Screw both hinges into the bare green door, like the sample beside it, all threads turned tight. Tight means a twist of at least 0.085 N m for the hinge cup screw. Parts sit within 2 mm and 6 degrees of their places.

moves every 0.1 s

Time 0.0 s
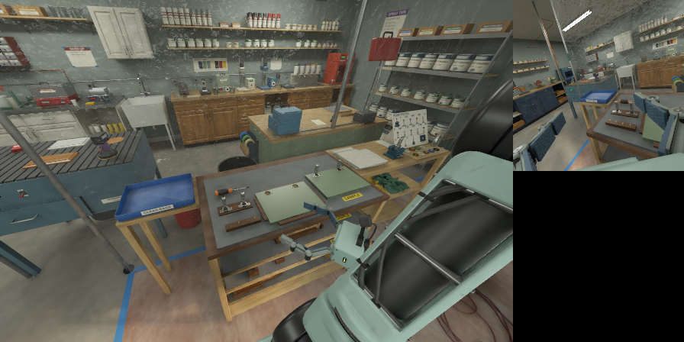C534 R528603341419507558558498581138e564514289

hold
B505498501
B516493504
B531487508
B542482510
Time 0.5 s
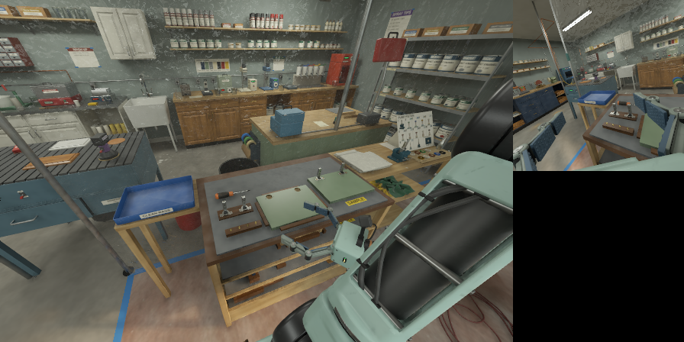C534 R528603341419507558558498581138e564514286

B546480511
B543481510
B533485508
B518492505
hold
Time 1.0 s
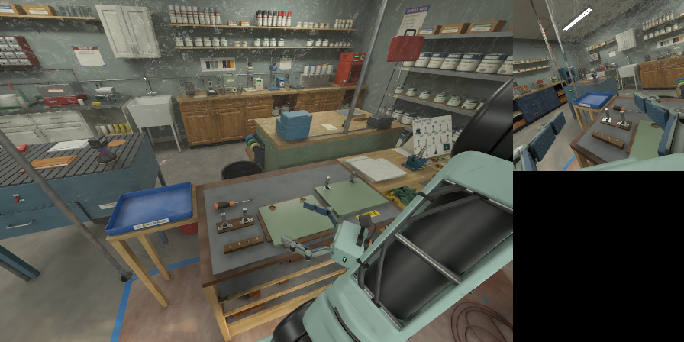C534 R528603340419507558558499582138e564514288

hold
hold
hold
hold
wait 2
R498503501499499499500
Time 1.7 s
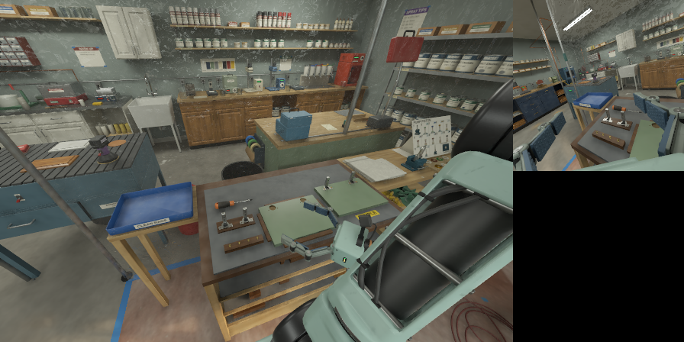C534 R528603341419507558558499581138e564514289

R496507502498497498500
R493512504497496496500
R491516507496494494500e501501503
R489520508496493492500e502502503
R488524510495492491500e500502507
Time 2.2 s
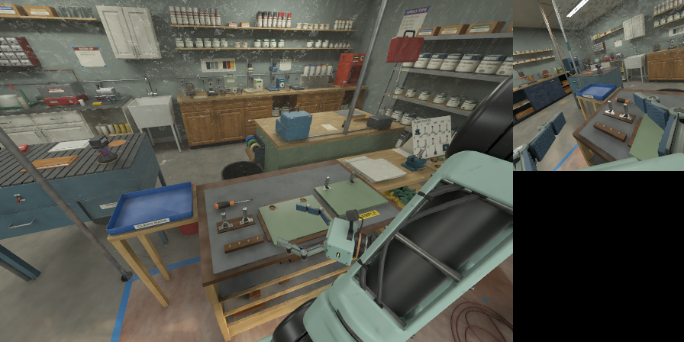C534 R524611343415517549550499587138e564515291

R486528513495491489500e499503509
R484530516495490486500e498502509
R484530520496490484500e497501510
R483530524498491483500e496502511
R480529529500491481500e495502512
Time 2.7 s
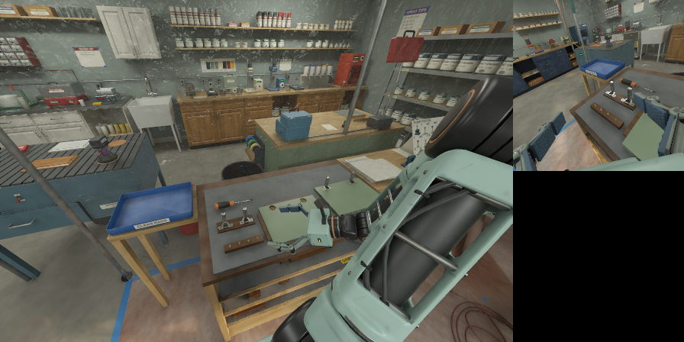C534 R517625352414539532534496594138e564517298

R476525534503491480500e494502512
R472520537508490480500e493502513
R465516539513487479500e492503515
R457510539517485479500e492503516
R449504537521484480500e492505518
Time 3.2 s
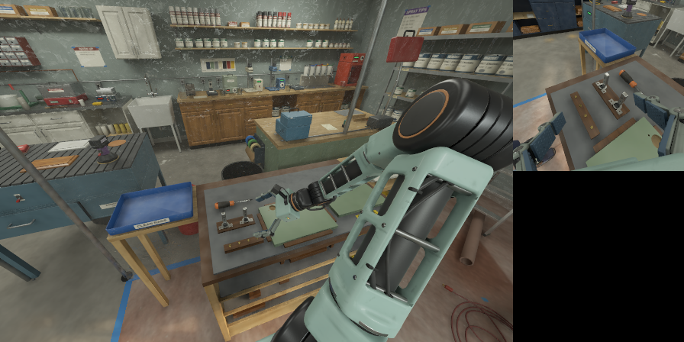C534 R500637371428566522506474596138e561520307

R444498533524484483500e494507519
R441493529524487486500e498511521
R445490524521494491500e505516521
R454489519515502498500
R466491515508511504500e521529523
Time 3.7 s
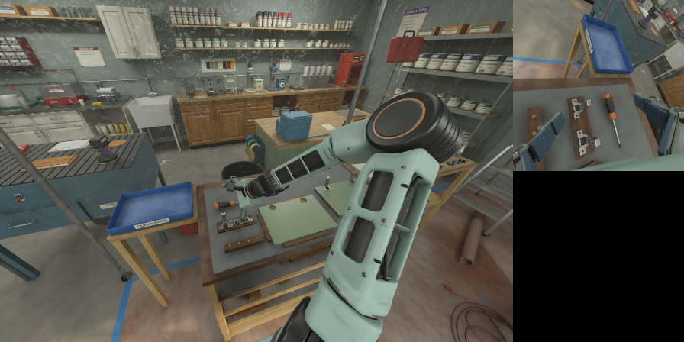C534 R469634388440571538477440577138e561527319

R480494512500520509500e526534522
R492495509495526513500e531539519
R503497506491529515500e533543516
R511497505489530516500e531543512
R515497504489530517500e528542509
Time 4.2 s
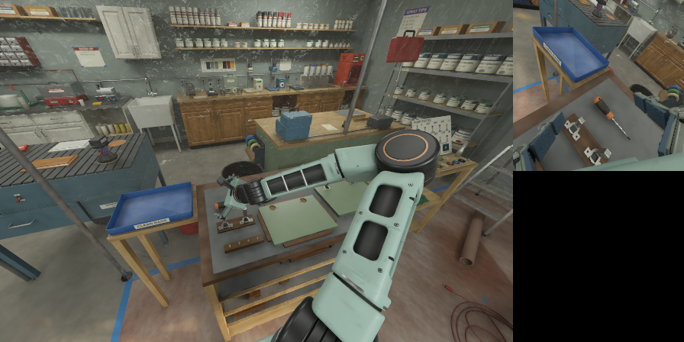C534 R464632392447564556523447581138e575546328

R518496502490529516500e525541507
R520495501491526515500e522538504
R521495501492525514500e519536503
R522495500493523513500e516533501
R522495499493521512500e513529499
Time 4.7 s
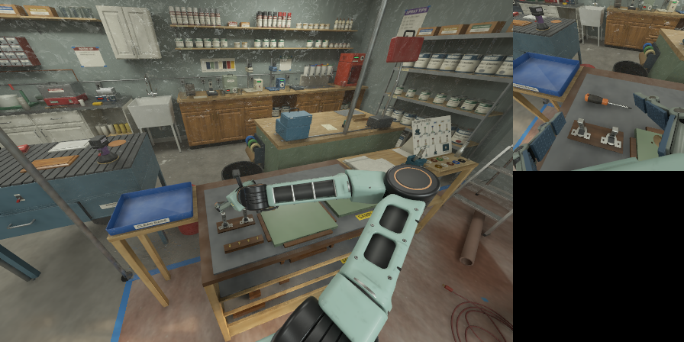C534 R476628393463562570577478560138e587567329

R521496499494519511500e512526498
R519497498496516509500e509522498
R517497498497514507500e507519499
R514497498497511506500e504516499
R510498498498508504500e504511499
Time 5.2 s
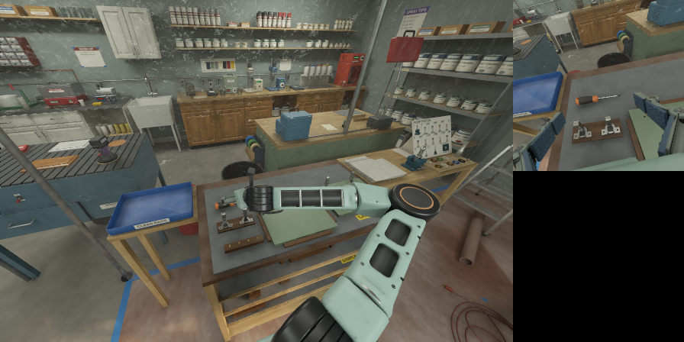C534 R486626392473562574593496537138e592579328

R507499499499505502500e501507500
R503500500499503501500
hold
R500500500
hold
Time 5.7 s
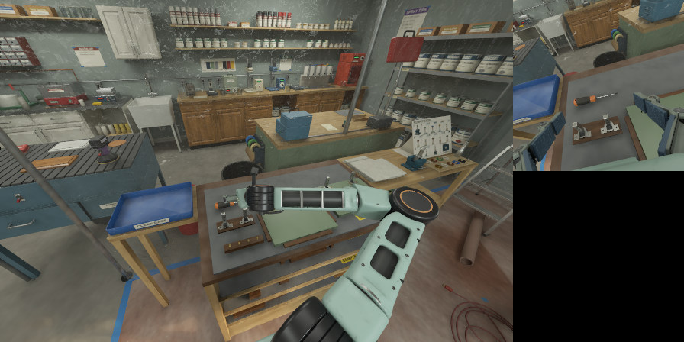C534 R488626392476563574595500531138e592581328

hold
R500514499500500500460
R500528499500500500460
R500536500500500500460
R500537499500500500460e500527503
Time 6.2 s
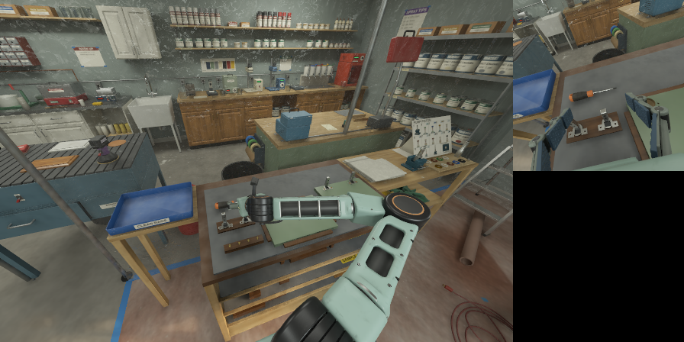C534 R488638392476563574595500531106e592586329

R499531499500500500461
R500522499
R500511500
R500503500
hold
hold
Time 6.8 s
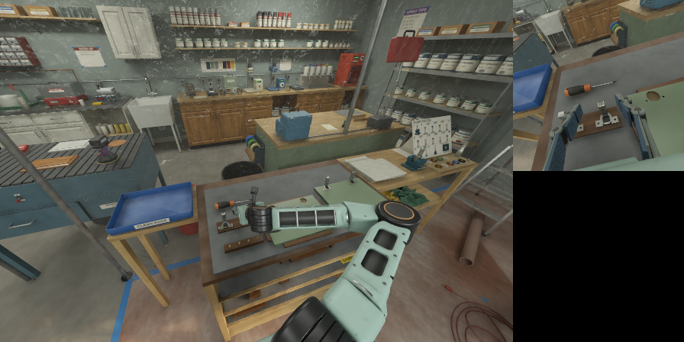C534 R488646392476563574595500531074e592594330

hold
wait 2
R501512503501500500461
R501524506
R500523508500499500500
R499516507
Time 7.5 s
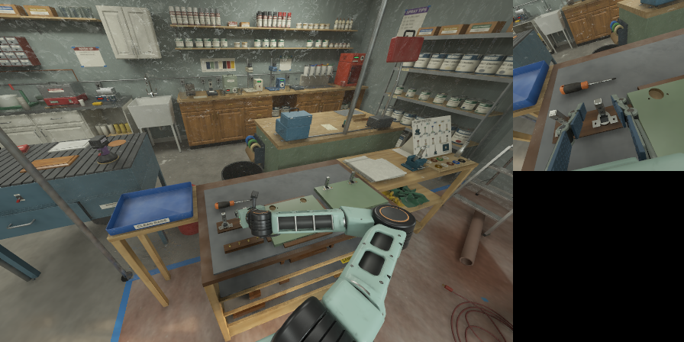C534 R488653394476562574595500531052e592598330

R499512506
R498509506
R499505504
hold
R500500500
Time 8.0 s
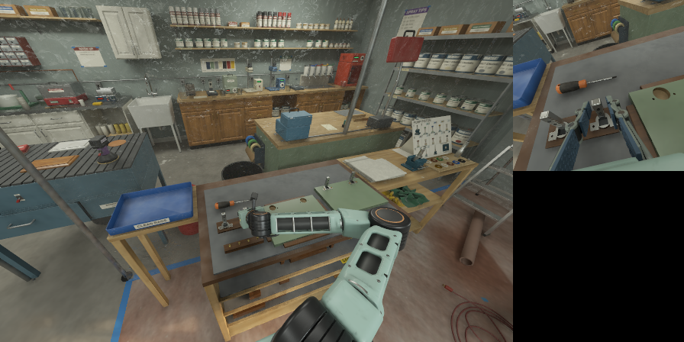C534 R488657396475562574595500532035e591601331

R500500500500500500464
hold
hold
hold
hold
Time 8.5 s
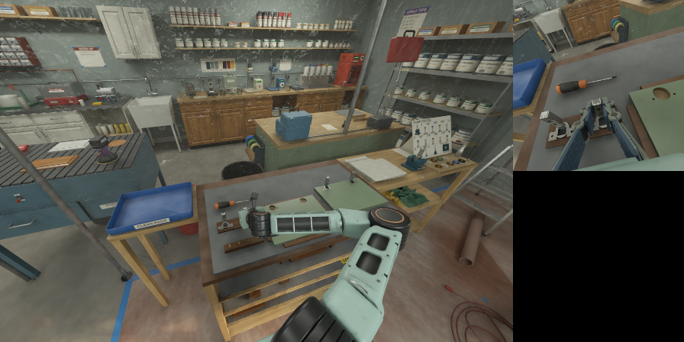C534 R488657396475562574595500532017e591601331

hold
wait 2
R500487500e500494500
R501475501e502486499
R509475504
R519481509
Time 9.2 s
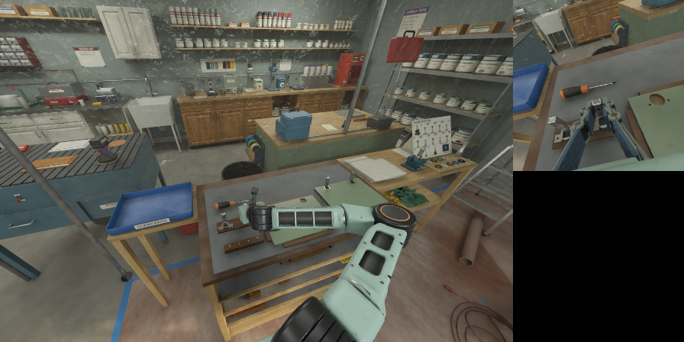C534 R489650397476563574595500532017e593596330

R532490515
R542498518e525494466
R546501519
R546500520
R546500520
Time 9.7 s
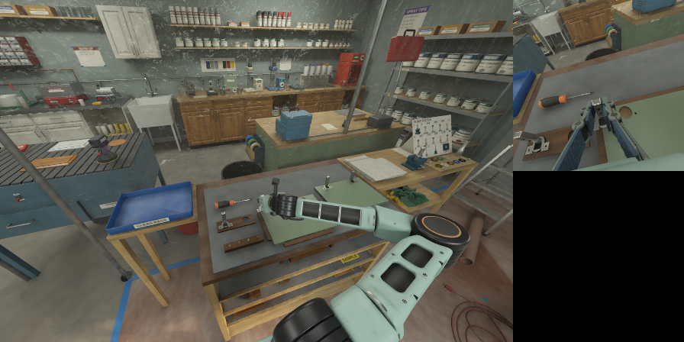C534 R511646407475563574595500532017e604589313

R547501520
R546502520e509490479
R546501520501501500500
R545501519
R542501517
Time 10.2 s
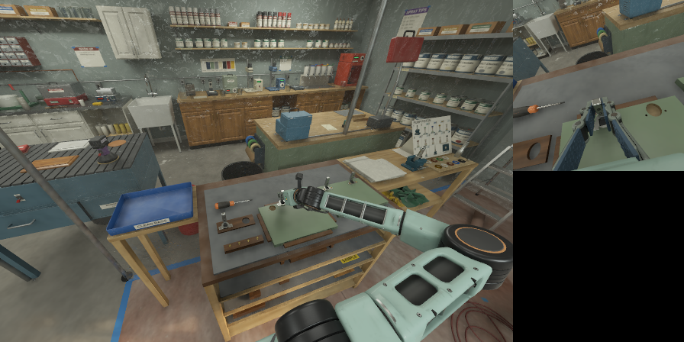C534 R533648417475562574595500531017e609583301

R533500514
R523500510
R512500505
hold
hold
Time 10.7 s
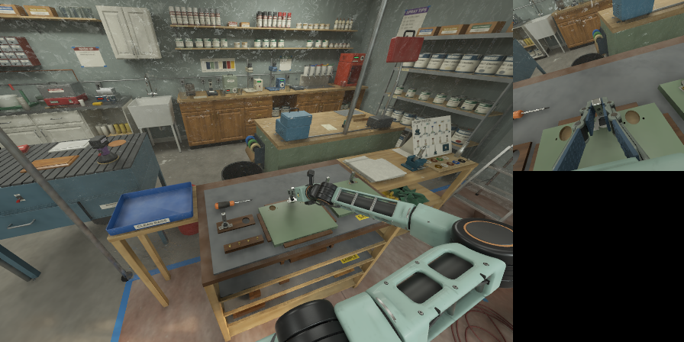C534 R546648423476562574595500531017e608576300

hold
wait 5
R500500499
hold
hold
hold
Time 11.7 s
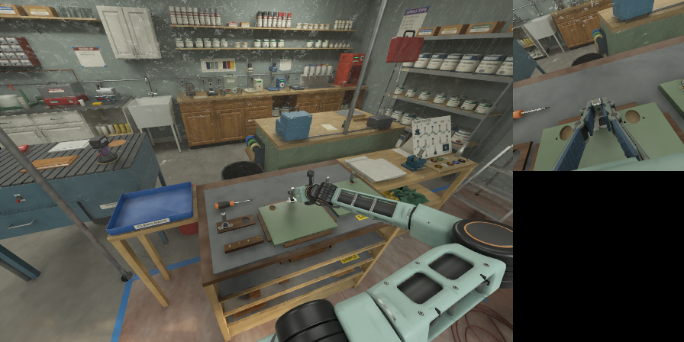C534 R546649422476562575595500531017e608577300

R513501504e499494499
R526502508499499500500e496485500
R534503510e492475503
R533502511e488469508
R527503509500500499500
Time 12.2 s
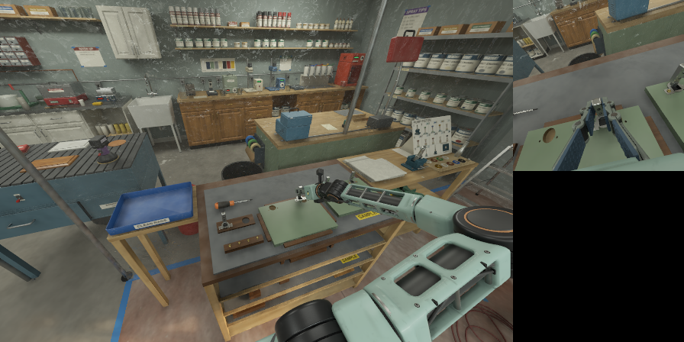C534 R559650426475563574595501532017e605567301

R517504506
R508507502
R503509500
R501509500
R500508500
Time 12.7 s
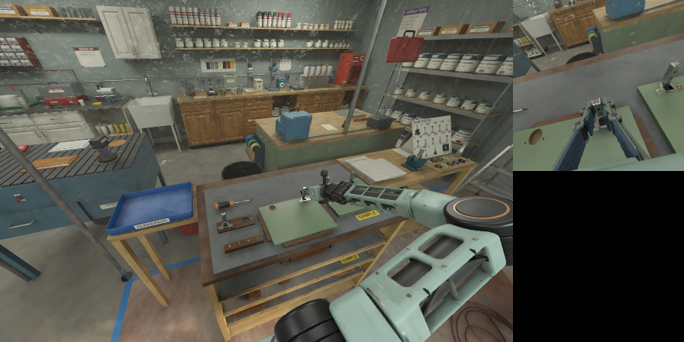C534 R563653428475563574595500532017e603565304

R501510499
R501513499
hold
R501511496
hold
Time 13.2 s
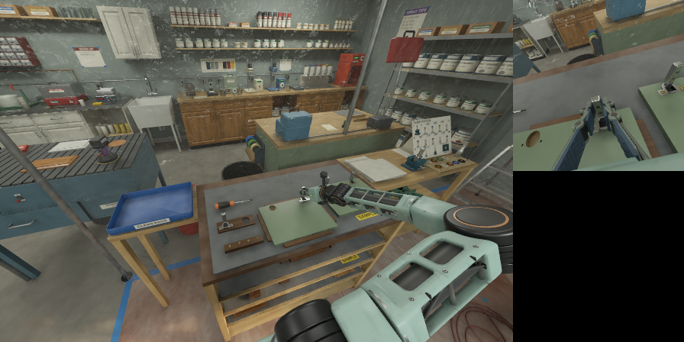C534 R563654429475561575595500532017e606570303

hold
R501506497498500499500
R500502498499500500500
R500501498501500501500
R500499498504500501500
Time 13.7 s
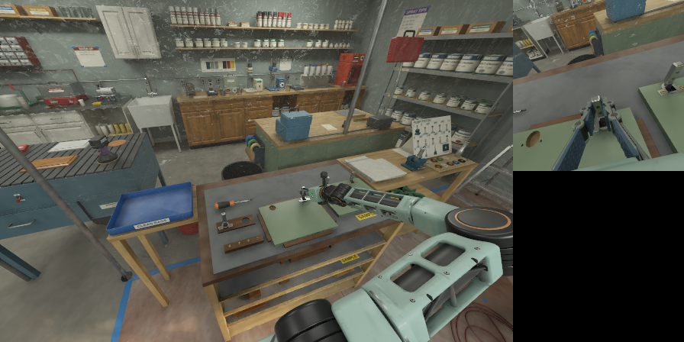C534 R563654429474561575595500532017e606572302

R500498497506500502500
R501498497508501503500
R501498497508501503500
R501498498507501503500
R500498499504500502500
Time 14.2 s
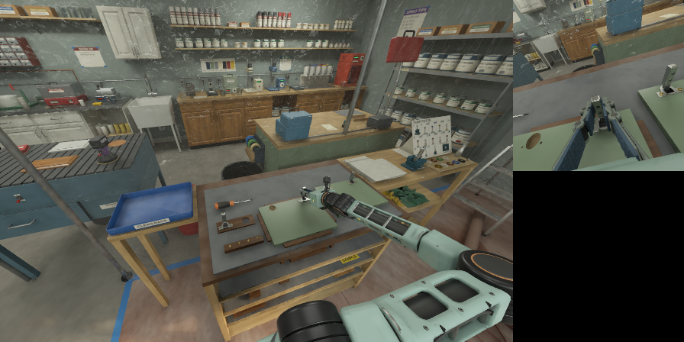C534 R564653428473549583595500531017e613593291

hold
hold
hold
hold
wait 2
R500501500501500500500
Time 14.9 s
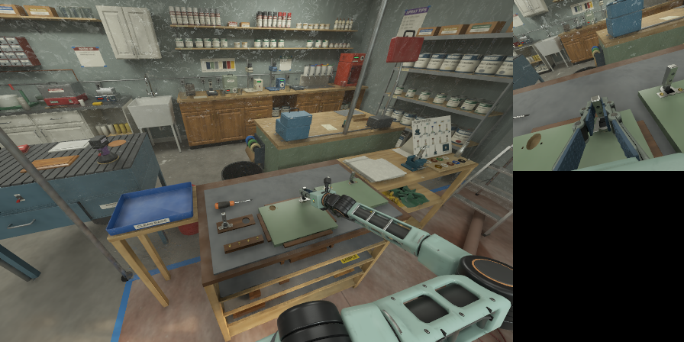C534 R564653428472548583595500531017e613594291

R501503500502500500500
R501505500
R500506500
R500508500
R500507499
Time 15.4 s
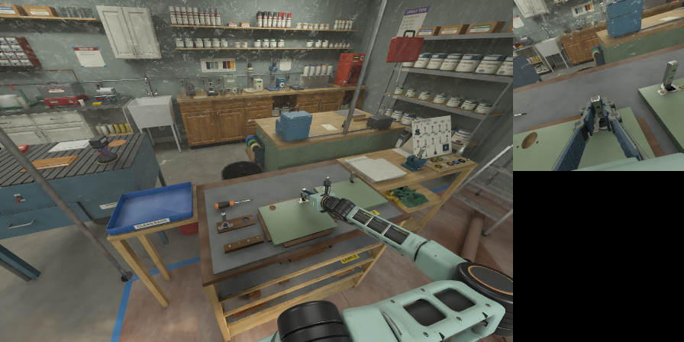C534 R564656428472546584595500531017e613599290

R500504499
R500503500500500500500
hold
hold
R499503499500500499523
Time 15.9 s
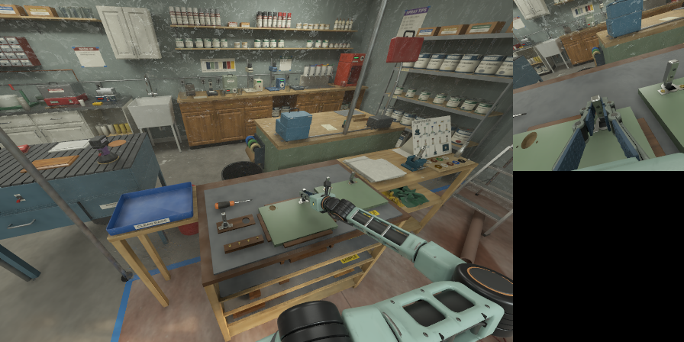C534 R564656428472546584595500531017e613599290

hold
R500501500500500500500
hold
R500498498500500500510
R504492487
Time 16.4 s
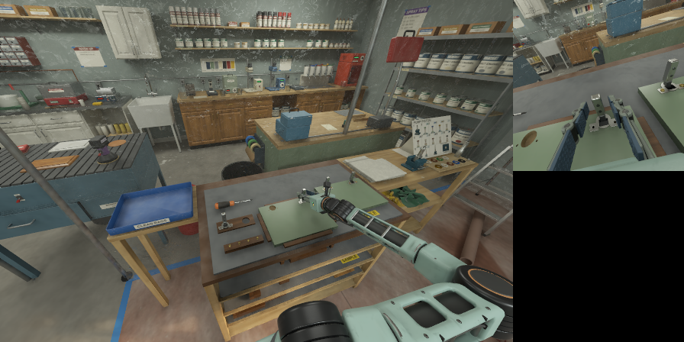C534 R564656426472546584595500531049e613600289

R505486475500500500529
R492485469499500500500
R473488471498500500500
R458492477498500499500
R451495482498500499500
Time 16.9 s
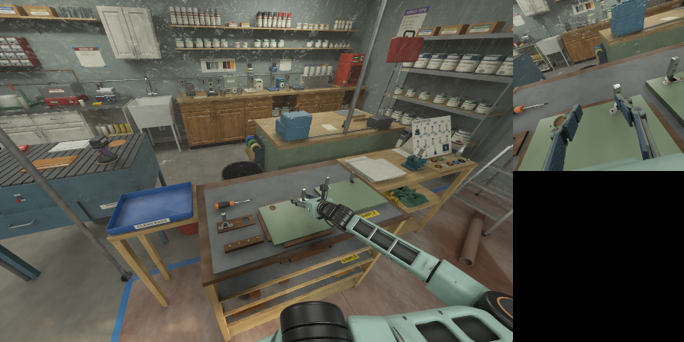C534 R552650412474548584595499531075e615602278

R448496484497499500500e495525512
R448496484497499500500
R449497484497500499500
R449497484497500499500
R448497484497499499500e491504536
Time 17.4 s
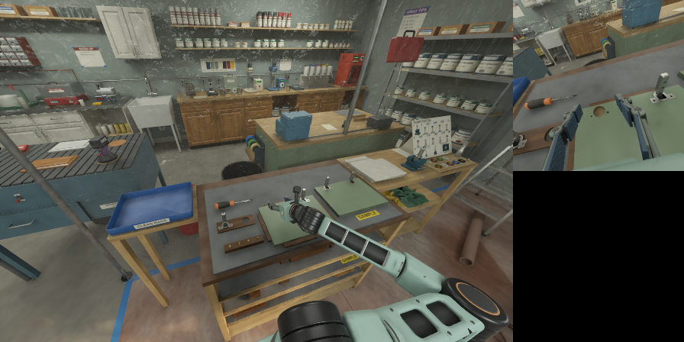C534 R524648403474553581595499531075e611613289

R449497484497499499500e489495542
R449497484e485496545
R449496484498500500500e478503548
R449496483497500499500e472505552
R450497484497500499500e468492555
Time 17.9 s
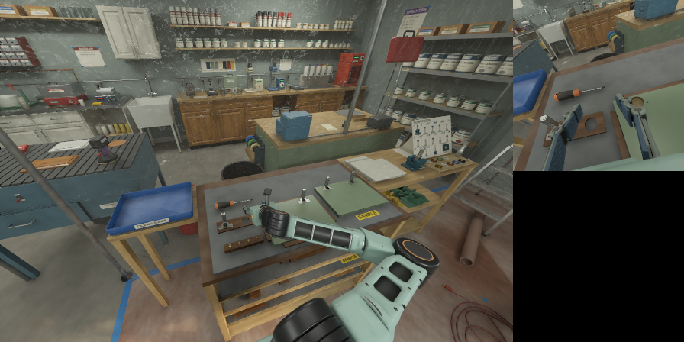C534 R497646393475557578595499531075e601613314

R449497484497500499500e463483557
R449497484497500499500e457488554
R451497484497500499500e452496548
R454497484497500499500e453500541
R463498487
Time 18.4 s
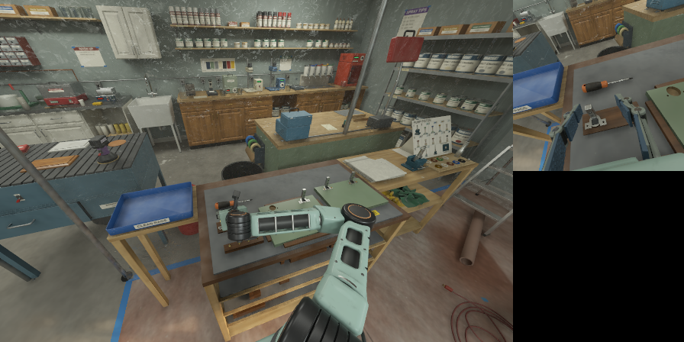C534 R471644385476562575595499531075e577609342

R474498491
R487499496499499500500
hold
R500500500
hold
hold
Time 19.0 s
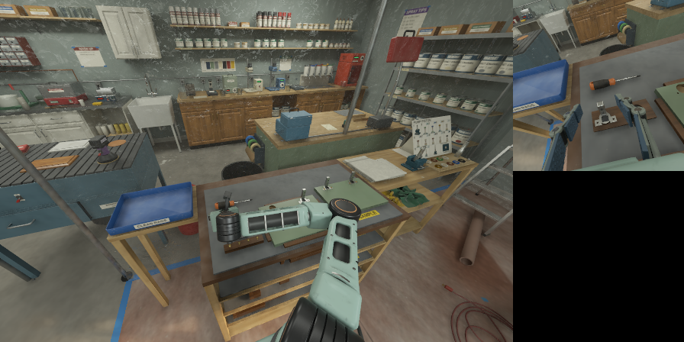C534 R466644383476562574595500531075e569608347

hold
hold
R499510503500500500461
R498520506
R498524508
R498521507
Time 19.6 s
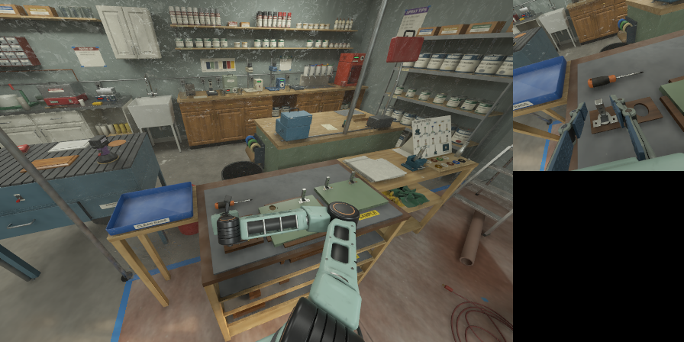C534 R465650385476562574595500531053e569611346

R499515506
R499510506
R498508506
R498507505e498499501
R499504503e499497501
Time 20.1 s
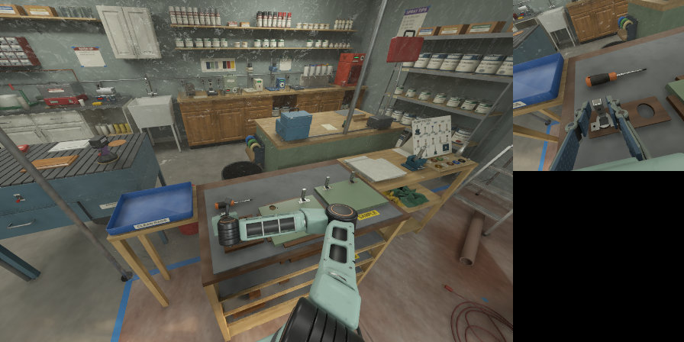C534 R464657389476562574595500531036e568613346

R500501501e499496501
hold
R500500500501500500464
hold
hold
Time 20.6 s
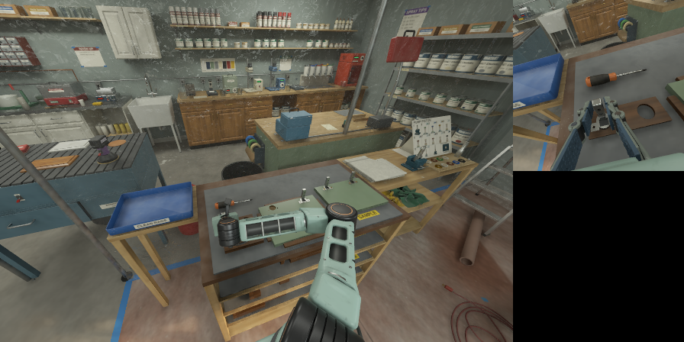C534 R464657389476562575595499531027e568612346

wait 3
R500500500
hold
hold
R500487500
R501475501
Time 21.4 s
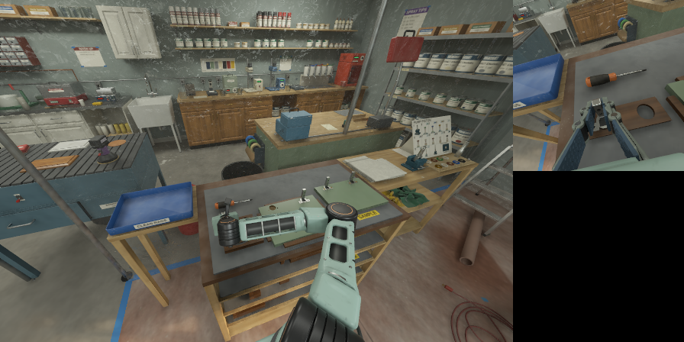C534 R464657389476562575595499531017e568611347

R509474505
R520481511
R533490517500500501500e534494478
R542498521e542498469
R547501523e541497465
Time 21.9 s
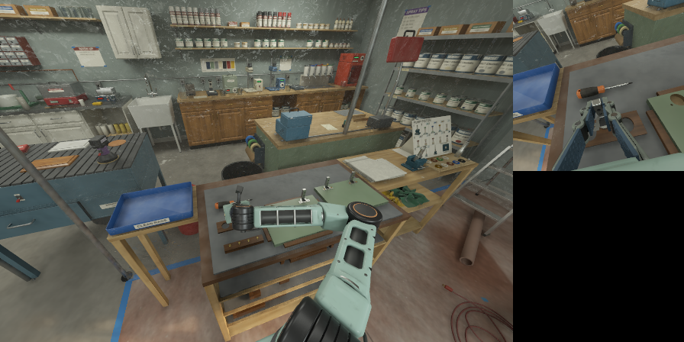C534 R477647396476562574595500531017e582606338

R547502523e537495465
R545502523e531495467
R543501522500501500500e526495470
R534501517
R524501511
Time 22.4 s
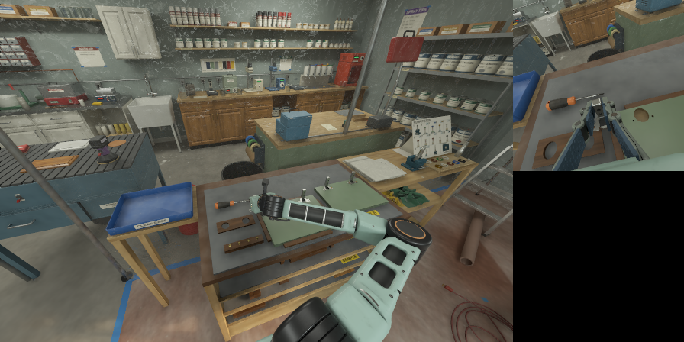C534 R500648408476562575595500531017e598603322

R512501505
hold
hold
hold
R500499500
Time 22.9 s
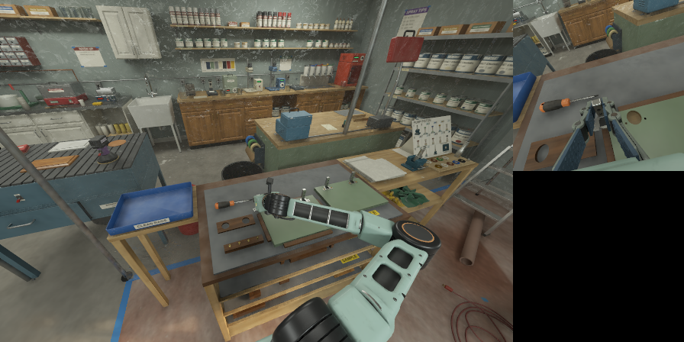C534 R503648409476562575595500531017e600602320

hold
hold
hold
R513501504
R527502509
R535501511e515495476
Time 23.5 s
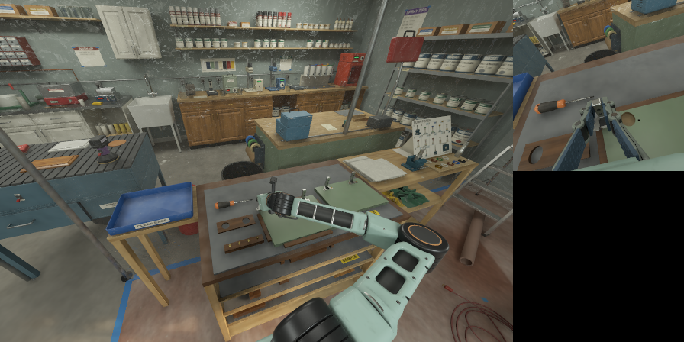C534 R509649411476562575595500530017e602601316

R534501510500499500500e513495477
R527503508
R517505505
R509507503
R502509500
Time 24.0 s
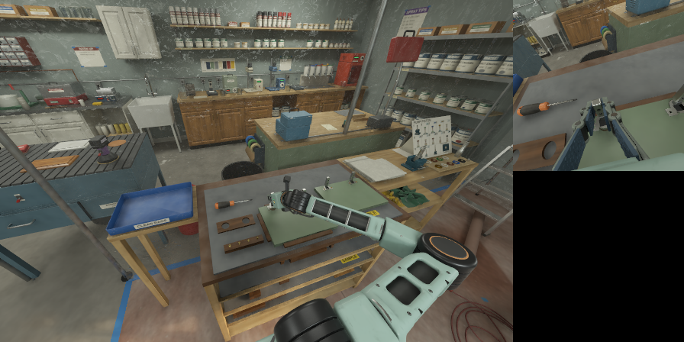C534 R521651415475562574595500531017e607599308

R500509500
R499508500
R500508500
R500509500
R500505500
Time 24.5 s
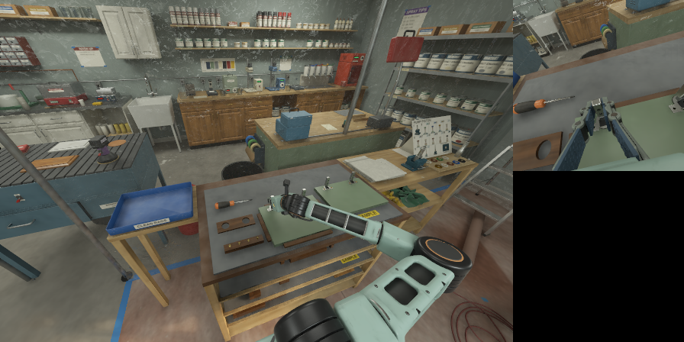C534 R521655415475562575595500531017e606603308

hold
hold
R500502500500500500523
hold
hold
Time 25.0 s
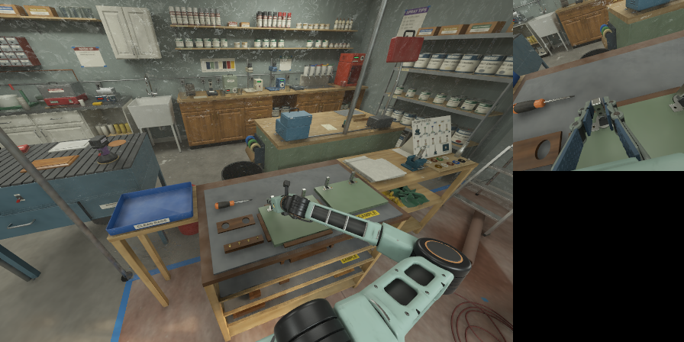C534 R521656415475562575595500531030e606604307

hold
hold
hold
R502494493500500500510
R506484482e507490485
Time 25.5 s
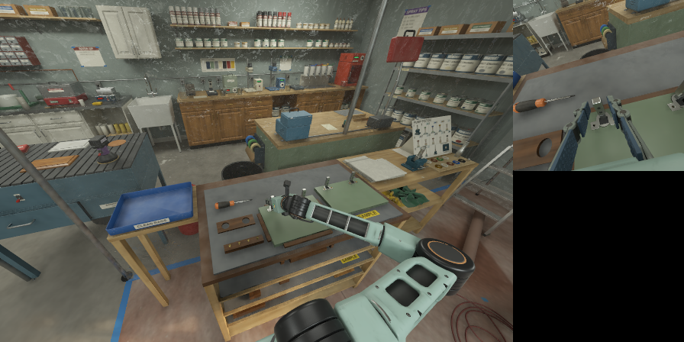C534 R522654412475562575595500531042e607603306

R505481472496500499478e508477485
R497487466490500497500
R489495466485500495500
R485502468482500494500e489462521
R484505471481500494500e486469525
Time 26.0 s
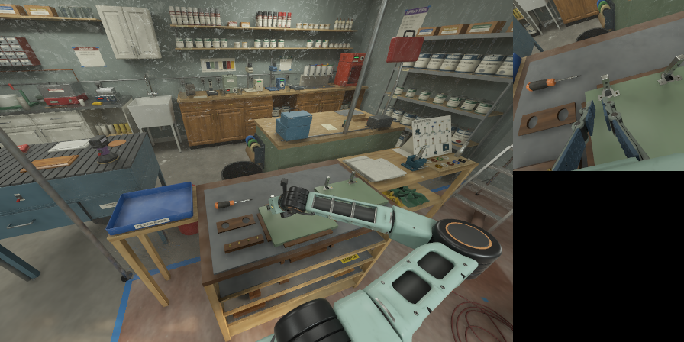C534 R518650395481579559595499531018e607586307

R483506472481500495500
R483507472481500495500
R483506472481500494500
R483505473482499494500e477486528
R483506473482499494500e478491527
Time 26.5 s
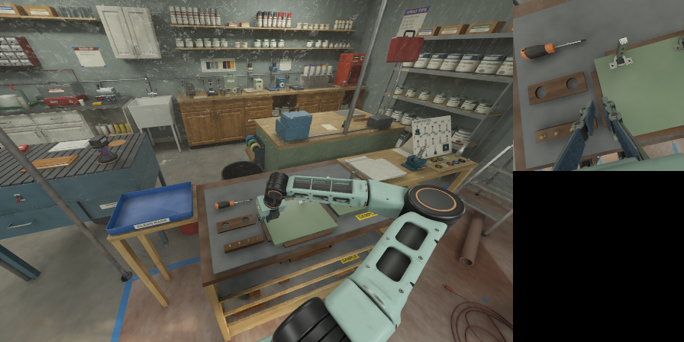C534 R510653380491595528595500532018e596574321

R484506472482500494500e477495527
R485506473482500495500
R487505477484500496500
R490504482488500496500
R494502489493500497500
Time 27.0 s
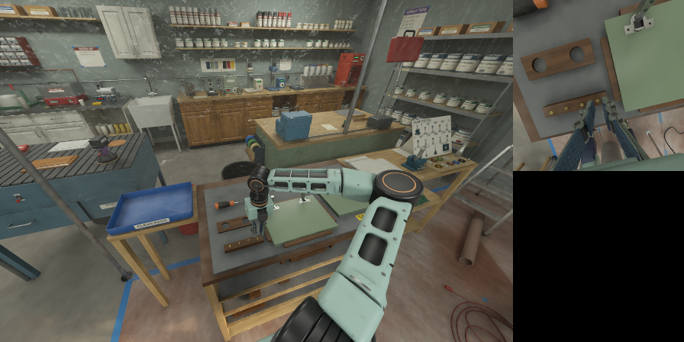C534 R503656368499600503595500531018e585572334

hold
R500500499
R500500500
hold
hold
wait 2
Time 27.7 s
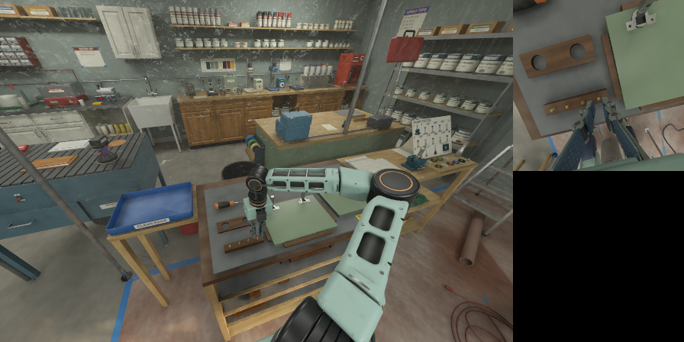C534 R502656367500600500595500531018e583572335

R500508500
R501515500
R501515500
R500510500
R500507500e501507501
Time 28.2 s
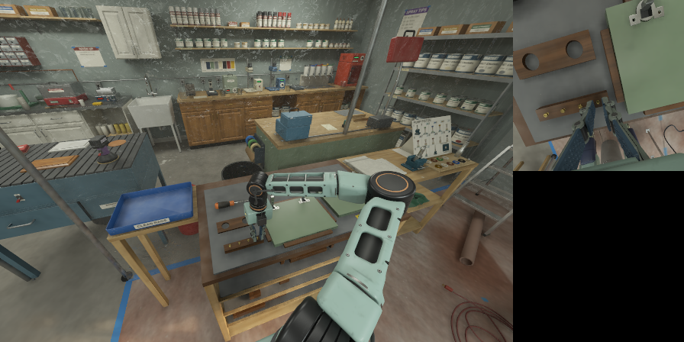C534 R503662367500600500595500531018e583574336

R500505500500500500482
R500503500
hold
hold
R503486502
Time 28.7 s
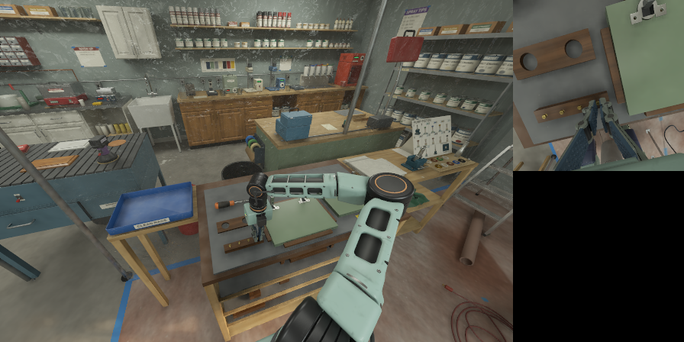C534 R503662367500600500595500531008e583576336

R509475506
R524480516e512494487
R537493525e518504484
R543500529e518506484
R544501529e514504486
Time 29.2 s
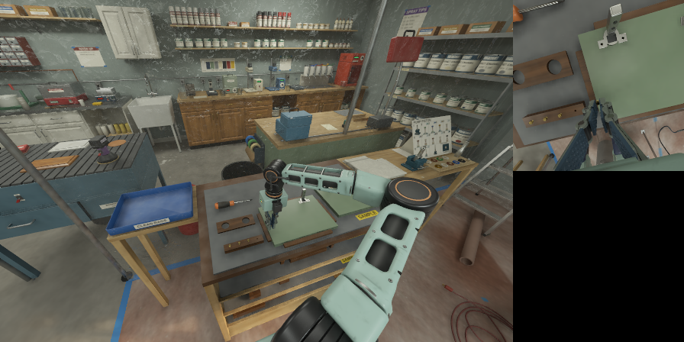C534 R519656378499600500595501531008e590574329

R544501529e512505488
R543500529e510506490
R543500529e507505493
R543501529e505504495
R543501529e503503497
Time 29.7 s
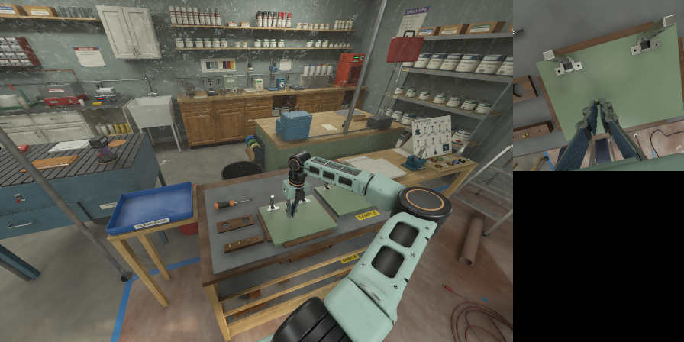C534 R543656395499600499595501531008e595577324

R542500529e501505500
R542500529e499506503
R543501529e497505505
R541501527e495506508
R538501526e493506510
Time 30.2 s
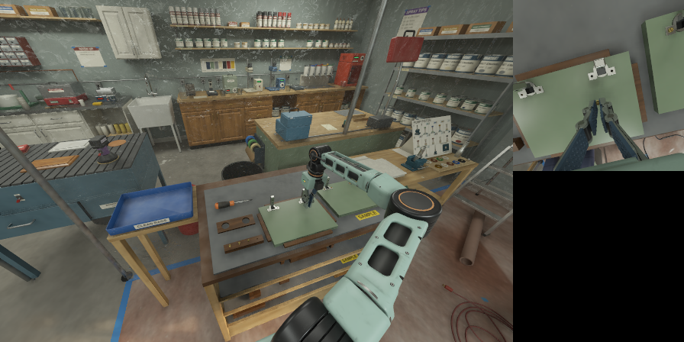C534 R566656410499600499595501531008e594581326

R531500521e493505510
R521500515
R511500508
hold
hold
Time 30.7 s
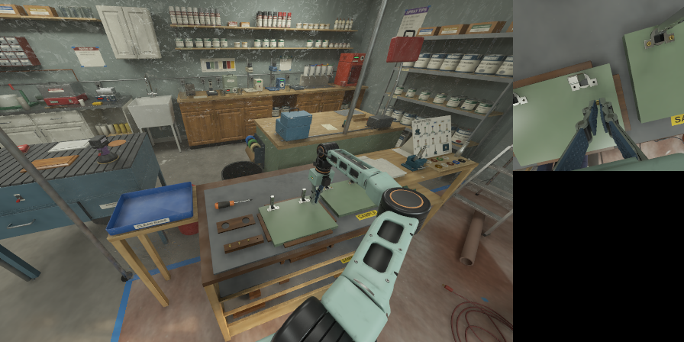C534 R574656416500600500595500531008e591582330

hold
hold
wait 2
R496503511
R493506522
R493507523
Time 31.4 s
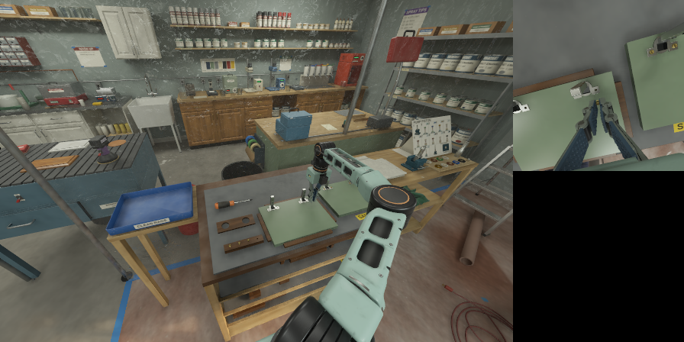C534 R572658422499600499595501531008e587584334

R495506518
R497505511
R498506505
R500506501
R500505500
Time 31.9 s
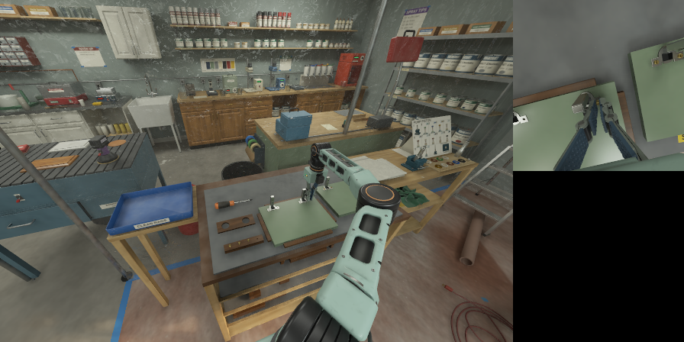C534 R571661426500600500595500531008e583586339

R500505500
R500504500
R500502500
R500502500
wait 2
R500502500499500500510
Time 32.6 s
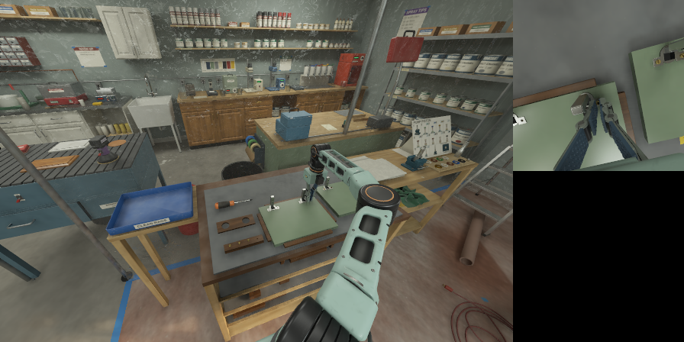C534 R571662426500600500595500531008e583587339

R500502500499500500509
hold
hold
R497494497
R492484494
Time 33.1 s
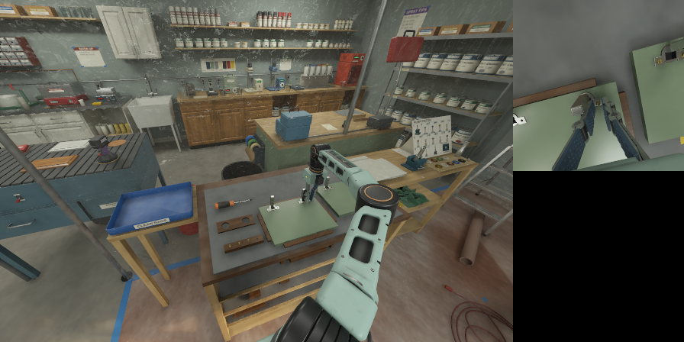C534 R570661425500600500595501531017e583586338

R482481486
R469490476e515491484
R461497470e516494483
R459499468e512492486
R459499468e508493490
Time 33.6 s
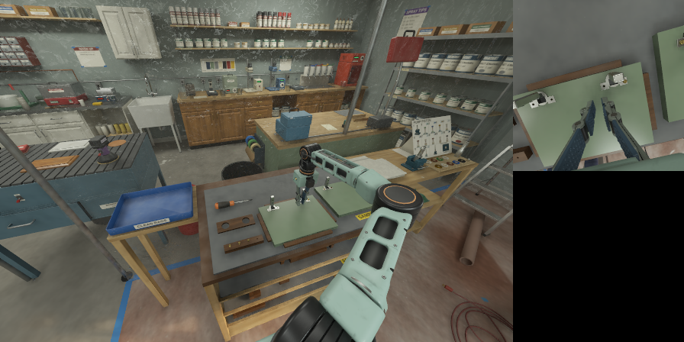C534 R554656412500600500595499531017e589581332

R459500468e505493493
R459500469e503494495
R458499468e501496498
R458499468500501501500e499495500
R459499469e497495502
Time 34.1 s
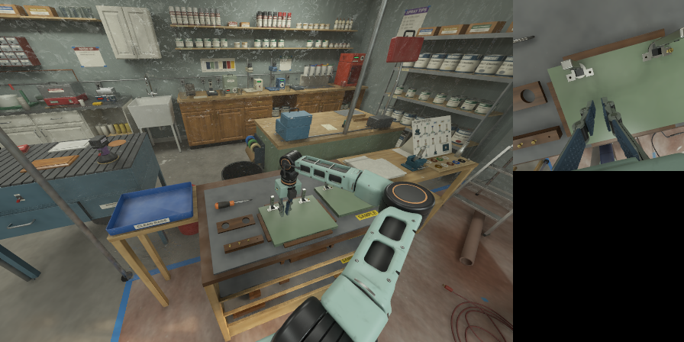C534 R534656396501600500595499531017e591577329

R459500468e494496505
R459500468e490494508
R458499468e488494510
R458499468e486496512
R459499469e484497514
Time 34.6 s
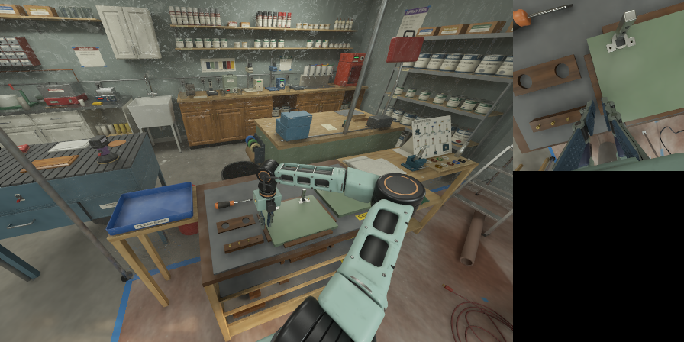C534 R509656377500600501595499531017e585573334

R461500470e482498515
R467500474
R475500480
R484499487
hold
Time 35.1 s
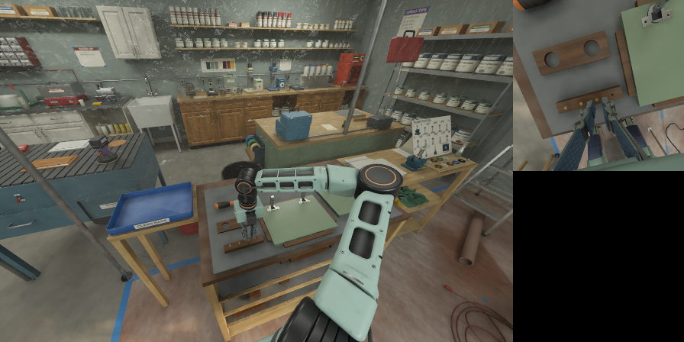C534 R494656364500600501595499530017e577571340

R499500499
hold
hold
hold
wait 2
R500508500
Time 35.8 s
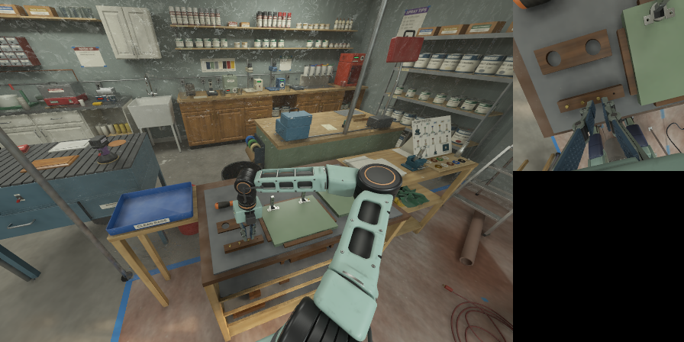C534 R493656364500600500595500531017e577572340

R501515500
R500514500e499510503
R500509499
R500507500
R500506500500500500483
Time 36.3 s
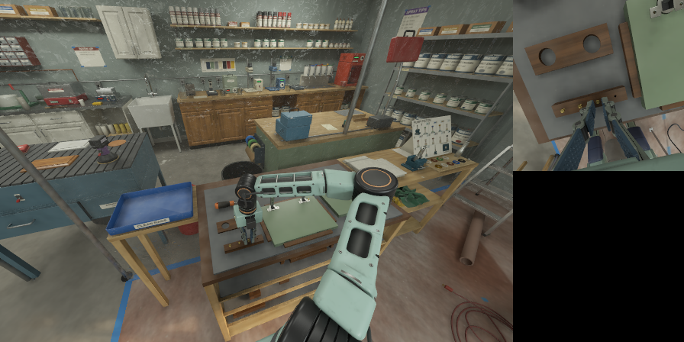C534 R493662364500600500595500531017e577575341

hold
hold
hold
hold
hold
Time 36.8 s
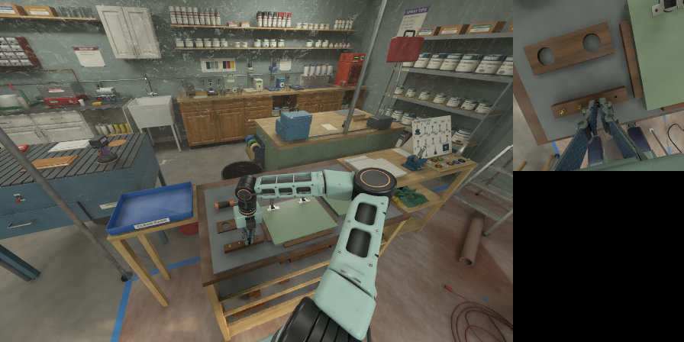C534 R493663364500600500595500531008e577575341

R503487503
R509475506
R523480516e514493487
R535493525e521503484
R542500529e522506483
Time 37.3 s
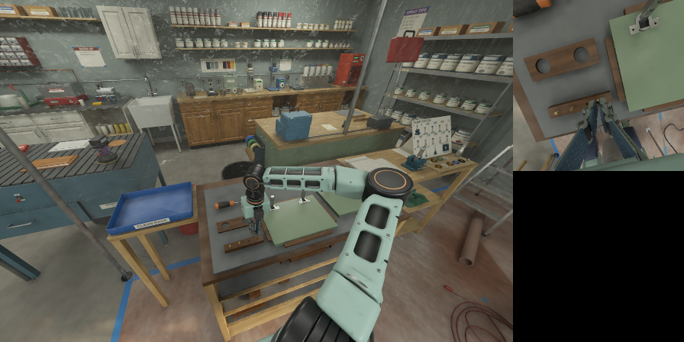C534 R502656370500600500595500531008e583573336

R543500529e519505484
R542501529e516505486
R542501529e512505489
R542501528e510504490
R542501528e508504492
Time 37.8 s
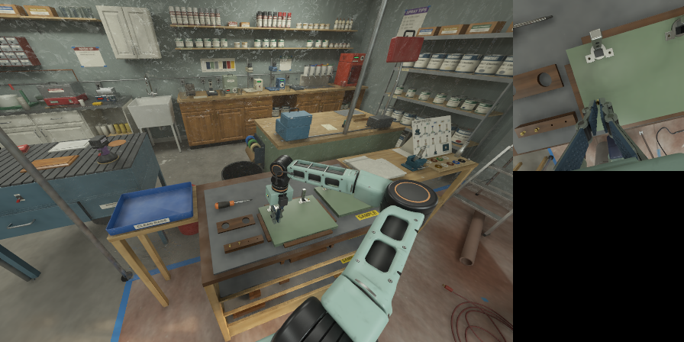C534 R526656386499600499595501531008e591576328

R542501528e506503494
R542500529e504505497
R542501529e502507500
R542501529e500506502
R540501528e498505504
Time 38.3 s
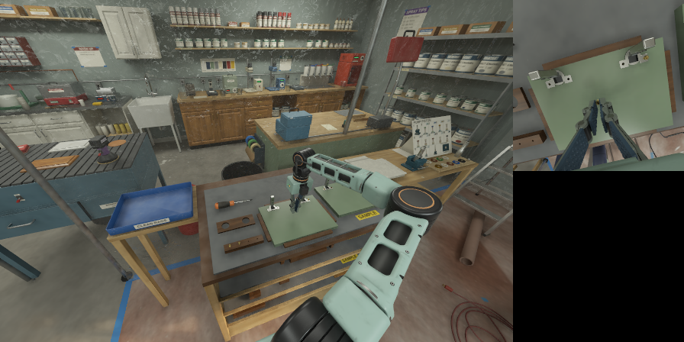C534 R546656401499600499595501531008e593579327

R537501525e497505505
R529501520e496504506
R521500515e496501505
R510499508e498502503
R503499502e500501501
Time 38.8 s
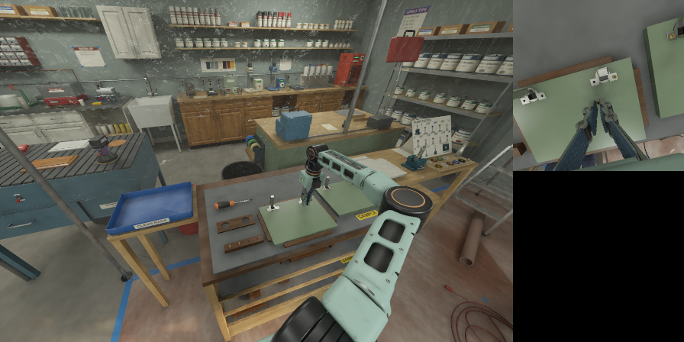C534 R562656412499600500595501531008e592581329

R500500500500499499500
hold
hold
hold
hold
R497503511
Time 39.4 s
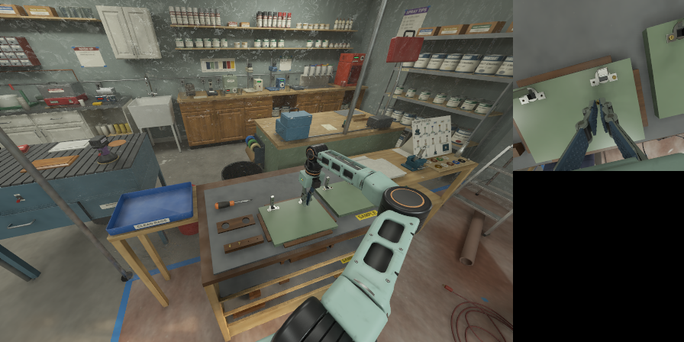C534 R563656412500600500595500531008e591581329

R493506521
R492507522
R494506517
R497505510
R499506504
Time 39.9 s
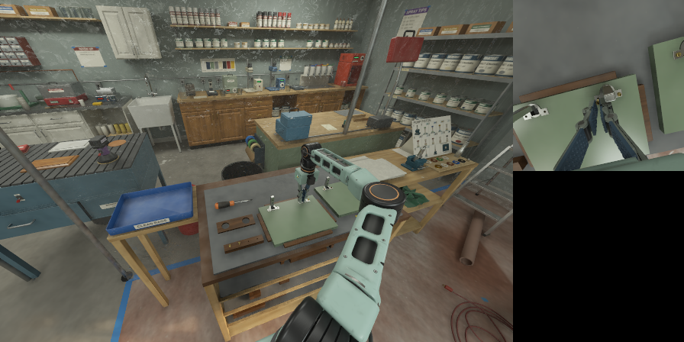C534 R559659422500600499595500531008e583584338

R500505501
R500505500
R500505500
R500505500
R500503500
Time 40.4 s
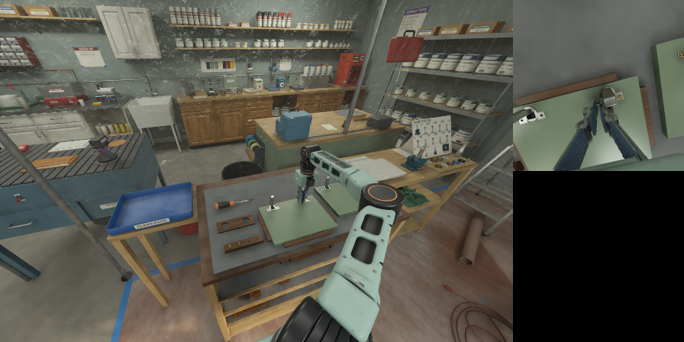C534 R559662422500600500595500531008e583585338

hold
hold
R500502500500500500510
R500502500500500500509
hold
hold
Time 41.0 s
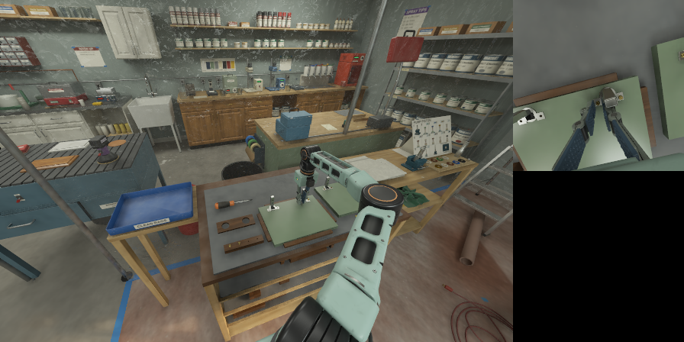C534 R559662422500600500595500531017e584586338

R497494498
R492484494
R483482486
R469488476e508492492
R462497471
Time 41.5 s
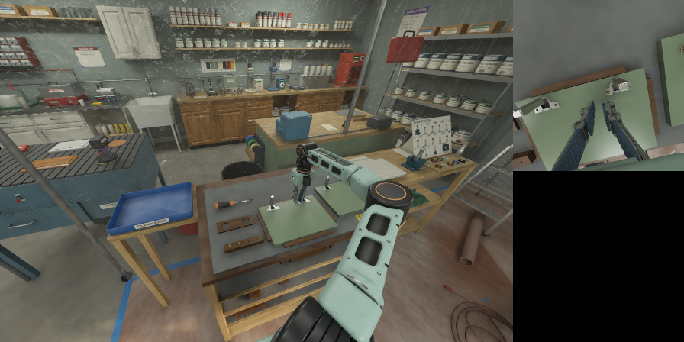C534 R554657417500600500595499531017e586581335

R460500469
R460499468
R460499468e502496497
R459500468
R460500469499501501500
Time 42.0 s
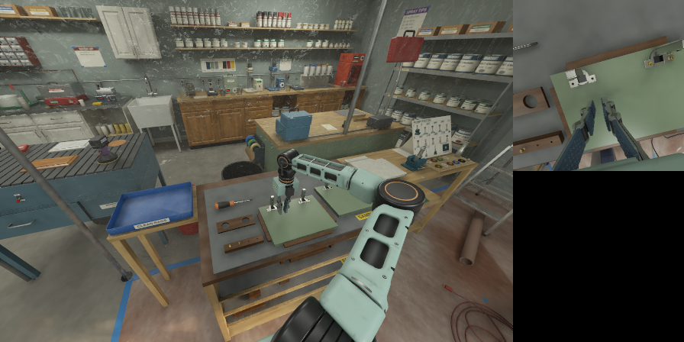C534 R530656398501600501595499531017e588578332

R459499468e495496504
R459499468
R460500468
R460500468e489496509
R460499468e486497511
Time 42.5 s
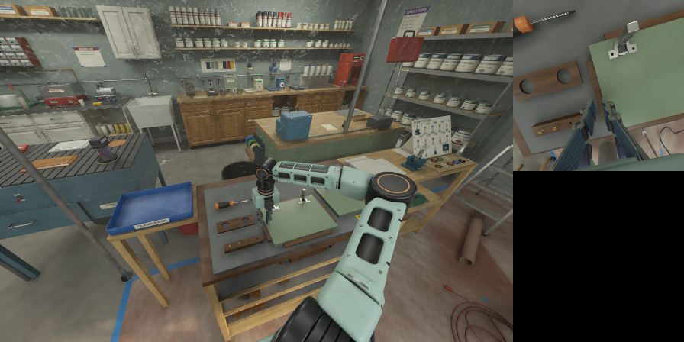C534 R508656380501600500595499530017e583574336

R460499469e483497513
R461499470e481497514
R462500470e480497514
R468500474e482497512
R476500480e483498510
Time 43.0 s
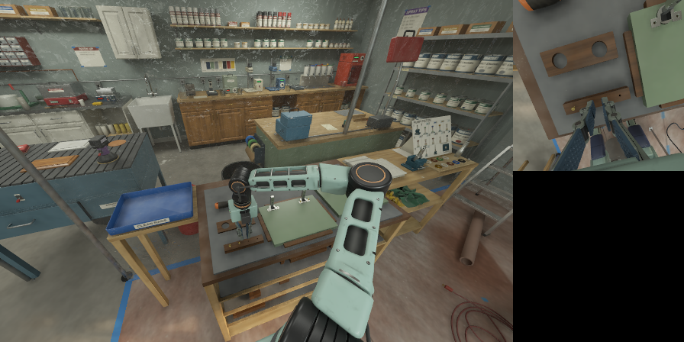C534 R488656364501600500595499531017e572572343

R485499488e490500506
R494500495
R499500499
hold
hold
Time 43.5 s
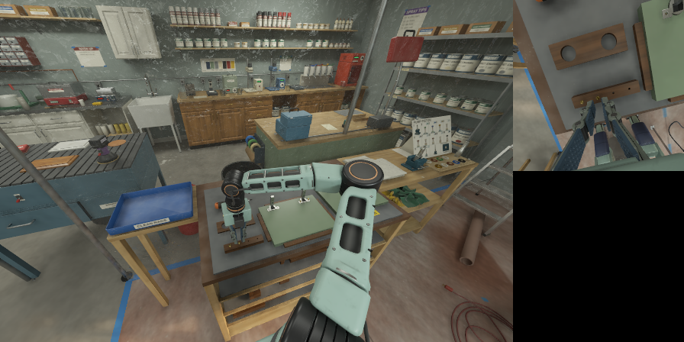C534 R484656360500600500595500531017e569572345

hold
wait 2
R500508500
R500515500
R500514500
R500509500
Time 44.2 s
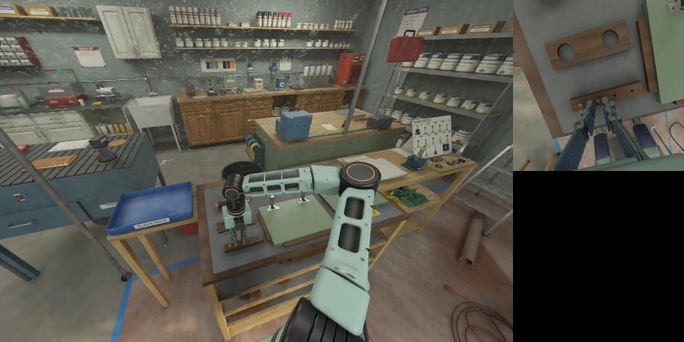C534 R484660360500600500595500531017e569574346

R500507500
R500506501500500500483
hold
hold
hold
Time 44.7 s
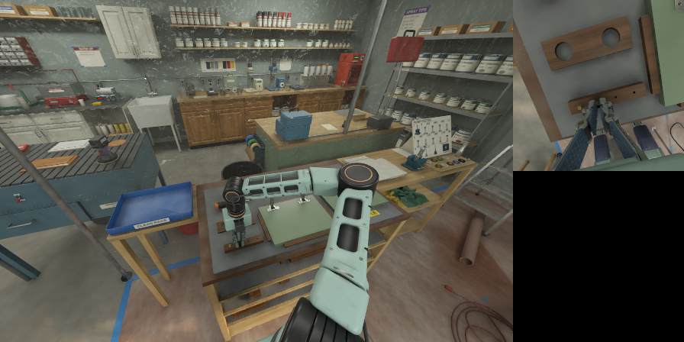C534 R484663361500600500595500531008e569575346

hold
R500500500
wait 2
R503486502
R508475507e511490492
R521480518e519496488
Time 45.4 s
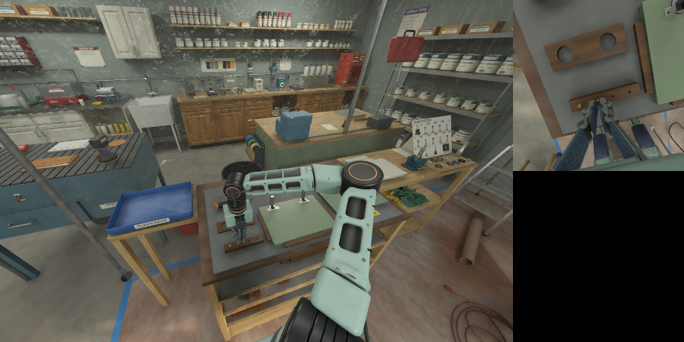C534 R486657362500600500595500531008e571572345

R534493529500500500500e524501485
R539499533e525504484
R540501533e521505486
R540501534e517505488
R539501534e515505489
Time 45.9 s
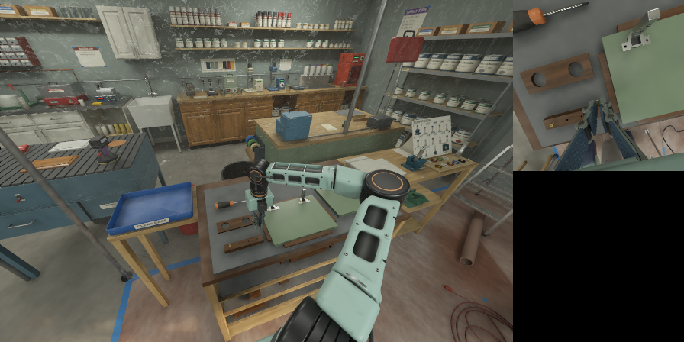C534 R506656379500600499595500531008e582575337

R539501533e512505491
R539501533e509504493
R538501532e506503495
R535501530e504504497
R528500524e503504498
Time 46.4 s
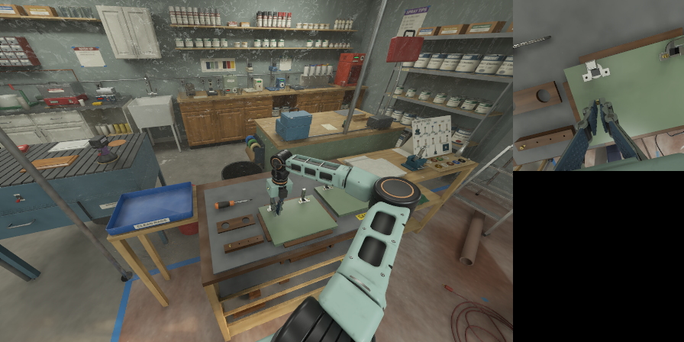C534 R526656397500600499595501531008e586577334

R520500517
R510500509
hold
hold
hold
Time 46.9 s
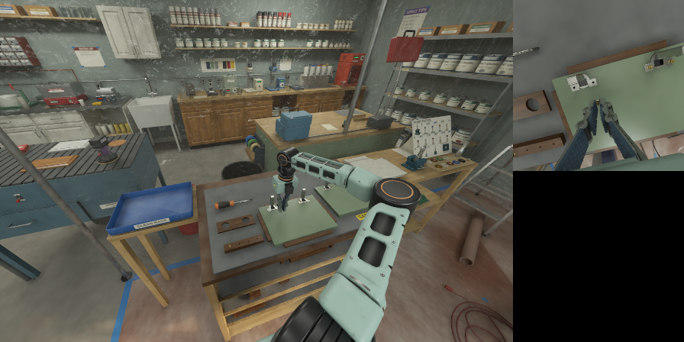C534 R532656402500600500595500531008e587578334

hold
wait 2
R496503511
R493506521
R492507522
R494506517
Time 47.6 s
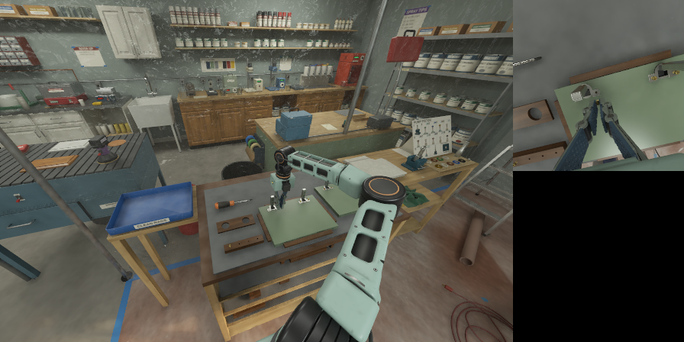C534 R529658409500600499595500531008e581580338

R497506509
R499506504
R500506501
R500505500
R500505500
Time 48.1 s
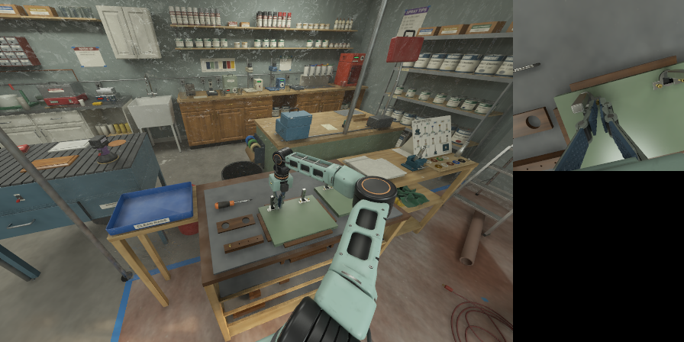C534 R528661411500600500595500531008e579582340

R500504500
R500503500
hold
hold
R500502500500500500510
R500502500500500500509
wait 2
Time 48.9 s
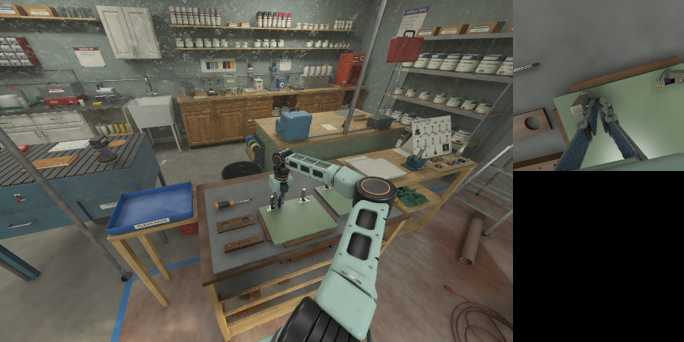C534 R528662412500600500595500531008e579582341

hold
hold
hold
hold
R498494497
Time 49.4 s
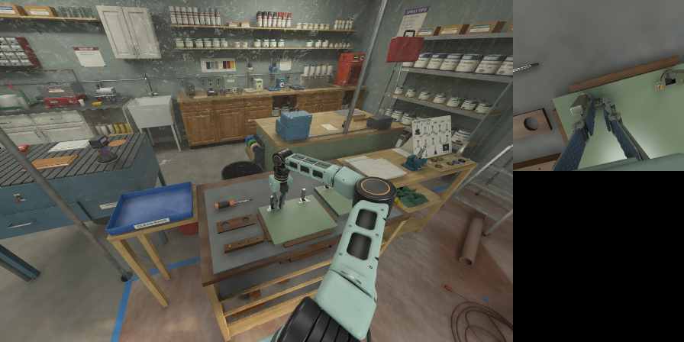C534 R528662412500600500595500531017e579582341

R493484493e502493497
R484481484e502492497
R472489473
R465497466
R462499464
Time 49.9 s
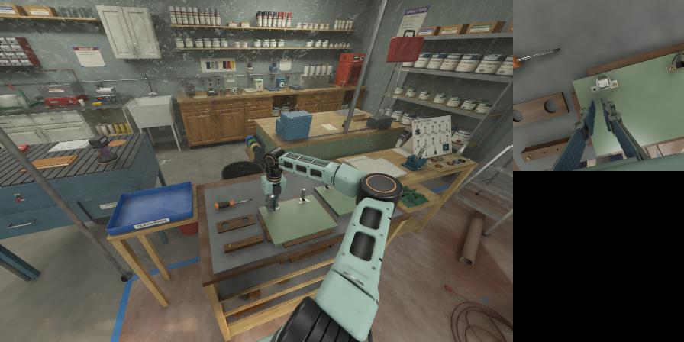C534 R517656400500600501595500531017e580578339

R463499464e495496503
R462499463e493498505
R463500464e491497506
R462500464e488496508
R463499464499499501500e485496509
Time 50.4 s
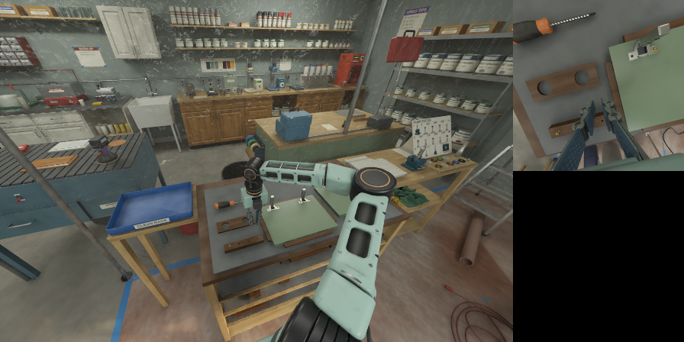C534 R497656380501600501595499531017e575575342

R462499463e483495510
R464499464e480496511
R465499466e478497512
R470499471e478498511
R477500478e483498508
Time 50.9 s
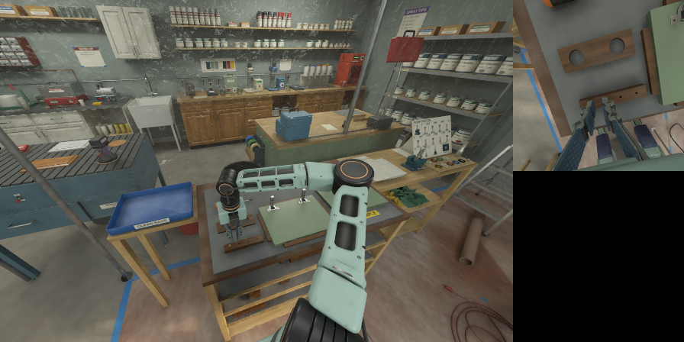C534 R478656361500600501595500531017e564572348

R486500486e489499505
R494500494e496500502
Re500501500
hold
hold
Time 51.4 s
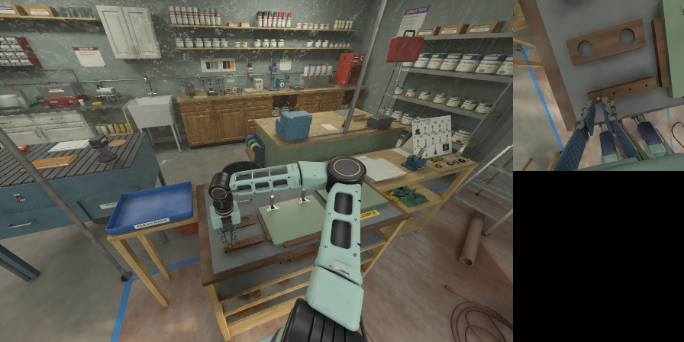C534 R474656357500600500595500531017e561572349

hold
hold
hold
R500508500
R501515500
R501514500
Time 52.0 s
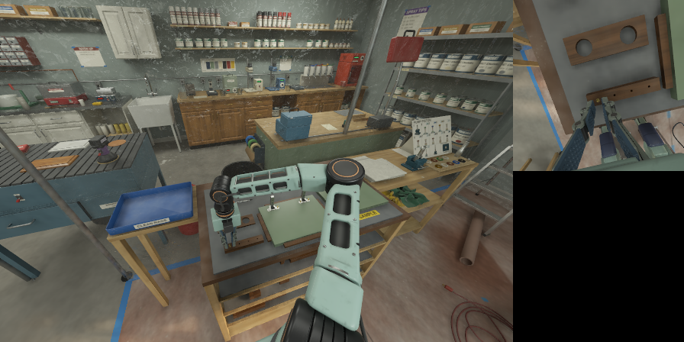C534 R475660358500600500595500531017e561573350

R500509500
R500507500
R500505500500500500483
R500503500
hold
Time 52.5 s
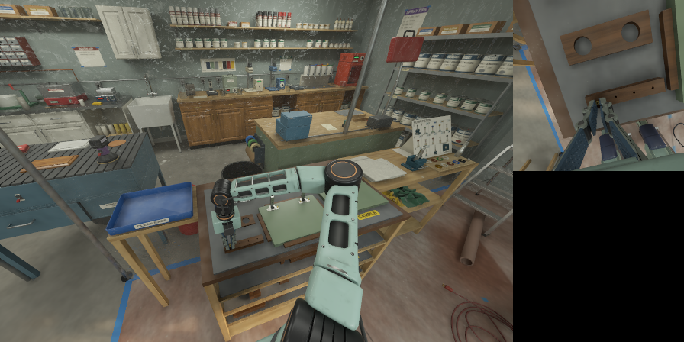C534 R474663358500600500595500531008e561575350

hold
hold
hold
R503487502e504495497
R507475507e509491494
R520480518500501500500e518494490
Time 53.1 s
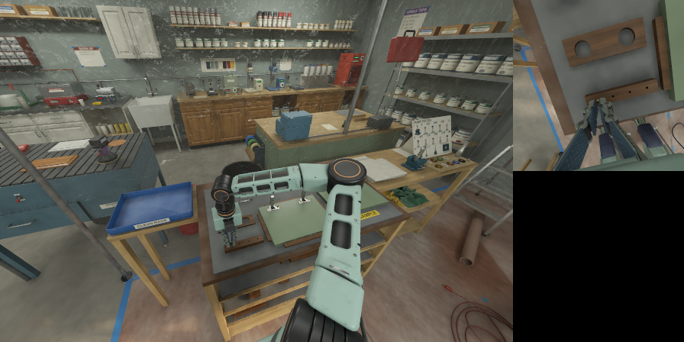C534 R476657359500600500595500531008e563573349

R532493528e525500487
R538499533e526503486
R538501533e523504487
R538502533e520504488
R539502534e517504489
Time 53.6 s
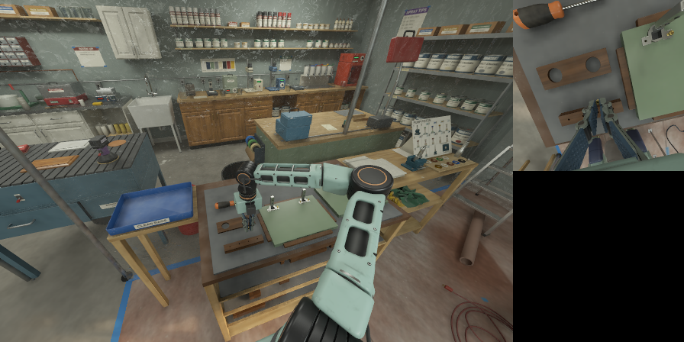C534 R493656374499600499595501531008e576574342

R538501533e515504490
R537500533e513505491
R536501532e510505493
R535501530501500499500e507503495
R527501524e505503497
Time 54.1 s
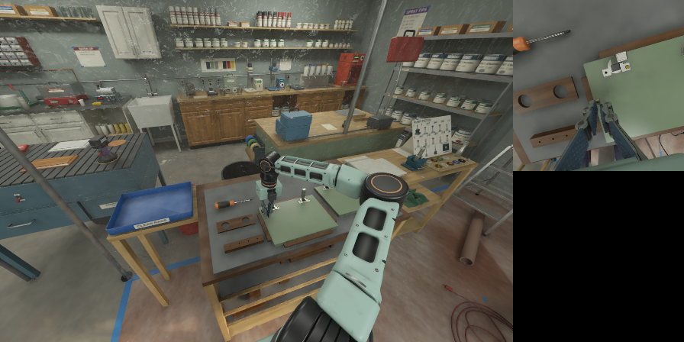C534 R515656394499600499595501531008e582577337

R518501516
R510501508
hold
hold
hold
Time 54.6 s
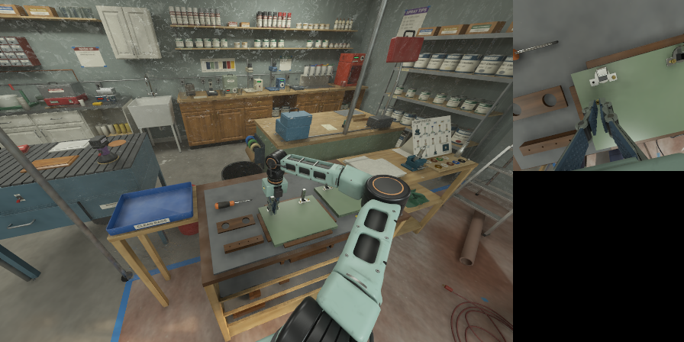C534 R520657398500600500595500531008e583578337

hold
hold
hold
R496502511
R493505521
R493507522
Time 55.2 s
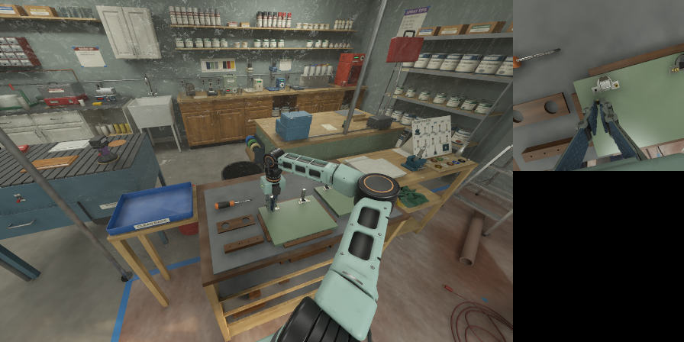C534 R518658404500600499595500531008e580579340

R495506517
R497505510
R499506504
R500506501
R500505500
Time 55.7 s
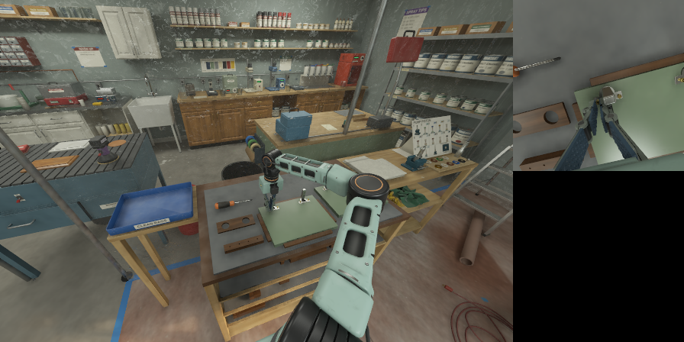C534 R517661408500600500595500531008e576581343

R500504499
R500504500e501506500
R500503500
hold
hold
R500503500500500500510
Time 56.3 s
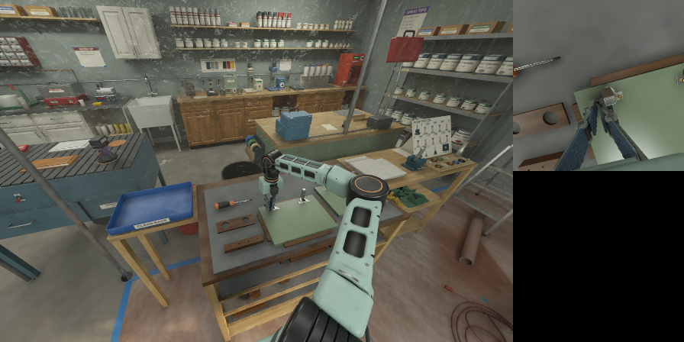C534 R517662408500600500595500531008e576582343

R500503500500500500509
hold
hold
R499493499500501500500
R497481499501503499500
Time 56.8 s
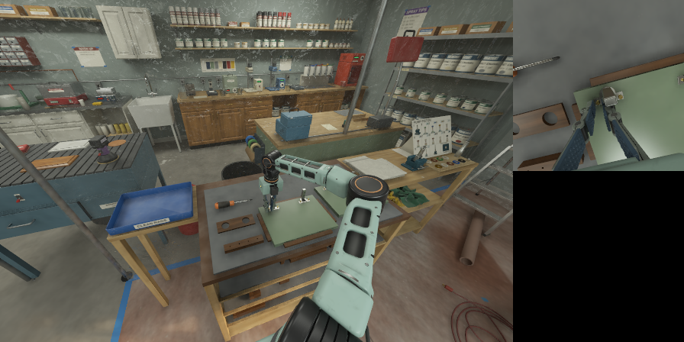C534 R517662408500600500595500531017e576582343

R493475498503509498500
R487477496505515497500
R481481496507520497533
R477483497508523496500e485482505
R472488500509525495500e476485510
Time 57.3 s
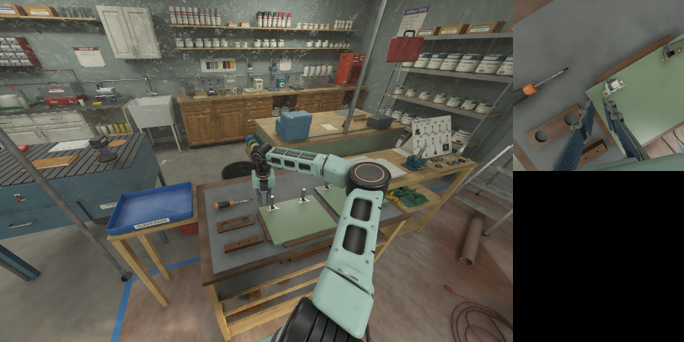C534 R510651406506599509600494505022e572571343

R468495505509525495500e466488515
R464501508509525495500e458492518
R462504509509526495500e452499520
R461506510509526495500e446502519
R461507510509525496500e444505516
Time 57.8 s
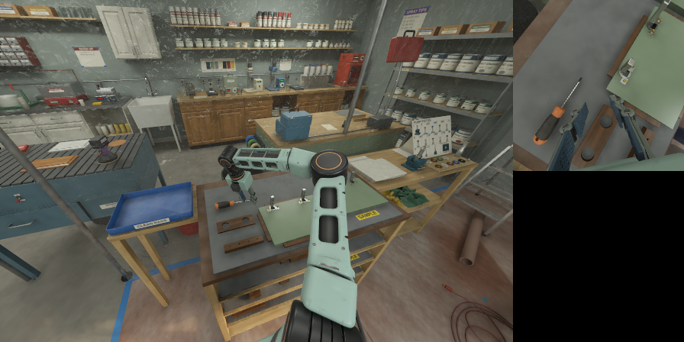C534 R491650409522596519589488456050e548568353

R461506511510525495500e441507512
R461506511510525495500e438512509
R461506510510524495500e437517505
R462506510510524496500
R467506508508521496500
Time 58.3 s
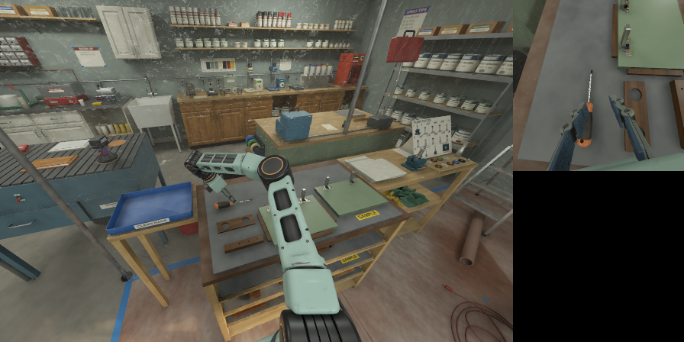C534 R468653415542589520553494416050e513576357

R473505507507518496500
R479503506506514497500
R484502504505510498500
R491501502503505499500
R497500501502502500500
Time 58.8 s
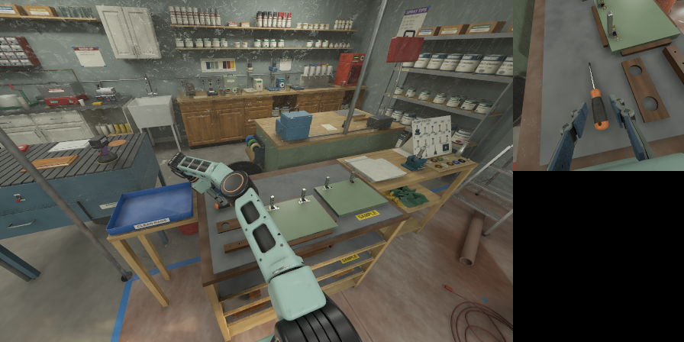C534 R457655418551585516531499405050e489585352

R500500501
hold
hold
hold
hold
hold
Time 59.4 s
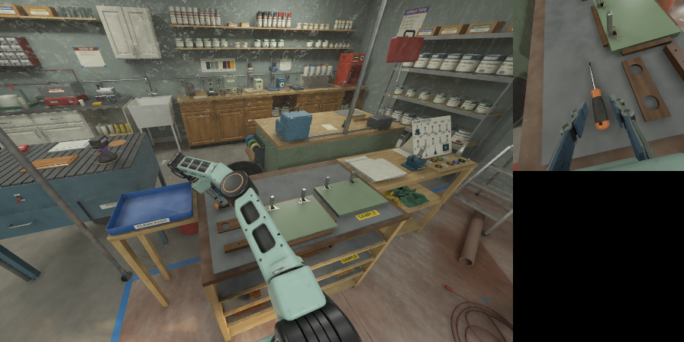C534 R457655418550585517531500405050e489585352

R499510502
R498520503
R498523503
R499519501
R500514500
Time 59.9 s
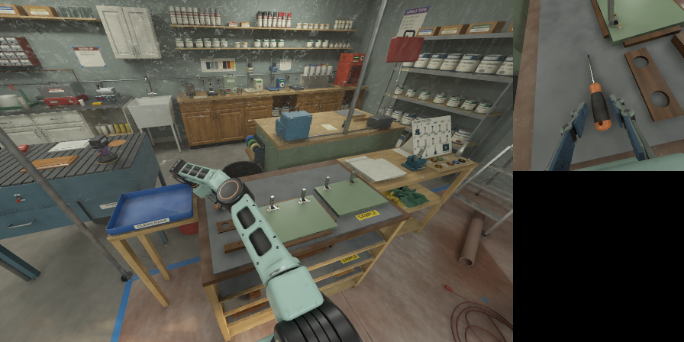C534 R456664419550585516531500405050e486591351

R500511500
hold
hold
R500500500500500500460
R500500500500500500460
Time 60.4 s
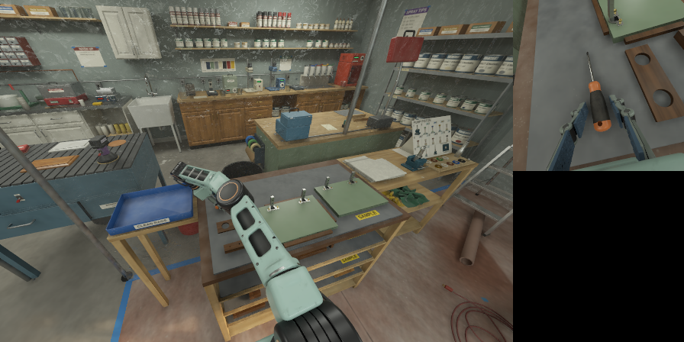C534 R456667419550585516531500405048e486593351

R500500500500500500460
R500500500500500500460
R500500500500500500467
hold
hold
hold
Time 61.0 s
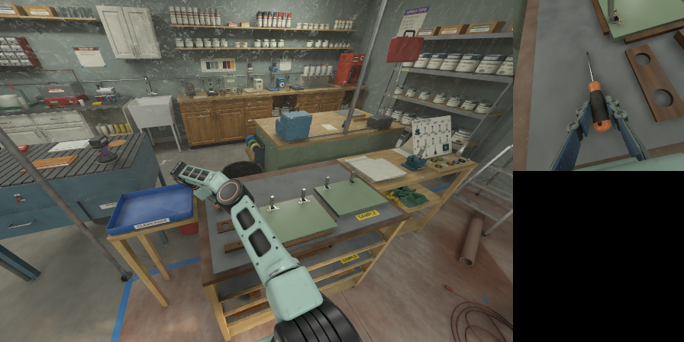C534 R456667419550585516531500405032e486593351

R500486499500500501500
R501472496499500503500
R503468487497501508500
R504474477495501513500
R505478472494500516500
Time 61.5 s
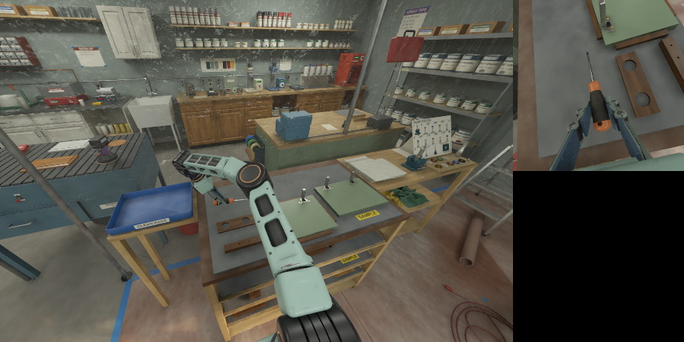C534 R457655413541590514531501405032e501580355

R505480470494500517500
R505482471493501517500e555487504
R504482471493501517500
R504482471494500517500
R504481471494500516500
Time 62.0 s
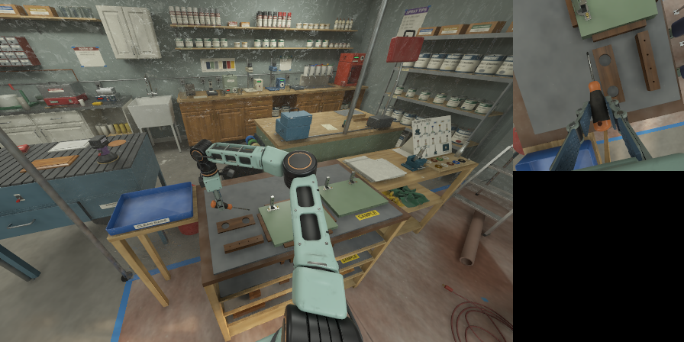C534 R460643396507600504531501405032e532571356

R504484474494500515500
R503488479494500513500e537506494
R504497486496500509500e527510496
R506505493498500505500
R507510499
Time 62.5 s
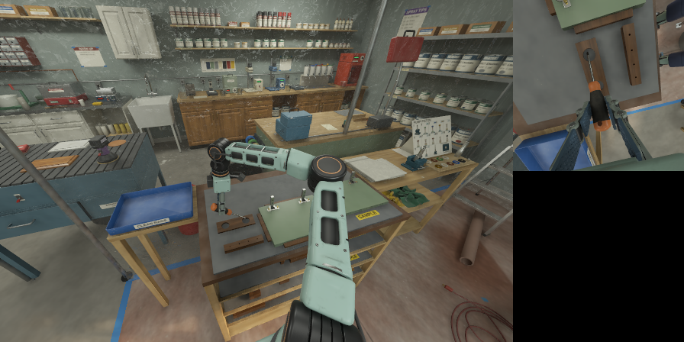C534 R463641387490599497531501405032e550573354

R507510502499500500500
R511502504500500499500
R515492505500500498500
R518487505501500497500
R518487506
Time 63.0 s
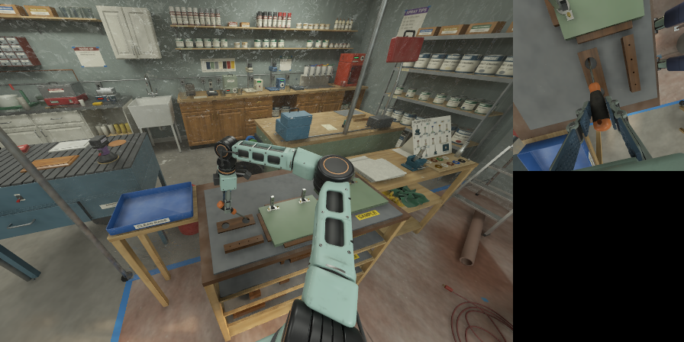C534 R469640389491600497531500405032e554572352

R518489507501500497500
R519490508501500497500e507495496
R520491507502500496500e507495496
R521493507502500496500
R521494507
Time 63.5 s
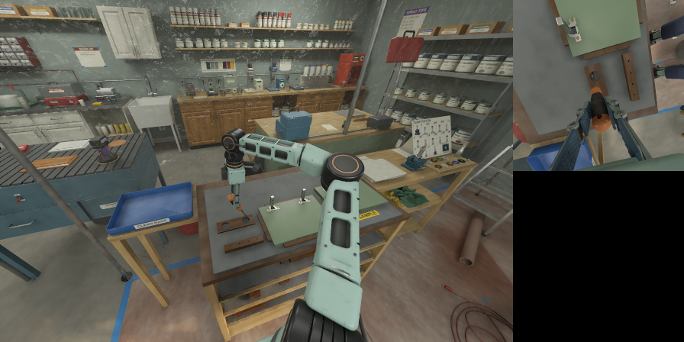C534 R479633393495600498531500405031e558569350

R521495508501500497500
R522497507501500496500
R522499507501500496500
R522500507e508500496
R521502507500500496500e506501497
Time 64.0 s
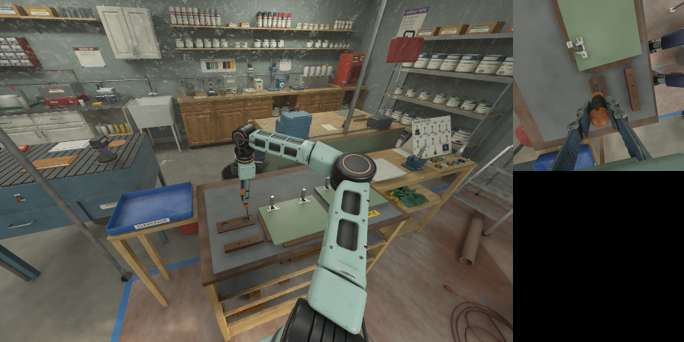C534 R490631396498600499531500405031e563567347

R513503504
R505503502
hold
hold
R501492500
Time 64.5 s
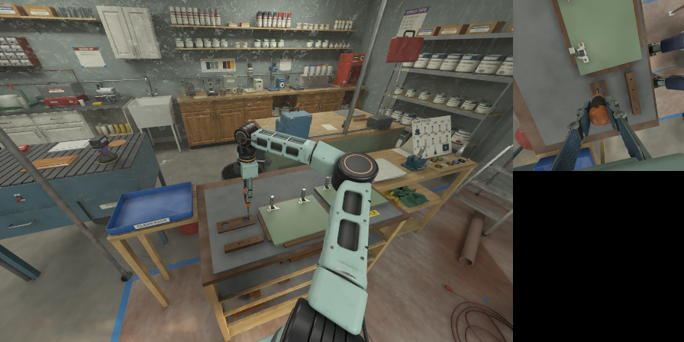C534 R492630397499600499531500405031e564567346

R502481500501497499500
R502473501501479499500e498493498
R507474502500460500500e501501500
R522484506500451500500e511506497
R539493510500449500500e521510492
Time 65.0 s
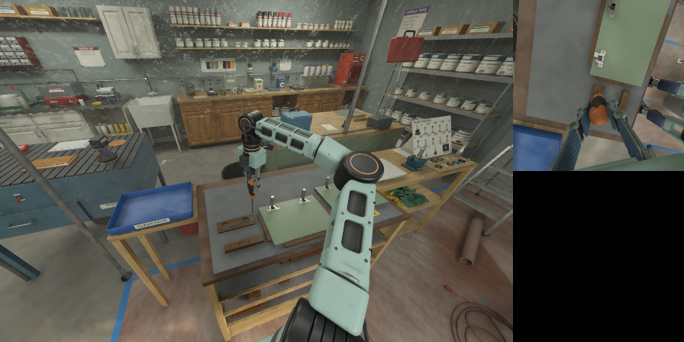C534 R499619399500600500579500439031e566565345

R550498512500450500500e526513489
R555500514500449500500e526512488
R556500514500449500500e524512488
R557500514500449500500e521510488
R557499514500449500500e518510489
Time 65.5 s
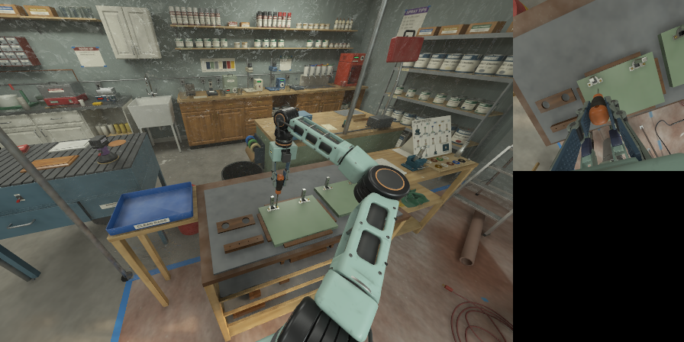C534 R526619406499600500598501521031e579572338

R555499514501449499500e515508490
R556500514501449499500e513506490
R556500514501449500500e509503494
R553500515500450500500e505502495
R550501516501451499500e501496498
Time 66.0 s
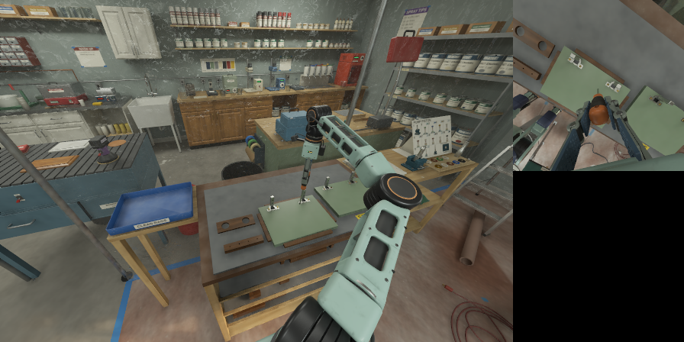C534 R559619415499600499531501595031e585575335

R543502516501450499500e497485497
R536501514501451499500e494486501
R523500510501464499500e494494504
R510500505501479499500
R502500502501490499500
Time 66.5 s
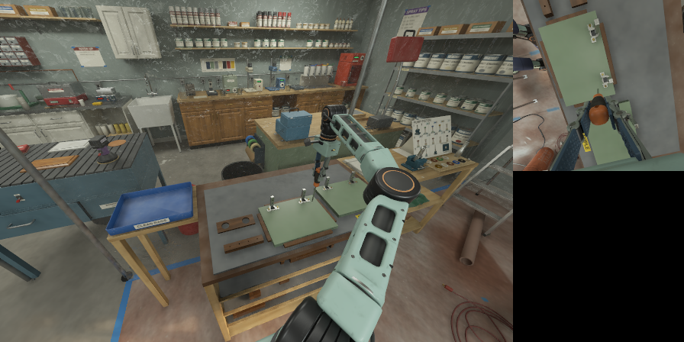C534 R573619420500600500467500594031e583571335

R500499501
hold
hold
hold
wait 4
R497501507
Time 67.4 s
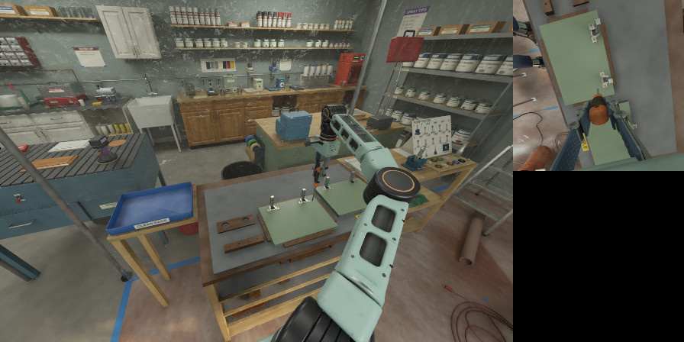C534 R573619420500600500466500594031e582571335

R495502514
R494505517
R495506515500499500500
R497506509
R499506503
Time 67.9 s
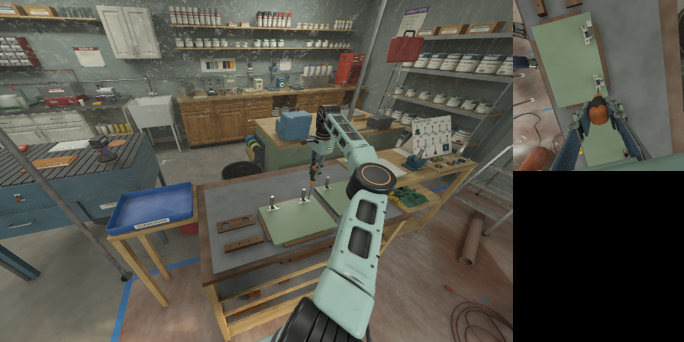C534 R570621427500600500466500594031e574572342

R500505500
R500505500
hold
R500503500
hold
hold
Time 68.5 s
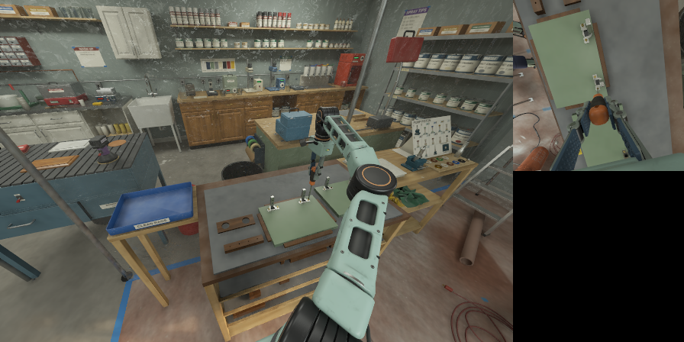C534 R570623428500600500465500594031e575573342

hold
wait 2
R500503500500525500500
R501502500500550500500
R501502500500559501500
R501502500500560501500
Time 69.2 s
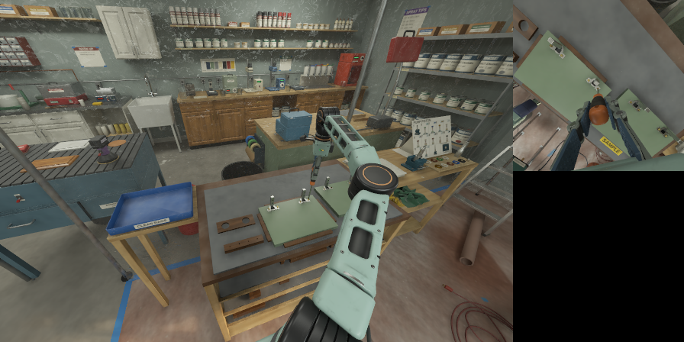C534 R571623428500600500534500594031e575572341

R501502500500560500500e501503501
R501502500500560500500
R501502500500560500500
R501502499500561500500
R500502499500560500500
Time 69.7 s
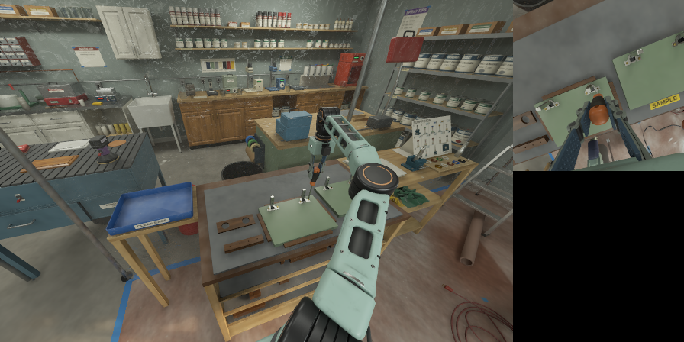C534 R571623427500600500600500510031e575572341

R500502499500559500500
R500502499500560500500
R500502500500560500500
R499502500500560500500
R499502500500555500500e502501499
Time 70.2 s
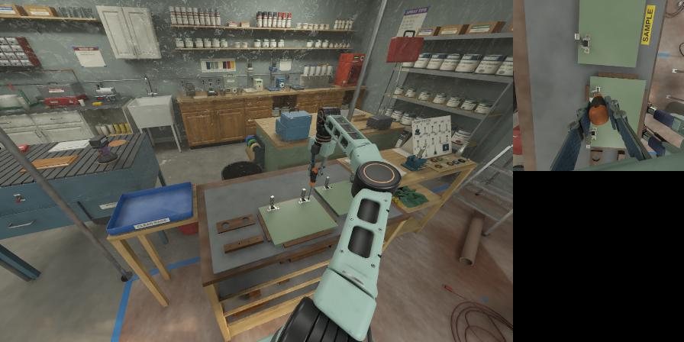C534 R571623427500600500553500415031e576570340

R500502500500534500500
R500502500500513500500
hold
hold
R501498500
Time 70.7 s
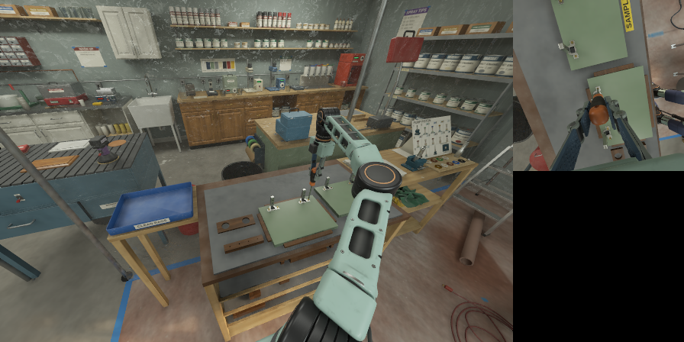C534 R571623426500600500534500406031e576570340

R501495500500496500500
R501494501500476500500
R500497501500454500500
R500500501500445500500
R501500501500443500500
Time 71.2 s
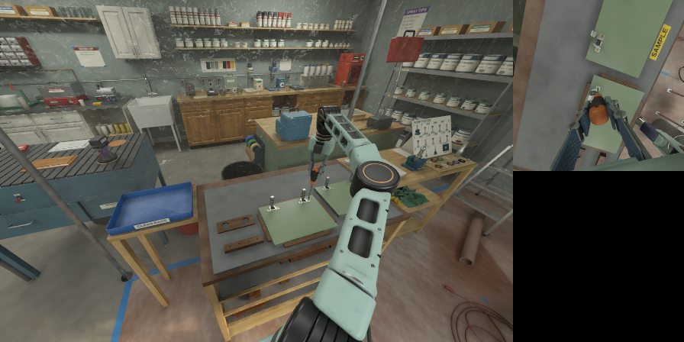C534 R571622427500600500585500448031e575570341

R501500501501443500500
R500500501501443500500
R500500501500444500500e498504504
R499500501499443500500
R499500501500442500500
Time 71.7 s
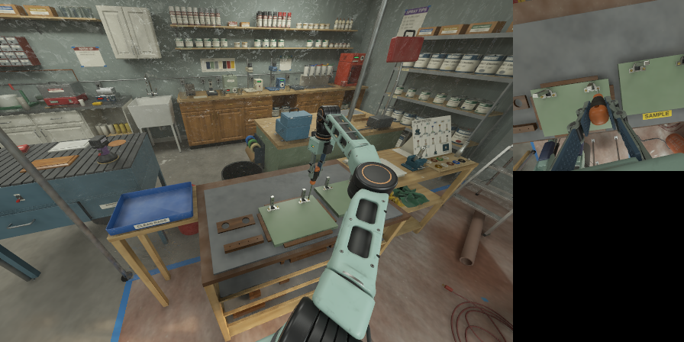C534 R571622427500600500591500542031e575571341

R499499501500443501500
R499499500500443501500
R498500501500443500500
R499500500500443500500
R498500500500445500500e500504501
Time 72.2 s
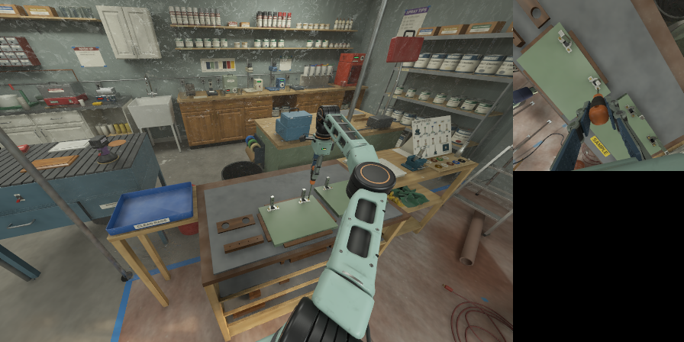C534 R570622428500600500505500600031e574571342

R499500500500456500500
R500501499500468500500
R499504499500483500500
R500506500500497500500
R501505500500516500500
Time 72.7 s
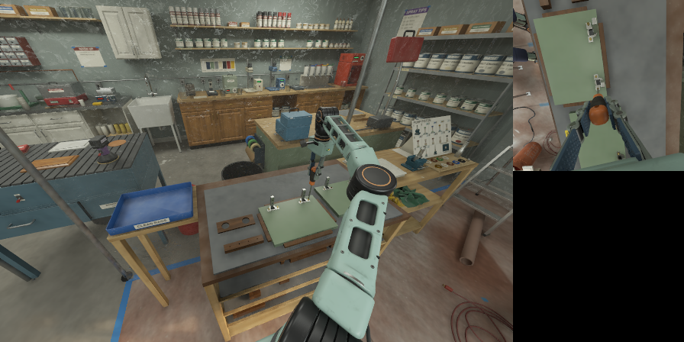C534 R570623428500600500461500592031e575573342

R501502500500534500500
R501502501500548500500
R501502501500556500500
R501502500500559500500
R502502500500559500500e502502498
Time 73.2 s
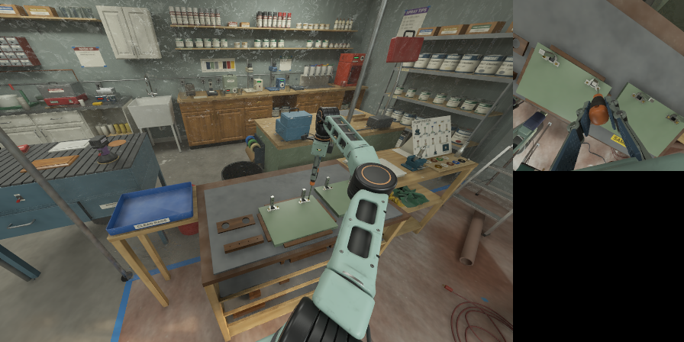C534 R571623428500600500542500591031e575572342

R502502500500560500500
R501502499500560500500
R501502499500560500500
R501502499500560500500
R500502499500560500500
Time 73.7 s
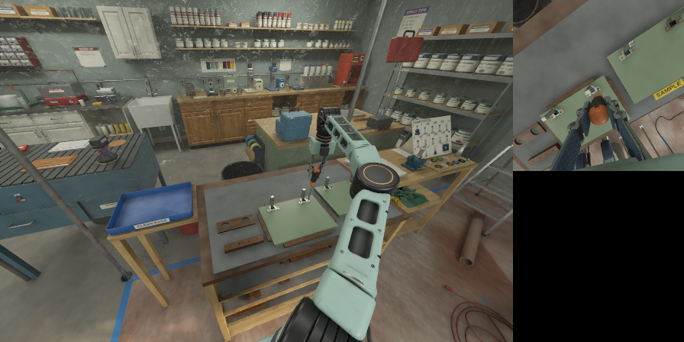C534 R571623427500600500599500490031e575571341

R500502499500560499500e503501498
R500502499500560500500
R500502500500560500500
R499502500500561500500
R498502500500560499500
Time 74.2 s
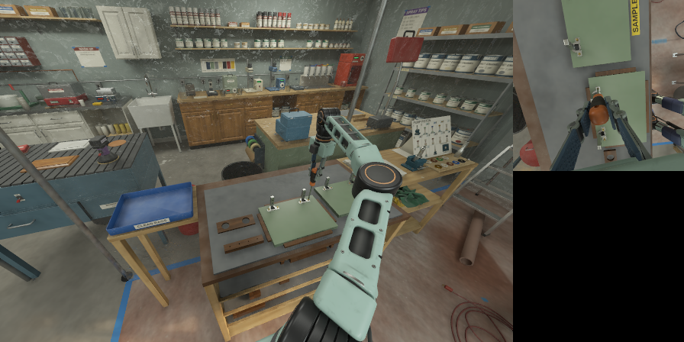C534 R571624426500600500544500410031e576570340

R499502500500560499500
R499502500500555500500
R500502500500534500500
R500501501500512500500e500503501
R500501501500503500500
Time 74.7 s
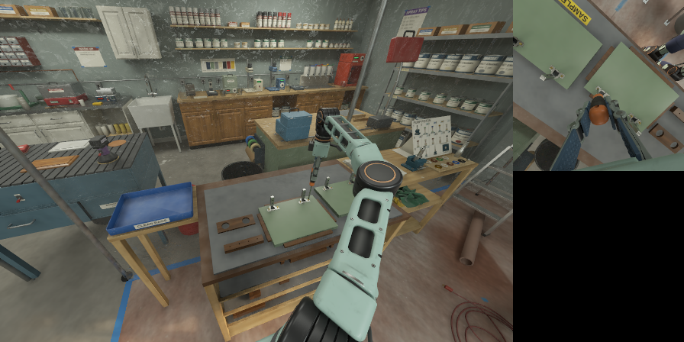C534 R570624426500600500471500404031e576569340

hold
R500501500
hold
R501498500
R501495500500496500500
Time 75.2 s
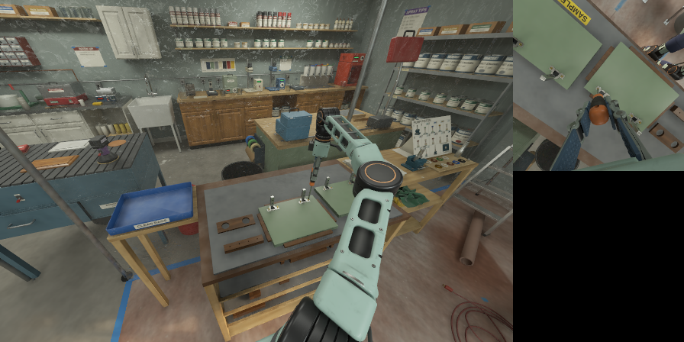C534 R570623426500600500471500404031e576569340

R501494500500475500500
R501497501500453500500
R501499501500443500500
R501500501500441500500
R501500501500441500500
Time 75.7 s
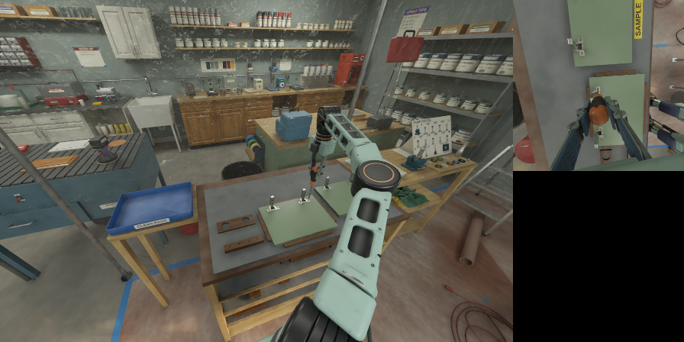C534 R571622427500600500559500419031e575569340

R500500501500441500500
R500500501500441500500e500506502
R500500501500441501500
R500500501500441501500
R500499501501441500500
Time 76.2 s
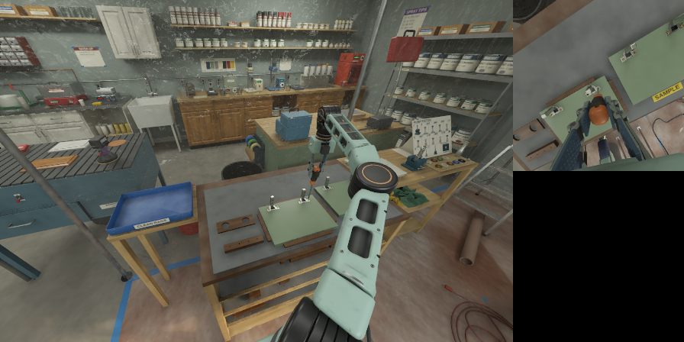C534 R571622427500600500598500518031e575571341

R499500501501441500500
R499500501500442500500
R499500501500441500500
R499500500500440500500
R499500500500441501500
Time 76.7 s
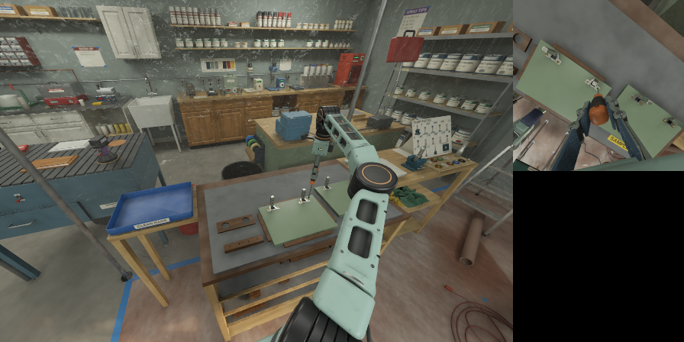C534 R571622428500600500537500593031e575571341

R498499500499441501500e497504502
R498499499500442500500
R499500499500441500500
R499500499500441500500
R499500499500443500500
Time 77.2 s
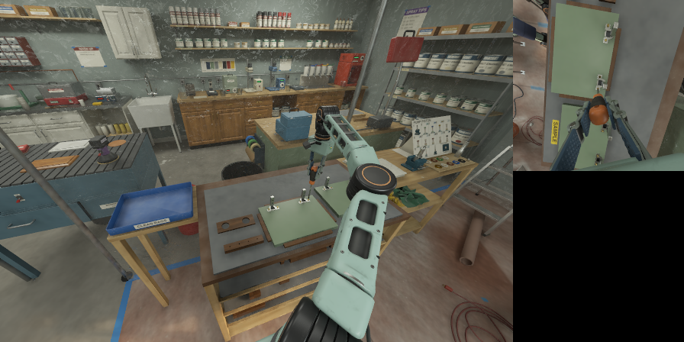C534 R570622427500600500433500574031e574573342

R500500499500448500500
R500500499500456500500
R500504499500475500500
R500507499500495500500
R500505500500517500500e501506502
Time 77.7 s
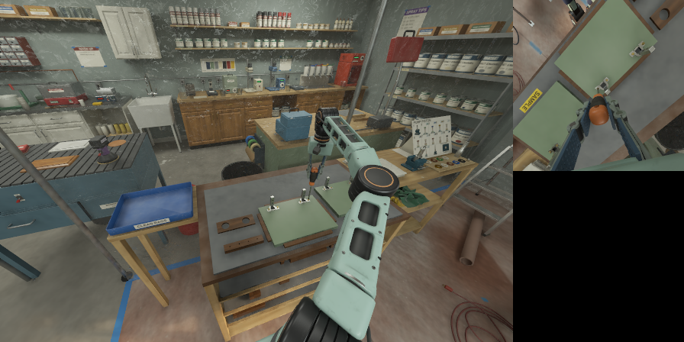C534 R570624427500600500403500525031e576573341

R500502501499535500500
R500502502499549500500
R501502501500557500500
R501502501500559500500
R501502501500561500500
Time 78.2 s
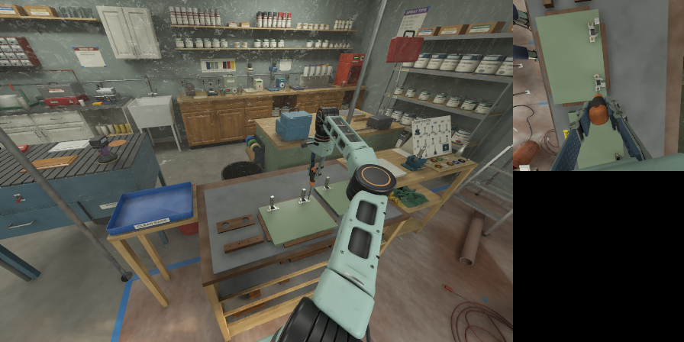C534 R570624428500600500466500594031e575573342

R501502501500561500500
R501502500500560500500
R501502500500560500500e502502499
R501502500500560500500
R501502500500560500500
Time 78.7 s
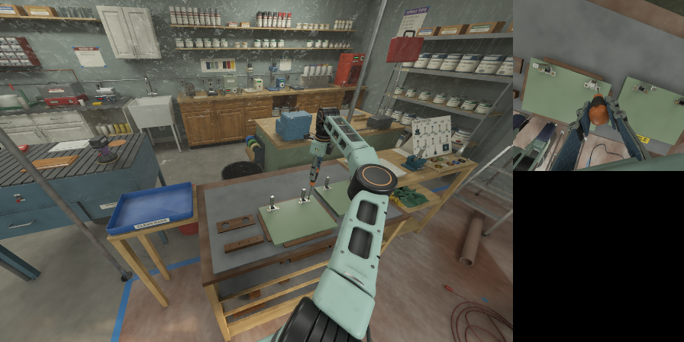C534 R571624428500600500570500572031e575573342

R501502500500561500500
R501502500500560500500
R501502499500559500500
R500502499500560500500e503501498
R500502499500561500500
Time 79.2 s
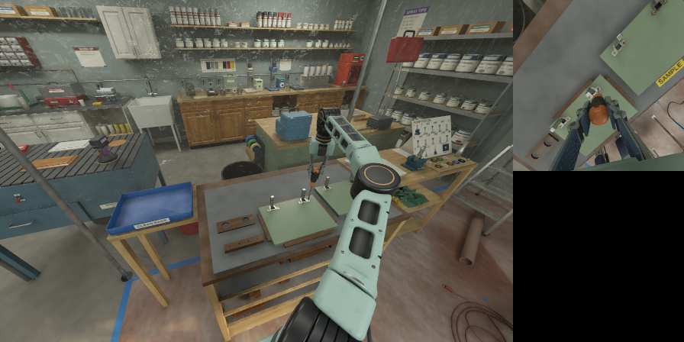C534 R571624427500600500595500468031e576571341

R500502499500560500500
R500502500500561500500
R499502500499560499500
R499502500499560499500e499501500
R499502500500560499500
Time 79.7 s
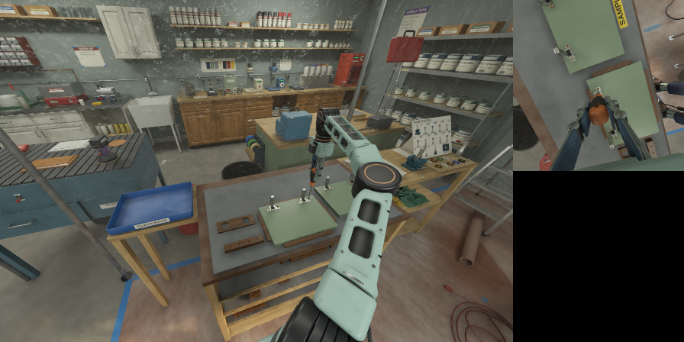C534 R571624426500600500512500401031e576570340

R500502500500556500500
R500502500500535500500
R499502500500513499500
hold
hold
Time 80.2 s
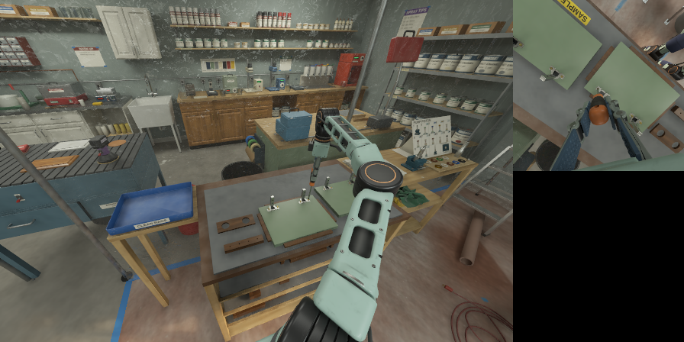C534 R570624426501600500470500405031e576569340

R501498501
R501495501500496500500
R501494501500475500500
R501497500500453500500
R501499501500443500500
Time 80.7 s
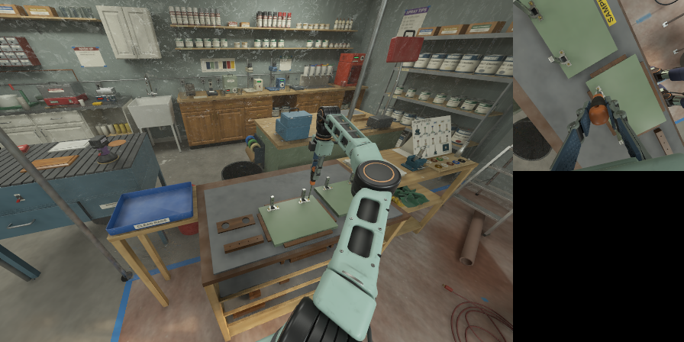C534 R571622427500600500518500402031e575569340

R501500501500441500500
R500500501500441500500
R500500501500441500500
R500500501500441501500e500505501
R500500501500440501500
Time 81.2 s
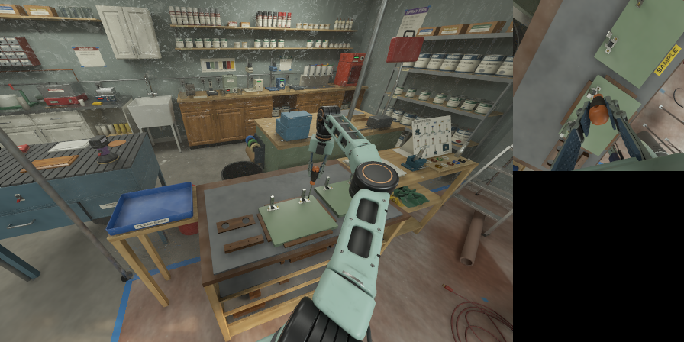C534 R571622427500600500596500473031e575570341

R500500501500440500500
R499499501501441500500
R499499501500441500500
R499500500500442500500
R498500500500441500500e501505501
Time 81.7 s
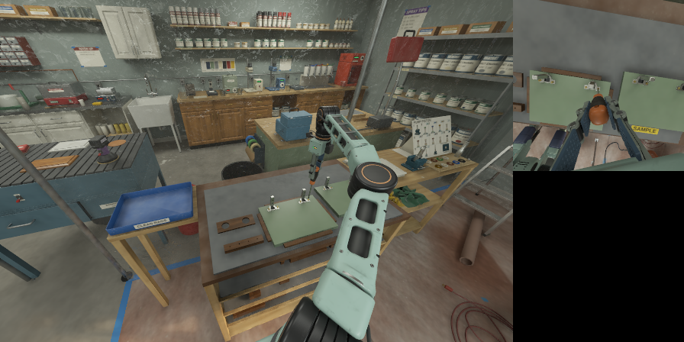C534 R570622428500600500574500567031e574571341

R499500500500441501500
R499500500500440501500
R499500499500441500500
R499499499500441500500
R499500499500441500500
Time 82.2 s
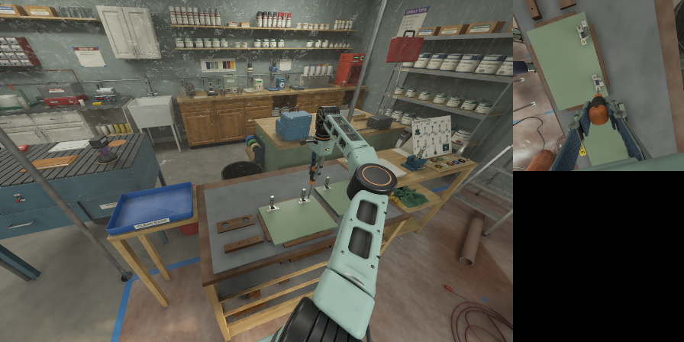C534 R570622427500600500461500592031e575573342

R499500499500442500500
R500500498500441500500
R500499498499448500500
R500500499499457500500e499505501
R500504500500474500500
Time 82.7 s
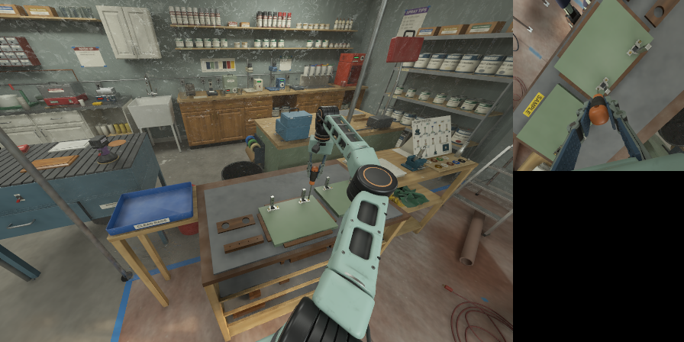C534 R570623427500600500403500523031e575573342

R501508500500494500500
R501505500500517500500
R500502500500536500500
R500502501499549500500
R500502501499557500500
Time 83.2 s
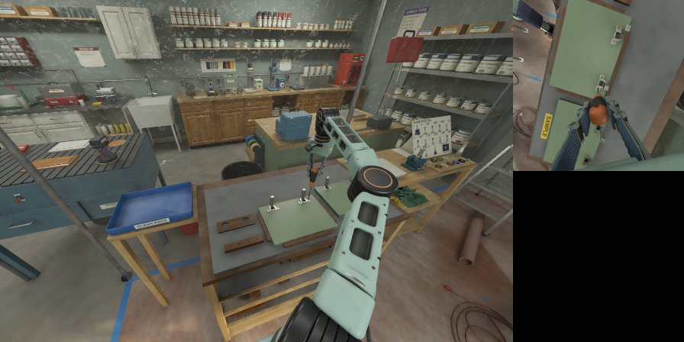C534 R570624427500600500429500570031e576574342

R500502501499559500500
R500502501500559500500
R500502501500560500500
R501502501500561500500e501502499
R501502501500561500500
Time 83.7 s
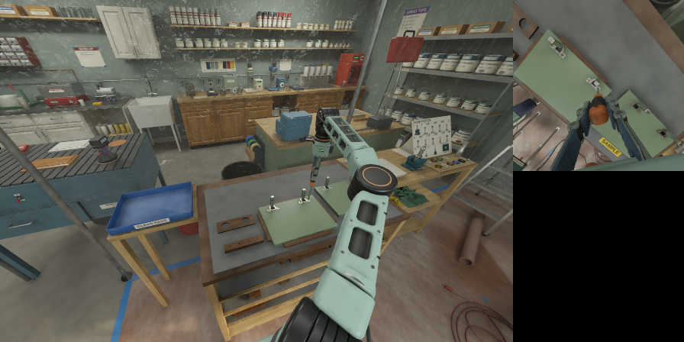C534 R570624428500600500522500598031e575573342

R501502500500560500500
R501502500500560500500
R501502500500560500500
R501502500500561500500
R500502500500560500500e502501499
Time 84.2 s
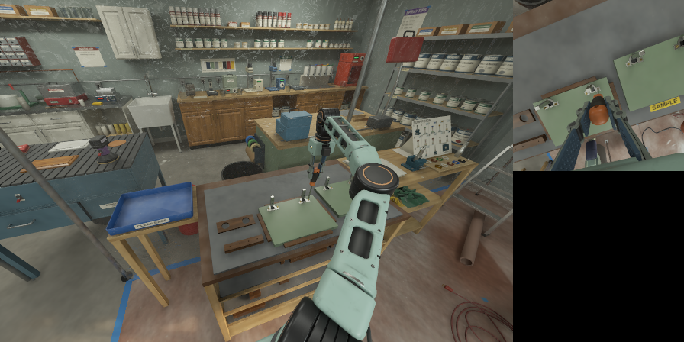C534 R571624427500600500599500512031e575572341

R500502499500560500500
R500502499500560500500
R500502499500560500500
R500502500500560500500
R499502500499560499500
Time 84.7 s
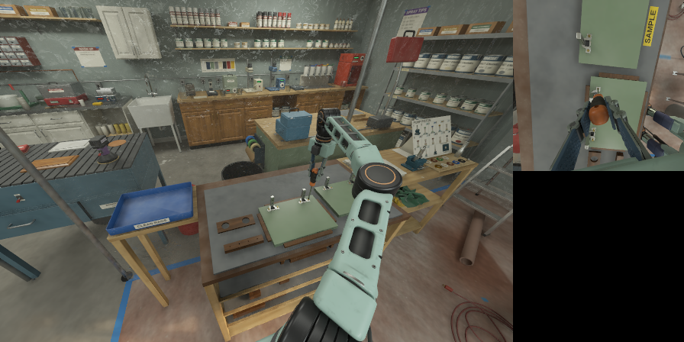C534 R571624427500600500563500423031e576571340

R499502500500560499500e501501499
R499502500500560499500
R500502500500556500500
R500502500500535500500
hold
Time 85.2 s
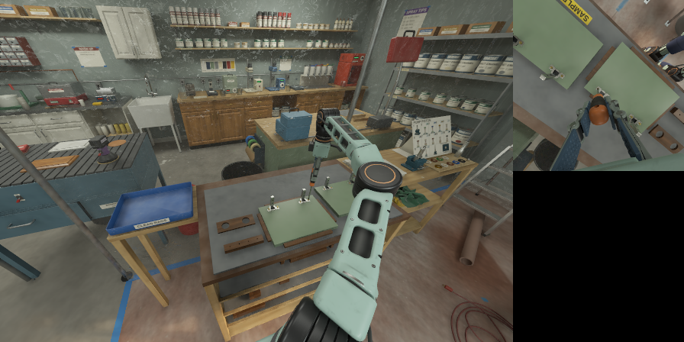C534 R571624426500600500472500404031e576570340

hold
R500502501500501500500
hold
hold
R500498500
R501495500500496500500
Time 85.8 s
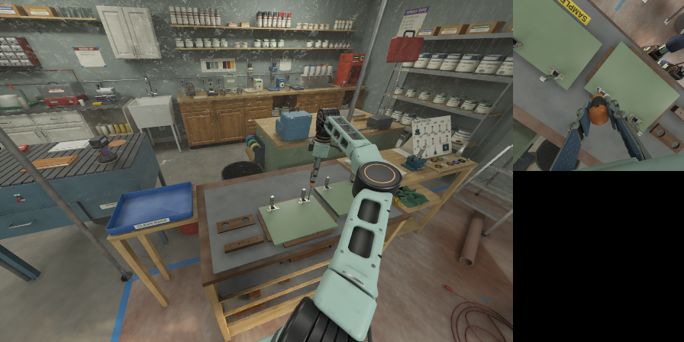C534 R571624426500600500470500405031e576570340

R501494501500475500500
R500497501500453500500
R500500501500443500500
R501500501500442500500
R501499501500441500500
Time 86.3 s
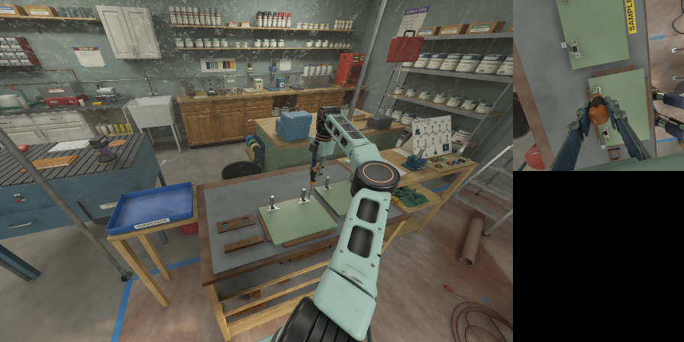C534 R571623427500600500548500412031e575570341

R500500501500440500500e500504501
R499500501500441500500
R499500501500441501500
R499499501500441501500
R499500501500440500500
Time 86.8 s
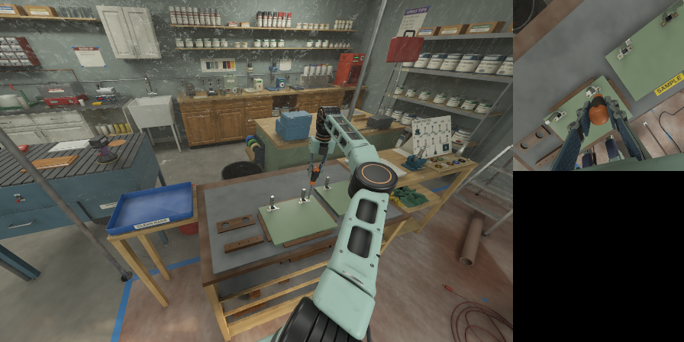C534 R571623427500600500600500494031e575571341

R499500501501440500500
R499500500500441501500e500504501
R500499500500442501500
R499500500500441500500
R498500499500440500500
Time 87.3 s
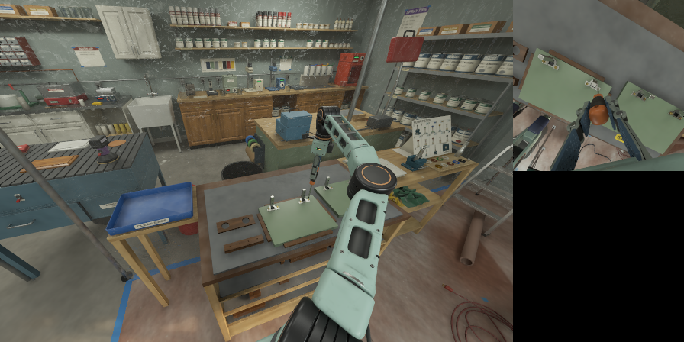C534 R570623428500600500538500592031e575572342

R499500499500440500500
R499500499500441500500
R500500499500441500500e501504501
R500500498500441501500
R500500498499442501500
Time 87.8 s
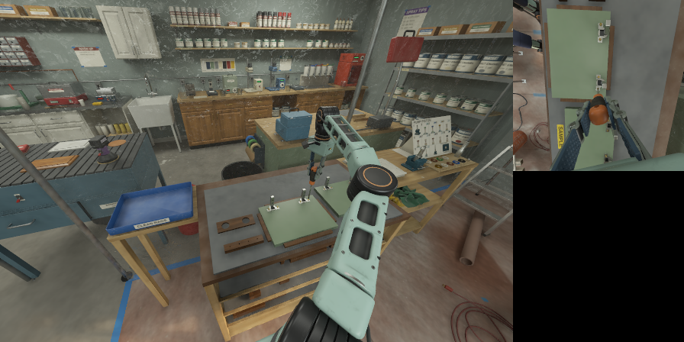C534 R570623427500600500433500574031e575573341

R500499499500447500500
R500500500500456500500
R500504500500474500500
R500507500500494500500
R500505500500517500500
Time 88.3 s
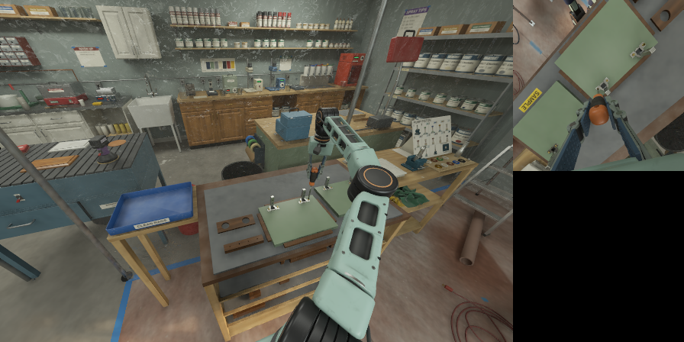C534 R570624427500600500402500521031e576574341

R500502500500536500500
R500502501500549500500e500502501
R500502501499557500500
R500502501499560500500
R500502501500560500500
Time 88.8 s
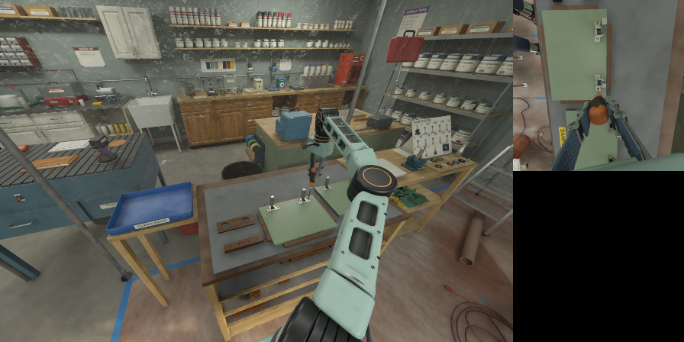C534 R570624427500600500456500590031e575574342

R501502500500560500500
R501502501500561500500
R501502501500560500500e500502501
R501502501500560500500
R501502500500560500500
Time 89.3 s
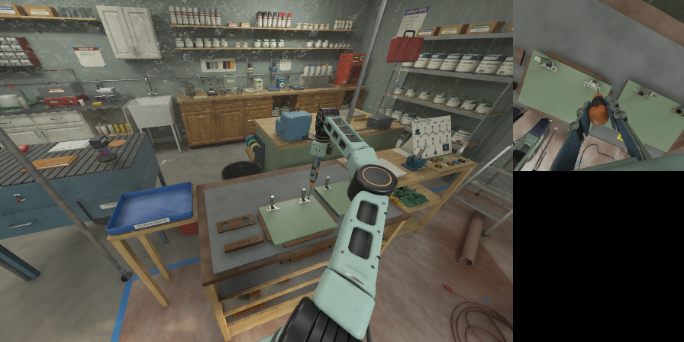C534 R570624428500600500552500585031e575573342

R501502500500560500500
R501502500500560500500
R500502500500560500500
R500502499500560500500e503501499
R500502499500560500500
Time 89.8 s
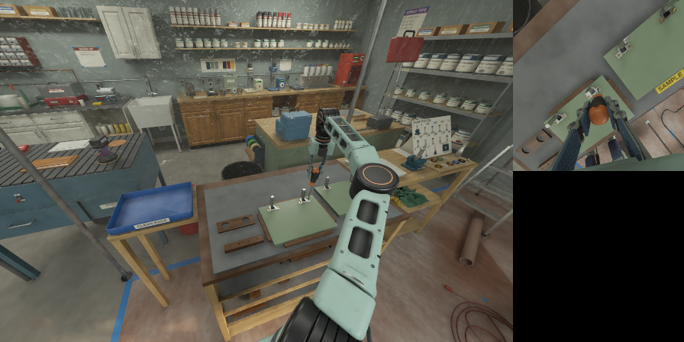C534 R571624427500600500598500479031e576572341

R500502499500560500500
R500502499500560500500
R500502500500560500500
R500502500500560500500
R499502500500560500500e501501500
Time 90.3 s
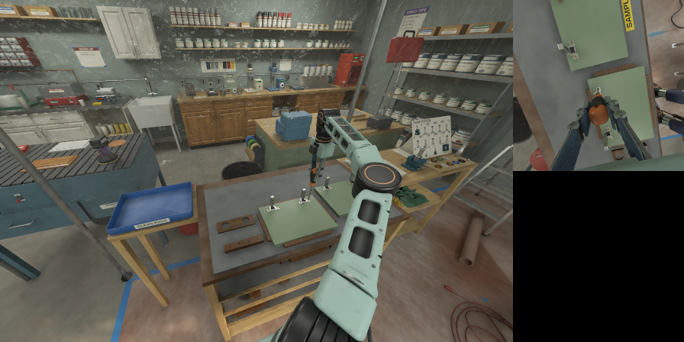C534 R571625427500600500522500403031e576570340

R499502500500555499500
R500502500500535499500
R500502500500513500500
hold
hold
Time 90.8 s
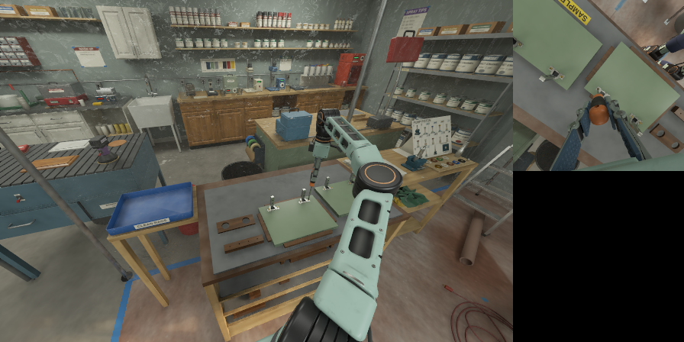C534 R571625426500600500470500405031e576570340

R500498500
R501495500500496500500
R501494501500475500500
R500497501500453500500
R500500501500444500500
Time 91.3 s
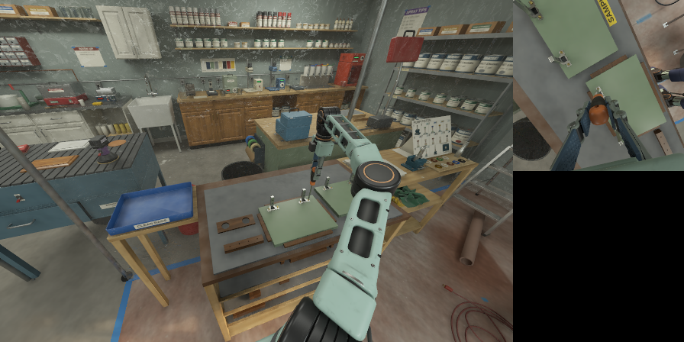C534 R571623427500600500507500400031e575570340

R501500501500442500500
R500500502500441500500
R499500502500440500500
R499500501500441500500e501506501
R500499501500441501500
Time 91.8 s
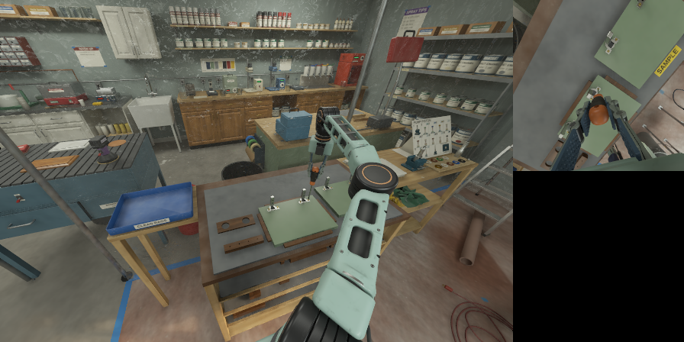C534 R571623427500600500596500472031e575571341

R500500501500441501500
R499500501500441501500
R498500500501441500500
R498500500501441500500
R499499500500440500500
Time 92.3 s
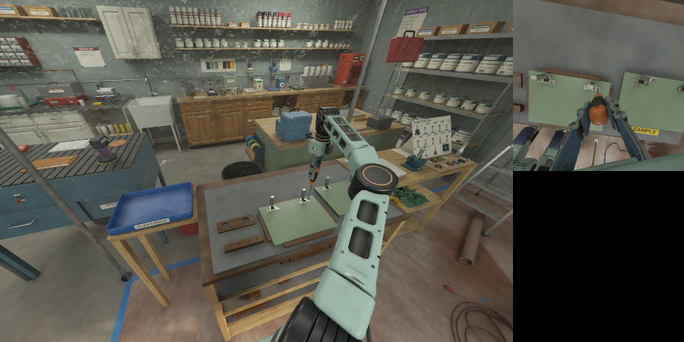C534 R570623428500600501566500575031e575572341

R499499500499441501500
R498500499500442500500
R499500499500442500500e501506500
R500500499500441500500
R499501499499440501500
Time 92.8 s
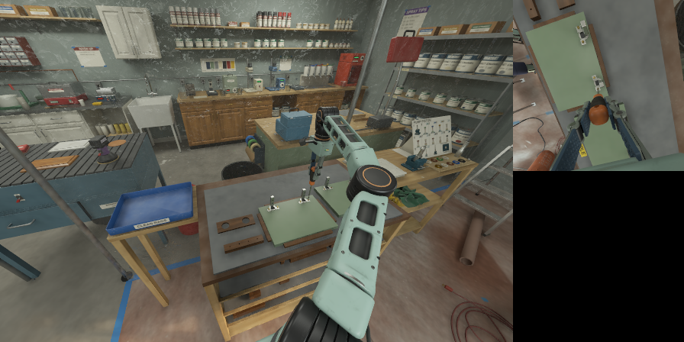C534 R570623427500600500472500596031e575574342

R500499498500440500500
R500499498500442500500
R501499498500448500500
R501500499500457501500
R500504500500475500500
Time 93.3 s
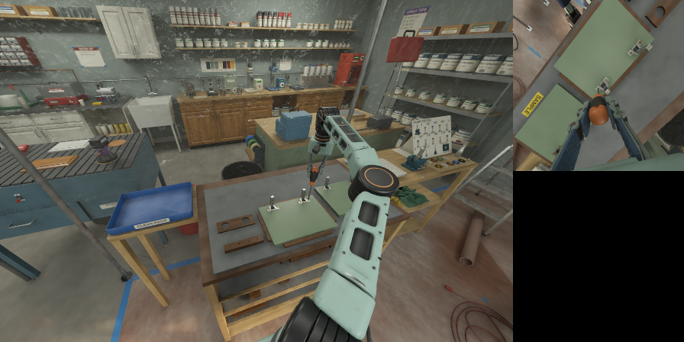C534 R570623427500600500403500523031e576573341

R500507500500494500500
R500506500500510500500
R500503500500524500500
R500503501499540500500
R500503502499552500500e497503503
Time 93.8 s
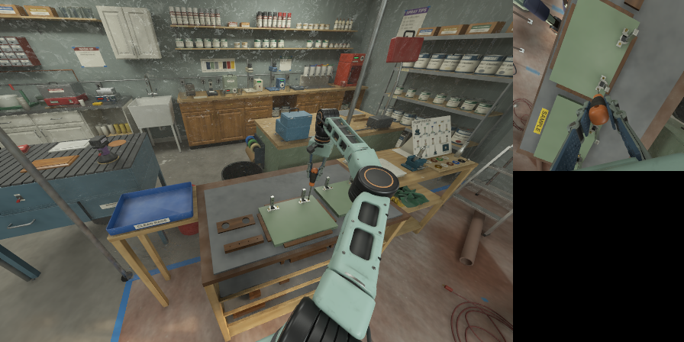C534 R570624427500600500415500553031e576574341

R499503501499557500500
R500503501500559500500
R500503501500559500500
R501503501500559500500
R501503501499559500500
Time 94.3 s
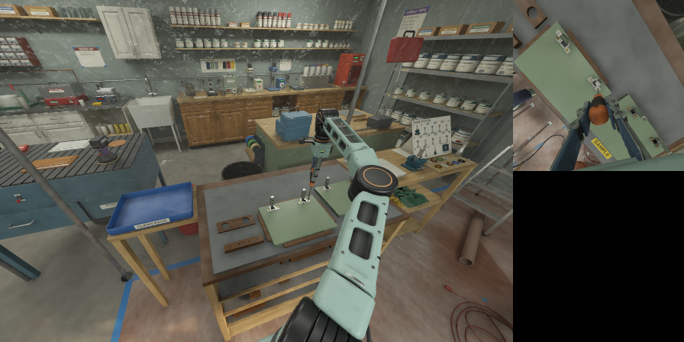C534 R570625428500600500518500598031e576574342

R501503501500558500500e500502501
R501503500500559500500
R501503500500559500500
R501503500500560500500
R501503500500558500500
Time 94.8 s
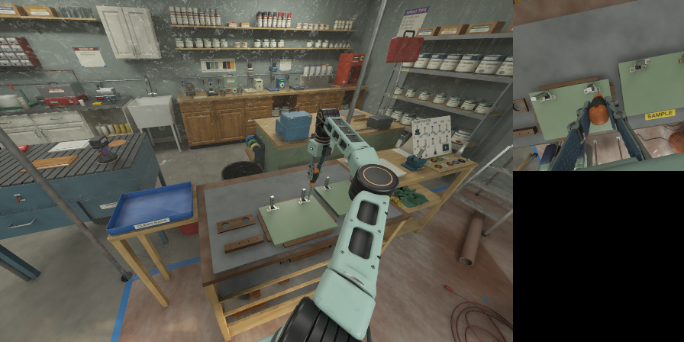C534 R571625428500600500596500528031e576573341

R501503500500559500500
R501503500500559500500e501502500
R500503500500559500500
R500503499500558500500
R500503499500559500500
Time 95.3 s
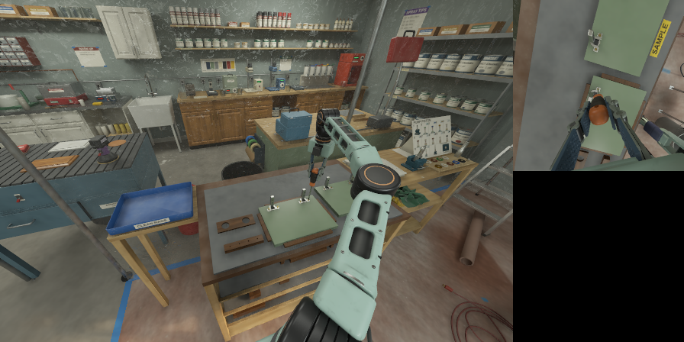C534 R571624427500600500577500436031e576572341

R500503500500560500500
R500503500500559500500
R499503500500555500500e502501499
R500503500500535500500
hold
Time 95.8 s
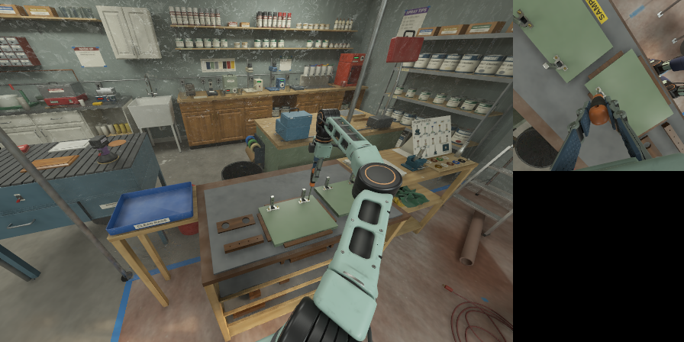C534 R571625427500600500492500400031e576571340

hold
hold
R500501501500498500500
R500499501500495499500
R500490500500496499500
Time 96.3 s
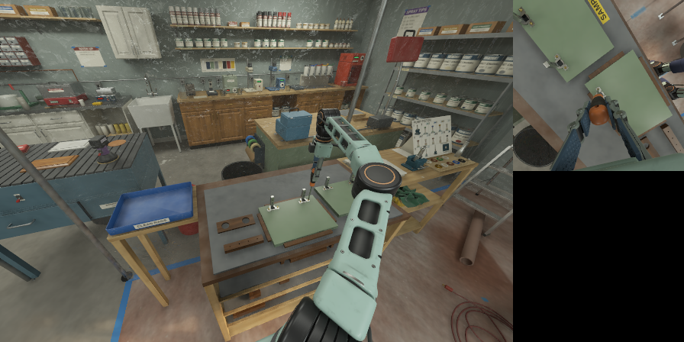C534 R571624426500600500497500400031e576571340

R500481499500495500500
R496485497500476500500
R493495494500455500500
R493499493500446500500
R494499494500444501500
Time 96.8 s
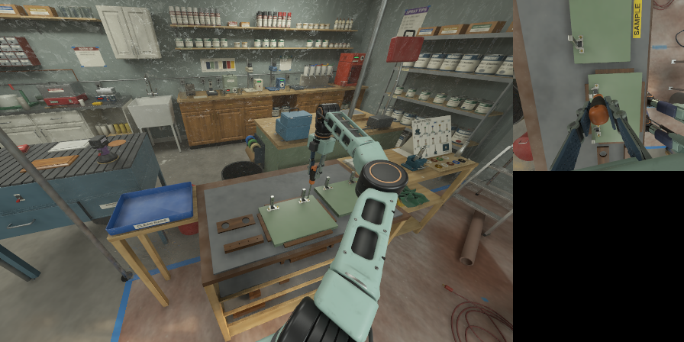C534 R568619424501600500560500420031e577568339

R494499495500445501500e506505498
R493500495500444501500
R493500494500444500500
R493500494500445500500
R494500495500444501500
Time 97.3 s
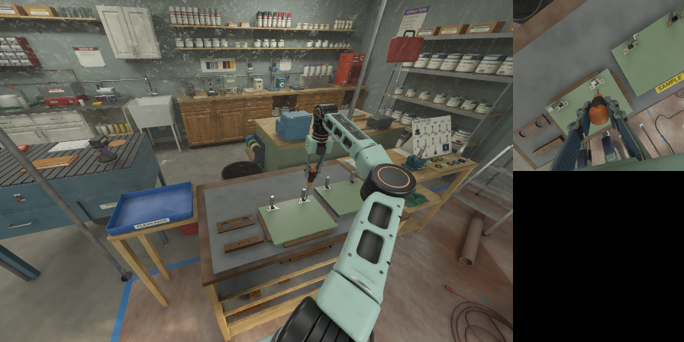C534 R565619421500600501599500514031e580569336

R494500496500443501500e503504500
R495500496500444500500e502499498
R495500496500444500500e501495497
R495499496500445501500e502498498
R495499495500445501500e504502497
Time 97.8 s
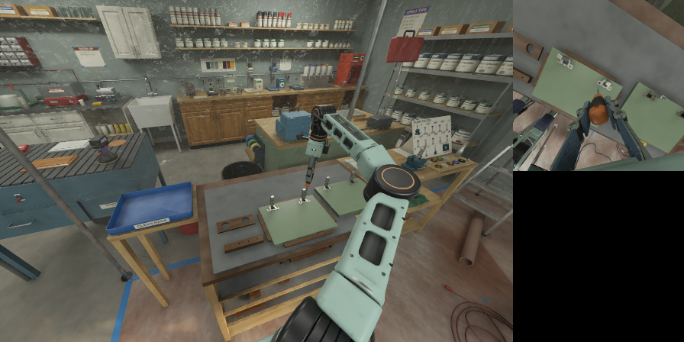C534 R562619419499600500536500593031e582569335

R495500495500444500500e503499497
R496500495500447500500e501494497
R497499497500462500500
R499499498500479500500
R499500499500490500500
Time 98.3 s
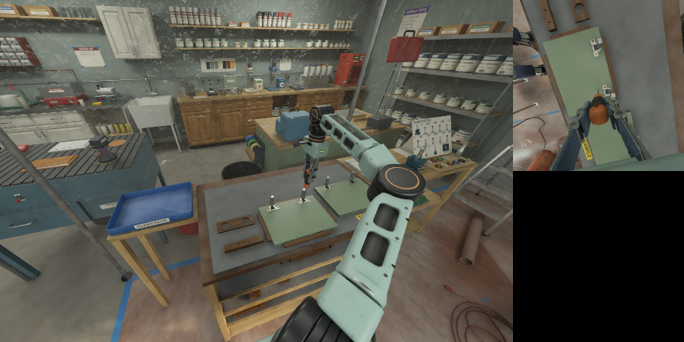C534 R560619417500600500467500594031e583568334

hold
hold
hold
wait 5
R498500506
R496501513
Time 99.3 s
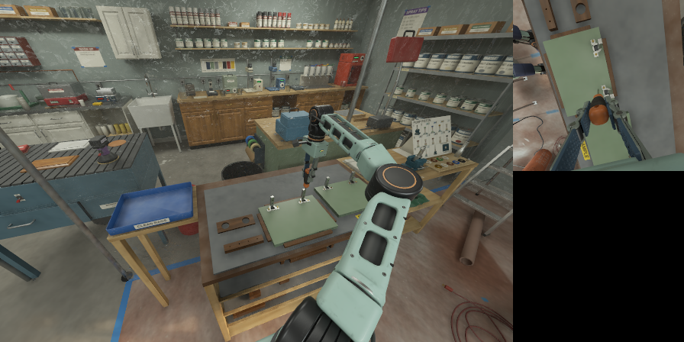C534 R560619419499600500466500594031e582568335

R495504516
R496506514
R498506508
R499505503
R500505500
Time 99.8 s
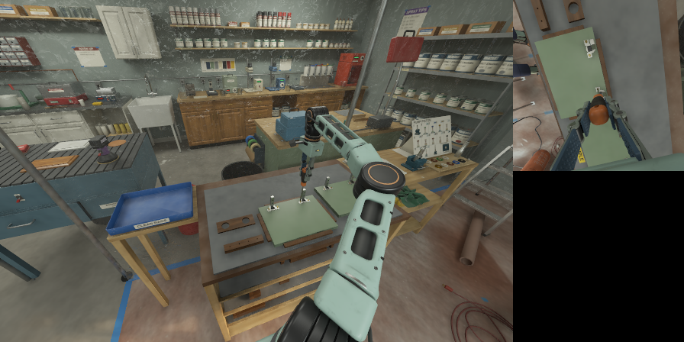C534 R558622424500600500466500594031e577570339

R501505499
R500504499
hold
hold
R500501501
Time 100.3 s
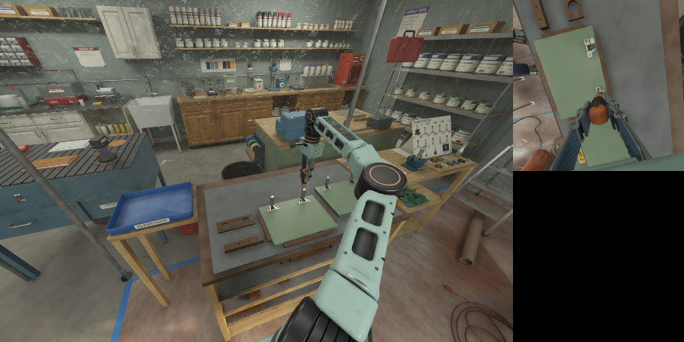C534 R558623423500600500466500594031e578570339

hold
hold
hold
R501501500500525500500
R501502501500550500500
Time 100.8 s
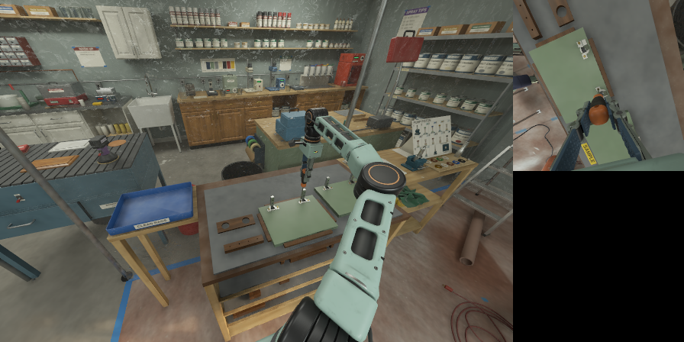C534 R558623424500600500492500600031e577570339

R502502501500559500500
R502502501500559500500e500499500
R502502501500560500500
R501501500500559499500
R501501500500558499500
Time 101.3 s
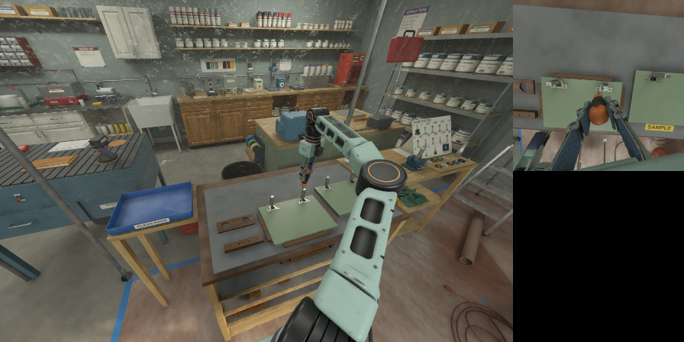C534 R559623424500600500586500551031e577568339

R502501500500559500500
R502501500500559500500e501498499
R501501500500559500500
R500501499500559499500
R500501499500559499500
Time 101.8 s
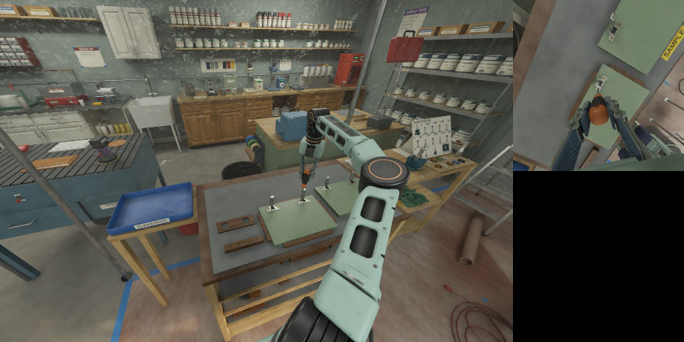C534 R560624423500600500584500445031e577565338

R501501499500559500500
R501501499500555500500
R501501500500535500500e500499499
hold
R500501501
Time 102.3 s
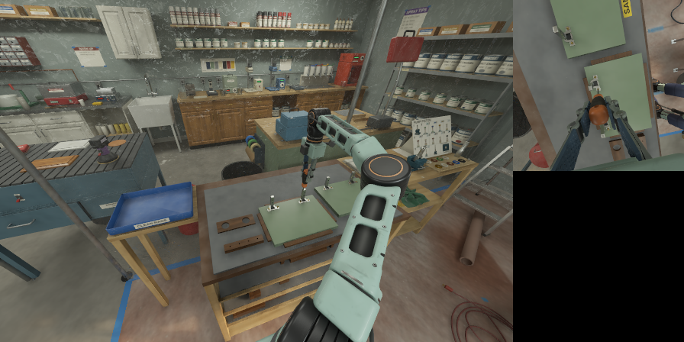C534 R560623423499600500533500406031e576563337

hold
hold
R500497500
R500494500500496499500
R500494501500476499500
R500497502500454500500
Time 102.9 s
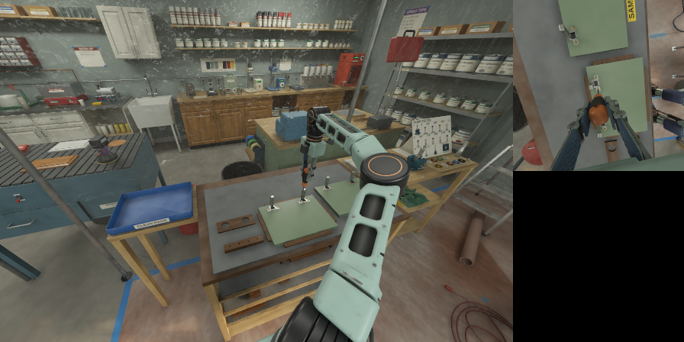C534 R560622423500600500548500412031e576562337

R500500502500445500500
R500500501500444501500
R499500501500444501500e502508502
R499500501501444500500
R499500501500444500500
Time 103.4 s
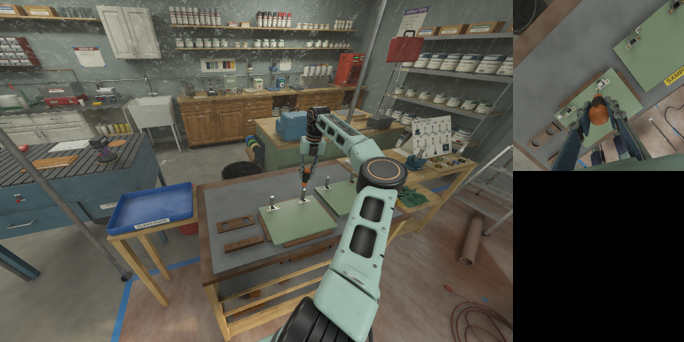C534 R560622424500600500599500489031e576566338

R498500500500443500500
R498500500500443500500
R499499500500443500500e501507501
R498499500500443501500
R498501499500443500500
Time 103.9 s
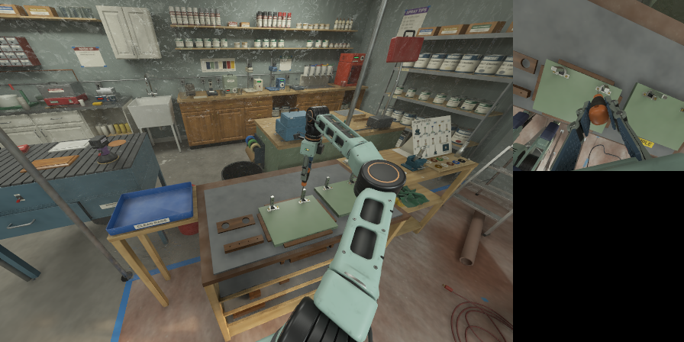C534 R559622424500600500548500588031e576568339

R499500499500443500500
R499499499500445500500
R499500499500455500500
R500501499500468500500
R500504499500483501500
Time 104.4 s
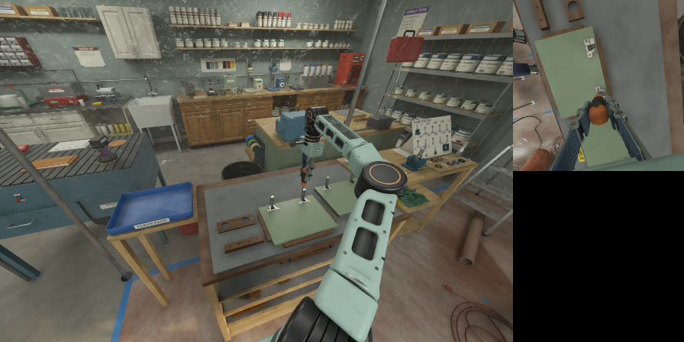C534 R558622423500600500462500592031e577569339

R500507500500496500500
R500505500500511500500
R500502501500524500500e500503501
R501502501500540500500
R501502502500552500500
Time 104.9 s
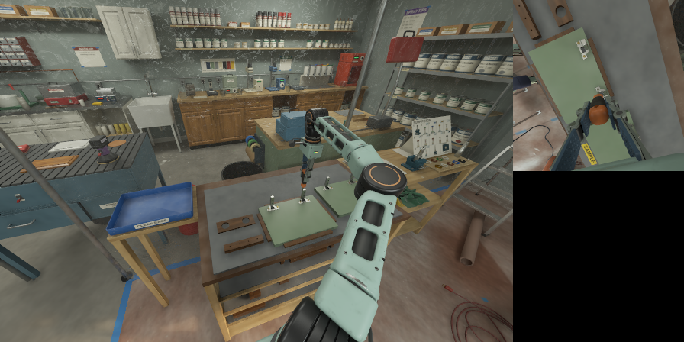C534 R558623423500600500481500598031e578570339

R502502501500558500500
R501502501500558500500
R501502501500558500500e500498500
R501502501500558500500
R502502500500558500500
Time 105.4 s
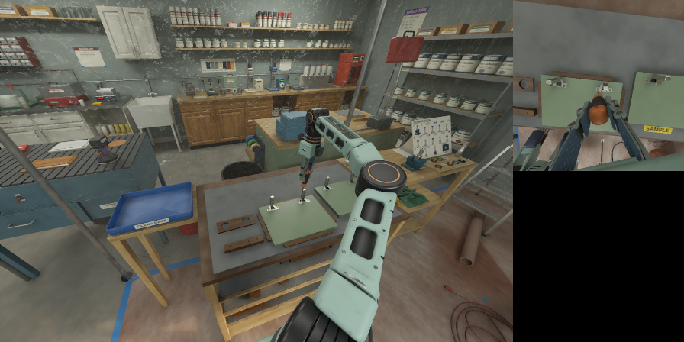C534 R559624424500600500584500554031e577568339

R502501500500558500500
R501501500500558499500
R501501499500559499500e500497500
R501501499500558499500
R501501499500557500500
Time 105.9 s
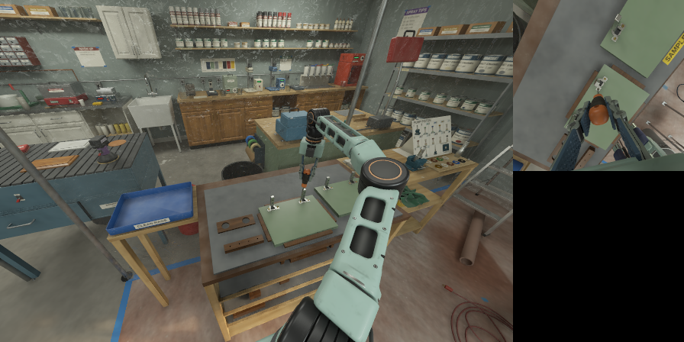C534 R560624423500600500587500450031e577565338

R501501499500558500500
R500501499500557499500
R500501499500557499500
R500501500500553499500e499496499
R500501500500534499500
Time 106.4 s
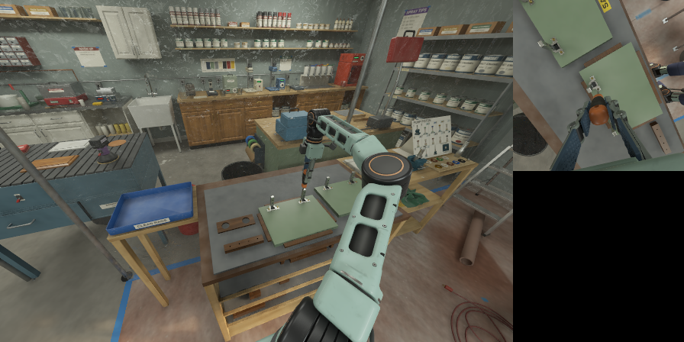C534 R560624423500600500498500400031e576562337

hold
hold
hold
R501497500
R501494501500496500500
R501494501500475500500
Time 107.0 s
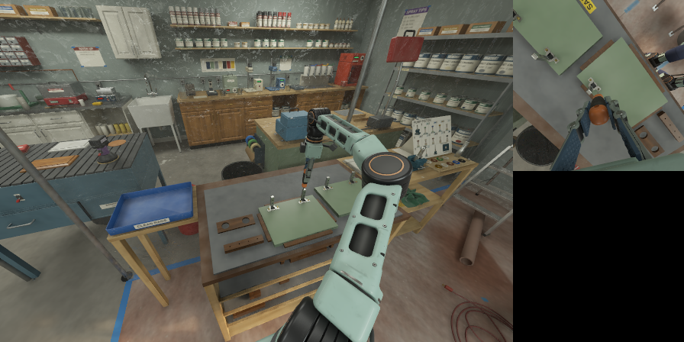C534 R560623423500600500490500400031e576561336

R499498501500453500500
R500500501500443500500
R500500502500441500500
R500500502501441500500
R499500501501441500500e503508502
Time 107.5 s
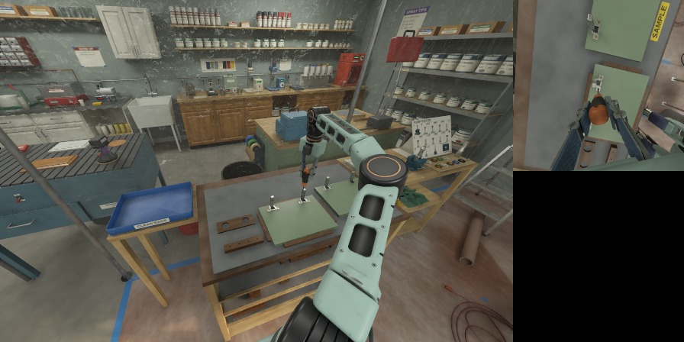C534 R560622423500600500572500431031e576564338

R499499500500441500500
R499500501500440500500
R498500501500440500500
R498500501500441500500
R498499500500441500500
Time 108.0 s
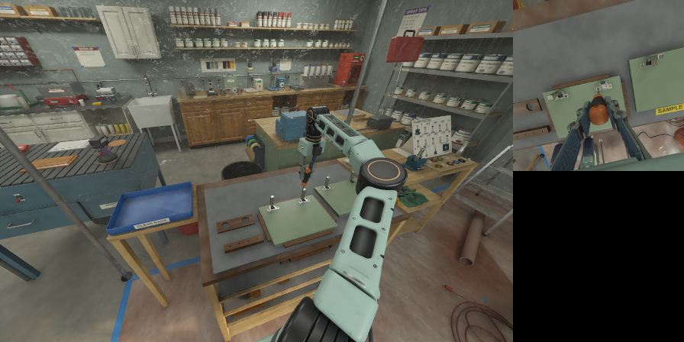C534 R559622424500600500589500545031e576566339

R499500500500441501500e501507503
R499500499500442501500
R499500499500441500500
R499499498500440500500
R499500499500441500500
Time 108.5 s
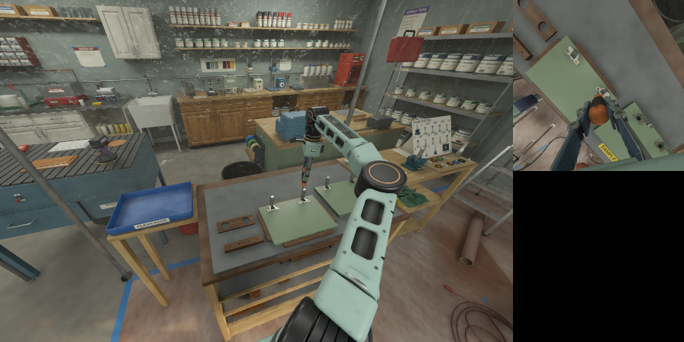C534 R559622423500600500497500600031e577569339

R500500499500442500500e502506500
R499500498500441500500
R500500498500441500500
R501500498500442500500
R500500499500447500500
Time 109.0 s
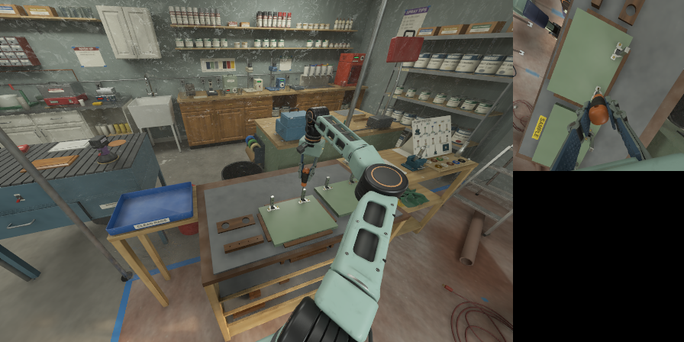C534 R559622423500600500409500542031e578571339

R500500499500457500500e501505501
R500503499499474500500
R500507500499494500500
R499506501500517500500
R500502501500536500500
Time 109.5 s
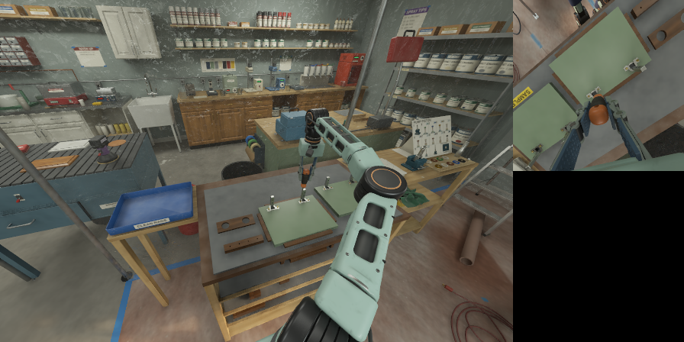C534 R559623423500600500401500513031e579573339

R500502502500549500500
R500502502500556500500
R500502502500559499500e499498500
R500502502500559499500
R501502502500560499500
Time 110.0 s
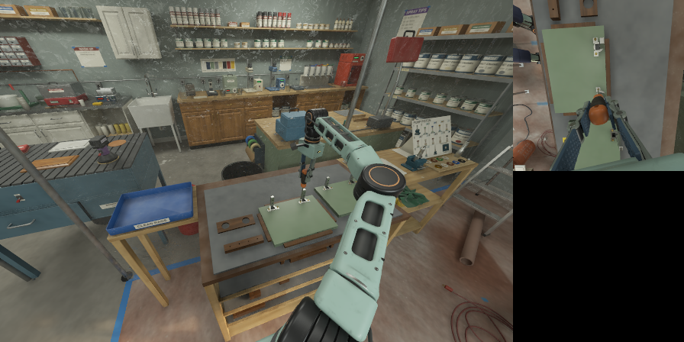C534 R558624423500600500460500592031e577571339

R502502501500560500500
R502502501500559500500e501499498
R502502501500559499500
R502502501500559499500
R502502500500560499500
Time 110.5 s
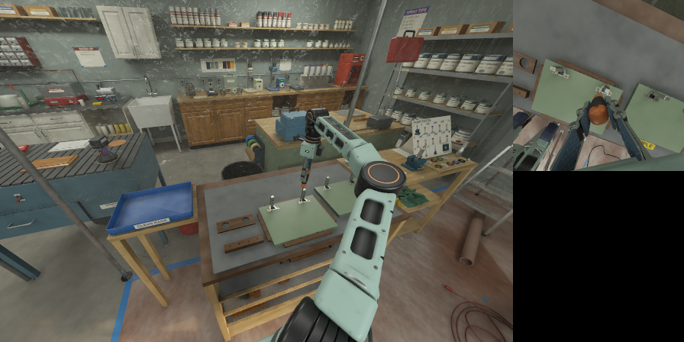C534 R559624424500600500565500576031e577569339

R502502500500560499500e500497499
R502502500499560500500
R502501499499559500500
R501501498500560499500
R501501498500560499500e501496498
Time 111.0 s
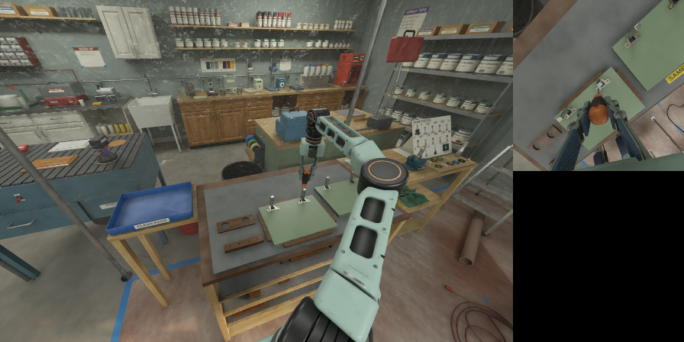C534 R560624423500600500597500474031e577566338

R501501499499559500500
R501501499499559500500
R500501499500560500500
R499501499500559499500
R500501499500554500500e500496499
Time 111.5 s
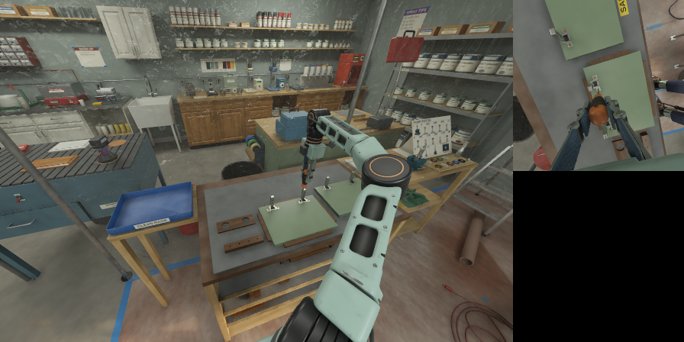C534 R560624423500600500518500402031e576562337

R500501500500534500500
hold
R500501501500502500500
hold
hold
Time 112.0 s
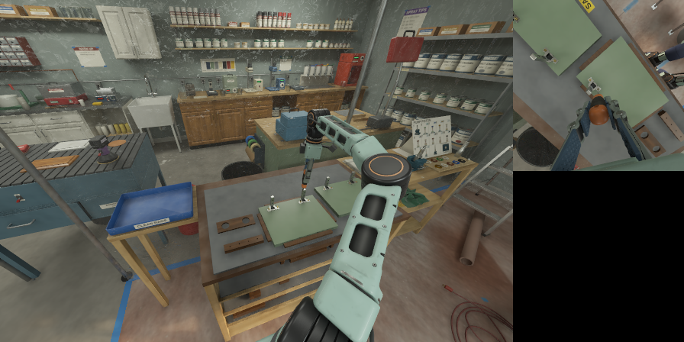C534 R560624423500600500487500401031e576562337

R500497500
R501494500500495500500
R501494501500474500500
R501497502500453500500
R500500502500443500500
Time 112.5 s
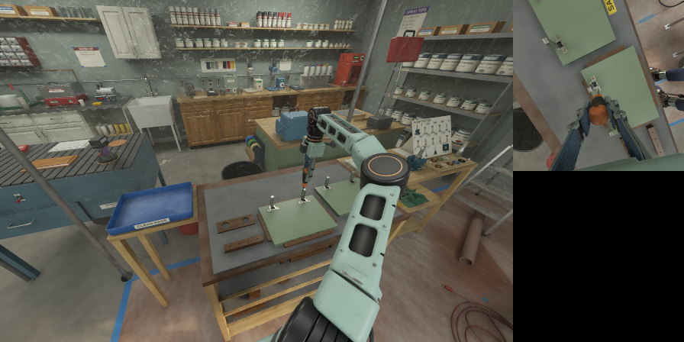C534 R560622423500600500514500401031e576562337

R499501502501442500500
R499500502501442500500
R500500501500441500500e501509503
R499500501500440500500
R498500501500441500500
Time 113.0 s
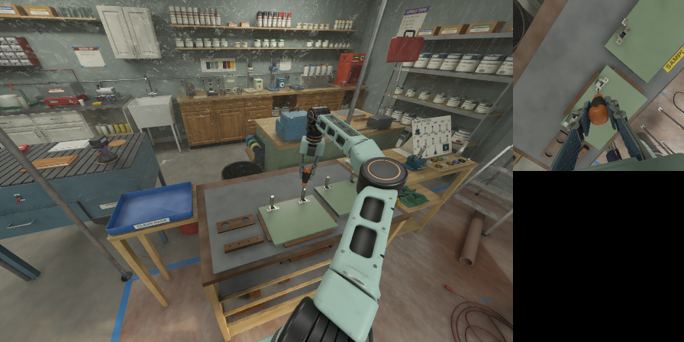C534 R560622424500600500598500480031e576566338

R498499500500441500500
R498499500500441500500
R498500500500441500500
R498500500500441501500e502508501
R499500499500441501500
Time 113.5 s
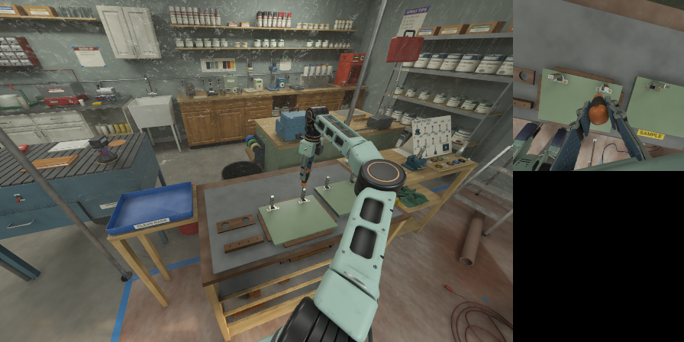C534 R559622424500600500561500579031e577568339

R499500499500441500500
R499500498500441500500
R499500498500441500500
R500500498500442500500
R500500498500441500500e502505501
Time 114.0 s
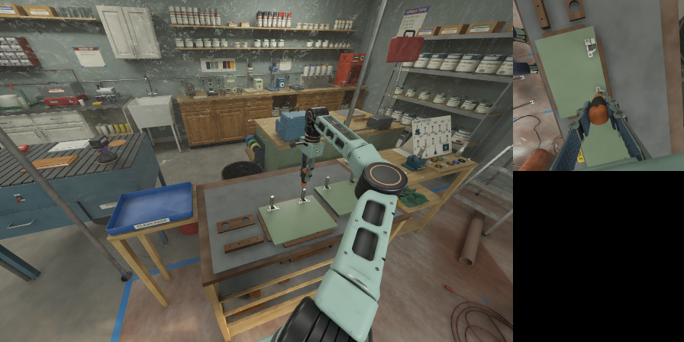C534 R558622423500600500465500594031e578570339

R500500498500441500500
R501500498499442500500
R501499499499448500500
R500500500500457501500
R500504500500475500500
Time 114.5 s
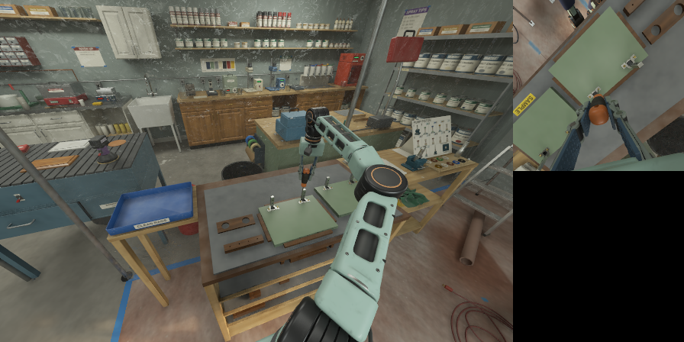C534 R559622422500600500401500516031e578572339

R501507499500495500500
R500505500500517500500e502506500
R500502501500535500500
R499502502500549500500
R499502502500556500500
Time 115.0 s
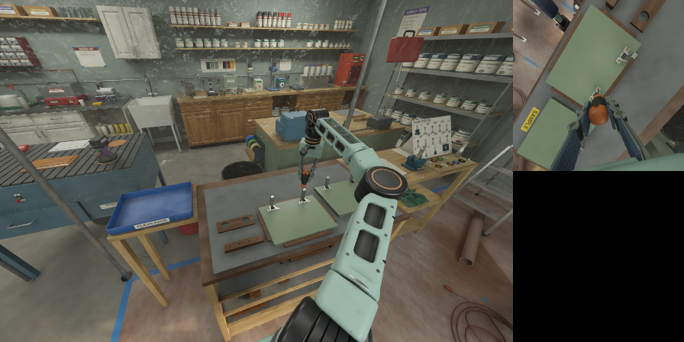C534 R559624423500600500412500547031e579572339

R500502502500560499500
R500502502500560499500
R501502502500559499500e499499500
R501502502500560500500
R502502502500560500500
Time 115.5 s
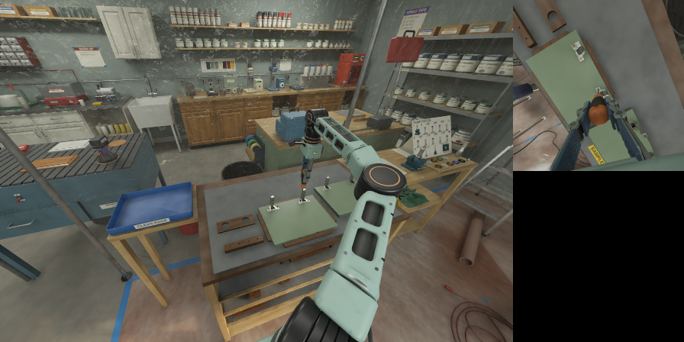C534 R558624424500600500503500600031e578571339

R502502501500560499500
R501502501500560499500
R502502501500560499500e500499500
R502502500499560500500
R502502500499560500500
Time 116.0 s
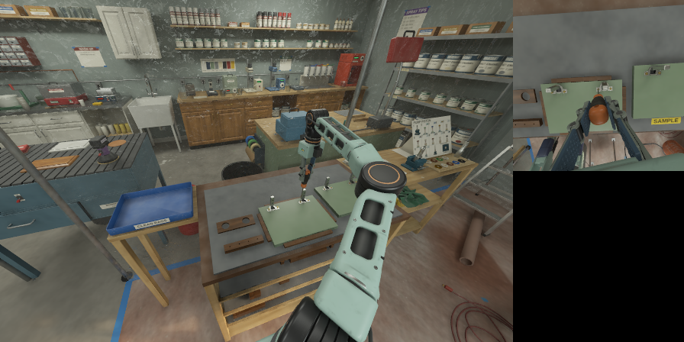C534 R559624424500600500587500550031e577569339

R502502499500559499500
R502502499500559499500
R502502499500560500500
R501502499499560500500e499497499
R500502499499560499500
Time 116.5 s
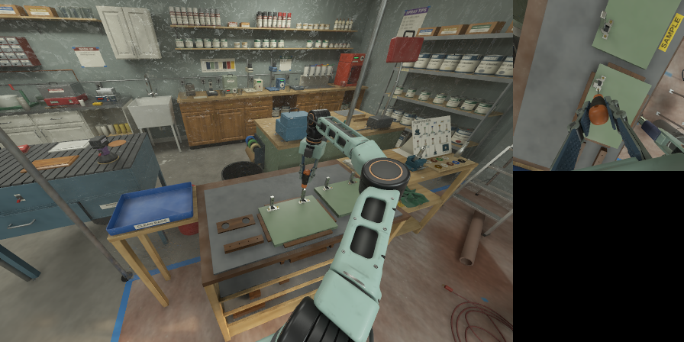C534 R560624423499600500576500435031e577566338

R500501499500559499500
R500501498500559500500
R501501499500556500500
R500501500500534500500e500499499
R500501500500512499500
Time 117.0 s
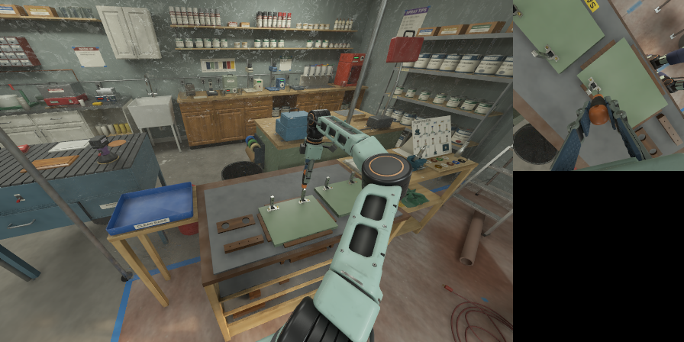C534 R560624423500600500489500401031e577562337

hold
hold
R501497500
R501494501500496500500
R501494501500475500500
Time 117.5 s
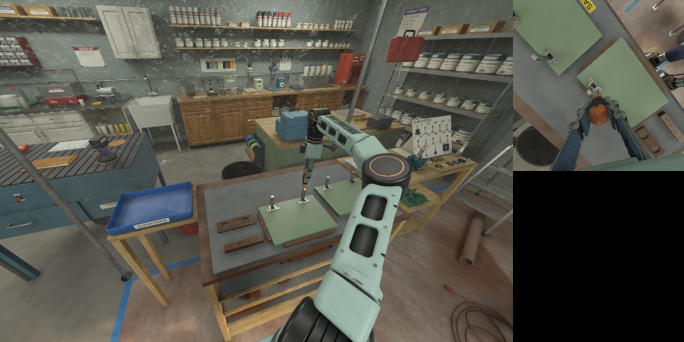C534 R560623423500600500489500401031e576562336

R500497502500452500500
R500500502500443500500
R499501502500441500500
R499500502500441500500e501509502
R499500502501441500500
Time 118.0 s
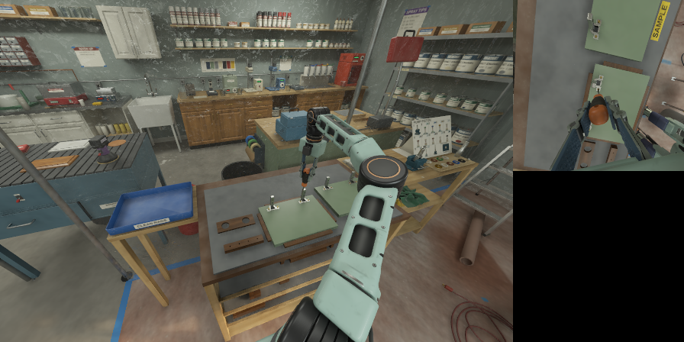C534 R560623424500600500579500439031e576565338

R499500501500441500500
R498500500500440500500
R498499501500441500500
R498499500500441500500
R498500500500442501500e502507501
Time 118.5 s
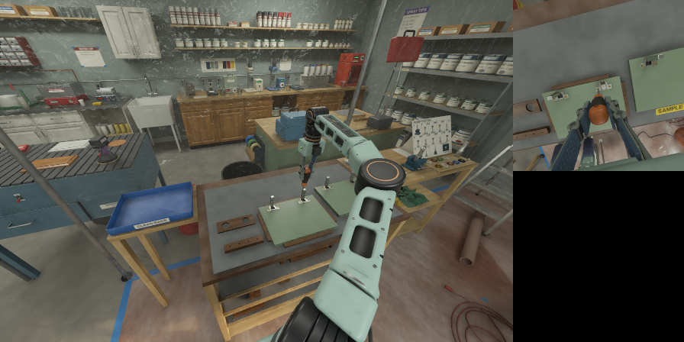C534 R559623424500600500589500545031e576567339

R498500499500441501500
R499500499500441500500
R499500498500441500500
R498500498500441500500
R499500498500441500500e502505501
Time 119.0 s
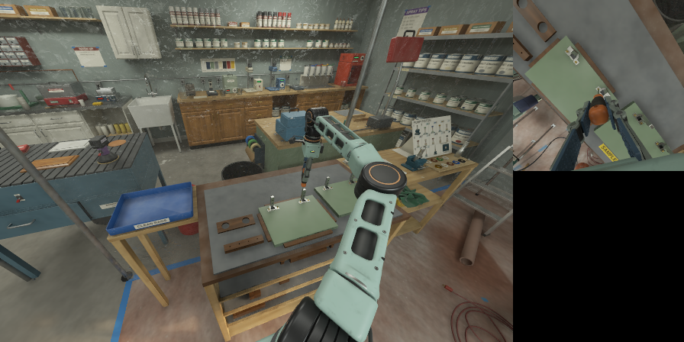C534 R558623423500600500498500600031e577569339

R500500498500441500500
R500500498499441501500
R501499498499441500500
R501500498500441500500e502504500
R501500498500448500500
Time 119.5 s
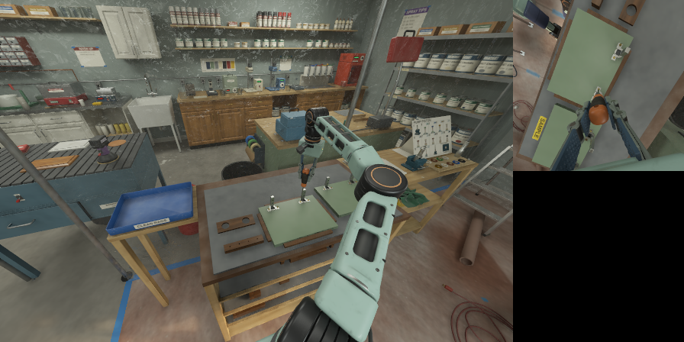C534 R559623422500600500409500542031e579572339

R501501499500457500500
R500504500500475500500
R500507500500494500500
R500505501500517500500
R500502501500536500500
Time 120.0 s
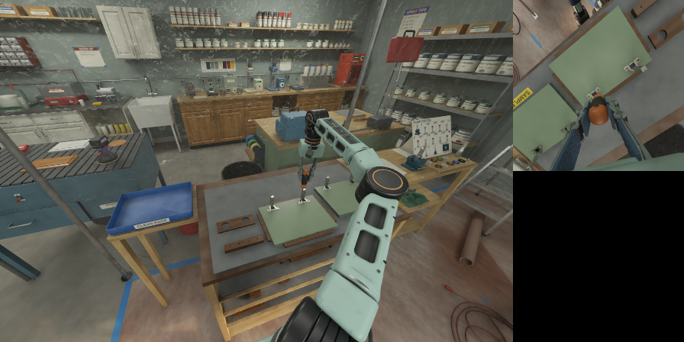C534 R559624422500600500401500514031e579573339

R499502502500548500500e499501501
R499502502500556500500
R500502502500559500500
R500502502500560499500
R500502502500561499500e499499500
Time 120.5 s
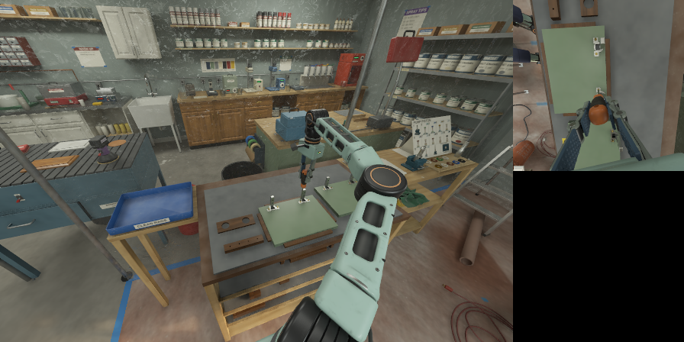C534 R558624423500600500460500592031e578571339

R501502502500560499500
R502502502500560500500
R502502501500560499500
R502502501500560499500
R502502501499560499500e498498500
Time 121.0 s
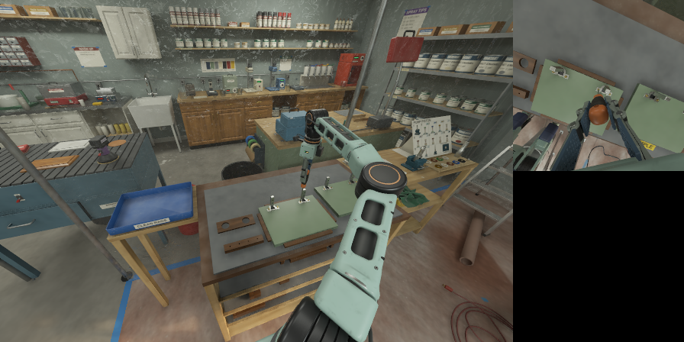C534 R559624424500600500565500576031e577569339

R503502501499560500500
R502502500499561499500
R502501499500561499500
R502501499500560499500e501497498
R502501499500560500500
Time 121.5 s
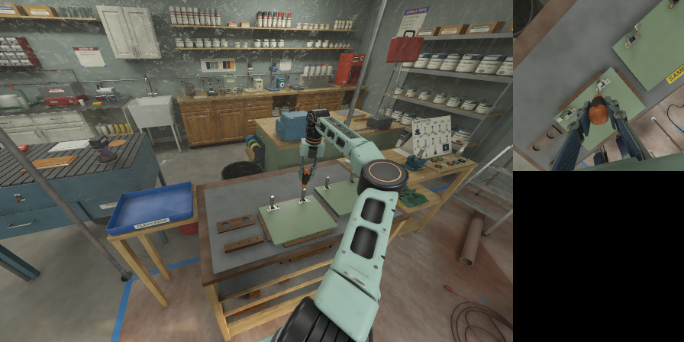C534 R560624424500600500597500474031e577567338

R501501499499560500500
R500501499499558499500
R500501499500558499500
R500501498500559500500
R501501499500555500500e501497498
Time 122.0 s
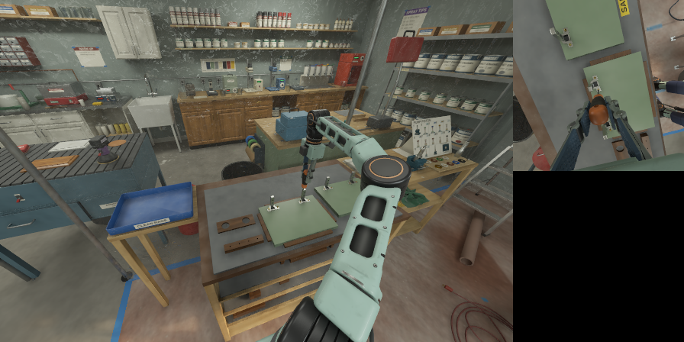C534 R560625423500600500518500402031e577563337

R500501500500534500500
R500501500500512499500
hold
R501501500500500500500
hold
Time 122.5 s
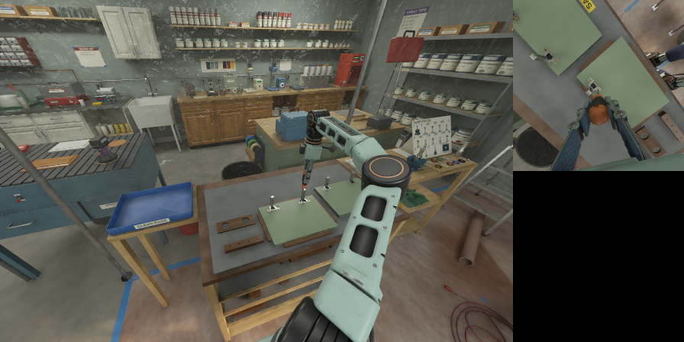C534 R560625423500600500488500401031e577563337

hold
R500497500
R500494501500496499500
R500494501500475499500
R500498502500453500500
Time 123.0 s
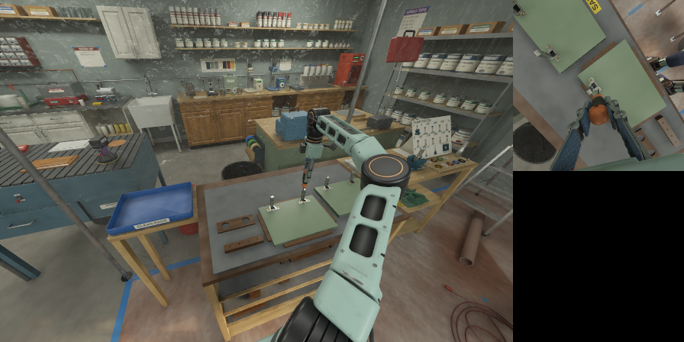C534 R560623423500600500503500400031e576563337

R500500503500442501500
R499500502500441501500
R499499501501442500500e502507502
R499499502501441500500
R499500502500440500500
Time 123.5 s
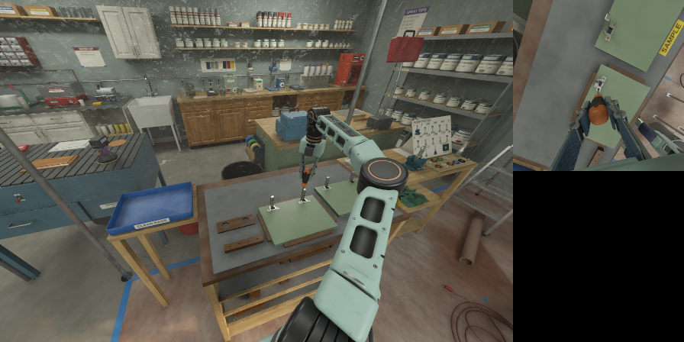C534 R560623424500600500591500458031e577566338

R498500501500441500500
R498500500500441500500
R498500500500440500500e501507502
R497500500500441500500
R498500499500441500500
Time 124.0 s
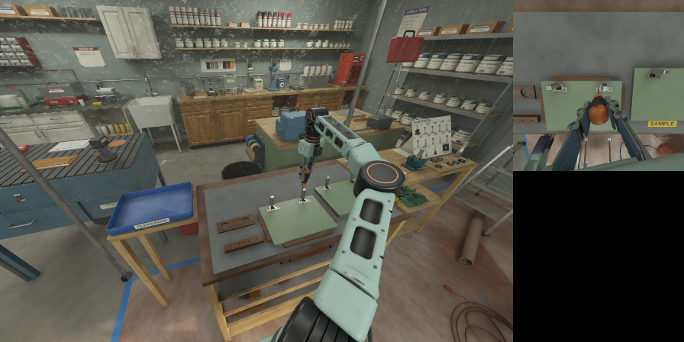C534 R559623424500600500577500564031e576569339

R499499498500441501500
R499500498500441501500
R499500498500441500500
R499500497500442500500e503507500
R499500497500441500500
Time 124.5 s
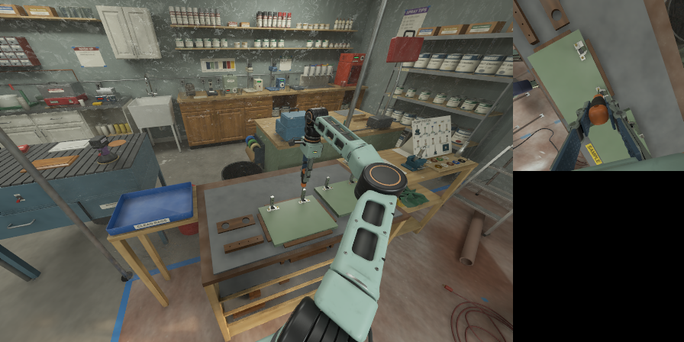C534 R558623423500600500476500597031e578571339

R500500498500440500500
R501499498499441500500
R501500498499442500500
R501500499500448500500
R502501499500457500500e503506498
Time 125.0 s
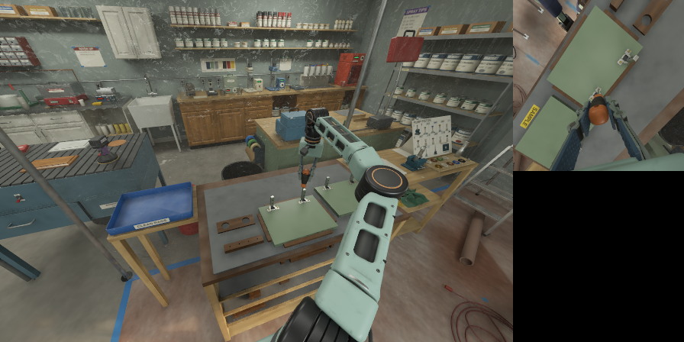C534 R559623422500600500403500524031e579572338

R501504500500475500500
R500507500500494500500
R499505501500516500500
R500503501500534500500
R499503502500547500500
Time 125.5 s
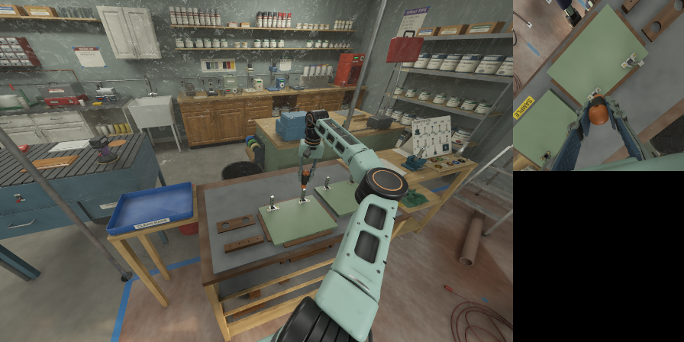C534 R559625422500600500402500519031e579573339

R499503502500556500500
R500503502500560500500
R500503502500561500500e499499501
R500503502500560499500
R500503502499559499500
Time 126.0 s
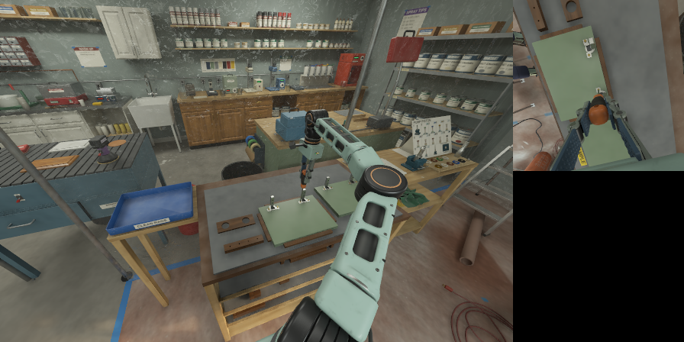C534 R558625423500600500479500598031e578571339

R501503502499561499500e497499501
R502503502500561499500
R502503501500560500500
R503503501500561500500
R502503501499560499500
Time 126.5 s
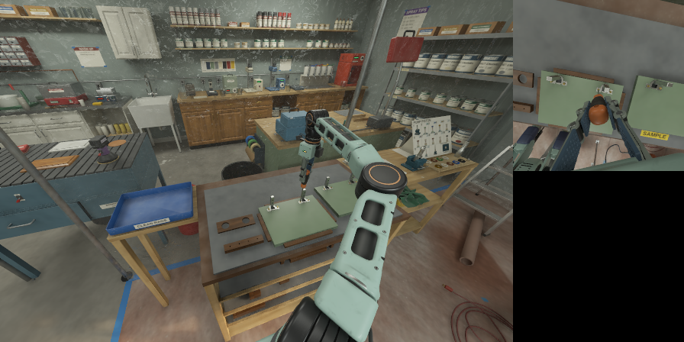C534 R559625424499600500572500569031e578569339

R502503500499560499500e499499500
R502502500499560499500
R503502499500560500500
R502502499500560500500
R501502499500559499500
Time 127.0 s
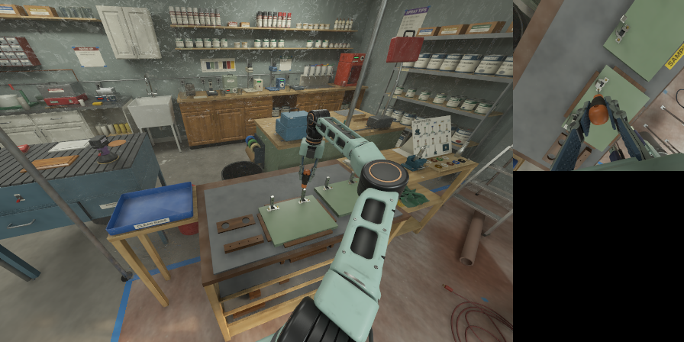C534 R560625424499600500589501455031e577567338

R501502499499560499500e499497499
R500502499499560499500
R501502498500559500500
R501502498500555500500
R501502499500535500500
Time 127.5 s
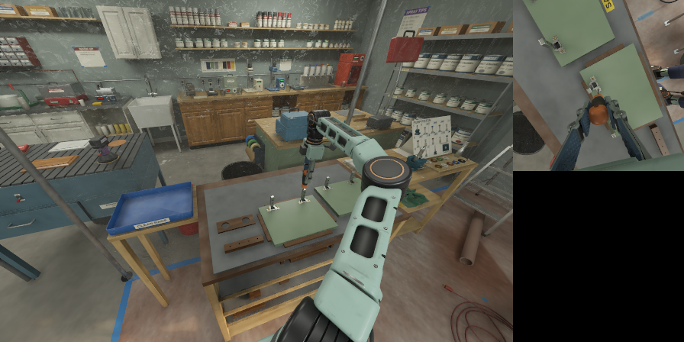C534 R560625423499600500501500400031e577564337

R500502500500513499500
hold
hold
R501501501500498500500
R501499501500495500500
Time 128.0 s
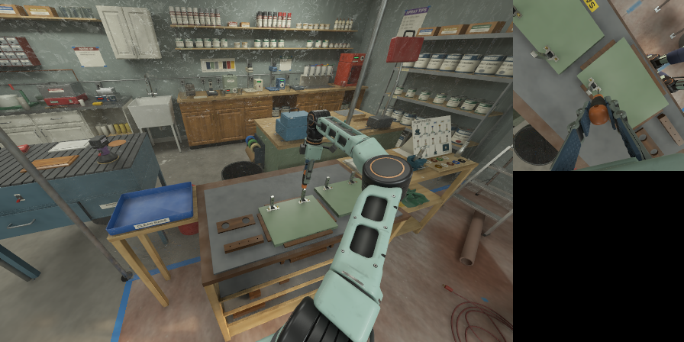C534 R560625423500600500492500400031e577563337

R501491501500495500500
R500483500500494499500
R496485498500476499500
R493493497500456500500e502503500
R492498497500448500500e504506500
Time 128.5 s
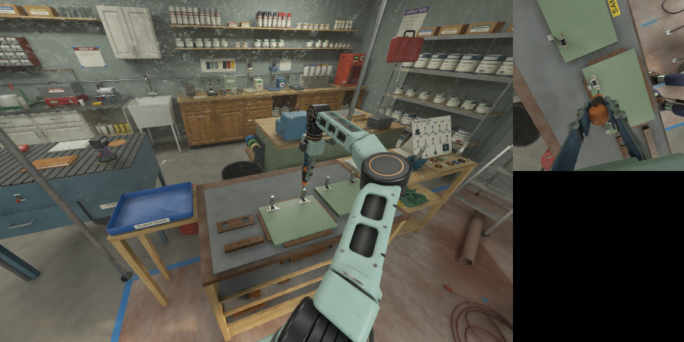C534 R559620422500600500530500405031e576562337

R492499497500446501500e503505500
R491498497500446501500e502504500
R490498496500445500500e502504500
R489498495500445500500
R487499494500445501500
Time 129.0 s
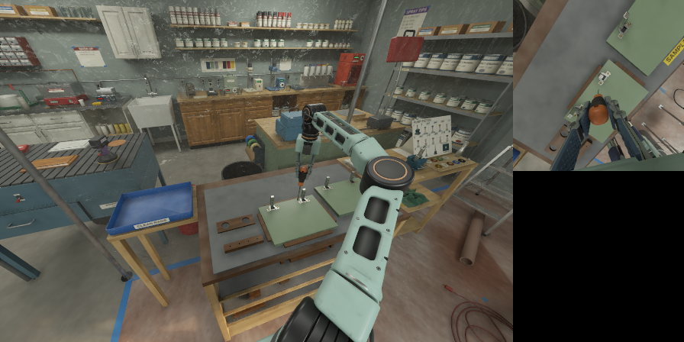C534 R554619420500600500597500478031e578564337

R486499493500446501500
R486500492500446500500
R486499492500446500500e503506501
R486499492500446501500e504509501
R486500493500446501500
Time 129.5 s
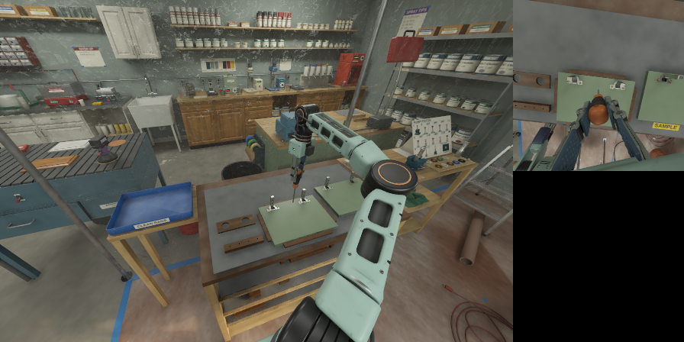C534 R547618416500600500576500565031e580567336

R486500493500445500500
R487500493500445500500e499495499
R487500493500445500500
R488500493500446501500
R489501494499446501500
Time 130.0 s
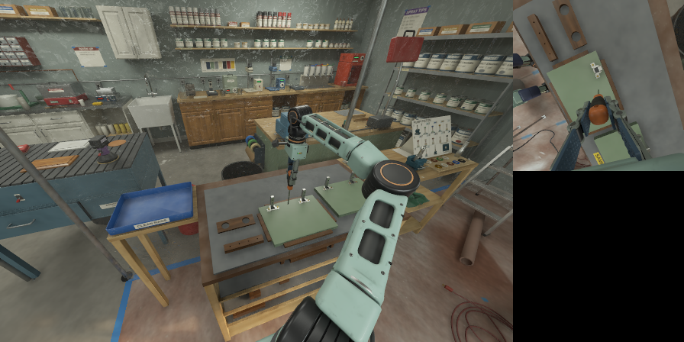C534 R539619412500600500473500596031e580567336

R492501495500445500500e499496500
R494500495500445500500
R495499496500446500500
R496501497500446501500
R496501497500445501500
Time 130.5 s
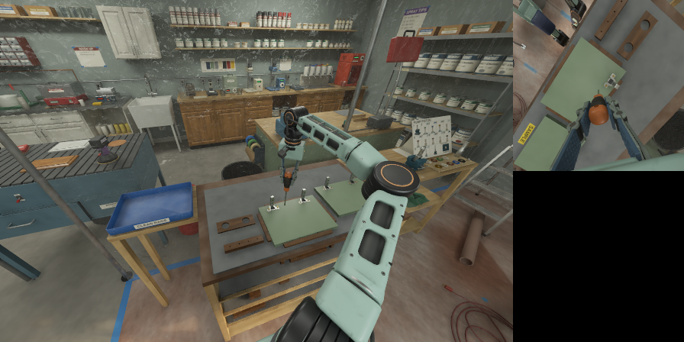C534 R535619409500600500403500526031e580567336

R497500497500448500500e501509502
R498500498500463500500
R498501500500479500500
R500499500500491500500
R500499500
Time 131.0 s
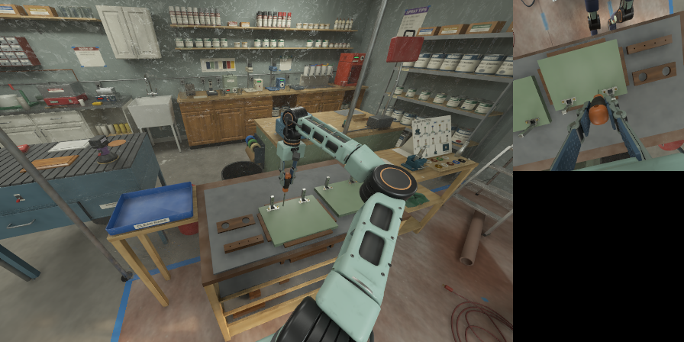C534 R534619409500600500406500467031e581570336

hold
hold
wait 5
R496500501500520499500
R492500502500541499500
R489500503501549499500e492481499
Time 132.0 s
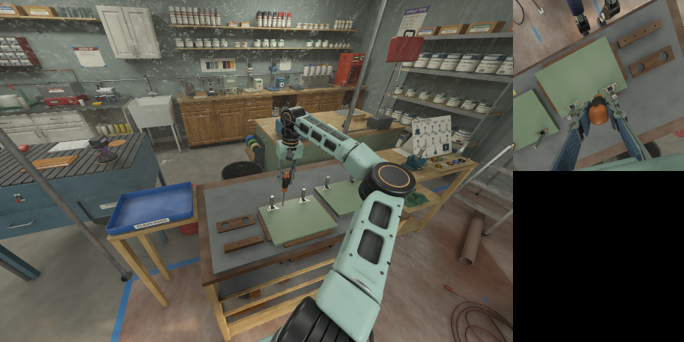C534 R533619409501600500400501497031e579568337

R491501504501550500500e492481499
R492501504500550500500e492488501
R492502505500550501500e492493503
R492503506500550500500e491493503
R492504505500546500500e492495503
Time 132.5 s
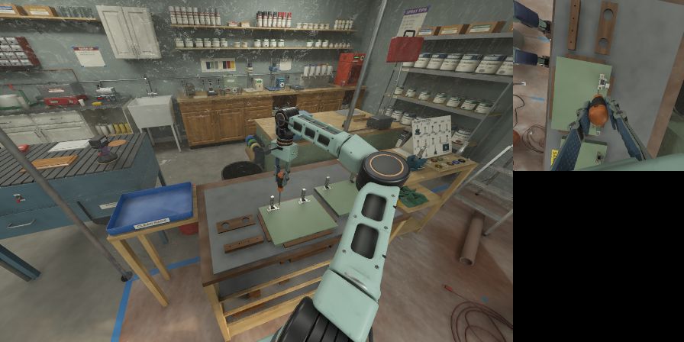C534 R528620411500600499432501573031e574561338

R495504503501529500500
R499505501501510500500
R501505500
R500505500
R500503499
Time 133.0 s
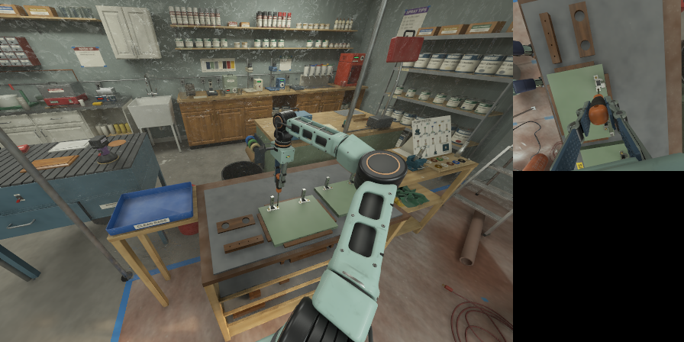C534 R527623412500600500462500592031e573561338

R500501500500500500500
R500501500
hold
hold
hold
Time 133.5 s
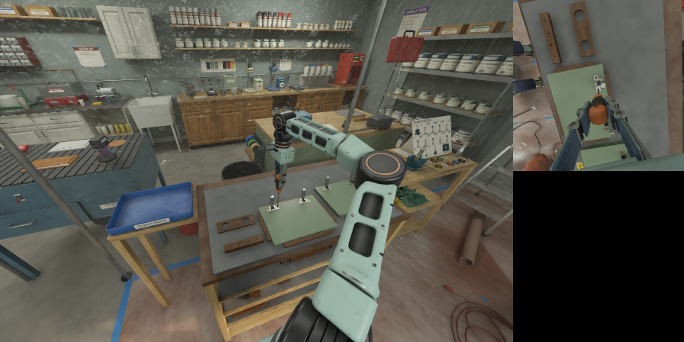C534 R527624412500600500462500592031e573561338

hold
R501501501500525500500
R501501502500550500500
R502501502499559500500
R502501502499558500500e496493499
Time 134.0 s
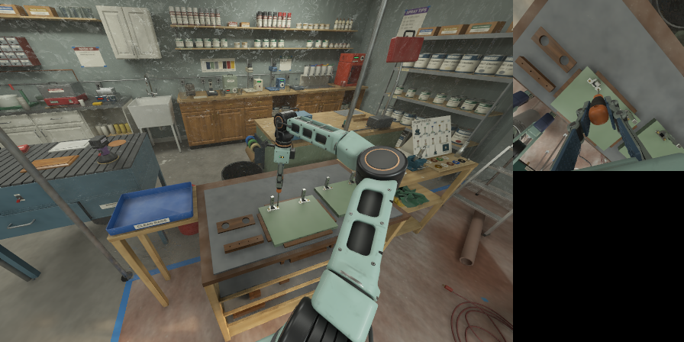C534 R527624413499600500531501595031e572558338

R502501501500559500500
R501501501500559499500
R501501501500559499500
R502501501499559500500
R502501500500559500500
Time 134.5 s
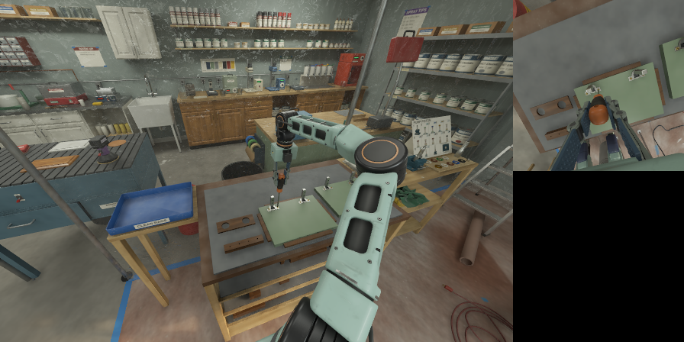C534 R528624414499600500597501524031e569552336

R501501499500559500500e495488496
R501501499500559499500
R501501499500559500500
R501501499500559500500
R501500500500555500500
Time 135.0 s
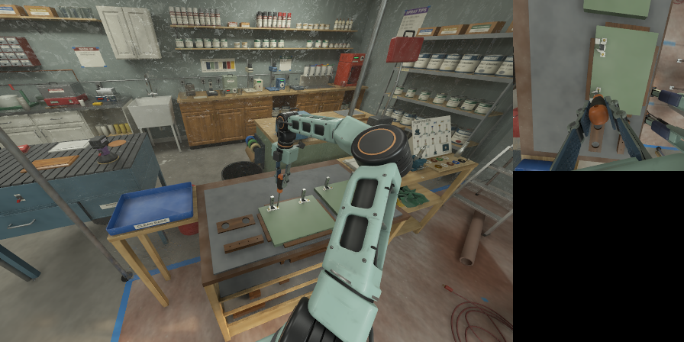C534 R529624413499600500564501423031e565544333

R501500500500533500500
R500500501500512500500
hold
hold
R500497500
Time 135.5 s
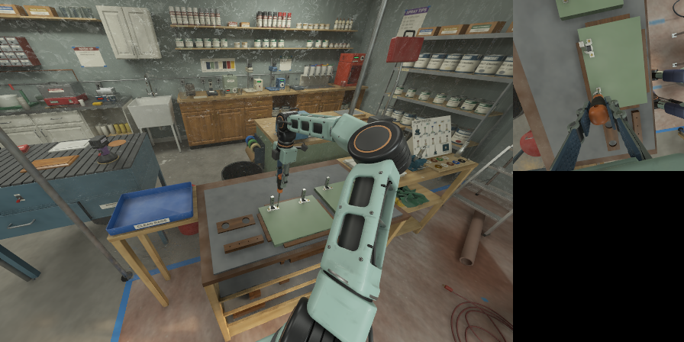C534 R529624413500600499538500408031e563542333

R501494501501496500500e503501498
R500494501501476500500e506506501
R499498501500454500500e508511504
R499500502500445500500
R499500502500444500500
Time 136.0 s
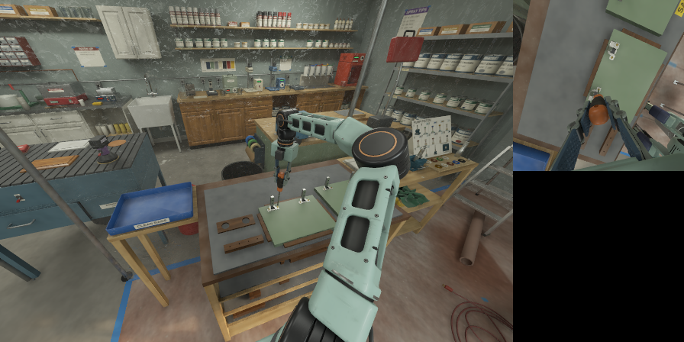C534 R529622413499600500588500452031e566546334

R498500501500443500500
R497501501500442500500
R497500500500443500500e507515505
R498500500500444500500
R498500499500443501500
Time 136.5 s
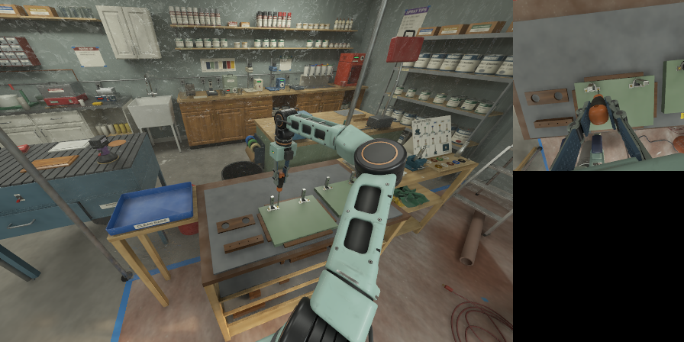C534 R528622414500600500583500555031e569553337

R497500498500443501500
R498500498500443500500
R499500498500443500500e505512503
R499500497500443500500
R500500497500446500500
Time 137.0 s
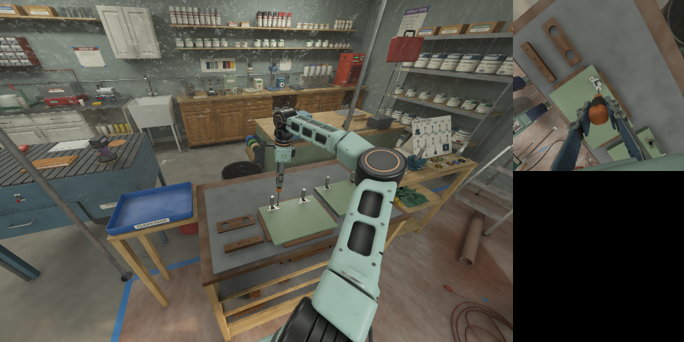C534 R527622412500600500491500600031e572559338

R500499498500455500500
R499501499500468500500
R500504500500483500500
R500507500500496500500
R500505500500511500500e501504501
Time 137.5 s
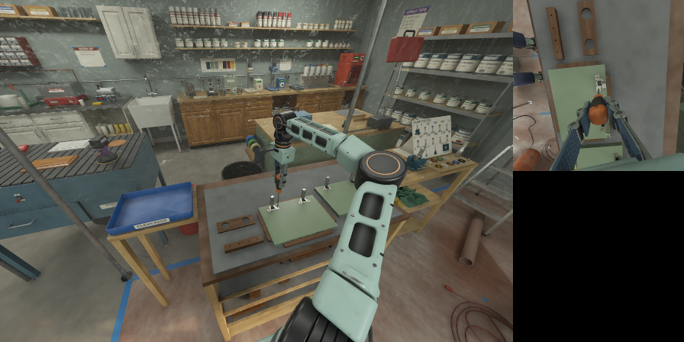C534 R527624412500600500455500589031e574561338

R501502501500524500500
R501502502499539500500
R501502502499552500500
R501502502500557499500
R501501501500558499500
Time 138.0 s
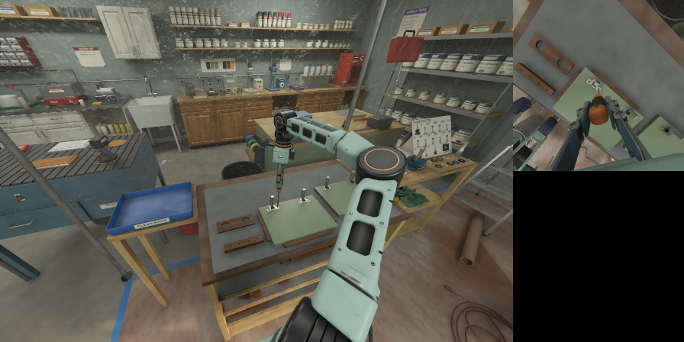C534 R527624413500600500538500592031e572558338

R502501501499558500500e496491498
R502501501499558500500
R502501501500558500500
R501501500500557499500
R501501500500556499500e495490497
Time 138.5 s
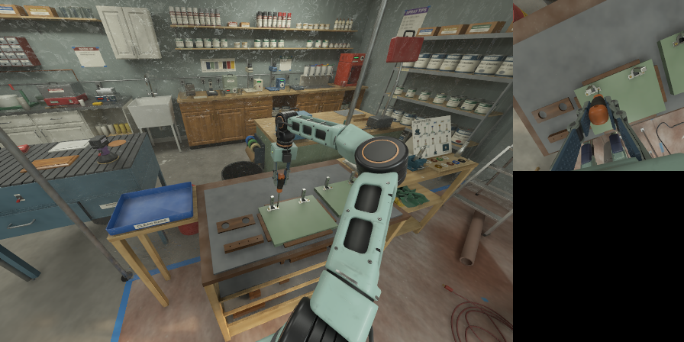C534 R528624413499600500600501509031e569551336

R502501500499557500500
R502501500500558500500
R501501499500557500500
R500501499500557499500
R500501499500558500500
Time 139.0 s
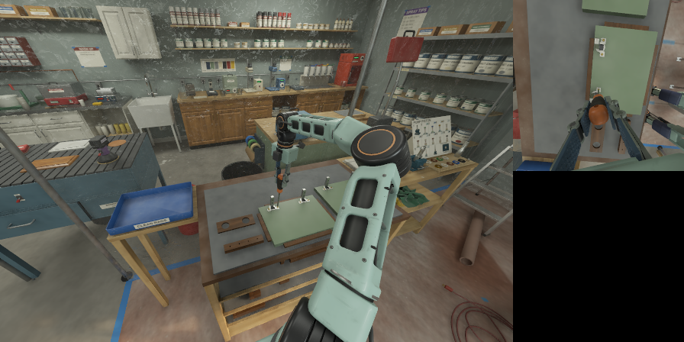C534 R529624413500600500554500416031e565544334

R501501499500557500500
R501501499500553500500e492489496
R500501500500533499500
hold
hold
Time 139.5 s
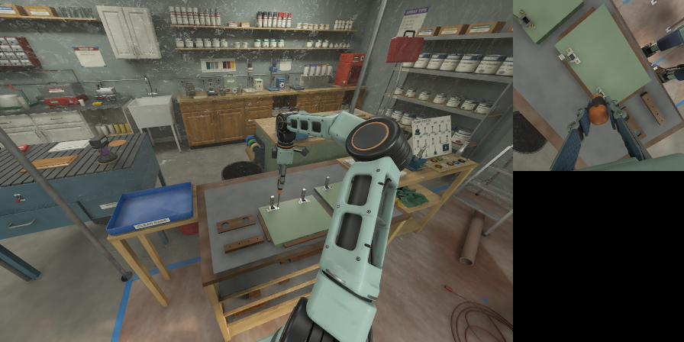C534 R529624412500600499494499400031e562540332

R501501500501500500500
hold
hold
R500497501
R500494502500495499500
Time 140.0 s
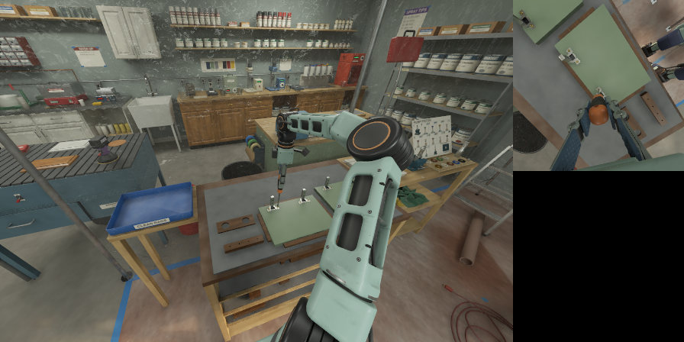C534 R529624412499600500494500400031e562540332

R500494502501474500500
R500498502501452500500
R501500502500443500500e512515505
R499500502500442500500
R498500502500442500500
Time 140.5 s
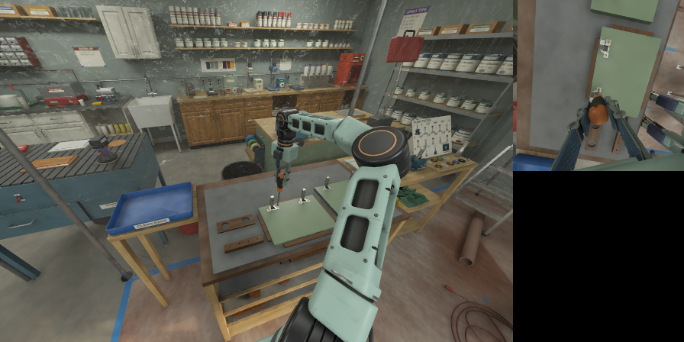C534 R529623413499600500577500436031e566545333

R498500501500442500500
R498500501500441500500e508515505
R498500500500441500500
R498500500500442500500
R498500500500441500500
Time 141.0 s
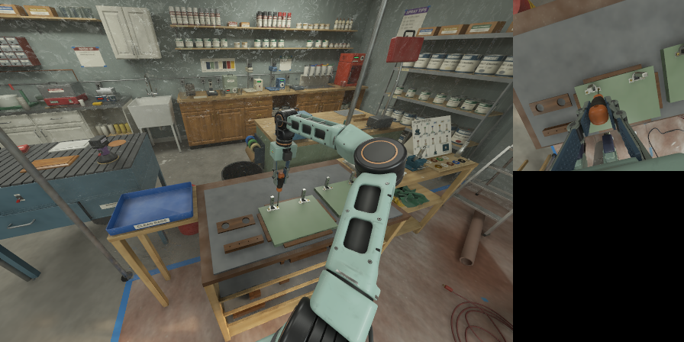C534 R528623414500600499591500541031e569552336

R498500499500441500500e506514503
R498500498500441500500
R498500498500441501500
R498500497500440501500
R500500497500441500500
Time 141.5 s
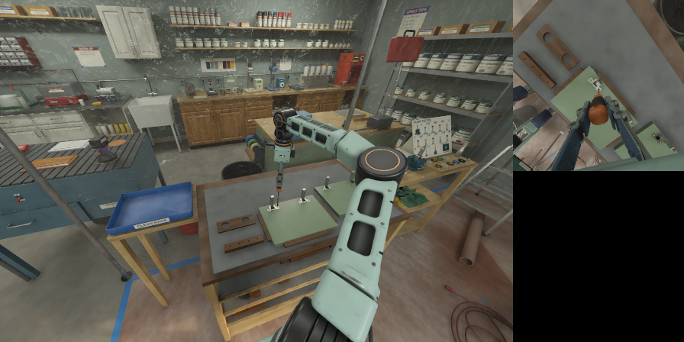C534 R527622413500600500513500599031e572558338

R500500497500442500500e505512503
R500500498500442500500
R501500498500441500500
R501500498500440500500
R502500498500442500500e504511502
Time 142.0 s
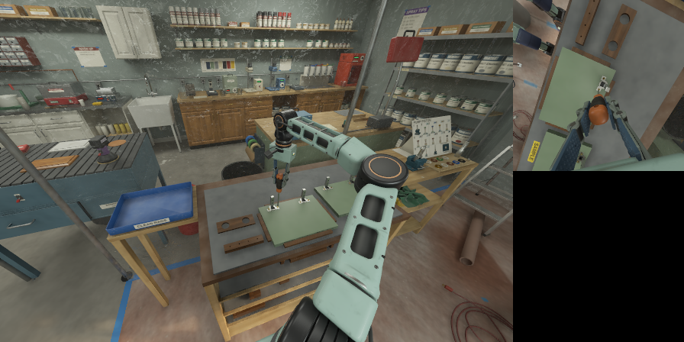C534 R527622411500600500411500546031e575564338

R502500499500448500500
R502501500500456500500
R501504500500475500500
R500507500500495500500
R499505500500517500500
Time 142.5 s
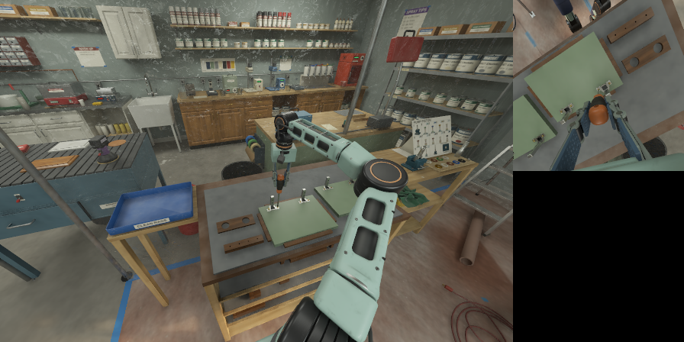C534 R528624411500600501400500500031e576567339

R499502501499536499500
R499502501499549499500e496495501
R499502501500556499500
R500502501500559500500
R500502502499559500500
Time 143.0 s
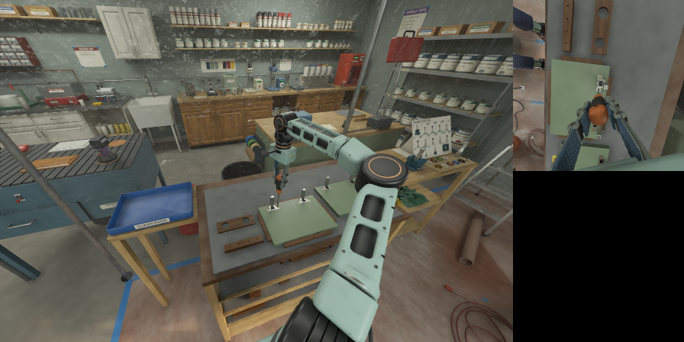C534 R527624412500600500435500576031e575564338

R500502502499559499500e495493500
R500502502499560499500
R500502502499560499500
R501502502499560499500
R501502501500559499500
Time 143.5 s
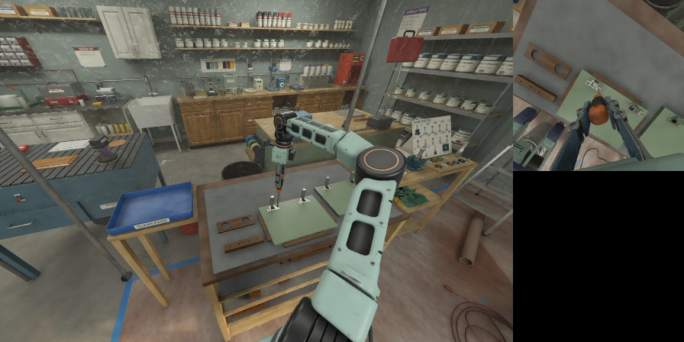C534 R527624413500600500550501586031e572558338

R502502501500559499500e496490497
R502502501500560500500
R502502501499560500500
R502501500499559500500
R501501500500559499500
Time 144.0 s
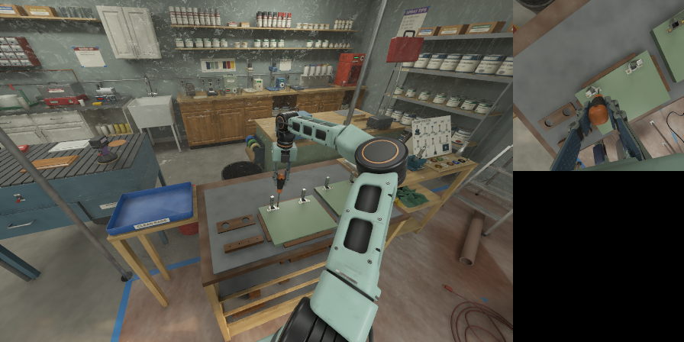C534 R528624413499600500600501491031e569552336

R501501499500559499500e494488496
R501501499500559500500
R501501499500559500500
R500501499500559500500
R500501499500558500500
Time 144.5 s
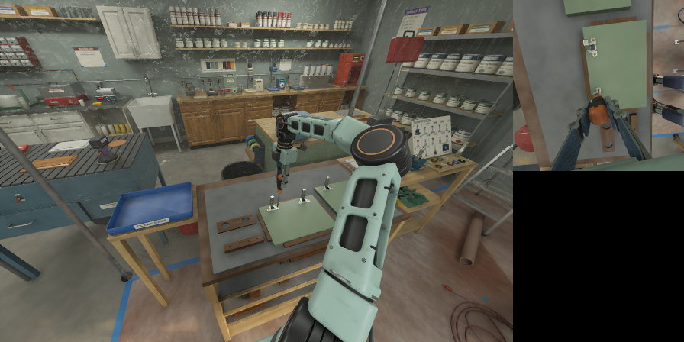C534 R529625413500600500535500406031e565544333

R501501499500555500500
R501501500500534500500
Re500499499
R500501501501501499500
hold
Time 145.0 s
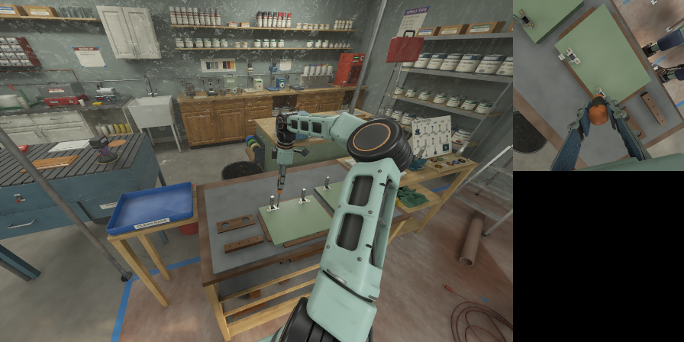C534 R529625412500600500494500400031e562541332

hold
R501497501
R501494501501496500500
R501494502501475500500
R500498502500453500500
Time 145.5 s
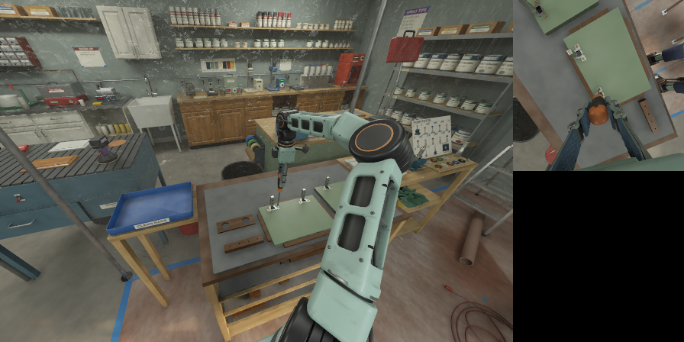C534 R529623413500600500520501402031e563541332

R500500502500443500500e511516506
R499500502500441500500
R498500501500441500500
R498500501500441500500
R498500501500442500500
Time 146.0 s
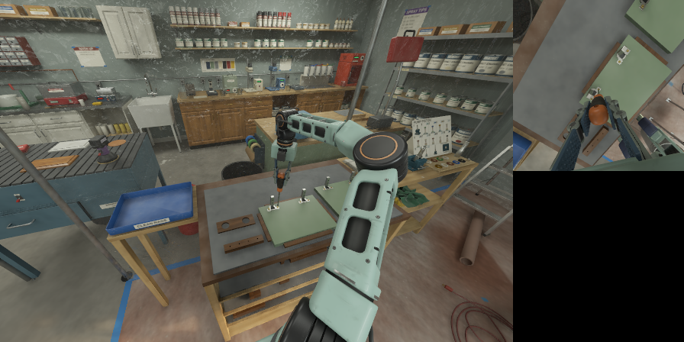C534 R528623413500600500597500476031e568548335

R497500501500441500500e507515505
R497500500500442500500
R498500499500441500500
R498500498500441501500
R498500498500441501500e506513503
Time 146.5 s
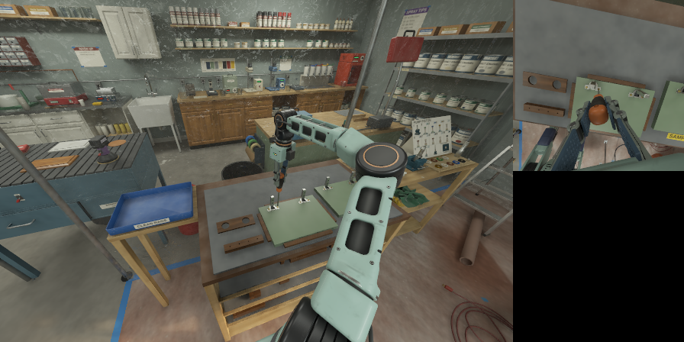C534 R527623413500600500564501577031e571555337

R498500498500441500500
R499500497500441500500
R499500497500441500500
R501500498500441500500e505512503
R501500498500441500500
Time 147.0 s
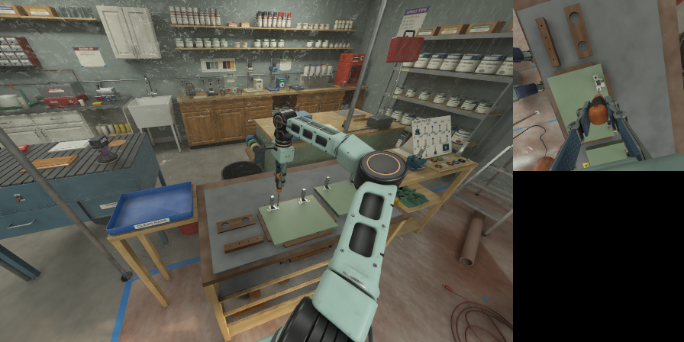C534 R527623412500600500458500591031e574561338

R501500498500442500500
R501500498500442500500
R501500498500441500500e504512502
R502500499500448500500
R502501500500457500500
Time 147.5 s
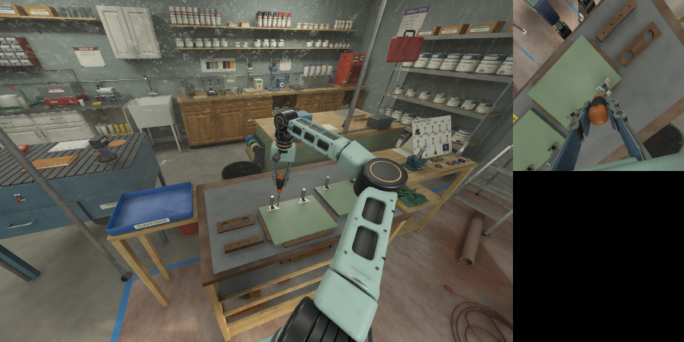C534 R528623411500600500400500510031e576567339

R501504500499474500500
R500507500500495500500
R499505501500517500500
R499502501500535499500
R499502501499549499500e497495500
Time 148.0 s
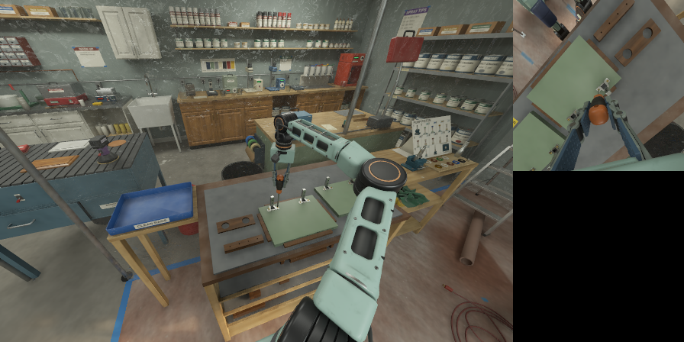C534 R527624412500600500405500530031e576567339

R499502501500557499500
R500502501500560499500
R500501502500560499500
R500502502499560499500e495493500
R500502502499560499500
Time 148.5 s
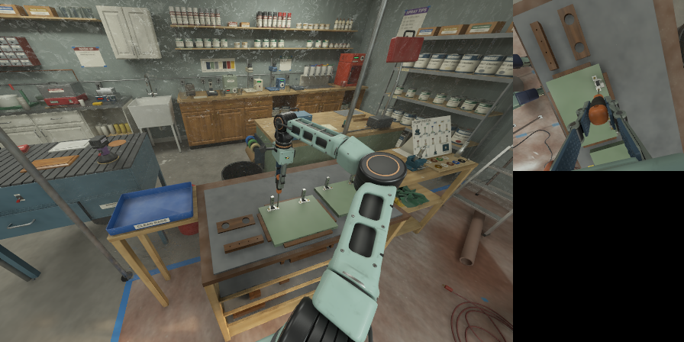C534 R527624413500600500475500597031e574562339

R500502501500559499500
R501502501500560499500
R502502502499559500500
R502502502499559500500e495492499
R501502501499559499500
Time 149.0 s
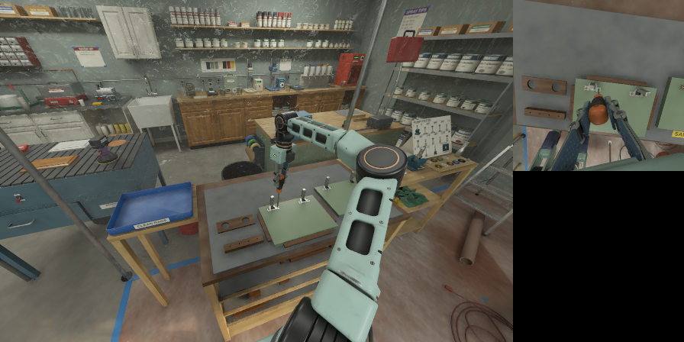C534 R528624414499600500583501555031e572556337

R501502500500560499500
R502502500500559499500
R502502500500559500500e496489497
R502502500500558500500
R501502499500558500500
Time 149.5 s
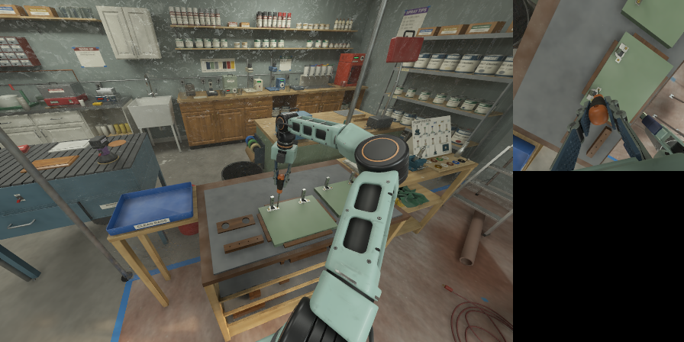C534 R529625413499600500586501449031e569550335

R501501499500559499500
R500501499500559499500
R500502499500559500500e491488496
R501501499500555500500
R500501500500534500500
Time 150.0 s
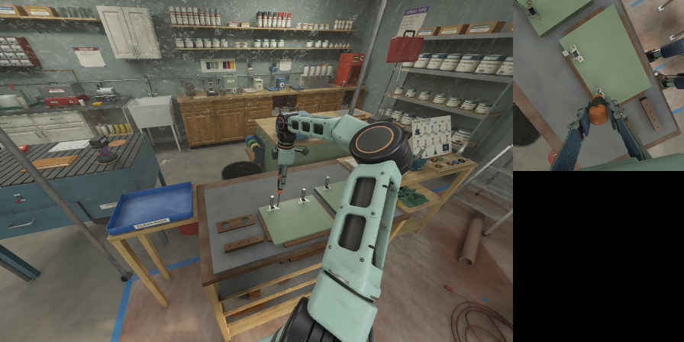C534 R529625412499600500499500400031e564542333

R500501501501512499500
hold
hold
R501497501
R501494501501495500500
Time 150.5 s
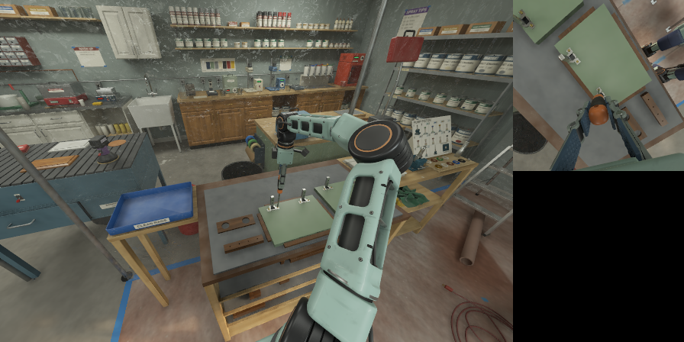C534 R529624412500600500495500400031e563541332

R501494502501475500500
R500498502500453500500
R499500503500443500500e510516506
R498500502500440500500
R498500501500441500500
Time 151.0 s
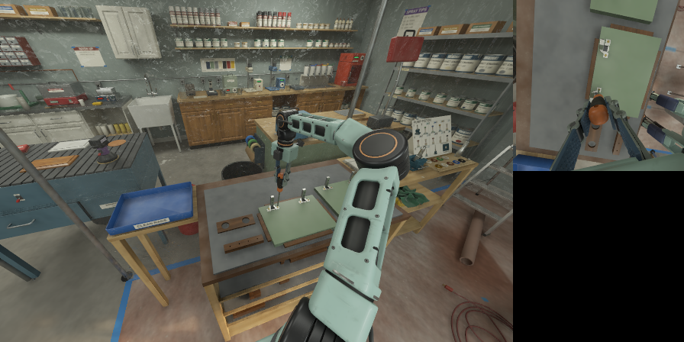C534 R529623413499600500577500436031e567547334

R498500501500441500500
R498500501500442500500
R497500500500441500500e508515505
R497500500501441500500
R498500499500442500500
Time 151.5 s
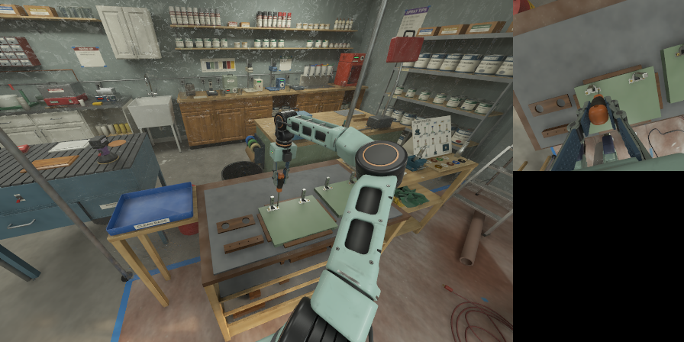C534 R528624414500600500591500541031e570554337

R498500498500441500500
R498500498500441500500
R498500498500441500500e505514504
R499500498499441500500
R500500497499441500500
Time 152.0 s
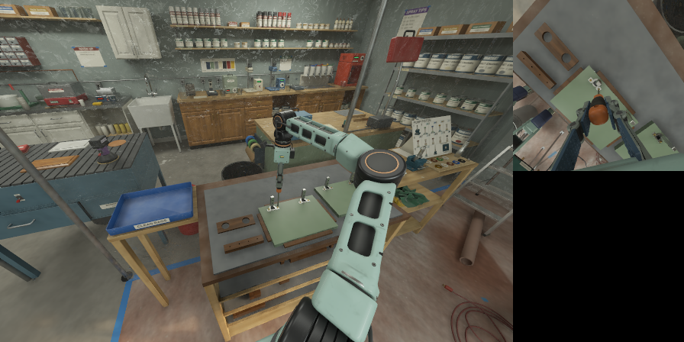C534 R527623413500600499502501600031e573560338

R500500497500441501500
R501500497500441501500
R501500498500441500500e504512502
R501500498500441500500
R502500498500442500500
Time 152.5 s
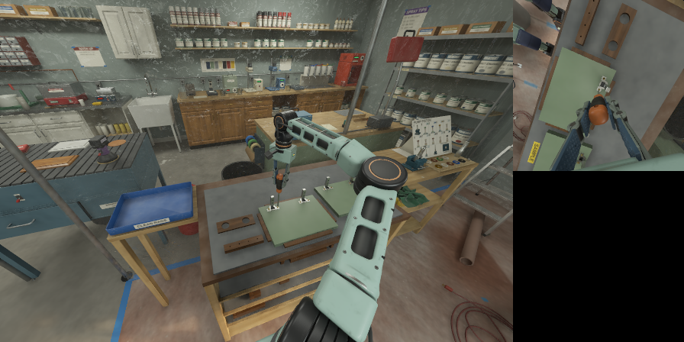C534 R527623411500600500417500555031e575565339

R502499499500448500500
R502501500500457500500
R501504500500474500500e503509501
R500507500500494500500
R499505501500517500500
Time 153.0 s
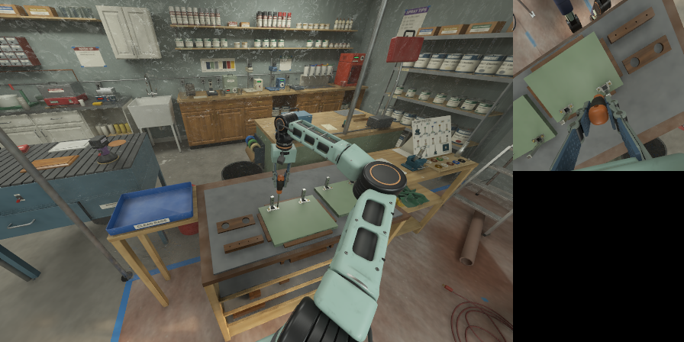C534 R528625411500600500400500497031e577569339

R499502501500536499500
R499502501500548499500
R499502501500556499500
R499502502500559500500e496493500
R499501502499560499500
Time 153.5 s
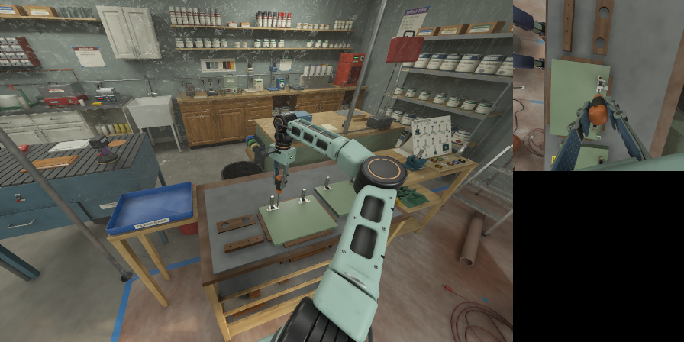C534 R527624412500600500444500583031e575565339

R500501502499560499500
R500502502500559499500e497491498
R501502502500559499500
R501502502499559499500
R501502502499559499500
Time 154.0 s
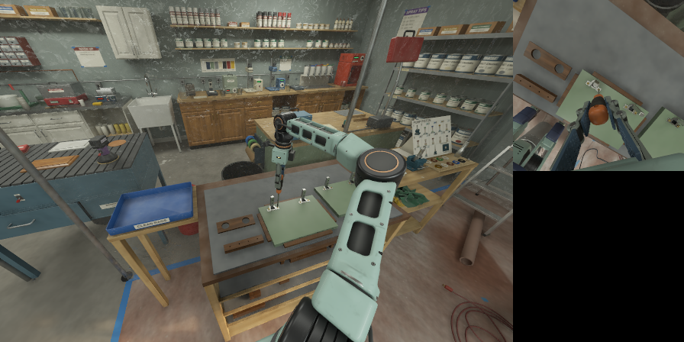C534 R527625413500600500550500586031e573560338

R502502501500560499500e497491497
R502502501500560500500
R503502501499559500500
R502502501499559500500
R502502500499558499500
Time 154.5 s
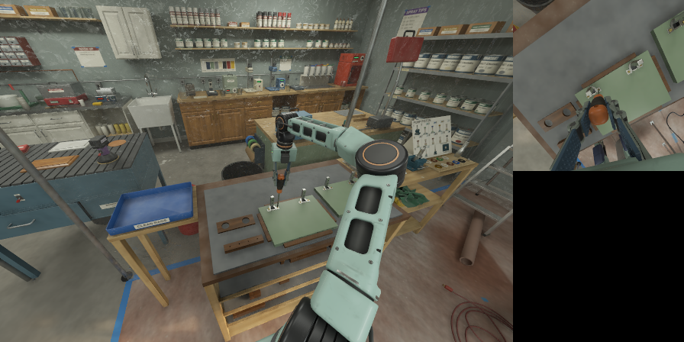C534 R528625414499600500600501503031e570553336

R501502499500559499500e495488496
R501502499500559499500
R502502499500559500500
R501502499500559500500
R500501499500558499500
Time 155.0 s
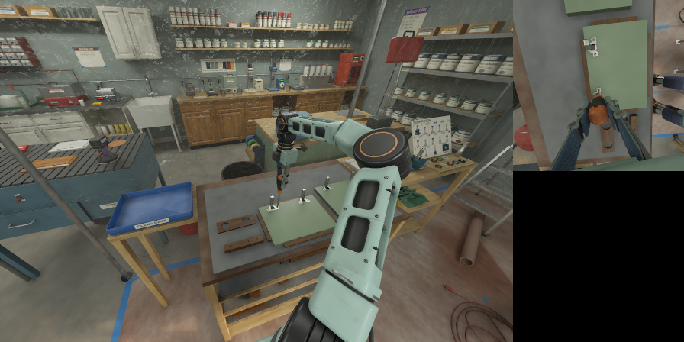C534 R529625413499600500546501411031e567546334

R500501499500555499500e491488496
R501501500500534500500
R501501500501512500500
hold
R500501501
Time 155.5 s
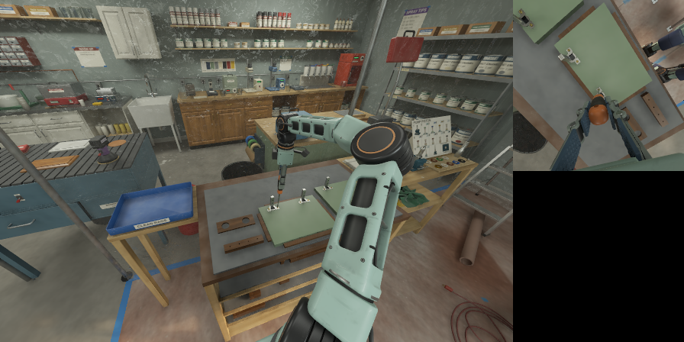C534 R529625412499600500494500400031e565542333

hold
R501497501
R500494501500496499500
R500494502501475499500
R499498502500452500500
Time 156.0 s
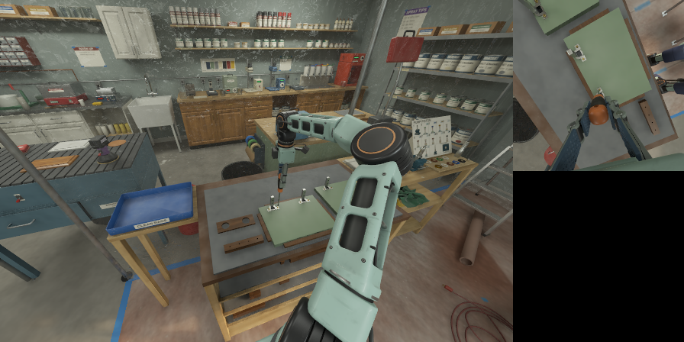C534 R529624413500600501511500401031e565543333

R499500502500443500500
R499500503500442500500
R498500502500441500500e509517506
R498500502500441501500
R498500501500441500500
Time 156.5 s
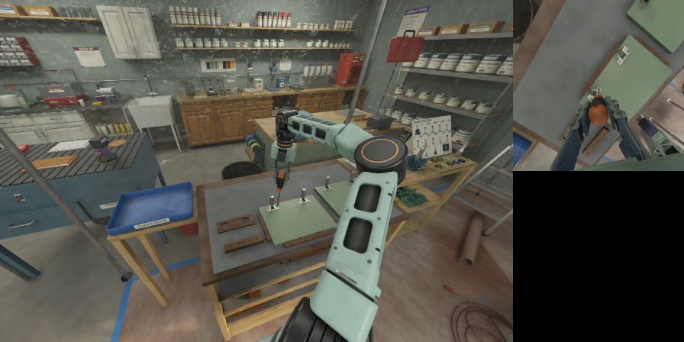C534 R529624414499600500597500475031e569551335

R497500500500441500500
R496500499500441500500
R497500499500442500500e506514504
R498500498500441500500
R498500498500441501500
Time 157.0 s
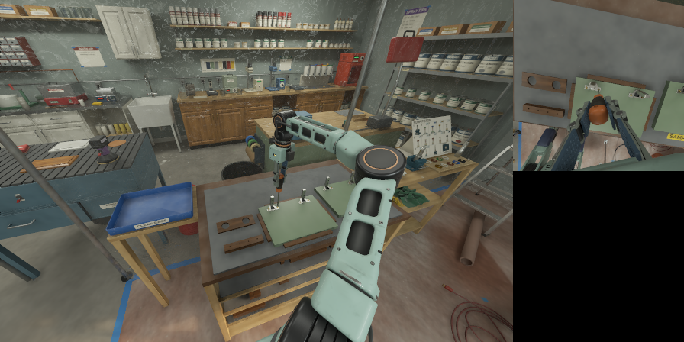C534 R527624413500600500564500577031e572558338

R499500498500441501500
R499500497500441500500
R500500497500441500500e505512502
R500500497500440500500
R501500497500441500500
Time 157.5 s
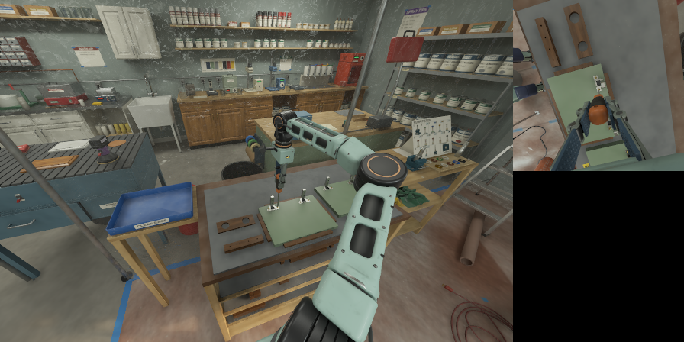C534 R527623412500600500469500595031e574563338

R501500498500442500500
R502500498500441500500e503511503
R502500498500441500500
R502500499500448500500
R502500499500457500500
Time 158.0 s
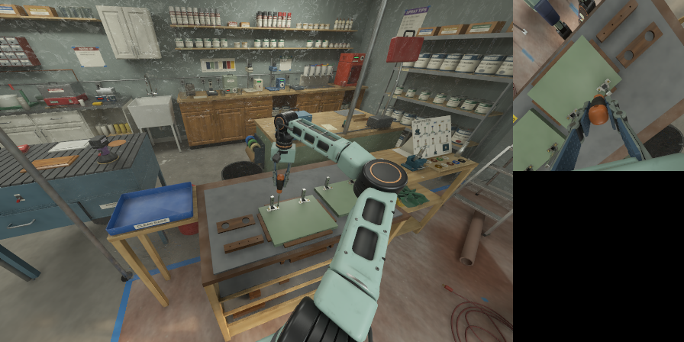C534 R528623411500600500401500510031e576568339

R501504500500475500500
R500507500500494500500
R499506501500516500500e500505502
R499502501500535499500
R499503502499550499500
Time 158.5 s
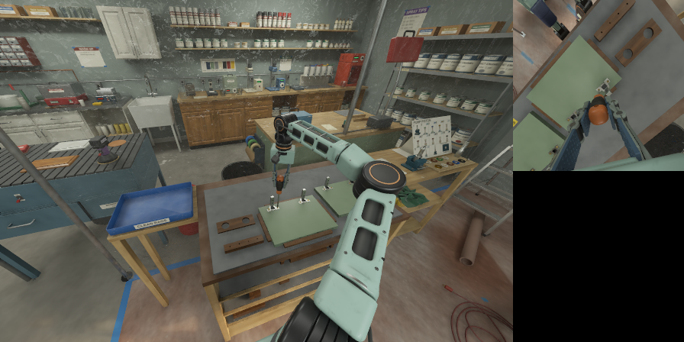C534 R528625411500600500402500521031e576569339

R499503502500557500500
R499502502500560499500
R499502502500560499500e496493500
R500502502500560499500
R500503502500560499500
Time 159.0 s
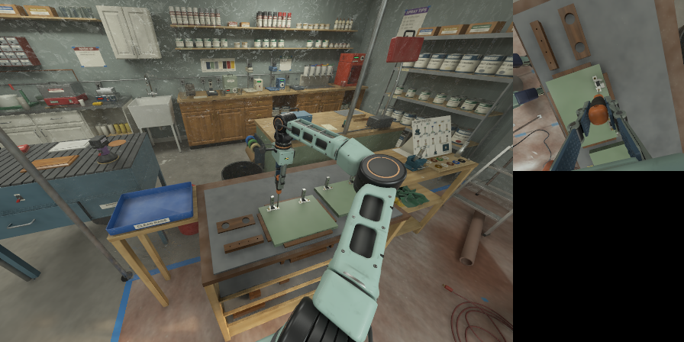C534 R527625412500600500486500599031e575564339

R501503502499560499500
R501503502499559499500
R501503502499559499500e496492498
R502503501499560499500
R502503501499560499500
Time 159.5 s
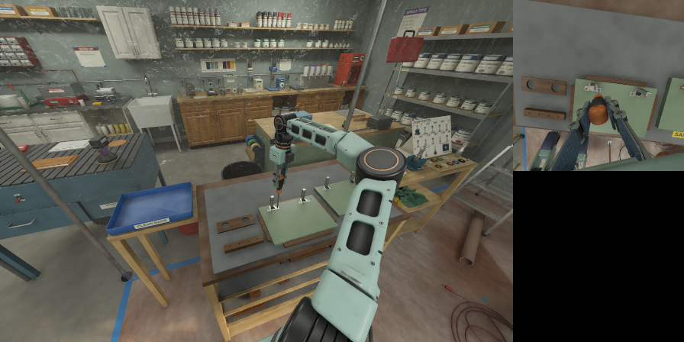C534 R527625414499600500583500556031e572558338

R502503501499560500500
R502503500499560500500e497491497
R502503500499559500500
R502503499500559500500
R502503499500560500500
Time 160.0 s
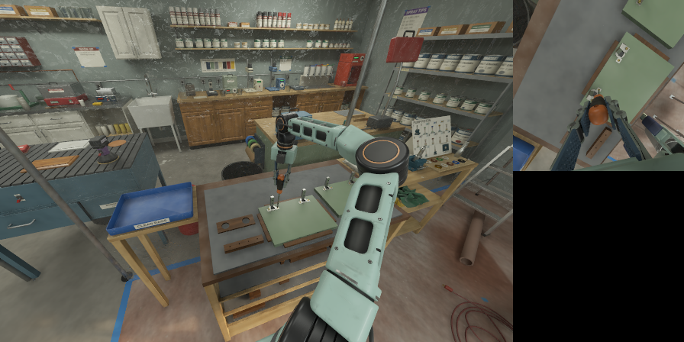C534 R529625413499600501586501450031e570551336

R501502499499560500500e493488496
R500502499499559500500
R500502499500560499500
R500502498500556499500
R501502500500535500500
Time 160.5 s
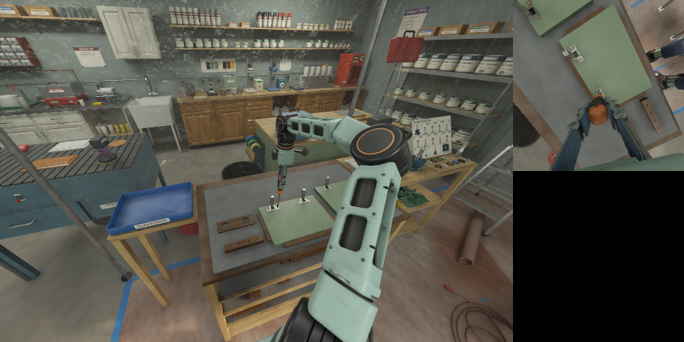C534 R529625412500600500499500400031e565544333

hold
R500502501
hold
hold
R501501501501498500500
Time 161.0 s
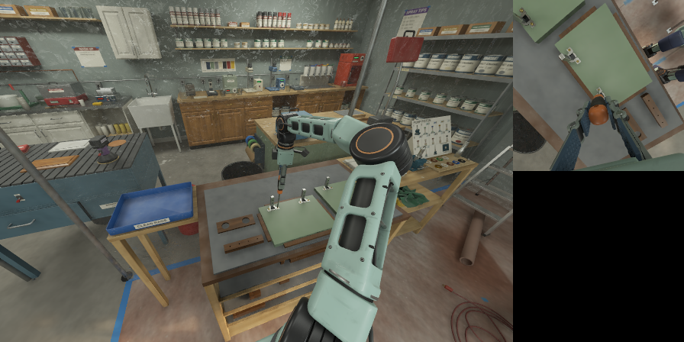C534 R529625412500600500496500400031e564543333

R501499501501494500500e504502499
R501491501
R500483501501494499500
R498486500500476500500
R497495500500456500500
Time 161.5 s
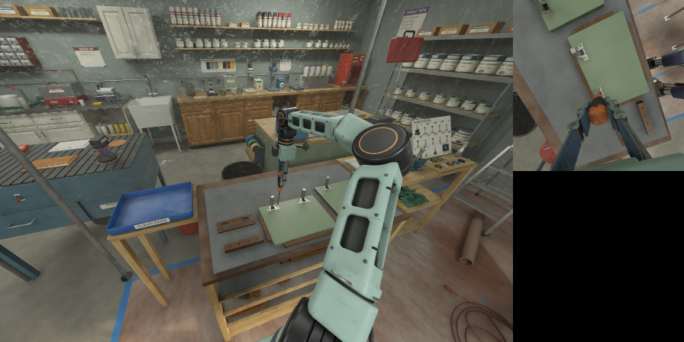C534 R529620413500600500525500403031e565543333

R498500500500448500500e509513504
R497499499500446500500
R496498499500446500500
R495498499500446500500
R495499499500445500500e506513505
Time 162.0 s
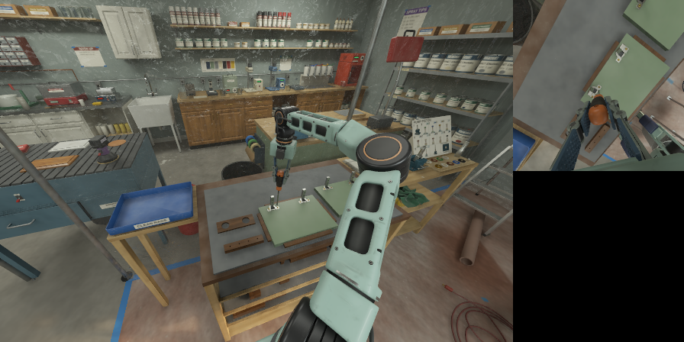C534 R527620412500600500596500472031e569549334

R495499498500446500500e507514505
R495499497500445500500
R495499496500446500500
R495499495500445501500
R496499496500445501500
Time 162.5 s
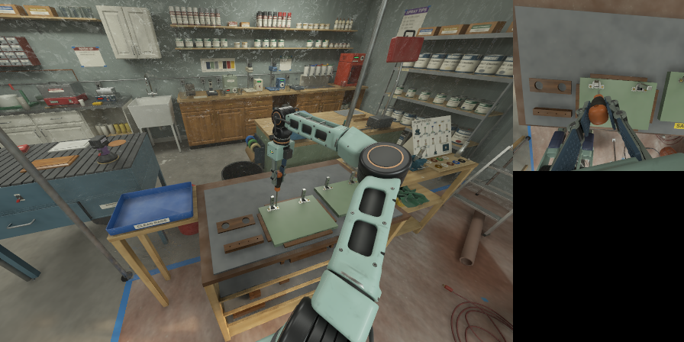C534 R525619410500600500573500569031e572555336

R496499495500445500500e504512504
R497500495500446500500e504512504
R497500495500445500500e504511503
R498500495500445500500e504510502
R499500495500446500500e504510502
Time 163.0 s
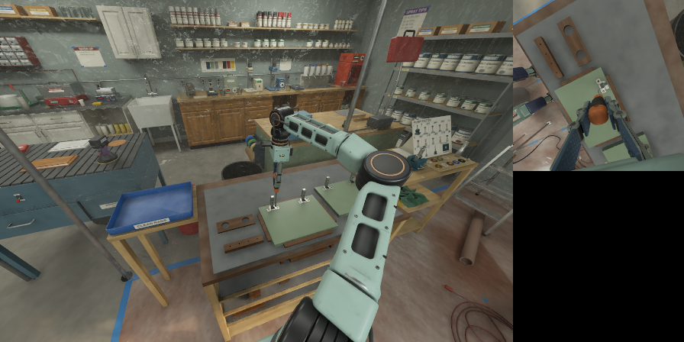C534 R523619408500600500477500597031e574561337

R499500495500445500500e505510501
R500500495500446500500e505510501
R500500496500446500500
R501500497499446500500
R501500497500446500500e503503499
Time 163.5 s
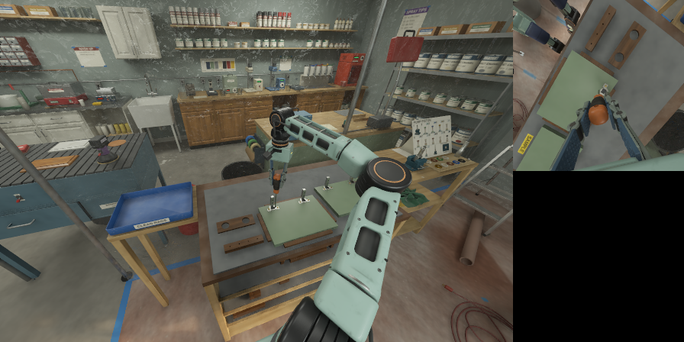C534 R523619405501600500405501531031e577566338

R500500497500446500500e503498497
R501499498500448500500
R501500499500462500500
R500500500500479500500
R500500500500491500500
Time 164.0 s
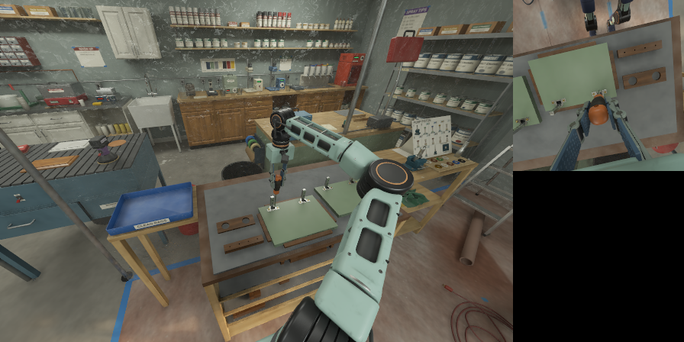C534 R524619405500600500407501463031e578567337

R500500500500497500500
R500500500
hold
hold
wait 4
R494501502500502500500
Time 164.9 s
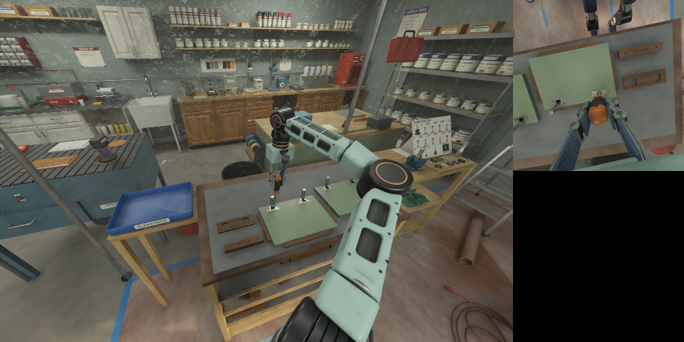C534 R523619405500600500407501462031e578567337

R488503505500503500500
R485505506500504500500
R486506506500504500500
R492507503
R498506501
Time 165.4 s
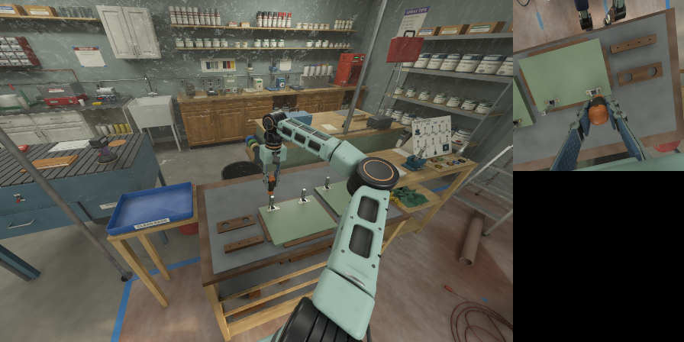C534 R517623407501600500406501467031e573568341

R500505500
R500505500
hold
hold
hold
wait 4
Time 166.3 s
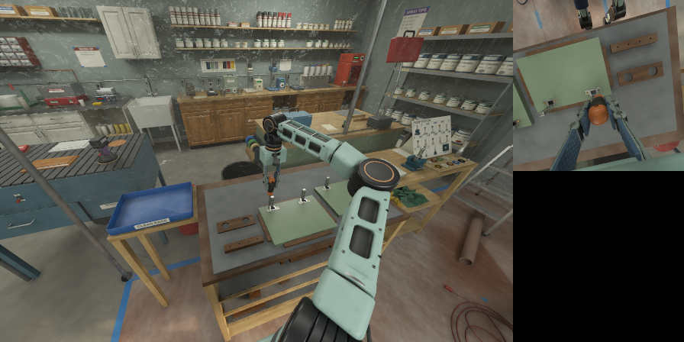C534 R517624407500600500405500467031e574568341

R499502500500512500500
R498502500500527500500
R498502501500542500500e498497500
R497501501500553500500
R497501501500559500500
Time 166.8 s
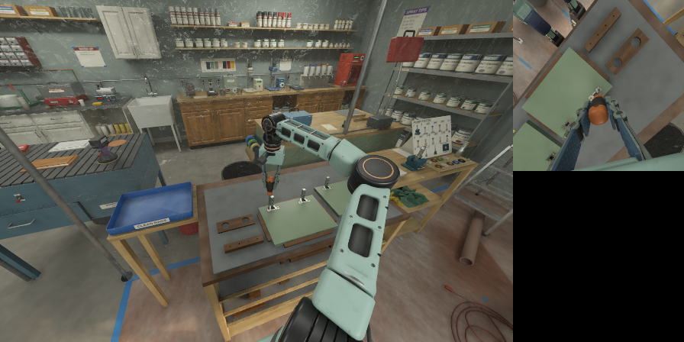C534 R516624407500600500407500536031e573566341

R497501501500560500500
R498501502500560500500
R498501502500555500500e496492499
R499501501500533500500
R499501501500511500500
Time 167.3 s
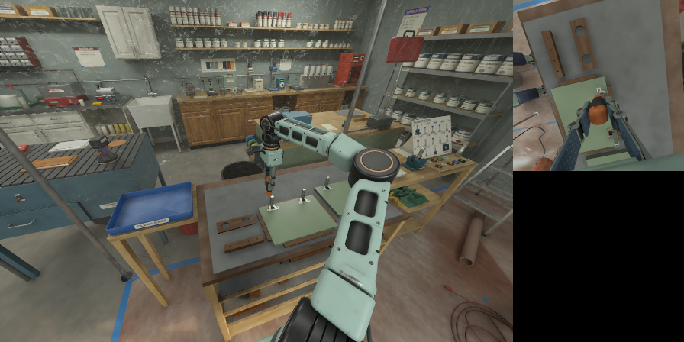C534 R515624408501600500466500594031e570560340

hold
R500501500
hold
R500497500
R500494501500496500500
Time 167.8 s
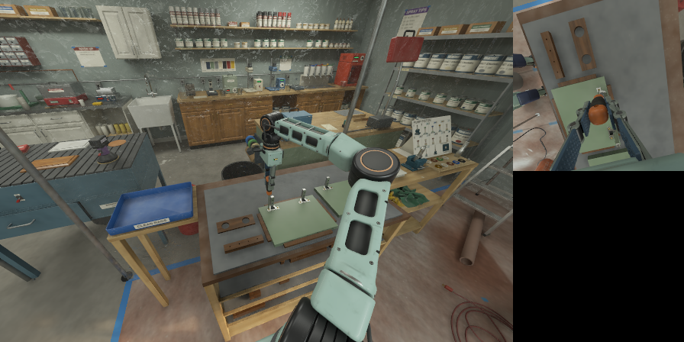C534 R515624408500600500467500595031e570560340

R500495499500475500500
R501498498500452500500
R503500498500442500500
R503500498500441500500e506514502
R503500498499441500500
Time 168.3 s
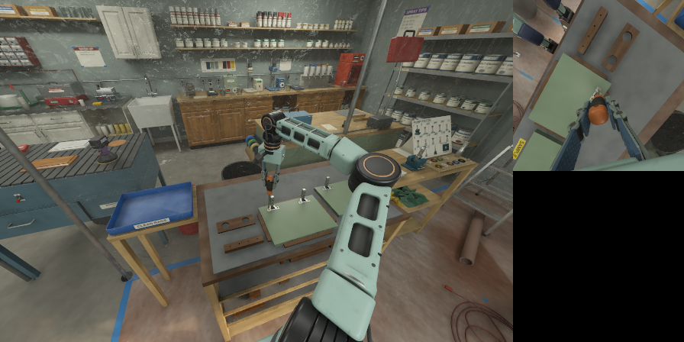C534 R516622407500600501405500531031e572564340

R503500499499443500500
R502499500500448500500
R502500501501457500500
R501504500500474500500e502509502
R500507500500494500500
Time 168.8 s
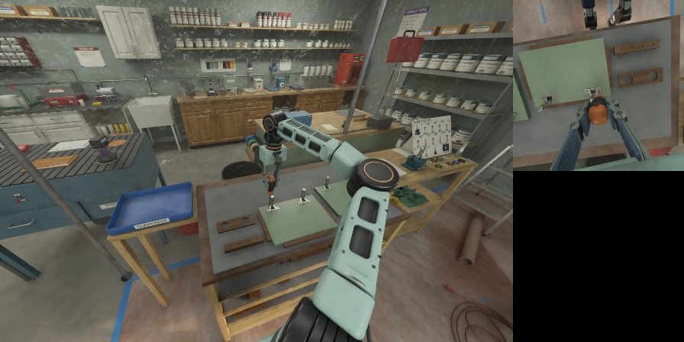C534 R517623407500600500409500459031e574569341

R499505500500517500500
R498502500500535500500
R498502500500548500500
R497502501499556500500e496491499
R497502501500559500500
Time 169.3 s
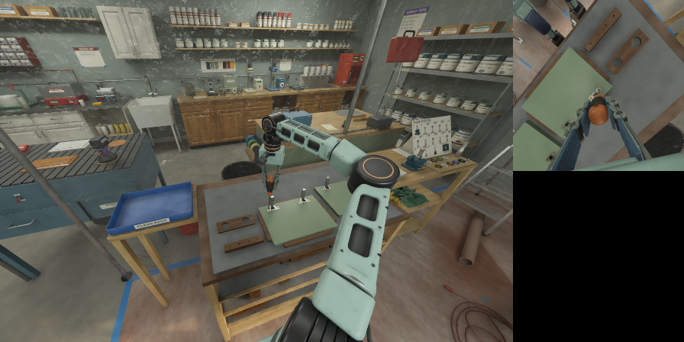C534 R516624408500600500407500536031e573566341

R497502502500560500500e496492499
R498502502500559500500
R499502503500560500500
R499502503500560500500
R500501503500560500500e496491499
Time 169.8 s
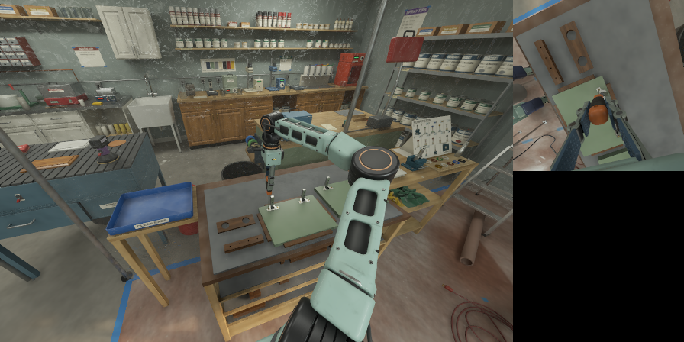C534 R515624409500600500481500598031e570559340

R500501503500559500500
R501501503500559500500
R501501503500559500500
R501501502500560499500
R502501502500560499500e495489496
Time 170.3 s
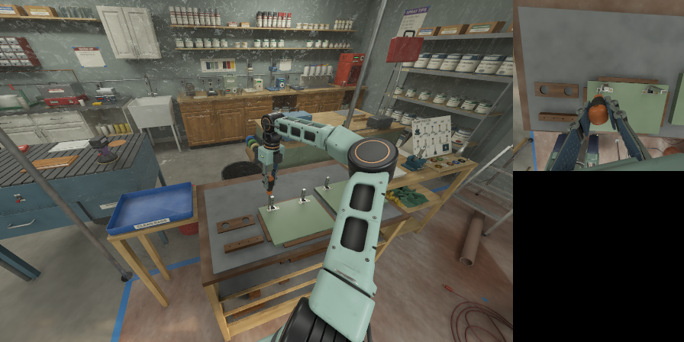C534 R516624410500600499587500550031e566553339

R503501501500558500500
R503501501500559500500
R502501500500559500500
R502501499500559499500
R502501499500559499500
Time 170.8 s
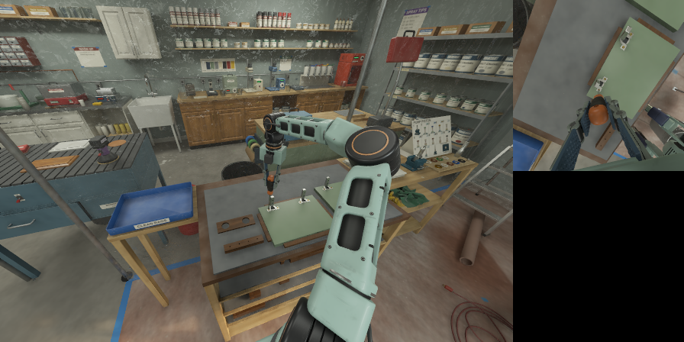C534 R517624410500600500583500444031e563546336

R501500499500559500500e493487494
R501500498500559500500
R501500498501559500500
R501500498501555500500
R500500500500535500500
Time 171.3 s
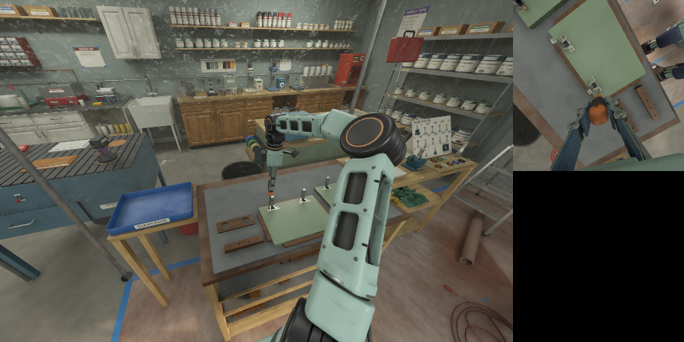C534 R518625409499600500499500400031e558538332

R500500501
R500500501501502499500
hold
R501500501501500500500
R501500501
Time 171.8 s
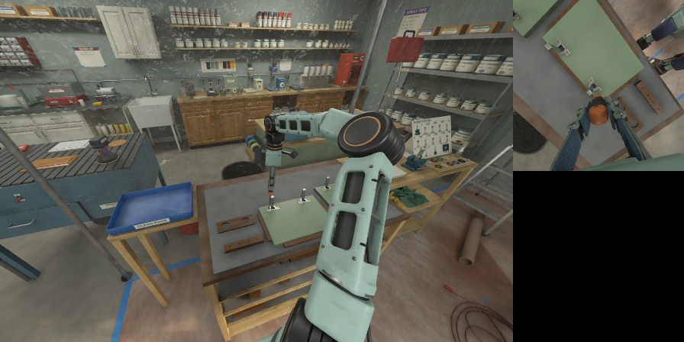C534 R518625409499600499488499401031e557537332

hold
R500497500
R500494501501496499500
R500494502501475500500e507506501
R499498502500453500500e512514505
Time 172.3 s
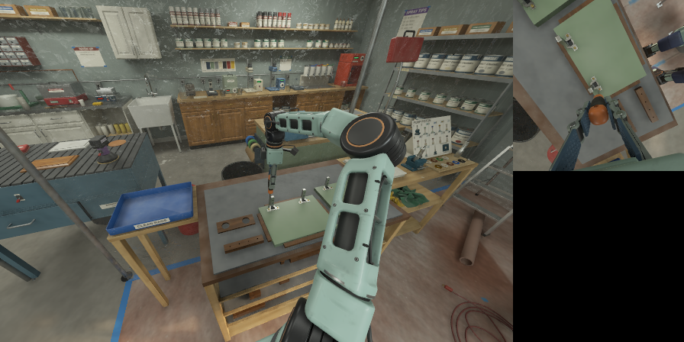C534 R518622409500600500515500401031e558537332

R500501503500443500500
R498500502500441500500
R497500501500441500500
R498500501500442500500
R498500501500442500500e509517507
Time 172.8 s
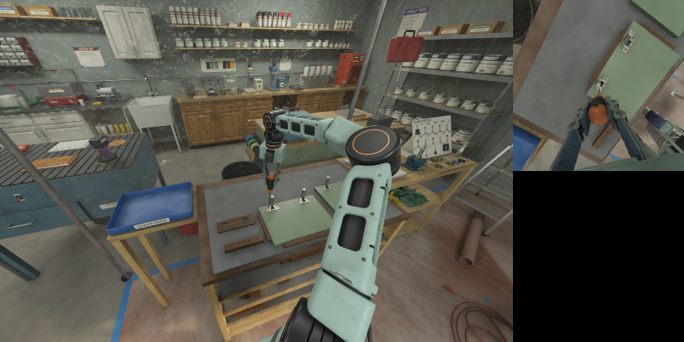C534 R517622410500600500595500469031e563545335

R497500500500441500500
R497501499500441500500
R497500499500441500500
R497500498500441500500
R498500498500440500500e507515505
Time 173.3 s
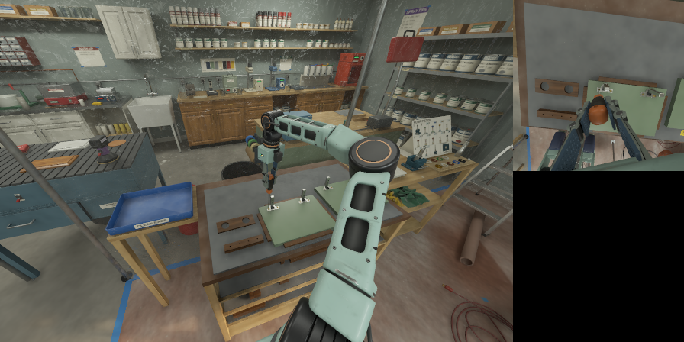C534 R515622410500600500569500572031e567553338

R498500498500440500500
R499500497500441500500
R500500496500442500500
R500500497499442500500e506515503
R501500498499441500500
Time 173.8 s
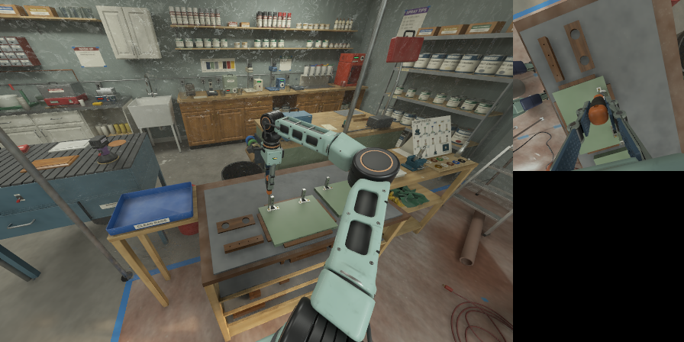C534 R515623408500600500465500594031e570560340

R501501498500441500500
R502500497500440500500
R503499498500442500500
R503500500500448500500e504512502
R502501499500457500500
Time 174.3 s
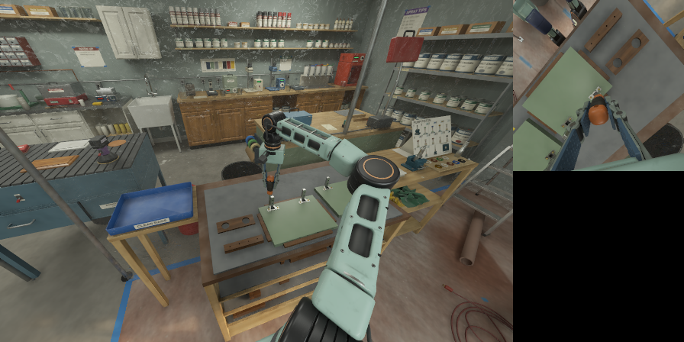C534 R516623407500600500401500516031e573566341

R501504499500475500500
R499506500500494500500
R499505501500517500500
R498502501500536500500
R498502501500549500500
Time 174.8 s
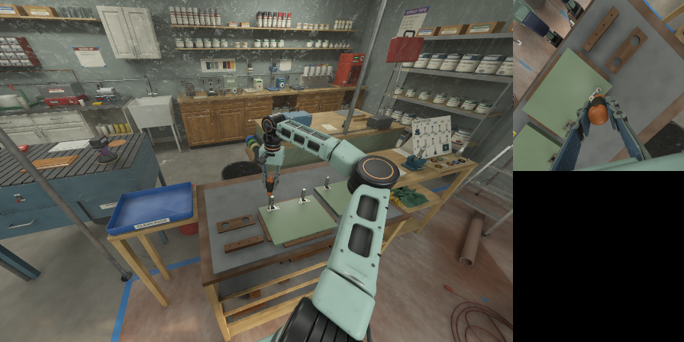C534 R516624408500600500404500528031e573566341

R498502502500556500500e496493500
R498502502500559500500
R499502502500560500500
R499502503500560500500
R500502503500560500500e495491499
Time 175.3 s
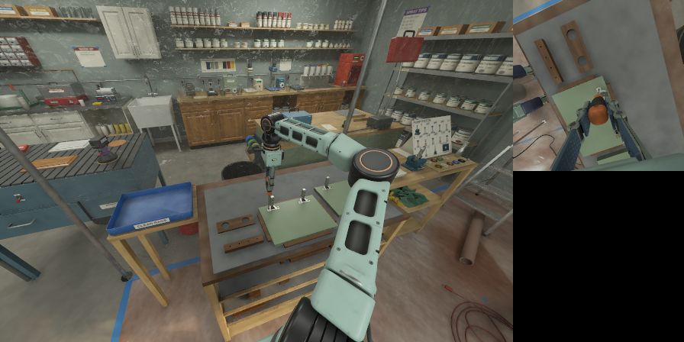C534 R515624409500600500492500600031e570560340

R500502503500560500500
R501502502500559500500
R501502502500560500500
R501502502500560499500e495489498
R501501502499559499500
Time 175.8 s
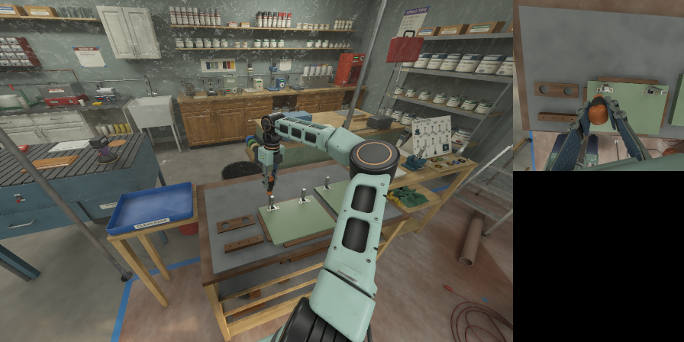C534 R516624410500600500580500560031e568554339

R502501502500559500500
R503501501500560500500
R502501500500560500500
R502501500500558500500
R501501499500559500500e493487494
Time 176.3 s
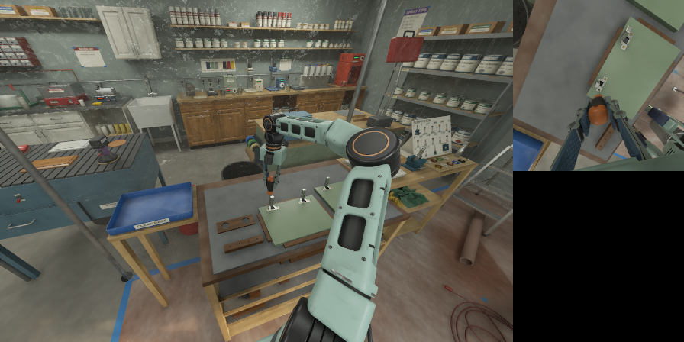C534 R517625410500600500583500444031e564546336

R501501499500559500500
R501501499500559500500
R501501499500559500500
R501501498501555500500e492487494
R500501499501534500500
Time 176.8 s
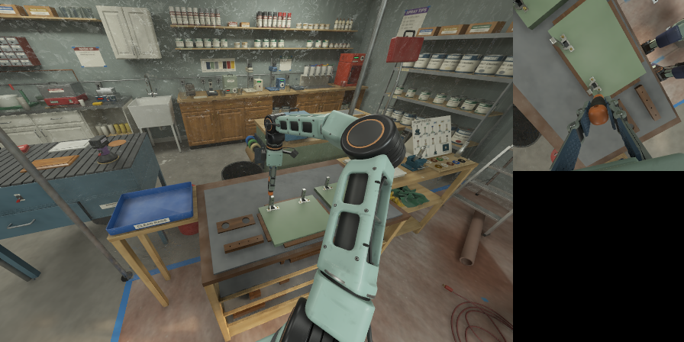C534 R518625409500600500493500400031e559539333

R500501501500512500500
hold
hold
R500497500
R500494501501495500500
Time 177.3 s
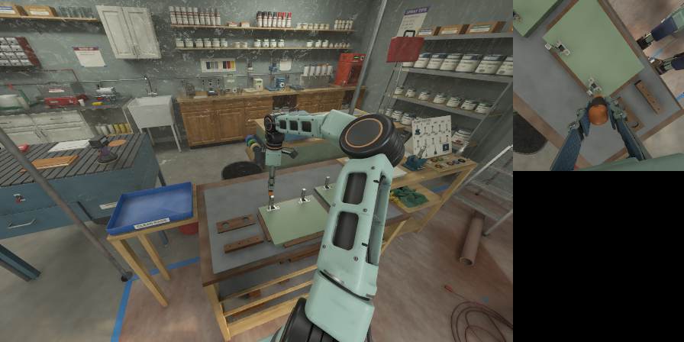C534 R518624409500600499488499401031e558538333

R500495502501475500500
R500498502501453500500
R499500502500442500500
R499500502500441500500e511517507
R498500502500441500500
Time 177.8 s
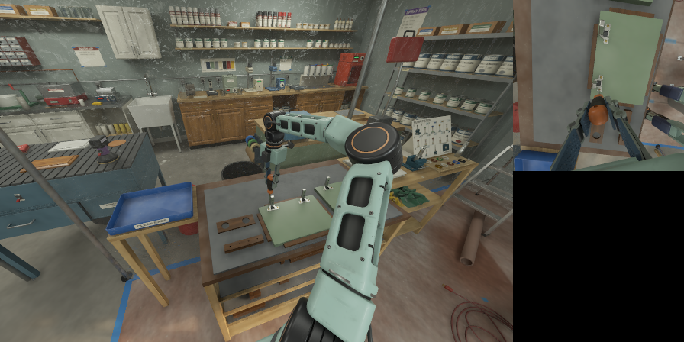C534 R517623410500600500573500431031e562543335

R498500501500442500500
R497500500500441500500
R497500500501441500500e508515506
R497500500501441500500
R498500499500441500500
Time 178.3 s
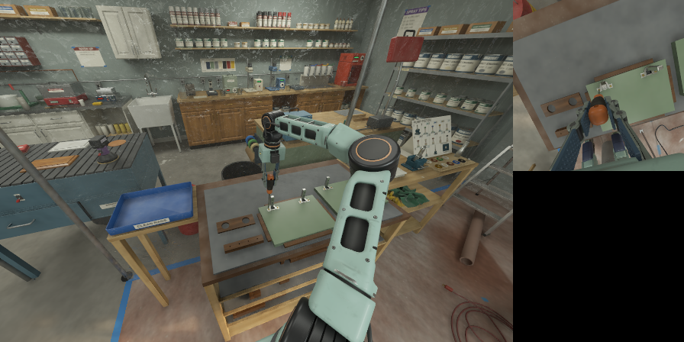C534 R516623410500600500593500536031e566551338

R498500498500441500500
R498500498500441500500e506514505
R498500497500441500500
R499500497500441500500
R500500497499442500500
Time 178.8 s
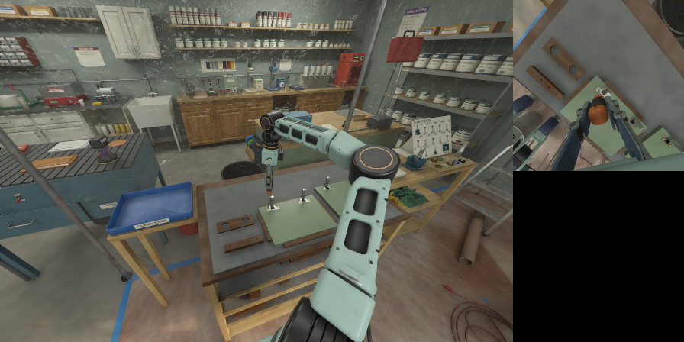C534 R515623409500600500508500600031e569558340

R500500497499442500500e505514503
R500500497500441500500
R502500497500440500500
R503499498500441500500
R503500499500442500500e504513503
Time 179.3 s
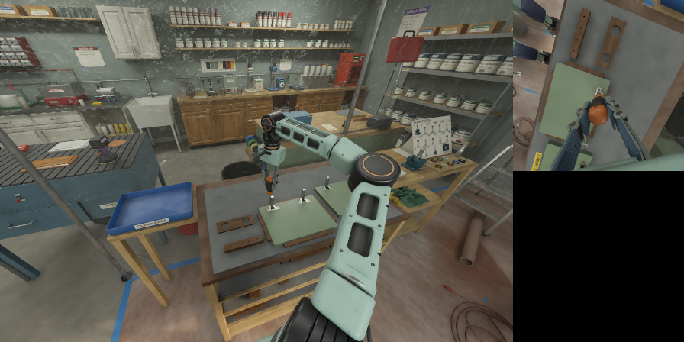C534 R516623407500600500420500560031e572564340

R502500500500448500500
R501501500499456500500
R501504499499475500500
R500507500500494500500
R500505501501517500500
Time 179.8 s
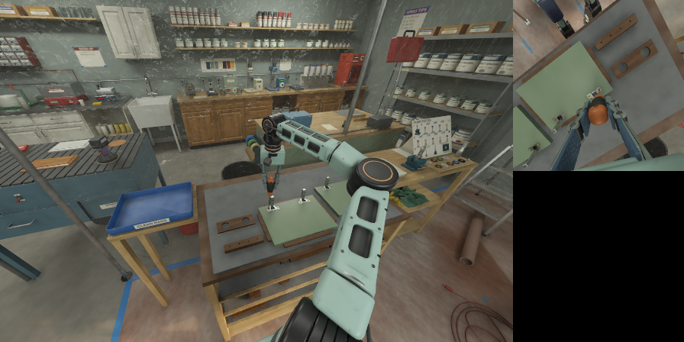C534 R517624408500600500400500506031e573568341

R499502501500536500500
R498502501500548500500e497495500
R497502501500556499500
R498502502500559499500
R499502502500561500500
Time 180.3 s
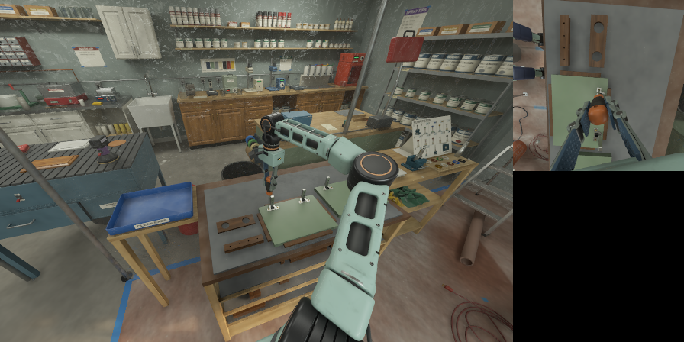C534 R515624408500600500449501586031e571563341

R500502502500560500500e498491498
R500502502500559500500
R500502503500560500500
R500502503500560499500
R500502503500560499500e494490498
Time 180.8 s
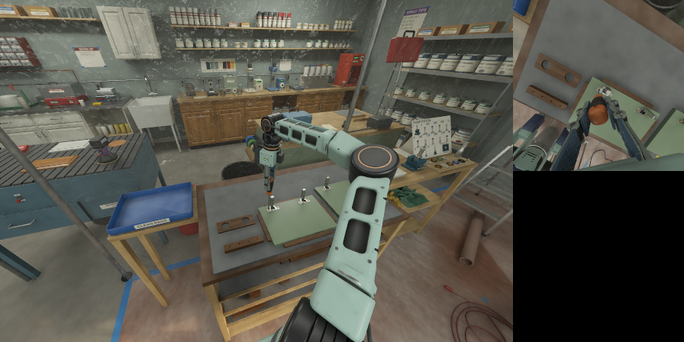C534 R515625409500600500555500583031e569557340

R501502502500559500500
R502502502500560500500
R502502501500559500500
R502502501500560500500e494488497
R502502501500560500500
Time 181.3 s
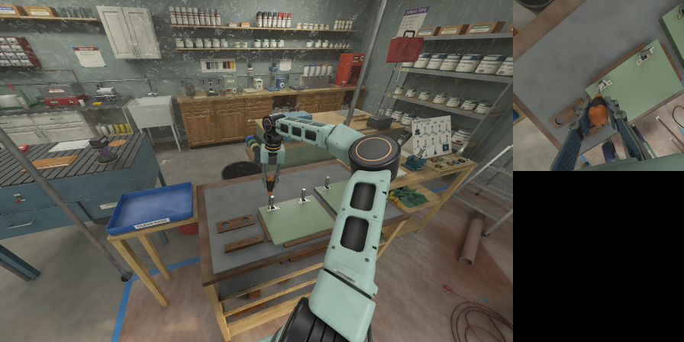C534 R517625410500600500599500486031e566551338

R502502500500559500500
R501501500500559500500
R501501499500559500500
R501501499500559500500e492487495
R501501499500559500500
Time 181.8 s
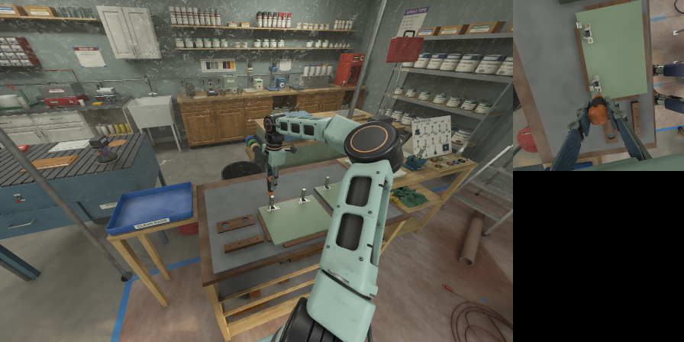C534 R518625409500600500530500405031e562543335

R501501499500554500500
R500501499501534500500
R500501500501512499500
hold
hold
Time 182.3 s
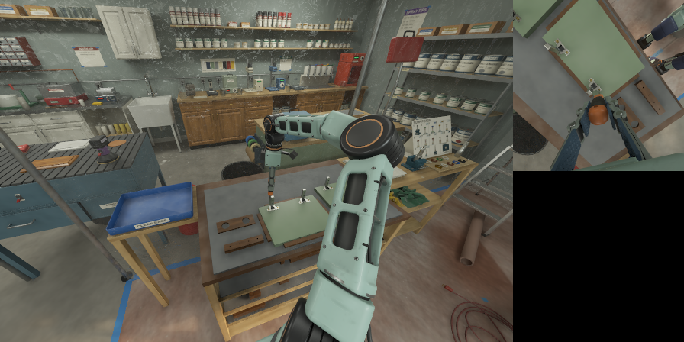C534 R518625409500600499488499401031e558539333

R501497501
R501494501501495500500
R500494502501474500500
R499498502500453500500e511513505
R498500503500443500500
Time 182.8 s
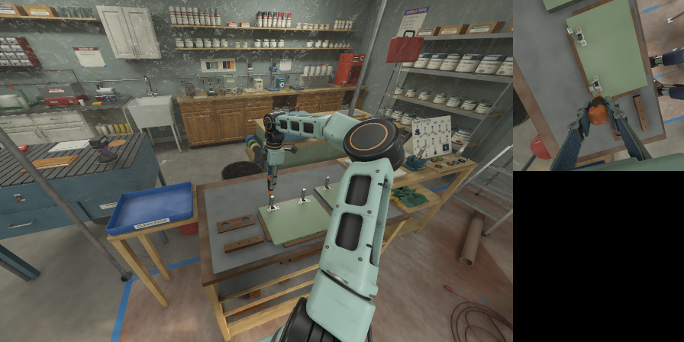C534 R518623409500600500525500403031e561541334

R499501502500441500500
R498500501500441500500
R497500501500442500500e508517507
R497500501500441500500
R498500500500441500500
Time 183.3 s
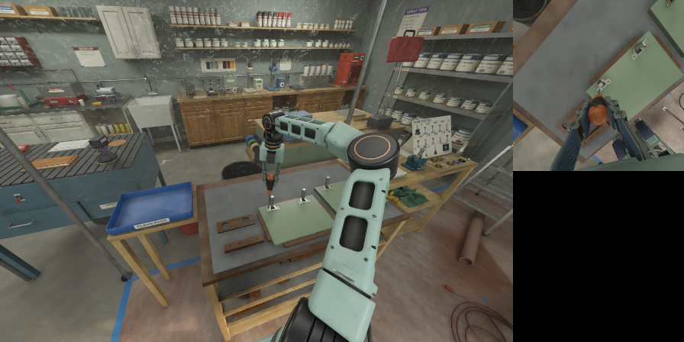C534 R516623410500600500598500481031e565550337

R498500499500441500500
R497500498500441500500e506514505
R497500498500441500500
R498500497500441500500
R499500497500442500500
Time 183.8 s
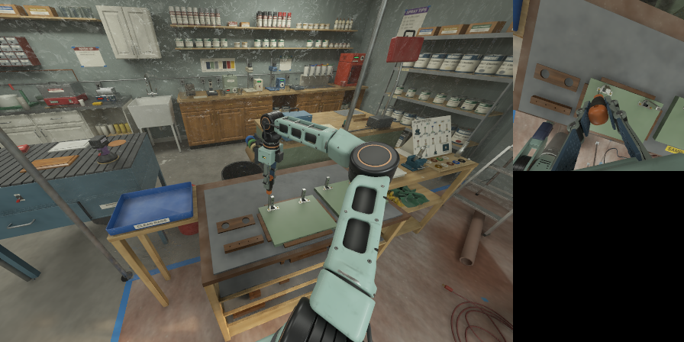C534 R515623409500600500560500580031e568556339

R500500497500441500500e506514503
R500500497499441501500
R500500497499442500500
R501500498500442500500
R502500497500440500500e506512502
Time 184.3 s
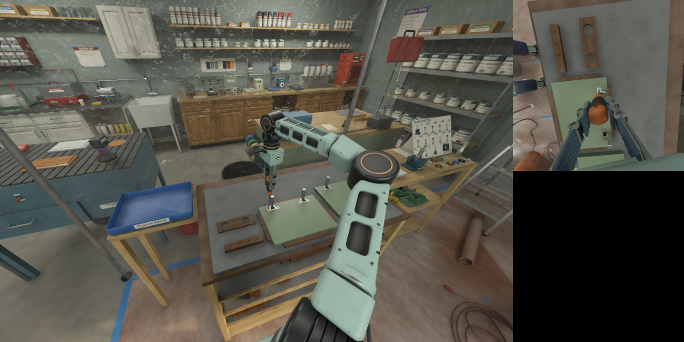C534 R516623408500600500445500583031e571562341

R503500498500441500500
R503500499500442500500
R502500499500448500500e503511502
R501500500500456500500
R501504500500475500500
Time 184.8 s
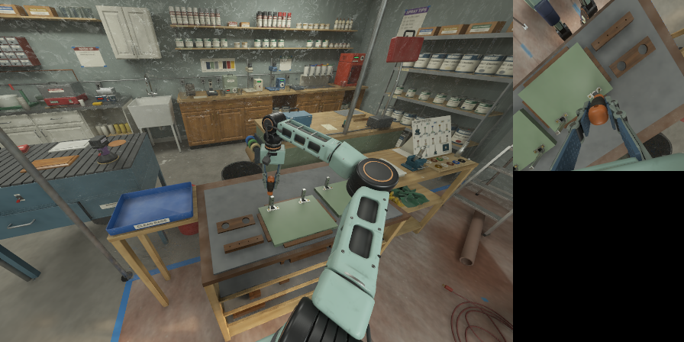C534 R517623407500600500400500504031e573568341

R500507500500494500500
R499505500500517500500
R498502501500536500500
R498502501500549500500
R498502501500556500500e497492499
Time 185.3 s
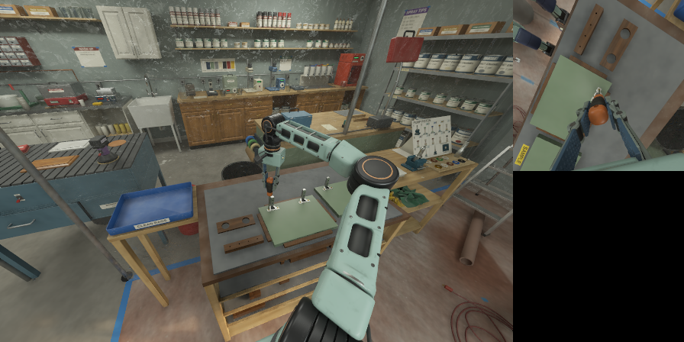C534 R516625408500600500417500556031e573566341

R498502502500559500500
R498502502500559500500
R499502502500559500500e496492500
R499502503500559500500
R500502503500560500500
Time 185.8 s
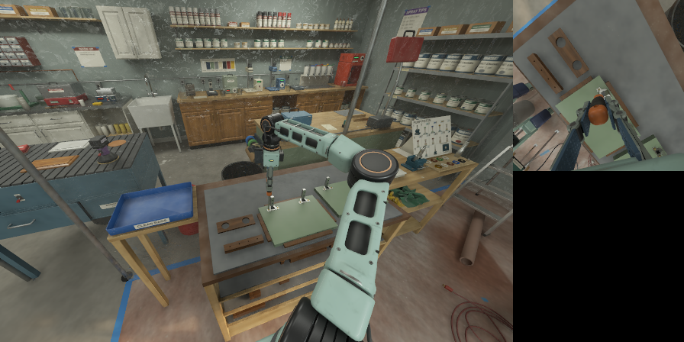C534 R515625409500600500502500600031e570561341

R500502503500560500500
R501502502500559500500e496489497
R501502502500559500500
R502502502500560500500
R502502502500559500500e495489497
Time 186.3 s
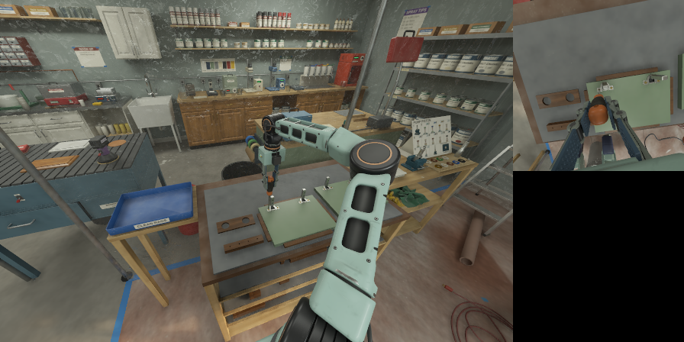C534 R516625410499600500595501530031e568554339

R502502501500559500500
R502502501500559500500
R502502500500560500500
R501502500500559500500e494488496
R501502500500560500500
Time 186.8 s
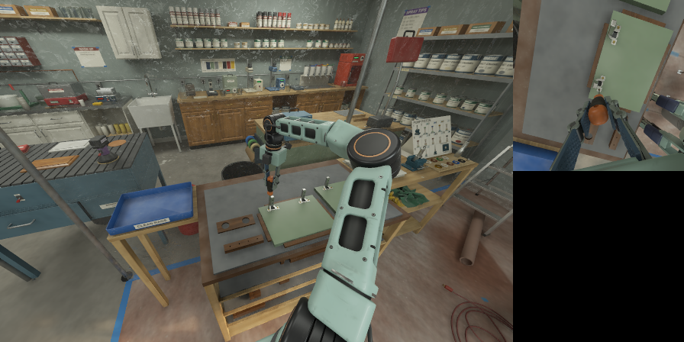C534 R517625410500600500576500435031e564547336

R501501500500560500500
R501501499500559500500
R501501499501554500500
R501501499501533500500
R500501500501512500500
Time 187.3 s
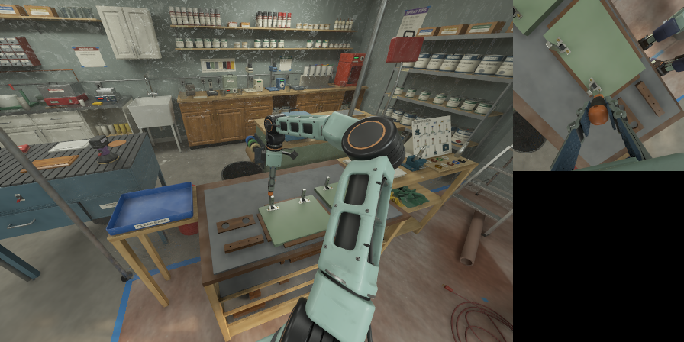C534 R518625409500600500489500401030e559540333

R500501501
hold
hold
R500497501
R500494501501496500500
R500494502501475500500e506506502
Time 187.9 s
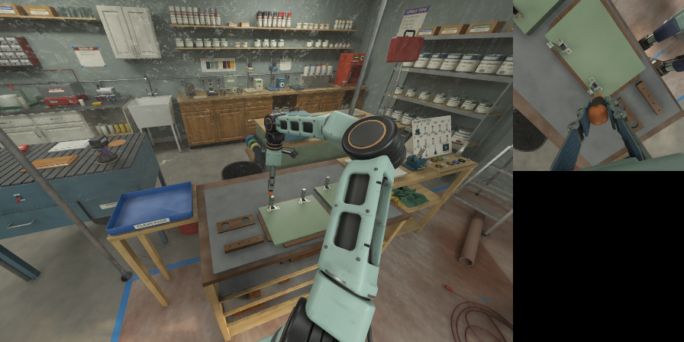C534 R518624409500600500496500400030e559539333

R499498502500453500500e511515506
R499501503500443500500
R498500502500441500500
R498499501500442500500
R497500501500441500500e508516506
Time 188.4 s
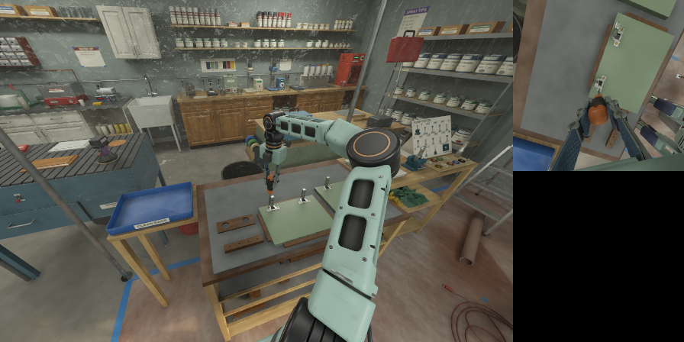C534 R517623410500600500580500440030e564547336

R497500501500441500500
R497500500501441500500
R497500498501441500500
R498500498500441500500e506515505
R498500498499441500500
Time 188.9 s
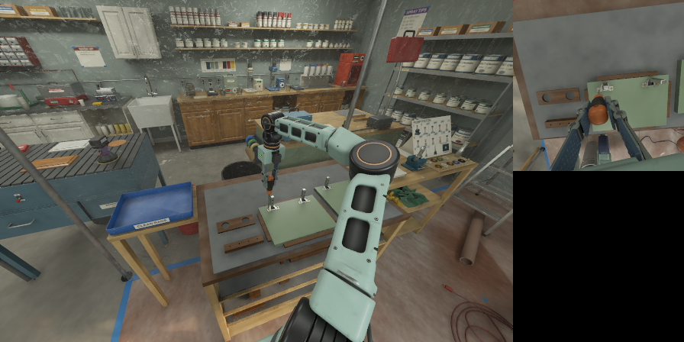C534 R515623410500600500583500556030e568554339

R498500498500441500500
R498500497500441500500
R500500496500442500500e506514503
R501500497500441500500e507515503
R501500497500441500500
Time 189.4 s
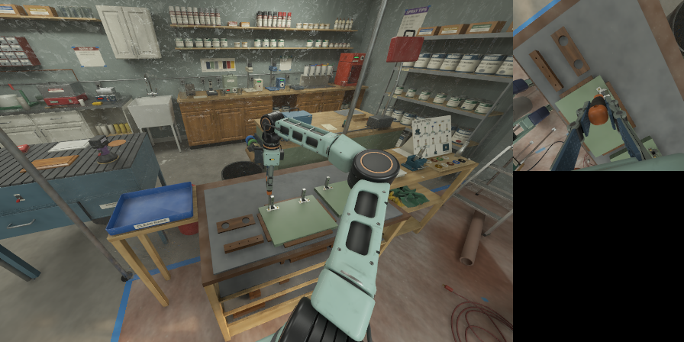C534 R515623408500600500486500599030e570562340

R501500498499441500500
R502500498499442500500
R502500499500440500500e505512501
R503500499500442501500
R503500499500448500500
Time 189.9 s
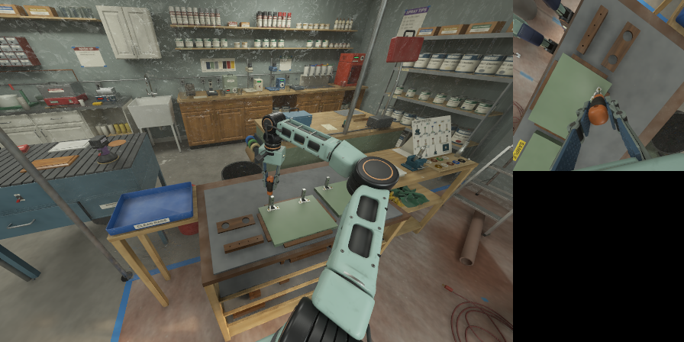C534 R517623407500600500405500532030e573567341

R502500499500457500500
R500503500500475500500
R500507501500494500500
R499506501500517500500e500503501
R498503500500535500500e499498500
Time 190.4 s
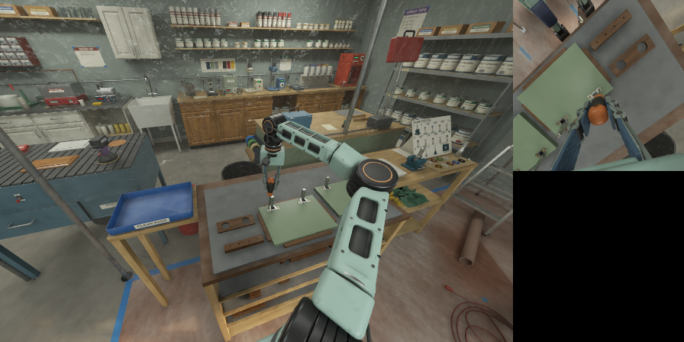C534 R517625408500600500402500519031e573569342

R498503501500549499500
R498503501500557499500e497493499
R498503501500559500500
R499503502500560500500
R499503502500561500500
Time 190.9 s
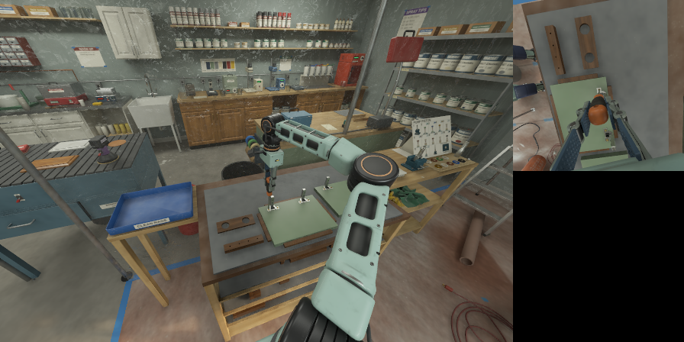C534 R515625408500600500469500595030e572564341

R499503502500560499500e496491499
R500503503500560500500
R501503503499561500500
R501503503500560500500
R500503502500560499500e496490497
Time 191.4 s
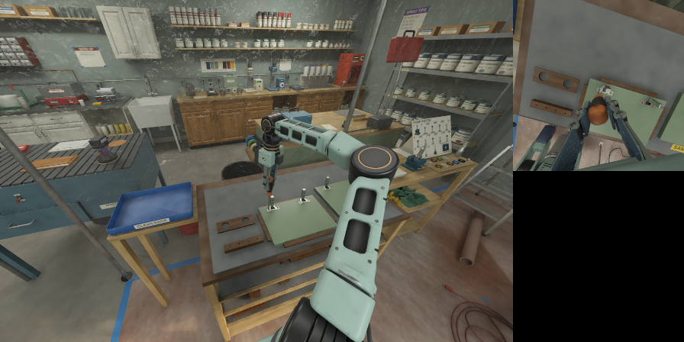C534 R515625410500600500572500569030e569558340

R501503502500560499500
R502503502500560500500
R503503501500561500500
R502503501500560500500
R502503501500559500500e495488496
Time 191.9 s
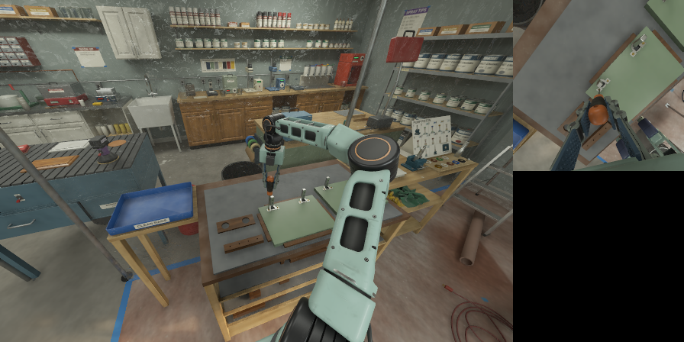C534 R517625410500600500594500465030e566551338

R502503500500560500500
R502503499500560500500
R501503499500561500500e493486494
R501503499500561500500
R501502499501556500500
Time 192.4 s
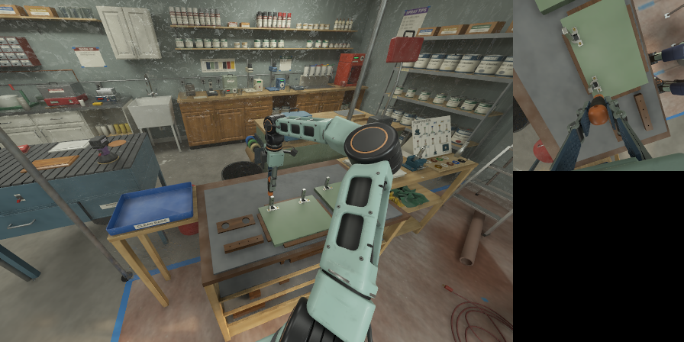C534 R518626409500600500509500400030e562544335

R501502499501535500500
hold
hold
hold
R500501502500499500500
R500498502500495500500
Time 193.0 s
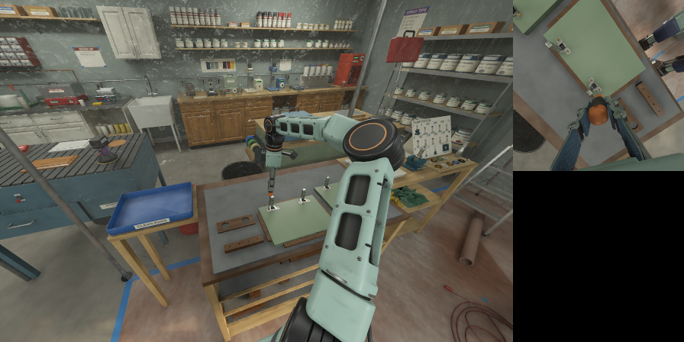C534 R518626409500600499492499400030e560541334

R500490501
R498481502501498499500
R488481508501496497500
R474489516500492493500e471508520
R457497525500491487500e448518532
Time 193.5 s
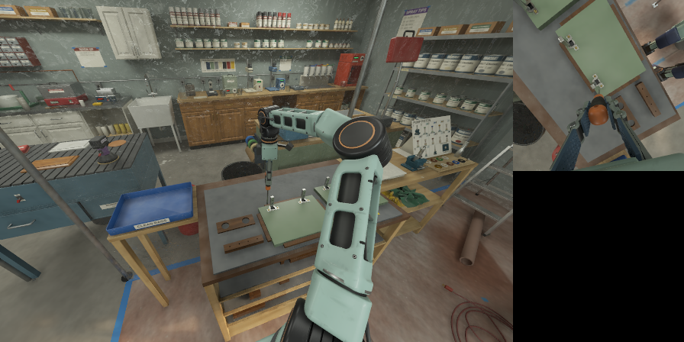C534 R512619413505600500502500400030e553542337

R445503530501491483500
R440507529503491481500
R440509526504490480500
R449514517504491480500
R459520508505491481500
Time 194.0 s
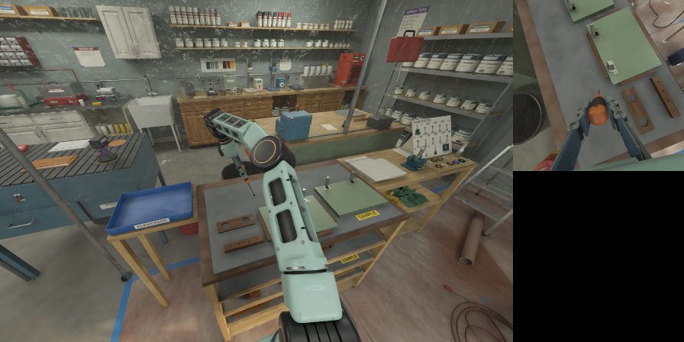C534 R485622426534594505517499401030e508560351

R474523500505490485500
R486524495503490491500
R494522496502494496500
R498519499
R491518496
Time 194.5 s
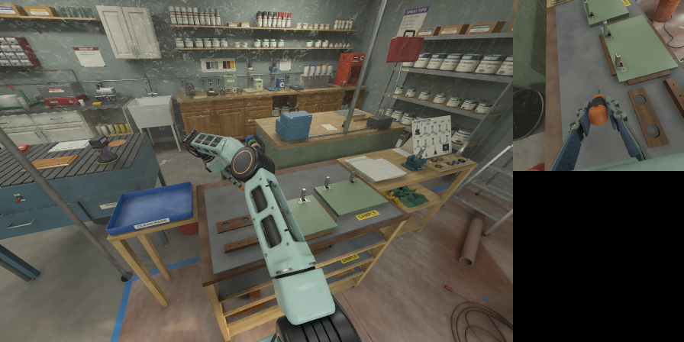C534 R474635425550585517531501405030e499564351

R483517493
R479518492
R479521493
R481522494499500501500
R482524494
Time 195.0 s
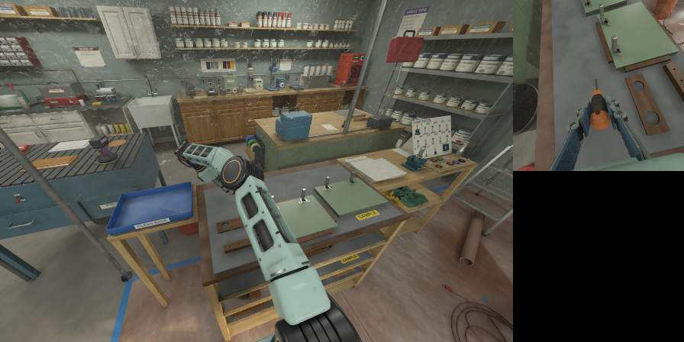C534 R464645422551585516531500405031e491572350

R485526495
R487526496
R490525497
R492524498
R494521499
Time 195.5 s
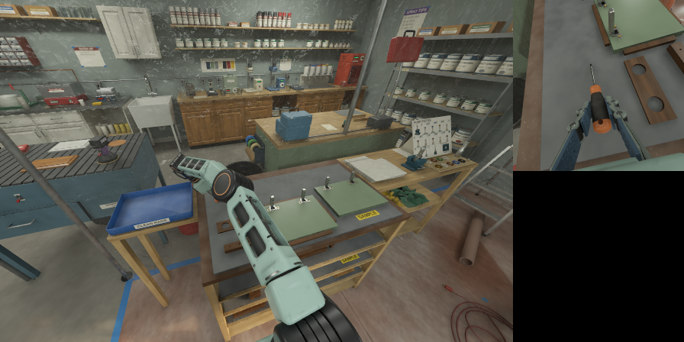C534 R457659419551585516531500405031e485582349

R496518499
R497514499
R498511500
R499508500
R499505500
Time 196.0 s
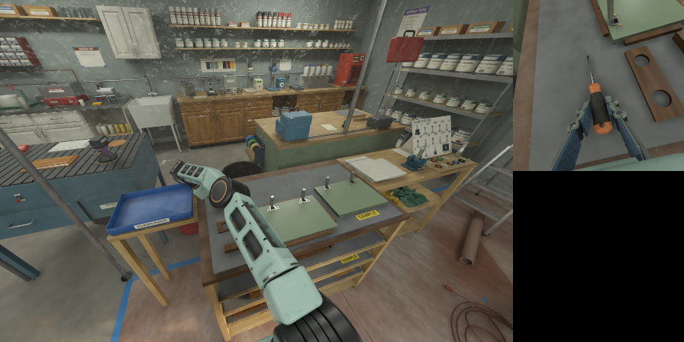C534 R456666419551584516530500405031e483587349

R499503500
hold
hold
hold
R500500500500500501515
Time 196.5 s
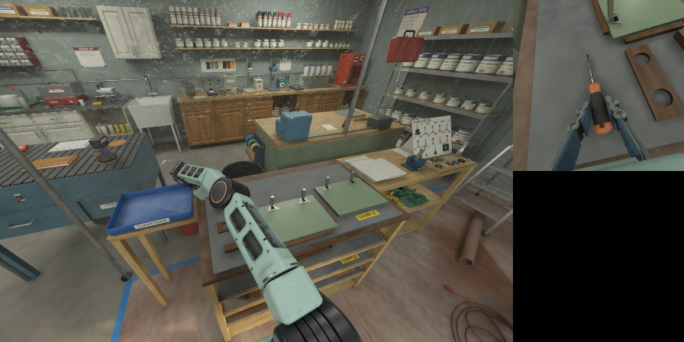C534 R456667419551585516530500405031e482587349

hold
hold
hold
R500498501
R500487500
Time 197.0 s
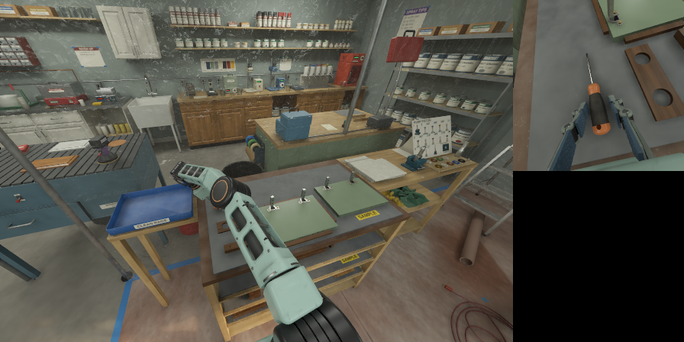C534 R456667419550585516531500405046e483587349

R500474498500500500514
R504465489
R507464478
R510465472
R510469470
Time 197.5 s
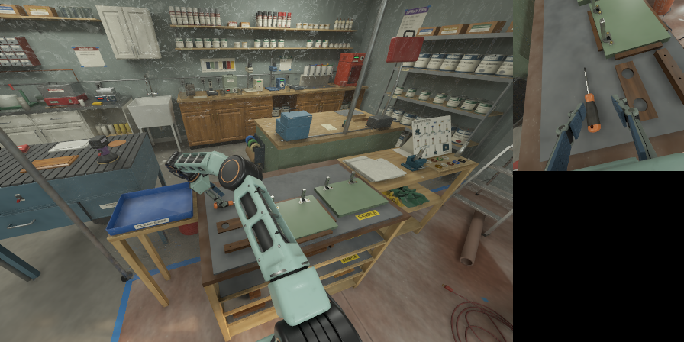C534 R459649411550585517531501405060e493567350

R508477475
R506484482
R503492490
hold
hold
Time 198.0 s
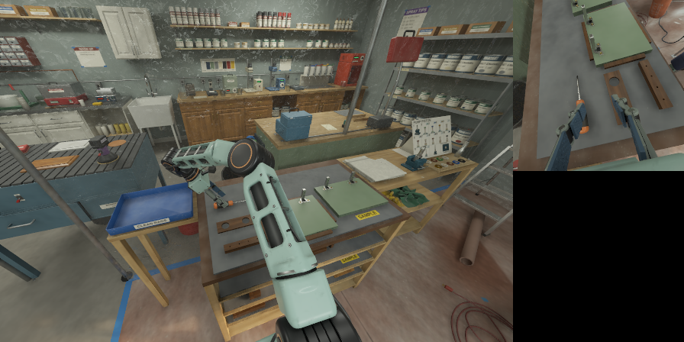C534 R461641402550585517531501405060e499557348

hold
hold
hold
hold
hold
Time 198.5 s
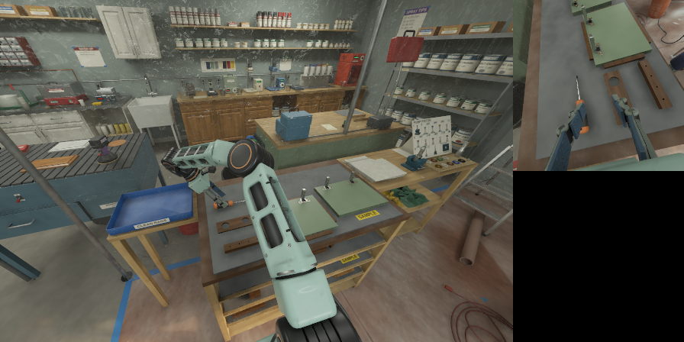C534 R461642402550585516531500405060e498558348

hold
hold
hold
hold
hold
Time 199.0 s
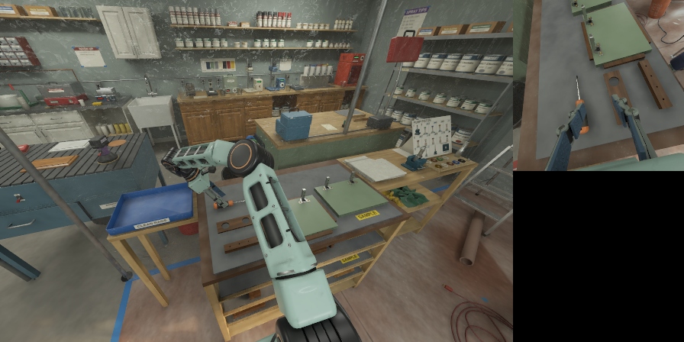C534 R461642402550585516531500405060e498558348

done
